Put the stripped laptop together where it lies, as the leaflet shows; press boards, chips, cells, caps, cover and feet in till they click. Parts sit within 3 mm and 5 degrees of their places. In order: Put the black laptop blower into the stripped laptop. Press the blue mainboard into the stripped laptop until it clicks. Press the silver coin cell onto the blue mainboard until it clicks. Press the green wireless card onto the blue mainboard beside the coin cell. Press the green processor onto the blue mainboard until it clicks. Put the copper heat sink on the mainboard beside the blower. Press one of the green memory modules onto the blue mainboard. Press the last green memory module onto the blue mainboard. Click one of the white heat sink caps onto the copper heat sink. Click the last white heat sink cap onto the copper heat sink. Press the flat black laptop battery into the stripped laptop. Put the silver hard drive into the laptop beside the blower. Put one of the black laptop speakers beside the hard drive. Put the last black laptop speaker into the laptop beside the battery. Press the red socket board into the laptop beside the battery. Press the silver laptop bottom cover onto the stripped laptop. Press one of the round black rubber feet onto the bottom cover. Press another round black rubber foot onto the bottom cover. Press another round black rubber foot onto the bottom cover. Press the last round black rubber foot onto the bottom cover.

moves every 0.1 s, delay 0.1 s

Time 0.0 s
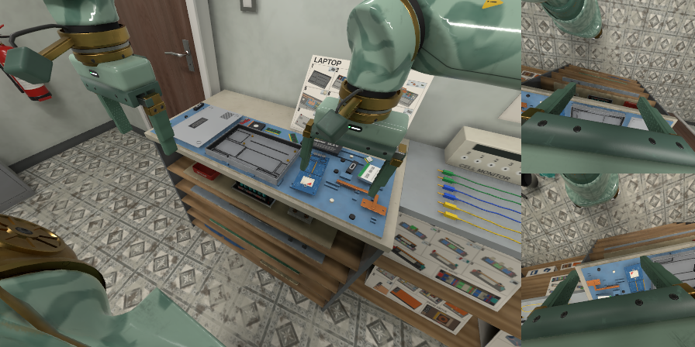C545 R534568311500600500414500551110e586515260 L450553320500600501414499551110e392491277 E531545

hold
R503501498500501500500 L502503501500502500500
R509503494500503500500 L506508503500505500500
R520506488500506500500 L514517508500510500500
R531510481500509500500 L522527513500515500500
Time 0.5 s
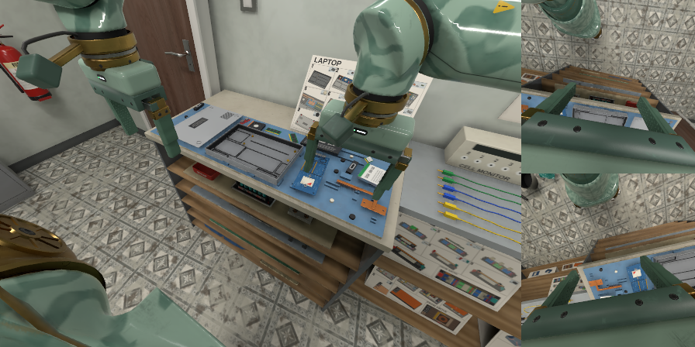C545 R538569308500600500417500555110e591516258 L453557322500600501418499557110e393493283 E531545

R541514475500511500500 L528537517500520500500
R547516471500513500500 L532542520500524500500
R549516469499515500500 L535545521500526499500
R549516468499515500500 L535545521500526499500
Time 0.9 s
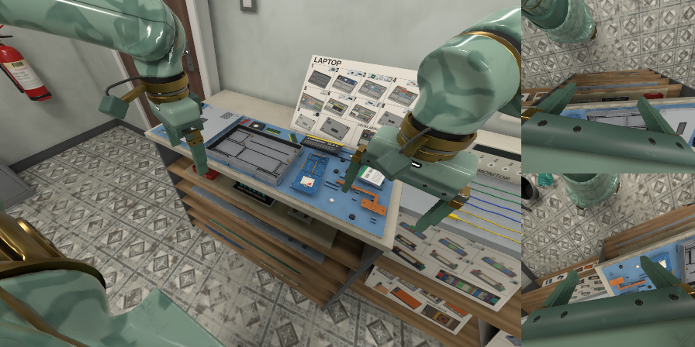C545 R557576297500600501428499570110e608520245 L466574331499600500441500581110e402498303 E531545

R549517468499515500500 L533543520501524499500
R550517469500515500500 L530539518501522498500
R550517468500515500500 L524530514501518498500
R550516468499515500500 L516520510501512498500
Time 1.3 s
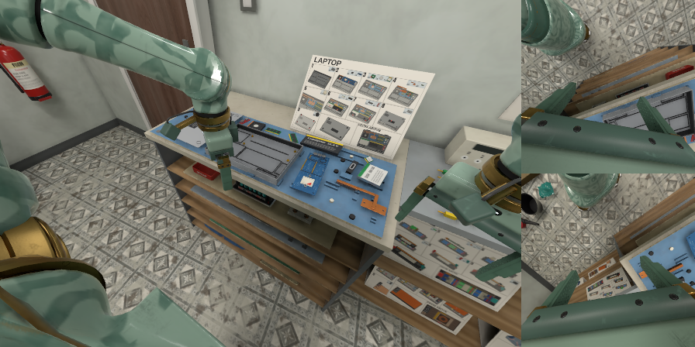C545 R578583284499600501445499584110e622526225 L478591338499600499469500595110e416505317 E531545

R550516469499515500500 L509510505501506499500
R550516469499514499500 L503503502
R547516470500513499500
R543514473500513500500
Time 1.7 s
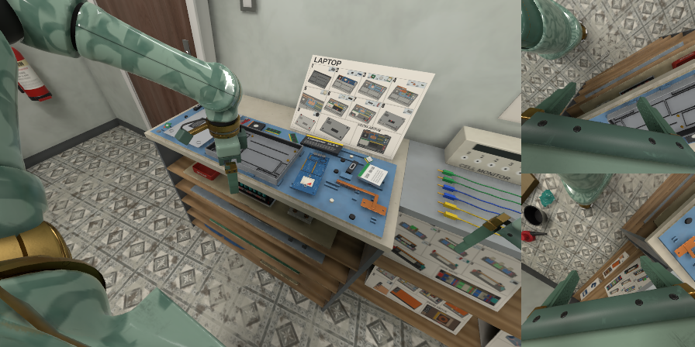C545 R599590271500600501464499593110e628531205 L480594340500600500474500597110e419506320 E531545

R533511479499511500500
R522507487499507499500 L500500500
R512504493
hold
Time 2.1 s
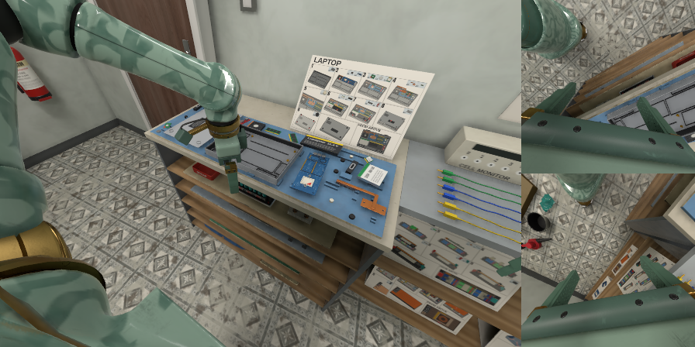C545 R609594265500600500474500597110e629534195 L480594340500600500474500597110e419506320 E531545

hold
hold
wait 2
B501501500
B503505500
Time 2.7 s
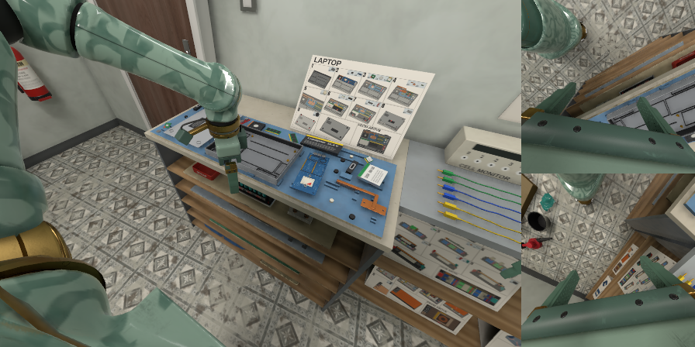C545 R610594264500600500474500597110e629534195 L480594340500600500474500597110e419506320 E531545

B506511500
B509517499
B512522499
B514526499
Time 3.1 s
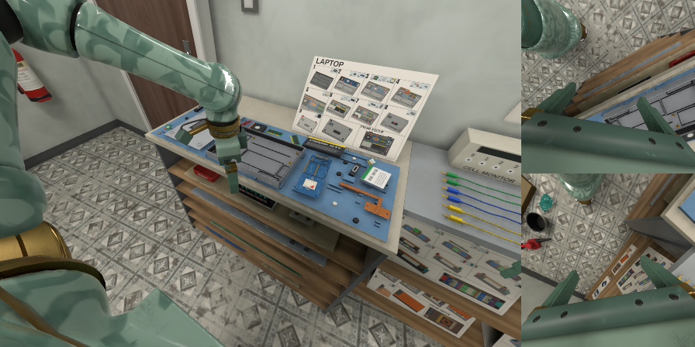C545 R610594264500600500474500597110e629534197 L480594340500600500474500597110e418506321 E531545

B517531499
B519536499
B521540499
B523543499
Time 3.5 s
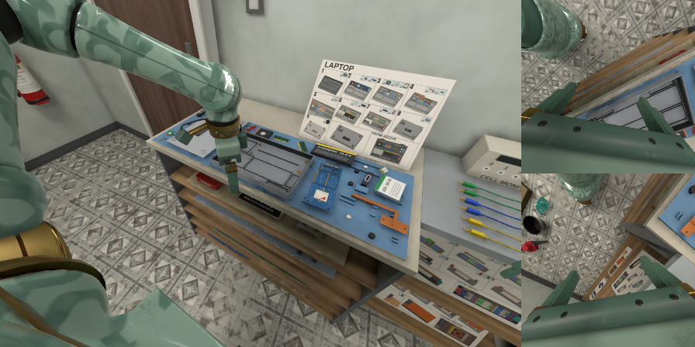C545 R610594264500600500474500597110e628534197 L480594340500600500474500597110e417506322 E531545

B525545498
B526547498
B527549498
B527550498
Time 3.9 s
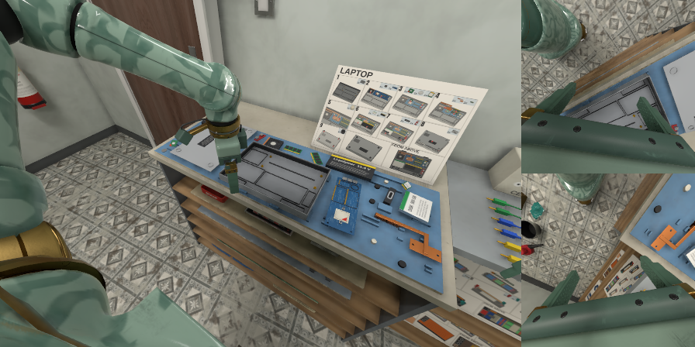C545 R610594264500600500474500597110e628534198 L480594340500600500474500597110e417506322 E531545

B527551499
B527550499
B527549498
B526547498
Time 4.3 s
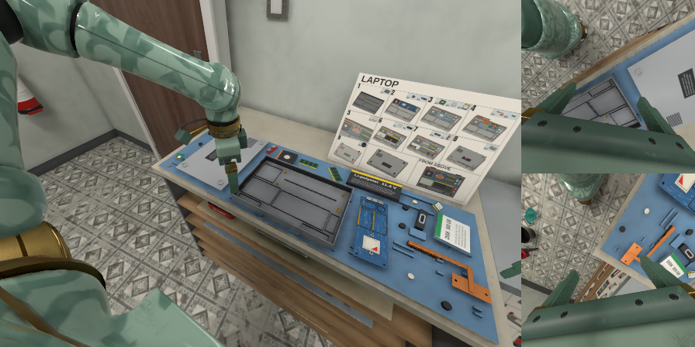C545 R610594264500600500474500597110e628534197 L480594340500600500474500597110e418506322 E531545

B524545498
B523542499
B521539499
B519535499
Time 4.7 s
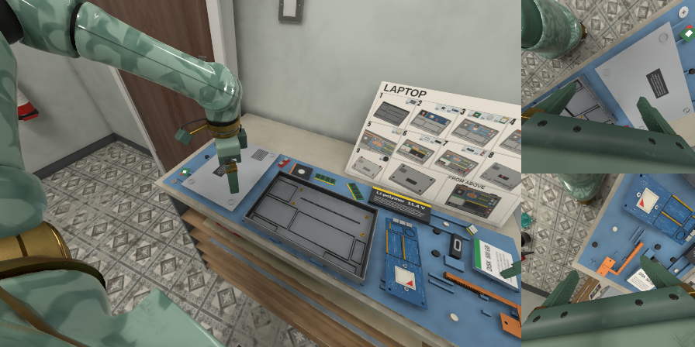C545 R610594264500600500474500597110e628534197 L480594340500600500474500597110e418506321 E531545

B517530499
B514526499
B511521499
B508515499
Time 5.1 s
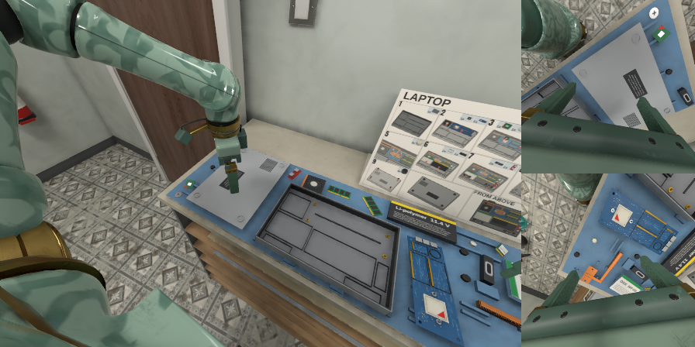C545 R610594264500600500474500597110e629534196 L480594340500600500474500597110e418506320 E531545

B505510500
hold
hold
hold
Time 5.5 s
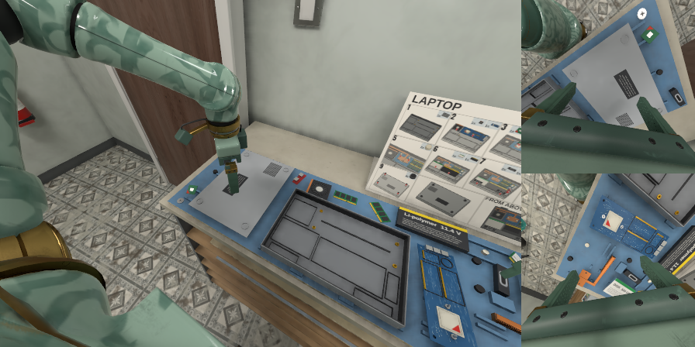C545 R610594264500600500474500597110e630534195 L480594340500600500474500597110e419506319 E531545

hold
hold
E499500
E483503
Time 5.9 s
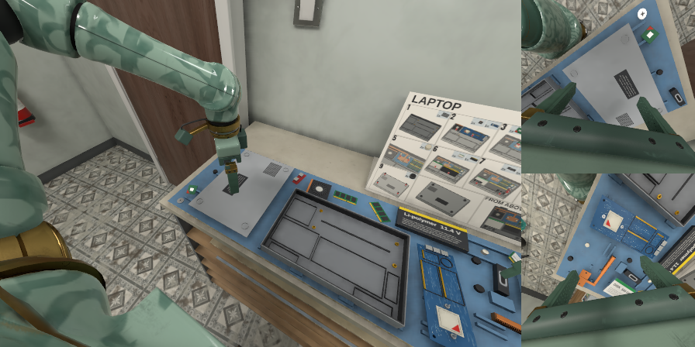C545 R610594264500600500474500597110e630534195 L480594340500600500474500597110e419506319 E531545

E455508
E422513
E401517
E399517
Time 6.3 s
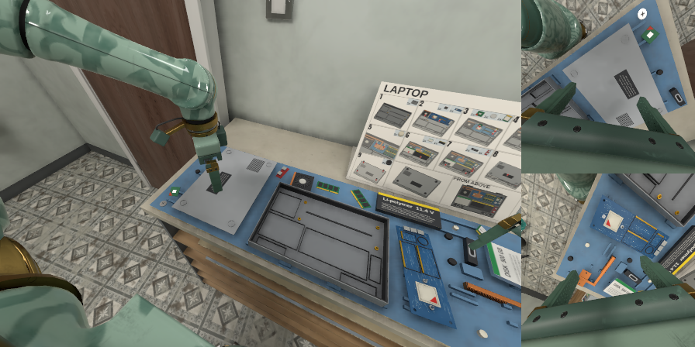C547 R600593286500600500455500589110e633533222 L458593334500600500455500589110e402505302 E519547

E419514
hold
hold
hold
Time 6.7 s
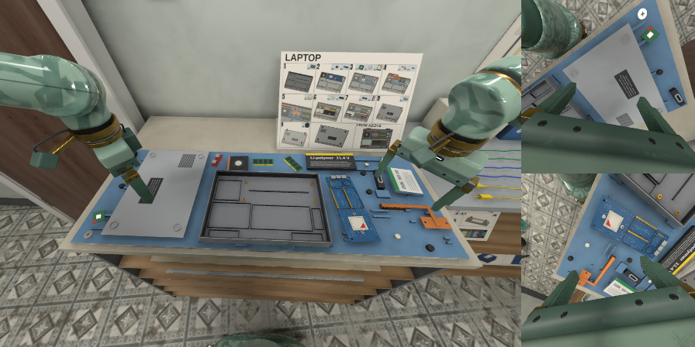C550 R576592315500600500429500570110e628532265 L427592315500600500429500570110e384504267 E501550

hold
hold
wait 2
R500501500 L500501500e504496501
R500508500e501516502 L500508500e512491503
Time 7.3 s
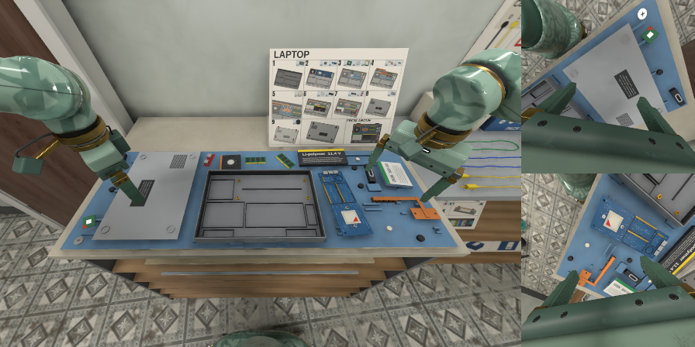C550 R575592316500600500428500569110e628532267 L425592314500600500428500569110e384503265 E500550

R500515500e502529503 L500514500e515493505
R501517500e503532503 L500516500e513498504
R500510500e502524502 L500510500e509499501
Re501514501 L499503499e506497499
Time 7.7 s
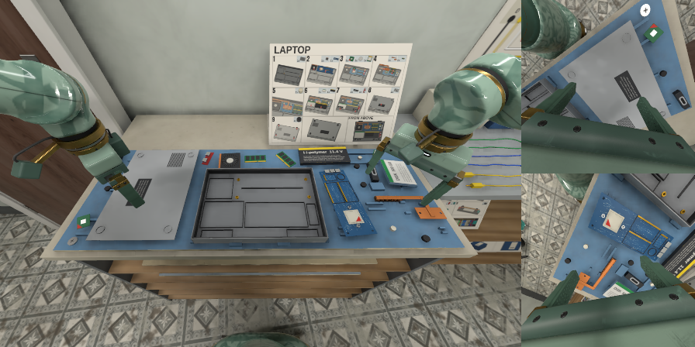C550 R575592314500600500428500569110e629538266 L425592312500600500428500569110e389496264 E500550

R500499498 L499498499e502497499
R500499498
hold
hold
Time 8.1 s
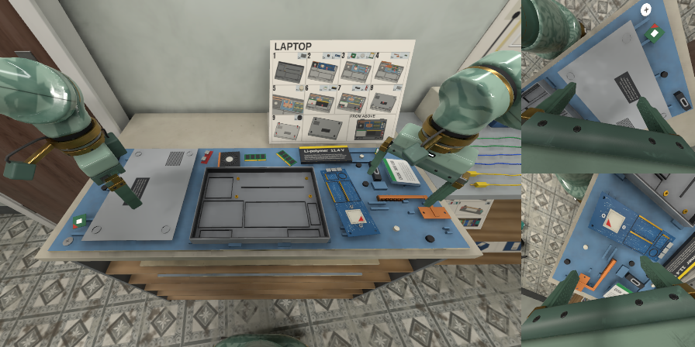C550 R575591313500600500428500569110e629538266 L425591311500600500428500570110e390495264 E500550

R498501501500505500478 L506501504500497500468e501503505
R496501501500513500500 L512502509500494500500e504507512
R493503503499525500500 L522504518500490500500e509512522
R491505504499535500500 L532505526500485500500e516516531
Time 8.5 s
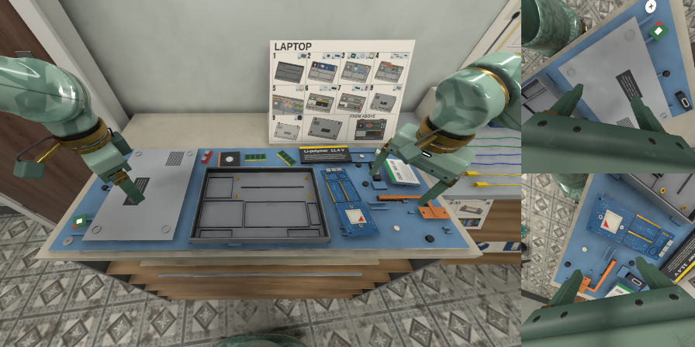C550 R574592314500600500438500578088e628539267 L429592314500600500424500565078e392497269 E500550

R488506505499543500500 L540506533500481500500e522520537
R487506505499547500500 L544507536501479500500e524526538
R487507504499546499500 L543507535501479500500e521535536
R488506504499542499500e495506508 L541507532501481500500e511553533
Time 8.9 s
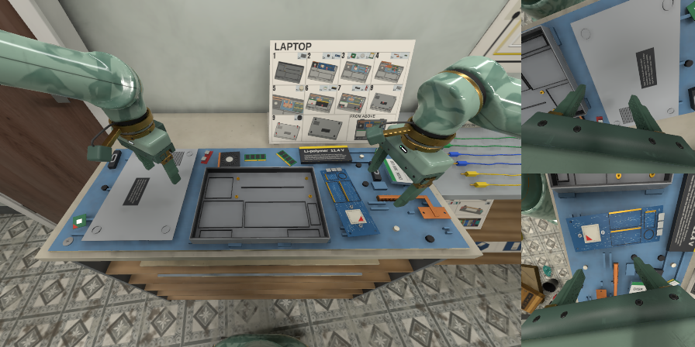C550 R569595316500600498497502600088e624543272 L445595328499600500409499542078e401508285 E500550

R489505503499538499500e492510509 L536506528501484499500e504569529
R490504503499534499500 L520504518501489499500e501554516
R491504503499532499500 L506502507
R492503502499526499500
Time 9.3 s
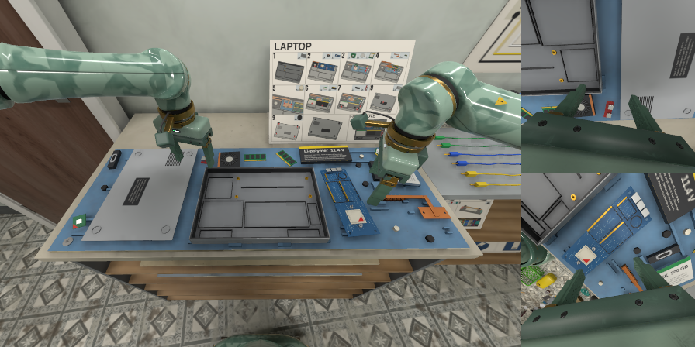C550 R564597317500600496549503587088e621547276 L457597338500600499403500522078e403528292 E500550

R496502500500514500500
hold
hold
R500499500
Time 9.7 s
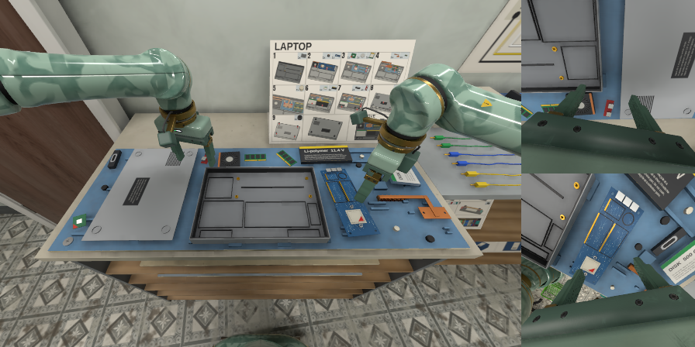C550 R563598318500600496564503577088e620548277 L457597338500600500403500522078e403528292 E500550

hold
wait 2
R499498499
hold
R500499500
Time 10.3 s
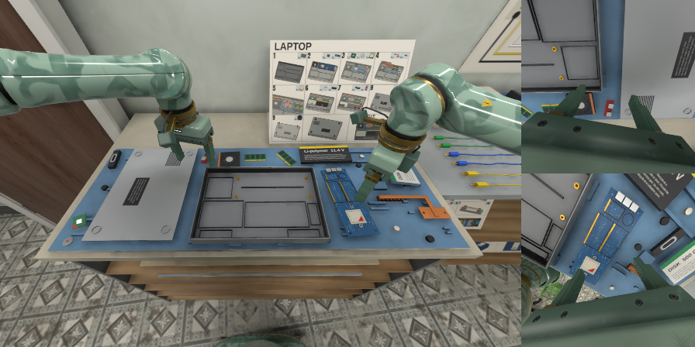C550 R563598318500600496564503577088e620548277 L457597338500600500403500522078e403528292 E500550

hold
hold
L498498500
L494496501501499501500
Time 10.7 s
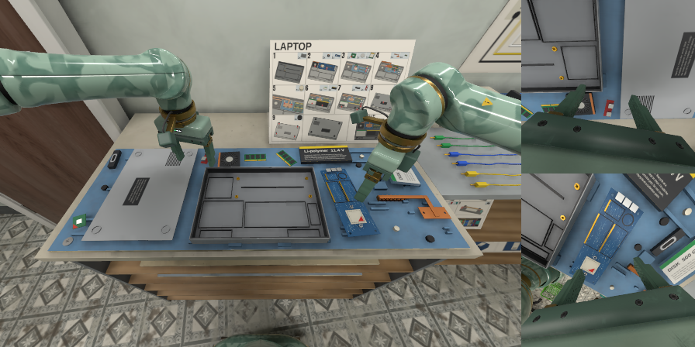C550 R563598318500600496564503577088e620548277 L457597338500600500403500522078e402528292 E500550

L486492501501497502500
L477487502502496502500
L468482502502494503500e485484487
L461478501502492504500e482478482
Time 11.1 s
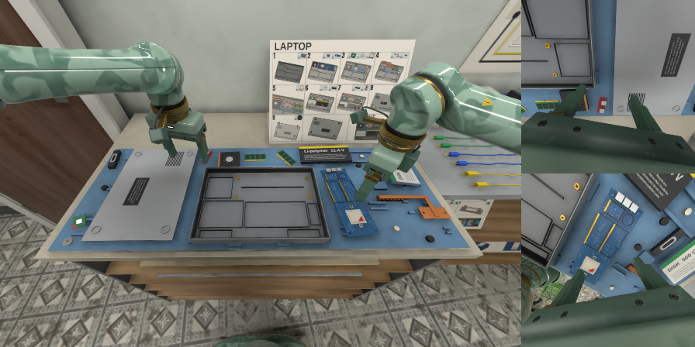C550 R563598318500600496564503577088e620548277 L450593339497600502402497518078e398524289 E500550

L454474499503491505500e480477479
L446472496503490505500e477477473
L441470491502488505500e475477468
L439470485502486504500e474480464
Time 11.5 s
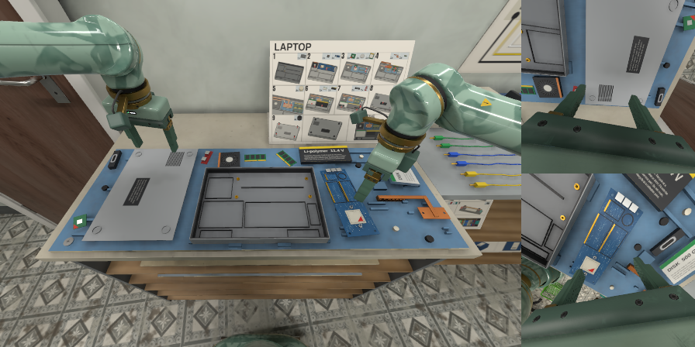C550 R563598318500600496564503577088e620548277 L429582338490599506401490504078e388514277 E500550

L440469480502486502500e472483458
L442473473501485500500e472489455
L446479468500485498500e473495453
L452485465500486496500e474503452
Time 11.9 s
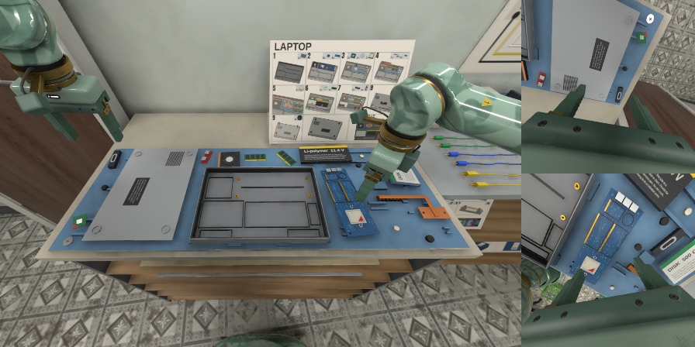C550 R563598318500600496564503577088e620548277 L404570328488599506402489483078e376510258 E500550

L457492462499488495500e475512453
L460501461498490495500e478519457
L463510462497492496500e481526461
L470518464496494498500e484533468
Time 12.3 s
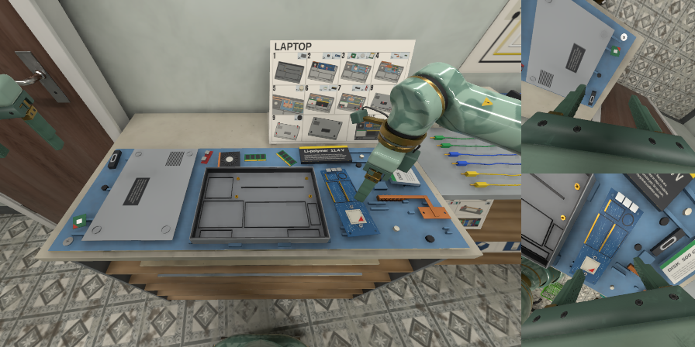C550 R563598318500600496564503577088e620548277 L386569312495600505406497467078e366518239 E500550

L479524469495497498500e488537477
L490527475495500498500e492538485
L500528482496503497500e495541493
L508526490497506497500e498538498
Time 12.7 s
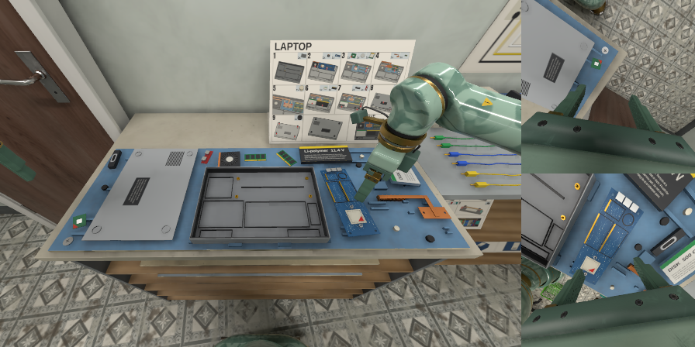C550 R563598318500600496564503577088e620547277 L379579301499600499407499464078e362536231 E500550

R500500499e500502500 L514524495498508498500e501536505
L519521501499510499500e503534511
L523515507500511499500
L524513508500511500500
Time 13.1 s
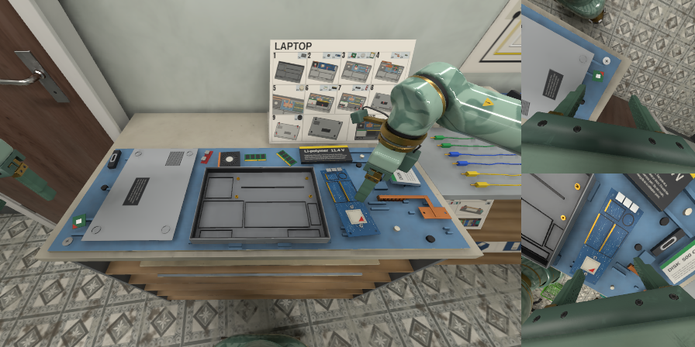C550 R563598318500600496564503577088e620548277 L386589300502600497403501476078e363550235 E500550

L523508511502511501500
L521505511502510501500
L518503509502509501500
L515501508502507501500
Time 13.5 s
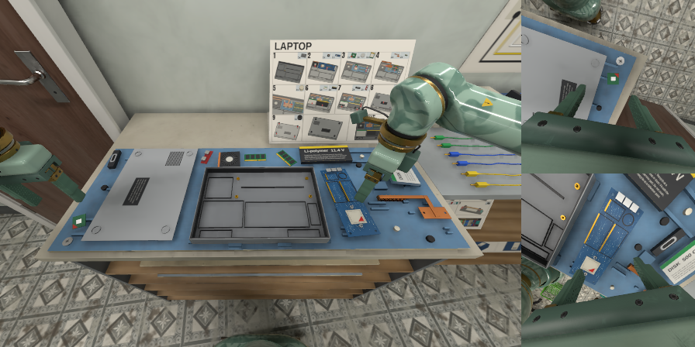C550 R563598318500600496564503577088e620548277 L395592305501600498400501491078e366558243 E500550

L511500506502505500500
L507500503501503500500
L503500501
hold
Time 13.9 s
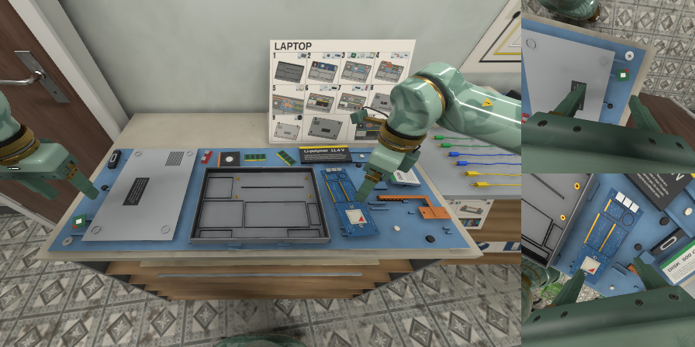C550 R563598318500600496564503577088e620548277 L399592307500600500400500498078e368560246 E500550

hold
R499500500500506500500 L507500504
R497502501500513499500 L516501509e505501514
R494505502499523499500 L530502517e512503528
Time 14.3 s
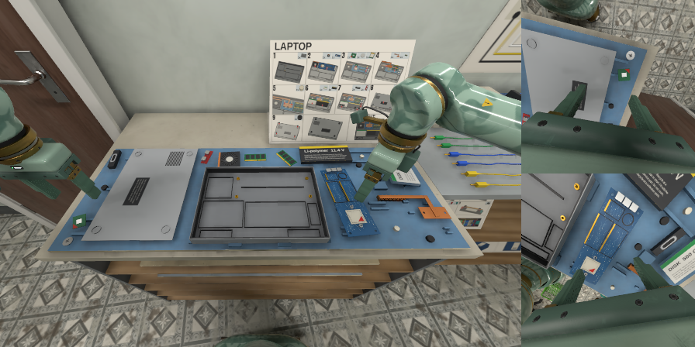C550 R562598318500600496569503573088e620549278 L401593308500600500400500498078e369561249 E500550

R491507503498533499500 L542503524500499500500e519505540
R489510504499538498500 L551504530e526506547
R490512504499537498500 L555505533501498500500e532505549
R492509503499528499500 L557505533e536501548
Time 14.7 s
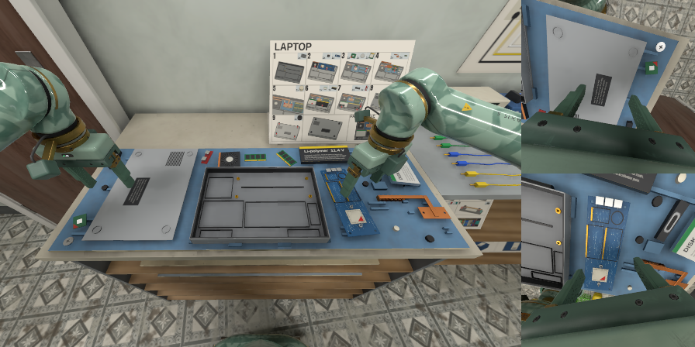C550 R558602320500600494594502533088e616554280 L419595320500600500400500497078e379563268 E500550

R495504501499518499500 L558504533501498500500e540501545
R498501500500509499500 L558504534e547504542
L558505534501498499500e551506538
L558505534e555506533
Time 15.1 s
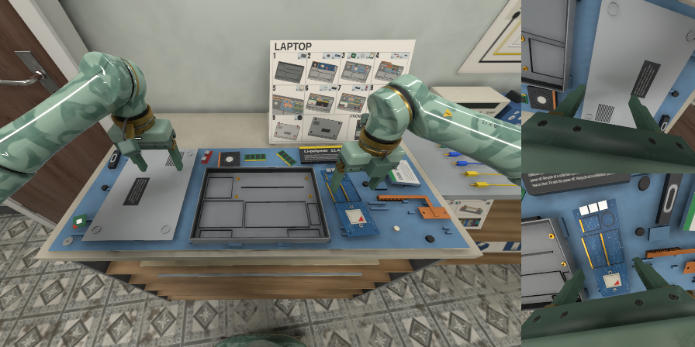C550 R557604320500600493600501510088e615556281 L443597334499600500400499495078e398563287 E500550

L557506533501498499500e558506528
L554510532e560507521
L549514528502499499500e557508515
L536511520e543506508
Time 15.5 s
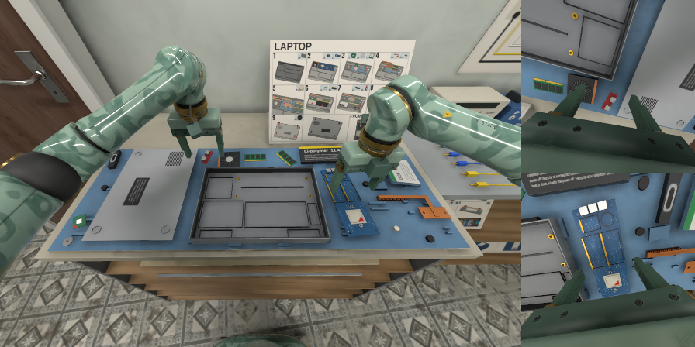C550 R557604320500600493599501510088e614556281 L466601348500600499400500492078e423565297 E500550

L523506512
L510502506
hold
hold
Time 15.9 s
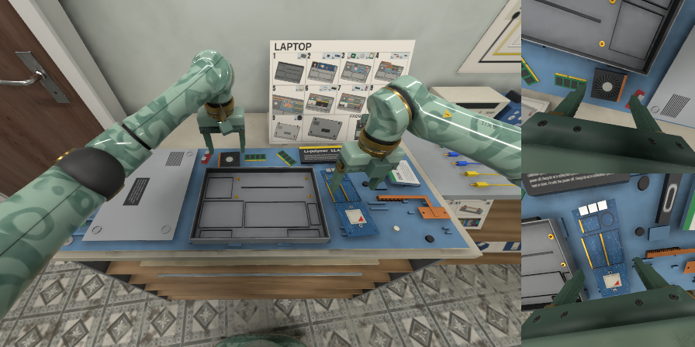C550 R557604320500600493599501510088e614556281 L475603353500600500400500492078e431565298 E500550

hold
L500504499500499500500
L500509499
L500515500
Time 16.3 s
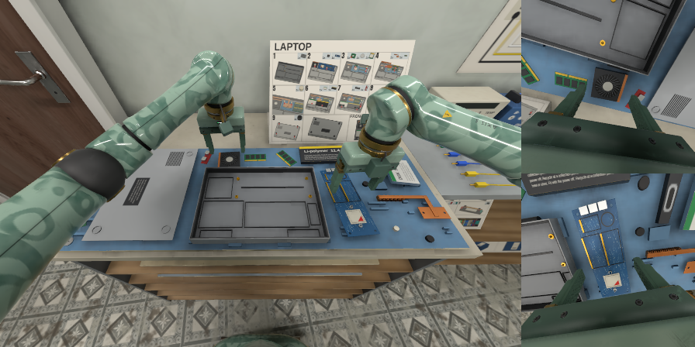C550 R557604320500600493599501510088e615556281 L475604353500600501400500491078e431567298 E500550

L500518500
L500516499
L500511499500500500500
L500507500
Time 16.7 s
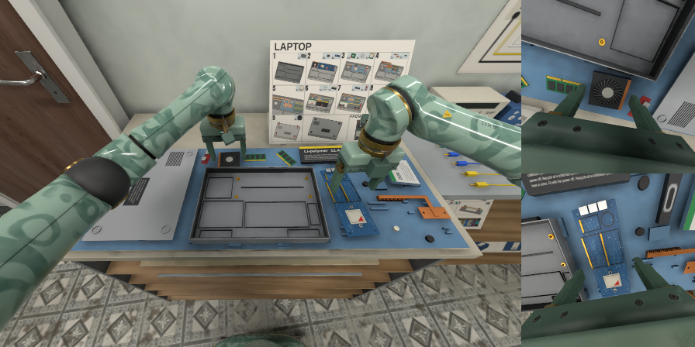C550 R557604320500600493599501510088e615556281 L475611353500600500400500491078e431570297 E500550

L500504500
hold
hold
L499499499500500500476
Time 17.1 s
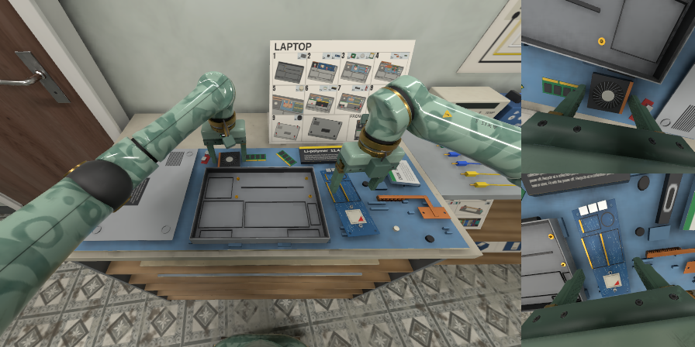C550 R557604320500600493599501510088e615556281 L475613353500600500400500491078e432571296 E500550

hold
hold
L500500500
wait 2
R499503499 L500492499
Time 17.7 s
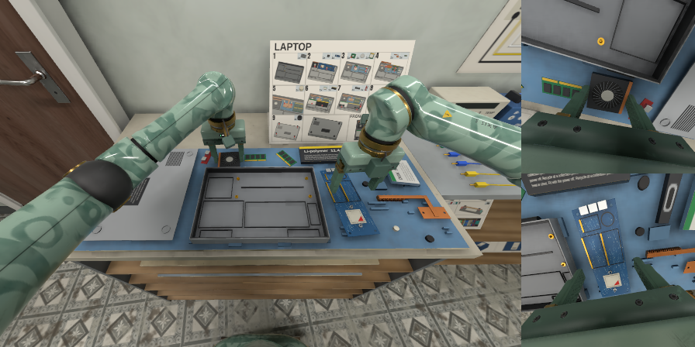C550 R557604320500600493599501510088e615556281 L475613353500600500400500491065e432571297 E500550

R498508498501500500500 L500484499
R498515498 L500474499500501500500
R499519498 L500468497500504500500
R500517498 L500475493500512500500
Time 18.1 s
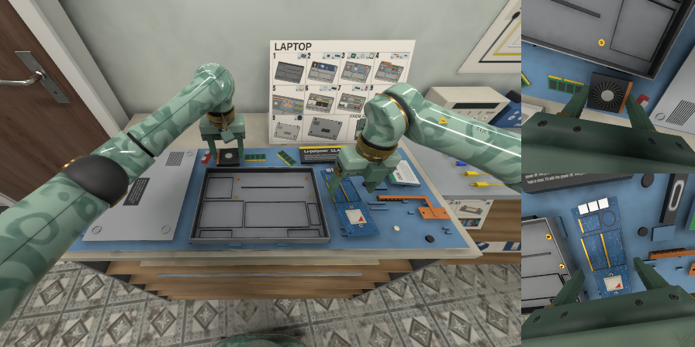C550 R556608320500600494599500510088e614559281 L475605353500600501400500492065e430565298 E500550

R500512499 L498487487499521500500
R500507499 L497495481499532501500
R499503499 L497498476499541501500e482503496
R500501499 L496500473499546500500e478501495
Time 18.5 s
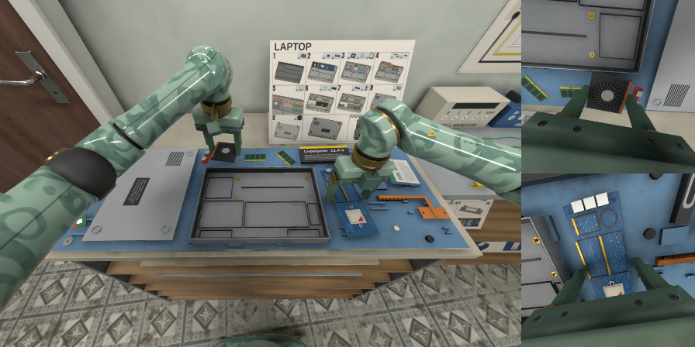C550 R556613319500600494599501510088e614561280 L474600347500600501404499529065e424565297 E500550

R500500500500500500477 L496501472499548500500e478501494
L496501471499549500500e480501494
L496503471499548500500e483504493
L496508474499544500500e485505493
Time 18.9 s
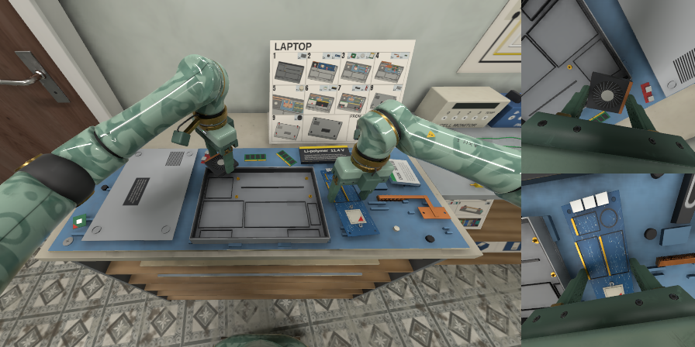C550 R556614319500600494599501510075e614561280 L473600336500600501446499584065e415566294 E500550

L497512477499539500500e488509492
L498510483499529500500
L499504490500518500500
L500501495500508500500
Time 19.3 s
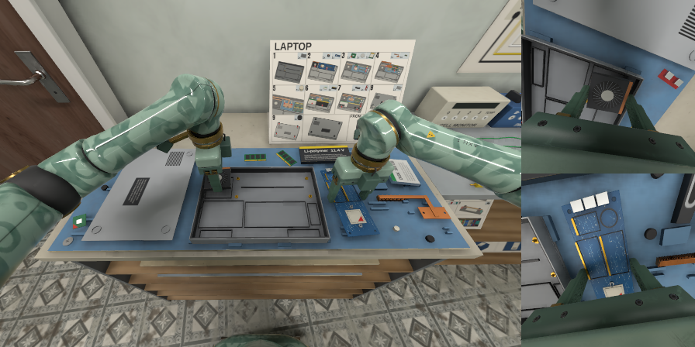C550 R556614319500600494599500510075e614561280 L471604328500600500493500600065e412570292 E500550

hold
hold
L500503500499500500500
L500507500499501499500
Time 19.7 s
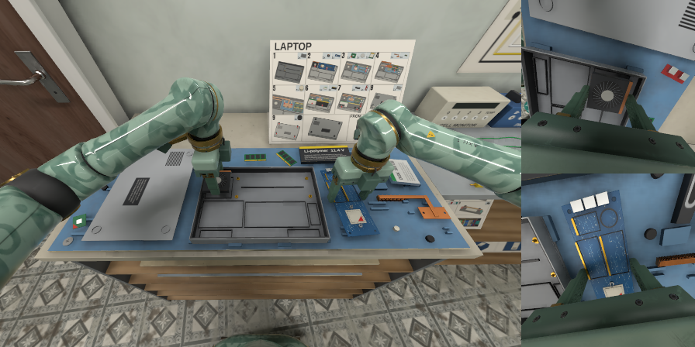C550 R556614319500600494599500510075e614561280 L471604327500600500497500600065e412570291 E500550

L500510500
L500511499
L500509499
L500506500
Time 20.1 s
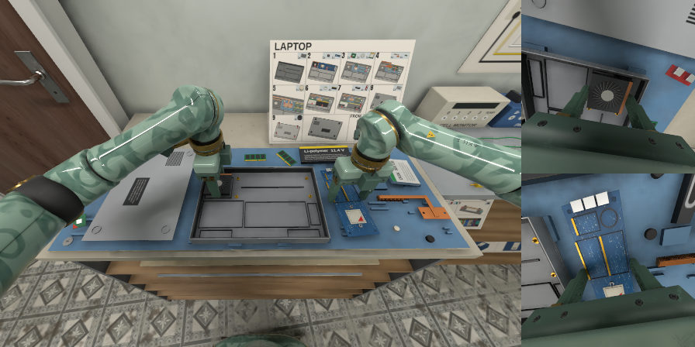C550 R556614319500600494599500510075e614561280 L472609327501600499498501600065e412574290 E500550

L500503500
L500502500
hold
hold
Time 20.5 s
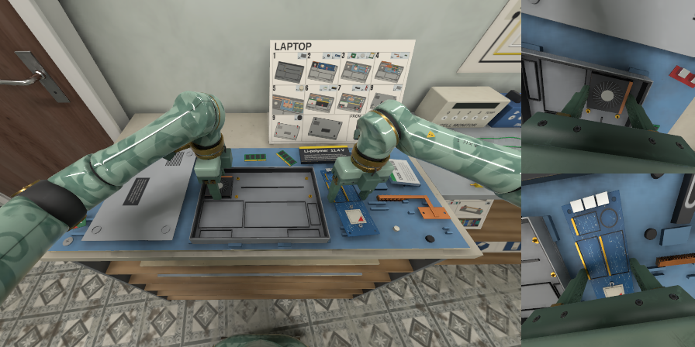C550 R556614320500600494599501510075e614561280 L472610327501600499498501600065e413575289 E500550

L500500499500500500510
L500500499500500500505
hold
hold
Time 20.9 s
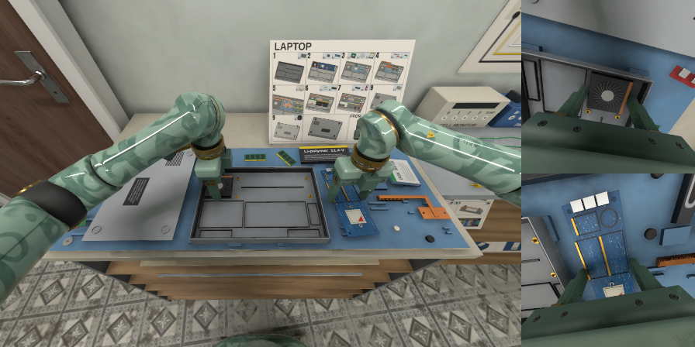C550 R556614319500600494599500510075e614561280 L472610327501600499498501600070e413575289 E500550

R500498499
R500492499 L500493500
R500484499 L499486499
R498474500500501500500 L496478498500499500500e495485505
R495469500500504500500 L492475496500498500462
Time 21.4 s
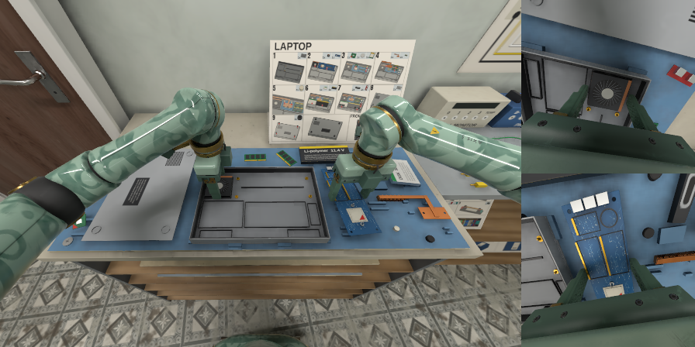C550 R556609319500600494599501510075e614558281 L471606327501600499498501600070e411571291 E500550

R487476501500513499500 L481481491500495500500
R477488503501523498500 L469492485500491500500
R465496506501534498500 L456498480500488500500
R457498507501542498500e468506523 L447499477499486500500e453495469
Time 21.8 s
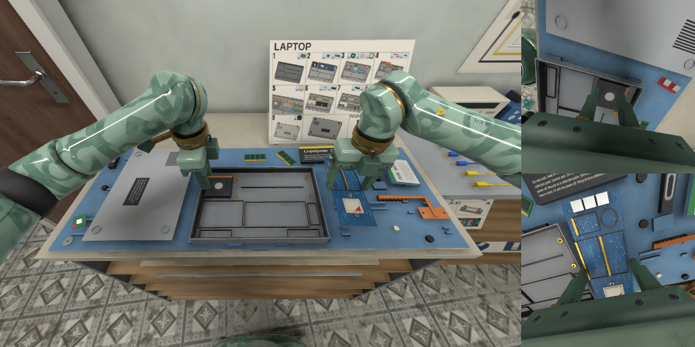C550 R549601321500600495599499485075e607557287 L462600322501600500488500599032e398566286 E500550

R453499507502546498500e465500524 L444500475499485500500e452496462
R452499508502548498500e463496523 L444500474499484501500e454493458
R453500508502548499500e462495521 L443500474499484501500e457489454
R453502508502547500500e461497518 L443500475499484501500e460486449
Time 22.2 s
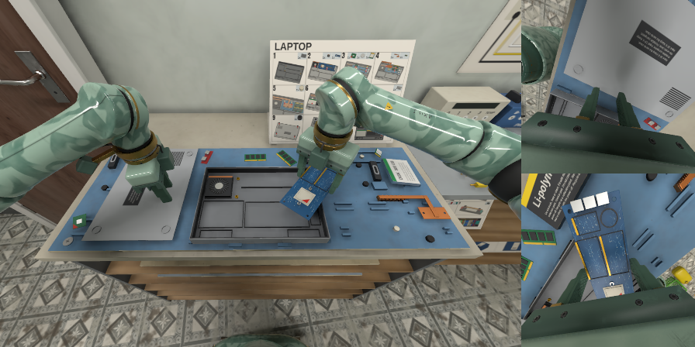C550 R529601324501600497567497426075e591556297 L438600312500600500466500594032e379563268 E500550

R456508507502544500500e462502513 L443500474500484500500e463482446
R462513506502539500500e466504510 L443500474500484500500
R473511504502529500500e476502506 L443500474499485501500
R483507503501518500500e485502503 L445501475499485501500
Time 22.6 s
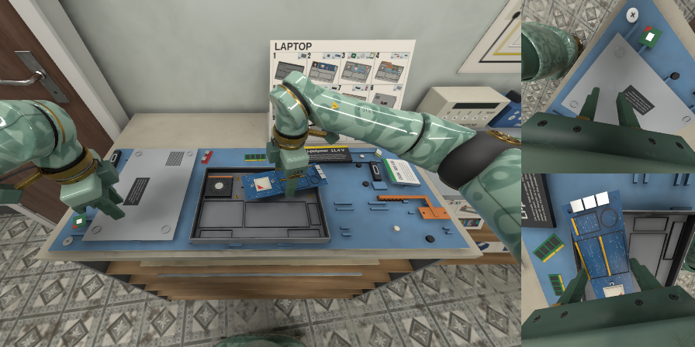C550 R512605327501600499512499401075e577557301 L414600301500600500445500584032e366553244 E500550

R492503501501508501500e493502501 L449505477500486501500
L455509480500487501500
R501499500500500500500 L467506486500491500500
R501499500 L480502491500494500500
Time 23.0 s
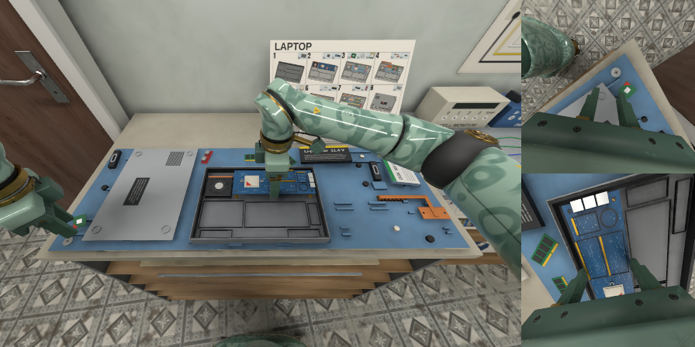C550 R508607327500600501501501400075e575558301 L394603292499600500430500571032e362535227 E500550

L491500495
hold
hold
L500499500
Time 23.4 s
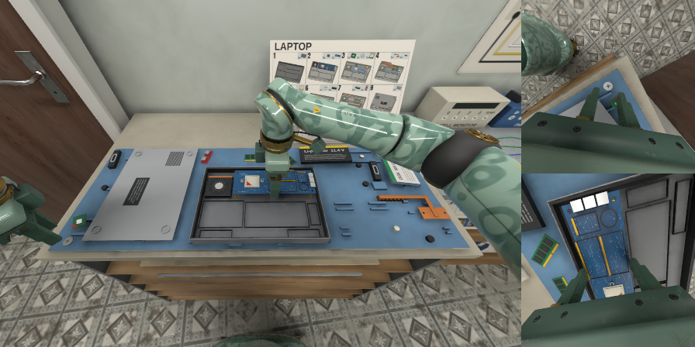C550 R508606327501600500501500400075e575557301 L390603290499600500428500569032e362532225 E500550

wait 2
R500503499 L501504500501500500500
R500507499 L501509500
R500509500 L500516500
R500509500500500501500 L500520499
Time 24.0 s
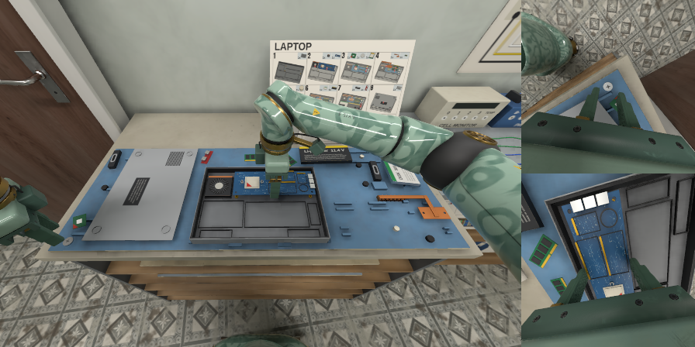C550 R508609327501600500501500400075e575559301 L390606290499600501428499569032e362534226 E500550

R500508499e502500500 L500518499
R500505500e501496501 L501512499
R500502500 L500506500
R500502499 L500503500
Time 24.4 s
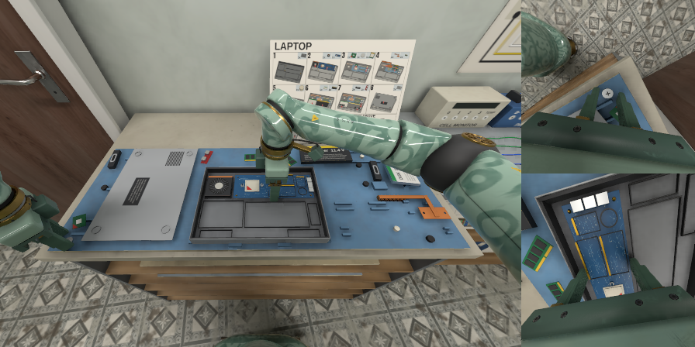C550 R508612328500600500501500400075e576559301 L390613290499600500428499569032e362536227 E500550

hold
hold
hold
R500502499501500500510 L500500499500500500477
R500502499501500500505
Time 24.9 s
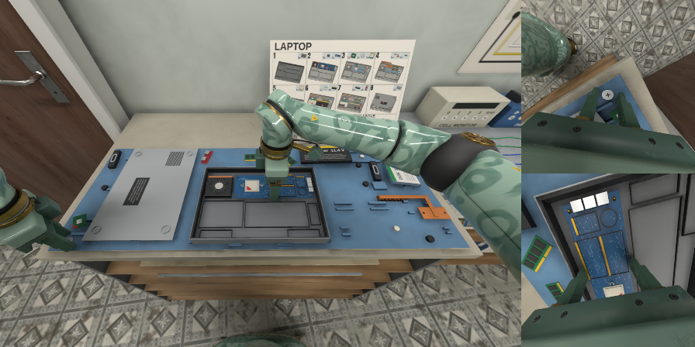C550 R508612328500600500501500400075e576559301 L390613290499600501428499569031e362536227 E500550

hold
hold
hold
hold
R501498501
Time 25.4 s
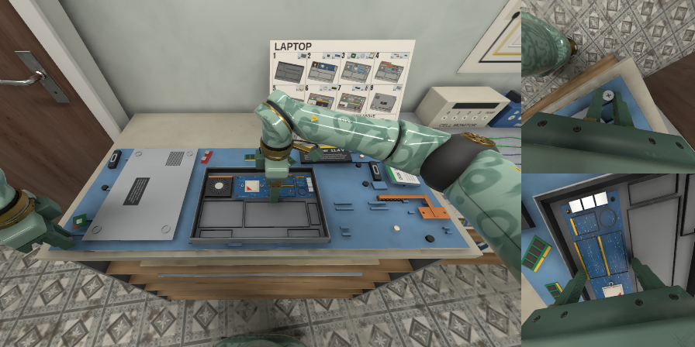C550 R508612327500600500501500400080e575559301 L390613290499600501428499569018e362536227 E500550

R501492501
R496490500
R489493499
R485498499
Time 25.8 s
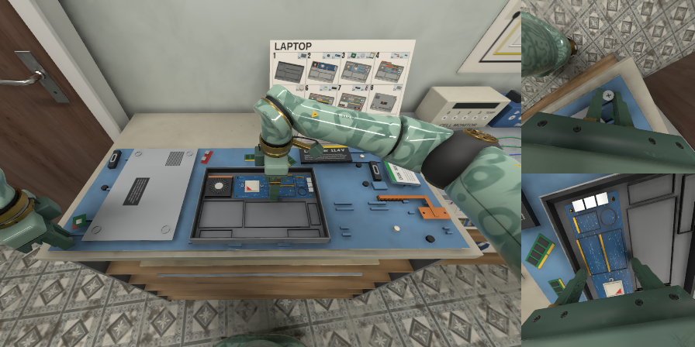C550 R506609327500600500501500400080e574557302 L390613290499600501428499569018e362536227 E500550

R485500500
R488500500
hold
hold
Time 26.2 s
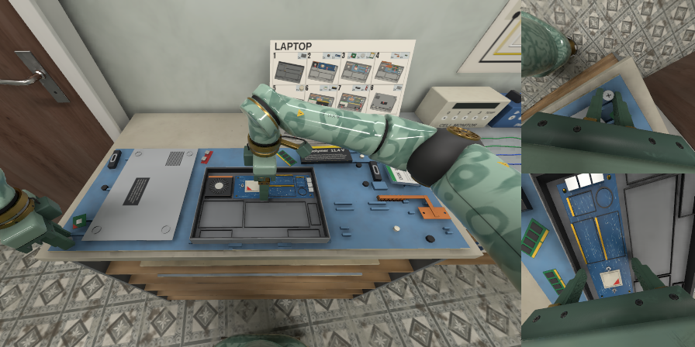C550 R502609327500600500501500400080e569557302 L390613290499600501428499569018e362536227 E500550

hold
R500499500500500500466
hold
hold
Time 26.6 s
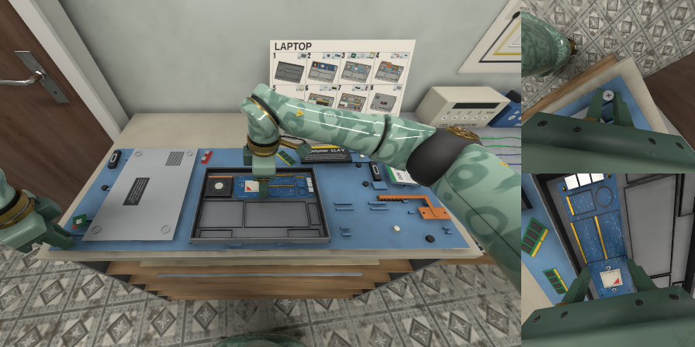C550 R502609327500600500501500400046e569557302 L390613290499600501428499569018e362536227 E500550

R501500499
R501502499
R500506500
R500508500
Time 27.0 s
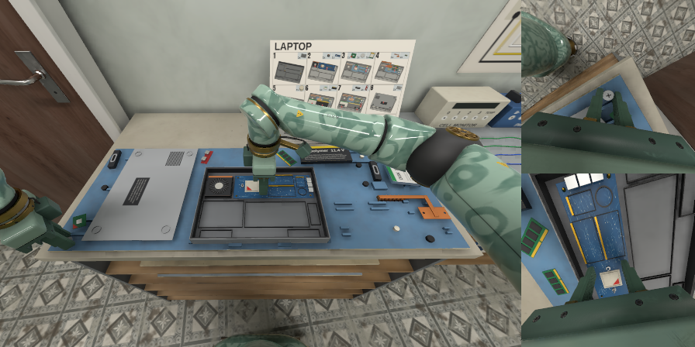C550 R502610327500600500501500400046e569558302 L390613290499600501428499569018e362536227 E500550

R500508499
R500507500
R500510500
R501512500
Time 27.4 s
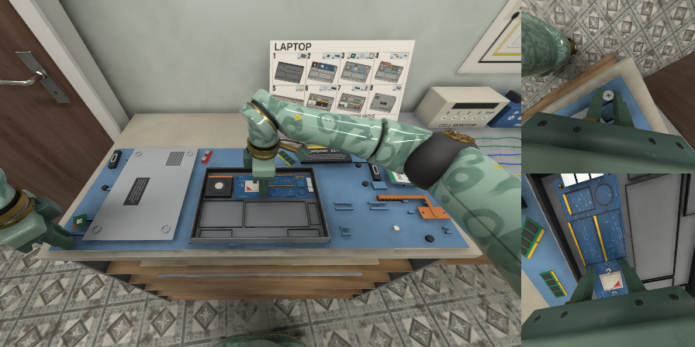C550 R501612328500600501501501400046e569559303 L390613290499600501428499569018e362536227 E500550

hold
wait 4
L500499502
hold
hold
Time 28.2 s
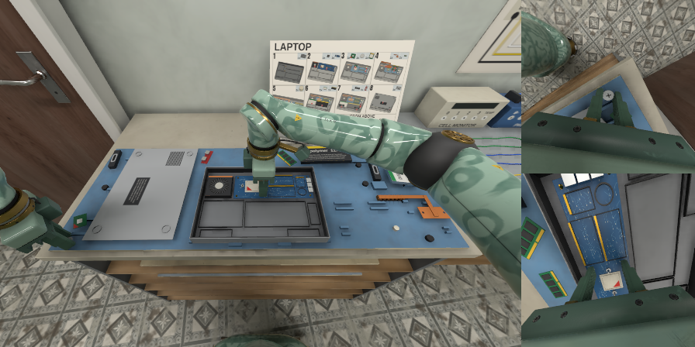C550 R502612328500600500501500400046e569559303 L390613290499600500428499569018e362536228 E500550

hold
R500503500 L500491501
R501495500 L501481502
R502480500500499500500 L503472502500501500500
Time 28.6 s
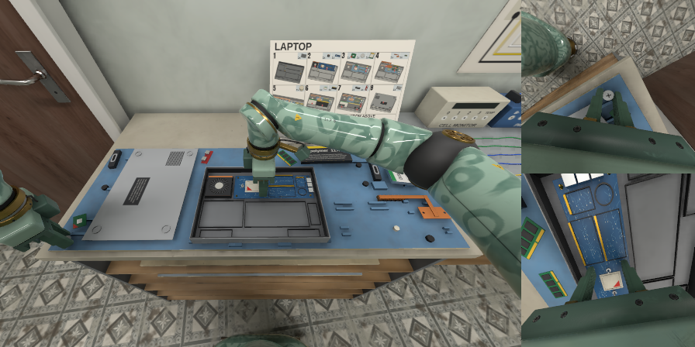C550 R502611327500600500501500400046e569558302 L390609290499600501428499569018e362535226 E500550

R505468500501497500496 L508469501
R514474504502489501500 L521477503500503500500
R526487509502479502500 L536490508500506500500
R541496515502468503500 L551498512499509500500
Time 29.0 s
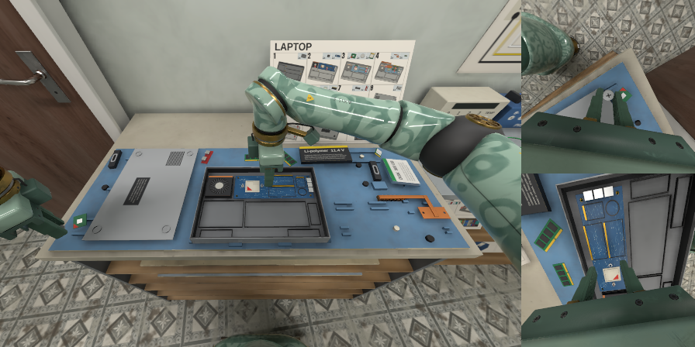C550 R508601330499600502517502402042e576551303 L399600293499600501431499573018e362539230 E500550

R552499518504460504500 L561500514499510500500e513556553
R558500519505456503500 L565500515500511500500
R559500519506455502500 L566500515501511500500
R559500519507454502500 L565501514500511500500
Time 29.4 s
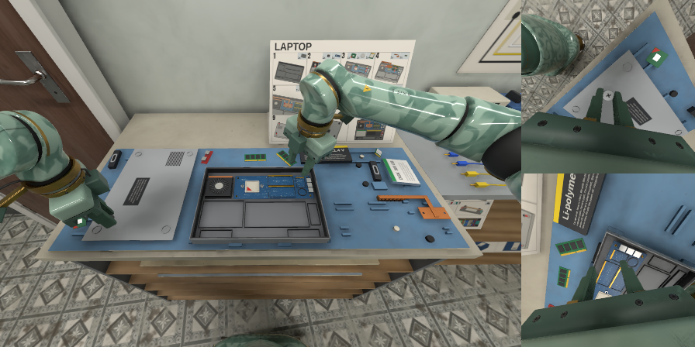C550 R531601338492600506571510430042e596548296 L425601299500600501443499582018e370559254 E500550

R559499519509454502500 L565500514500511500500
R559500519510455501500 L565499515500511500500
R559500520510455501500 L565499514500511499500e550510551
R559499520511455500500 L565500514500510499500e554510545
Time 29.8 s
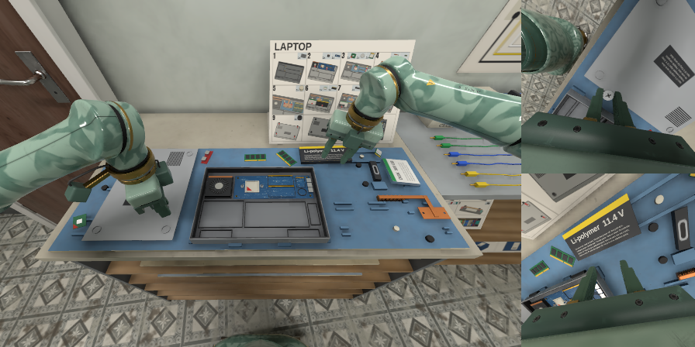C550 R556601346484598510598517491042e612545286 L453600306499600500457499590018e389565279 E500550

R558499520512455500500 L565500514501510499500e557507539
R558500520513455499500 L565500515501511499500e559505533
R558501519514456498500 L565500515500511499500e561505526
R554503518514459498500 L565500515500511499500e563504520
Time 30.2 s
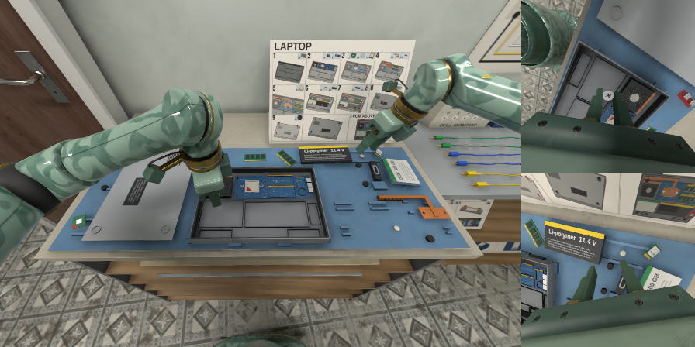C550 R581601355476596514582512556042e619544279 L481600313499600500472500596018e414566294 E500550

R548504516513464498500 L565500514501510499500e561497516
R534503512510474498500 L565501514501510499500
R520501507507484498500 L564502515501510498500
R509500503503492499500 L560507514501510498500
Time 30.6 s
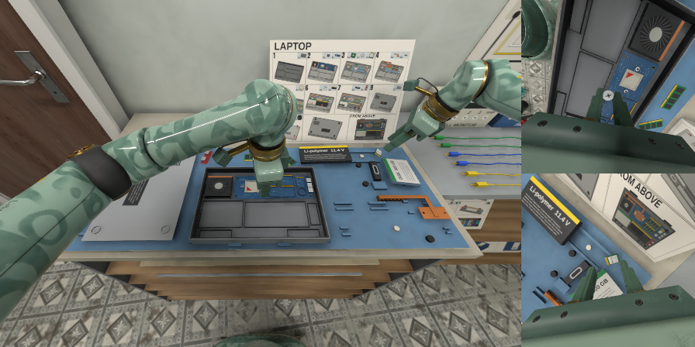C550 R596603360472594517554501584042e619545279 L508601319498600500487500599018e442564299 E500550

L554512513501509498500e559512487
L540511509501507498500
L525507505501504499500
R499499499 L511503503
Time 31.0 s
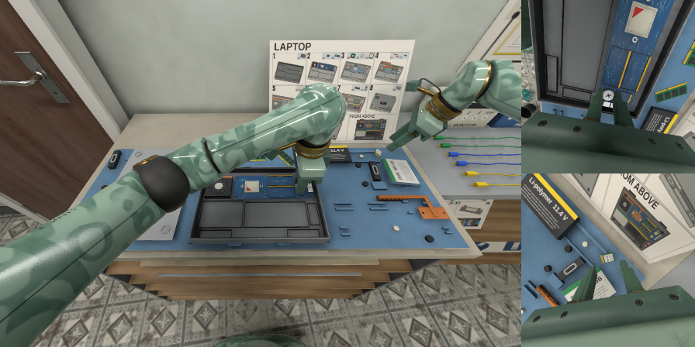C550 R597603361472594517552500585042e618545279 L526605323499600501498499600018e462567295 E500550

L502502501500500499500
L499501500
hold
hold
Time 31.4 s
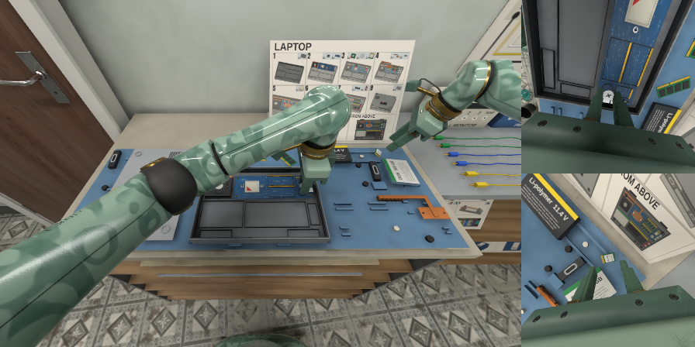C550 R597603361472594517552500585042e619545279 L527605324500600501498499600018e462567295 E500550

hold
hold
L499500499
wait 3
R499504500501499500500 L500503499
R497510501501498501500 L500506499
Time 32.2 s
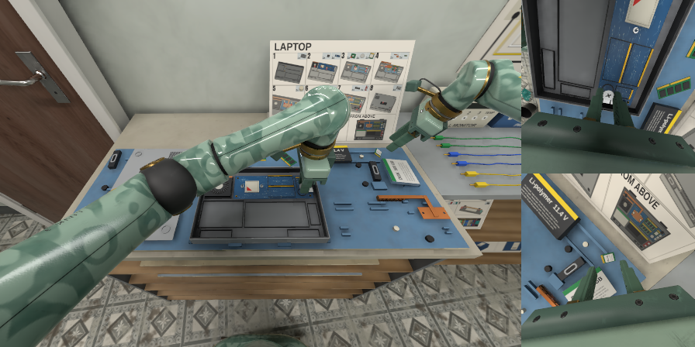C550 R597603361472594517552500585042e619545279 L526605323500600501498499600018e462568295 E500550

R495517502 L500508499499500499500
R493521503 L500509499
R493520503 L500507499500500500500
R494514503 L500505500
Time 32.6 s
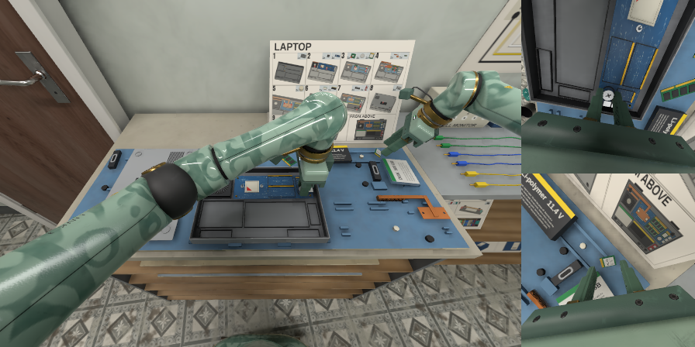C550 R595611362471594517550500586042e616549281 L527609323500600500498500600018e462570294 E500550

R497508501 L500503500
R499504501 L500502499
L500501499
hold
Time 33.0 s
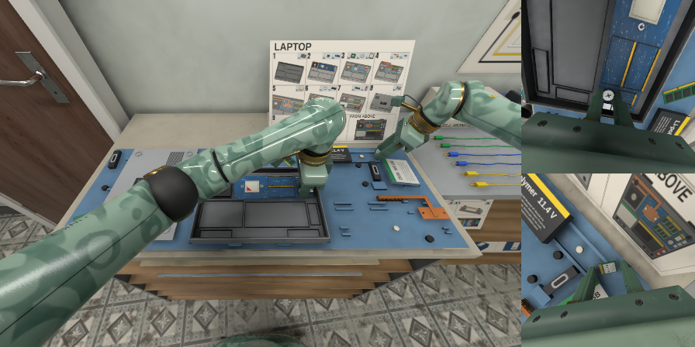C550 R594615363471594517551500586042e615551282 L527610323500600500498500600018e462571294 E500550

R499500499501500500476 L500501499500500500510
L500501499500500500506
hold
hold
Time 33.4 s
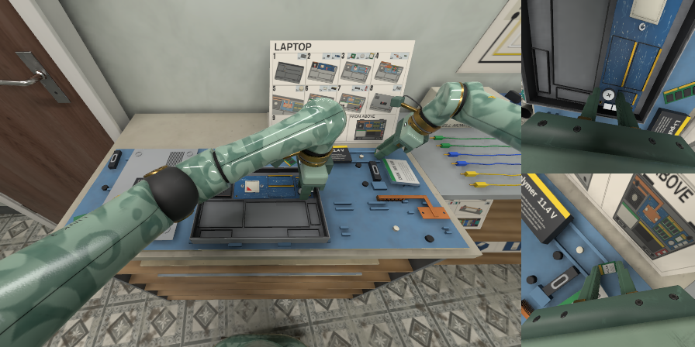C550 R594615362471594518551499586029e616551281 L527610323500600500498500600024e462571294 E500550

L499500500
L499497500
L499493500
L500494500
hold
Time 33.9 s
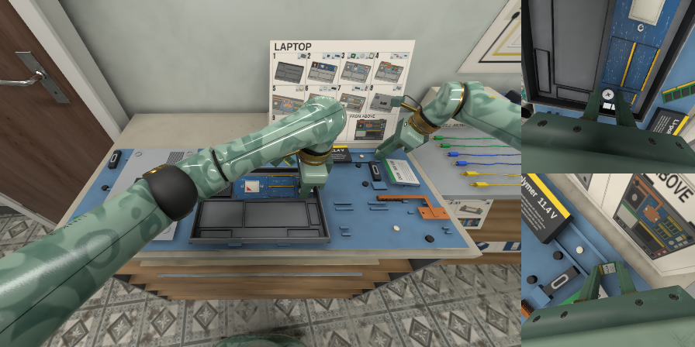C550 R594614362470594518551499586029e616551281 L527608323500600500498500600024e462569294 E500550

hold
L500499500500500500475
hold
hold
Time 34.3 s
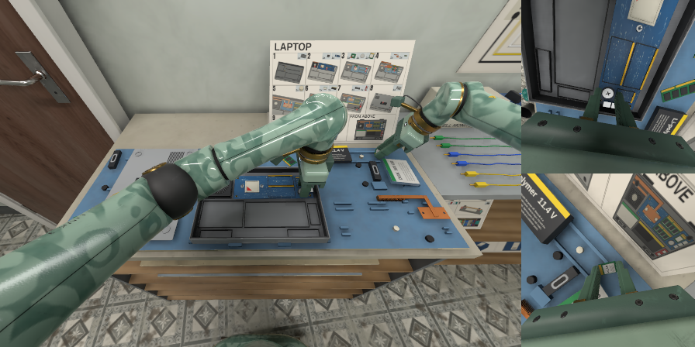C550 R594614362470594518551499586029e616551281 L527608323500600500498500600000e462569294 E500550

hold
L500500499
L500502499
L500504500
R500500500 L500506500
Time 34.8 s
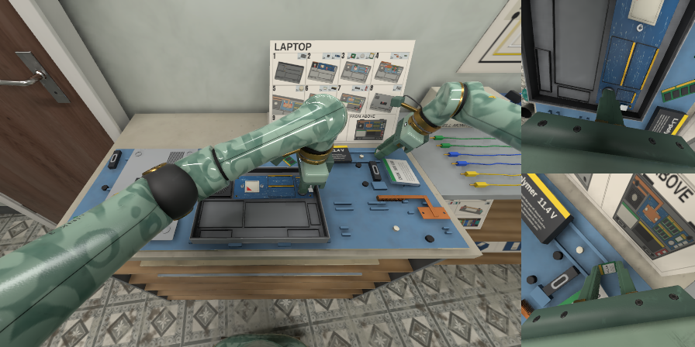C550 R594614362470594518551499586029e616551281 L527609323500600500498500600000e462570294 E500550

L500506499
L500508499
L500510499
L500510499
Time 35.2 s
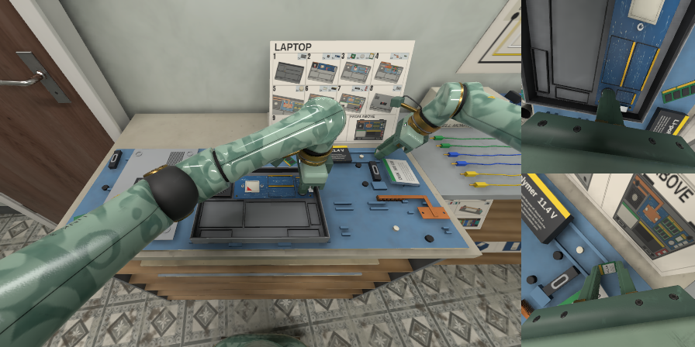C550 R594615363471594518551499586029e616551282 L527610324500600501498499600000e463570294 E500550

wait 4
R501501501
hold
R501501501
hold
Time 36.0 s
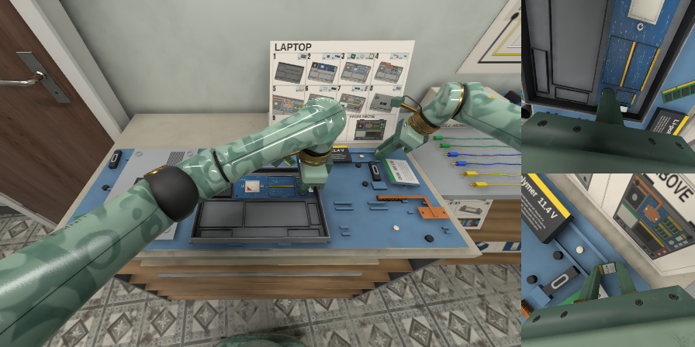C550 R594615363470594518551499586029e616551282 L527610324500600501498499600000e463570294 E500550

hold
R501492501 L500501499
R500483501 L499492499
R498471499499501500500 L496479498500501500500
R494467496498505500500 L490471497501502500540
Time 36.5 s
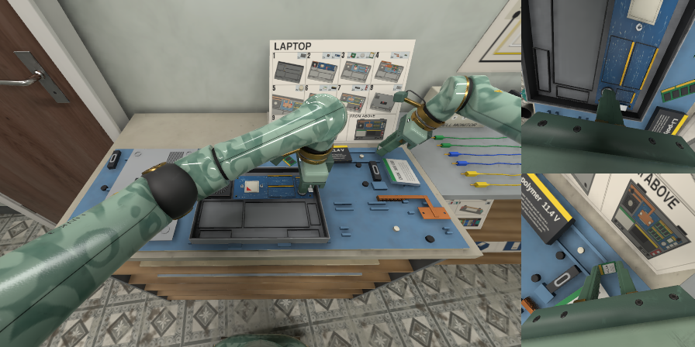C550 R593608362471594518551500586029e616547281 L526606323500600500498500600000e461568295 E500550

R486475492494515501500 L477478496501506500540
R476489488490525502500 L463491494502510500539
R464497484487536502500 L448498492503514500500
R457499480485545502500 L438500490504516501500
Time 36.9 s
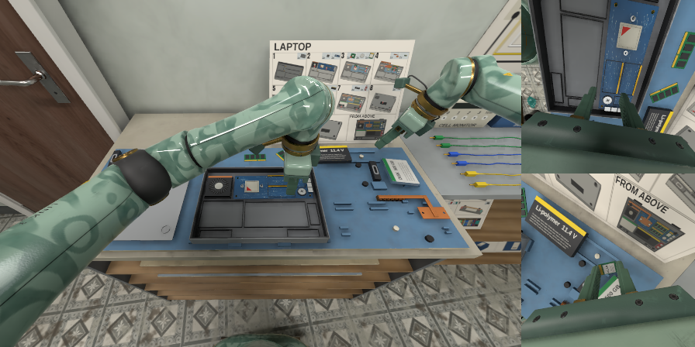C550 R584602358475596516577510562029e618544280 L512600321501600505511495599041e445566298 E500550

R454499478485549501500 L434501489504517502500
R454500477485550501500 L434501489503518502500
R454500478486551501500 L434501490503518502500
R454500478487551500500 L433500490504518503500
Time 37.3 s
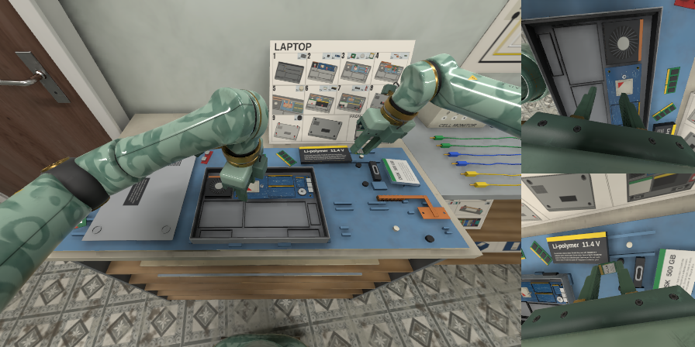C550 R565602349484598511598517492029e615545283 L484600317501599511536489593041e417569294 E500550

R454500477489551499500 L434500490504518503500e438498473
R455500477490552498500 L434501490504517503500e440500466
R455501478491552498500 L434501490504517504500e445505458
R455502479492551497500 L434500489504517504500e450508451
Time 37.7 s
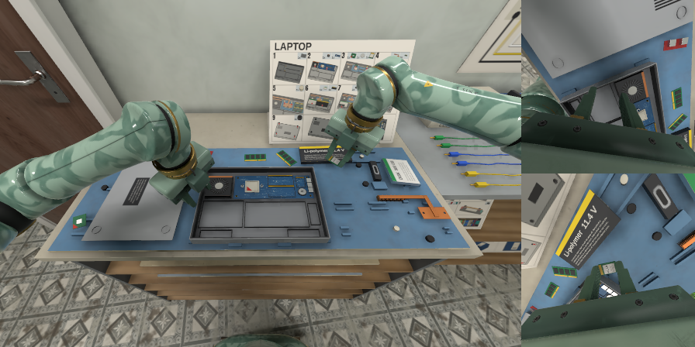C550 R545601339493600506565509425029e606547290 L457600312501598518559485580041e392570279 E500550

R457508479493548497500 L434500490504517504500e454506445
R462513481495544497500 L434501490504517505500e458502440
R472511486497532498500 L434500490505518505500e464500436
R483507491498520498500 L435500490505517505500e470495435
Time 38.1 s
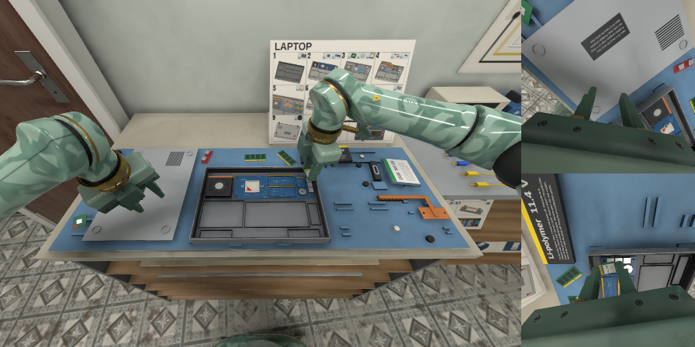C550 R530605332499600501510501401029e594552297 L429600308501597524577484561041e375572253 E500550

R492504496499509499500 L440500491504515505500e476489440
R498501499500503500500 L446500493504514505500e484489447
L449502493504514505500e492498451
L447504493504514505500e504516456
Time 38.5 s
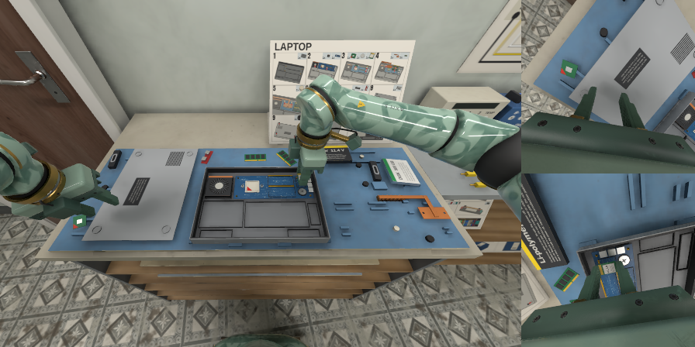C550 R527607331500600501502501400029e591553297 L405601304500596529590487542041e368570230 E500550

L451505494504512505500
L464503494502508504500
L479501496501504503500
hold
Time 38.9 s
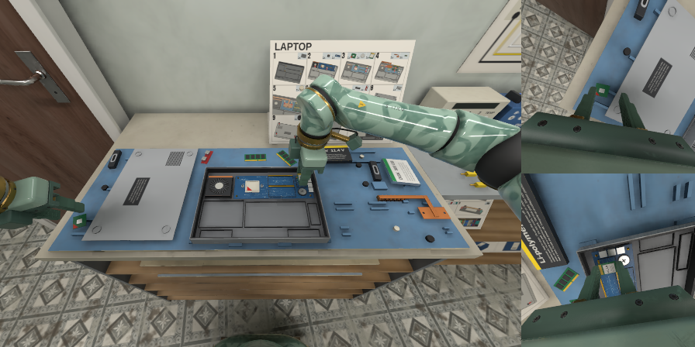C550 R527607331500600501502501400029e592553297 L390602302500594533595490529041e372578219 E500550

hold
hold
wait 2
R500499499
R500499498
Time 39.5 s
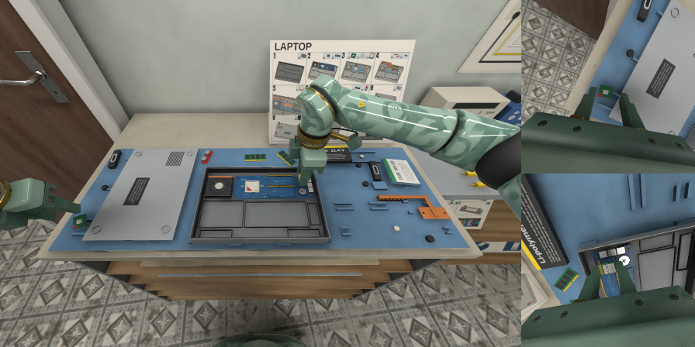C550 R527607331500600501502501400029e592553297 L389602301499594533595491530041e372578219 E500550

hold
hold
hold
R500503500499501500500 L499504500
R500506501 L498508502501500500500
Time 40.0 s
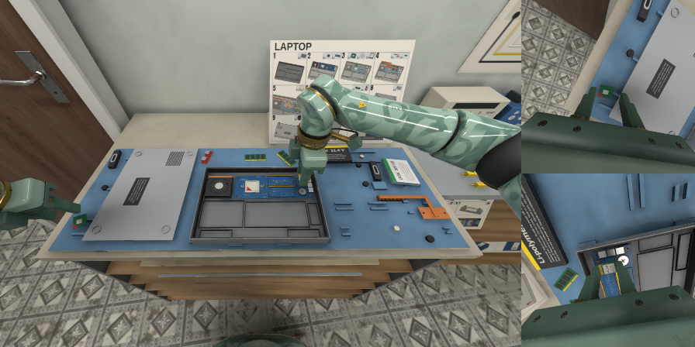C550 R527607331500600500501500400029e592553297 L389603302499594533595491530041e372578219 E500550

R500507501500501501500 L499514504
R500507500 L500518506
R500506499 L501517506
R500504500 L500512504
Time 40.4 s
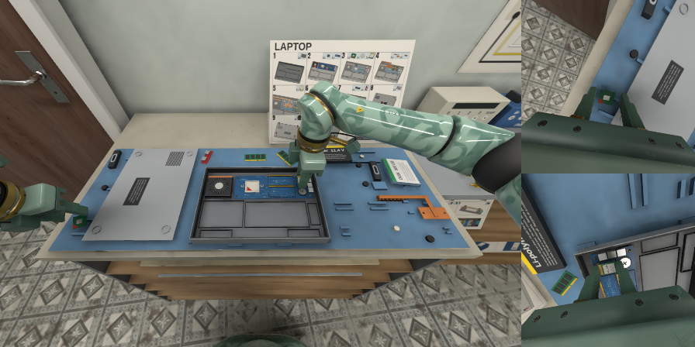C550 R527610331499600500500500400029e592555297 L389610304499594533595490530041e375583219 E500550

R500503500 L500506502e506508501
R500502499 L500503501
hold
hold
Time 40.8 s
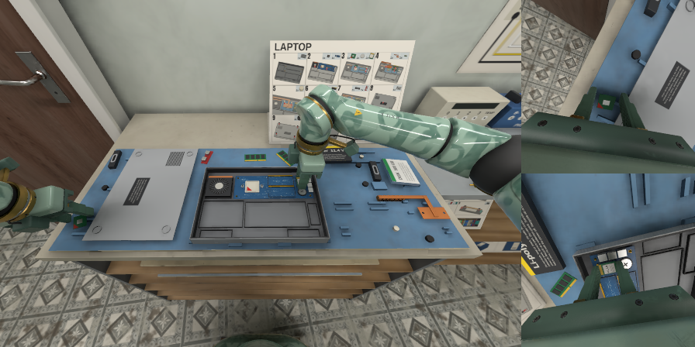C550 R527611331499600500500500400029e591556297 L389612305499594533595490530041e377586220 E500550

hold
R500501499499500500510 L500499499500500500477
R500501499499500500505
hold
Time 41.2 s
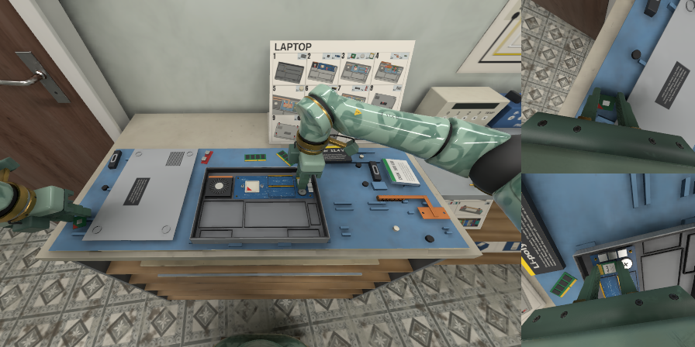C550 R527611331499600499500499400039e591556297 L389612305499594533595490530029e377586220 E500550

hold
R501499500501500500500
R500495500501500499500
R500493499501500499466
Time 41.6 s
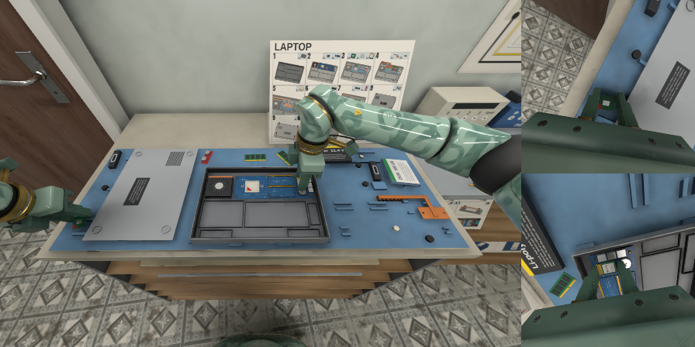C550 R527610331500600500500500400034e591555297 L389612304499594533595490530029e377586220 E500550

hold
hold
hold
R500501500
R500503500
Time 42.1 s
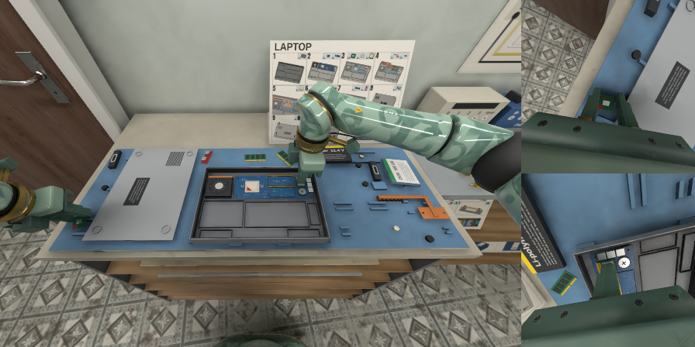C550 R527609331500600500500500400000e591555297 L389612305499594533595490530029e377586220 E500550

R500504500
R500504500
R500504500
R500505499
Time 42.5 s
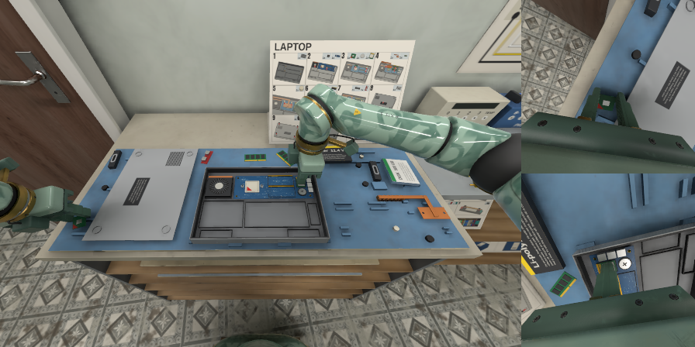C550 R527611331500600500501500400000e591555297 L389612305499594533595490530029e377586220 E500550

R500505499
hold
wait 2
R500497499 L500492500
R501488499 L501483500
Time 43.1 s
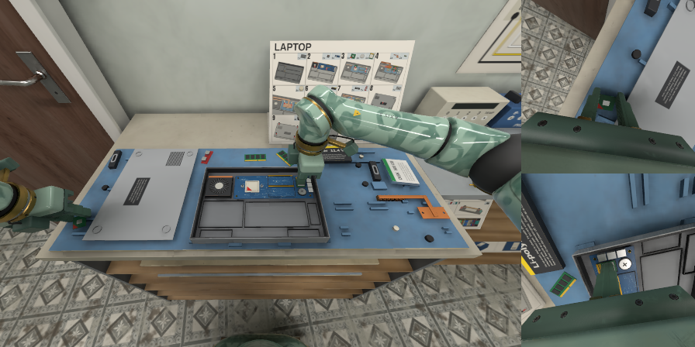C550 R527611331500600501500501400000e591555297 L389612305499594533595490530029e376585220 E500550

R505477499500498500500 L504475500
R511473496500494500540 L509472501499501500500
R524482492500486500540 L522480505498502500500e485472520
R538493490500479500540 L536492508496503500500e488474529
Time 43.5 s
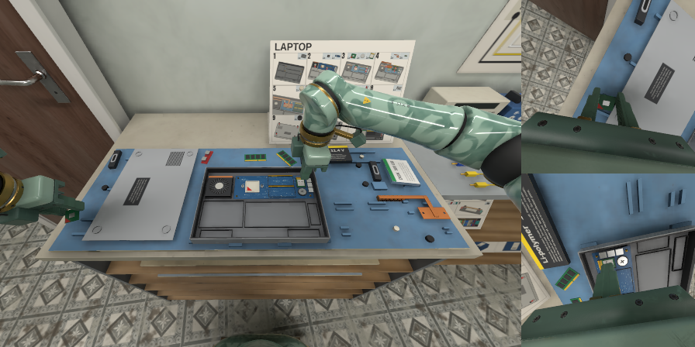C550 R531602330500600501507501400021e597549296 L392601305499594533595491529029e370574225 E500550

R548499488500474499540 L545498510496504500500e494480537
R551499486500471499532 L549499510496504501500e506499545
R554499484500469500500 L554499511496504501500e518513554
R559500483500467500500 L561499514495505500500e524511561
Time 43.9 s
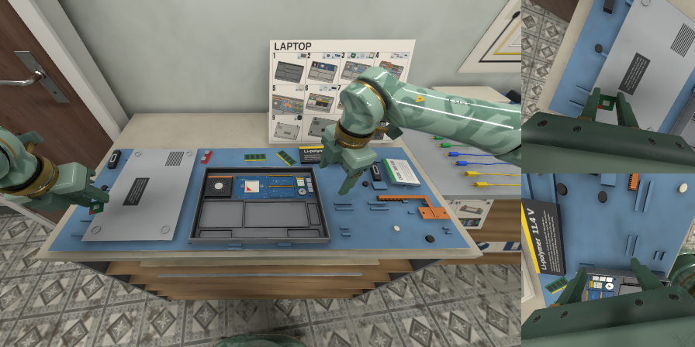C550 R551601325501600501545501411078e614545284 L411600310499596527597494525029e371572244 E500550

R563500483500466499500 L563499515494505500500e530506563
R563499483500465499500 L563499514494505501500e535504561
R562500482500464499500 L562499514495505501500e540501556
R562500483500464499500 L562499514495505500500e544498551
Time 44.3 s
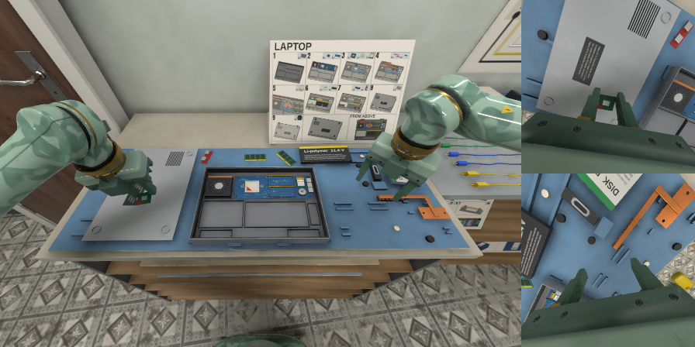C550 R577601318500600502583501444078e630541263 L437600317499598518598497518029e385573270 E500550

R559503484500466499500 L563499514494505500500e546494547
R555509485500469499500 L563500514494505500500e549492543
R544509488500475499500 L562500514495505500500e552494536
R529504492501483499500 L562500514495505499500e554492531
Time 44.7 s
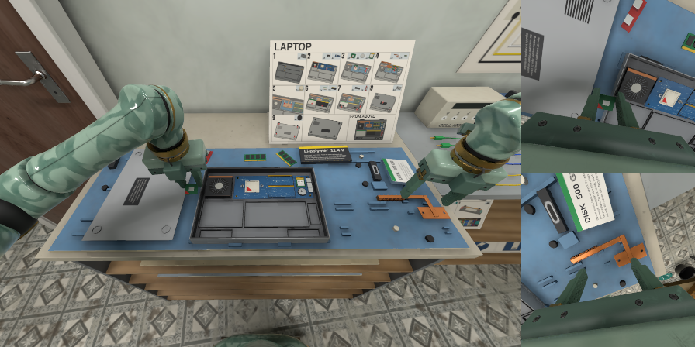C550 R602604311500600502599500488078e637541246 L464600323499600509599500511029e406570289 E500550

R515501495501491499500 L559505513495505499500e553494524
R506500498 L555512512496505499500
L544513510497504498500
L529509506498502498500
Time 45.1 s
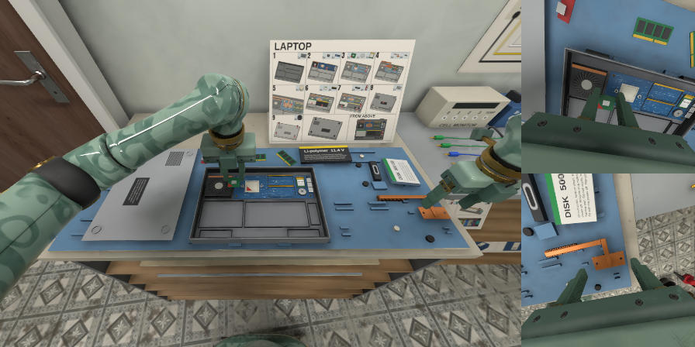C550 R608604309501600503600499500078e638541243 L488603329499600502600501504029e428568297 E500550

L515505503499501498500
hold
hold
L500500499500500500500
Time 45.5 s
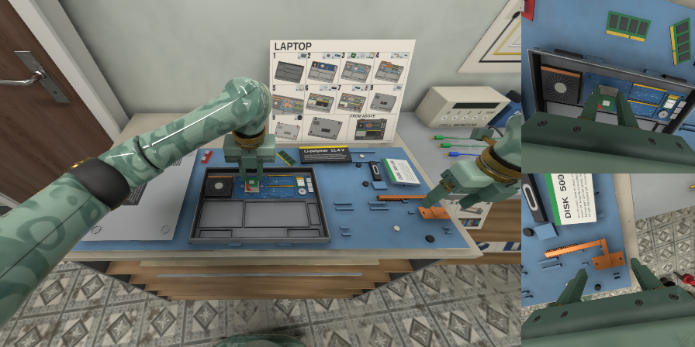C550 R608604309501600503600499500078e638541243 L493605330501600500600499502029e432570297 E500550

hold
hold
R500502500500500501500 L500501501
R500505500501500502500 L500504503502500501500
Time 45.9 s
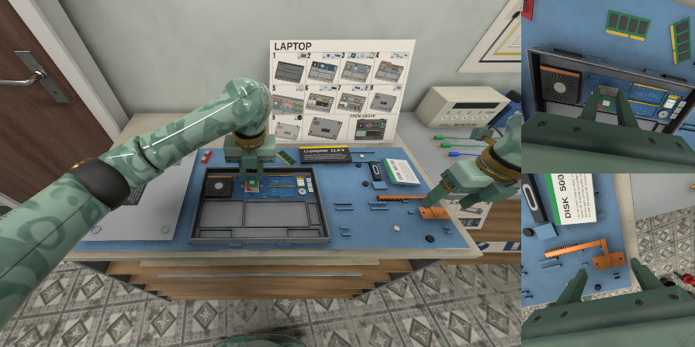C550 R607604310501600503600499500078e638541243 L494605330500600500600500502029e432570297 E500550

R500511500 L500506502
R500517500 L500507501
R500517500 L499507500501501500500
R500513500 L499506500
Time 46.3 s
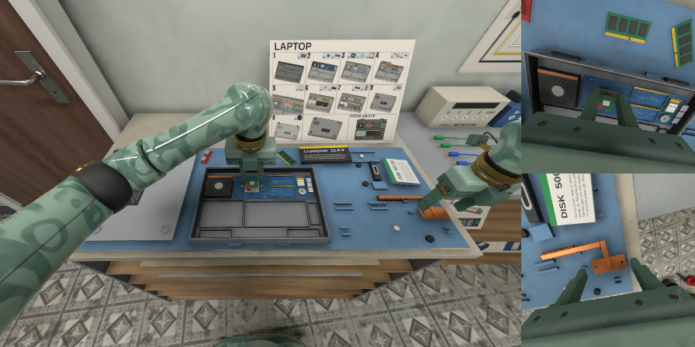C550 R608610310499600503600501500078e638542243 L493608331499600502600501502029e433572296 E500550

R500507500 L500503499500500500500
R500504500 L500502499
hold
hold
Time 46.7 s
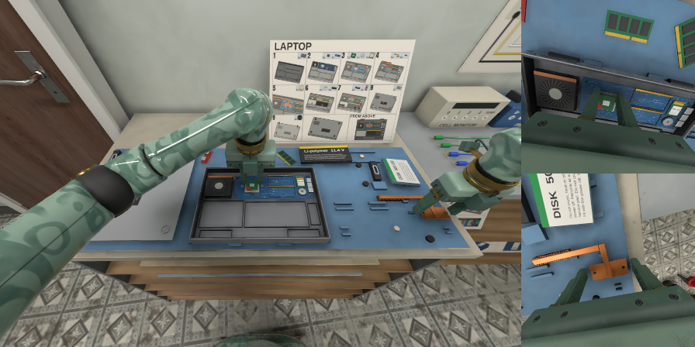C550 R608613310499600503600501500078e637542244 L493609331499600502600501502029e433573296 E500550

R499500499500500500476 L500502500500500500510
L500501500500500500505
R500500500
hold
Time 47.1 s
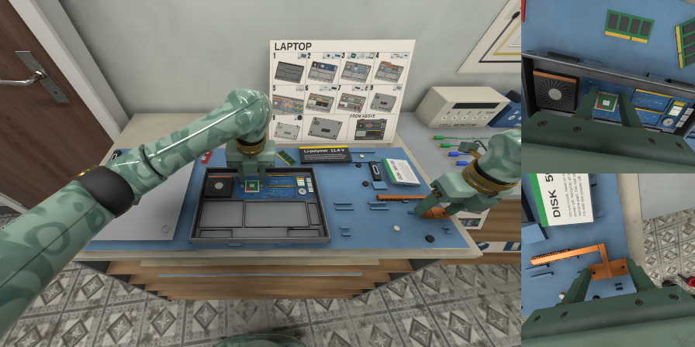C550 R607613310499600503600501500065e637542244 L494610331500600502600500502034e433573296 E500550

hold
L500498499
L500495499
L500494498
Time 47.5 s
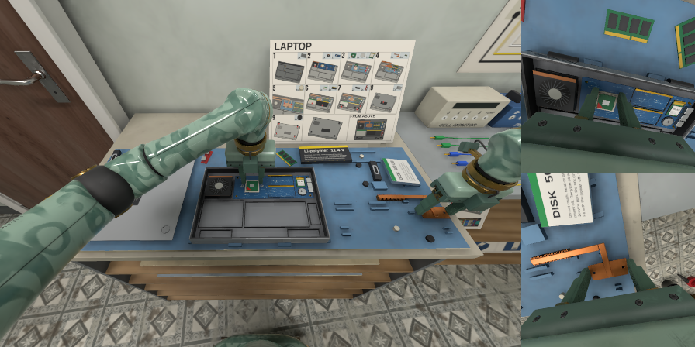C550 R608613310499600503600501500065e637542244 L494609331499600502600501502034e433572296 E500550

L500495496
L500497493499500500500
L500499490498500499500
L500500490
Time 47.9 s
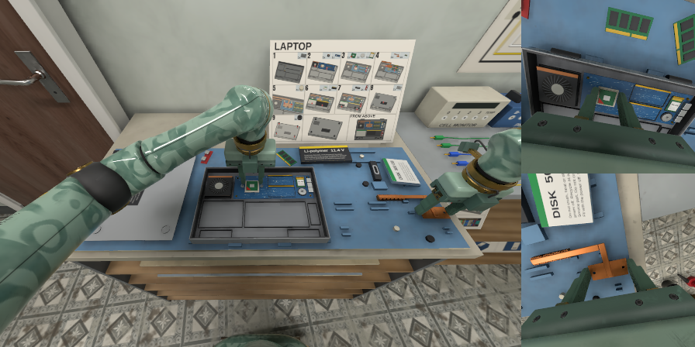C550 R608613310499600503600501500065e637542244 L493608329500600502600500502034e431571296 E500550

hold
L500501491498500501466
hold
L500501498
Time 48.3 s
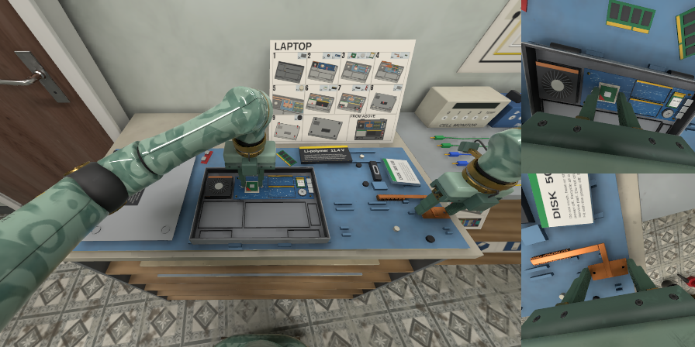C550 R608613310499600503600501500065e637543244 L493608328500600501600500502001e431571296 E500550

hold
hold
L500500500
L500503500
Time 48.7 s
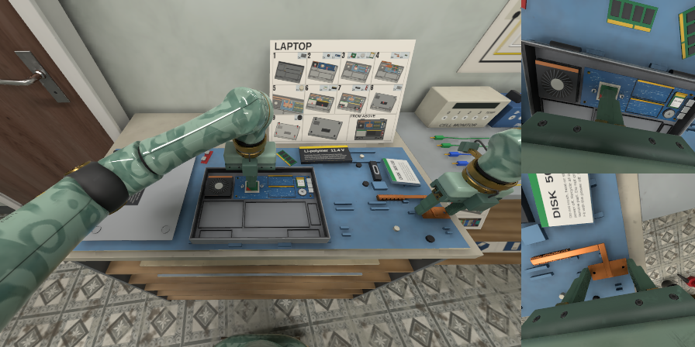C550 R608613310499600503600501500065e637542244 L494608328500600501600500502000e431571296 E500550

L500505500
L500506500
L500507500e502509495
L500509500
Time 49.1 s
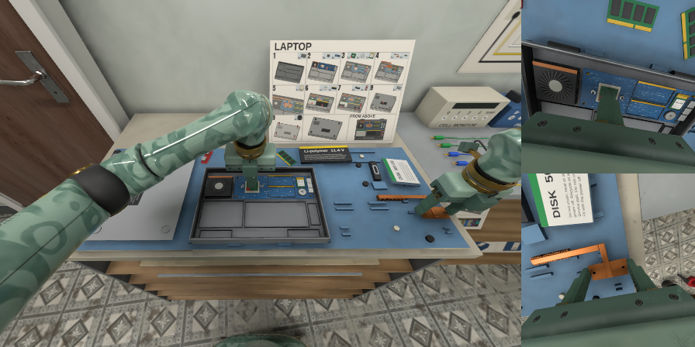C550 R608613310499600503600501500065e637543244 L494609328500600501600500502000e431573296 E500550

L500510500
hold
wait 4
R500500502
hold
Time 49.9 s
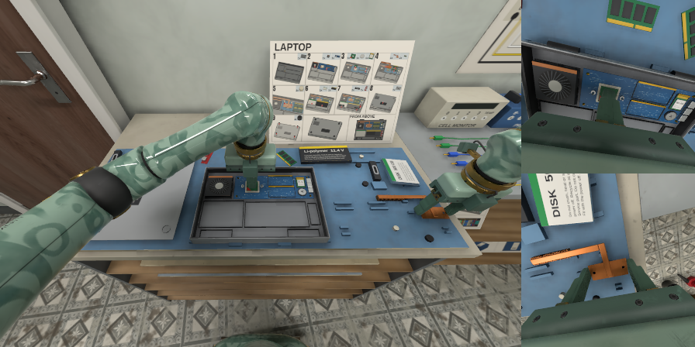C550 R608613310499600503600501500065e637543245 L494610328500600501600500502000e432573296 E500550

hold
R500499501 L500508500
R500492500 L500501500
R500483500 L500491500
R499472500 L497478501500500499500
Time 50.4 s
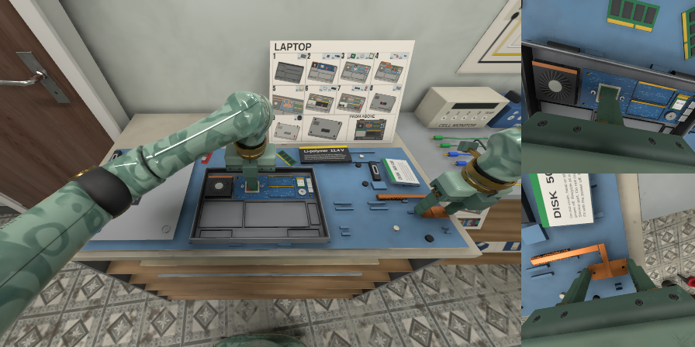C550 R608611310499600503600501500065e637542243 L494609328499600500600501502000e431572296 E500550

R496466500 L490471502500500499540
R486474501 L476479508500500500540
R473486504 L462491515500499500540
R458495508 L450497520500499500540e468503492
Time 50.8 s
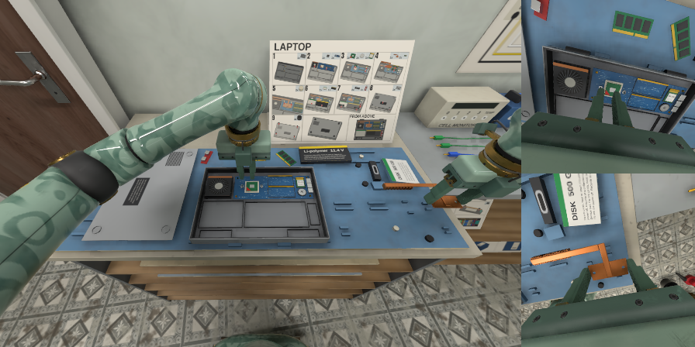C550 R603600311499600504600501500065e637541246 L487600330500600500600500502040e423565297 E500550

R446498509499500500500 L442498522500499500540
R440499509 L438499523
R439500510e478499547 L437499524500499500500e467495488
R438500510500499500500 L438499524e471494489
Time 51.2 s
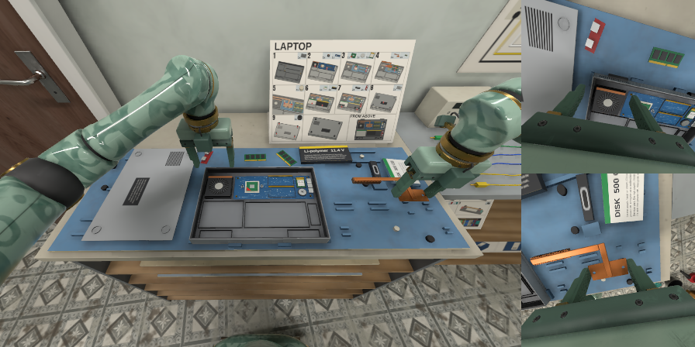C550 R581599315500600502600500500065e630541264 L462599339501600500600499503080e409566292 E500550

R438499510 L438498524501498501500e477496490
R438500510 L441499523e484499492
R438500510499500501500 L448499520e489500494
R438500509 L462499514e494500497
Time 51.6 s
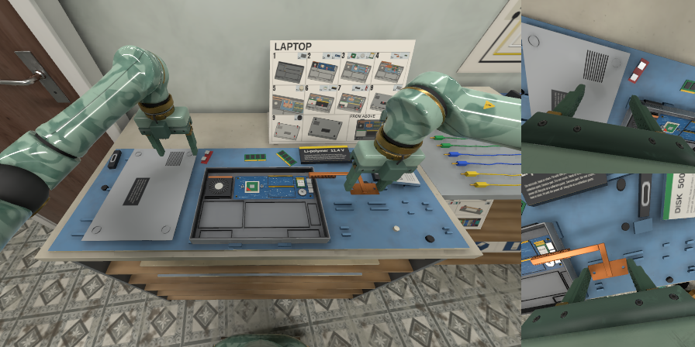C550 R554599319500600502600500500065e614541284 L436599349500600500600500505080e401565288 E500550

R438499510 L476499509500499500500
R438499510 L489499504
R438499510500500500500 L497499501
R438500510
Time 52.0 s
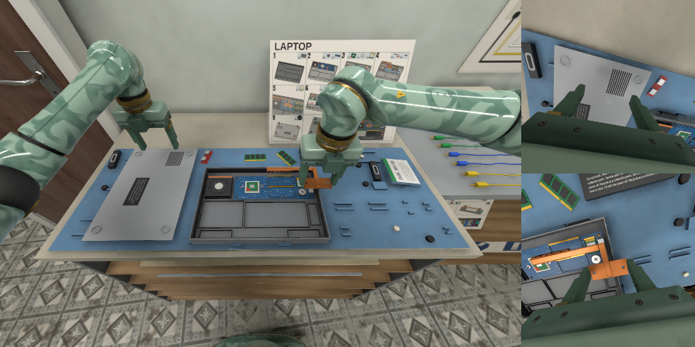C550 R528599323500600501600500500065e592542298 L427599352501600500600499506080e401564288 E500550

R439502511
R443508510500499501500
R450512509
R464510507
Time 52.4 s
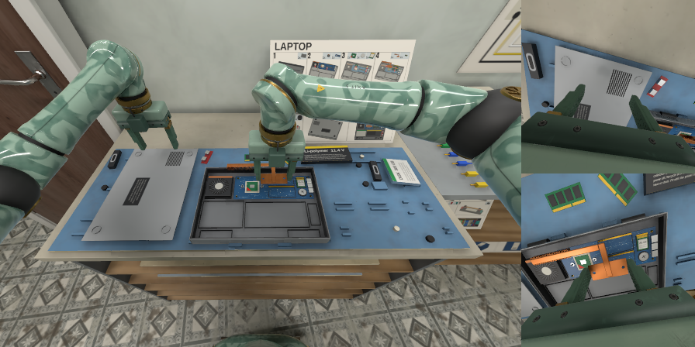C550 R503602327501600500600499501065e568544304 L427599352500600500600500506080e401564288 E500550

R478506504
R490502502
hold
hold
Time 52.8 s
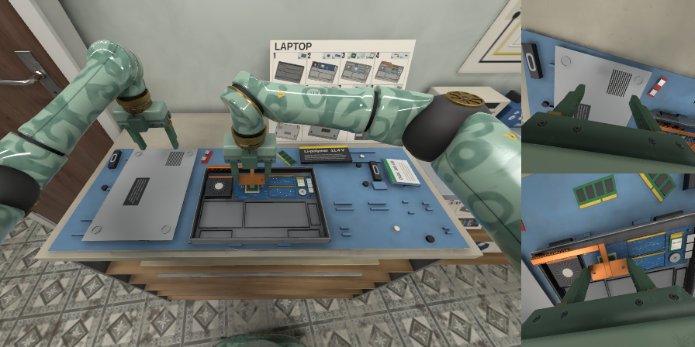C550 R494604328500600500600500501065e562545304 L427599352500600500600500506080e401564288 E500550

hold
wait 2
L501499499
hold
hold
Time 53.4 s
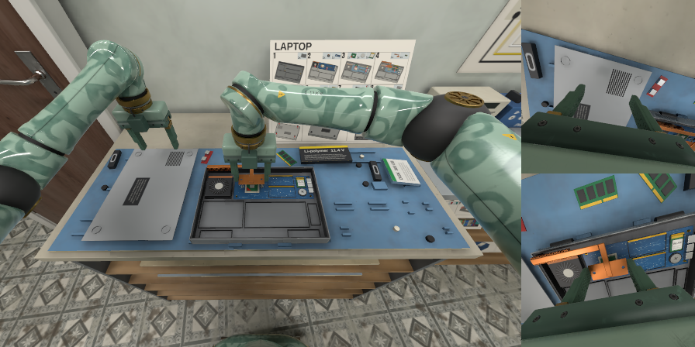C550 R494604328500600500600500501065e562545304 L428599352500600500600500506080e401564288 E500550

hold
R501503498
R501508498500499500500
R501511499
R500512499
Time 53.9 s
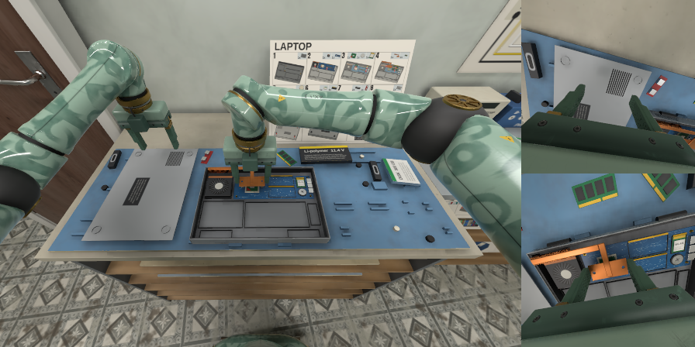C550 R494607328500600500600500502065e563547304 L428599352500600500600500506080e401564288 E500550

R500510499
R500506499
R500504500
R500503500
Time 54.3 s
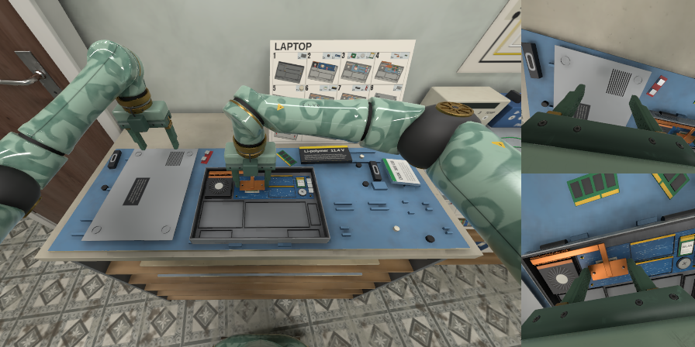C550 R494610328500600500600500502065e562549304 L428599352500600500600500506080e401564288 E500550

hold
hold
hold
R500500500500500499510
R500500500500500499505
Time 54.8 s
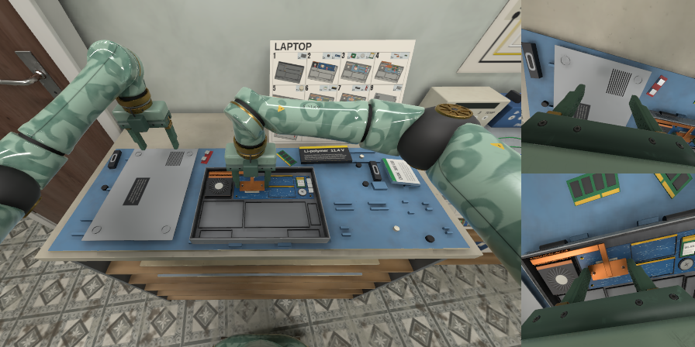C550 R494611328500600500600500502067e563549304 L428599352500600500600500506080e401564288 E500550

hold
R500500499
R501496499 L503499499
R501489499 L509499499
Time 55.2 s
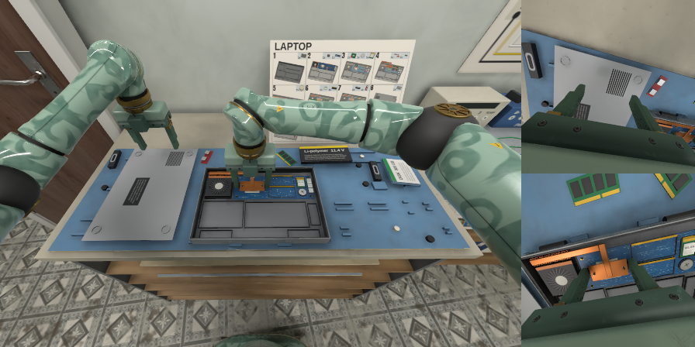C550 R494610328500600500600500502070e562549304 L428599352500600500600500506080e401564288 E500550

R502482501500499500500 L520499499
R504476504500497500500 L533499500
R511478512500492500472 L542499500
R520488522500486500500 L545500499
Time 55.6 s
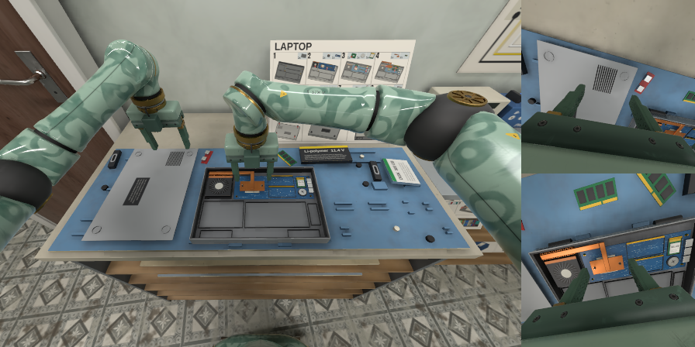C550 R497602331500600500600500508049e564543305 L440599352500600500600500506080e407564292 E500550

R530497532500480500500 L538500499
R536500540500475500500 L526499500
R538503543500474500500 L514499500
R536507541501475500500
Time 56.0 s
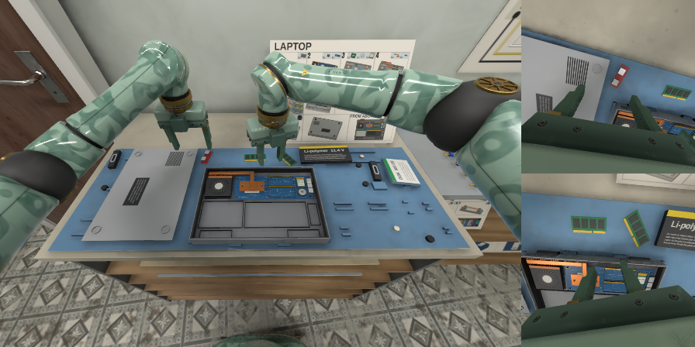C550 R511602346500600500592500540042e569540304 L452599353500600500600500506080e413563295 E500550

R529508533501480500500
R520505522501486500500
R511502511501492500500
R504500504
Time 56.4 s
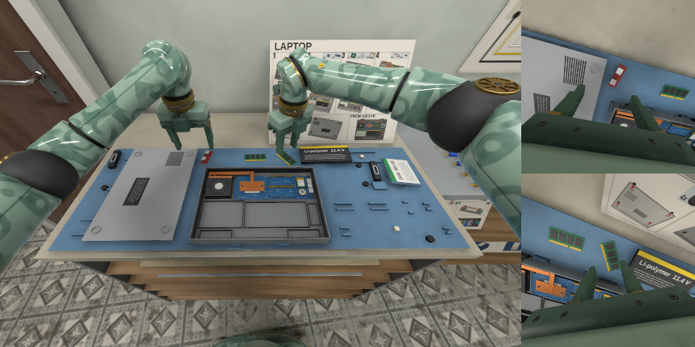C550 R520604357500600500580500559042e569540304 L453599353500600500600500506080e413563295 E500550

hold
hold
hold
hold
R500503500
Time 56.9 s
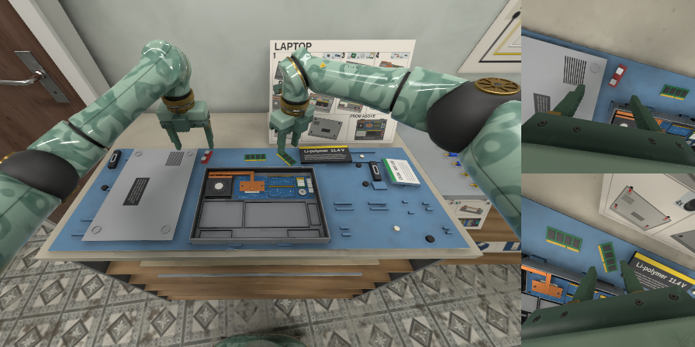C550 R520605357500600501580499560042e569540304 L453599353500600500600500506080e413563295 E500550

R500509500
R500517500
R500521499
R500519499
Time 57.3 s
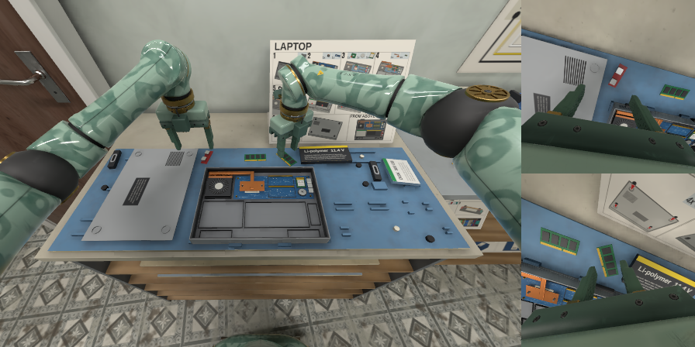C550 R520611357500600500580499560042e568544304 L453599353500600500600500506080e413563295 E500550

R500513499500500500500
R500507499
R499503500
hold
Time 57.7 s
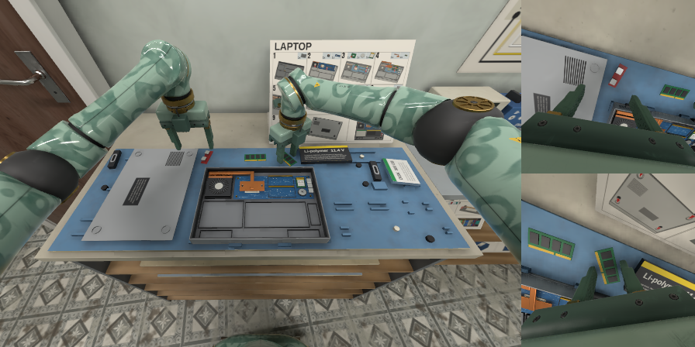C550 R520615357501600500580499559042e567546304 L453599353500600500600500506080e413563295 E500550

hold
R500500499500500500477
hold
hold
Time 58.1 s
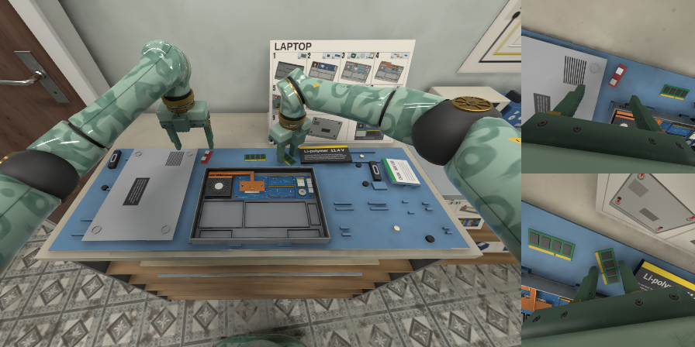C550 R520615357501600500580499559029e567546304 L453599353500600500600500506080e413563295 E500550

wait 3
R500492500
R500483499
R500471498500502500500
R500467496500505500500
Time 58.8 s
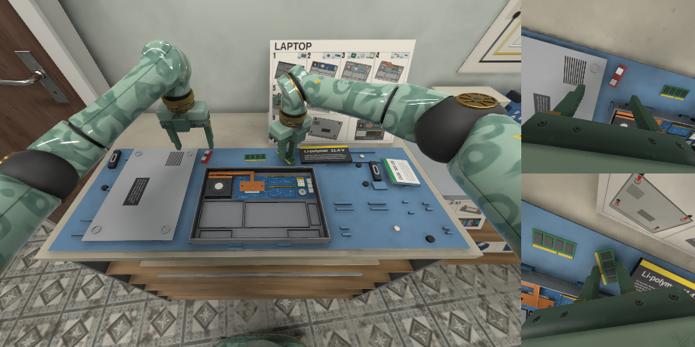C550 R520610357501600501581499559029e569543304 L453599353500600500600500506080e413563295 E500550

R498475492500515500500
R497488486500526500500
R496497479499537500500e513506498
R496499474499546500500e515510497
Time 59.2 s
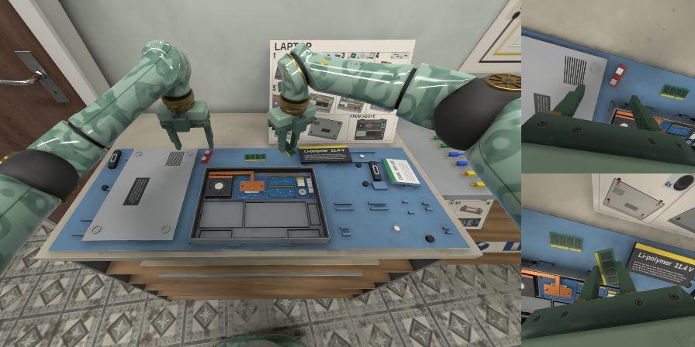C550 R519602353501600501594499534029e573540304 L453599353500600500600500506080e413563295 E500550

R496500472499550500500
R495499471500551500500
R495500471500552500500
R495500471499552500500
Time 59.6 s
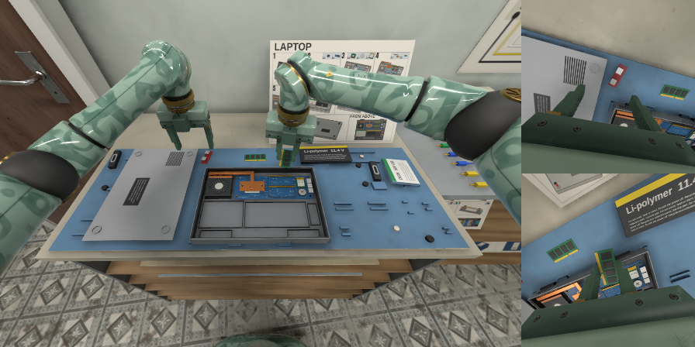C550 R517602341500600501593500463029e579545302 L453599353500600500600500506080e413563295 E500550

R495500472499552500500
R494502472499551500500
R495507474500548500500
R496512476500543500500
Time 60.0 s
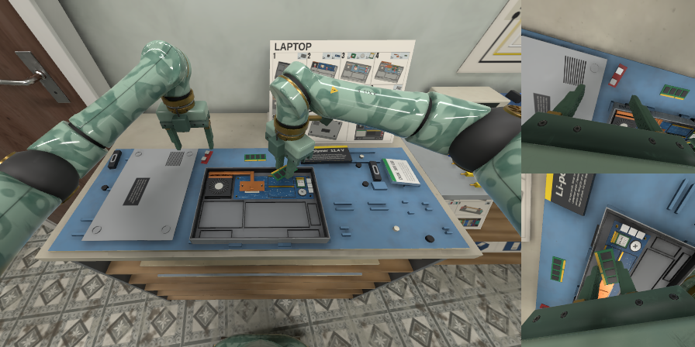C550 R515603330500600501542500409029e581551301 L453599353500600500600500506080e413563295 E500550

R497510482499532500500e501521496
R498505489499520500500
R499501495500510500500
hold
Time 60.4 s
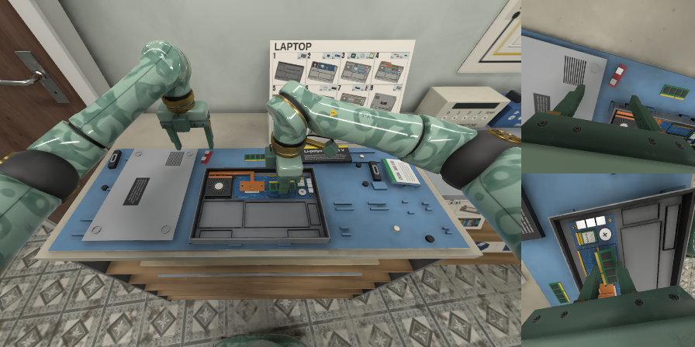C550 R514606323501600500502500400029e582557300 L453599353500600500600500506080e413563295 E500550

hold
hold
R501503499
R501506499500499500500
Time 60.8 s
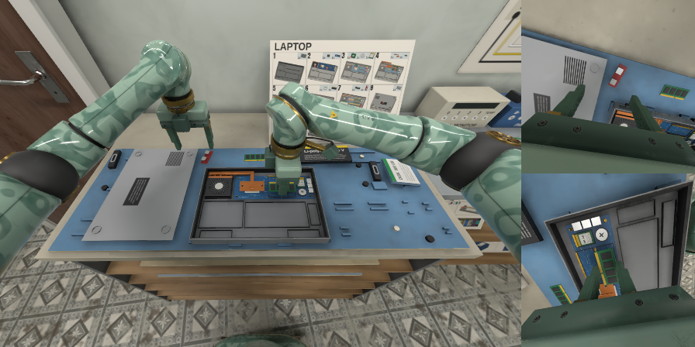C550 R514607323501600500501500400029e582557300 L453599353500600500600500506080e413563295 E500550

R501508499
R500508499
R500507499
R500505499
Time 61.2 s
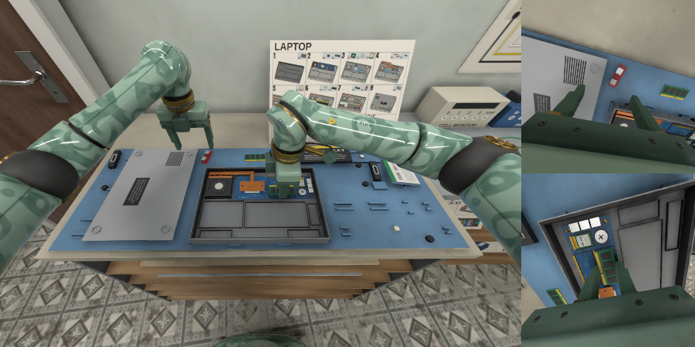C550 R514610323501600500502500400029e582559299 L453599353500600500600500506080e413563295 E500550

R500503499
R500502500
hold
R500500500500500500510
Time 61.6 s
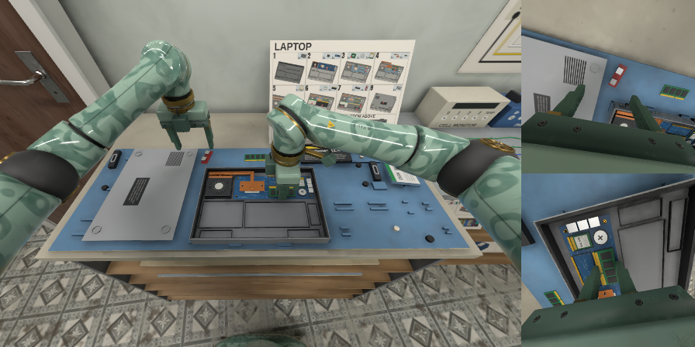C550 R514611323500600500502500400029e582560299 L453599353500600500600500506080e413563295 E500550

R500500499500500500505
hold
R500496499
R500493499
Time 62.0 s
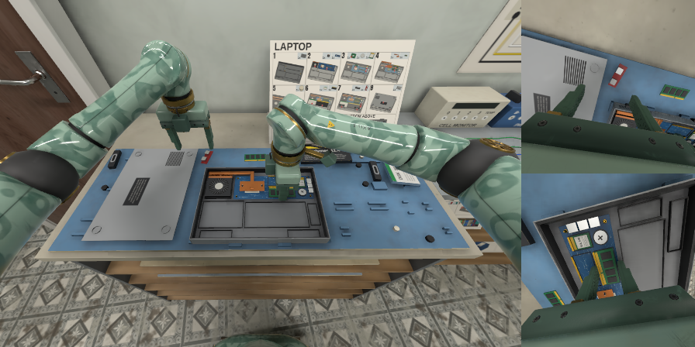C550 R514611323501600500502500400034e582560299 L453599353500600500600500506080e413563295 E500550

R500493499
R500497498
R500499498
R500500498
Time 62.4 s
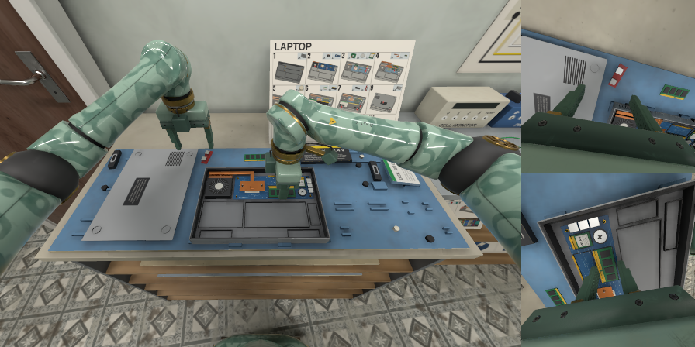C550 R514609322500600500502500400034e582559299 L453599353500600500600500506080e413563295 E500550

hold
R500500499500500500466
hold
hold
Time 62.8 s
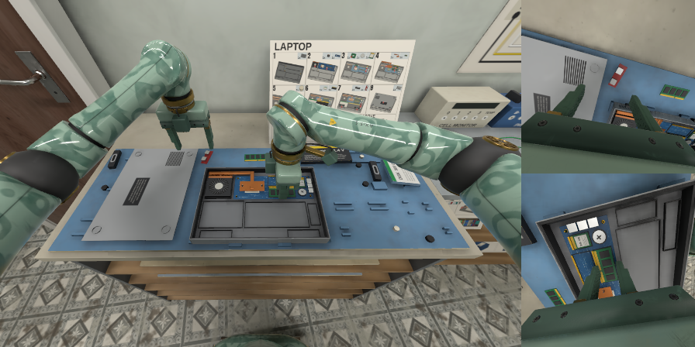C550 R514609322500600500502500400000e582559299 L453599353500600500600500506080e413563295 E500550

hold
R500500500
R500503500
R500505499
R500506499
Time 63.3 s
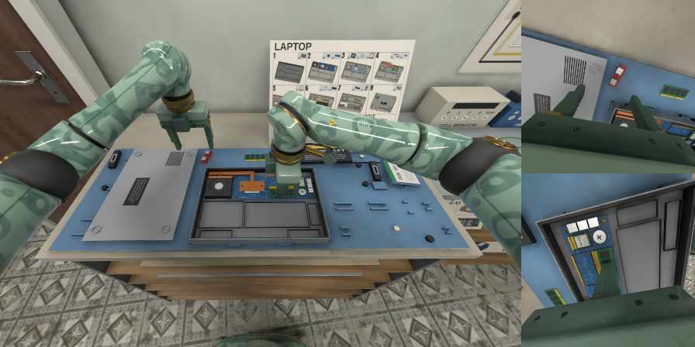C550 R514610322501600500502500400000e582560299 L453599353500600500600500506080e413563295 E500550

R500506500
R500509500
R500510500500500500500
hold
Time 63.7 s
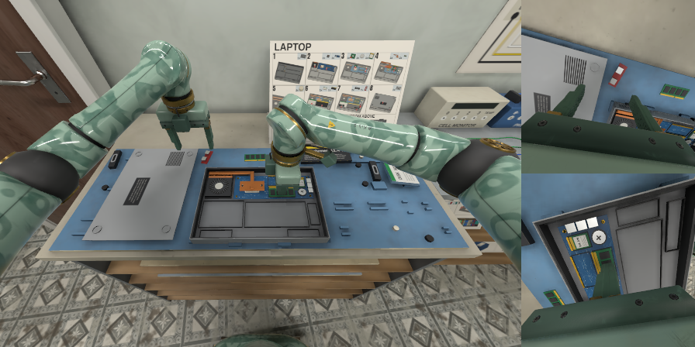C550 R514611323500600501502501400000e582560300 L452599353500600500600500506080e413563295 E500550

hold
hold
R500501500 L507500501
R501491499 L517500502
R504478498500499500500 L532500502
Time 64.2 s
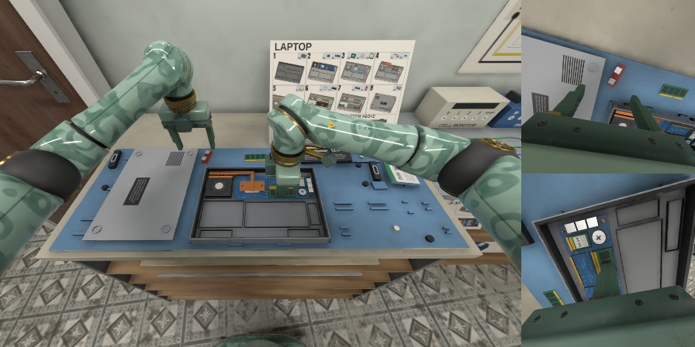C550 R514610322501600500502500400000e582559299 L456599353500600500600500506080e416563295 E500550

R510471496500498500524 L545500502e535500509
R523479491500495500500 L555501502e546500510
R538492486500492500500 L560504503
R551498482500489500500 L559508503
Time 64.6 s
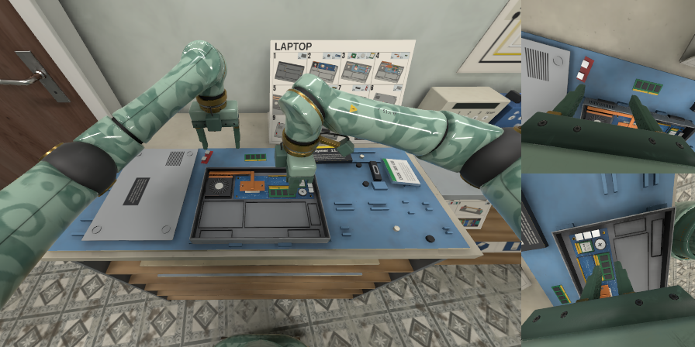C550 R523601319500600501509501400024e592554297 L477600354500600499600500506080e434562300 E500550

R559500478500487500500 L552510503
R562500477500486500500 L537508502
R563500477499485499500 L523504501
R563500477499485499500 L511501501
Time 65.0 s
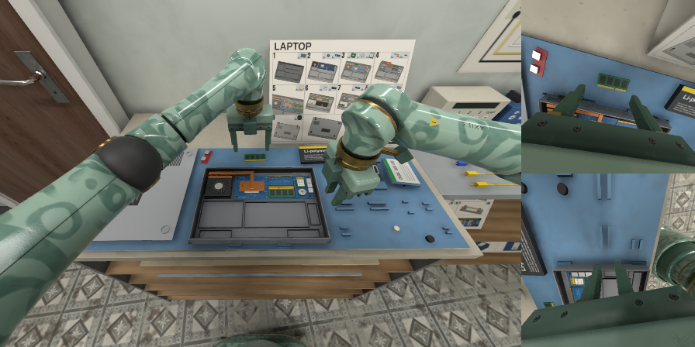C550 R549601310500600501528501404024e615551282 L494603355500600499600500506080e449560300 E500550

R562501476500486499500
R559506477500487499500
R553510480499488499500 L499499499
R539508486499491500500
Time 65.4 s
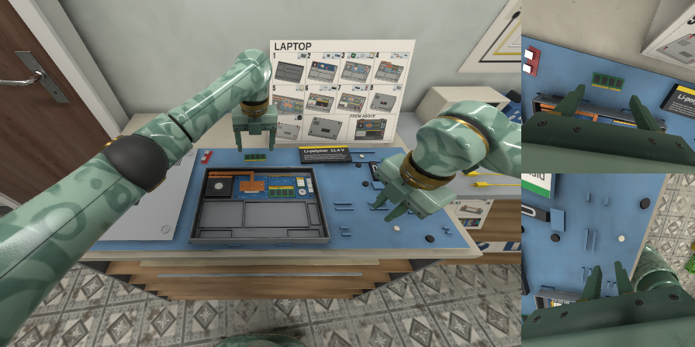C550 R574603301500600501547501412024e632547259 L495603356500600500600500506080e450560300 E500550

R525504491500494500500
R512501495
hold
hold
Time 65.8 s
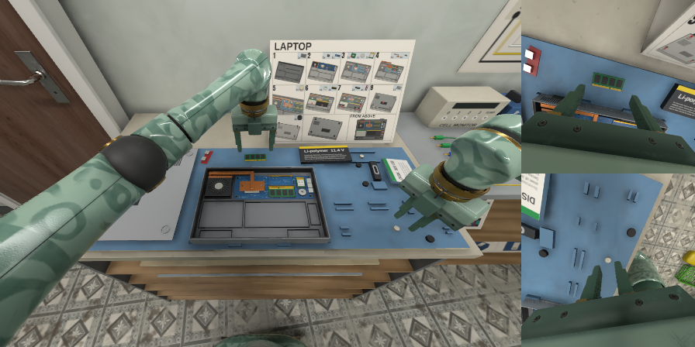C550 R580604299500600501551501414024e635546251 L495603356500600500600500506080e450560300 E500550

hold
hold
L499504499
L499509499501500500500
L499517500
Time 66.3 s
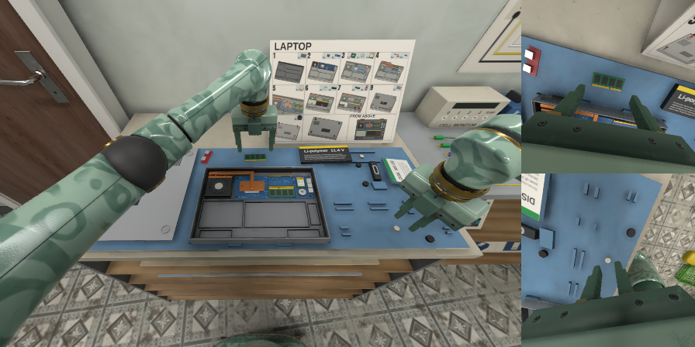C550 R580604299500600501551500414024e635546252 L495605356500600500600500506080e450561300 E500550

L500522500
L500519500
L500513499
L500507499
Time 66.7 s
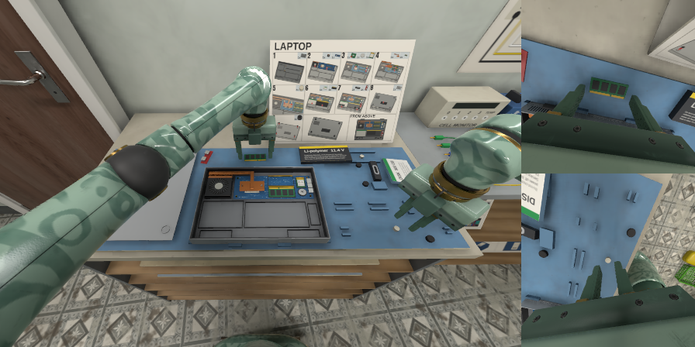C550 R580604299500600501551500414024e635546251 L495613356500600500600500506080e450565298 E500550

L500504499
hold
hold
L500501500500500500477
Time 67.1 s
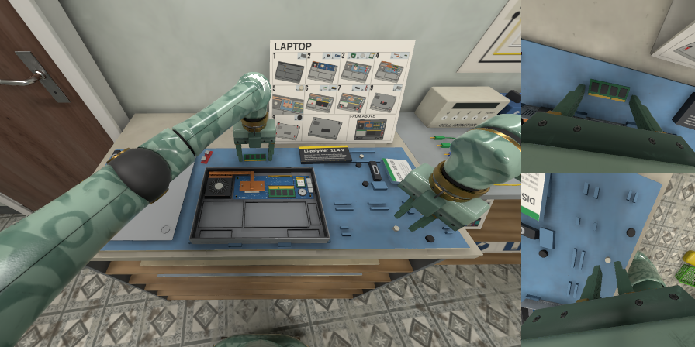C550 R580604299500600501551501414024e635546252 L495614356500600500600500506080e450565298 E500550

hold
hold
hold
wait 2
R499503500 L499494499
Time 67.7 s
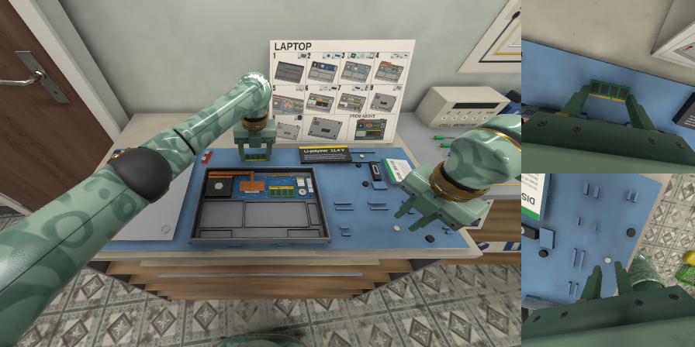C550 R580604299500600501551500414024e635546252 L495614356500600500600500506067e451565298 E500550

R499508500499500499500 L500485499
R500515500 L500473500500499500500
R500519500 L501467499500497500500
R500516499 L502474496499489500500
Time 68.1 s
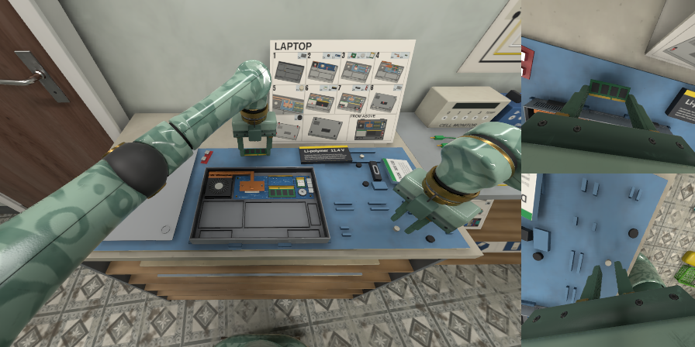C550 R580610299501600500551499414024e634548253 L495604355500600501600500508067e450561300 E500550

R500511499 L504486494499479500500
R500506500 L506495491500467500500
R500504500 L508498489500458500500
L509500488499453500500
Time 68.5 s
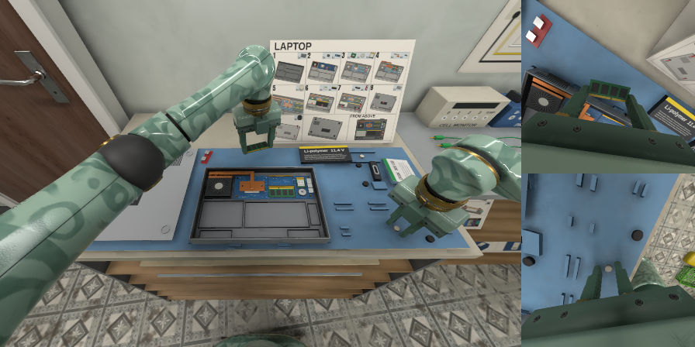C550 R580614299501600500551499414024e634549253 L497601352500600501586500550067e449560300 E500550

R499500499500500500476 L509500488499451499500
L509500488500451499500
L509499487500451500500
R500499500 L510499487499451500500
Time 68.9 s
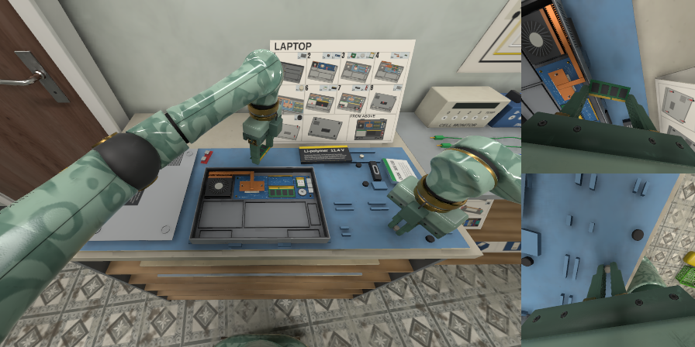C550 R580614299501600500551499414010e634549253 L502601347500600501532499595067e447559301 E500550

L510500487499451500500
L509500487500451499500
L509500488500451499500
L509499488499451500500
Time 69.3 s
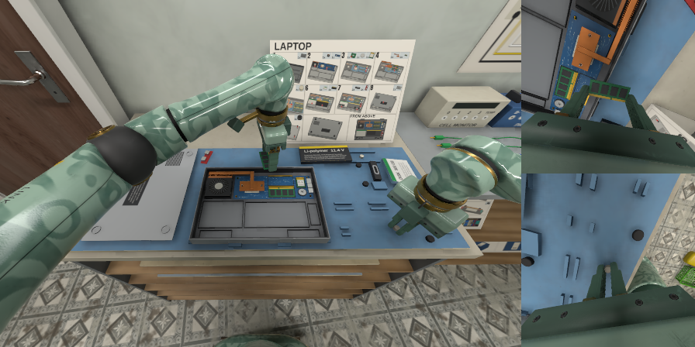C550 R580614299501600500551499414011e634549253 L506601342500600501461499592067e446556301 E500550

L510499487499451500500
L510500487500451500500
L509502488500451499500
L508507489500455499500
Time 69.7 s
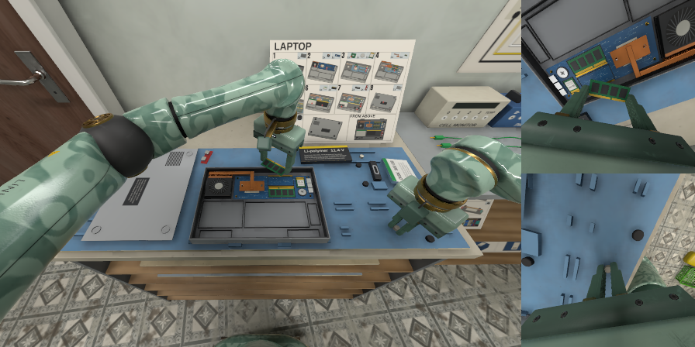C550 R580614299501600500551499414011e634549253 L510601337499600501410499543067e447551302 E500550

L507512490500460499500
L506509492500471500500
L504504495499482500500
L501501498500492500500
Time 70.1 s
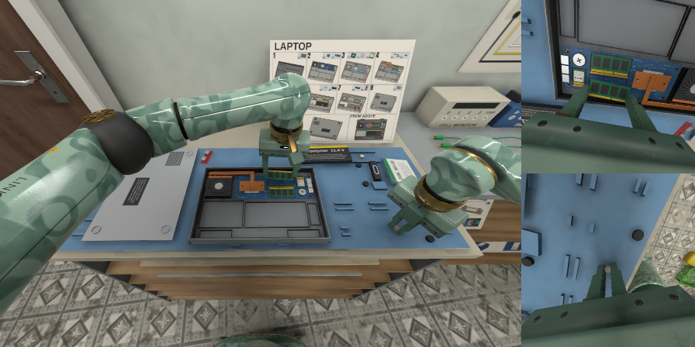C550 R580614299501600500551499414011e634549253 L513605334499600500400499500067e448551302 E500550

L500500499500497499500
hold
hold
L500502499
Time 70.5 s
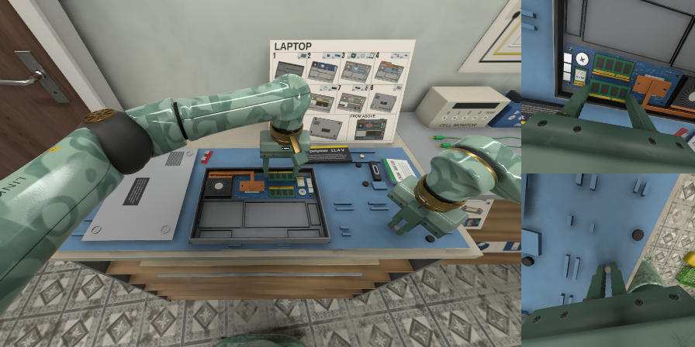C550 R580614299501600500551499414011e634549253 L513605334500600500400500497067e448551302 E500550

L500505499
L500506499
L500505499
L500504499
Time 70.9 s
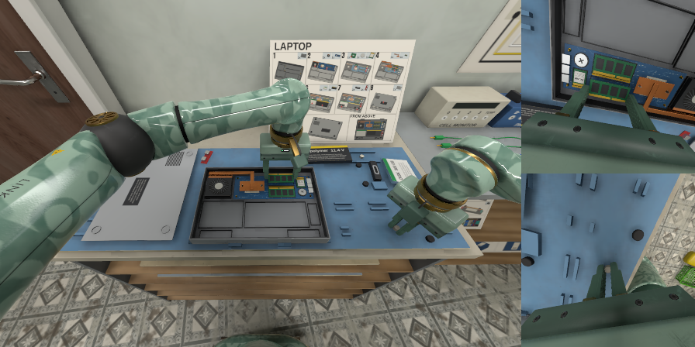C550 R580614299501600500551499414011e634549253 L513608334500600500400500497067e448552302 E500550

L500504500
L500503500
L500502499501500500500
hold
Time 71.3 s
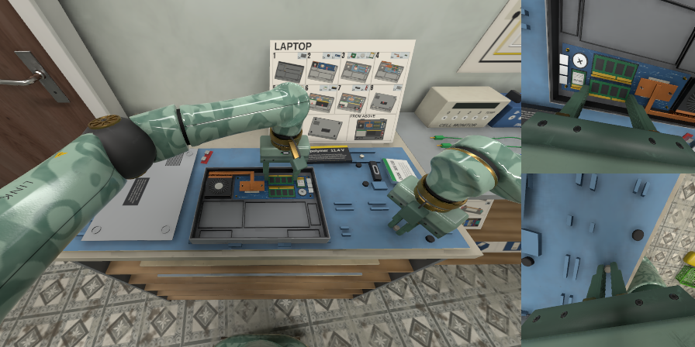C550 R580614299501600500551499414011e634549253 L513609334500600501400500498067e448553302 E500550

L500500500500500500510
L500500500500500500505
L500499500
L499496499
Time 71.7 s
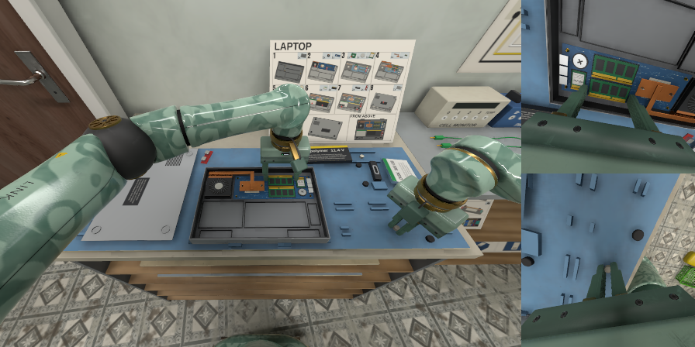C550 R580614299501600500551499414011e634549253 L513609334500600501400500497072e448553302 E500550

L499494499
L500496495
L500498491499500500500
L500499493
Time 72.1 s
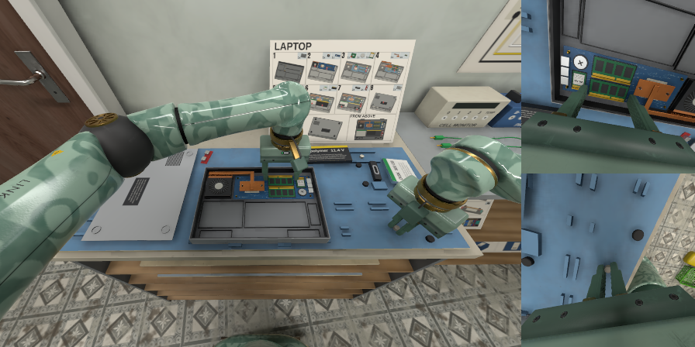C550 R580614299501600500551499414011e634549253 L513608332500600501400500497072e447552302 E500550

hold
L500500499
L500500499500500500468
hold
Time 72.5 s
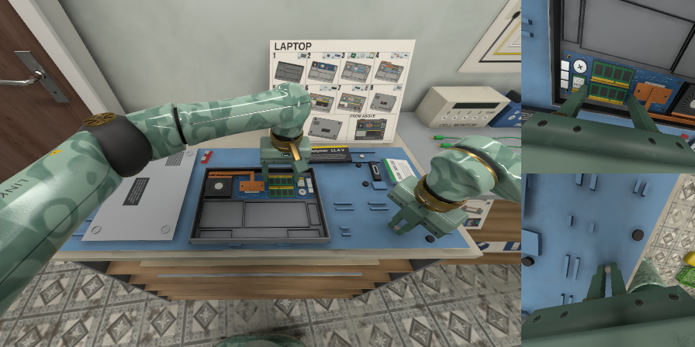C550 R580614299501600500551499414011e634549253 L513608332500600500400500497054e447552302 E500550

hold
hold
L500500499
L500503499
L500505500
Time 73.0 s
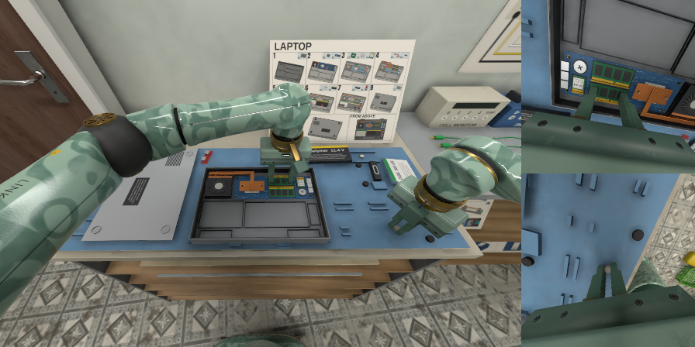C550 R580614299501600500551499414011e634549253 L513608331500600500400500497040e447552302 E500550

L500506500
L500506500
L500509499e501510498
L500510499
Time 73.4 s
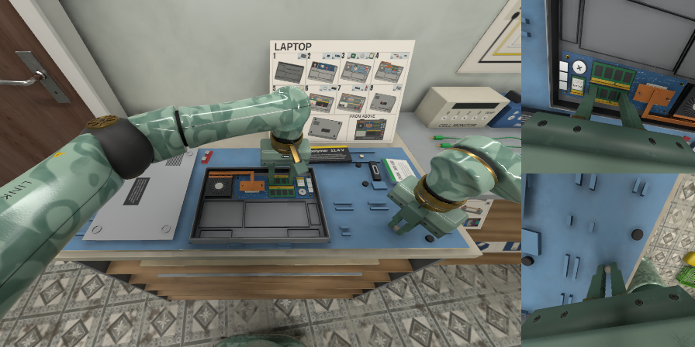C550 R580614299501600500551499414011e634549254 L513609332500600501400500497040e447554302 E500550

hold
hold
hold
R500491501 L500501500
R500481501 L499491500
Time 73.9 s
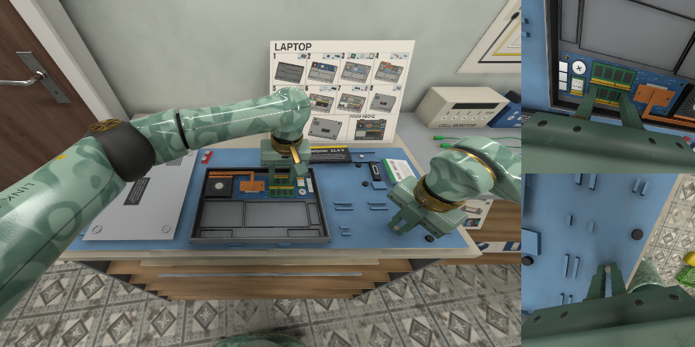C550 R580613299501600500551499414011e634549253 L513609332500600500400500497040e447554302 E500550

R497472500 L496478500500502500500
R492469501 L490470501500504500540
R479478507500498500500 L475479504500508500540
R464491513500496500500 L460492508500512500528
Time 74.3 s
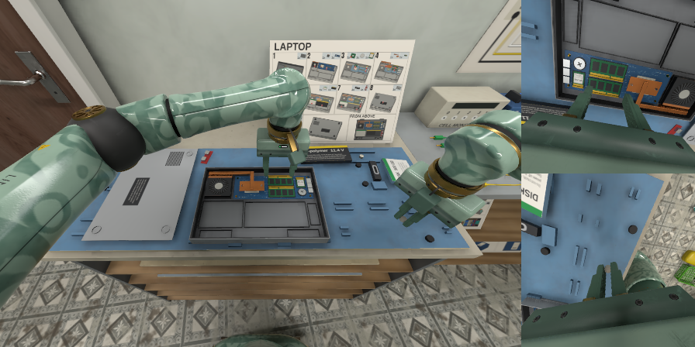C550 R576602301501600500552500415011e633547257 L508600333500600501400500504080e442549303 E500550

R450498519500495500500e473506551 L446499511500516500500
R441499522500495500500e463505557 L438499511500519500500
R437499522500494500500 L434499511500521500500
R436500522500494501500 L434499512500521500500
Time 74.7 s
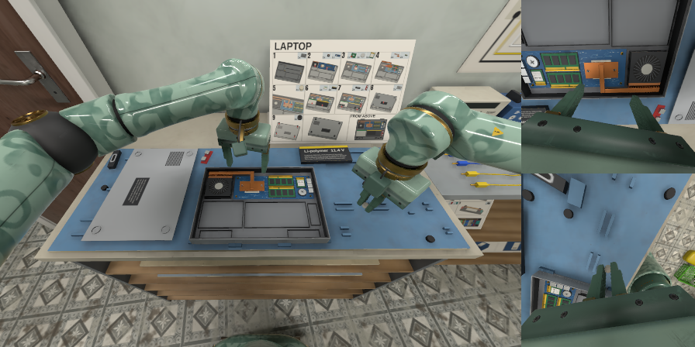C550 R552601309501600499559499419011e617549280 L483600337501600501405500530082e421551300 E500550

R437500522501494501500 L434501512499521501500e456511484
R437500523501494501500 L434500512499521501500e460511482
R437500522501494501500 L434500512500521501500
R437501522501494501500 L434499512501521501500
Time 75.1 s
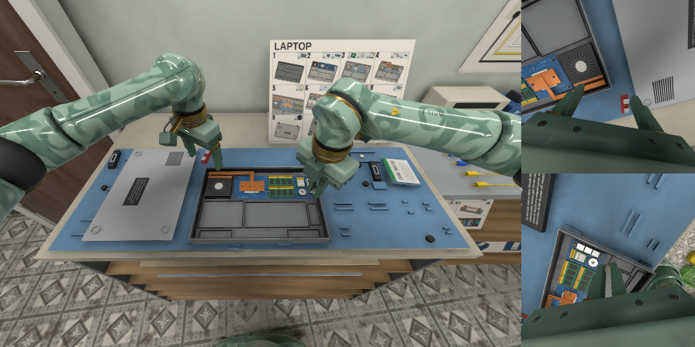C550 R526602319501600499565499424011e594550297 L455600342501600501419500558082e403555292 E500550

R441507521501494501500 L434500512500521501500
R447512519501495501500 L434500512500521501500
R461511514501496501500 L435500512500521501500
R476506509 L434499512501521501500
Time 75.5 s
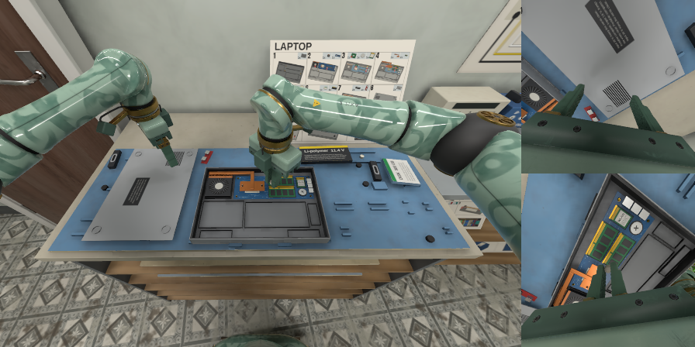C550 R504605326501600500571499430011e572551303 L427600347500600500440500580082e392557284 E500550

R489502505 L435499512501521500500
L436500512500521501500
R500500500500500500500 L439506511500519501500
L445510511501517501500
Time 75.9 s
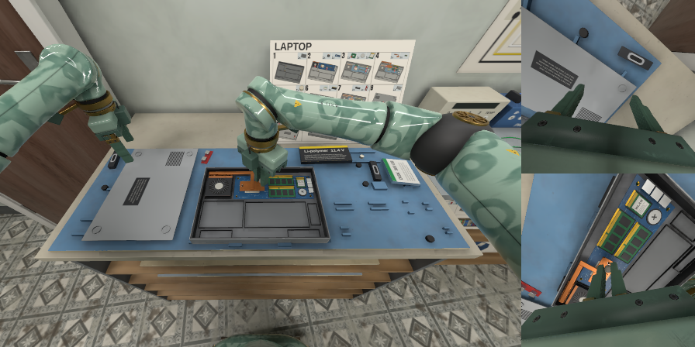C550 R501606327501600500571500430011e569552303 L399601351501600500467501594082e388557281 E500550

L459508508501513501500
L475503505501509501500
L490500502
L498499501
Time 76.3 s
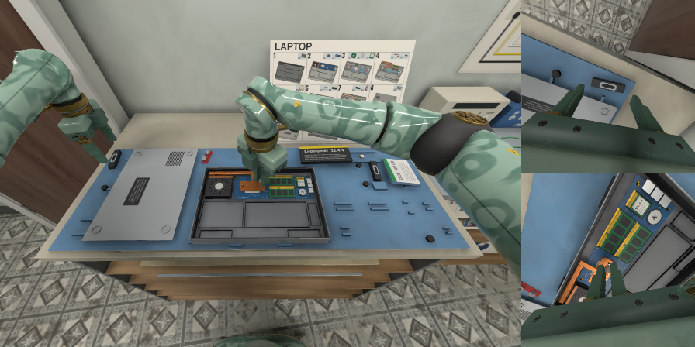C550 R501606327501600500571500430011e568551303 L387603353500600500480500598082e389558281 E500550

hold
hold
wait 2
R501503499
R502506499
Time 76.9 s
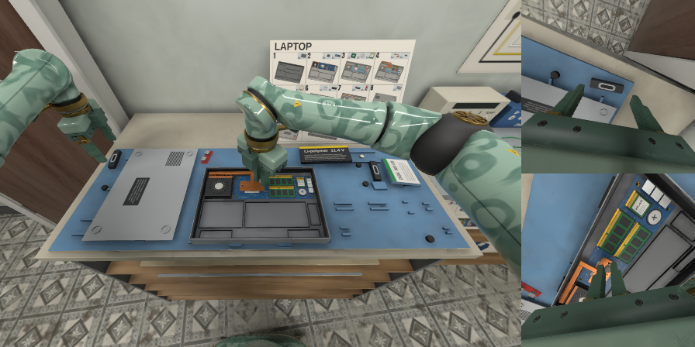C550 R501606327501600500571500430011e569552303 L387603353500600500480500598082e389558281 E500550

R502507500
R501506500
R500506500
R500505499
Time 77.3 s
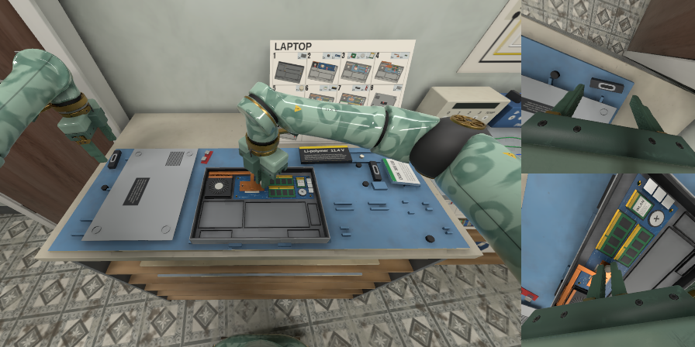C550 R501609327501600500571500430011e569553303 L387603353500600500480500598082e389558281 E500550

R500507499
R500509500
R501506501
R501507501
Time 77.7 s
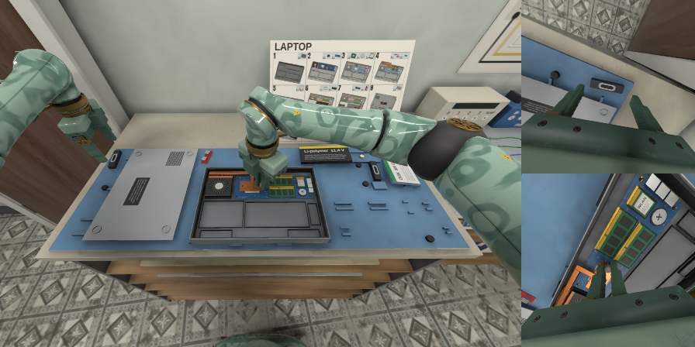C550 R501610327501600500571500430011e569554303 L387603353500600501480499598082e389558282 E500550

hold
hold
R501504501
R501501501500500500510
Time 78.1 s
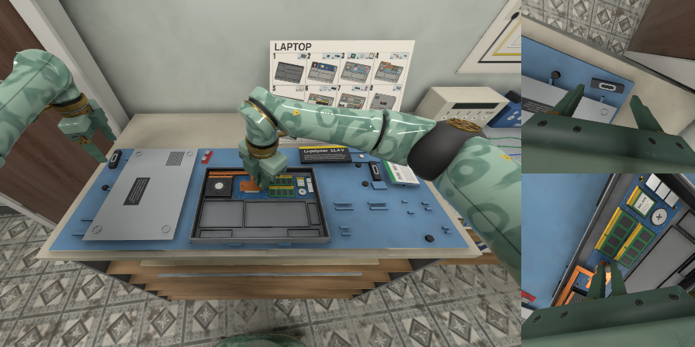C550 R501610328501600500571500430011e569554303 L387603353500600501480499598082e389558282 E500550

R501500501500500500505
hold
hold
R501499499
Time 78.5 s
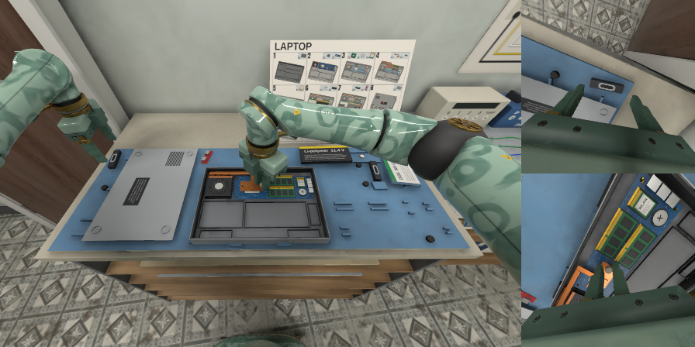C550 R501610327500600500572500430016e569554303 L387603353500600500480500598082e389558281 E500550

R501492499
R501484500
R505479501500498500500
R513479504500496500509
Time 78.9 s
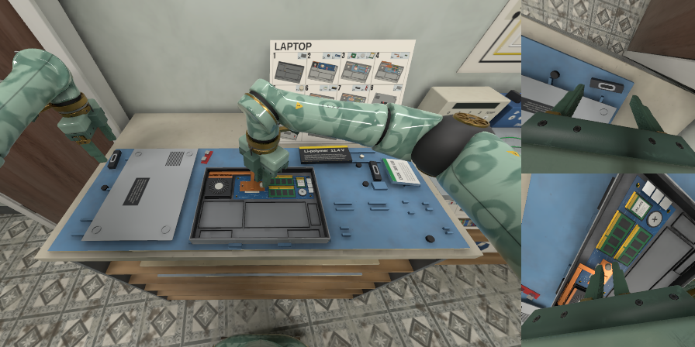C550 R502605328501600500572500431016e570551303 L387603353500600500480500598082e389558281 E500550

R528485510500492500500
R541494516500488500500
R552499520500485500500
R557500522500484500500
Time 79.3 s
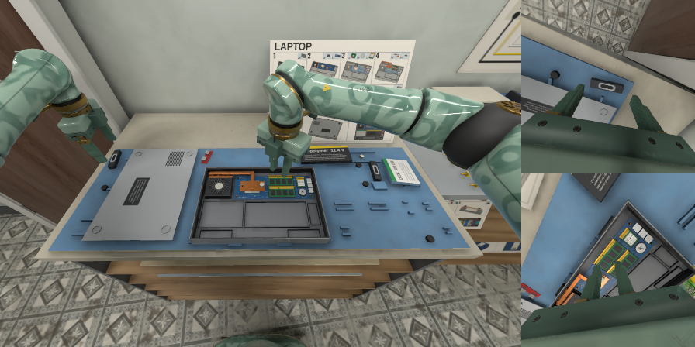C550 R518601334500600500582500443025e582546301 L387603353500600500480500598082e389558281 E500550

R560499522500483500500
R560499523500483500500
R560499523500483499500
R560500523500483499500
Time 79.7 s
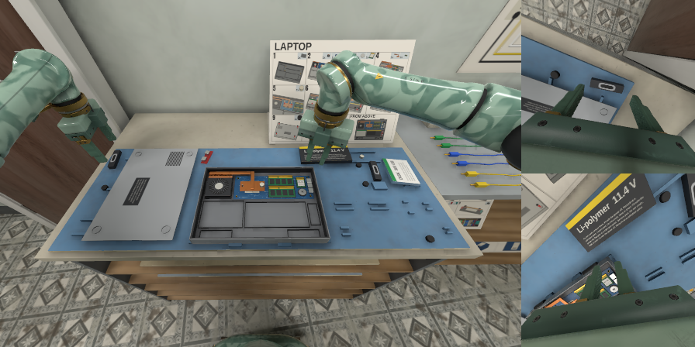C550 R543601344500600500594500465025e597543296 L387603353500600500480500598082e389558281 E500550

R560500523500482500500
R559501523501483500500
R556506521501484500500
R549509519501485499500
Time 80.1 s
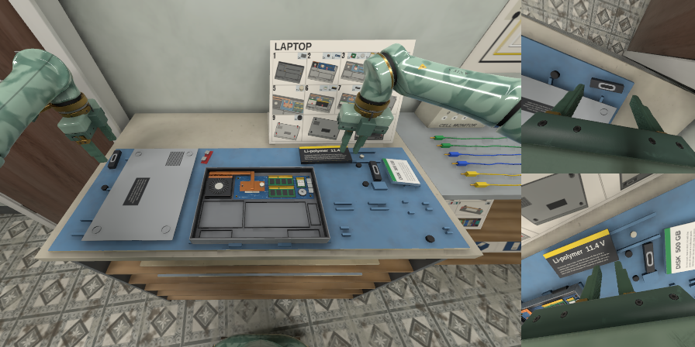C550 R568602354500600500599500490025e604541292 L387603353500600500480500598082e389558281 E500550

R536507514500489499500
R522503508500494500500
R510500504501497500500
hold
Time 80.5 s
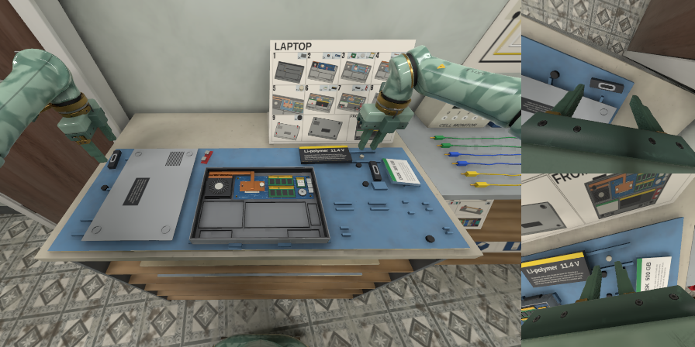C550 R580604358500600500600500501025e605541291 L387603353500600500480500598082e389558281 E500550

hold
R499500499
hold
R499504499500500499500
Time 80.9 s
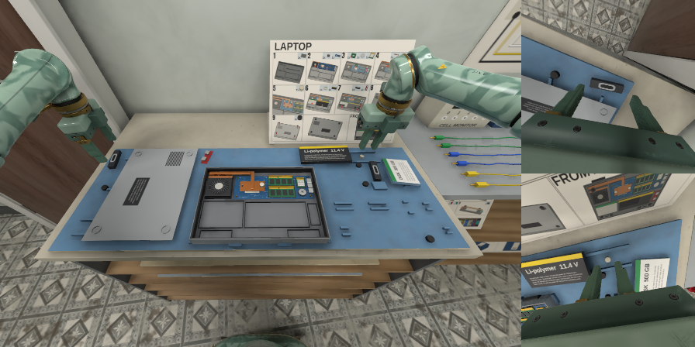C550 R579604358501600500600499501025e605541291 L387603353500600500480500598082e389558281 E500550

R499508500
R499515500
R499519500
R500517500
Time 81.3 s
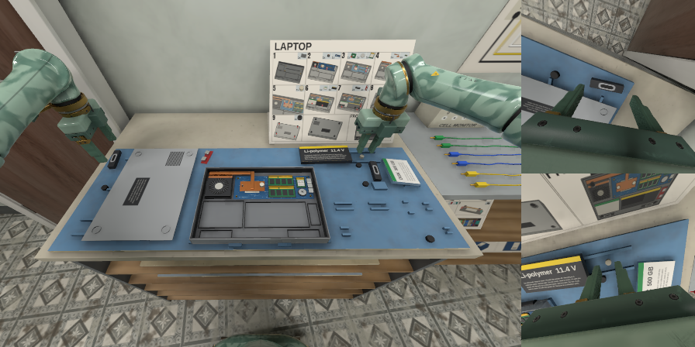C550 R579610359501600500600499501025e604544292 L387603353500600500480500598082e389558281 E500550

R500511499
R500506499
R500503499
R500501500
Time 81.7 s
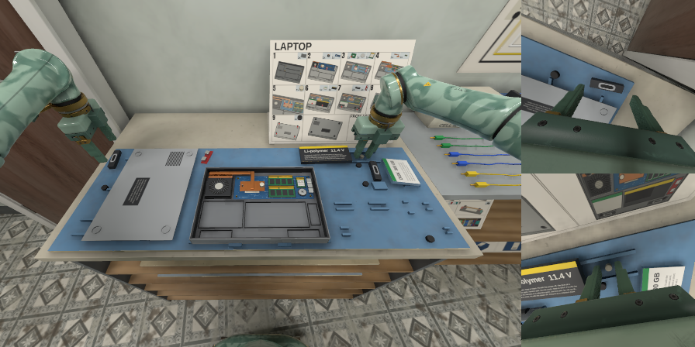C550 R579614358501600500600499501025e604546292 L387603353500600500480500598082e389558281 E500550

hold
R500499499500500500475
hold
hold
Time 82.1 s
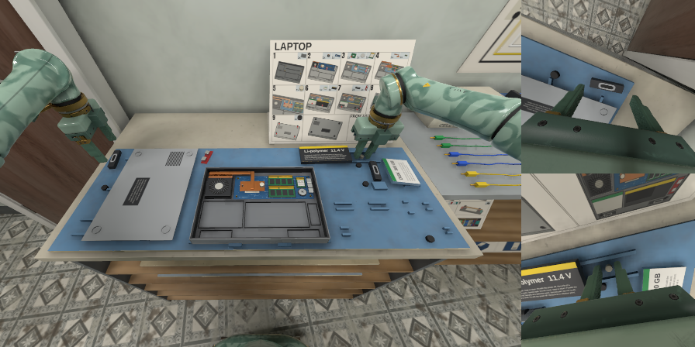C550 R579614358501600500600499501011e604546292 L387603353500600500480500598082e389558281 E500550

hold
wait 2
R500491500
R500481500
R498472498
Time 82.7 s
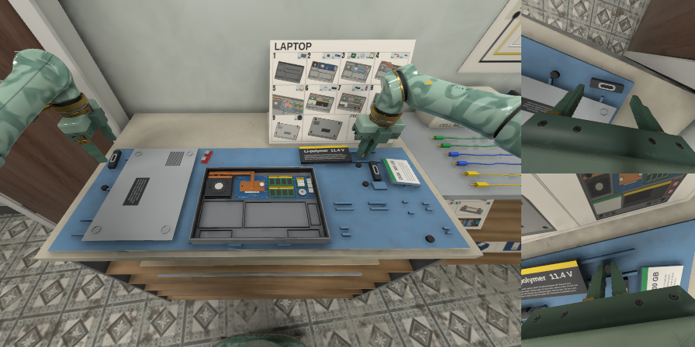C550 R579610359501600500600499501011e604544292 L387603353500600500480500598082e389558281 E500550

R493470496
R479478492
R465490488
R452497483
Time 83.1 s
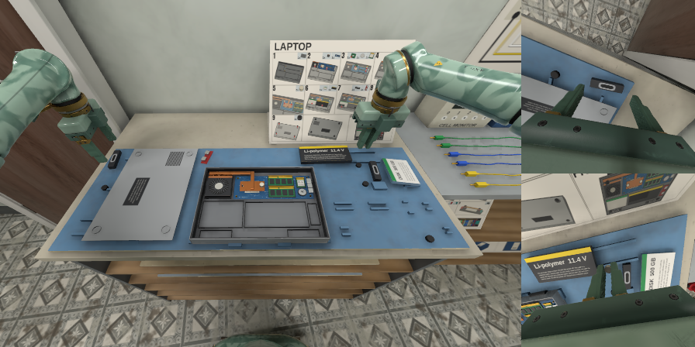C550 R571602356502600501600498501011e604540292 L387603353500600500480500598082e389558281 E500550

R443500480
R438500478
R437500478
R437500478e472507514
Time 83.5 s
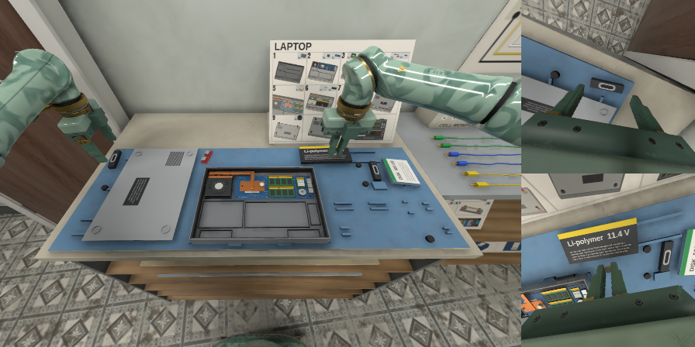C550 R545602347502600501600498501011e596541296 L387603353500600500480500598082e389558281 E500550

R438500478
R438500478
R438499478
R437500478
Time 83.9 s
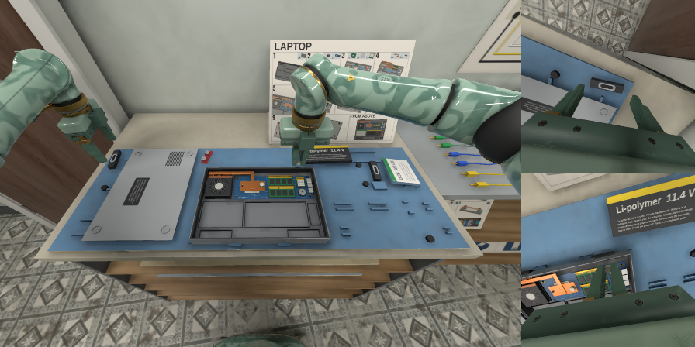C550 R519602338501600500600499501011e581543302 L387603353500600500480500598082e389558281 E500550

R438501478
R442507479
R448512482
R462510487
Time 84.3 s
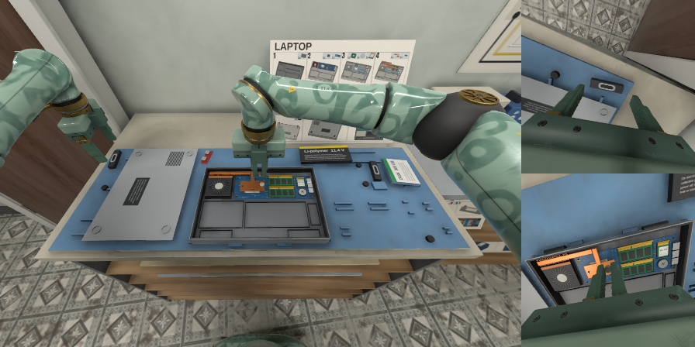C550 R494605329501600500600499501011e561545304 L387603353500600500480500598082e389558281 E500550

R477505492
R490502496
hold
hold
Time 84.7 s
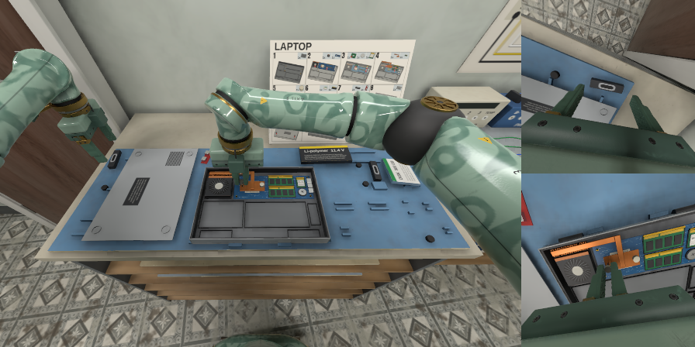C550 R488606327501600501600499501011e556547304 L387603353500600500480500598082e389558281 E500550

hold
R500503499
R500506499
R501506499
R501505499
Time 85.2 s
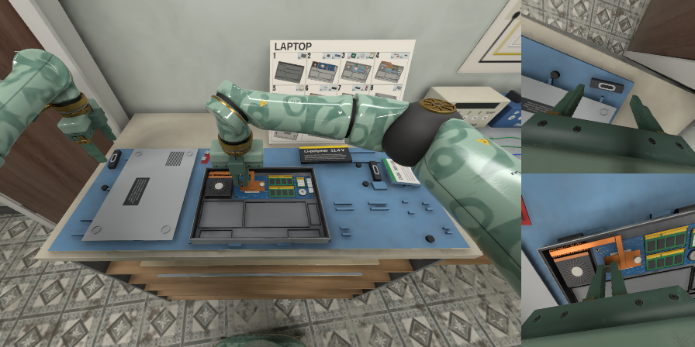C550 R488608327501600500600499501011e556548304 L387603353500600500480500598082e389558281 E500550

R501505500
R500505500
R500505499
R500506499
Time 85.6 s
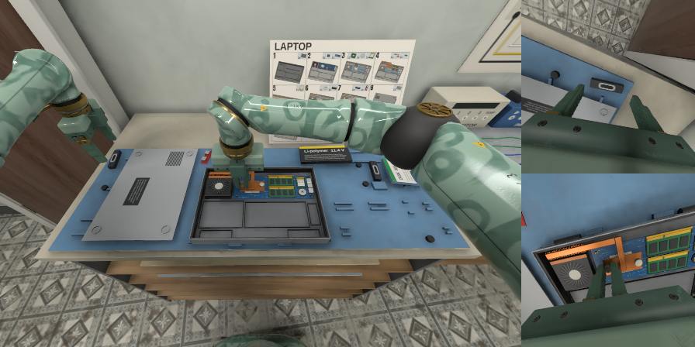C550 R488610327501600501600499501011e556549304 L387603353500600500480500598082e389558281 E500550

R500507499
R500507499
R500508499
hold
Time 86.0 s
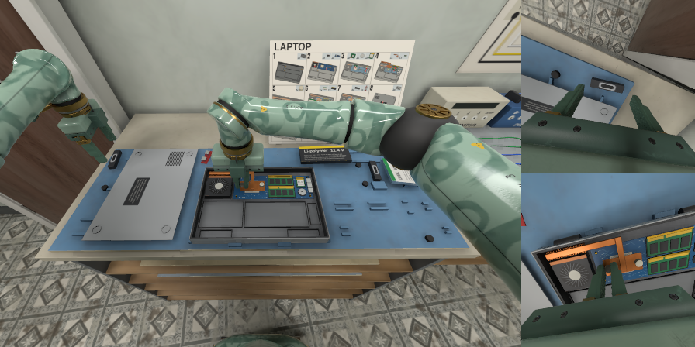C550 R488610327501600501600499501011e556549304 L387603353500600501480499598082e389558282 E500550

hold
R500504499
R500501499499500500510
R500500499499500500505
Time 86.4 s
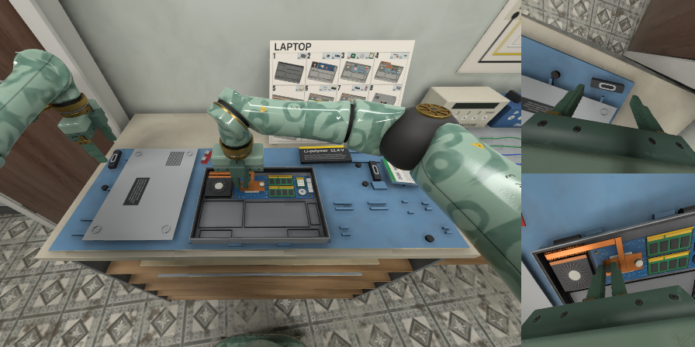C550 R488610327501600501600499501011e556549304 L387603353500600500480500598082e389558281 E500550

R500500499500500500500
hold
R500499499
R500493499
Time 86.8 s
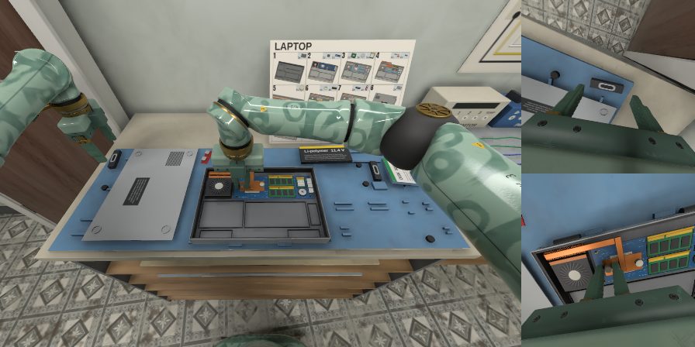C550 R488610327501600501600499501016e556549304 L387603353500600500480500598082e389558281 E500550

R501485500500499500500
R505479502500496500500
R512478505500492500540
R525485512500483499540
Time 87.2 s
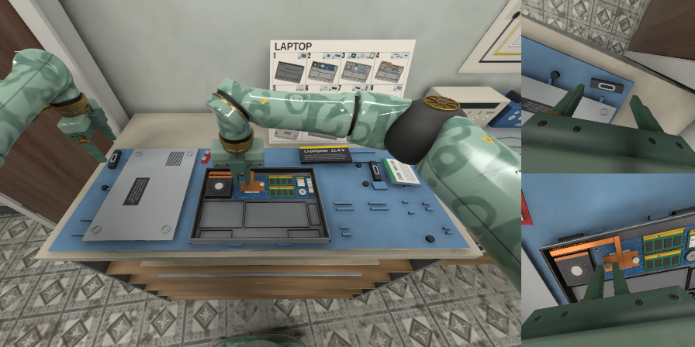C550 R489604327501600501600499505016e558544304 L387603353500600500480500598082e389558281 E500550

R538494519500473498540e527491500
R548498524499465498522
R554499527499461498500
R557499528499460498500
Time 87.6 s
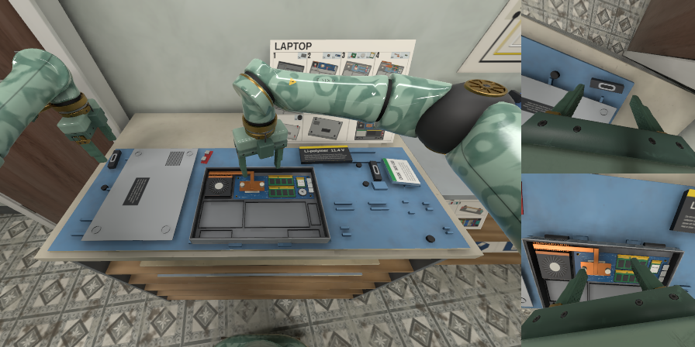C550 R506601336503600501589497545078e571539304 L387603353500600500480500598082e389558281 E500550

R557500528499459498500
R557500529498459498500
R556501528498460497500
R552504526499462497500
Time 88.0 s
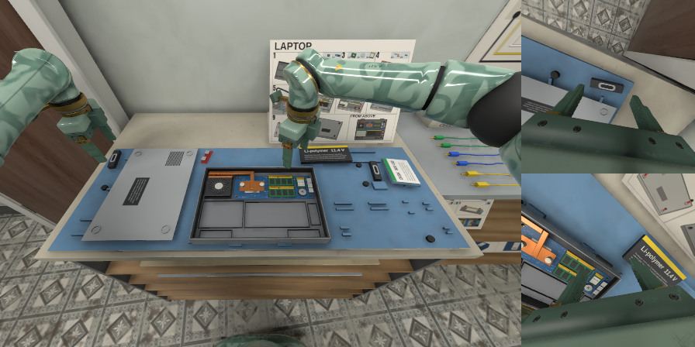C550 R530601349505600501548497588078e583535301 L387603353500600500480500598082e389558281 E500550

R547508523499466498500
R534506517499475499500
R521502511499484499500
R509499505500492499500
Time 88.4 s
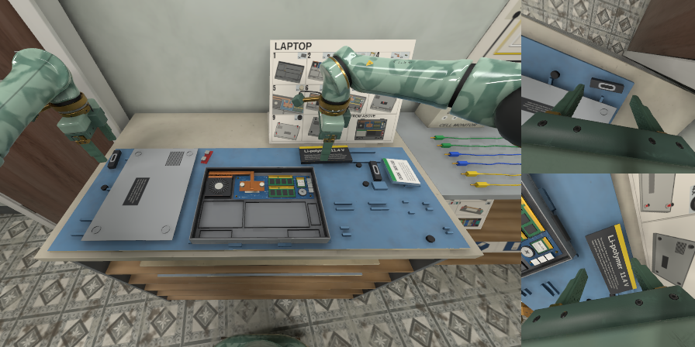C550 R548604357507600501506498600078e587535300 L387603353500600500480500598082e389558281 E500550

hold
hold
hold
hold
hold
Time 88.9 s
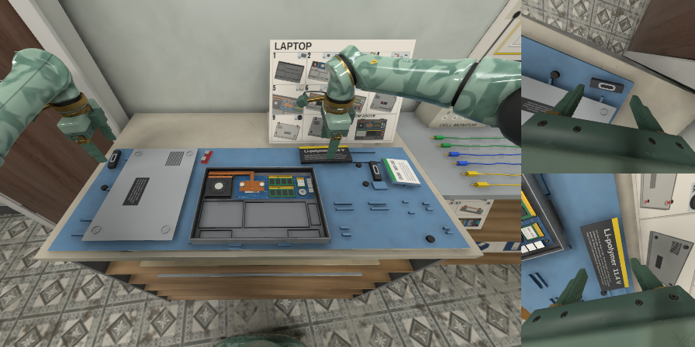C550 R549604358508600502502498600078e587535300 L387603353500600500480500598082e389558281 E500550

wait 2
R499503499
R500507499500500501500
R501513499
R501516499
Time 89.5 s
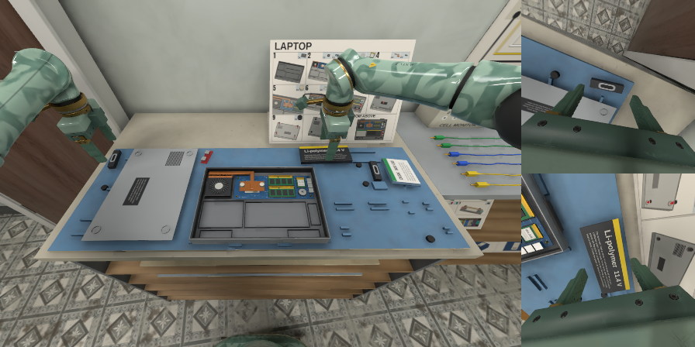C550 R549607358507600501502498600078e587537300 L387603353500600500480500598082e389558281 E500550

R501514499
R501508500
R501505500
R500503499
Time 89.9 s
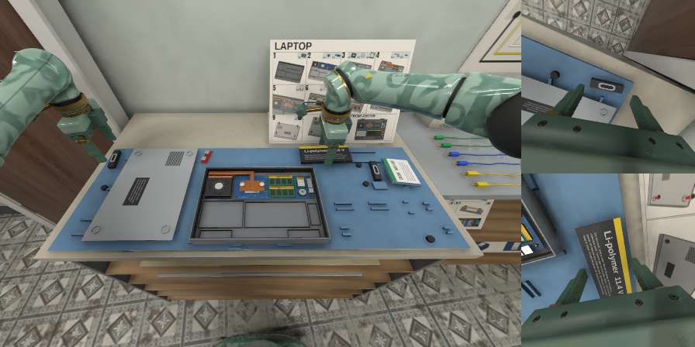C550 R550611358507600501502498600078e587539300 L387603353500600500480500598082e389558281 E500550

hold
hold
hold
R500499500500500500476
hold
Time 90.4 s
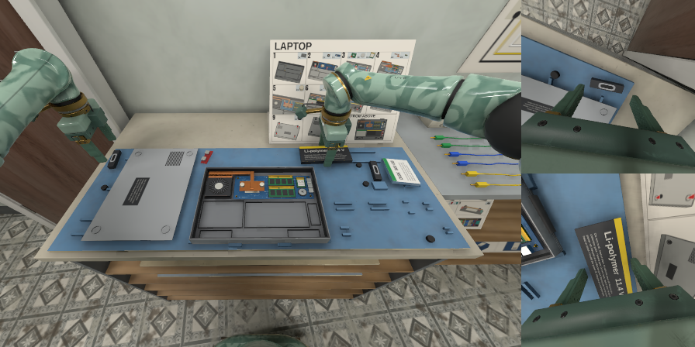C550 R549612358507600501502498600073e587540300 L387603353500600500480500598082e389558281 E500550

hold
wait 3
R500492499
R500482499
R499471498
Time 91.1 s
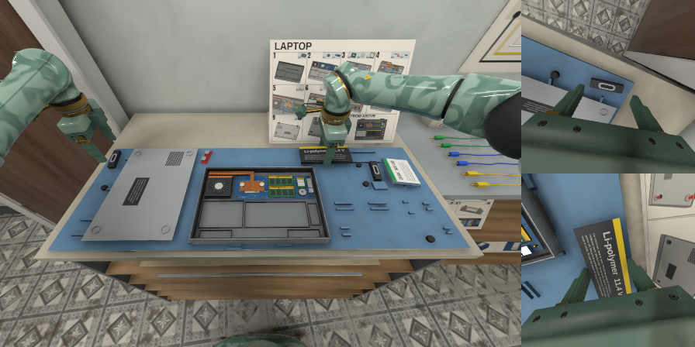C550 R549610358507600501502498600065e587538300 L387603353500600500480500598082e389558281 E500550

R496467494
R488476484
R480488473499500501500
R471496462
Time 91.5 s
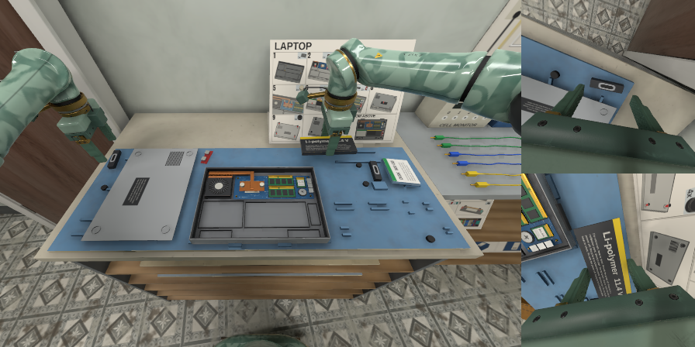C550 R546600354507600502502498600065e589532299 L387603353500600500480500598082e389558281 E500550

R464498454499499502500
R461499449
R461499448499499502500e498504501
R460500449499499502500e492508504
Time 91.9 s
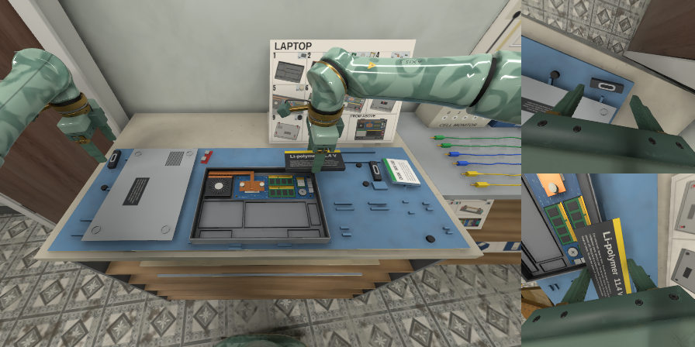C550 R531599335505600501501499600065e590532299 L387603353500600500480500598082e389558281 E500550

R460502449499499502500e487508506
R462508452499499502500
R467512458499499502500
R476511468499499502500
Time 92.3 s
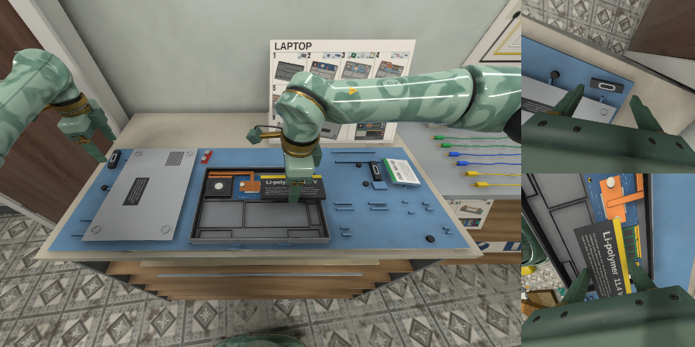C550 R515601314502600501500499600065e583536301 L387603353500600500480500598082e389558281 E500550

R485507480
R493502490500500501500
R497500496
hold
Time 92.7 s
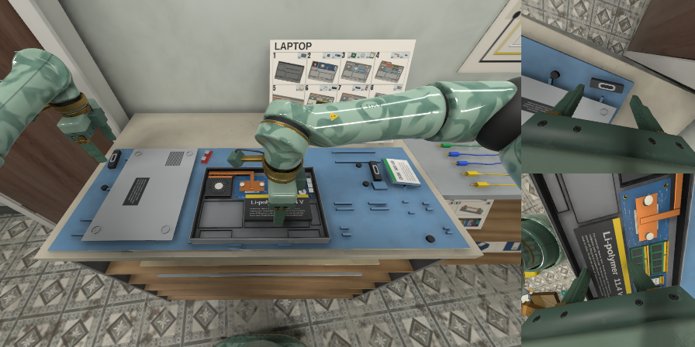C550 R509604307500600500499500600065e580538302 L387603353500600500480500598082e389558281 E500550

R500499500
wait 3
R501499500
hold
hold
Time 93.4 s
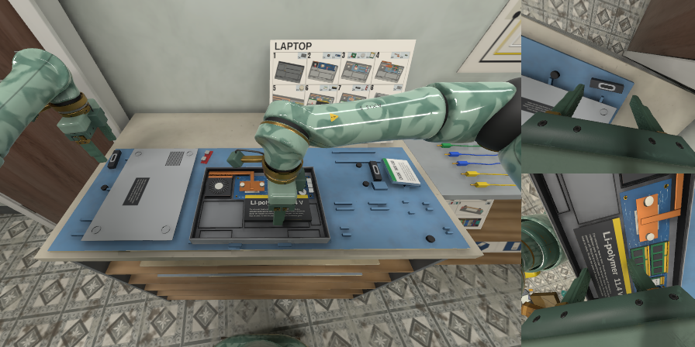C550 R509604307500600500499500600065e581538302 L387603353500600500480500598082e389558281 E500550

hold
R500502499
R500506499
R500510499
R500511500
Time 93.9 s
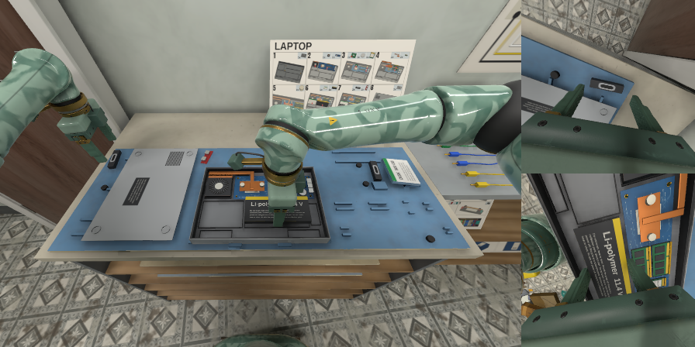C550 R509607307500600500499500600065e580540302 L387603353500600500480500598082e389558281 E500550

R500509499
R500506499
R500504499
R500504499
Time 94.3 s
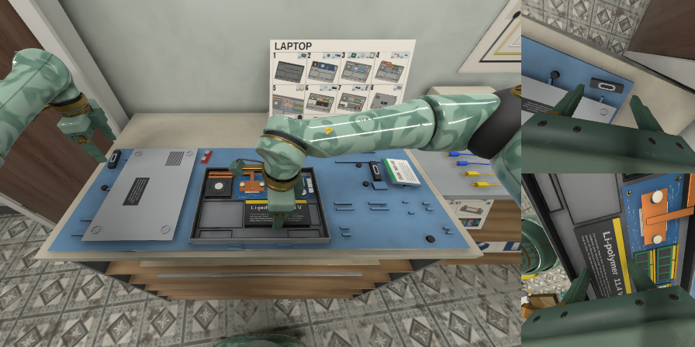C550 R509610307500600500499500600065e580541302 L387603353500600500480500598082e389558281 E500550

R500506499
R501508499
R501509499
R501509499
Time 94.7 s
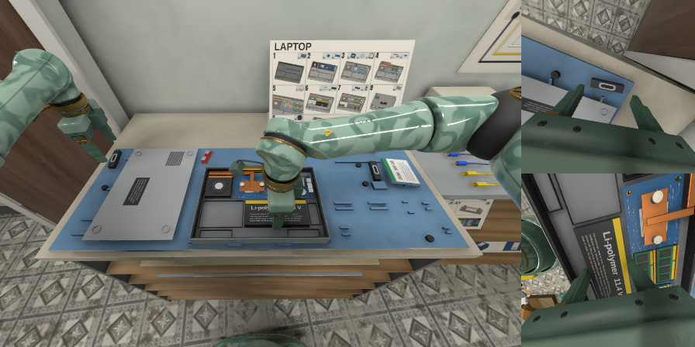C550 R509611308500600501499499600065e580542303 L387603353500600501480499598082e389558282 E500550

R501510499
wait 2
R501506499499500500510
R501501499499500500504
hold
R500497499
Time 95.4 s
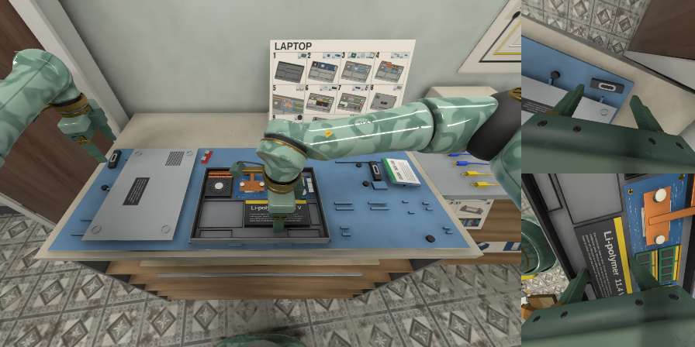C550 R509611307500600501499499600069e580542302 L387603353500600500480500598082e389558281 E500550

R500490499
R501481500
R506477502500503500500
R514478505499507500512
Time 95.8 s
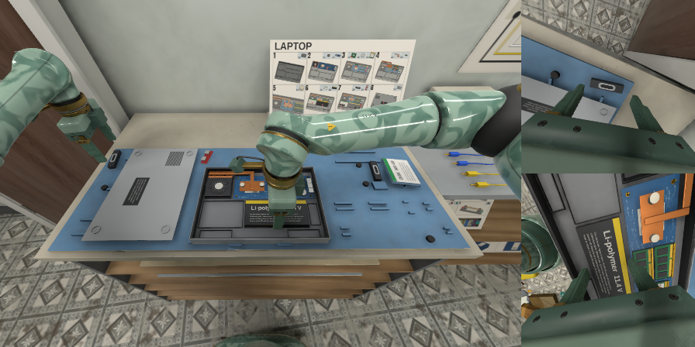C550 R510606307500600500499500600069e582538302 L387603353500600500480500598082e389558281 E500550

R528485513499515500500
R542494520498523499500
R553499525498529499500
R558500527498532499500
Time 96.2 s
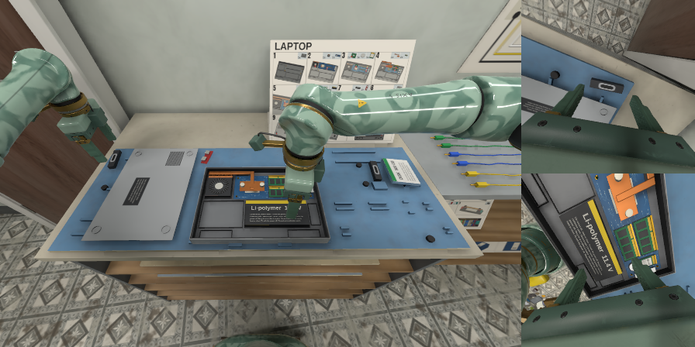C550 R523601314500600498525502597081e596536297 L387603353500600500480500598082e389558281 E500550

R560500527498532499500
R560500527498532499500
R560499528498533498500
R560499528498533498500
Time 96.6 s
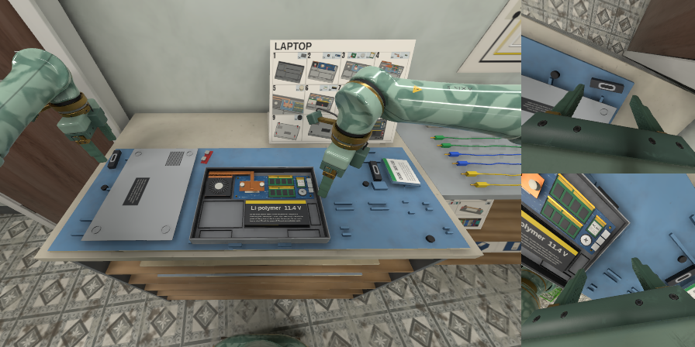C550 R549601326499600495567504574081e610537287 L387603353500600500480500598082e389558281 E500550

R560499528498532497500
R561500528498532497500
R560500528498532497500
R559501528498532497500
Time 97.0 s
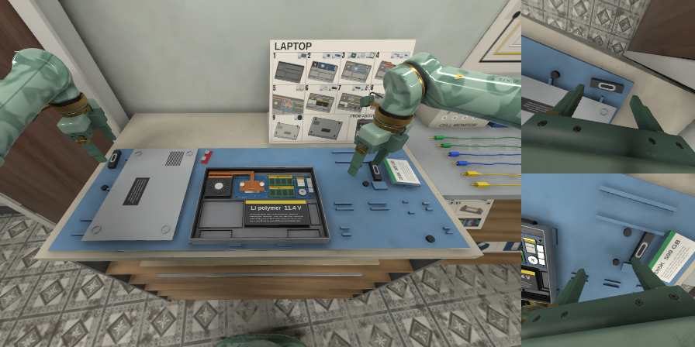C550 R575601338499600492594503535081e615538283 L387603353500600500480500598082e389558281 E500550

R556504527498531496500
R550508524499527496500
R537507517499520497500
R523503511500512498500
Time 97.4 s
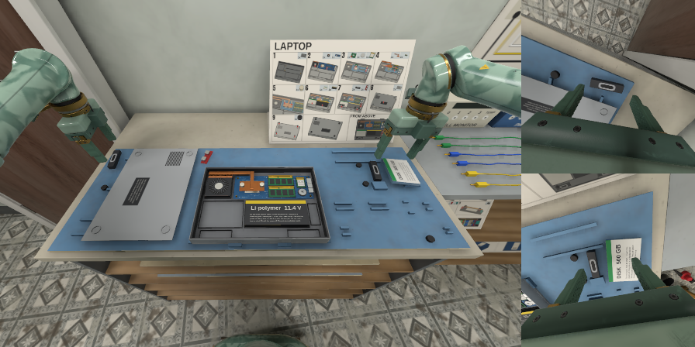C550 R597603348499599489600500493081e613539285 L387603353500600500480500598082e389558281 E500550

R510500505500506498500
R503499502
hold
hold
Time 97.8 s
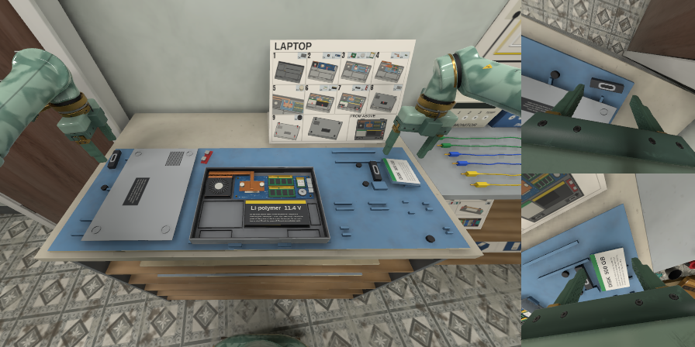C550 R602603350500599488599498484081e612539286 L387603353500600500480500598082e389558281 E500550

R499503499501499500500
R499508499501499499500
R499515498
R499518498
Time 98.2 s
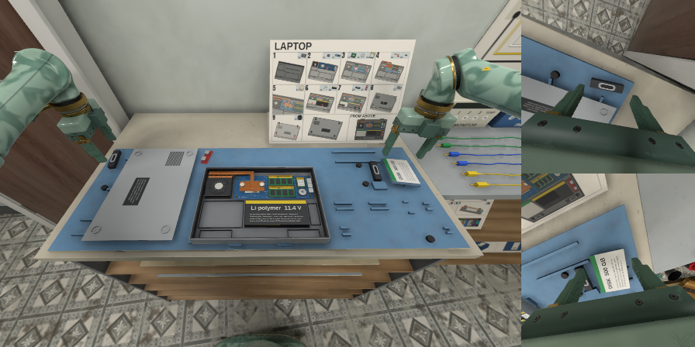C550 R601606350501599489599497485081e612541286 L387603353500600500480500598082e389558281 E500550

R500516498
R500511498
R500506499
R500503499
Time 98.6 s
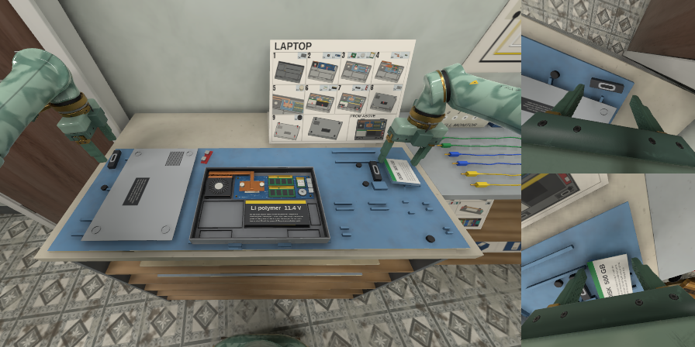C550 R601612350501599489599497485081e612544286 L387603353500600500480500598082e389558281 E500550

hold
hold
hold
R500500499500500500477
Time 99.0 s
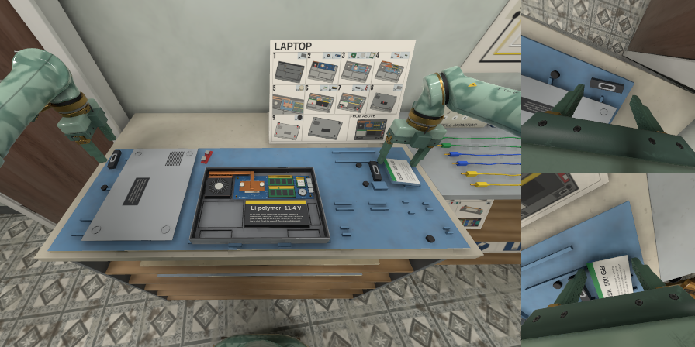C550 R601613350501599489599497485081e612544286 L387603353500600500480500598082e389558281 E500550

hold
hold
hold
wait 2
R501491499 L500503499
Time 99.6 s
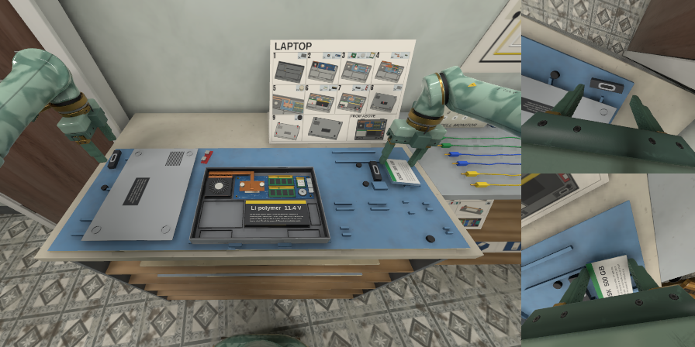C550 R601613350501599489599497485069e612544286 L387603353500600500480500598082e389558281 E500550

R500481499 L499508498500501500500
R498470499 L499514498
R493466497500502500500 L499518498
R482475493500507499500 L500515499
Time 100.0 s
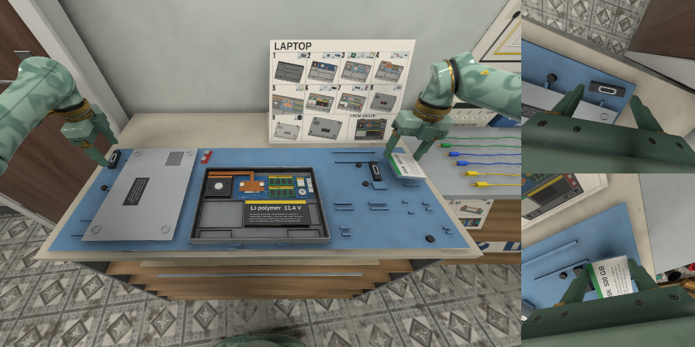C550 R600602349501599489599497484069e614539284 L387609353500600500481500598082e389560280 E500550

R468488488501511499500 L500510499
R453496482501516499500 L500506500
R443498478501519499500 L500503500
R439499477501521499500 L500501499
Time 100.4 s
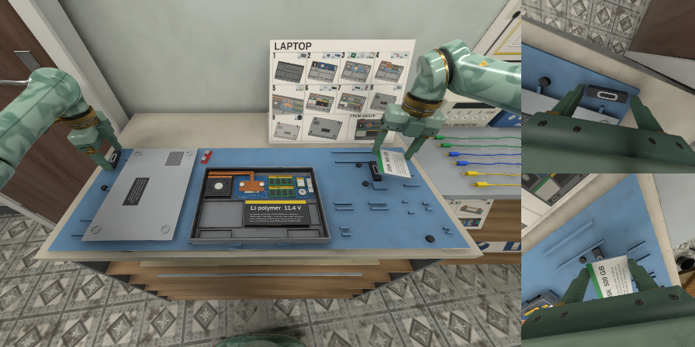C550 R582599343501600492593496463069e615538283 L387612353500600500481500598082e389562280 E500550

R437500477501521499500 L500500499500500500476
R437500477501521499500
R437500477501522499500
R437500477501522499500
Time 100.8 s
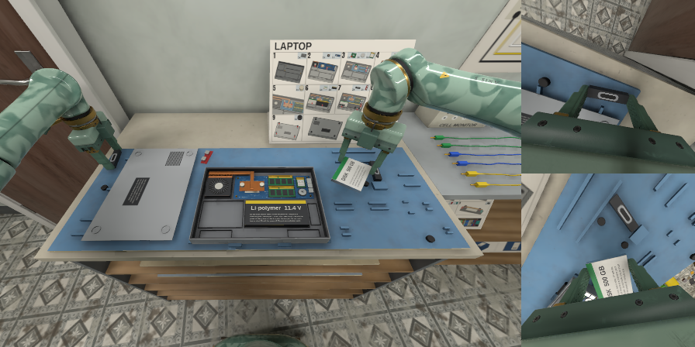C550 R556599333501600494576495436069e609542288 L387612353500600500481500598069e389562280 E500550

R437500476501522500500
R437499476502521500500
R437499477502521500500
R437500477501521500500
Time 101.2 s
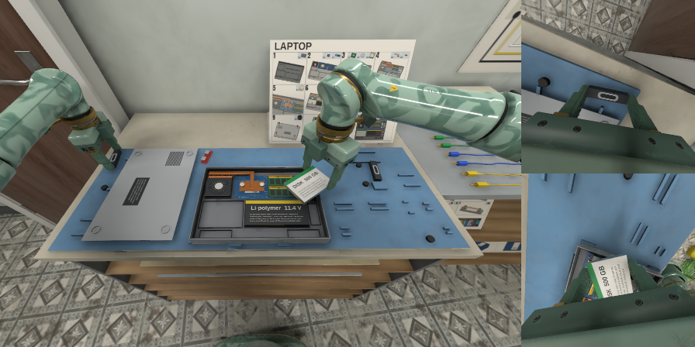C550 R529599323501600497552497415069e595546297 L387612353500600500481500598069e389562280 E500550

R437500477501522500500
R438500477502522500500
R438501477502521500500
R441507478502520501500
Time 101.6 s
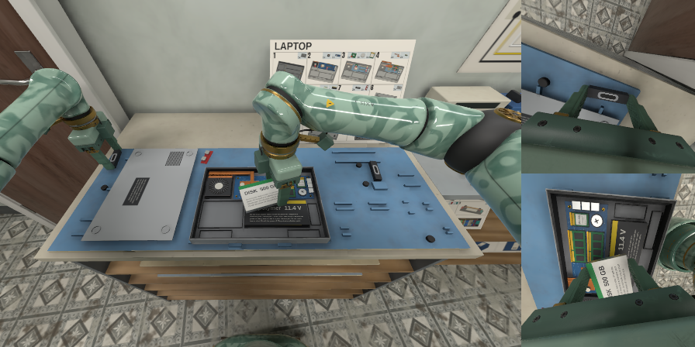C550 R502599314501600499523499403069e573550303 L387612353500600500481500598069e389562280 E500550

R447513480501518501500
R462512486501513501500e464517497
R477508491501508501500
R490503495501504501500
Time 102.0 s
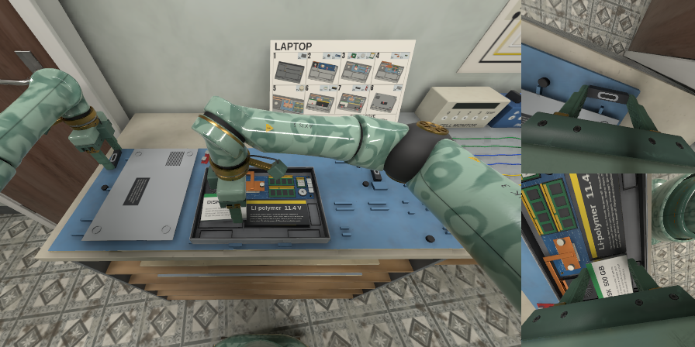C550 R485605307501600501503501400069e557557303 L387613353500600500481500598069e390562281 E500550

R497501498
hold
hold
R501503501499501500500
R501507501499502499500
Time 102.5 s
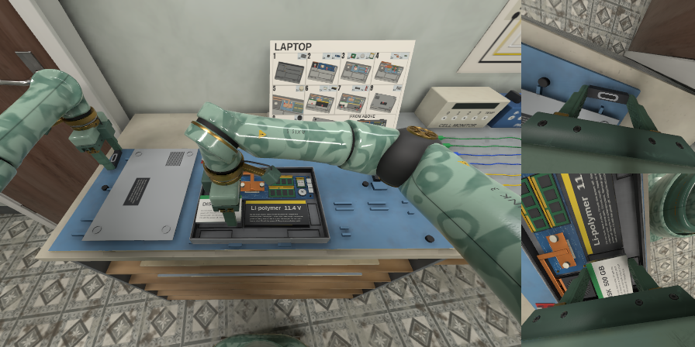C550 R484605307500600501502501400069e556558302 L387613353500600500481500598069e390562281 E500550

R500511501
R500512500500501500500
R500509499
R500505499
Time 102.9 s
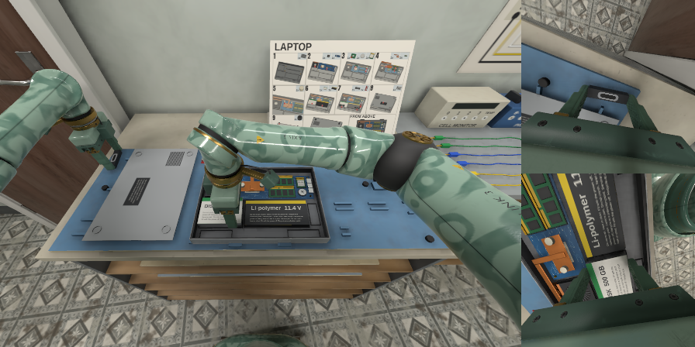C550 R484610307501600500499500400069e556561302 L387613353500600500481500598069e390562281 E500550

R500503500
R500503500
hold
hold
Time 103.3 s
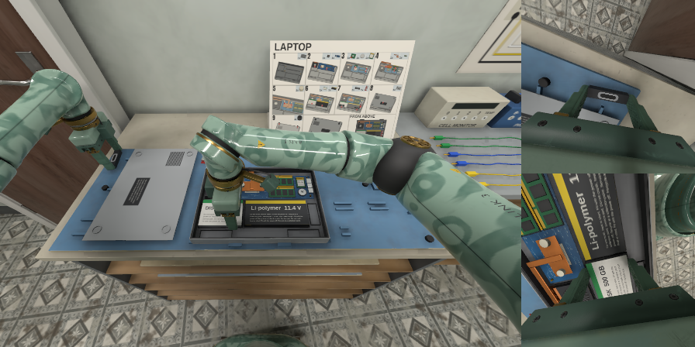C550 R484611307501600500500500400069e556561302 L387613353500600500481500598069e390562281 E500550

R500499500500500501500
hold
hold
hold
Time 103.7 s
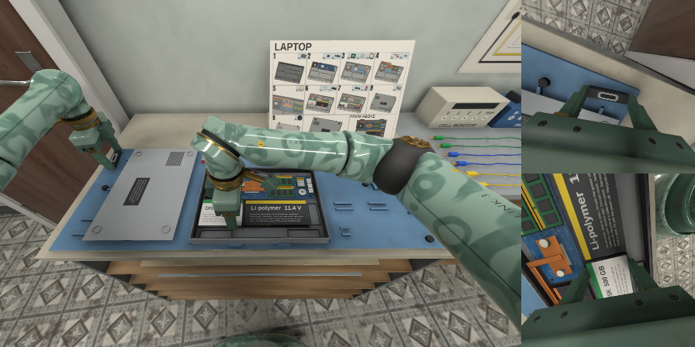C550 R484611307500600500500500400069e556561302 L387613353500600500481500598069e390562281 E500550

R500500500500500500510
R500500500500500500505
hold
hold
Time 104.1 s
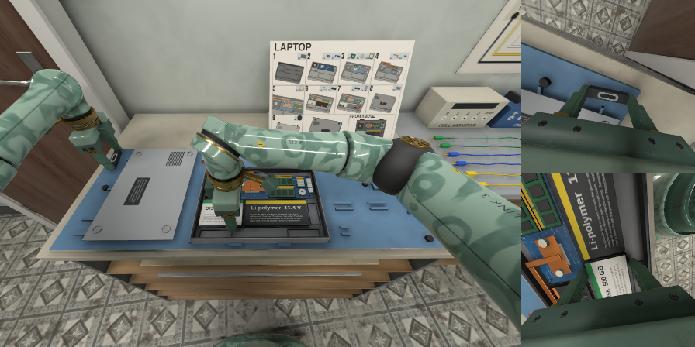C550 R484611307500600499500499400074e556561302 L387613353500600500481500598069e390562281 E500550

R500498500 L500497500
R500492500501500499500 L500489500
R502484501 L500480499
R505477501500500500500 L502470498500499500500
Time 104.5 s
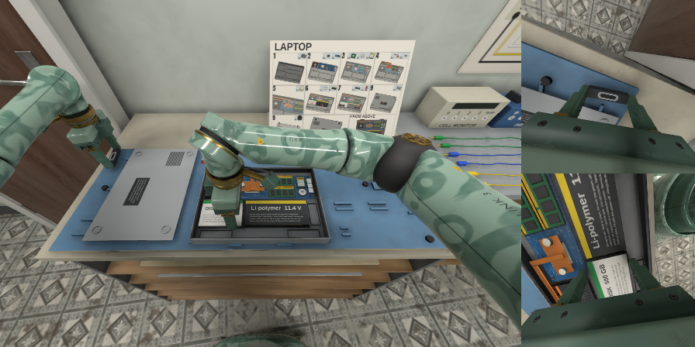C550 R485608308501600500500500400074e556559302 L387608353500600500481500598069e389560280 E500550

R513477503500501500508 L508469494500496500500
R525485508 L519479487500492500500
R538494513500501500500 L530491479499487500500
R550498517500502500500 L542498470499481499500
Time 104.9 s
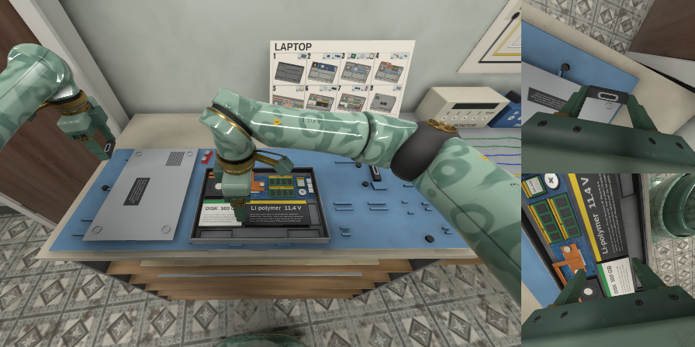C550 R494601311501600500499500400082e565555303 L394599348499600501470499595069e385557277 E500550

R557499519 L550500464499477499500
R559500520500502500500 L553500461499476499500
R559500521500502500500 L553501461498475499500
R559500520500502499500 L553501462498475498500
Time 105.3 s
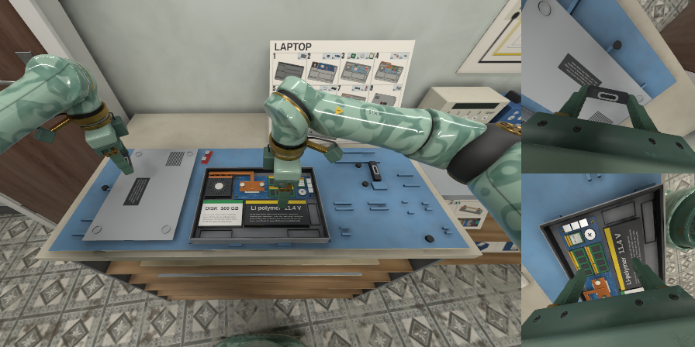C550 R519601320500600500496500400082e587553299 L415599334498600501439498579069e379556272 E500550

R559499520500502499500 L554500462499475498500
R559499520500502500500 L554500462499475499500
R559499521500503500500 L554500462499475499500
R559500521 L554500462499476499500
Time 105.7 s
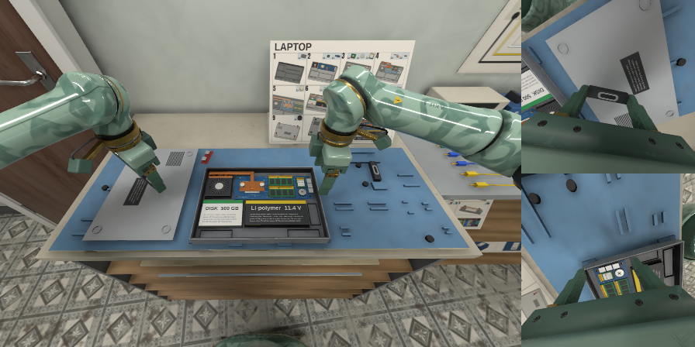C550 R544601329500600500492500400082e605551291 L438599319499600501415499552069e381553275 E500550

R559500520500502499500 L554500462499476499500
R559500520500502499500 L553500462499475499500
R557502520500502500500 L552503463499476499500e530497527
R553507519501502500500 L549509465499478499500e534502526
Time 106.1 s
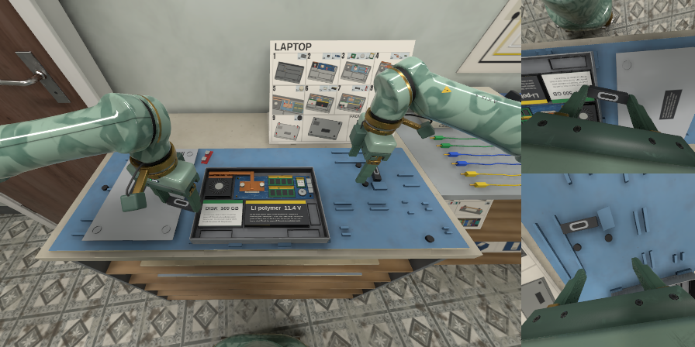C550 R569602338500600499490499401082e615548283 L460600304499600501402499519069e391550285 E500550

R544509515 L542512471499481499500e533503522
R530506510501501499500 L529508479500486499500e525502515
R517502506 L517504487500492499500
L507501494
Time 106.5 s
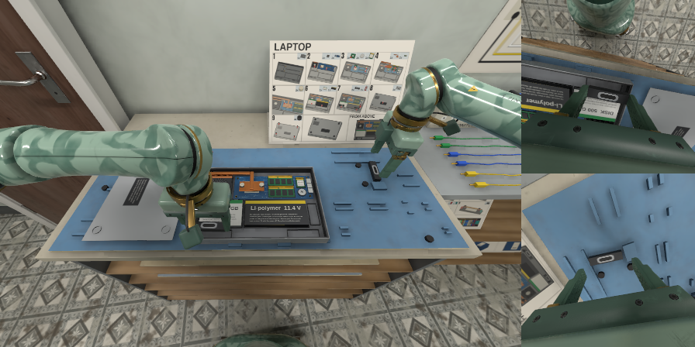C550 R583605343501600500488500401082e618549280 L474604295500600501400500498069e401551292 E500550

R501499501
L501499499500500500500
hold
L500500500
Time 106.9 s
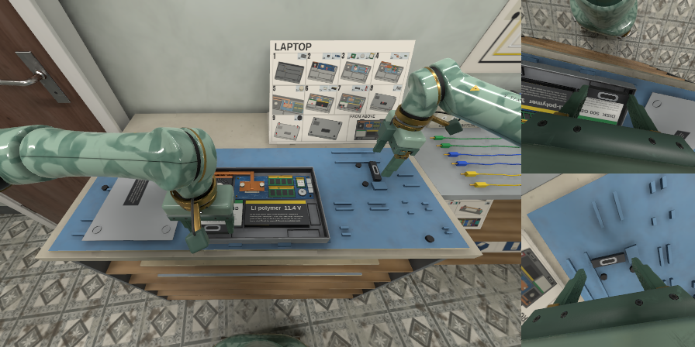C550 R584605343501600500488500401082e618548280 L474604294500600501400500498069e402551292 E500550

hold
hold
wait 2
R500503499 L500504500
R500507499 L500508499501500500500
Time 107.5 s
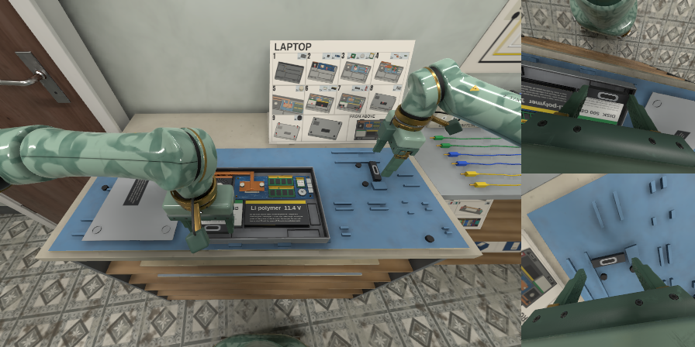C550 R584605343501600500488500401082e618549280 L474604294500600501400500498069e402552292 E500550

R500513499 L500511499
R500516500 L500511499
R500515500 L500509500
R500510499 L500506500
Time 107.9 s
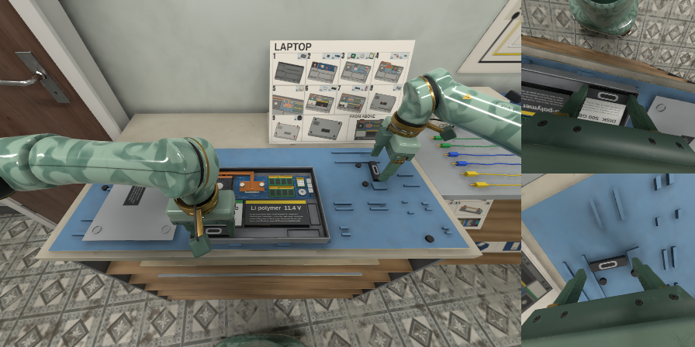C550 R584611343501600500488500401082e617552280 L474609294500600501400500498069e402555291 E500550

R500505499 L500504500
R500502500 L500504500
R499501500 L499502500
hold
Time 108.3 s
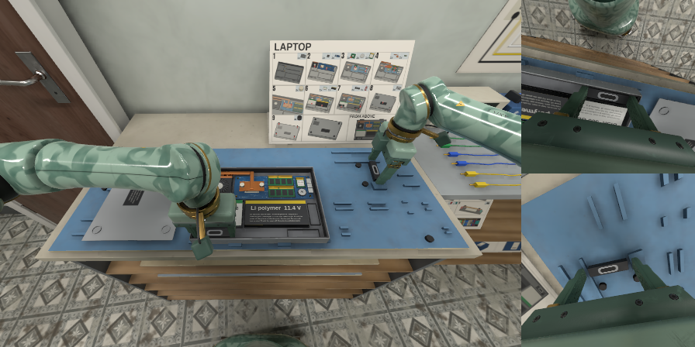C550 R584613343501600500488500401082e617553280 L474610294500600501400500498069e402556291 E500550

hold
R500499500499500500476
hold
hold
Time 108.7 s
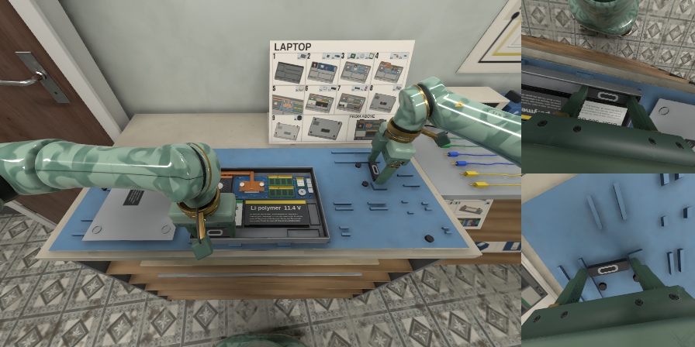C550 R584613343501600499488499401069e617552280 L474610295500600501400500498069e402556291 E500550

hold
hold
hold
L500500500
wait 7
L500500500500500500510
L500500500500500500505
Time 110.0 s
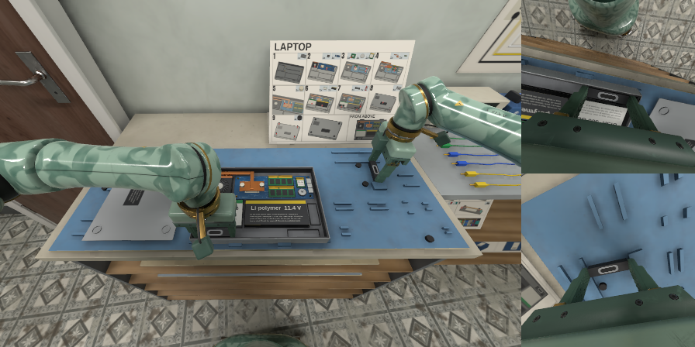C550 R584613343501600499488499401069e617552280 L474610295500600501400500498070e402556292 E500550

hold
hold
R499498499 L499498499
R500491499 L500492499
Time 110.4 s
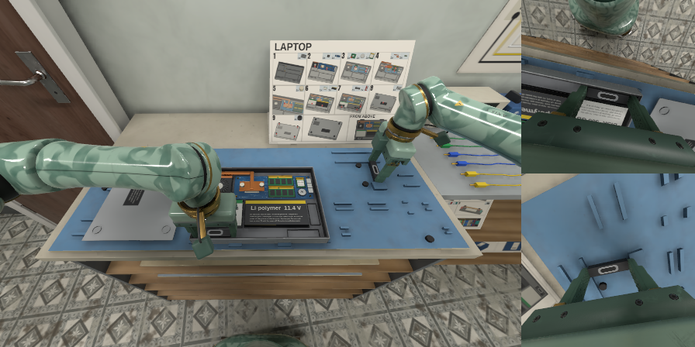C550 R584613343501600499488499401069e617552280 L475610295500600501400500498073e402556291 E500550

R500482499 L499485500500501500500
R499473498500499500500 L498478504500504500500
R495470495500496500500 L496476510500509500473
R486477488500488500500 L493483524500519501500
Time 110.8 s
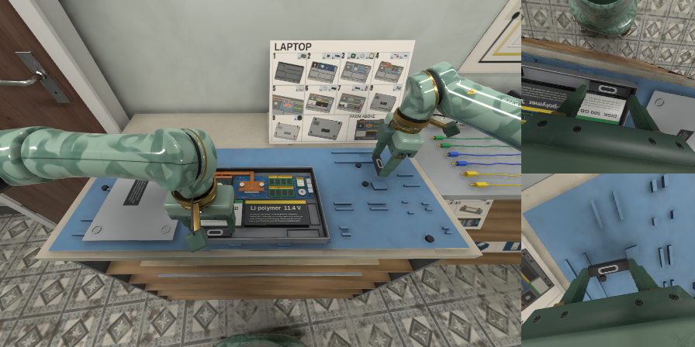C550 R583603343501600500491500400069e618548280 L474602297501600501400501504053e401550292 E500550

R475489480500480500500 L490493538500530501500e497508497
R464496471500471500500 L487499551500540500500e499518496
R456499464499464500500 L485500558501546500500e503520498
R452500460499460500500 L484500561501549500500e509518501
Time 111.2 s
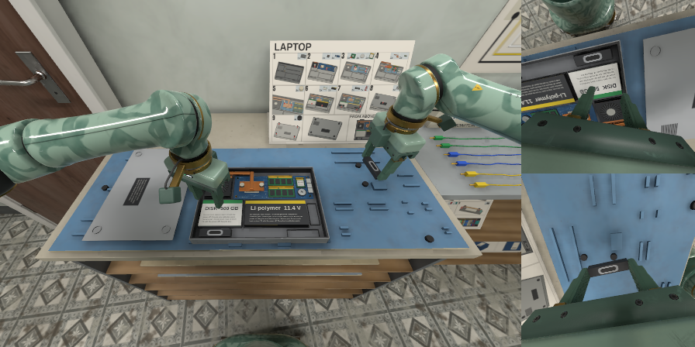C550 R569600331501600501530500405069e619546279 L468600316501600500417500555046e401555291 E500550

R451500459499460501500 L483500561501549501500e515518504
R450499459499459501500 L483500562501549501500
R450500459499459500500 L484502561502548500500
R450501460499459500500 L486506557502545500500
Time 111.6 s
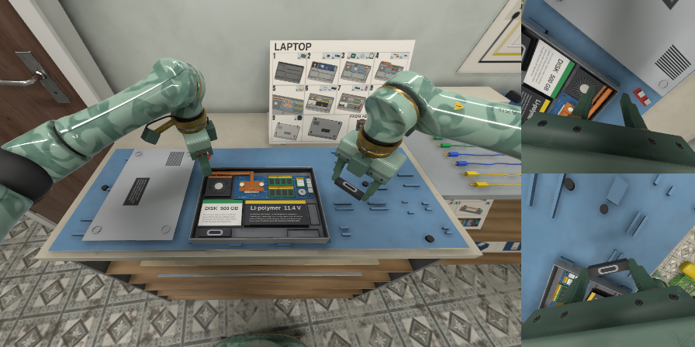C550 R548600314501600500579499438069e613545284 L461600342501600499474501596046e409561294 E500550

R451503461499460501500 L487510548502539501500
R455508463500463501500 L491508534502529501500
R460511467500467501500 L494504521502518501500
R471509475499476501500 L497500510502508500500
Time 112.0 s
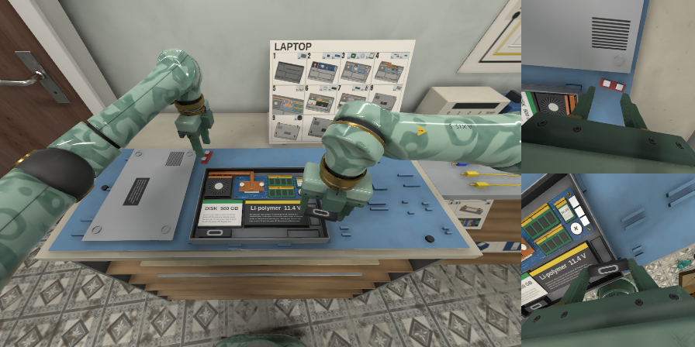C550 R529603299501600501599499487069e601546293 L456604357500600499518501598046e420564297 E500550

R482505485499486501500
R492502493500494500500
R497500497500498500500
hold
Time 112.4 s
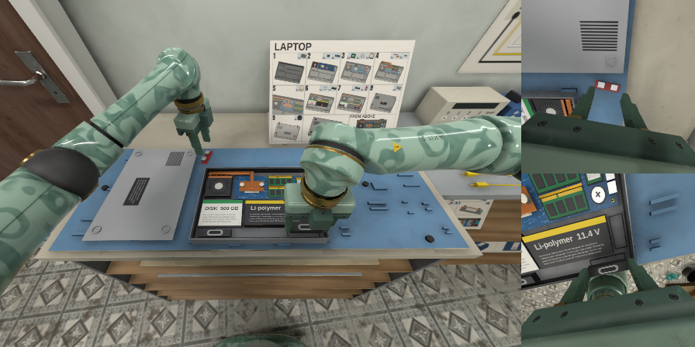C550 R524604295500600500600500501069e596547296 L456604358500600500519500598046e420564297 E500550

hold
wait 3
L501499500
hold
hold
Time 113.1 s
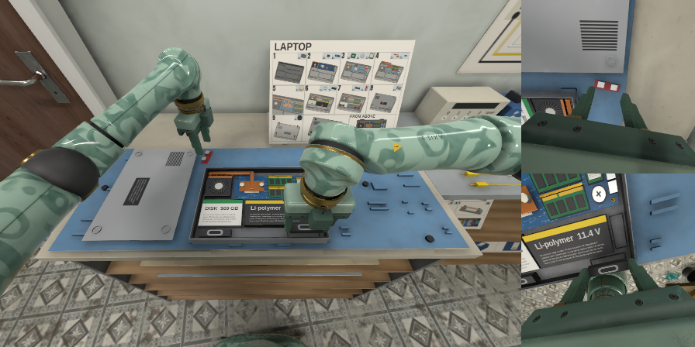C550 R524604295500600500600500501069e596547296 L456604358500600500519500598046e420564297 E500550

R500500500 L500500499
R500503500501500500500 L500503499
R500507499 L499508499500500501500
R500511499 L499514499
R500513499 L500518499
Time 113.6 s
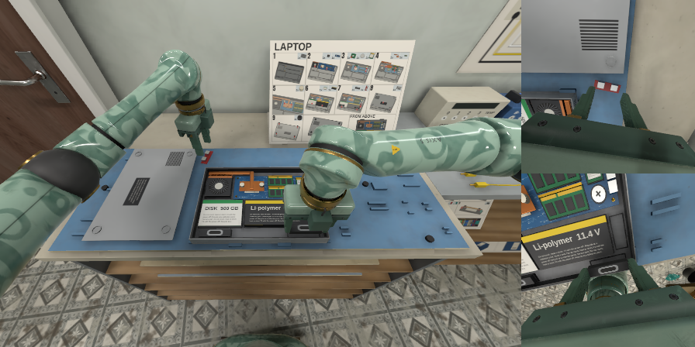C550 R524606295500600501600500501069e596549296 L456606358499600500519500598046e421566296 E500550

R500510500 L500516499
R500506500 L500511499
R500503499 L500506500
R500504500 L500503500
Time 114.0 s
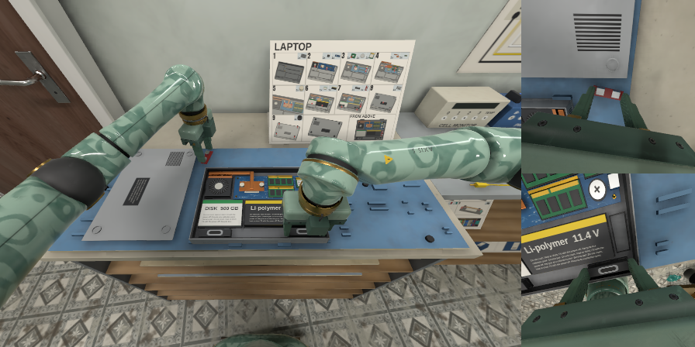C550 R524610295500600501600500501069e597551295 L456612358499600500519500598046e421569296 E500550

R500502500
hold
L500500500500500500484
hold
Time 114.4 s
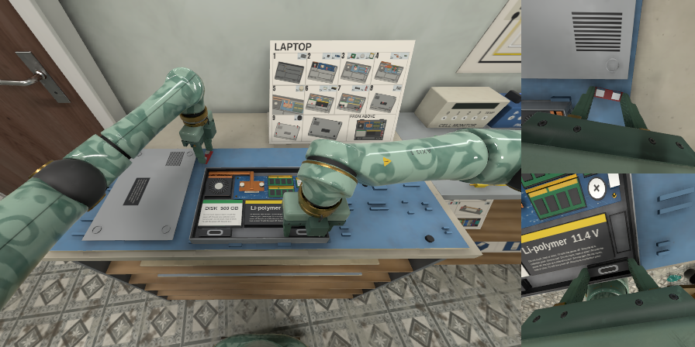C550 R524611295500600501600500501069e597551295 L456613358499600500519500598044e421569295 E500550

hold
hold
hold
hold
R500500500
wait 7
R500500500500500500510
R500500500500500500505
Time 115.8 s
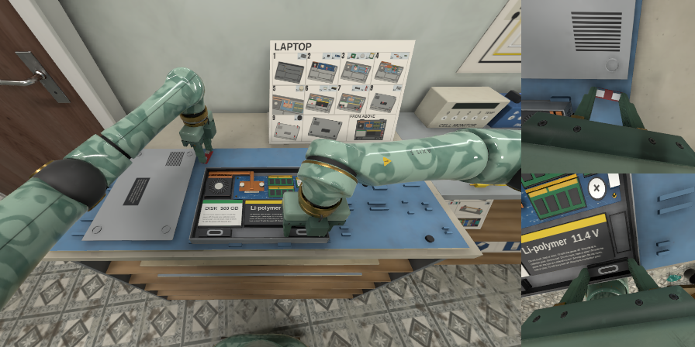C550 R524610295500600501600500501071e596551295 L456613358499600500519500598041e421569295 E500550

R501498499 L500498499
R501493499 L500490499
R501486499501501500500 L500481499
R505479499501502500500 L501472498500502500500
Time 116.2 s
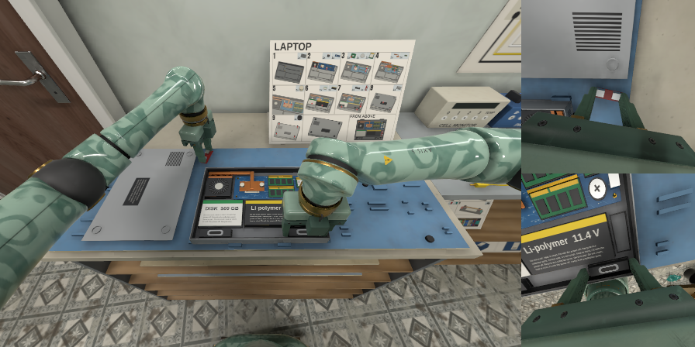C550 R524609295500600501600500501074e597549295 L456610358499600500519500598041e421567296 E500550

R512477500500504500460 L506469496500506500500
R525484501499509500460 L515477490500515500500
R539493502499513500485 L525490483499527500500
R552498502500517500500 L535498476499539500500
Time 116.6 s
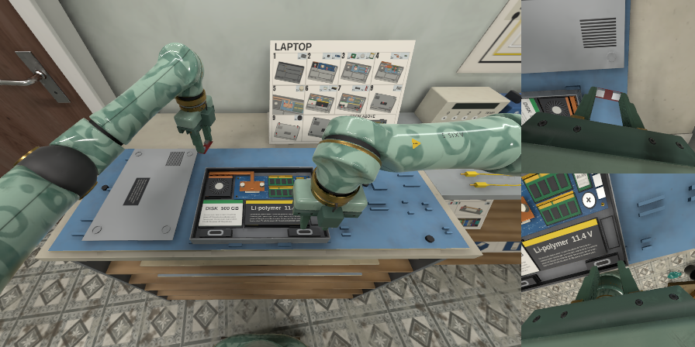C550 R532601295500600501600500491032e607545290 L460600355500600501535499594041e421563297 E500550

R559498503500520500500 L542499471500546500500
R562498503500521499500 L545499469500549500500
R562499503500521499500 L546500468499551500500e518502503
R562499503500522499500 L546500469499551500500e519498504
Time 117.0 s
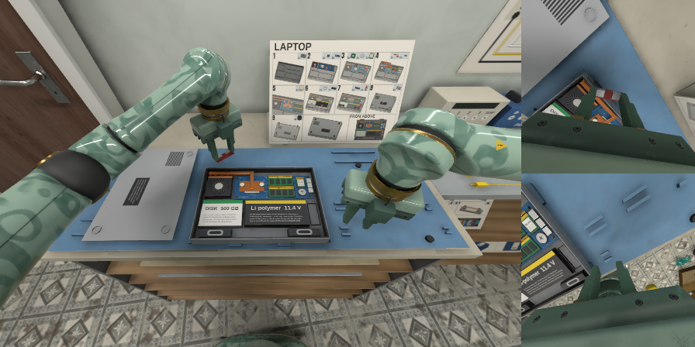C550 R557600297500600501593500463029e627544269 L478600344500600501586500551041e427566298 E500550

R561499503500521500500 L545500469499550500500e522499503
R557499502500519500500 L546500468500550500500e526501502
R550499502499517499500 L546499468500551499500e528499502
R536499502499512499500 L545499469499551499500e531500500
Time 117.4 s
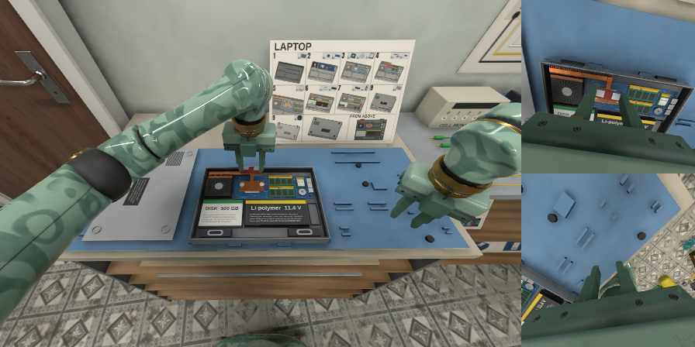C550 R582600298500600501578501437029e636542248 L498600331499600501598501478041e438565299 E500550

R522499501500507499500 L545500469499551500500e534500498
R509500500500504499500 L545501469500550500500e536501496
R503500500 L545502469500550499500e536500495
L542507471500547499500e534503492
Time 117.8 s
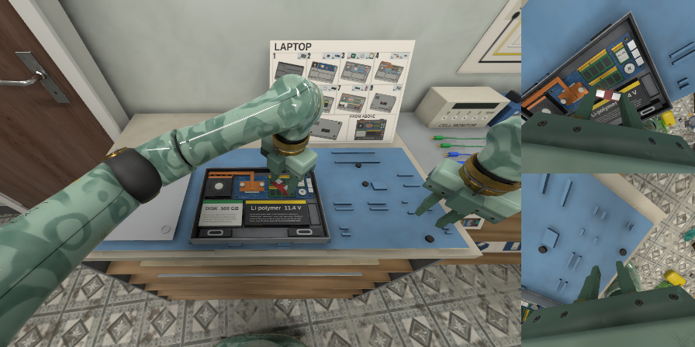C550 R590600299500600500571500430029e637542244 L518600318499600500556500417041e453565298 E500550

L536511475500541499500e531506491
L526509481500529499500e522506492
L516505489500518500500e513502495
L507502495500509500500e506499498
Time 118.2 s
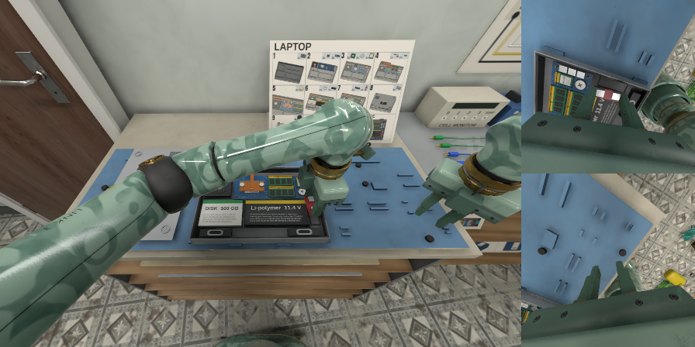C550 R590600299501600500571499430029e637542244 L532604309500600500507500400041e463567295 E500550

hold
hold
L499499500
hold
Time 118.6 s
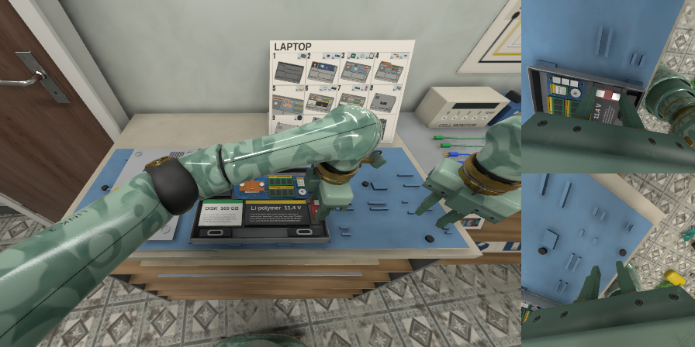C550 R590600299501600500571499430029e637542244 L533604308500600500502500400041e464567295 E500550

hold
L500503499
L500507499
L500510499
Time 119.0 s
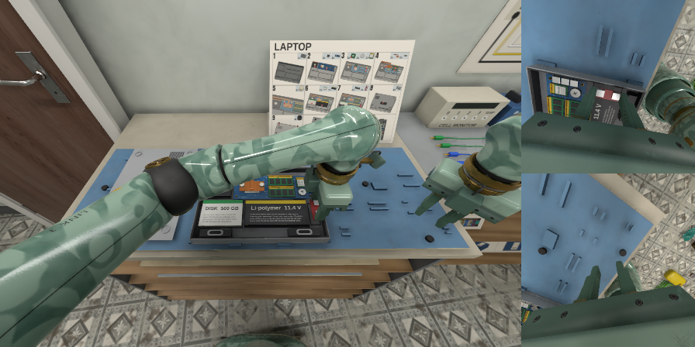C550 R590600299501600500571499430029e637542245 L533606308500600500502500400041e464568294 E500550

L499511500
L499510500
L500507500
L500505499
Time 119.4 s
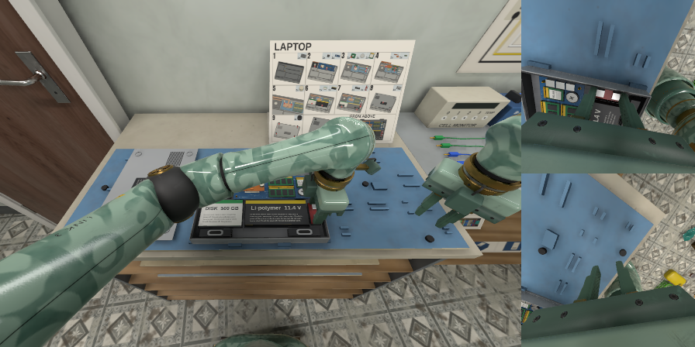C550 R590600299501600500571499430029e637542244 L533610308500600500502500400041e464571293 E500550

L500505499501500500500
L500506499
L499508499
L499510499
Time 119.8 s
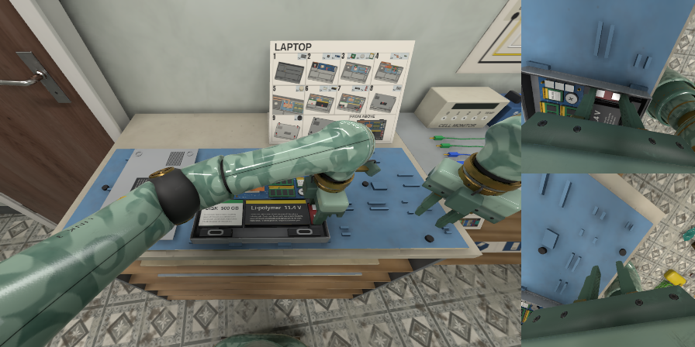C550 R590600299501600500571499430029e637542245 L533610308500600501502501400041e464571293 E500550

L499510499
hold
hold
L499505499
L499501499499500501510
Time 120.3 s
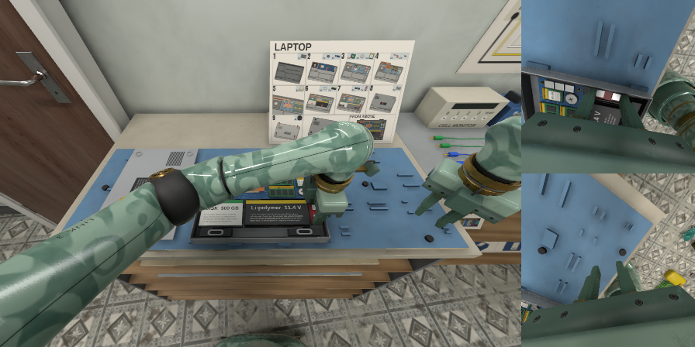C550 R590600299501600500571499430029e637542245 L533611308500600501502501400041e464571293 E500550

L499500499499500500505
L500498498
L500493499
R499499499 L499486500
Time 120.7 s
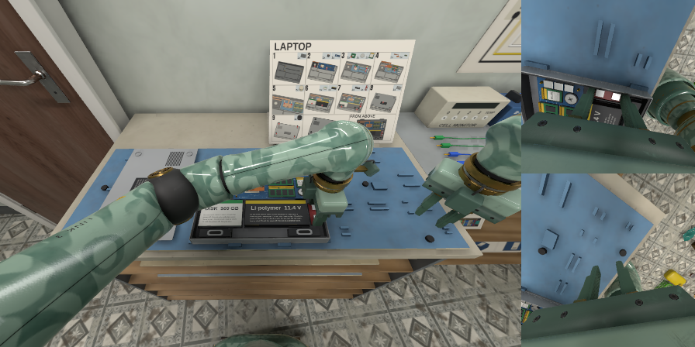C550 R590600299501600500571499430029e637542245 L533610308500600500502500400046e463570293 E500550

R495500499 L495478501500498501500
R490500500 L488474504500495501483
R482500500 L472482509500488500500
R474500499 L452492515500480500500
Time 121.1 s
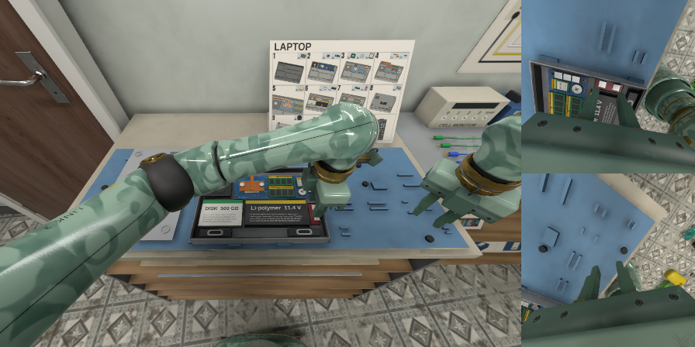C550 R587600299501600500571499430029e636542248 L529601309500600501508501400029e457563298 E500550

R470500499 L432498522500472500500e434497510
R469500500 L417500526499466500500e422498503
R468500500 L411500526499464500500e419496495
R465500499 L411500527499464500500
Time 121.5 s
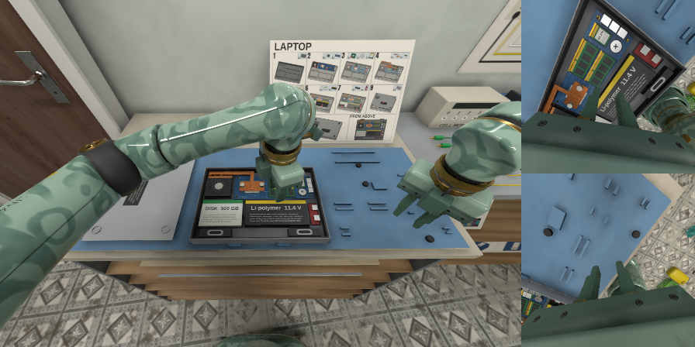C550 R575600299501600500571499430029e632543258 L499600318500600501548501412029e427562299 E500550

R460500499 L417500527500464500500
R453500499 L423500527500463501500
R446500499 L430500528499463501500
R439501499e457506551 L437500528499464500500
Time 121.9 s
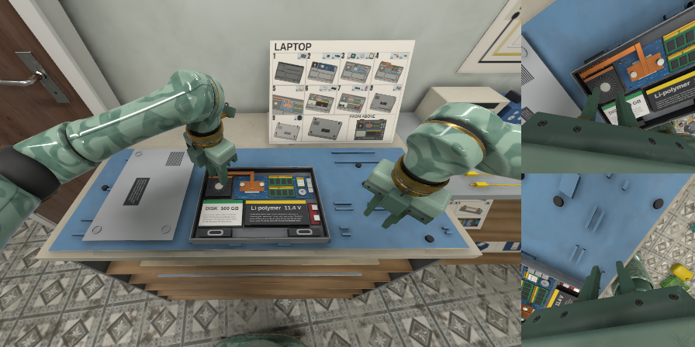C550 R557600299501600500571499430029e621546276 L465600329500600501586500449029e402558291 E500550

R432501499 L446500527500464500500
R426500499 L454500527501464501500
R418500499 L462500528501464501500
R411500499 L468500528500464500500
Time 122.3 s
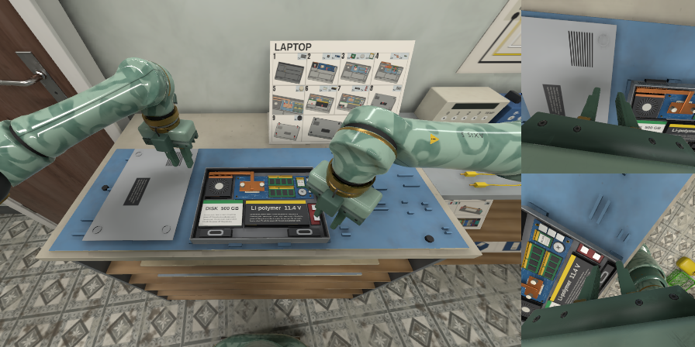C550 R527601298501600500571499430029e594549297 L443601341500600501600500500029e395555287 E500550

R406501499 L474500527500464500500
R405502499 L477501527500465501500
R413505499 L479504525501467501500
R426507499 L480507522501471500500
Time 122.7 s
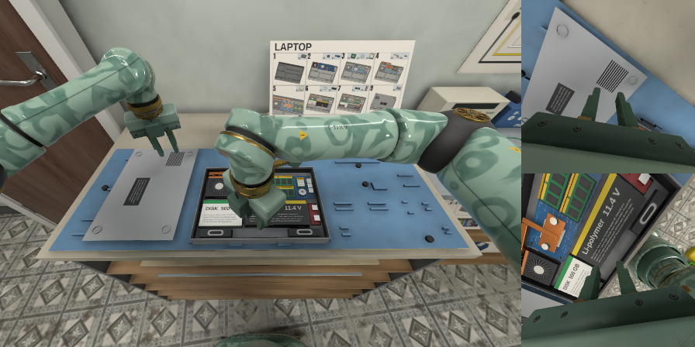C550 R487602297502600500571499430029e554550304 L432601352500600499586500550029e398553289 E500550

R447505499501500502500 L484506516501479500500
R467502500 L490502510501487501500
R486500501 L497499505501494501500
hold
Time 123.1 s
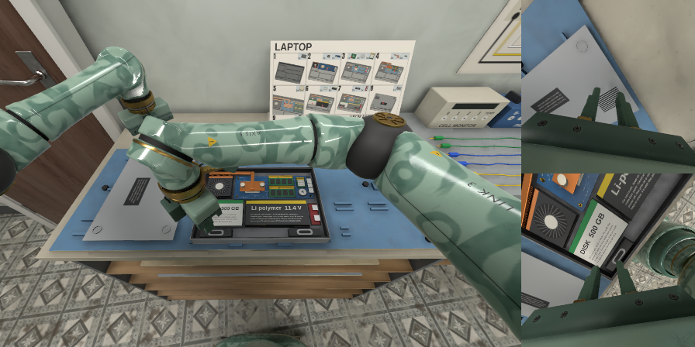C550 R467604297501600500571499430029e539551301 L425603358500600500569500572029e400553291 E500550

R500500501
hold
B500501500
B500508500
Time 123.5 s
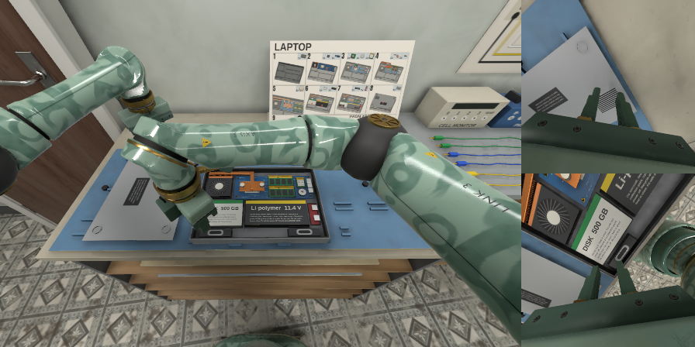C550 R467604297500600500571500430029e539551301 L425603359500600501569500573029e400553291 E500550

B500520501
B500532501
B500539501
B500540501
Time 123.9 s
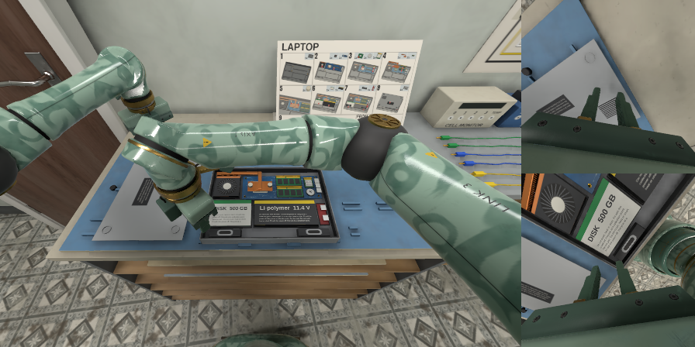C550 R467604297500600501571500430029e537551301 L425603358500600501569500573029e397553290 E500550

B500535501
B500524501
B500511501
hold
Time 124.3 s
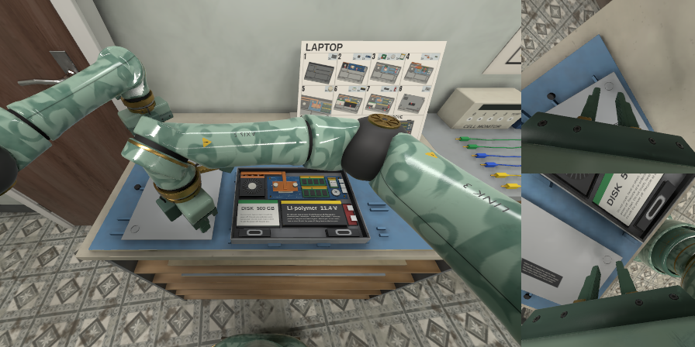C550 R467604297500600501571500430029e540551301 L426603359500600501569500572029e400553291 E500550

hold
hold
hold
hold
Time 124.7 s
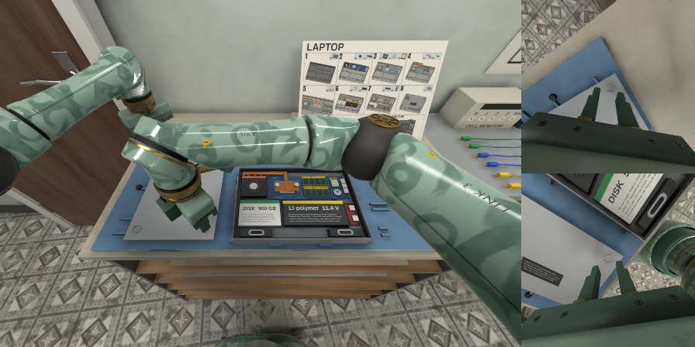C550 R467604297500600501571500430029e539551301 L426603358500600501569500572029e400553291 E500550

hold
hold
hold
R501503500 L503503501
R503508500 L505508502500501500500
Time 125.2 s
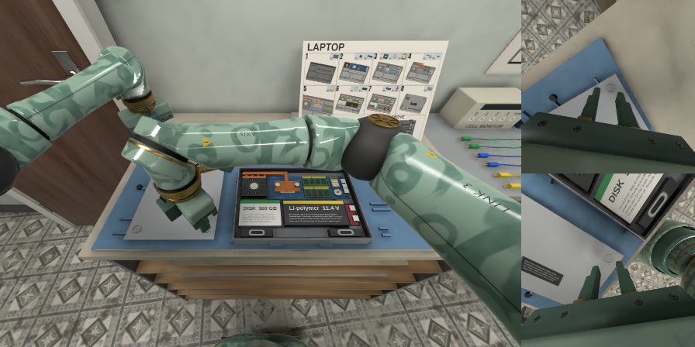C550 R467604297500600501571500430029e540551301 L426603359500600501569500573029e400553291 E500550

R503515500 L504514502
R501519500 L501518501
R500516500 L500515500
R500511500 L500510499
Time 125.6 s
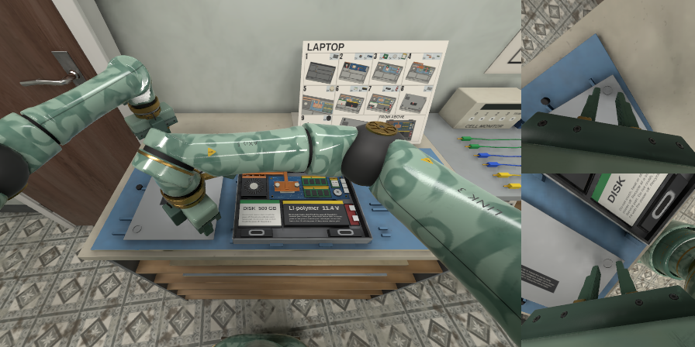C550 R468611297500600500571500430029e540555300 L427610359500600500570500572029e402557291 E500550

R500506499 L500505500
R500504499 L500503500
hold
L500501499
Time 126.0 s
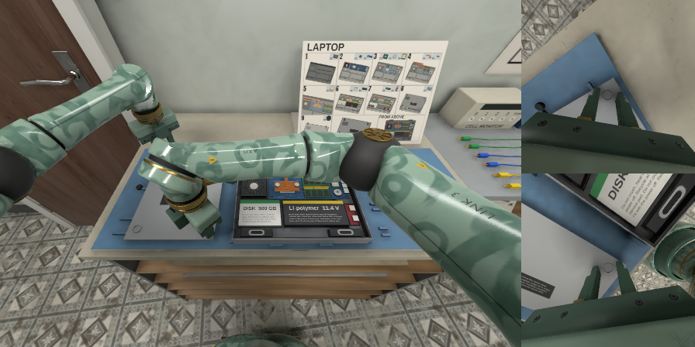C550 R468613298500600501571500430029e540557300 L427612360500600500570500572029e402557291 E500550

R500502500500500500480 L500501499500500500480
hold
hold
R500502500
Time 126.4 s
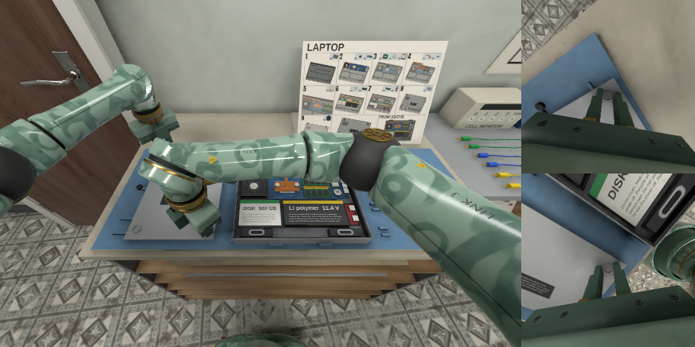C550 R468613298500600500571500430019e540556300 L427612360499600500570500572019e402557291 E500550

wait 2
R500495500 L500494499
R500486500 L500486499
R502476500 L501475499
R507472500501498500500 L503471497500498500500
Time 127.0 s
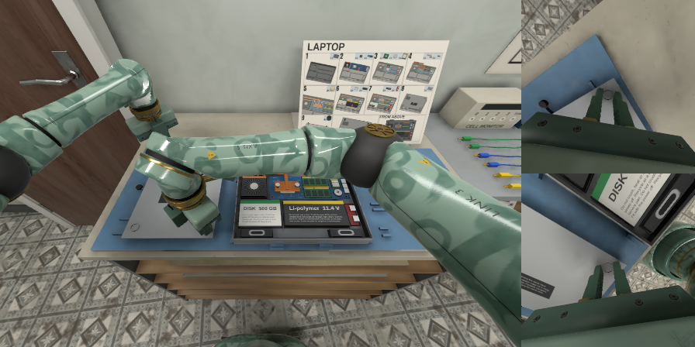C550 R468608297500600500571500430019e540553301 L427607359500600500569500572019e401555291 E500550

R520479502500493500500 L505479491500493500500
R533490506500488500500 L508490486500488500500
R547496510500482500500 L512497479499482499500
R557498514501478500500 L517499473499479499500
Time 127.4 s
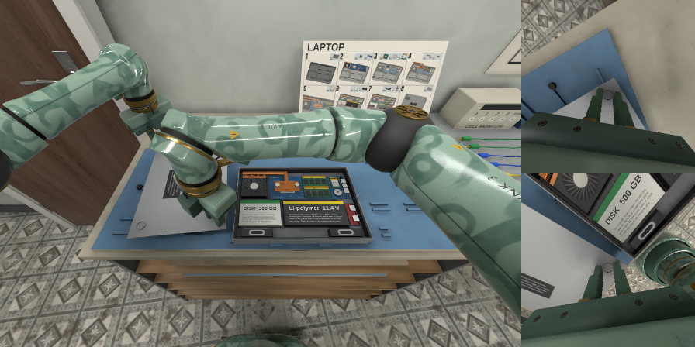C550 R481602300500600500582500443019e553548304 L430601354500600501556499583020e397552289 E500550

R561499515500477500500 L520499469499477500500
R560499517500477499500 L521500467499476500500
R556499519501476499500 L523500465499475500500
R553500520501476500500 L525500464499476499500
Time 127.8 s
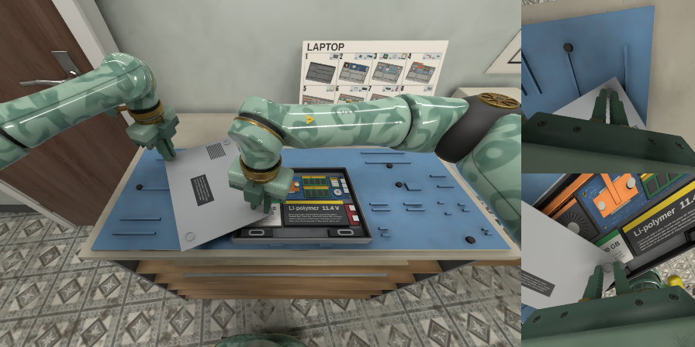C550 R506602308500600500597500475019e578544303 L439601341499600501524499597007e392550285 E500550

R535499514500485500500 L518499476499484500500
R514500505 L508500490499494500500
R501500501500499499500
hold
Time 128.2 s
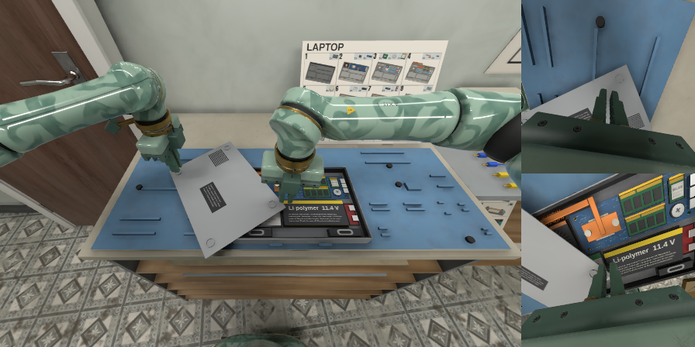C550 R515602311500600500599500489008e586542301 L444601335499600501510499600007e391548285 E500550

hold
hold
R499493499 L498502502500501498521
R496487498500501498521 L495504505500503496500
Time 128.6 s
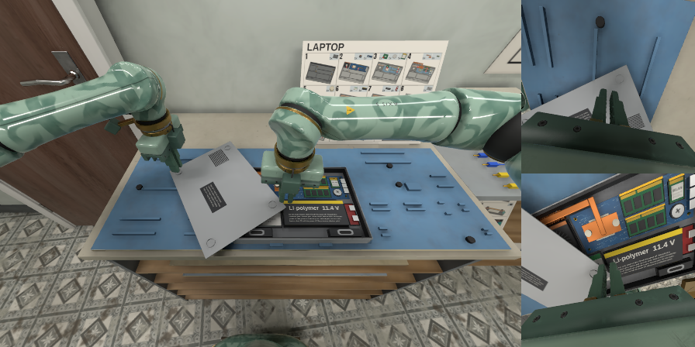C550 R515601311501600500599500489008e586541301 L444601335501600501511499599007e391549285 E500550

R488488496500505495500 L492507509500506494500
R480493494500508492500 L490510513501507492500
R480497494500508491500 L490509512501506492500
R485499496501506493500 L493505507501505494500
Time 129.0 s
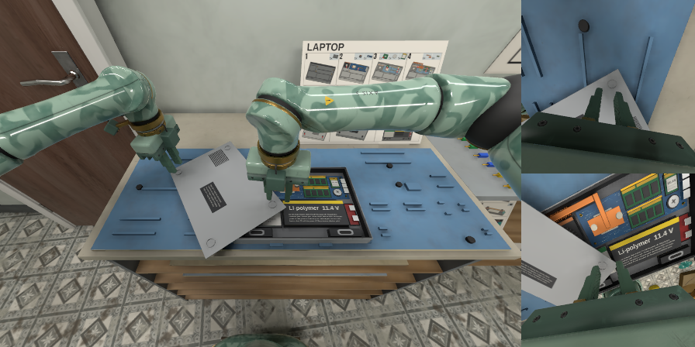C550 R508598309510599500597490480029e574537303 L440605340511599500519498598028e389553283 E500550

R493500497 L498501503
R499499498500501499500
hold
R500500500 L500500499
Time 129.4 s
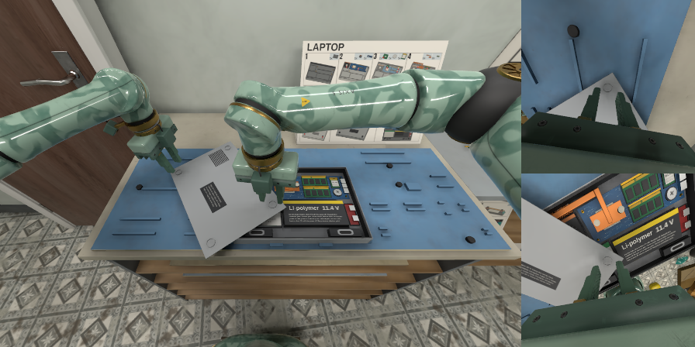C550 R506598309514599500596487477029e570536304 L439606341513599501521497598028e389554282 E500550

hold
hold
R500502499 L500502500
R501506500 L501506500
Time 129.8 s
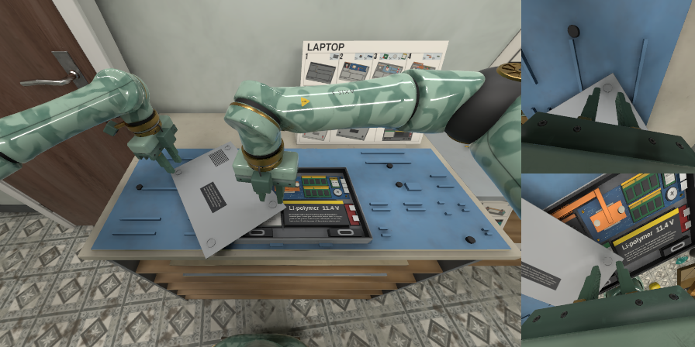C550 R506598309514599500596487477029e570536304 L439606341513599501521496598028e389554282 E500550

R501511500501499500500 L502510499
R502513500 L502512499
R501511499 L501511499
R501507500 L500507499
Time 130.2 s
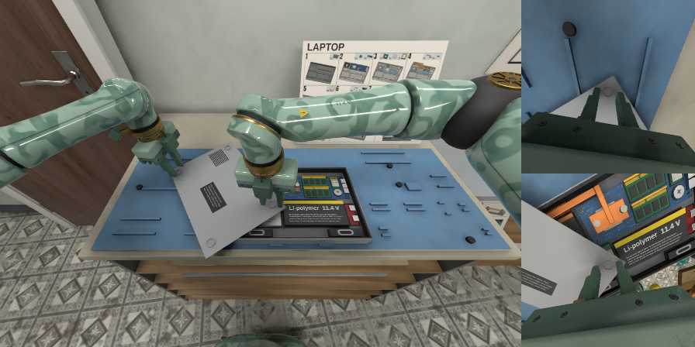C550 R507603309514599501597487478029e571539304 L440611341513599501521497598028e389557282 E500550

R501505500 L501504499
R501504500 L501503499
R500502499500500501500
hold
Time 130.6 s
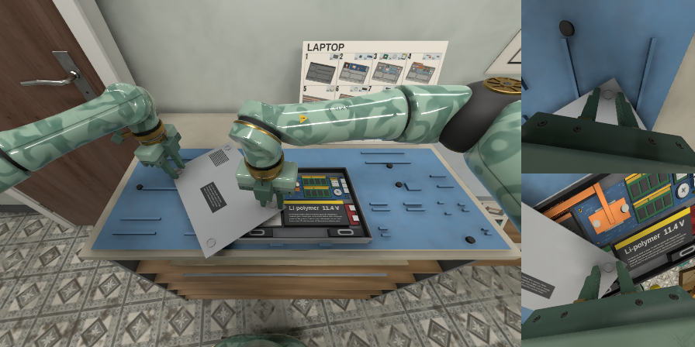C550 R507604309513599501597487478029e571540304 L440612341513599501521496598028e389558282 E500550

hold
R500502499500500500480 L500501500500500500481
hold
hold
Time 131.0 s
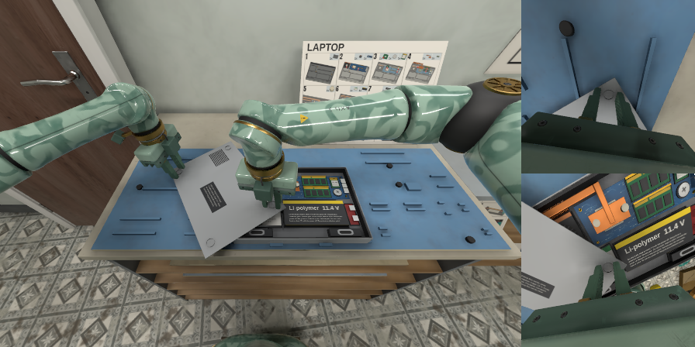C550 R507604309513599501597487478019e571540304 L440612341513599501521496598019e390558282 E500550

R501502500
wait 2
R501499500 L501497499
R501497500500500502500 L500493499500500502500
R501495500500500503500 L500488500500500503500
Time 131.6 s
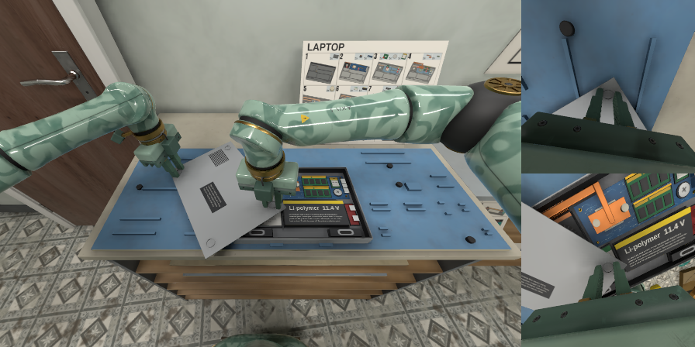C550 R507604309512599501597489478019e572540304 L440611340512599501521497598019e390557282 E500550

R501495500500500505500 L500485499500500505500
R501498500500500506500 L500484499501500506500
R502500500500500506500 L500485499500499506500
R505500501500498505500 L502488496500498505500
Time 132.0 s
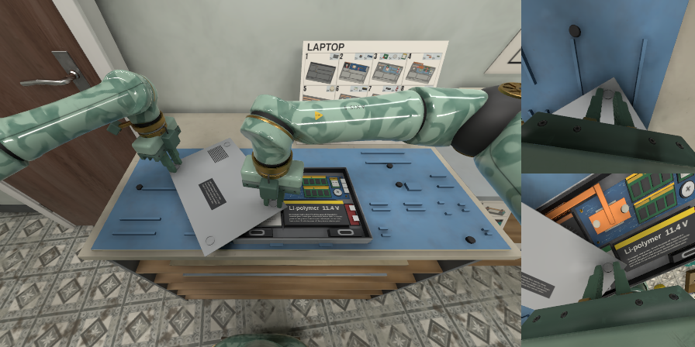C550 R507603309504600501598496479019e577542303 L440605341504600501521498598019e391552284 E500550

R509500503500496504500 L505490493500496504500
R515500505500494502500 L508494489499493503500
R520500507500491501500 L512497485499491501500
R524500510500489500500 L515498482499489500500
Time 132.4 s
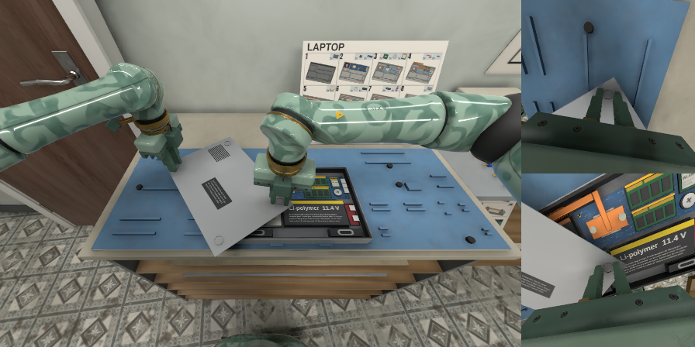C550 R513603312500600501599501488019e585543301 L443602337500600501511499599019e391550285 E500550

R526499512500488499500 L517499479499488500500
R527499513501487499500 L519499477499487500500
R527499513501487500500 L520499477499487499500
R526499513500487500500 L522499477499488499500
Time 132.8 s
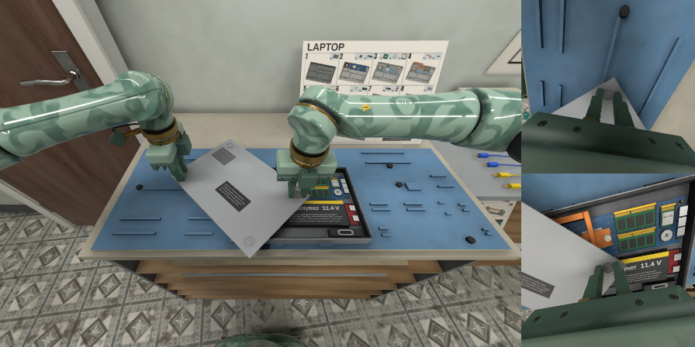C550 R525603317500600501600500508019e594540297 L451602328500600501491499600019e391548286 E500550

R525499513500487500500 L522500476499488500500
R524499513501487500500 L523499476499487500500
R523499513501487500500 L524499477499487500500
R522499513501487499500 L525499477499487500500
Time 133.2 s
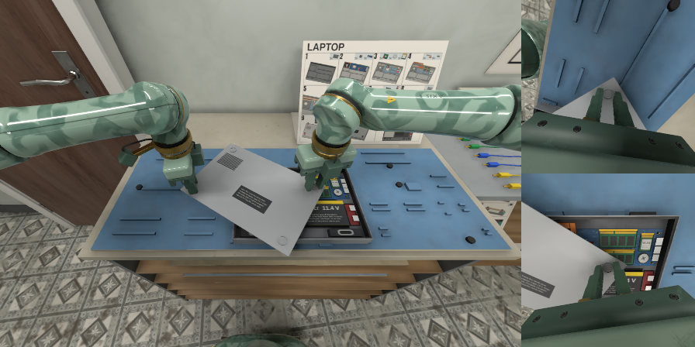C550 R535603323500600500596500528019e601538294 L461602318500600501471499596019e395545288 E500550

R521499513500487499500 L525499477499487499500
R520499513500487500500 L526499477500487499500
R519499513501487500500 L527499477500487500500
R518499513501487500500 L528499478499487500500
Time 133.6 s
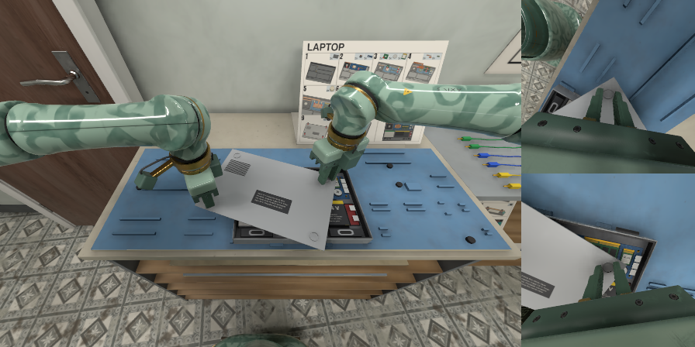C550 R544603329500600500588500547019e605536291 L472602309500600501452499588019e401543293 E500550

R517500512501487500500 L529500478499487499500
R516499512501487500500 L530499479499487499500
R514499511501488499500 L529500480499488500500
R512502509500490499500 L525501483500490500500
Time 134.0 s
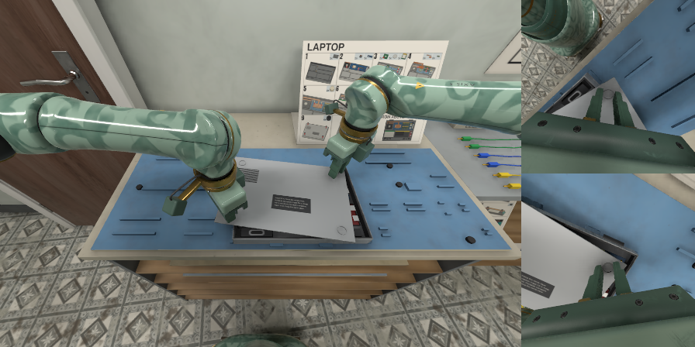C550 R551603334500600501577499564019e607535290 L485602301500600501436499577019e413539298 E500550

R509505506500492500500 L520504486500492499500e520503506
R506505504501495500500 L514505490500495499500e514505504
R503503503501497500500 L509504494499497499500e509504502
Le504502501
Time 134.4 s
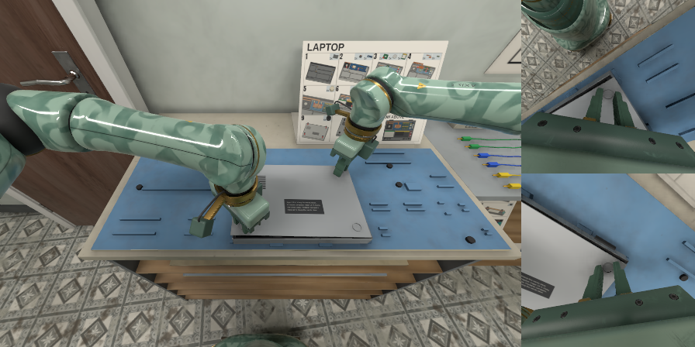C550 R554606336500600501570499571019e607536289 L491605296500600501429500570019e419540300 E500550

L501499499500500500500
L500499499
R500499499
hold
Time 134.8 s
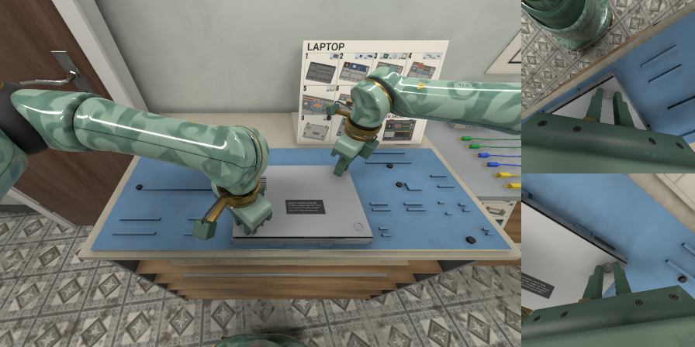C550 R554605336500600501570499572019e607536289 L491604296500600501428500570019e420540300 E500550

L501500499
R500500500 L501500499500500499500
R500501500 L501501499
R500503499 L501503500
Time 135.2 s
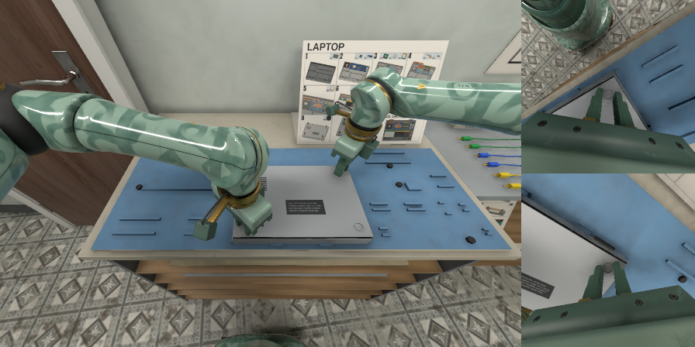C550 R554606336500600501570499572019e607536289 L492605296501600501428500570019e420540300 E500550

R500504499 L500504500
R500504499 L500504500
R499504500 L500504500
R499505499 L500505499
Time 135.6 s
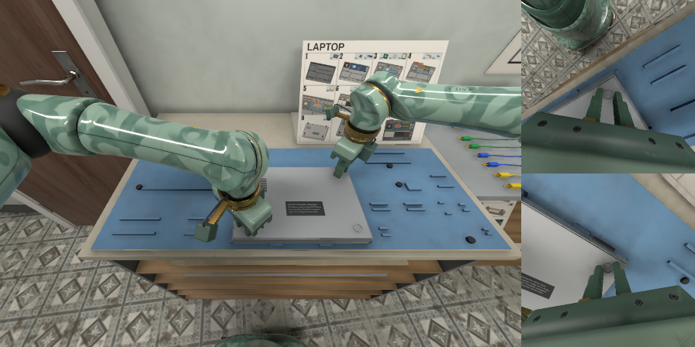C550 R554608336500600501570499571019e607537290 L492606296501600501428500570019e420541301 E500550

R500505499 L500507500
R500506499
L500507500
hold
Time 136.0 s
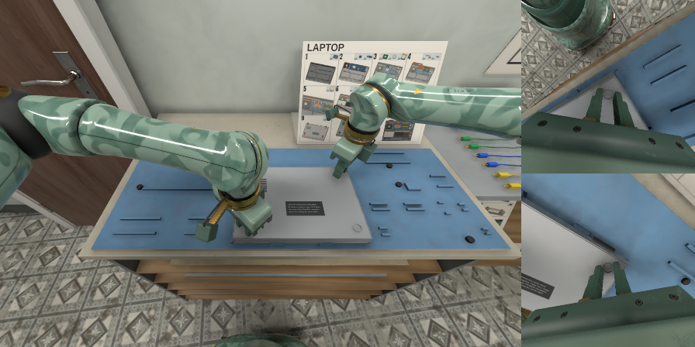C550 R554608337500600501570499571019e607537290 L492607297501600501428500570019e420542301 E500550

hold
R500503499 L500503500
R500500499500500499510 L500501500500499500510
R500500499500500500507 L500500499500499500507
R500500499500500500500 L500500500
hold
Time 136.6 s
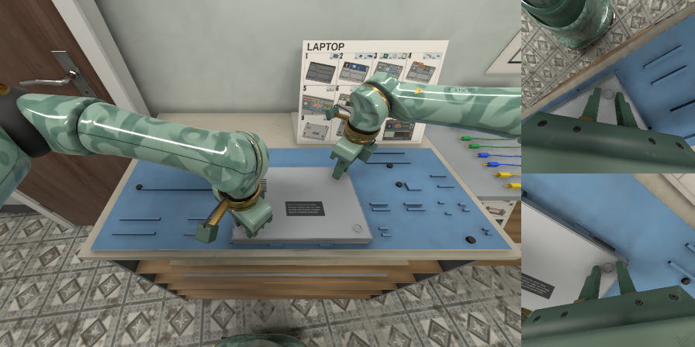C550 R554608336500600501570499571026e608537289 L492606296501600501428500569026e420541301 E500550

R500499500 L500499500
R500492500 L500493500
R501484500500501500500 L499487500500501500500
R507480501500504500500 L494481502500503500500
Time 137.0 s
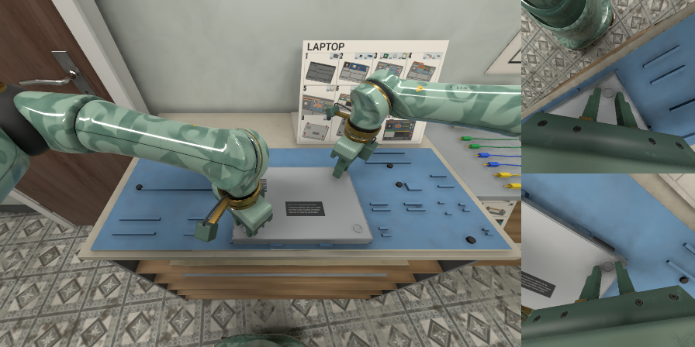C550 R554605336500600501570499571026e608535289 L492604296501600501428500569026e420539300 E500550

R516480504500509500500 L487480504500505500500
R532488508500517500500 L474486511500510500500e473499491
R546495512500524500500 L461495517500516500500
R556500515499529500500 L450500521500520500500
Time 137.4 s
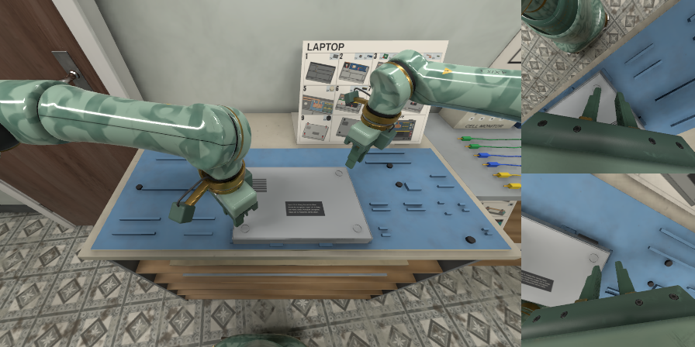C550 R567599340501600501585499553026e613533285 L481598301501600501439500579026e408538296 E500550

R559501517500531500500 L445500523501522501500
R557506515500530500500 L443500524501523501500
R552510513500527500500 L442500525501523501500
R539508510500520499500 L441501525500523501500
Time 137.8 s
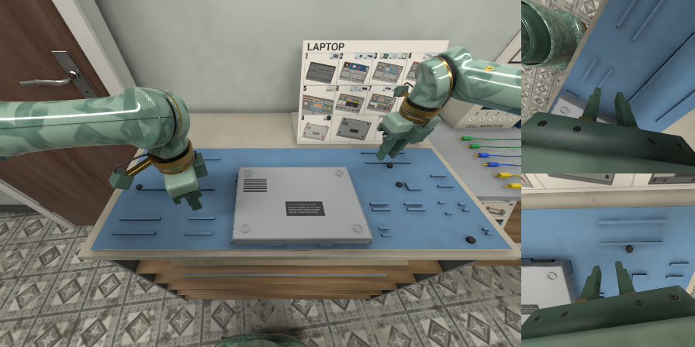C550 R591602346500600500599500512026e618536280 L457598311501600502468499595026e389542284 E500550

R524503507500513499500 L442500525500523501500
R511500503 L442500525501524501500
L442502525501523500500
R500500500501500499500 L446506524500521501500
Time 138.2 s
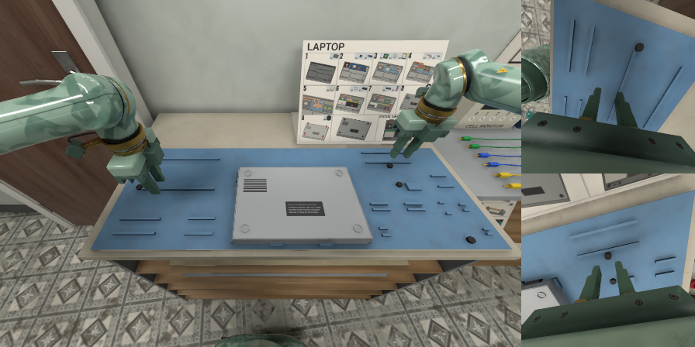C550 R598603348501600500600499501026e618537280 L432598321501600501502499600026e378546272 E500550

L453510521500519501500
L466508515501514501500
L478503509501508500500
L490500504501504500500
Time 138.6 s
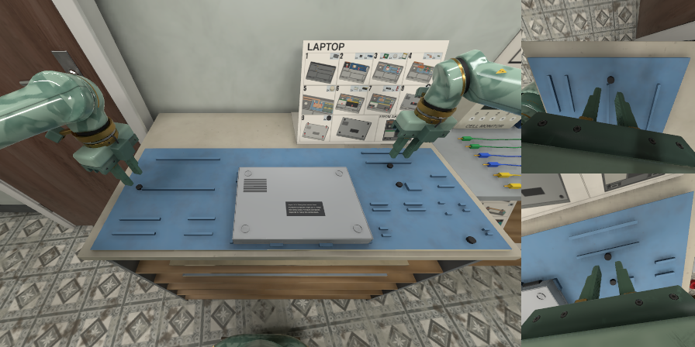C550 R597603348501600500600499500026e619537280 L416601327500600501523499597026e375548267 E500550

hold
hold
hold
hold
R500504500
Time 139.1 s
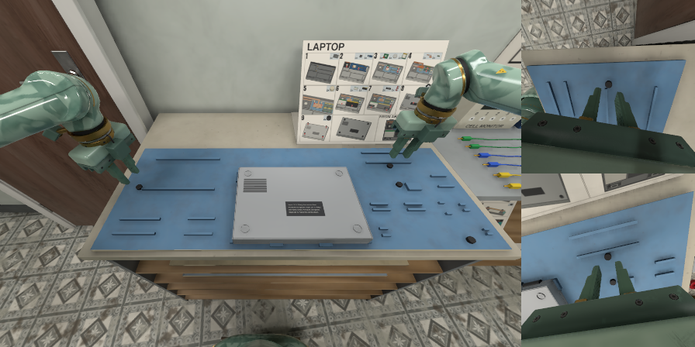C550 R597603348501600500600499500026e618537280 L416601328500600501524499597026e375548267 E500550

R500510500
R500517499
R500522499
R500520500500500501500
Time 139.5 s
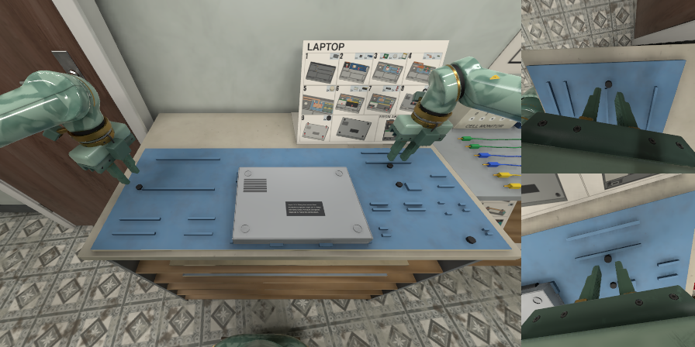C550 R597608348501600500600499500026e618540280 L416601328500600501524499597026e375548267 E500550

R500514500
R500508499500500500500
R500504499
hold
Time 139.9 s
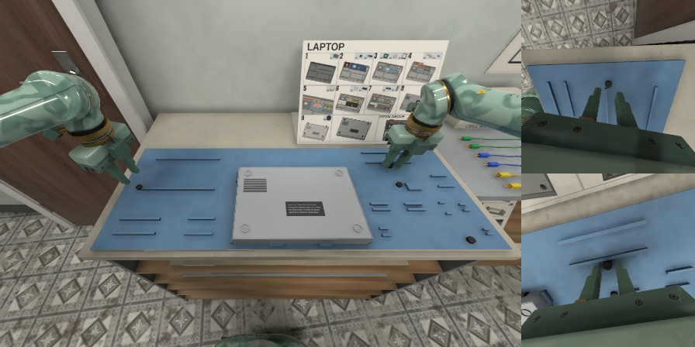C550 R597614348501600500600499500026e618542281 L416601328500600501524499597026e375548267 E500550

R500500500
R500500500500500500481
hold
hold
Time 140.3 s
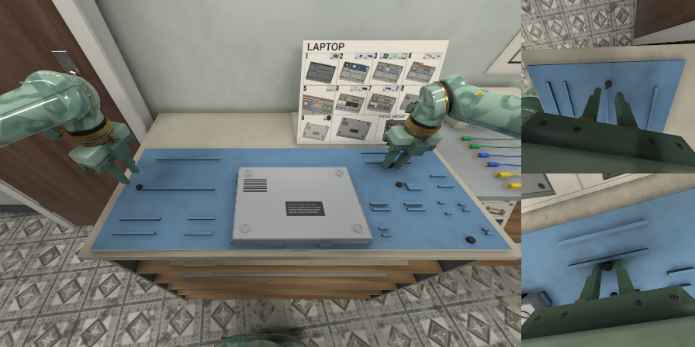C550 R598614348501600500600499500014e617542281 L416601328500600501524499597026e375548267 E500550

hold
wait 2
R500492499
R500483499
R499471499
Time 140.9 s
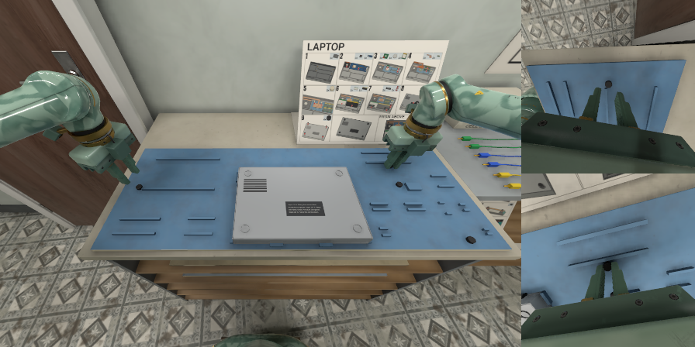C550 R597612348501600500600499500014e618541280 L416601328500600501524499597026e375548267 E500550

R497465499
R489471496
R478483493
R464492489
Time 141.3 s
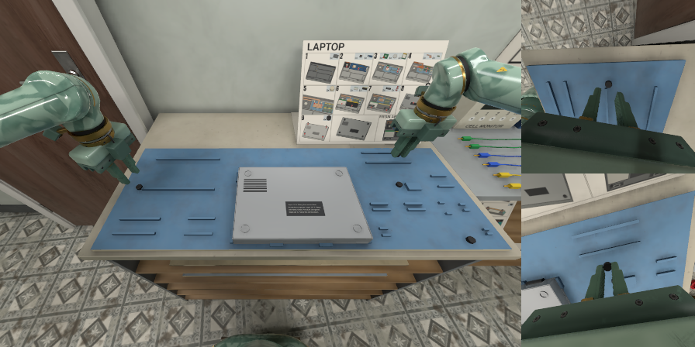C550 R594600347501600500600499500014e618536280 L416601328500600501524499597026e375548267 E500550

R452497485
R444500483
R442502482e486500514
R445508483e484501515
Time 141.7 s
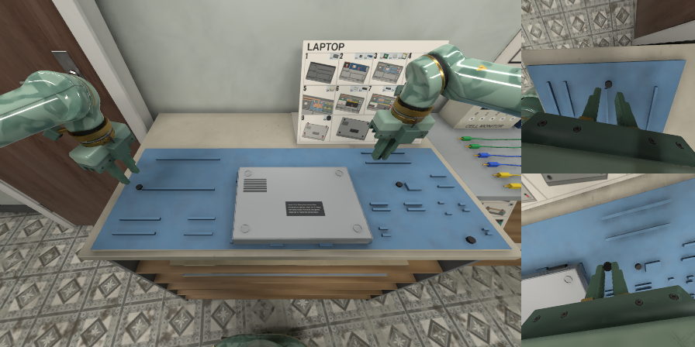C550 R573599341501600501600499500014e614535284 L416601328500600501524499597026e375548267 E500550

R452512485
R465510489
R479505493
R490501496
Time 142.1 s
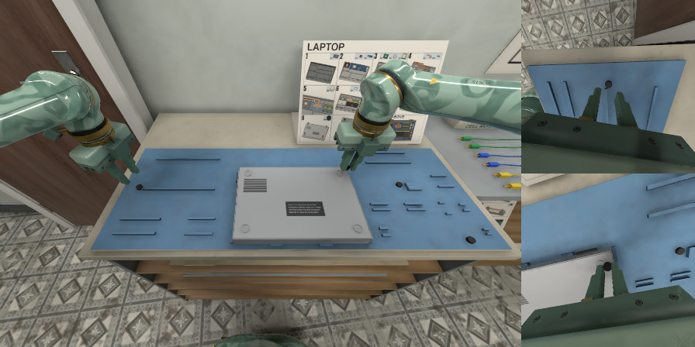C550 R556603336501600500600499500014e609537288 L416601328500600501524499597026e375548267 E500550

hold
hold
hold
R501503501
R501506501
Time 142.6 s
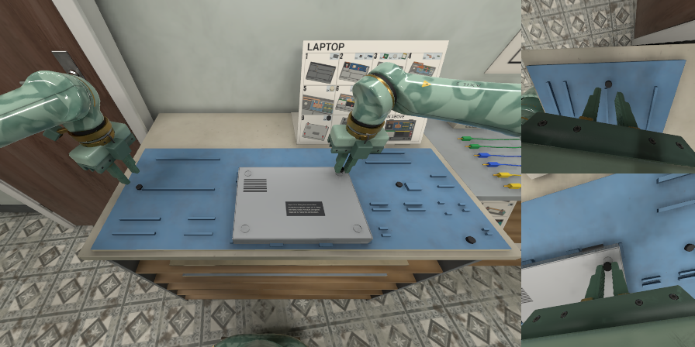C550 R554603335500600500600500500014e608538289 L416601328500600501524499597026e375548267 E500550

R500507501
R500506500
R500505499
R500504500
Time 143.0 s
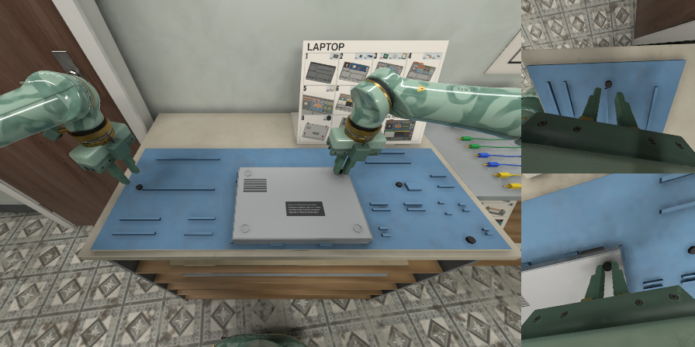C550 R554606336500600500600500500014e608539289 L416601328500600501524499597026e375548267 E500550

R500506500
R500508500
R500509500 L500500501
R500510500
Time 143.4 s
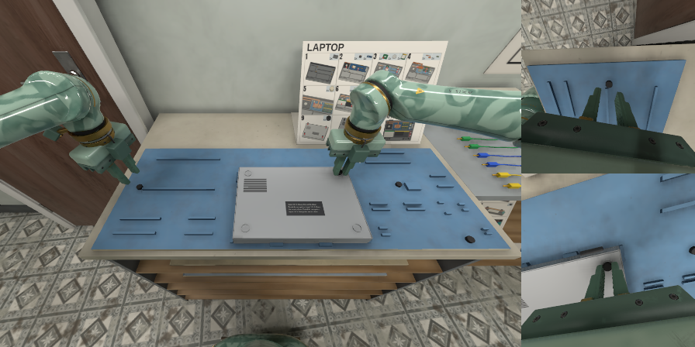C550 R554607336500600501600500500014e608539290 L416601328500600502524498597026e375548267 E500550

hold
hold
R500505500
R500501500500499500510
R500500500500500500506
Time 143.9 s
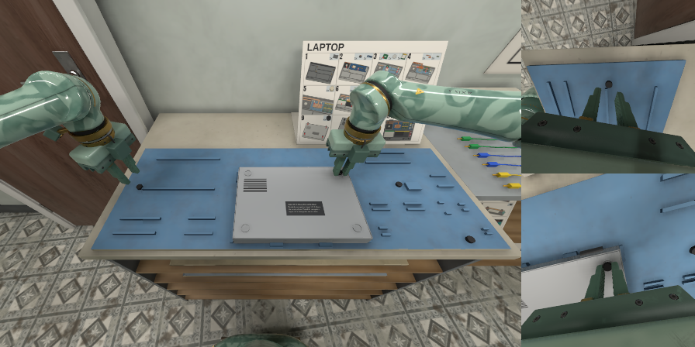C550 R554607336501600501600499501019e608539289 L416601328500600501524499597026e375548267 E500550

R500500500500500500500
hold
R500498499
R500493500
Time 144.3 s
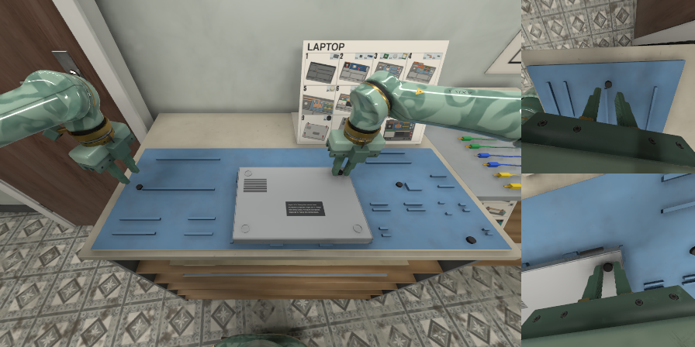C550 R554607336501600501600499501020e608539289 L416601328500600501524499597026e375548267 E500550

R502487499500499500500
R508482498500495500500
R516482497500489500508
R531488496500478500500
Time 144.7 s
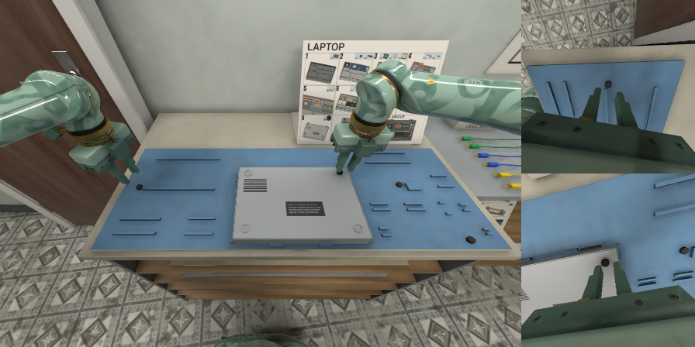C550 R557600335501600501600499509027e611535287 L416601328500600501524499597026e375548267 E500550

R545496495500468500500
R556500494500461500500
R560502494500458499500
R557506494500459499500
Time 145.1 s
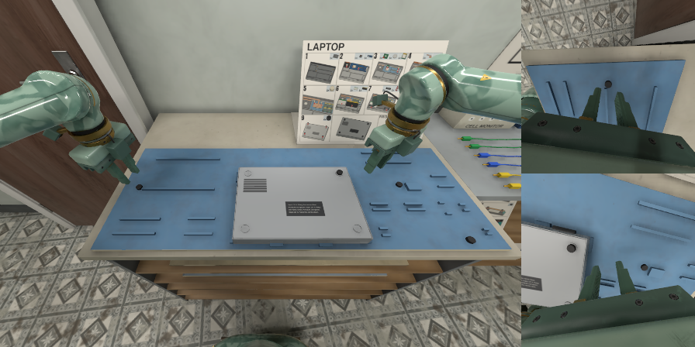C550 R579600333500600501581499558028e622533275 L416601328500600501524499597026e375548267 E500550

R551510494500464499500
R537507496500474500500
R523503497500483500500
R510500498500492499500
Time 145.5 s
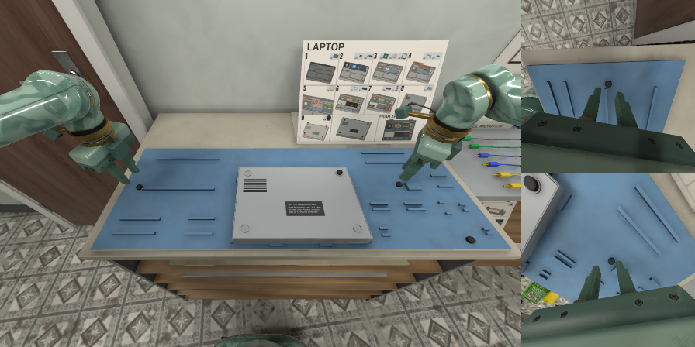C550 R596603332500600501551499586028e628534267 L416601328500600501524499597026e375548267 E500550

hold
hold
R500500500500500500500
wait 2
R500504499499500500500
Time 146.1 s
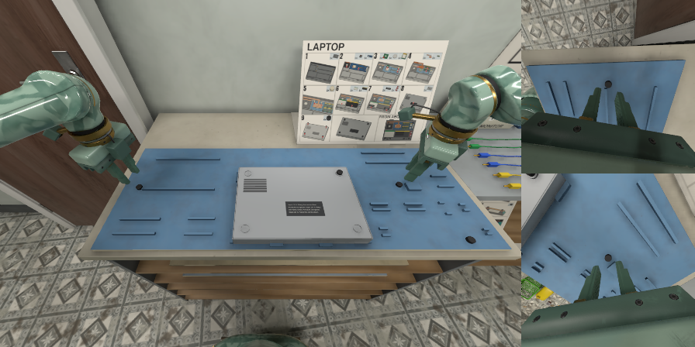C550 R597603332501600501550499587028e628534267 L416601328500600501524499597026e375548267 E500550

R500510499
R500517500
R500522500
R500520499
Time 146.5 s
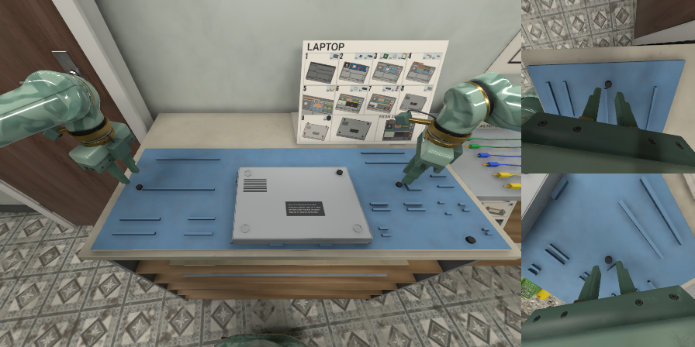C550 R597608331501600500550500587028e627537268 L416601328500600501524499597026e375548267 E500550

R500514499
R499508500
R499504500
R500501500
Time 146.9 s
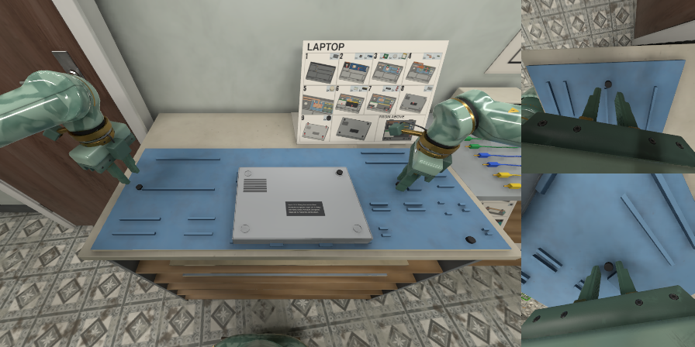C550 R597614331501600500550500587028e627539269 L416601328500600501524499597026e375548267 E500550

hold
R500500499500500500479
hold
R500499500
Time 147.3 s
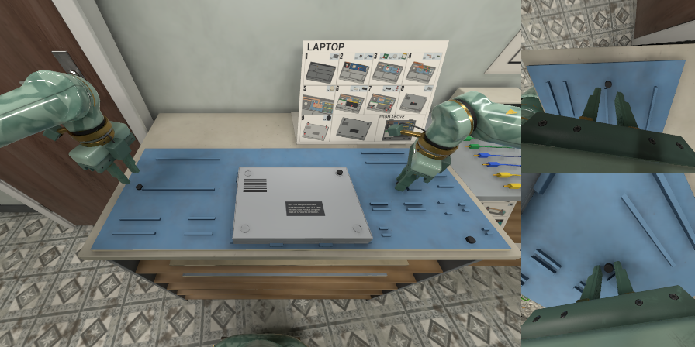C550 R597614331501600500550500587014e627539269 L416601328500600501524499597026e375548267 E500550

hold
hold
hold
R500492499 L500504500500500501500
R500483499 L500510501
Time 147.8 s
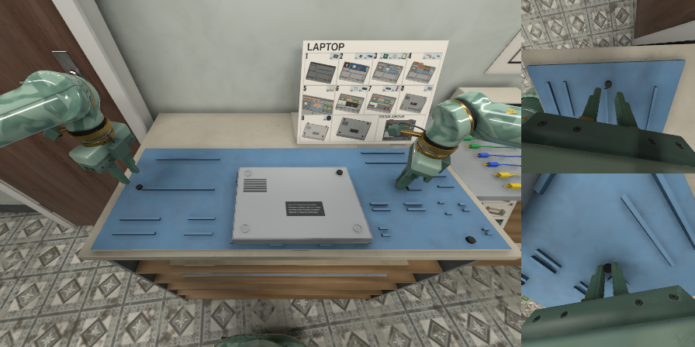C550 R597613331501600500550500587014e627538269 L416602328500600501524499597026e375548267 E500550

R500472499 L500518500
R497466498 L500523499
R489471496 L499520499
R478483492500501500500e497489503 L499514500500500500500
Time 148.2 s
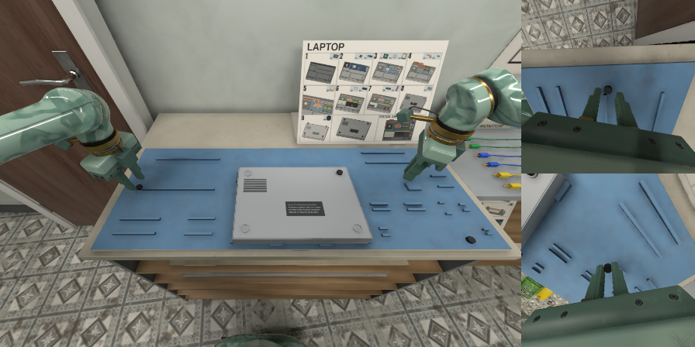C550 R595601331501600500550500587014e628534267 L416610328499600501524499597026e375552267 E500550

R464493488500503500500e495494507 L500508500
R452497484500504500500e492497512 L500504500
R445500481499504500500 L500502499
R443500480499504501500 L500500499500500500481
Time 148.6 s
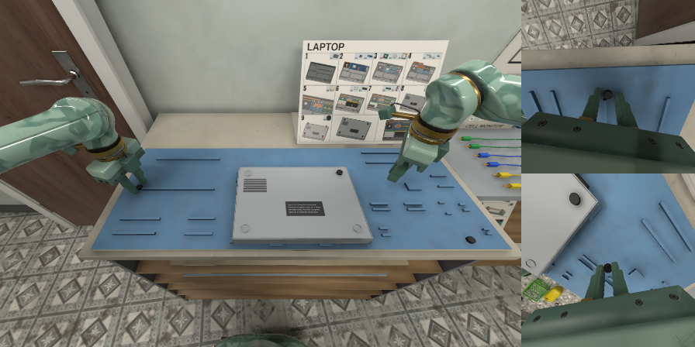C550 R576599325501600500554499584014e624532272 L416613328499600501524499597026e376553267 E500550

R442500479500504501500
R441500480500504501500
R441500480500504501500
R441499480500504501500
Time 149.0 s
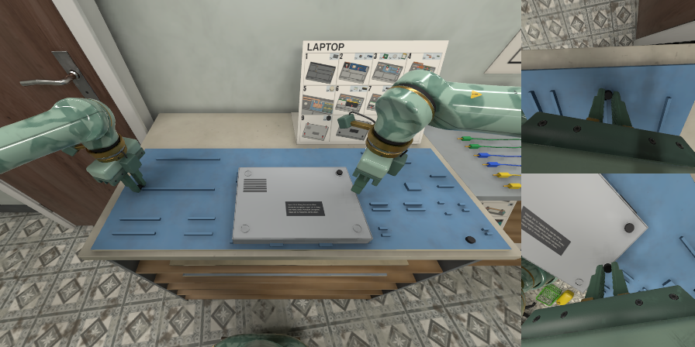C550 R551599316501600500559499581014e614532283 L416613328499600501524500597014e376553267 E500550

R441499479500504500500
R440500479500504500500
R440500480500504501500
R441500480500504501500
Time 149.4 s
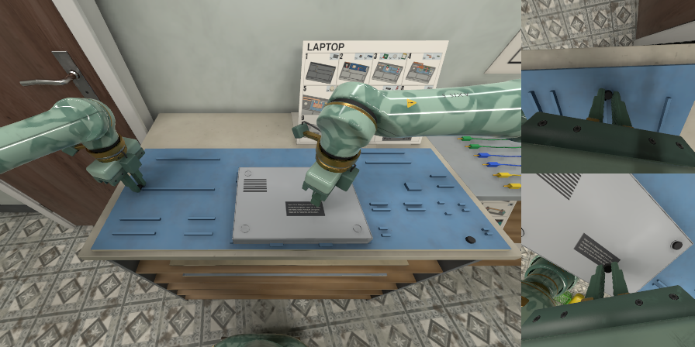C550 R526599307501600501564499577014e596534296 L416613328499600501524500597014e376553267 E500550

R441501480500504501500
R441502480500504501500
R446507482500504501500
R452511484500504501500
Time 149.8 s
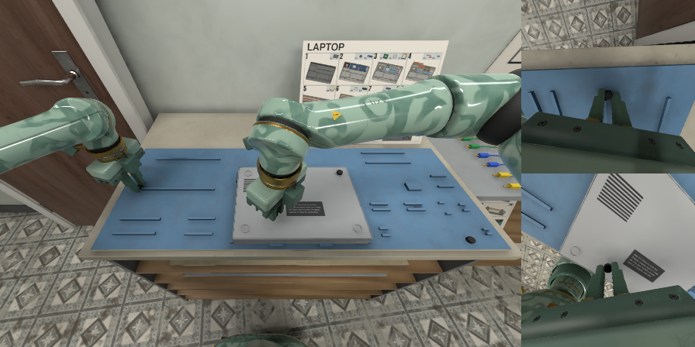C550 R502600299501600500568499573014e573537304 L416613328499600501524499597014e376553267 E500550

R465510488
R478505493
R490501497500501501500
R497500499
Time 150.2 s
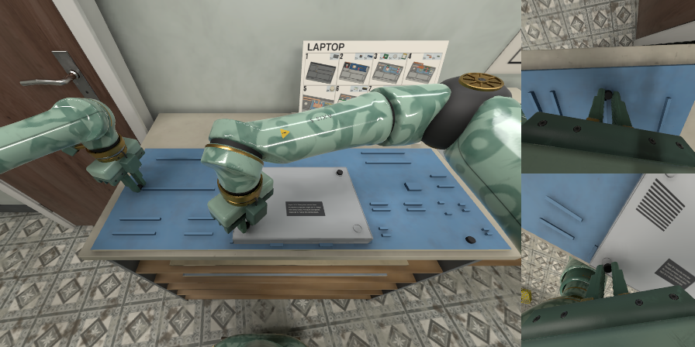C550 R492603295500600500570500571014e563539305 L416613328499600501524499597014e376553267 E500550

hold
hold
R500503500
R500506501501499500500
R500506501
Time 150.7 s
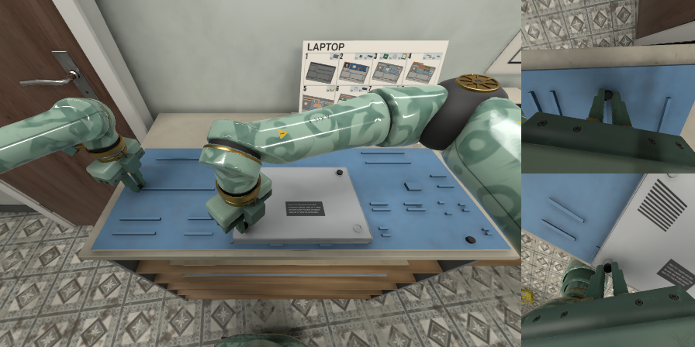C550 R491604296500600500570500571014e563540305 L416613328499600501524499597014e376553267 E500550

R500505500
R500505500
R500505500
R500505500
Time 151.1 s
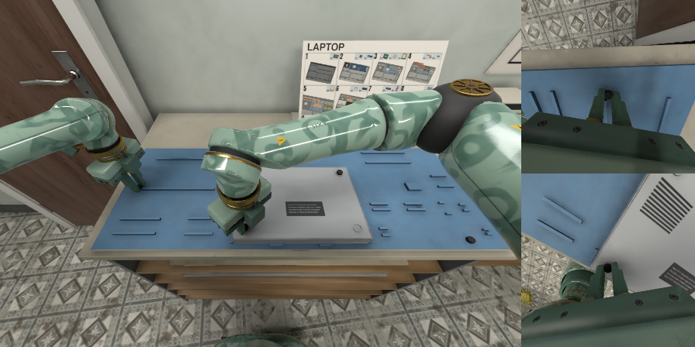C550 R491607296500600501570499571014e562541305 L416613328499600501524499597014e376553267 E500550

R500507500 L500500500
R500508500
R500509500
hold
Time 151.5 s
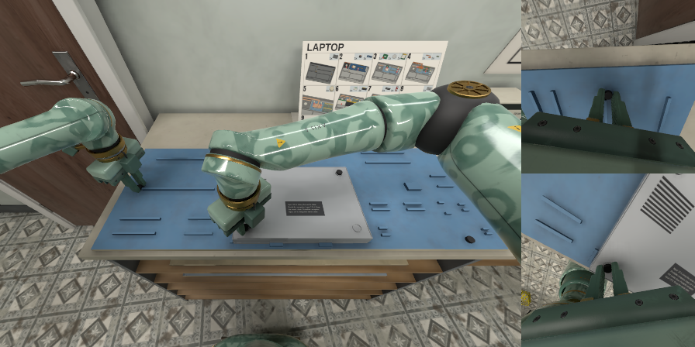C550 R491607296500600501570499572014e562542305 L416613328499600501524499597014e376553268 E500550

hold
R500505500 L500492501
R500501500500500500510 L500482501
R500500500500500500505 L501470500
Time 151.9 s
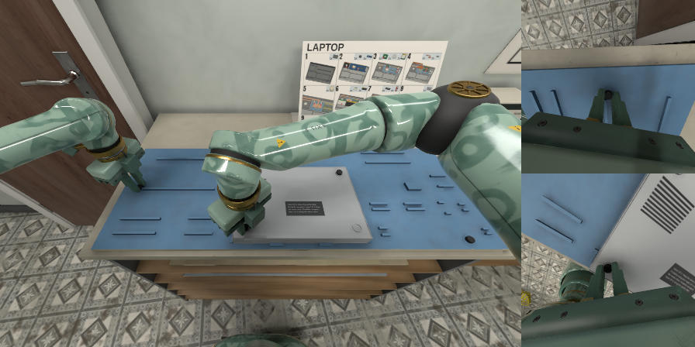C550 R491607296500600501570499572014e562542305 L416611328499600501524499597014e376552268 E500550

R500499500 L503464500
R500492499 L513471501500498500500
R502485499 L526484502500497500500
R509482499500499500500 L542494503500496500500
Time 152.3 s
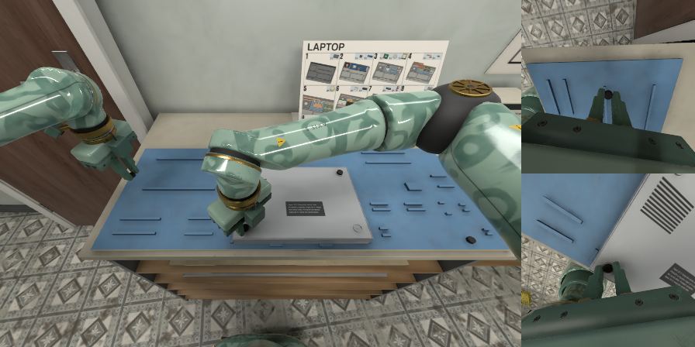C550 R491605296500600501570499572019e563540305 L420599329499600501523499597014e377547271 E500550

R519483499500497500509 L554498504500495500500
R536489499500494500500 L561500505500494500500
R550496499500491500500 L563500506500494499500
R559499498499489500500 L564500506500494499500
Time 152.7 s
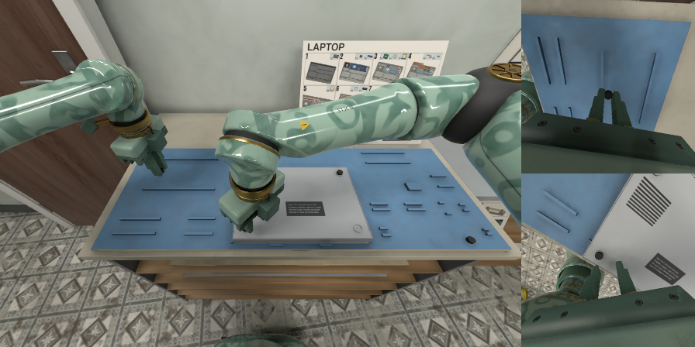C550 R502599296500600501565499576028e577535303 L442598331499600501515499599014e390546285 E500550

R563500497499489500500 L564499505500494500500
R565500497500489500500 L564499505500493500500
R566500497500489499500 L563501505500493499500
R566500497500488499500 L558507505501494499500
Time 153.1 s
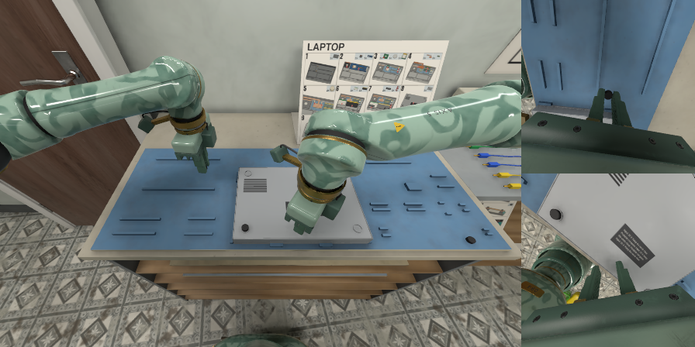C550 R529599295499600501552500585028e604533291 L470598334499600500505500600014e411545297 E500550

R566500497499488499500 L552512504501495499500
R565500497499489499500 L538510503501497499500
R565500498500489499500 L523505502501498500500
R565500498500488499500 L510502501
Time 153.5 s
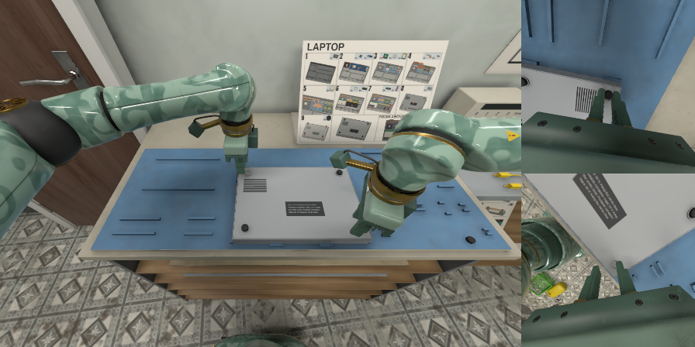C550 R557599294499600501537500593028e627533268 L489602336500600500499500600014e426546302 E500550

R566500498500488499500
R566500498500489499500
R566500498500489498500
R566500497500489498500
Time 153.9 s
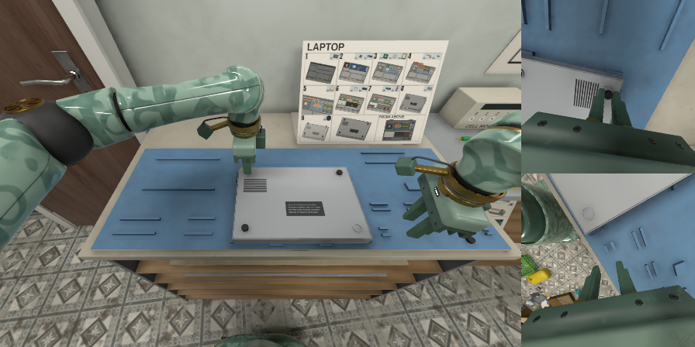C550 R584599294499600501521500598028e638538241 L491602336500600501498499600014e427547302 E500550

R565502498500489499500
R561506498500489499500
R555510498500490498500
R541508498499493498500e498507485
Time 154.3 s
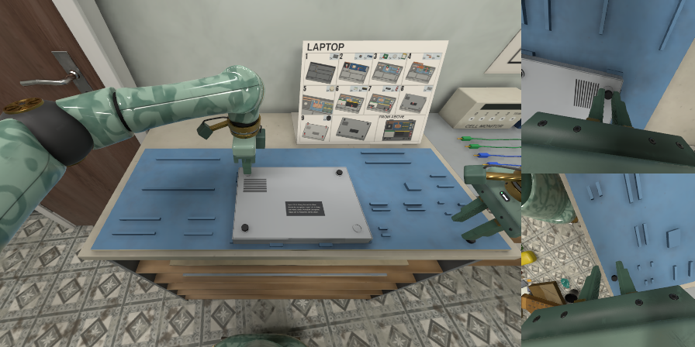C550 R611601293499600501505499600028e639543225 L491602336500600501499499600014e426547302 E500550

R527504499499496499500
R513500500500498499500
hold
hold
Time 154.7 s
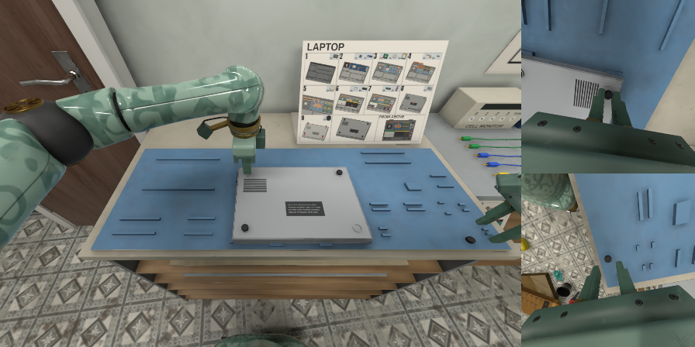C550 R620603293500600500499500600028e639545223 L491602336500600501499499600014e427547302 E500550

R500500500
hold
R501504499 L500502499
R500510498 L500505499
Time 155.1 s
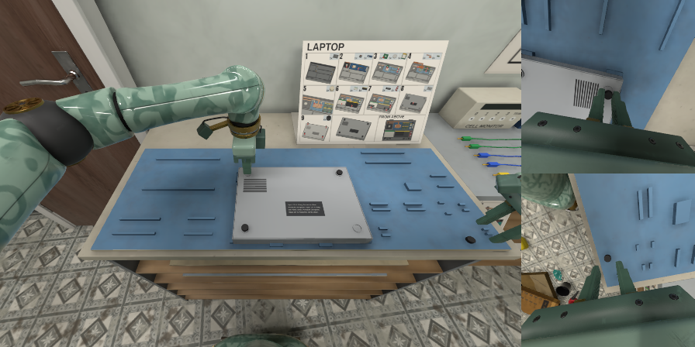C550 R620604293500600500499500600028e639545223 L491603336500600501498499600014e427547302 E500550

R500518498500501500500 L500506499
R500522499 L500506499
R500519500 L500506499500500499500
R500514500 L500505499
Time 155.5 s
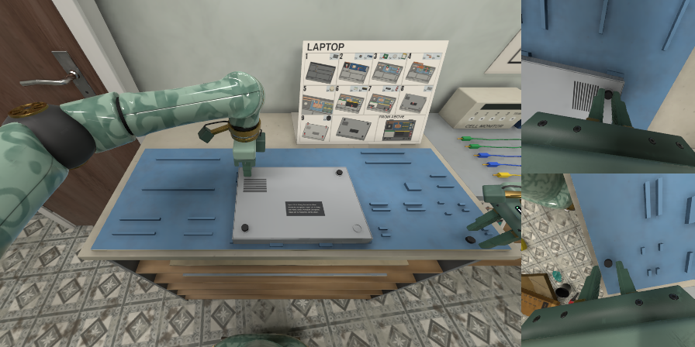C550 R620612292500600500500500600028e639545224 L491605336500600501499499600014e426549302 E500550

R500508500 L499505500
R500504500 L499507500
R500502500 L499509500
L499510500
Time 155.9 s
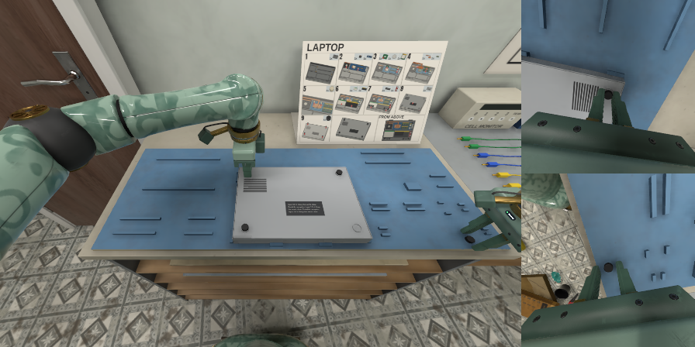C550 R621614293501600500500500600028e639545225 L491606336501600501498499600014e426549302 E500550

hold
R500500501500500500479
hold
hold
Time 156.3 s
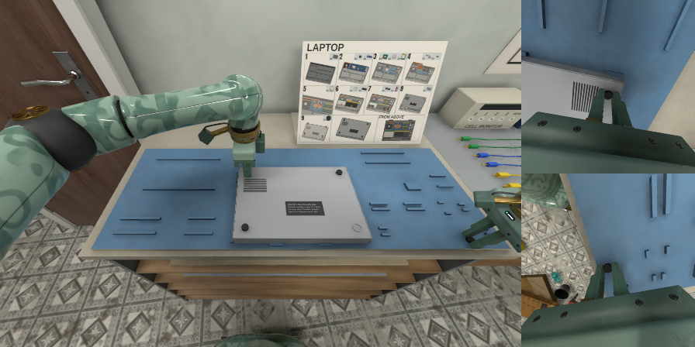C550 R621614293501600500500500600014e639545225 L491606336501600501499499600014e426549302 E500550

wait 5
R499500501
hold
hold
R500500501
hold
R500498501
R500491501 L499505499
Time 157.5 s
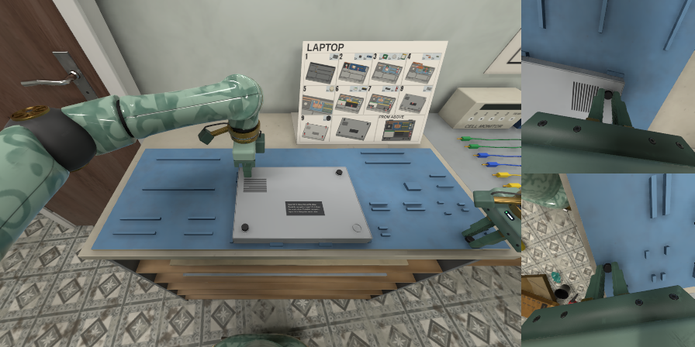C550 R620614293500600500499500600014e639545225 L491606336501600501499499600014e426549302 E500550

R499482501 L499501499499500501510
R498471500 L499501499499500501505
R495465500 L500498500500500500500
R484473500 L500494499
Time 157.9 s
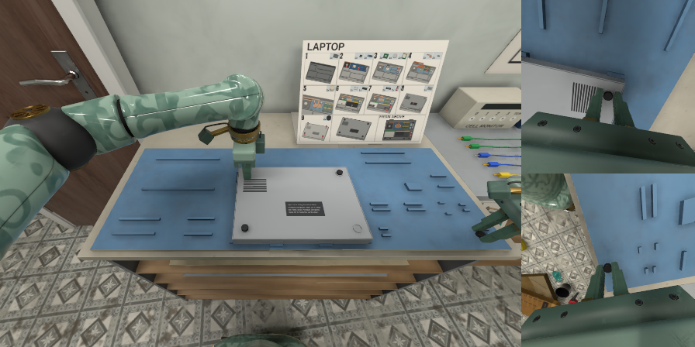C550 R619603293500600501500499600014e639544223 L490606336500600500498500600020e426549302 E500550

R470486502 L500489499
R453495503 L500482500
R441499503 L500475500
R435500503 L499477500
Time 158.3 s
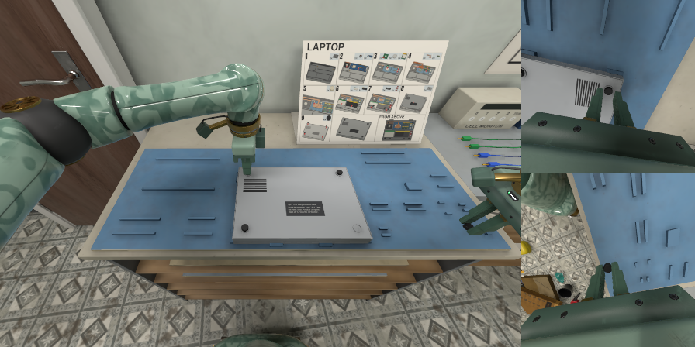C550 R601600294501600500500500600014e639541233 L491599336500600501499499600019e426544302 E500550

R434500503e492483552 L499484500
R433500504e486480558
R434501504500500501500 L500497500
R437508503 L500500499
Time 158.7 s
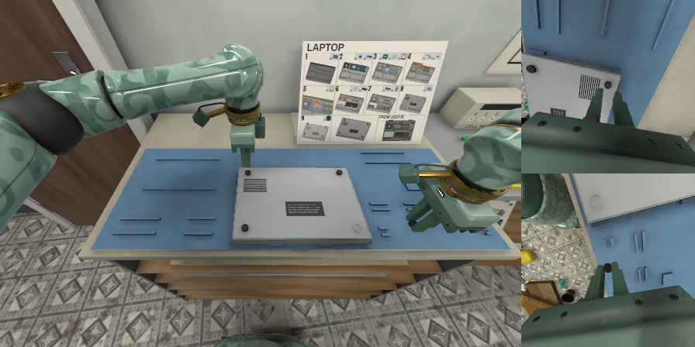C550 R573600296501600500500500600014e633534257 L491594336500600501499499600019e426541302 E500550

R444512503
R458510502
R473506501
R488502500
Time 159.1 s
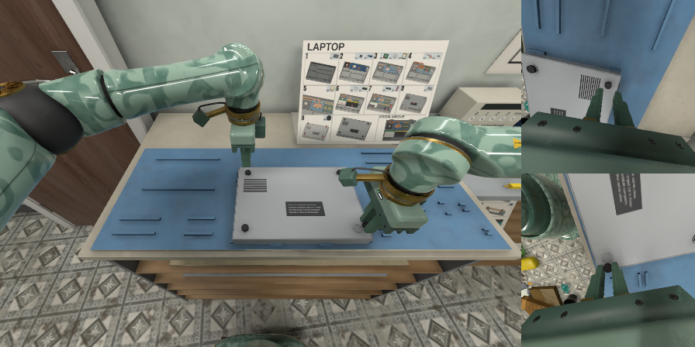C550 R555604296501600500500500600014e622533275 L491594336500600501499499600019e426541302 E500550

R496500500
hold
hold
R500500500
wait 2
R501500499
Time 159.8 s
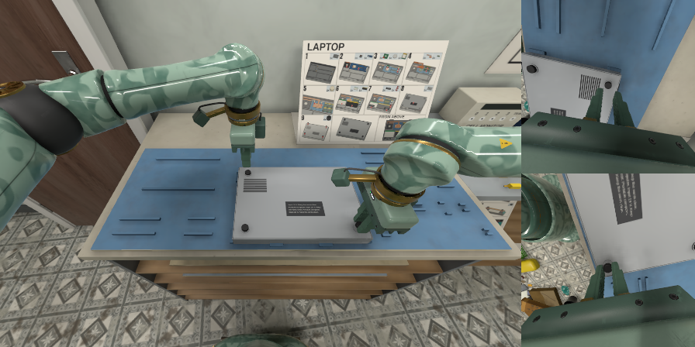C550 R554604296500600500500500600014e622533275 L491594336500600501499499600019e426541302 E500550

hold
hold
hold
R499502500
R499505500
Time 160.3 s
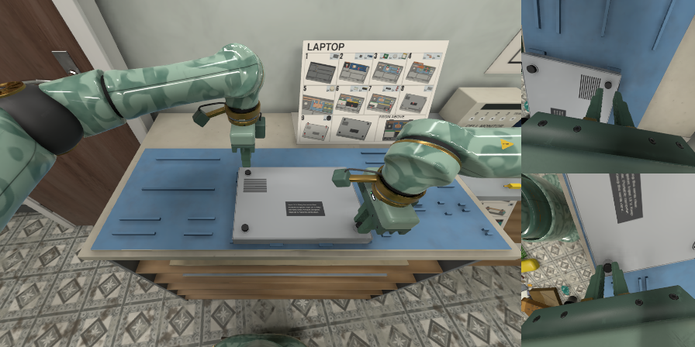C550 R554604296500600500500500600015e622534275 L491594336500600501499499600019e426541302 E500550

R500506500
R500505499
R500504499
R500505500
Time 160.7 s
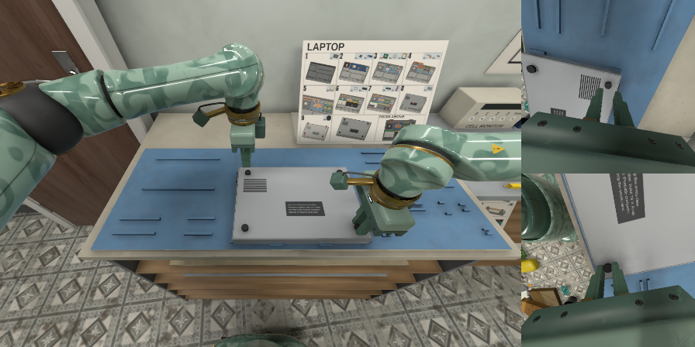C550 R554607296500600500500500600015e621535276 L491594336500600501499499600019e426541302 E500550

R500506500
R500507499
R499508499
R499509499
hold
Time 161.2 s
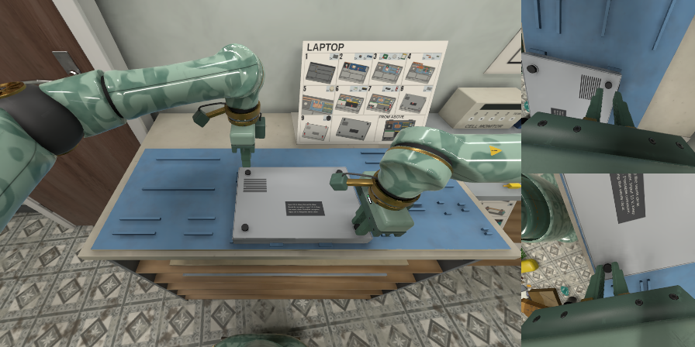C550 R554607297500600501500499600015e622535276 L491595336500600501499499600019e426542302 E500550

hold
R499504499
R499499499
R499494499
R500490499
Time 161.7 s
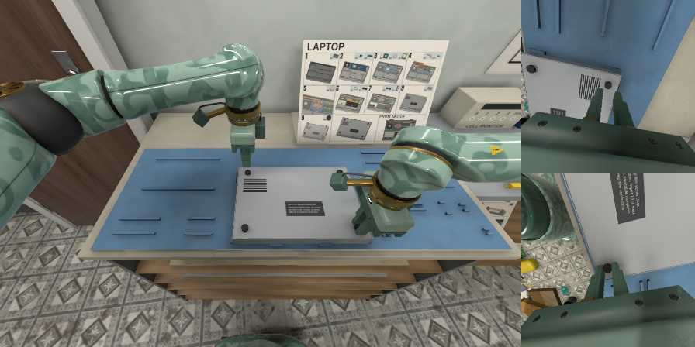C550 R554606296500600500500500600015e622534276 L491594336500600501499499600019e426541302 E500550

R500492499
hold
R500499500
hold
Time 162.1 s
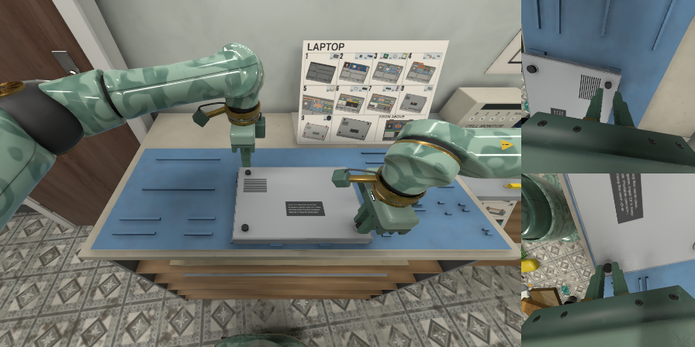C550 R554604296500600500500500600015e622534275 L491594336500600501499499600019e426541302 E500550

hold
R500502500
R500505501
R500506500
R500505499
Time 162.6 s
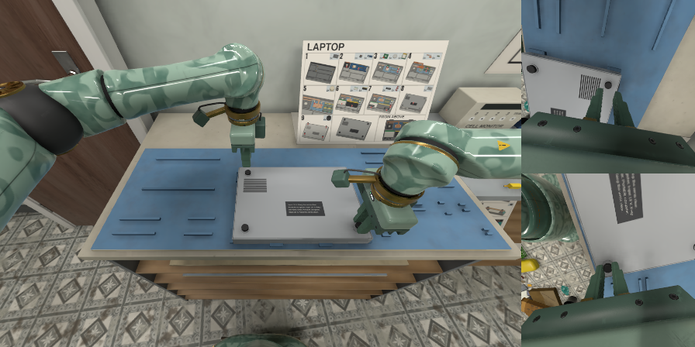C550 R554605297500600500500500600015e622535276 L491594336500600501499499600019e426541302 E500550

R500504499501499500500
R499504500
R499505500
R500507500
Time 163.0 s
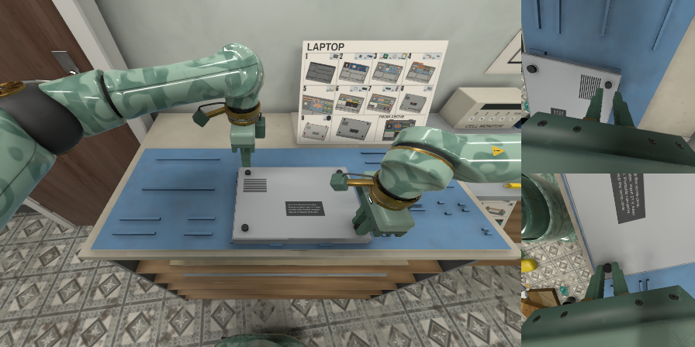C550 R554607297500600501499499600015e622535276 L491594336500600501499499600019e426541302 E500550

R500509500
R500509500
hold
hold
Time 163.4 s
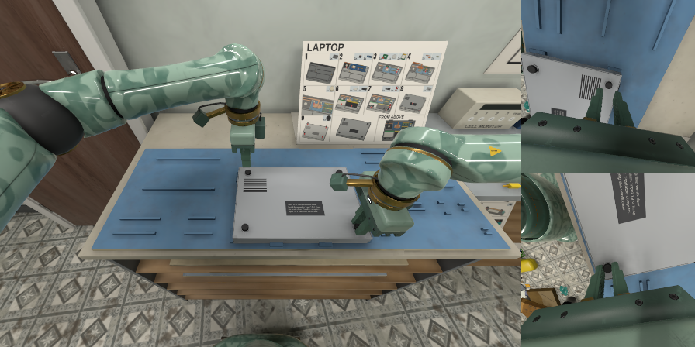C550 R554607297500600501499499600014e622535276 L491595336500600501499499600019e426542302 E500550

R500505500
R500502500
R499501500
hold
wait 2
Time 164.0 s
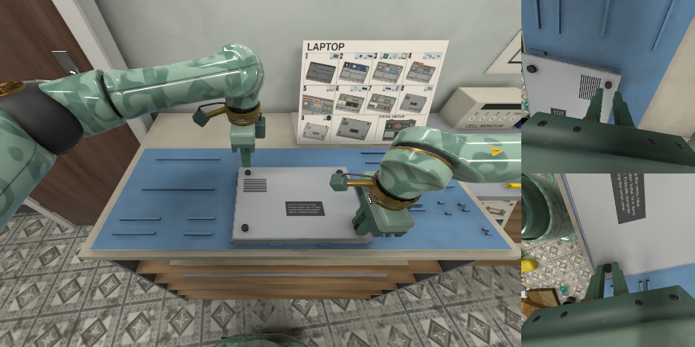C550 R554607297500600501499499600014e622535276 L491594336500600501499499600019e426541302 E500550

hold
R500502500
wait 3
R500503499
R499503499
hold
R499502500
hold
R499502501
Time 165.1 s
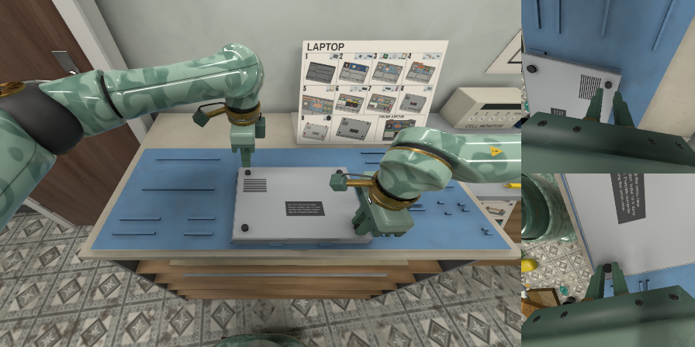C550 R554607297500600501499499600014e622535276 L491594336500600501499499600019e426541302 E500550

hold
R500503501
R501502501
hold
R501503500
R502503500
R502502499
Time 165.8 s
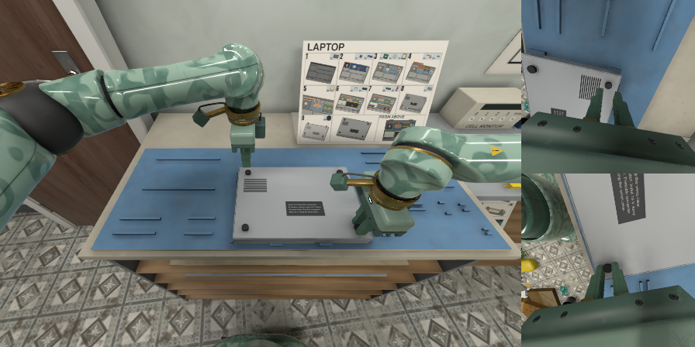C550 R554607297500600501499499600014e622535276 L491594336500600501499499600019e426541302 E500550

R501502498
R500503498
hold
R499503497
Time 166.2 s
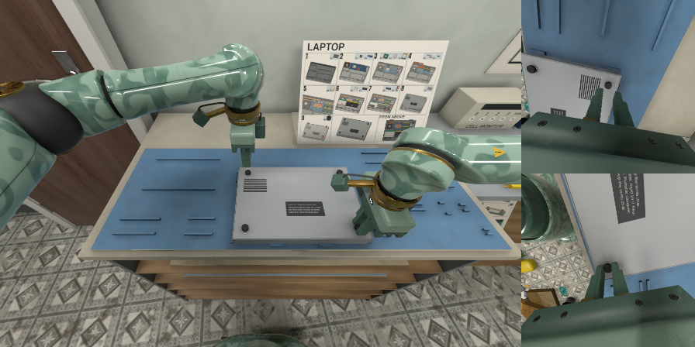C550 R554607297500600502499498600014e622535275 L491594336500600501499499600019e426541302 E500550

R498502497
hold
R497503498
R497502499
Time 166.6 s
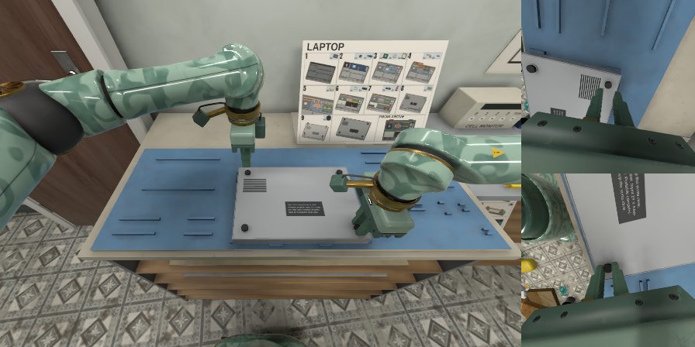C550 R554607296500600502499498600014e621535276 L491595336500600501499499600019e426541302 E500550

R496502500
R497502500
R498502500
R500502500
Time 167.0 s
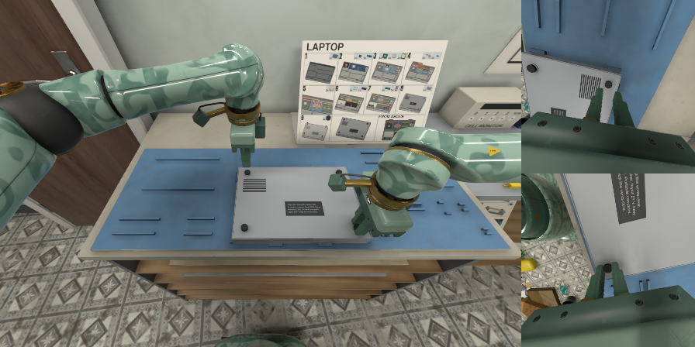C550 R554607297501600501499499600014e621535276 L491594336500600501499499600019e426541302 E500550

R501502500
R502502500
R502502500500499500500
R502503500
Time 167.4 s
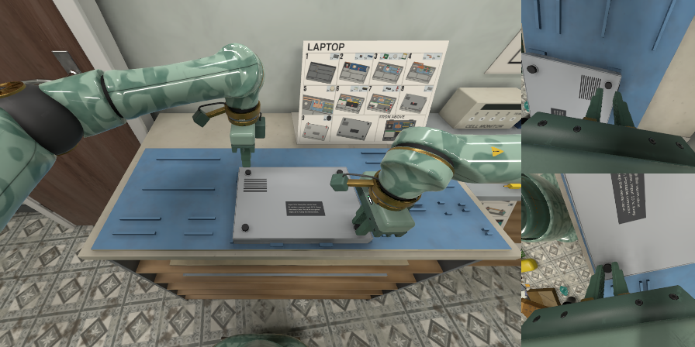C550 R555607297500600501499499600014e622535275 L491594336500600501499499600019e426541302 E500550

hold
R501502500500501499500
R502502500
R503503501
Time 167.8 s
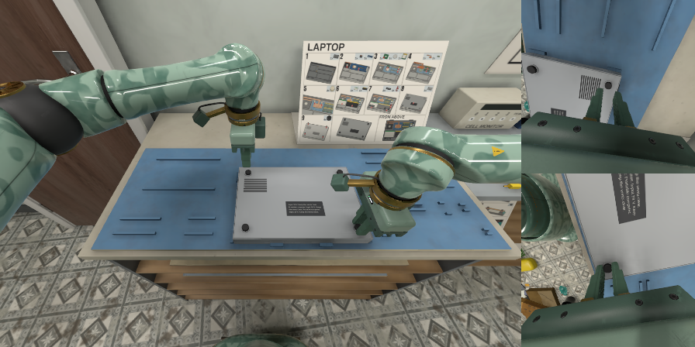C550 R555607297500600501498499600014e622535276 L491594336500600501499499600019e426541302 E500550

R503503502
hold
R504502501
R505502502
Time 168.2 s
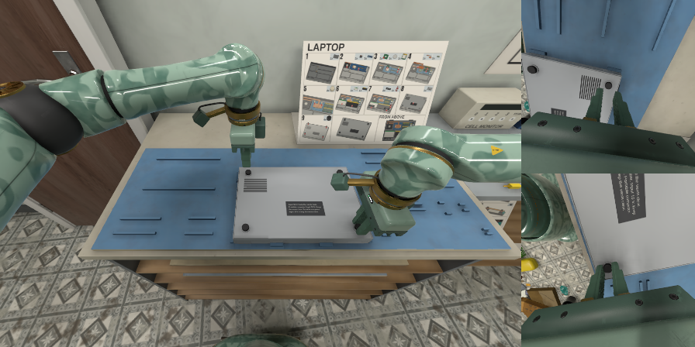C550 R555607297500600500498500600014e622535275 L491594336500600501499499600019e426541302 E500550

R506503502
R503503502501501500500
R501504501500501501500
R500504500500500501500
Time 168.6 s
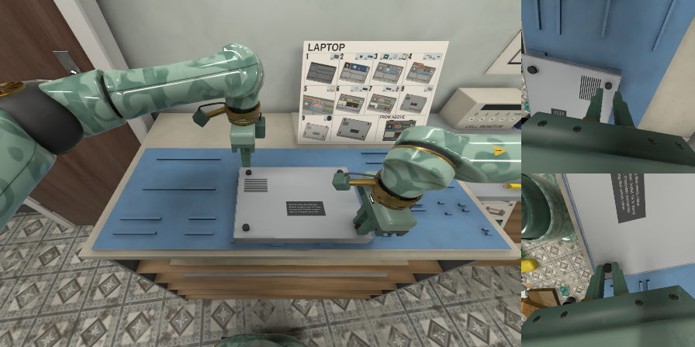C550 R555607297499600500499500600014e623536275 L491594336500600501499499600019e427541302 E500550

R500505500500500501500
R500505500500500502500
R500506500
R500507500
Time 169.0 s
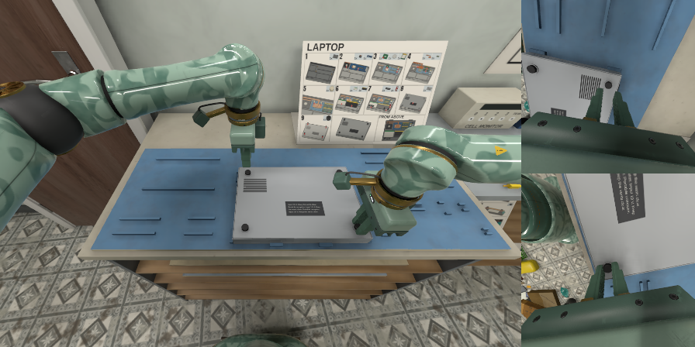C550 R555607297496600500499500600014e623536274 L491594336500600501499499600019e426541302 E500550

R500500500
hold
hold
hold
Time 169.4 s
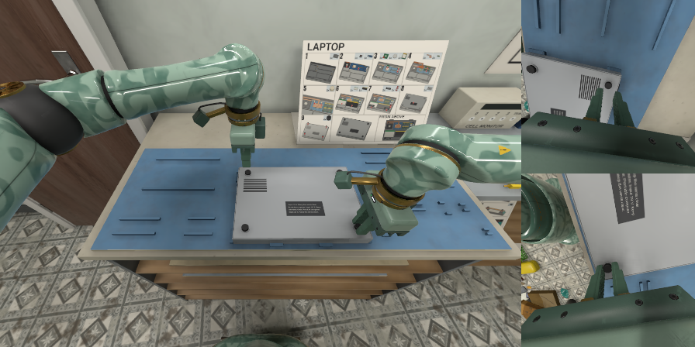C550 R555607297496600500499500600014e623536274 L491594336500600501499499600019e426541302 E500550

hold
R500500500
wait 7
R500500500500500500510
R500500500500500500505
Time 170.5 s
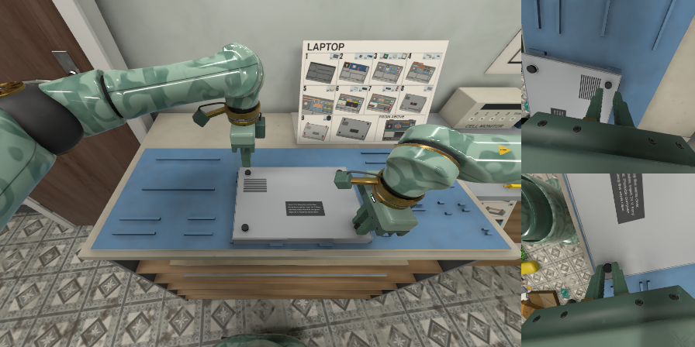C550 R554607297496600500499500600014e623536274 L491594336500600501499499600019e426541302 E500550

hold
hold
R500499499
R500496499500500499500
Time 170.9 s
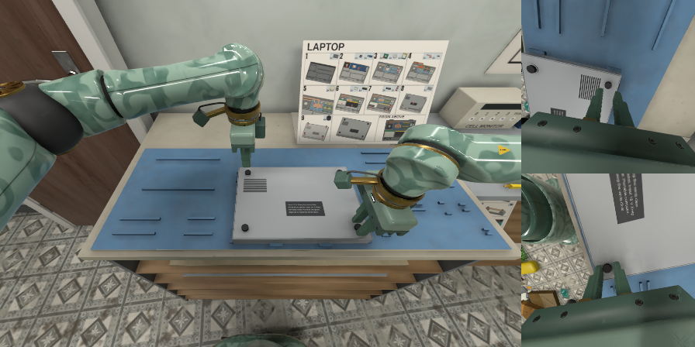C550 R555607297496600500499500600019e623536274 L491594336500600501499499600019e426541302 E500550

R500493499500500498500
R500490499500501497500
R500489498501501497521
R499492499
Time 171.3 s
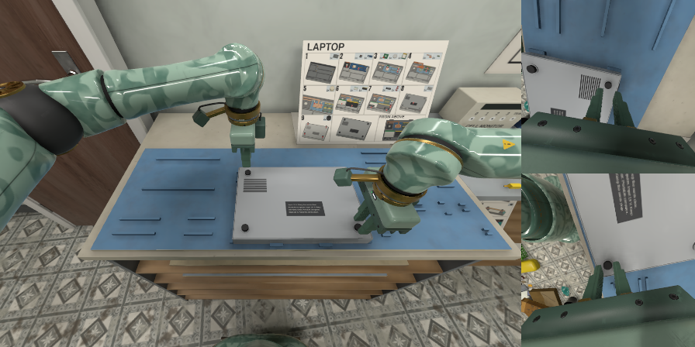C550 R555603296500600500500500600039e622534275 L491594336500600501499499600019e426541302 E500550

hold
R500499500
hold
hold
hold
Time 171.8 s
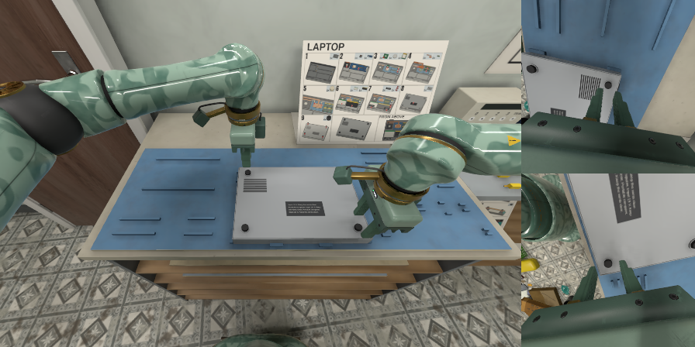C550 R554602296500600501500499600040e622533275 L491594336500600501499499600019e426541302 E500550

hold
R500503499
R500507499500500500460
hold
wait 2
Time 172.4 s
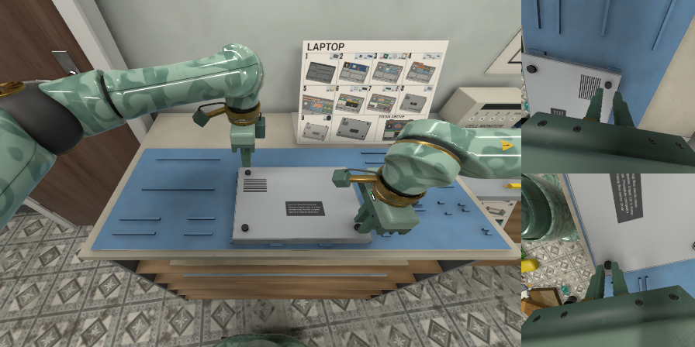C550 R554604296500600501500499600000e622534275 L491594336500600501499499600019e426541302 E500550

R499500500
R499502500
R500505500
R500506499
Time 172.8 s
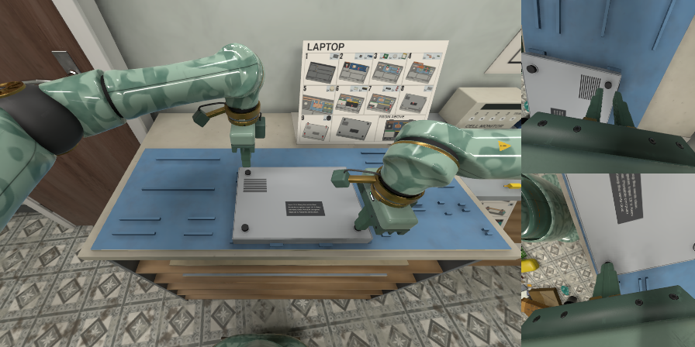C550 R554605296500600501500499600000e622535275 L491594336500600501499499600019e426541302 E500550

R500507499
R500510499
R500512499
R500512499
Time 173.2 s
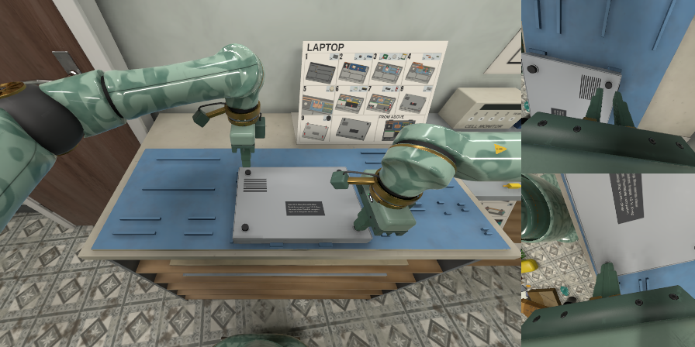C550 R554606297500600502500498600000e622535276 L491595336500600501499499600019e426542302 E500550

hold
hold
hold
R500504499 L497498501500500500521
R501494499 L493495501
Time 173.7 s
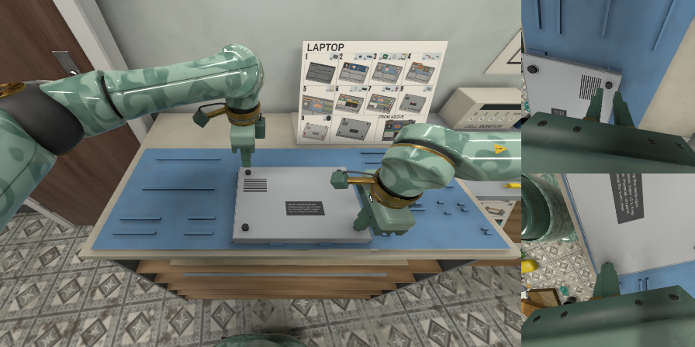C550 R554605297500600501500499600000e622535276 L490594336500600501499499600021e426541302 E500550

R506481499 L486490500
R512469499500500500540 L480486499
R522466499 L476485499
R530469500 L477486500
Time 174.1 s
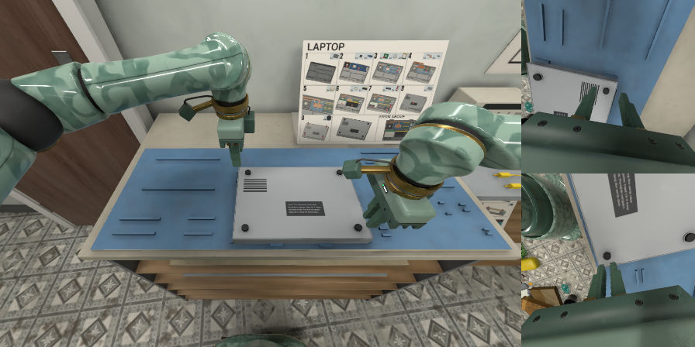C550 R560595297500600501500499600039e626531269 L482589336500600501499499600040e419538300 E500550

R527476500 L483490499
R518484499 L489494499
R509492499 L494497500
hold
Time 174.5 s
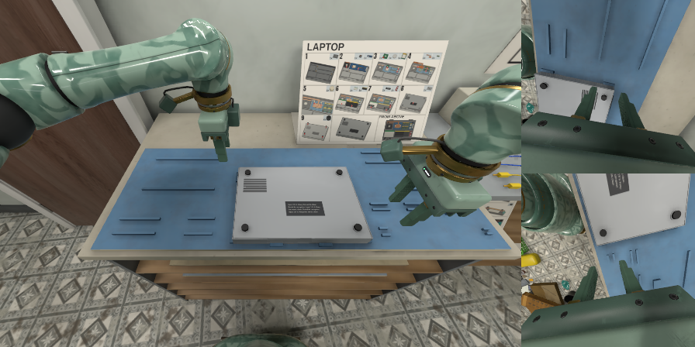C550 R568587296500600501500499600040e631529260 L477586336500600501499499600040e414537299 E500550

hold
hold
hold
hold
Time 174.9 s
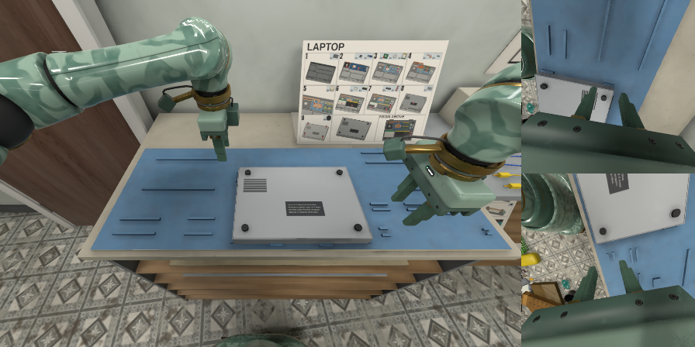C550 R568587296500600500500500600040e631529260 L477586336500600501499499600040e414536299 E500550

hold
hold
hold
hold
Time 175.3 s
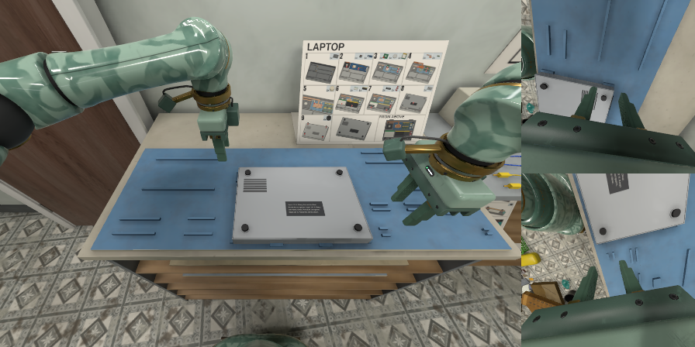C550 R568587296500600500500500600040e631529260 L477586336500600501499499600040e414536299 E500550

done
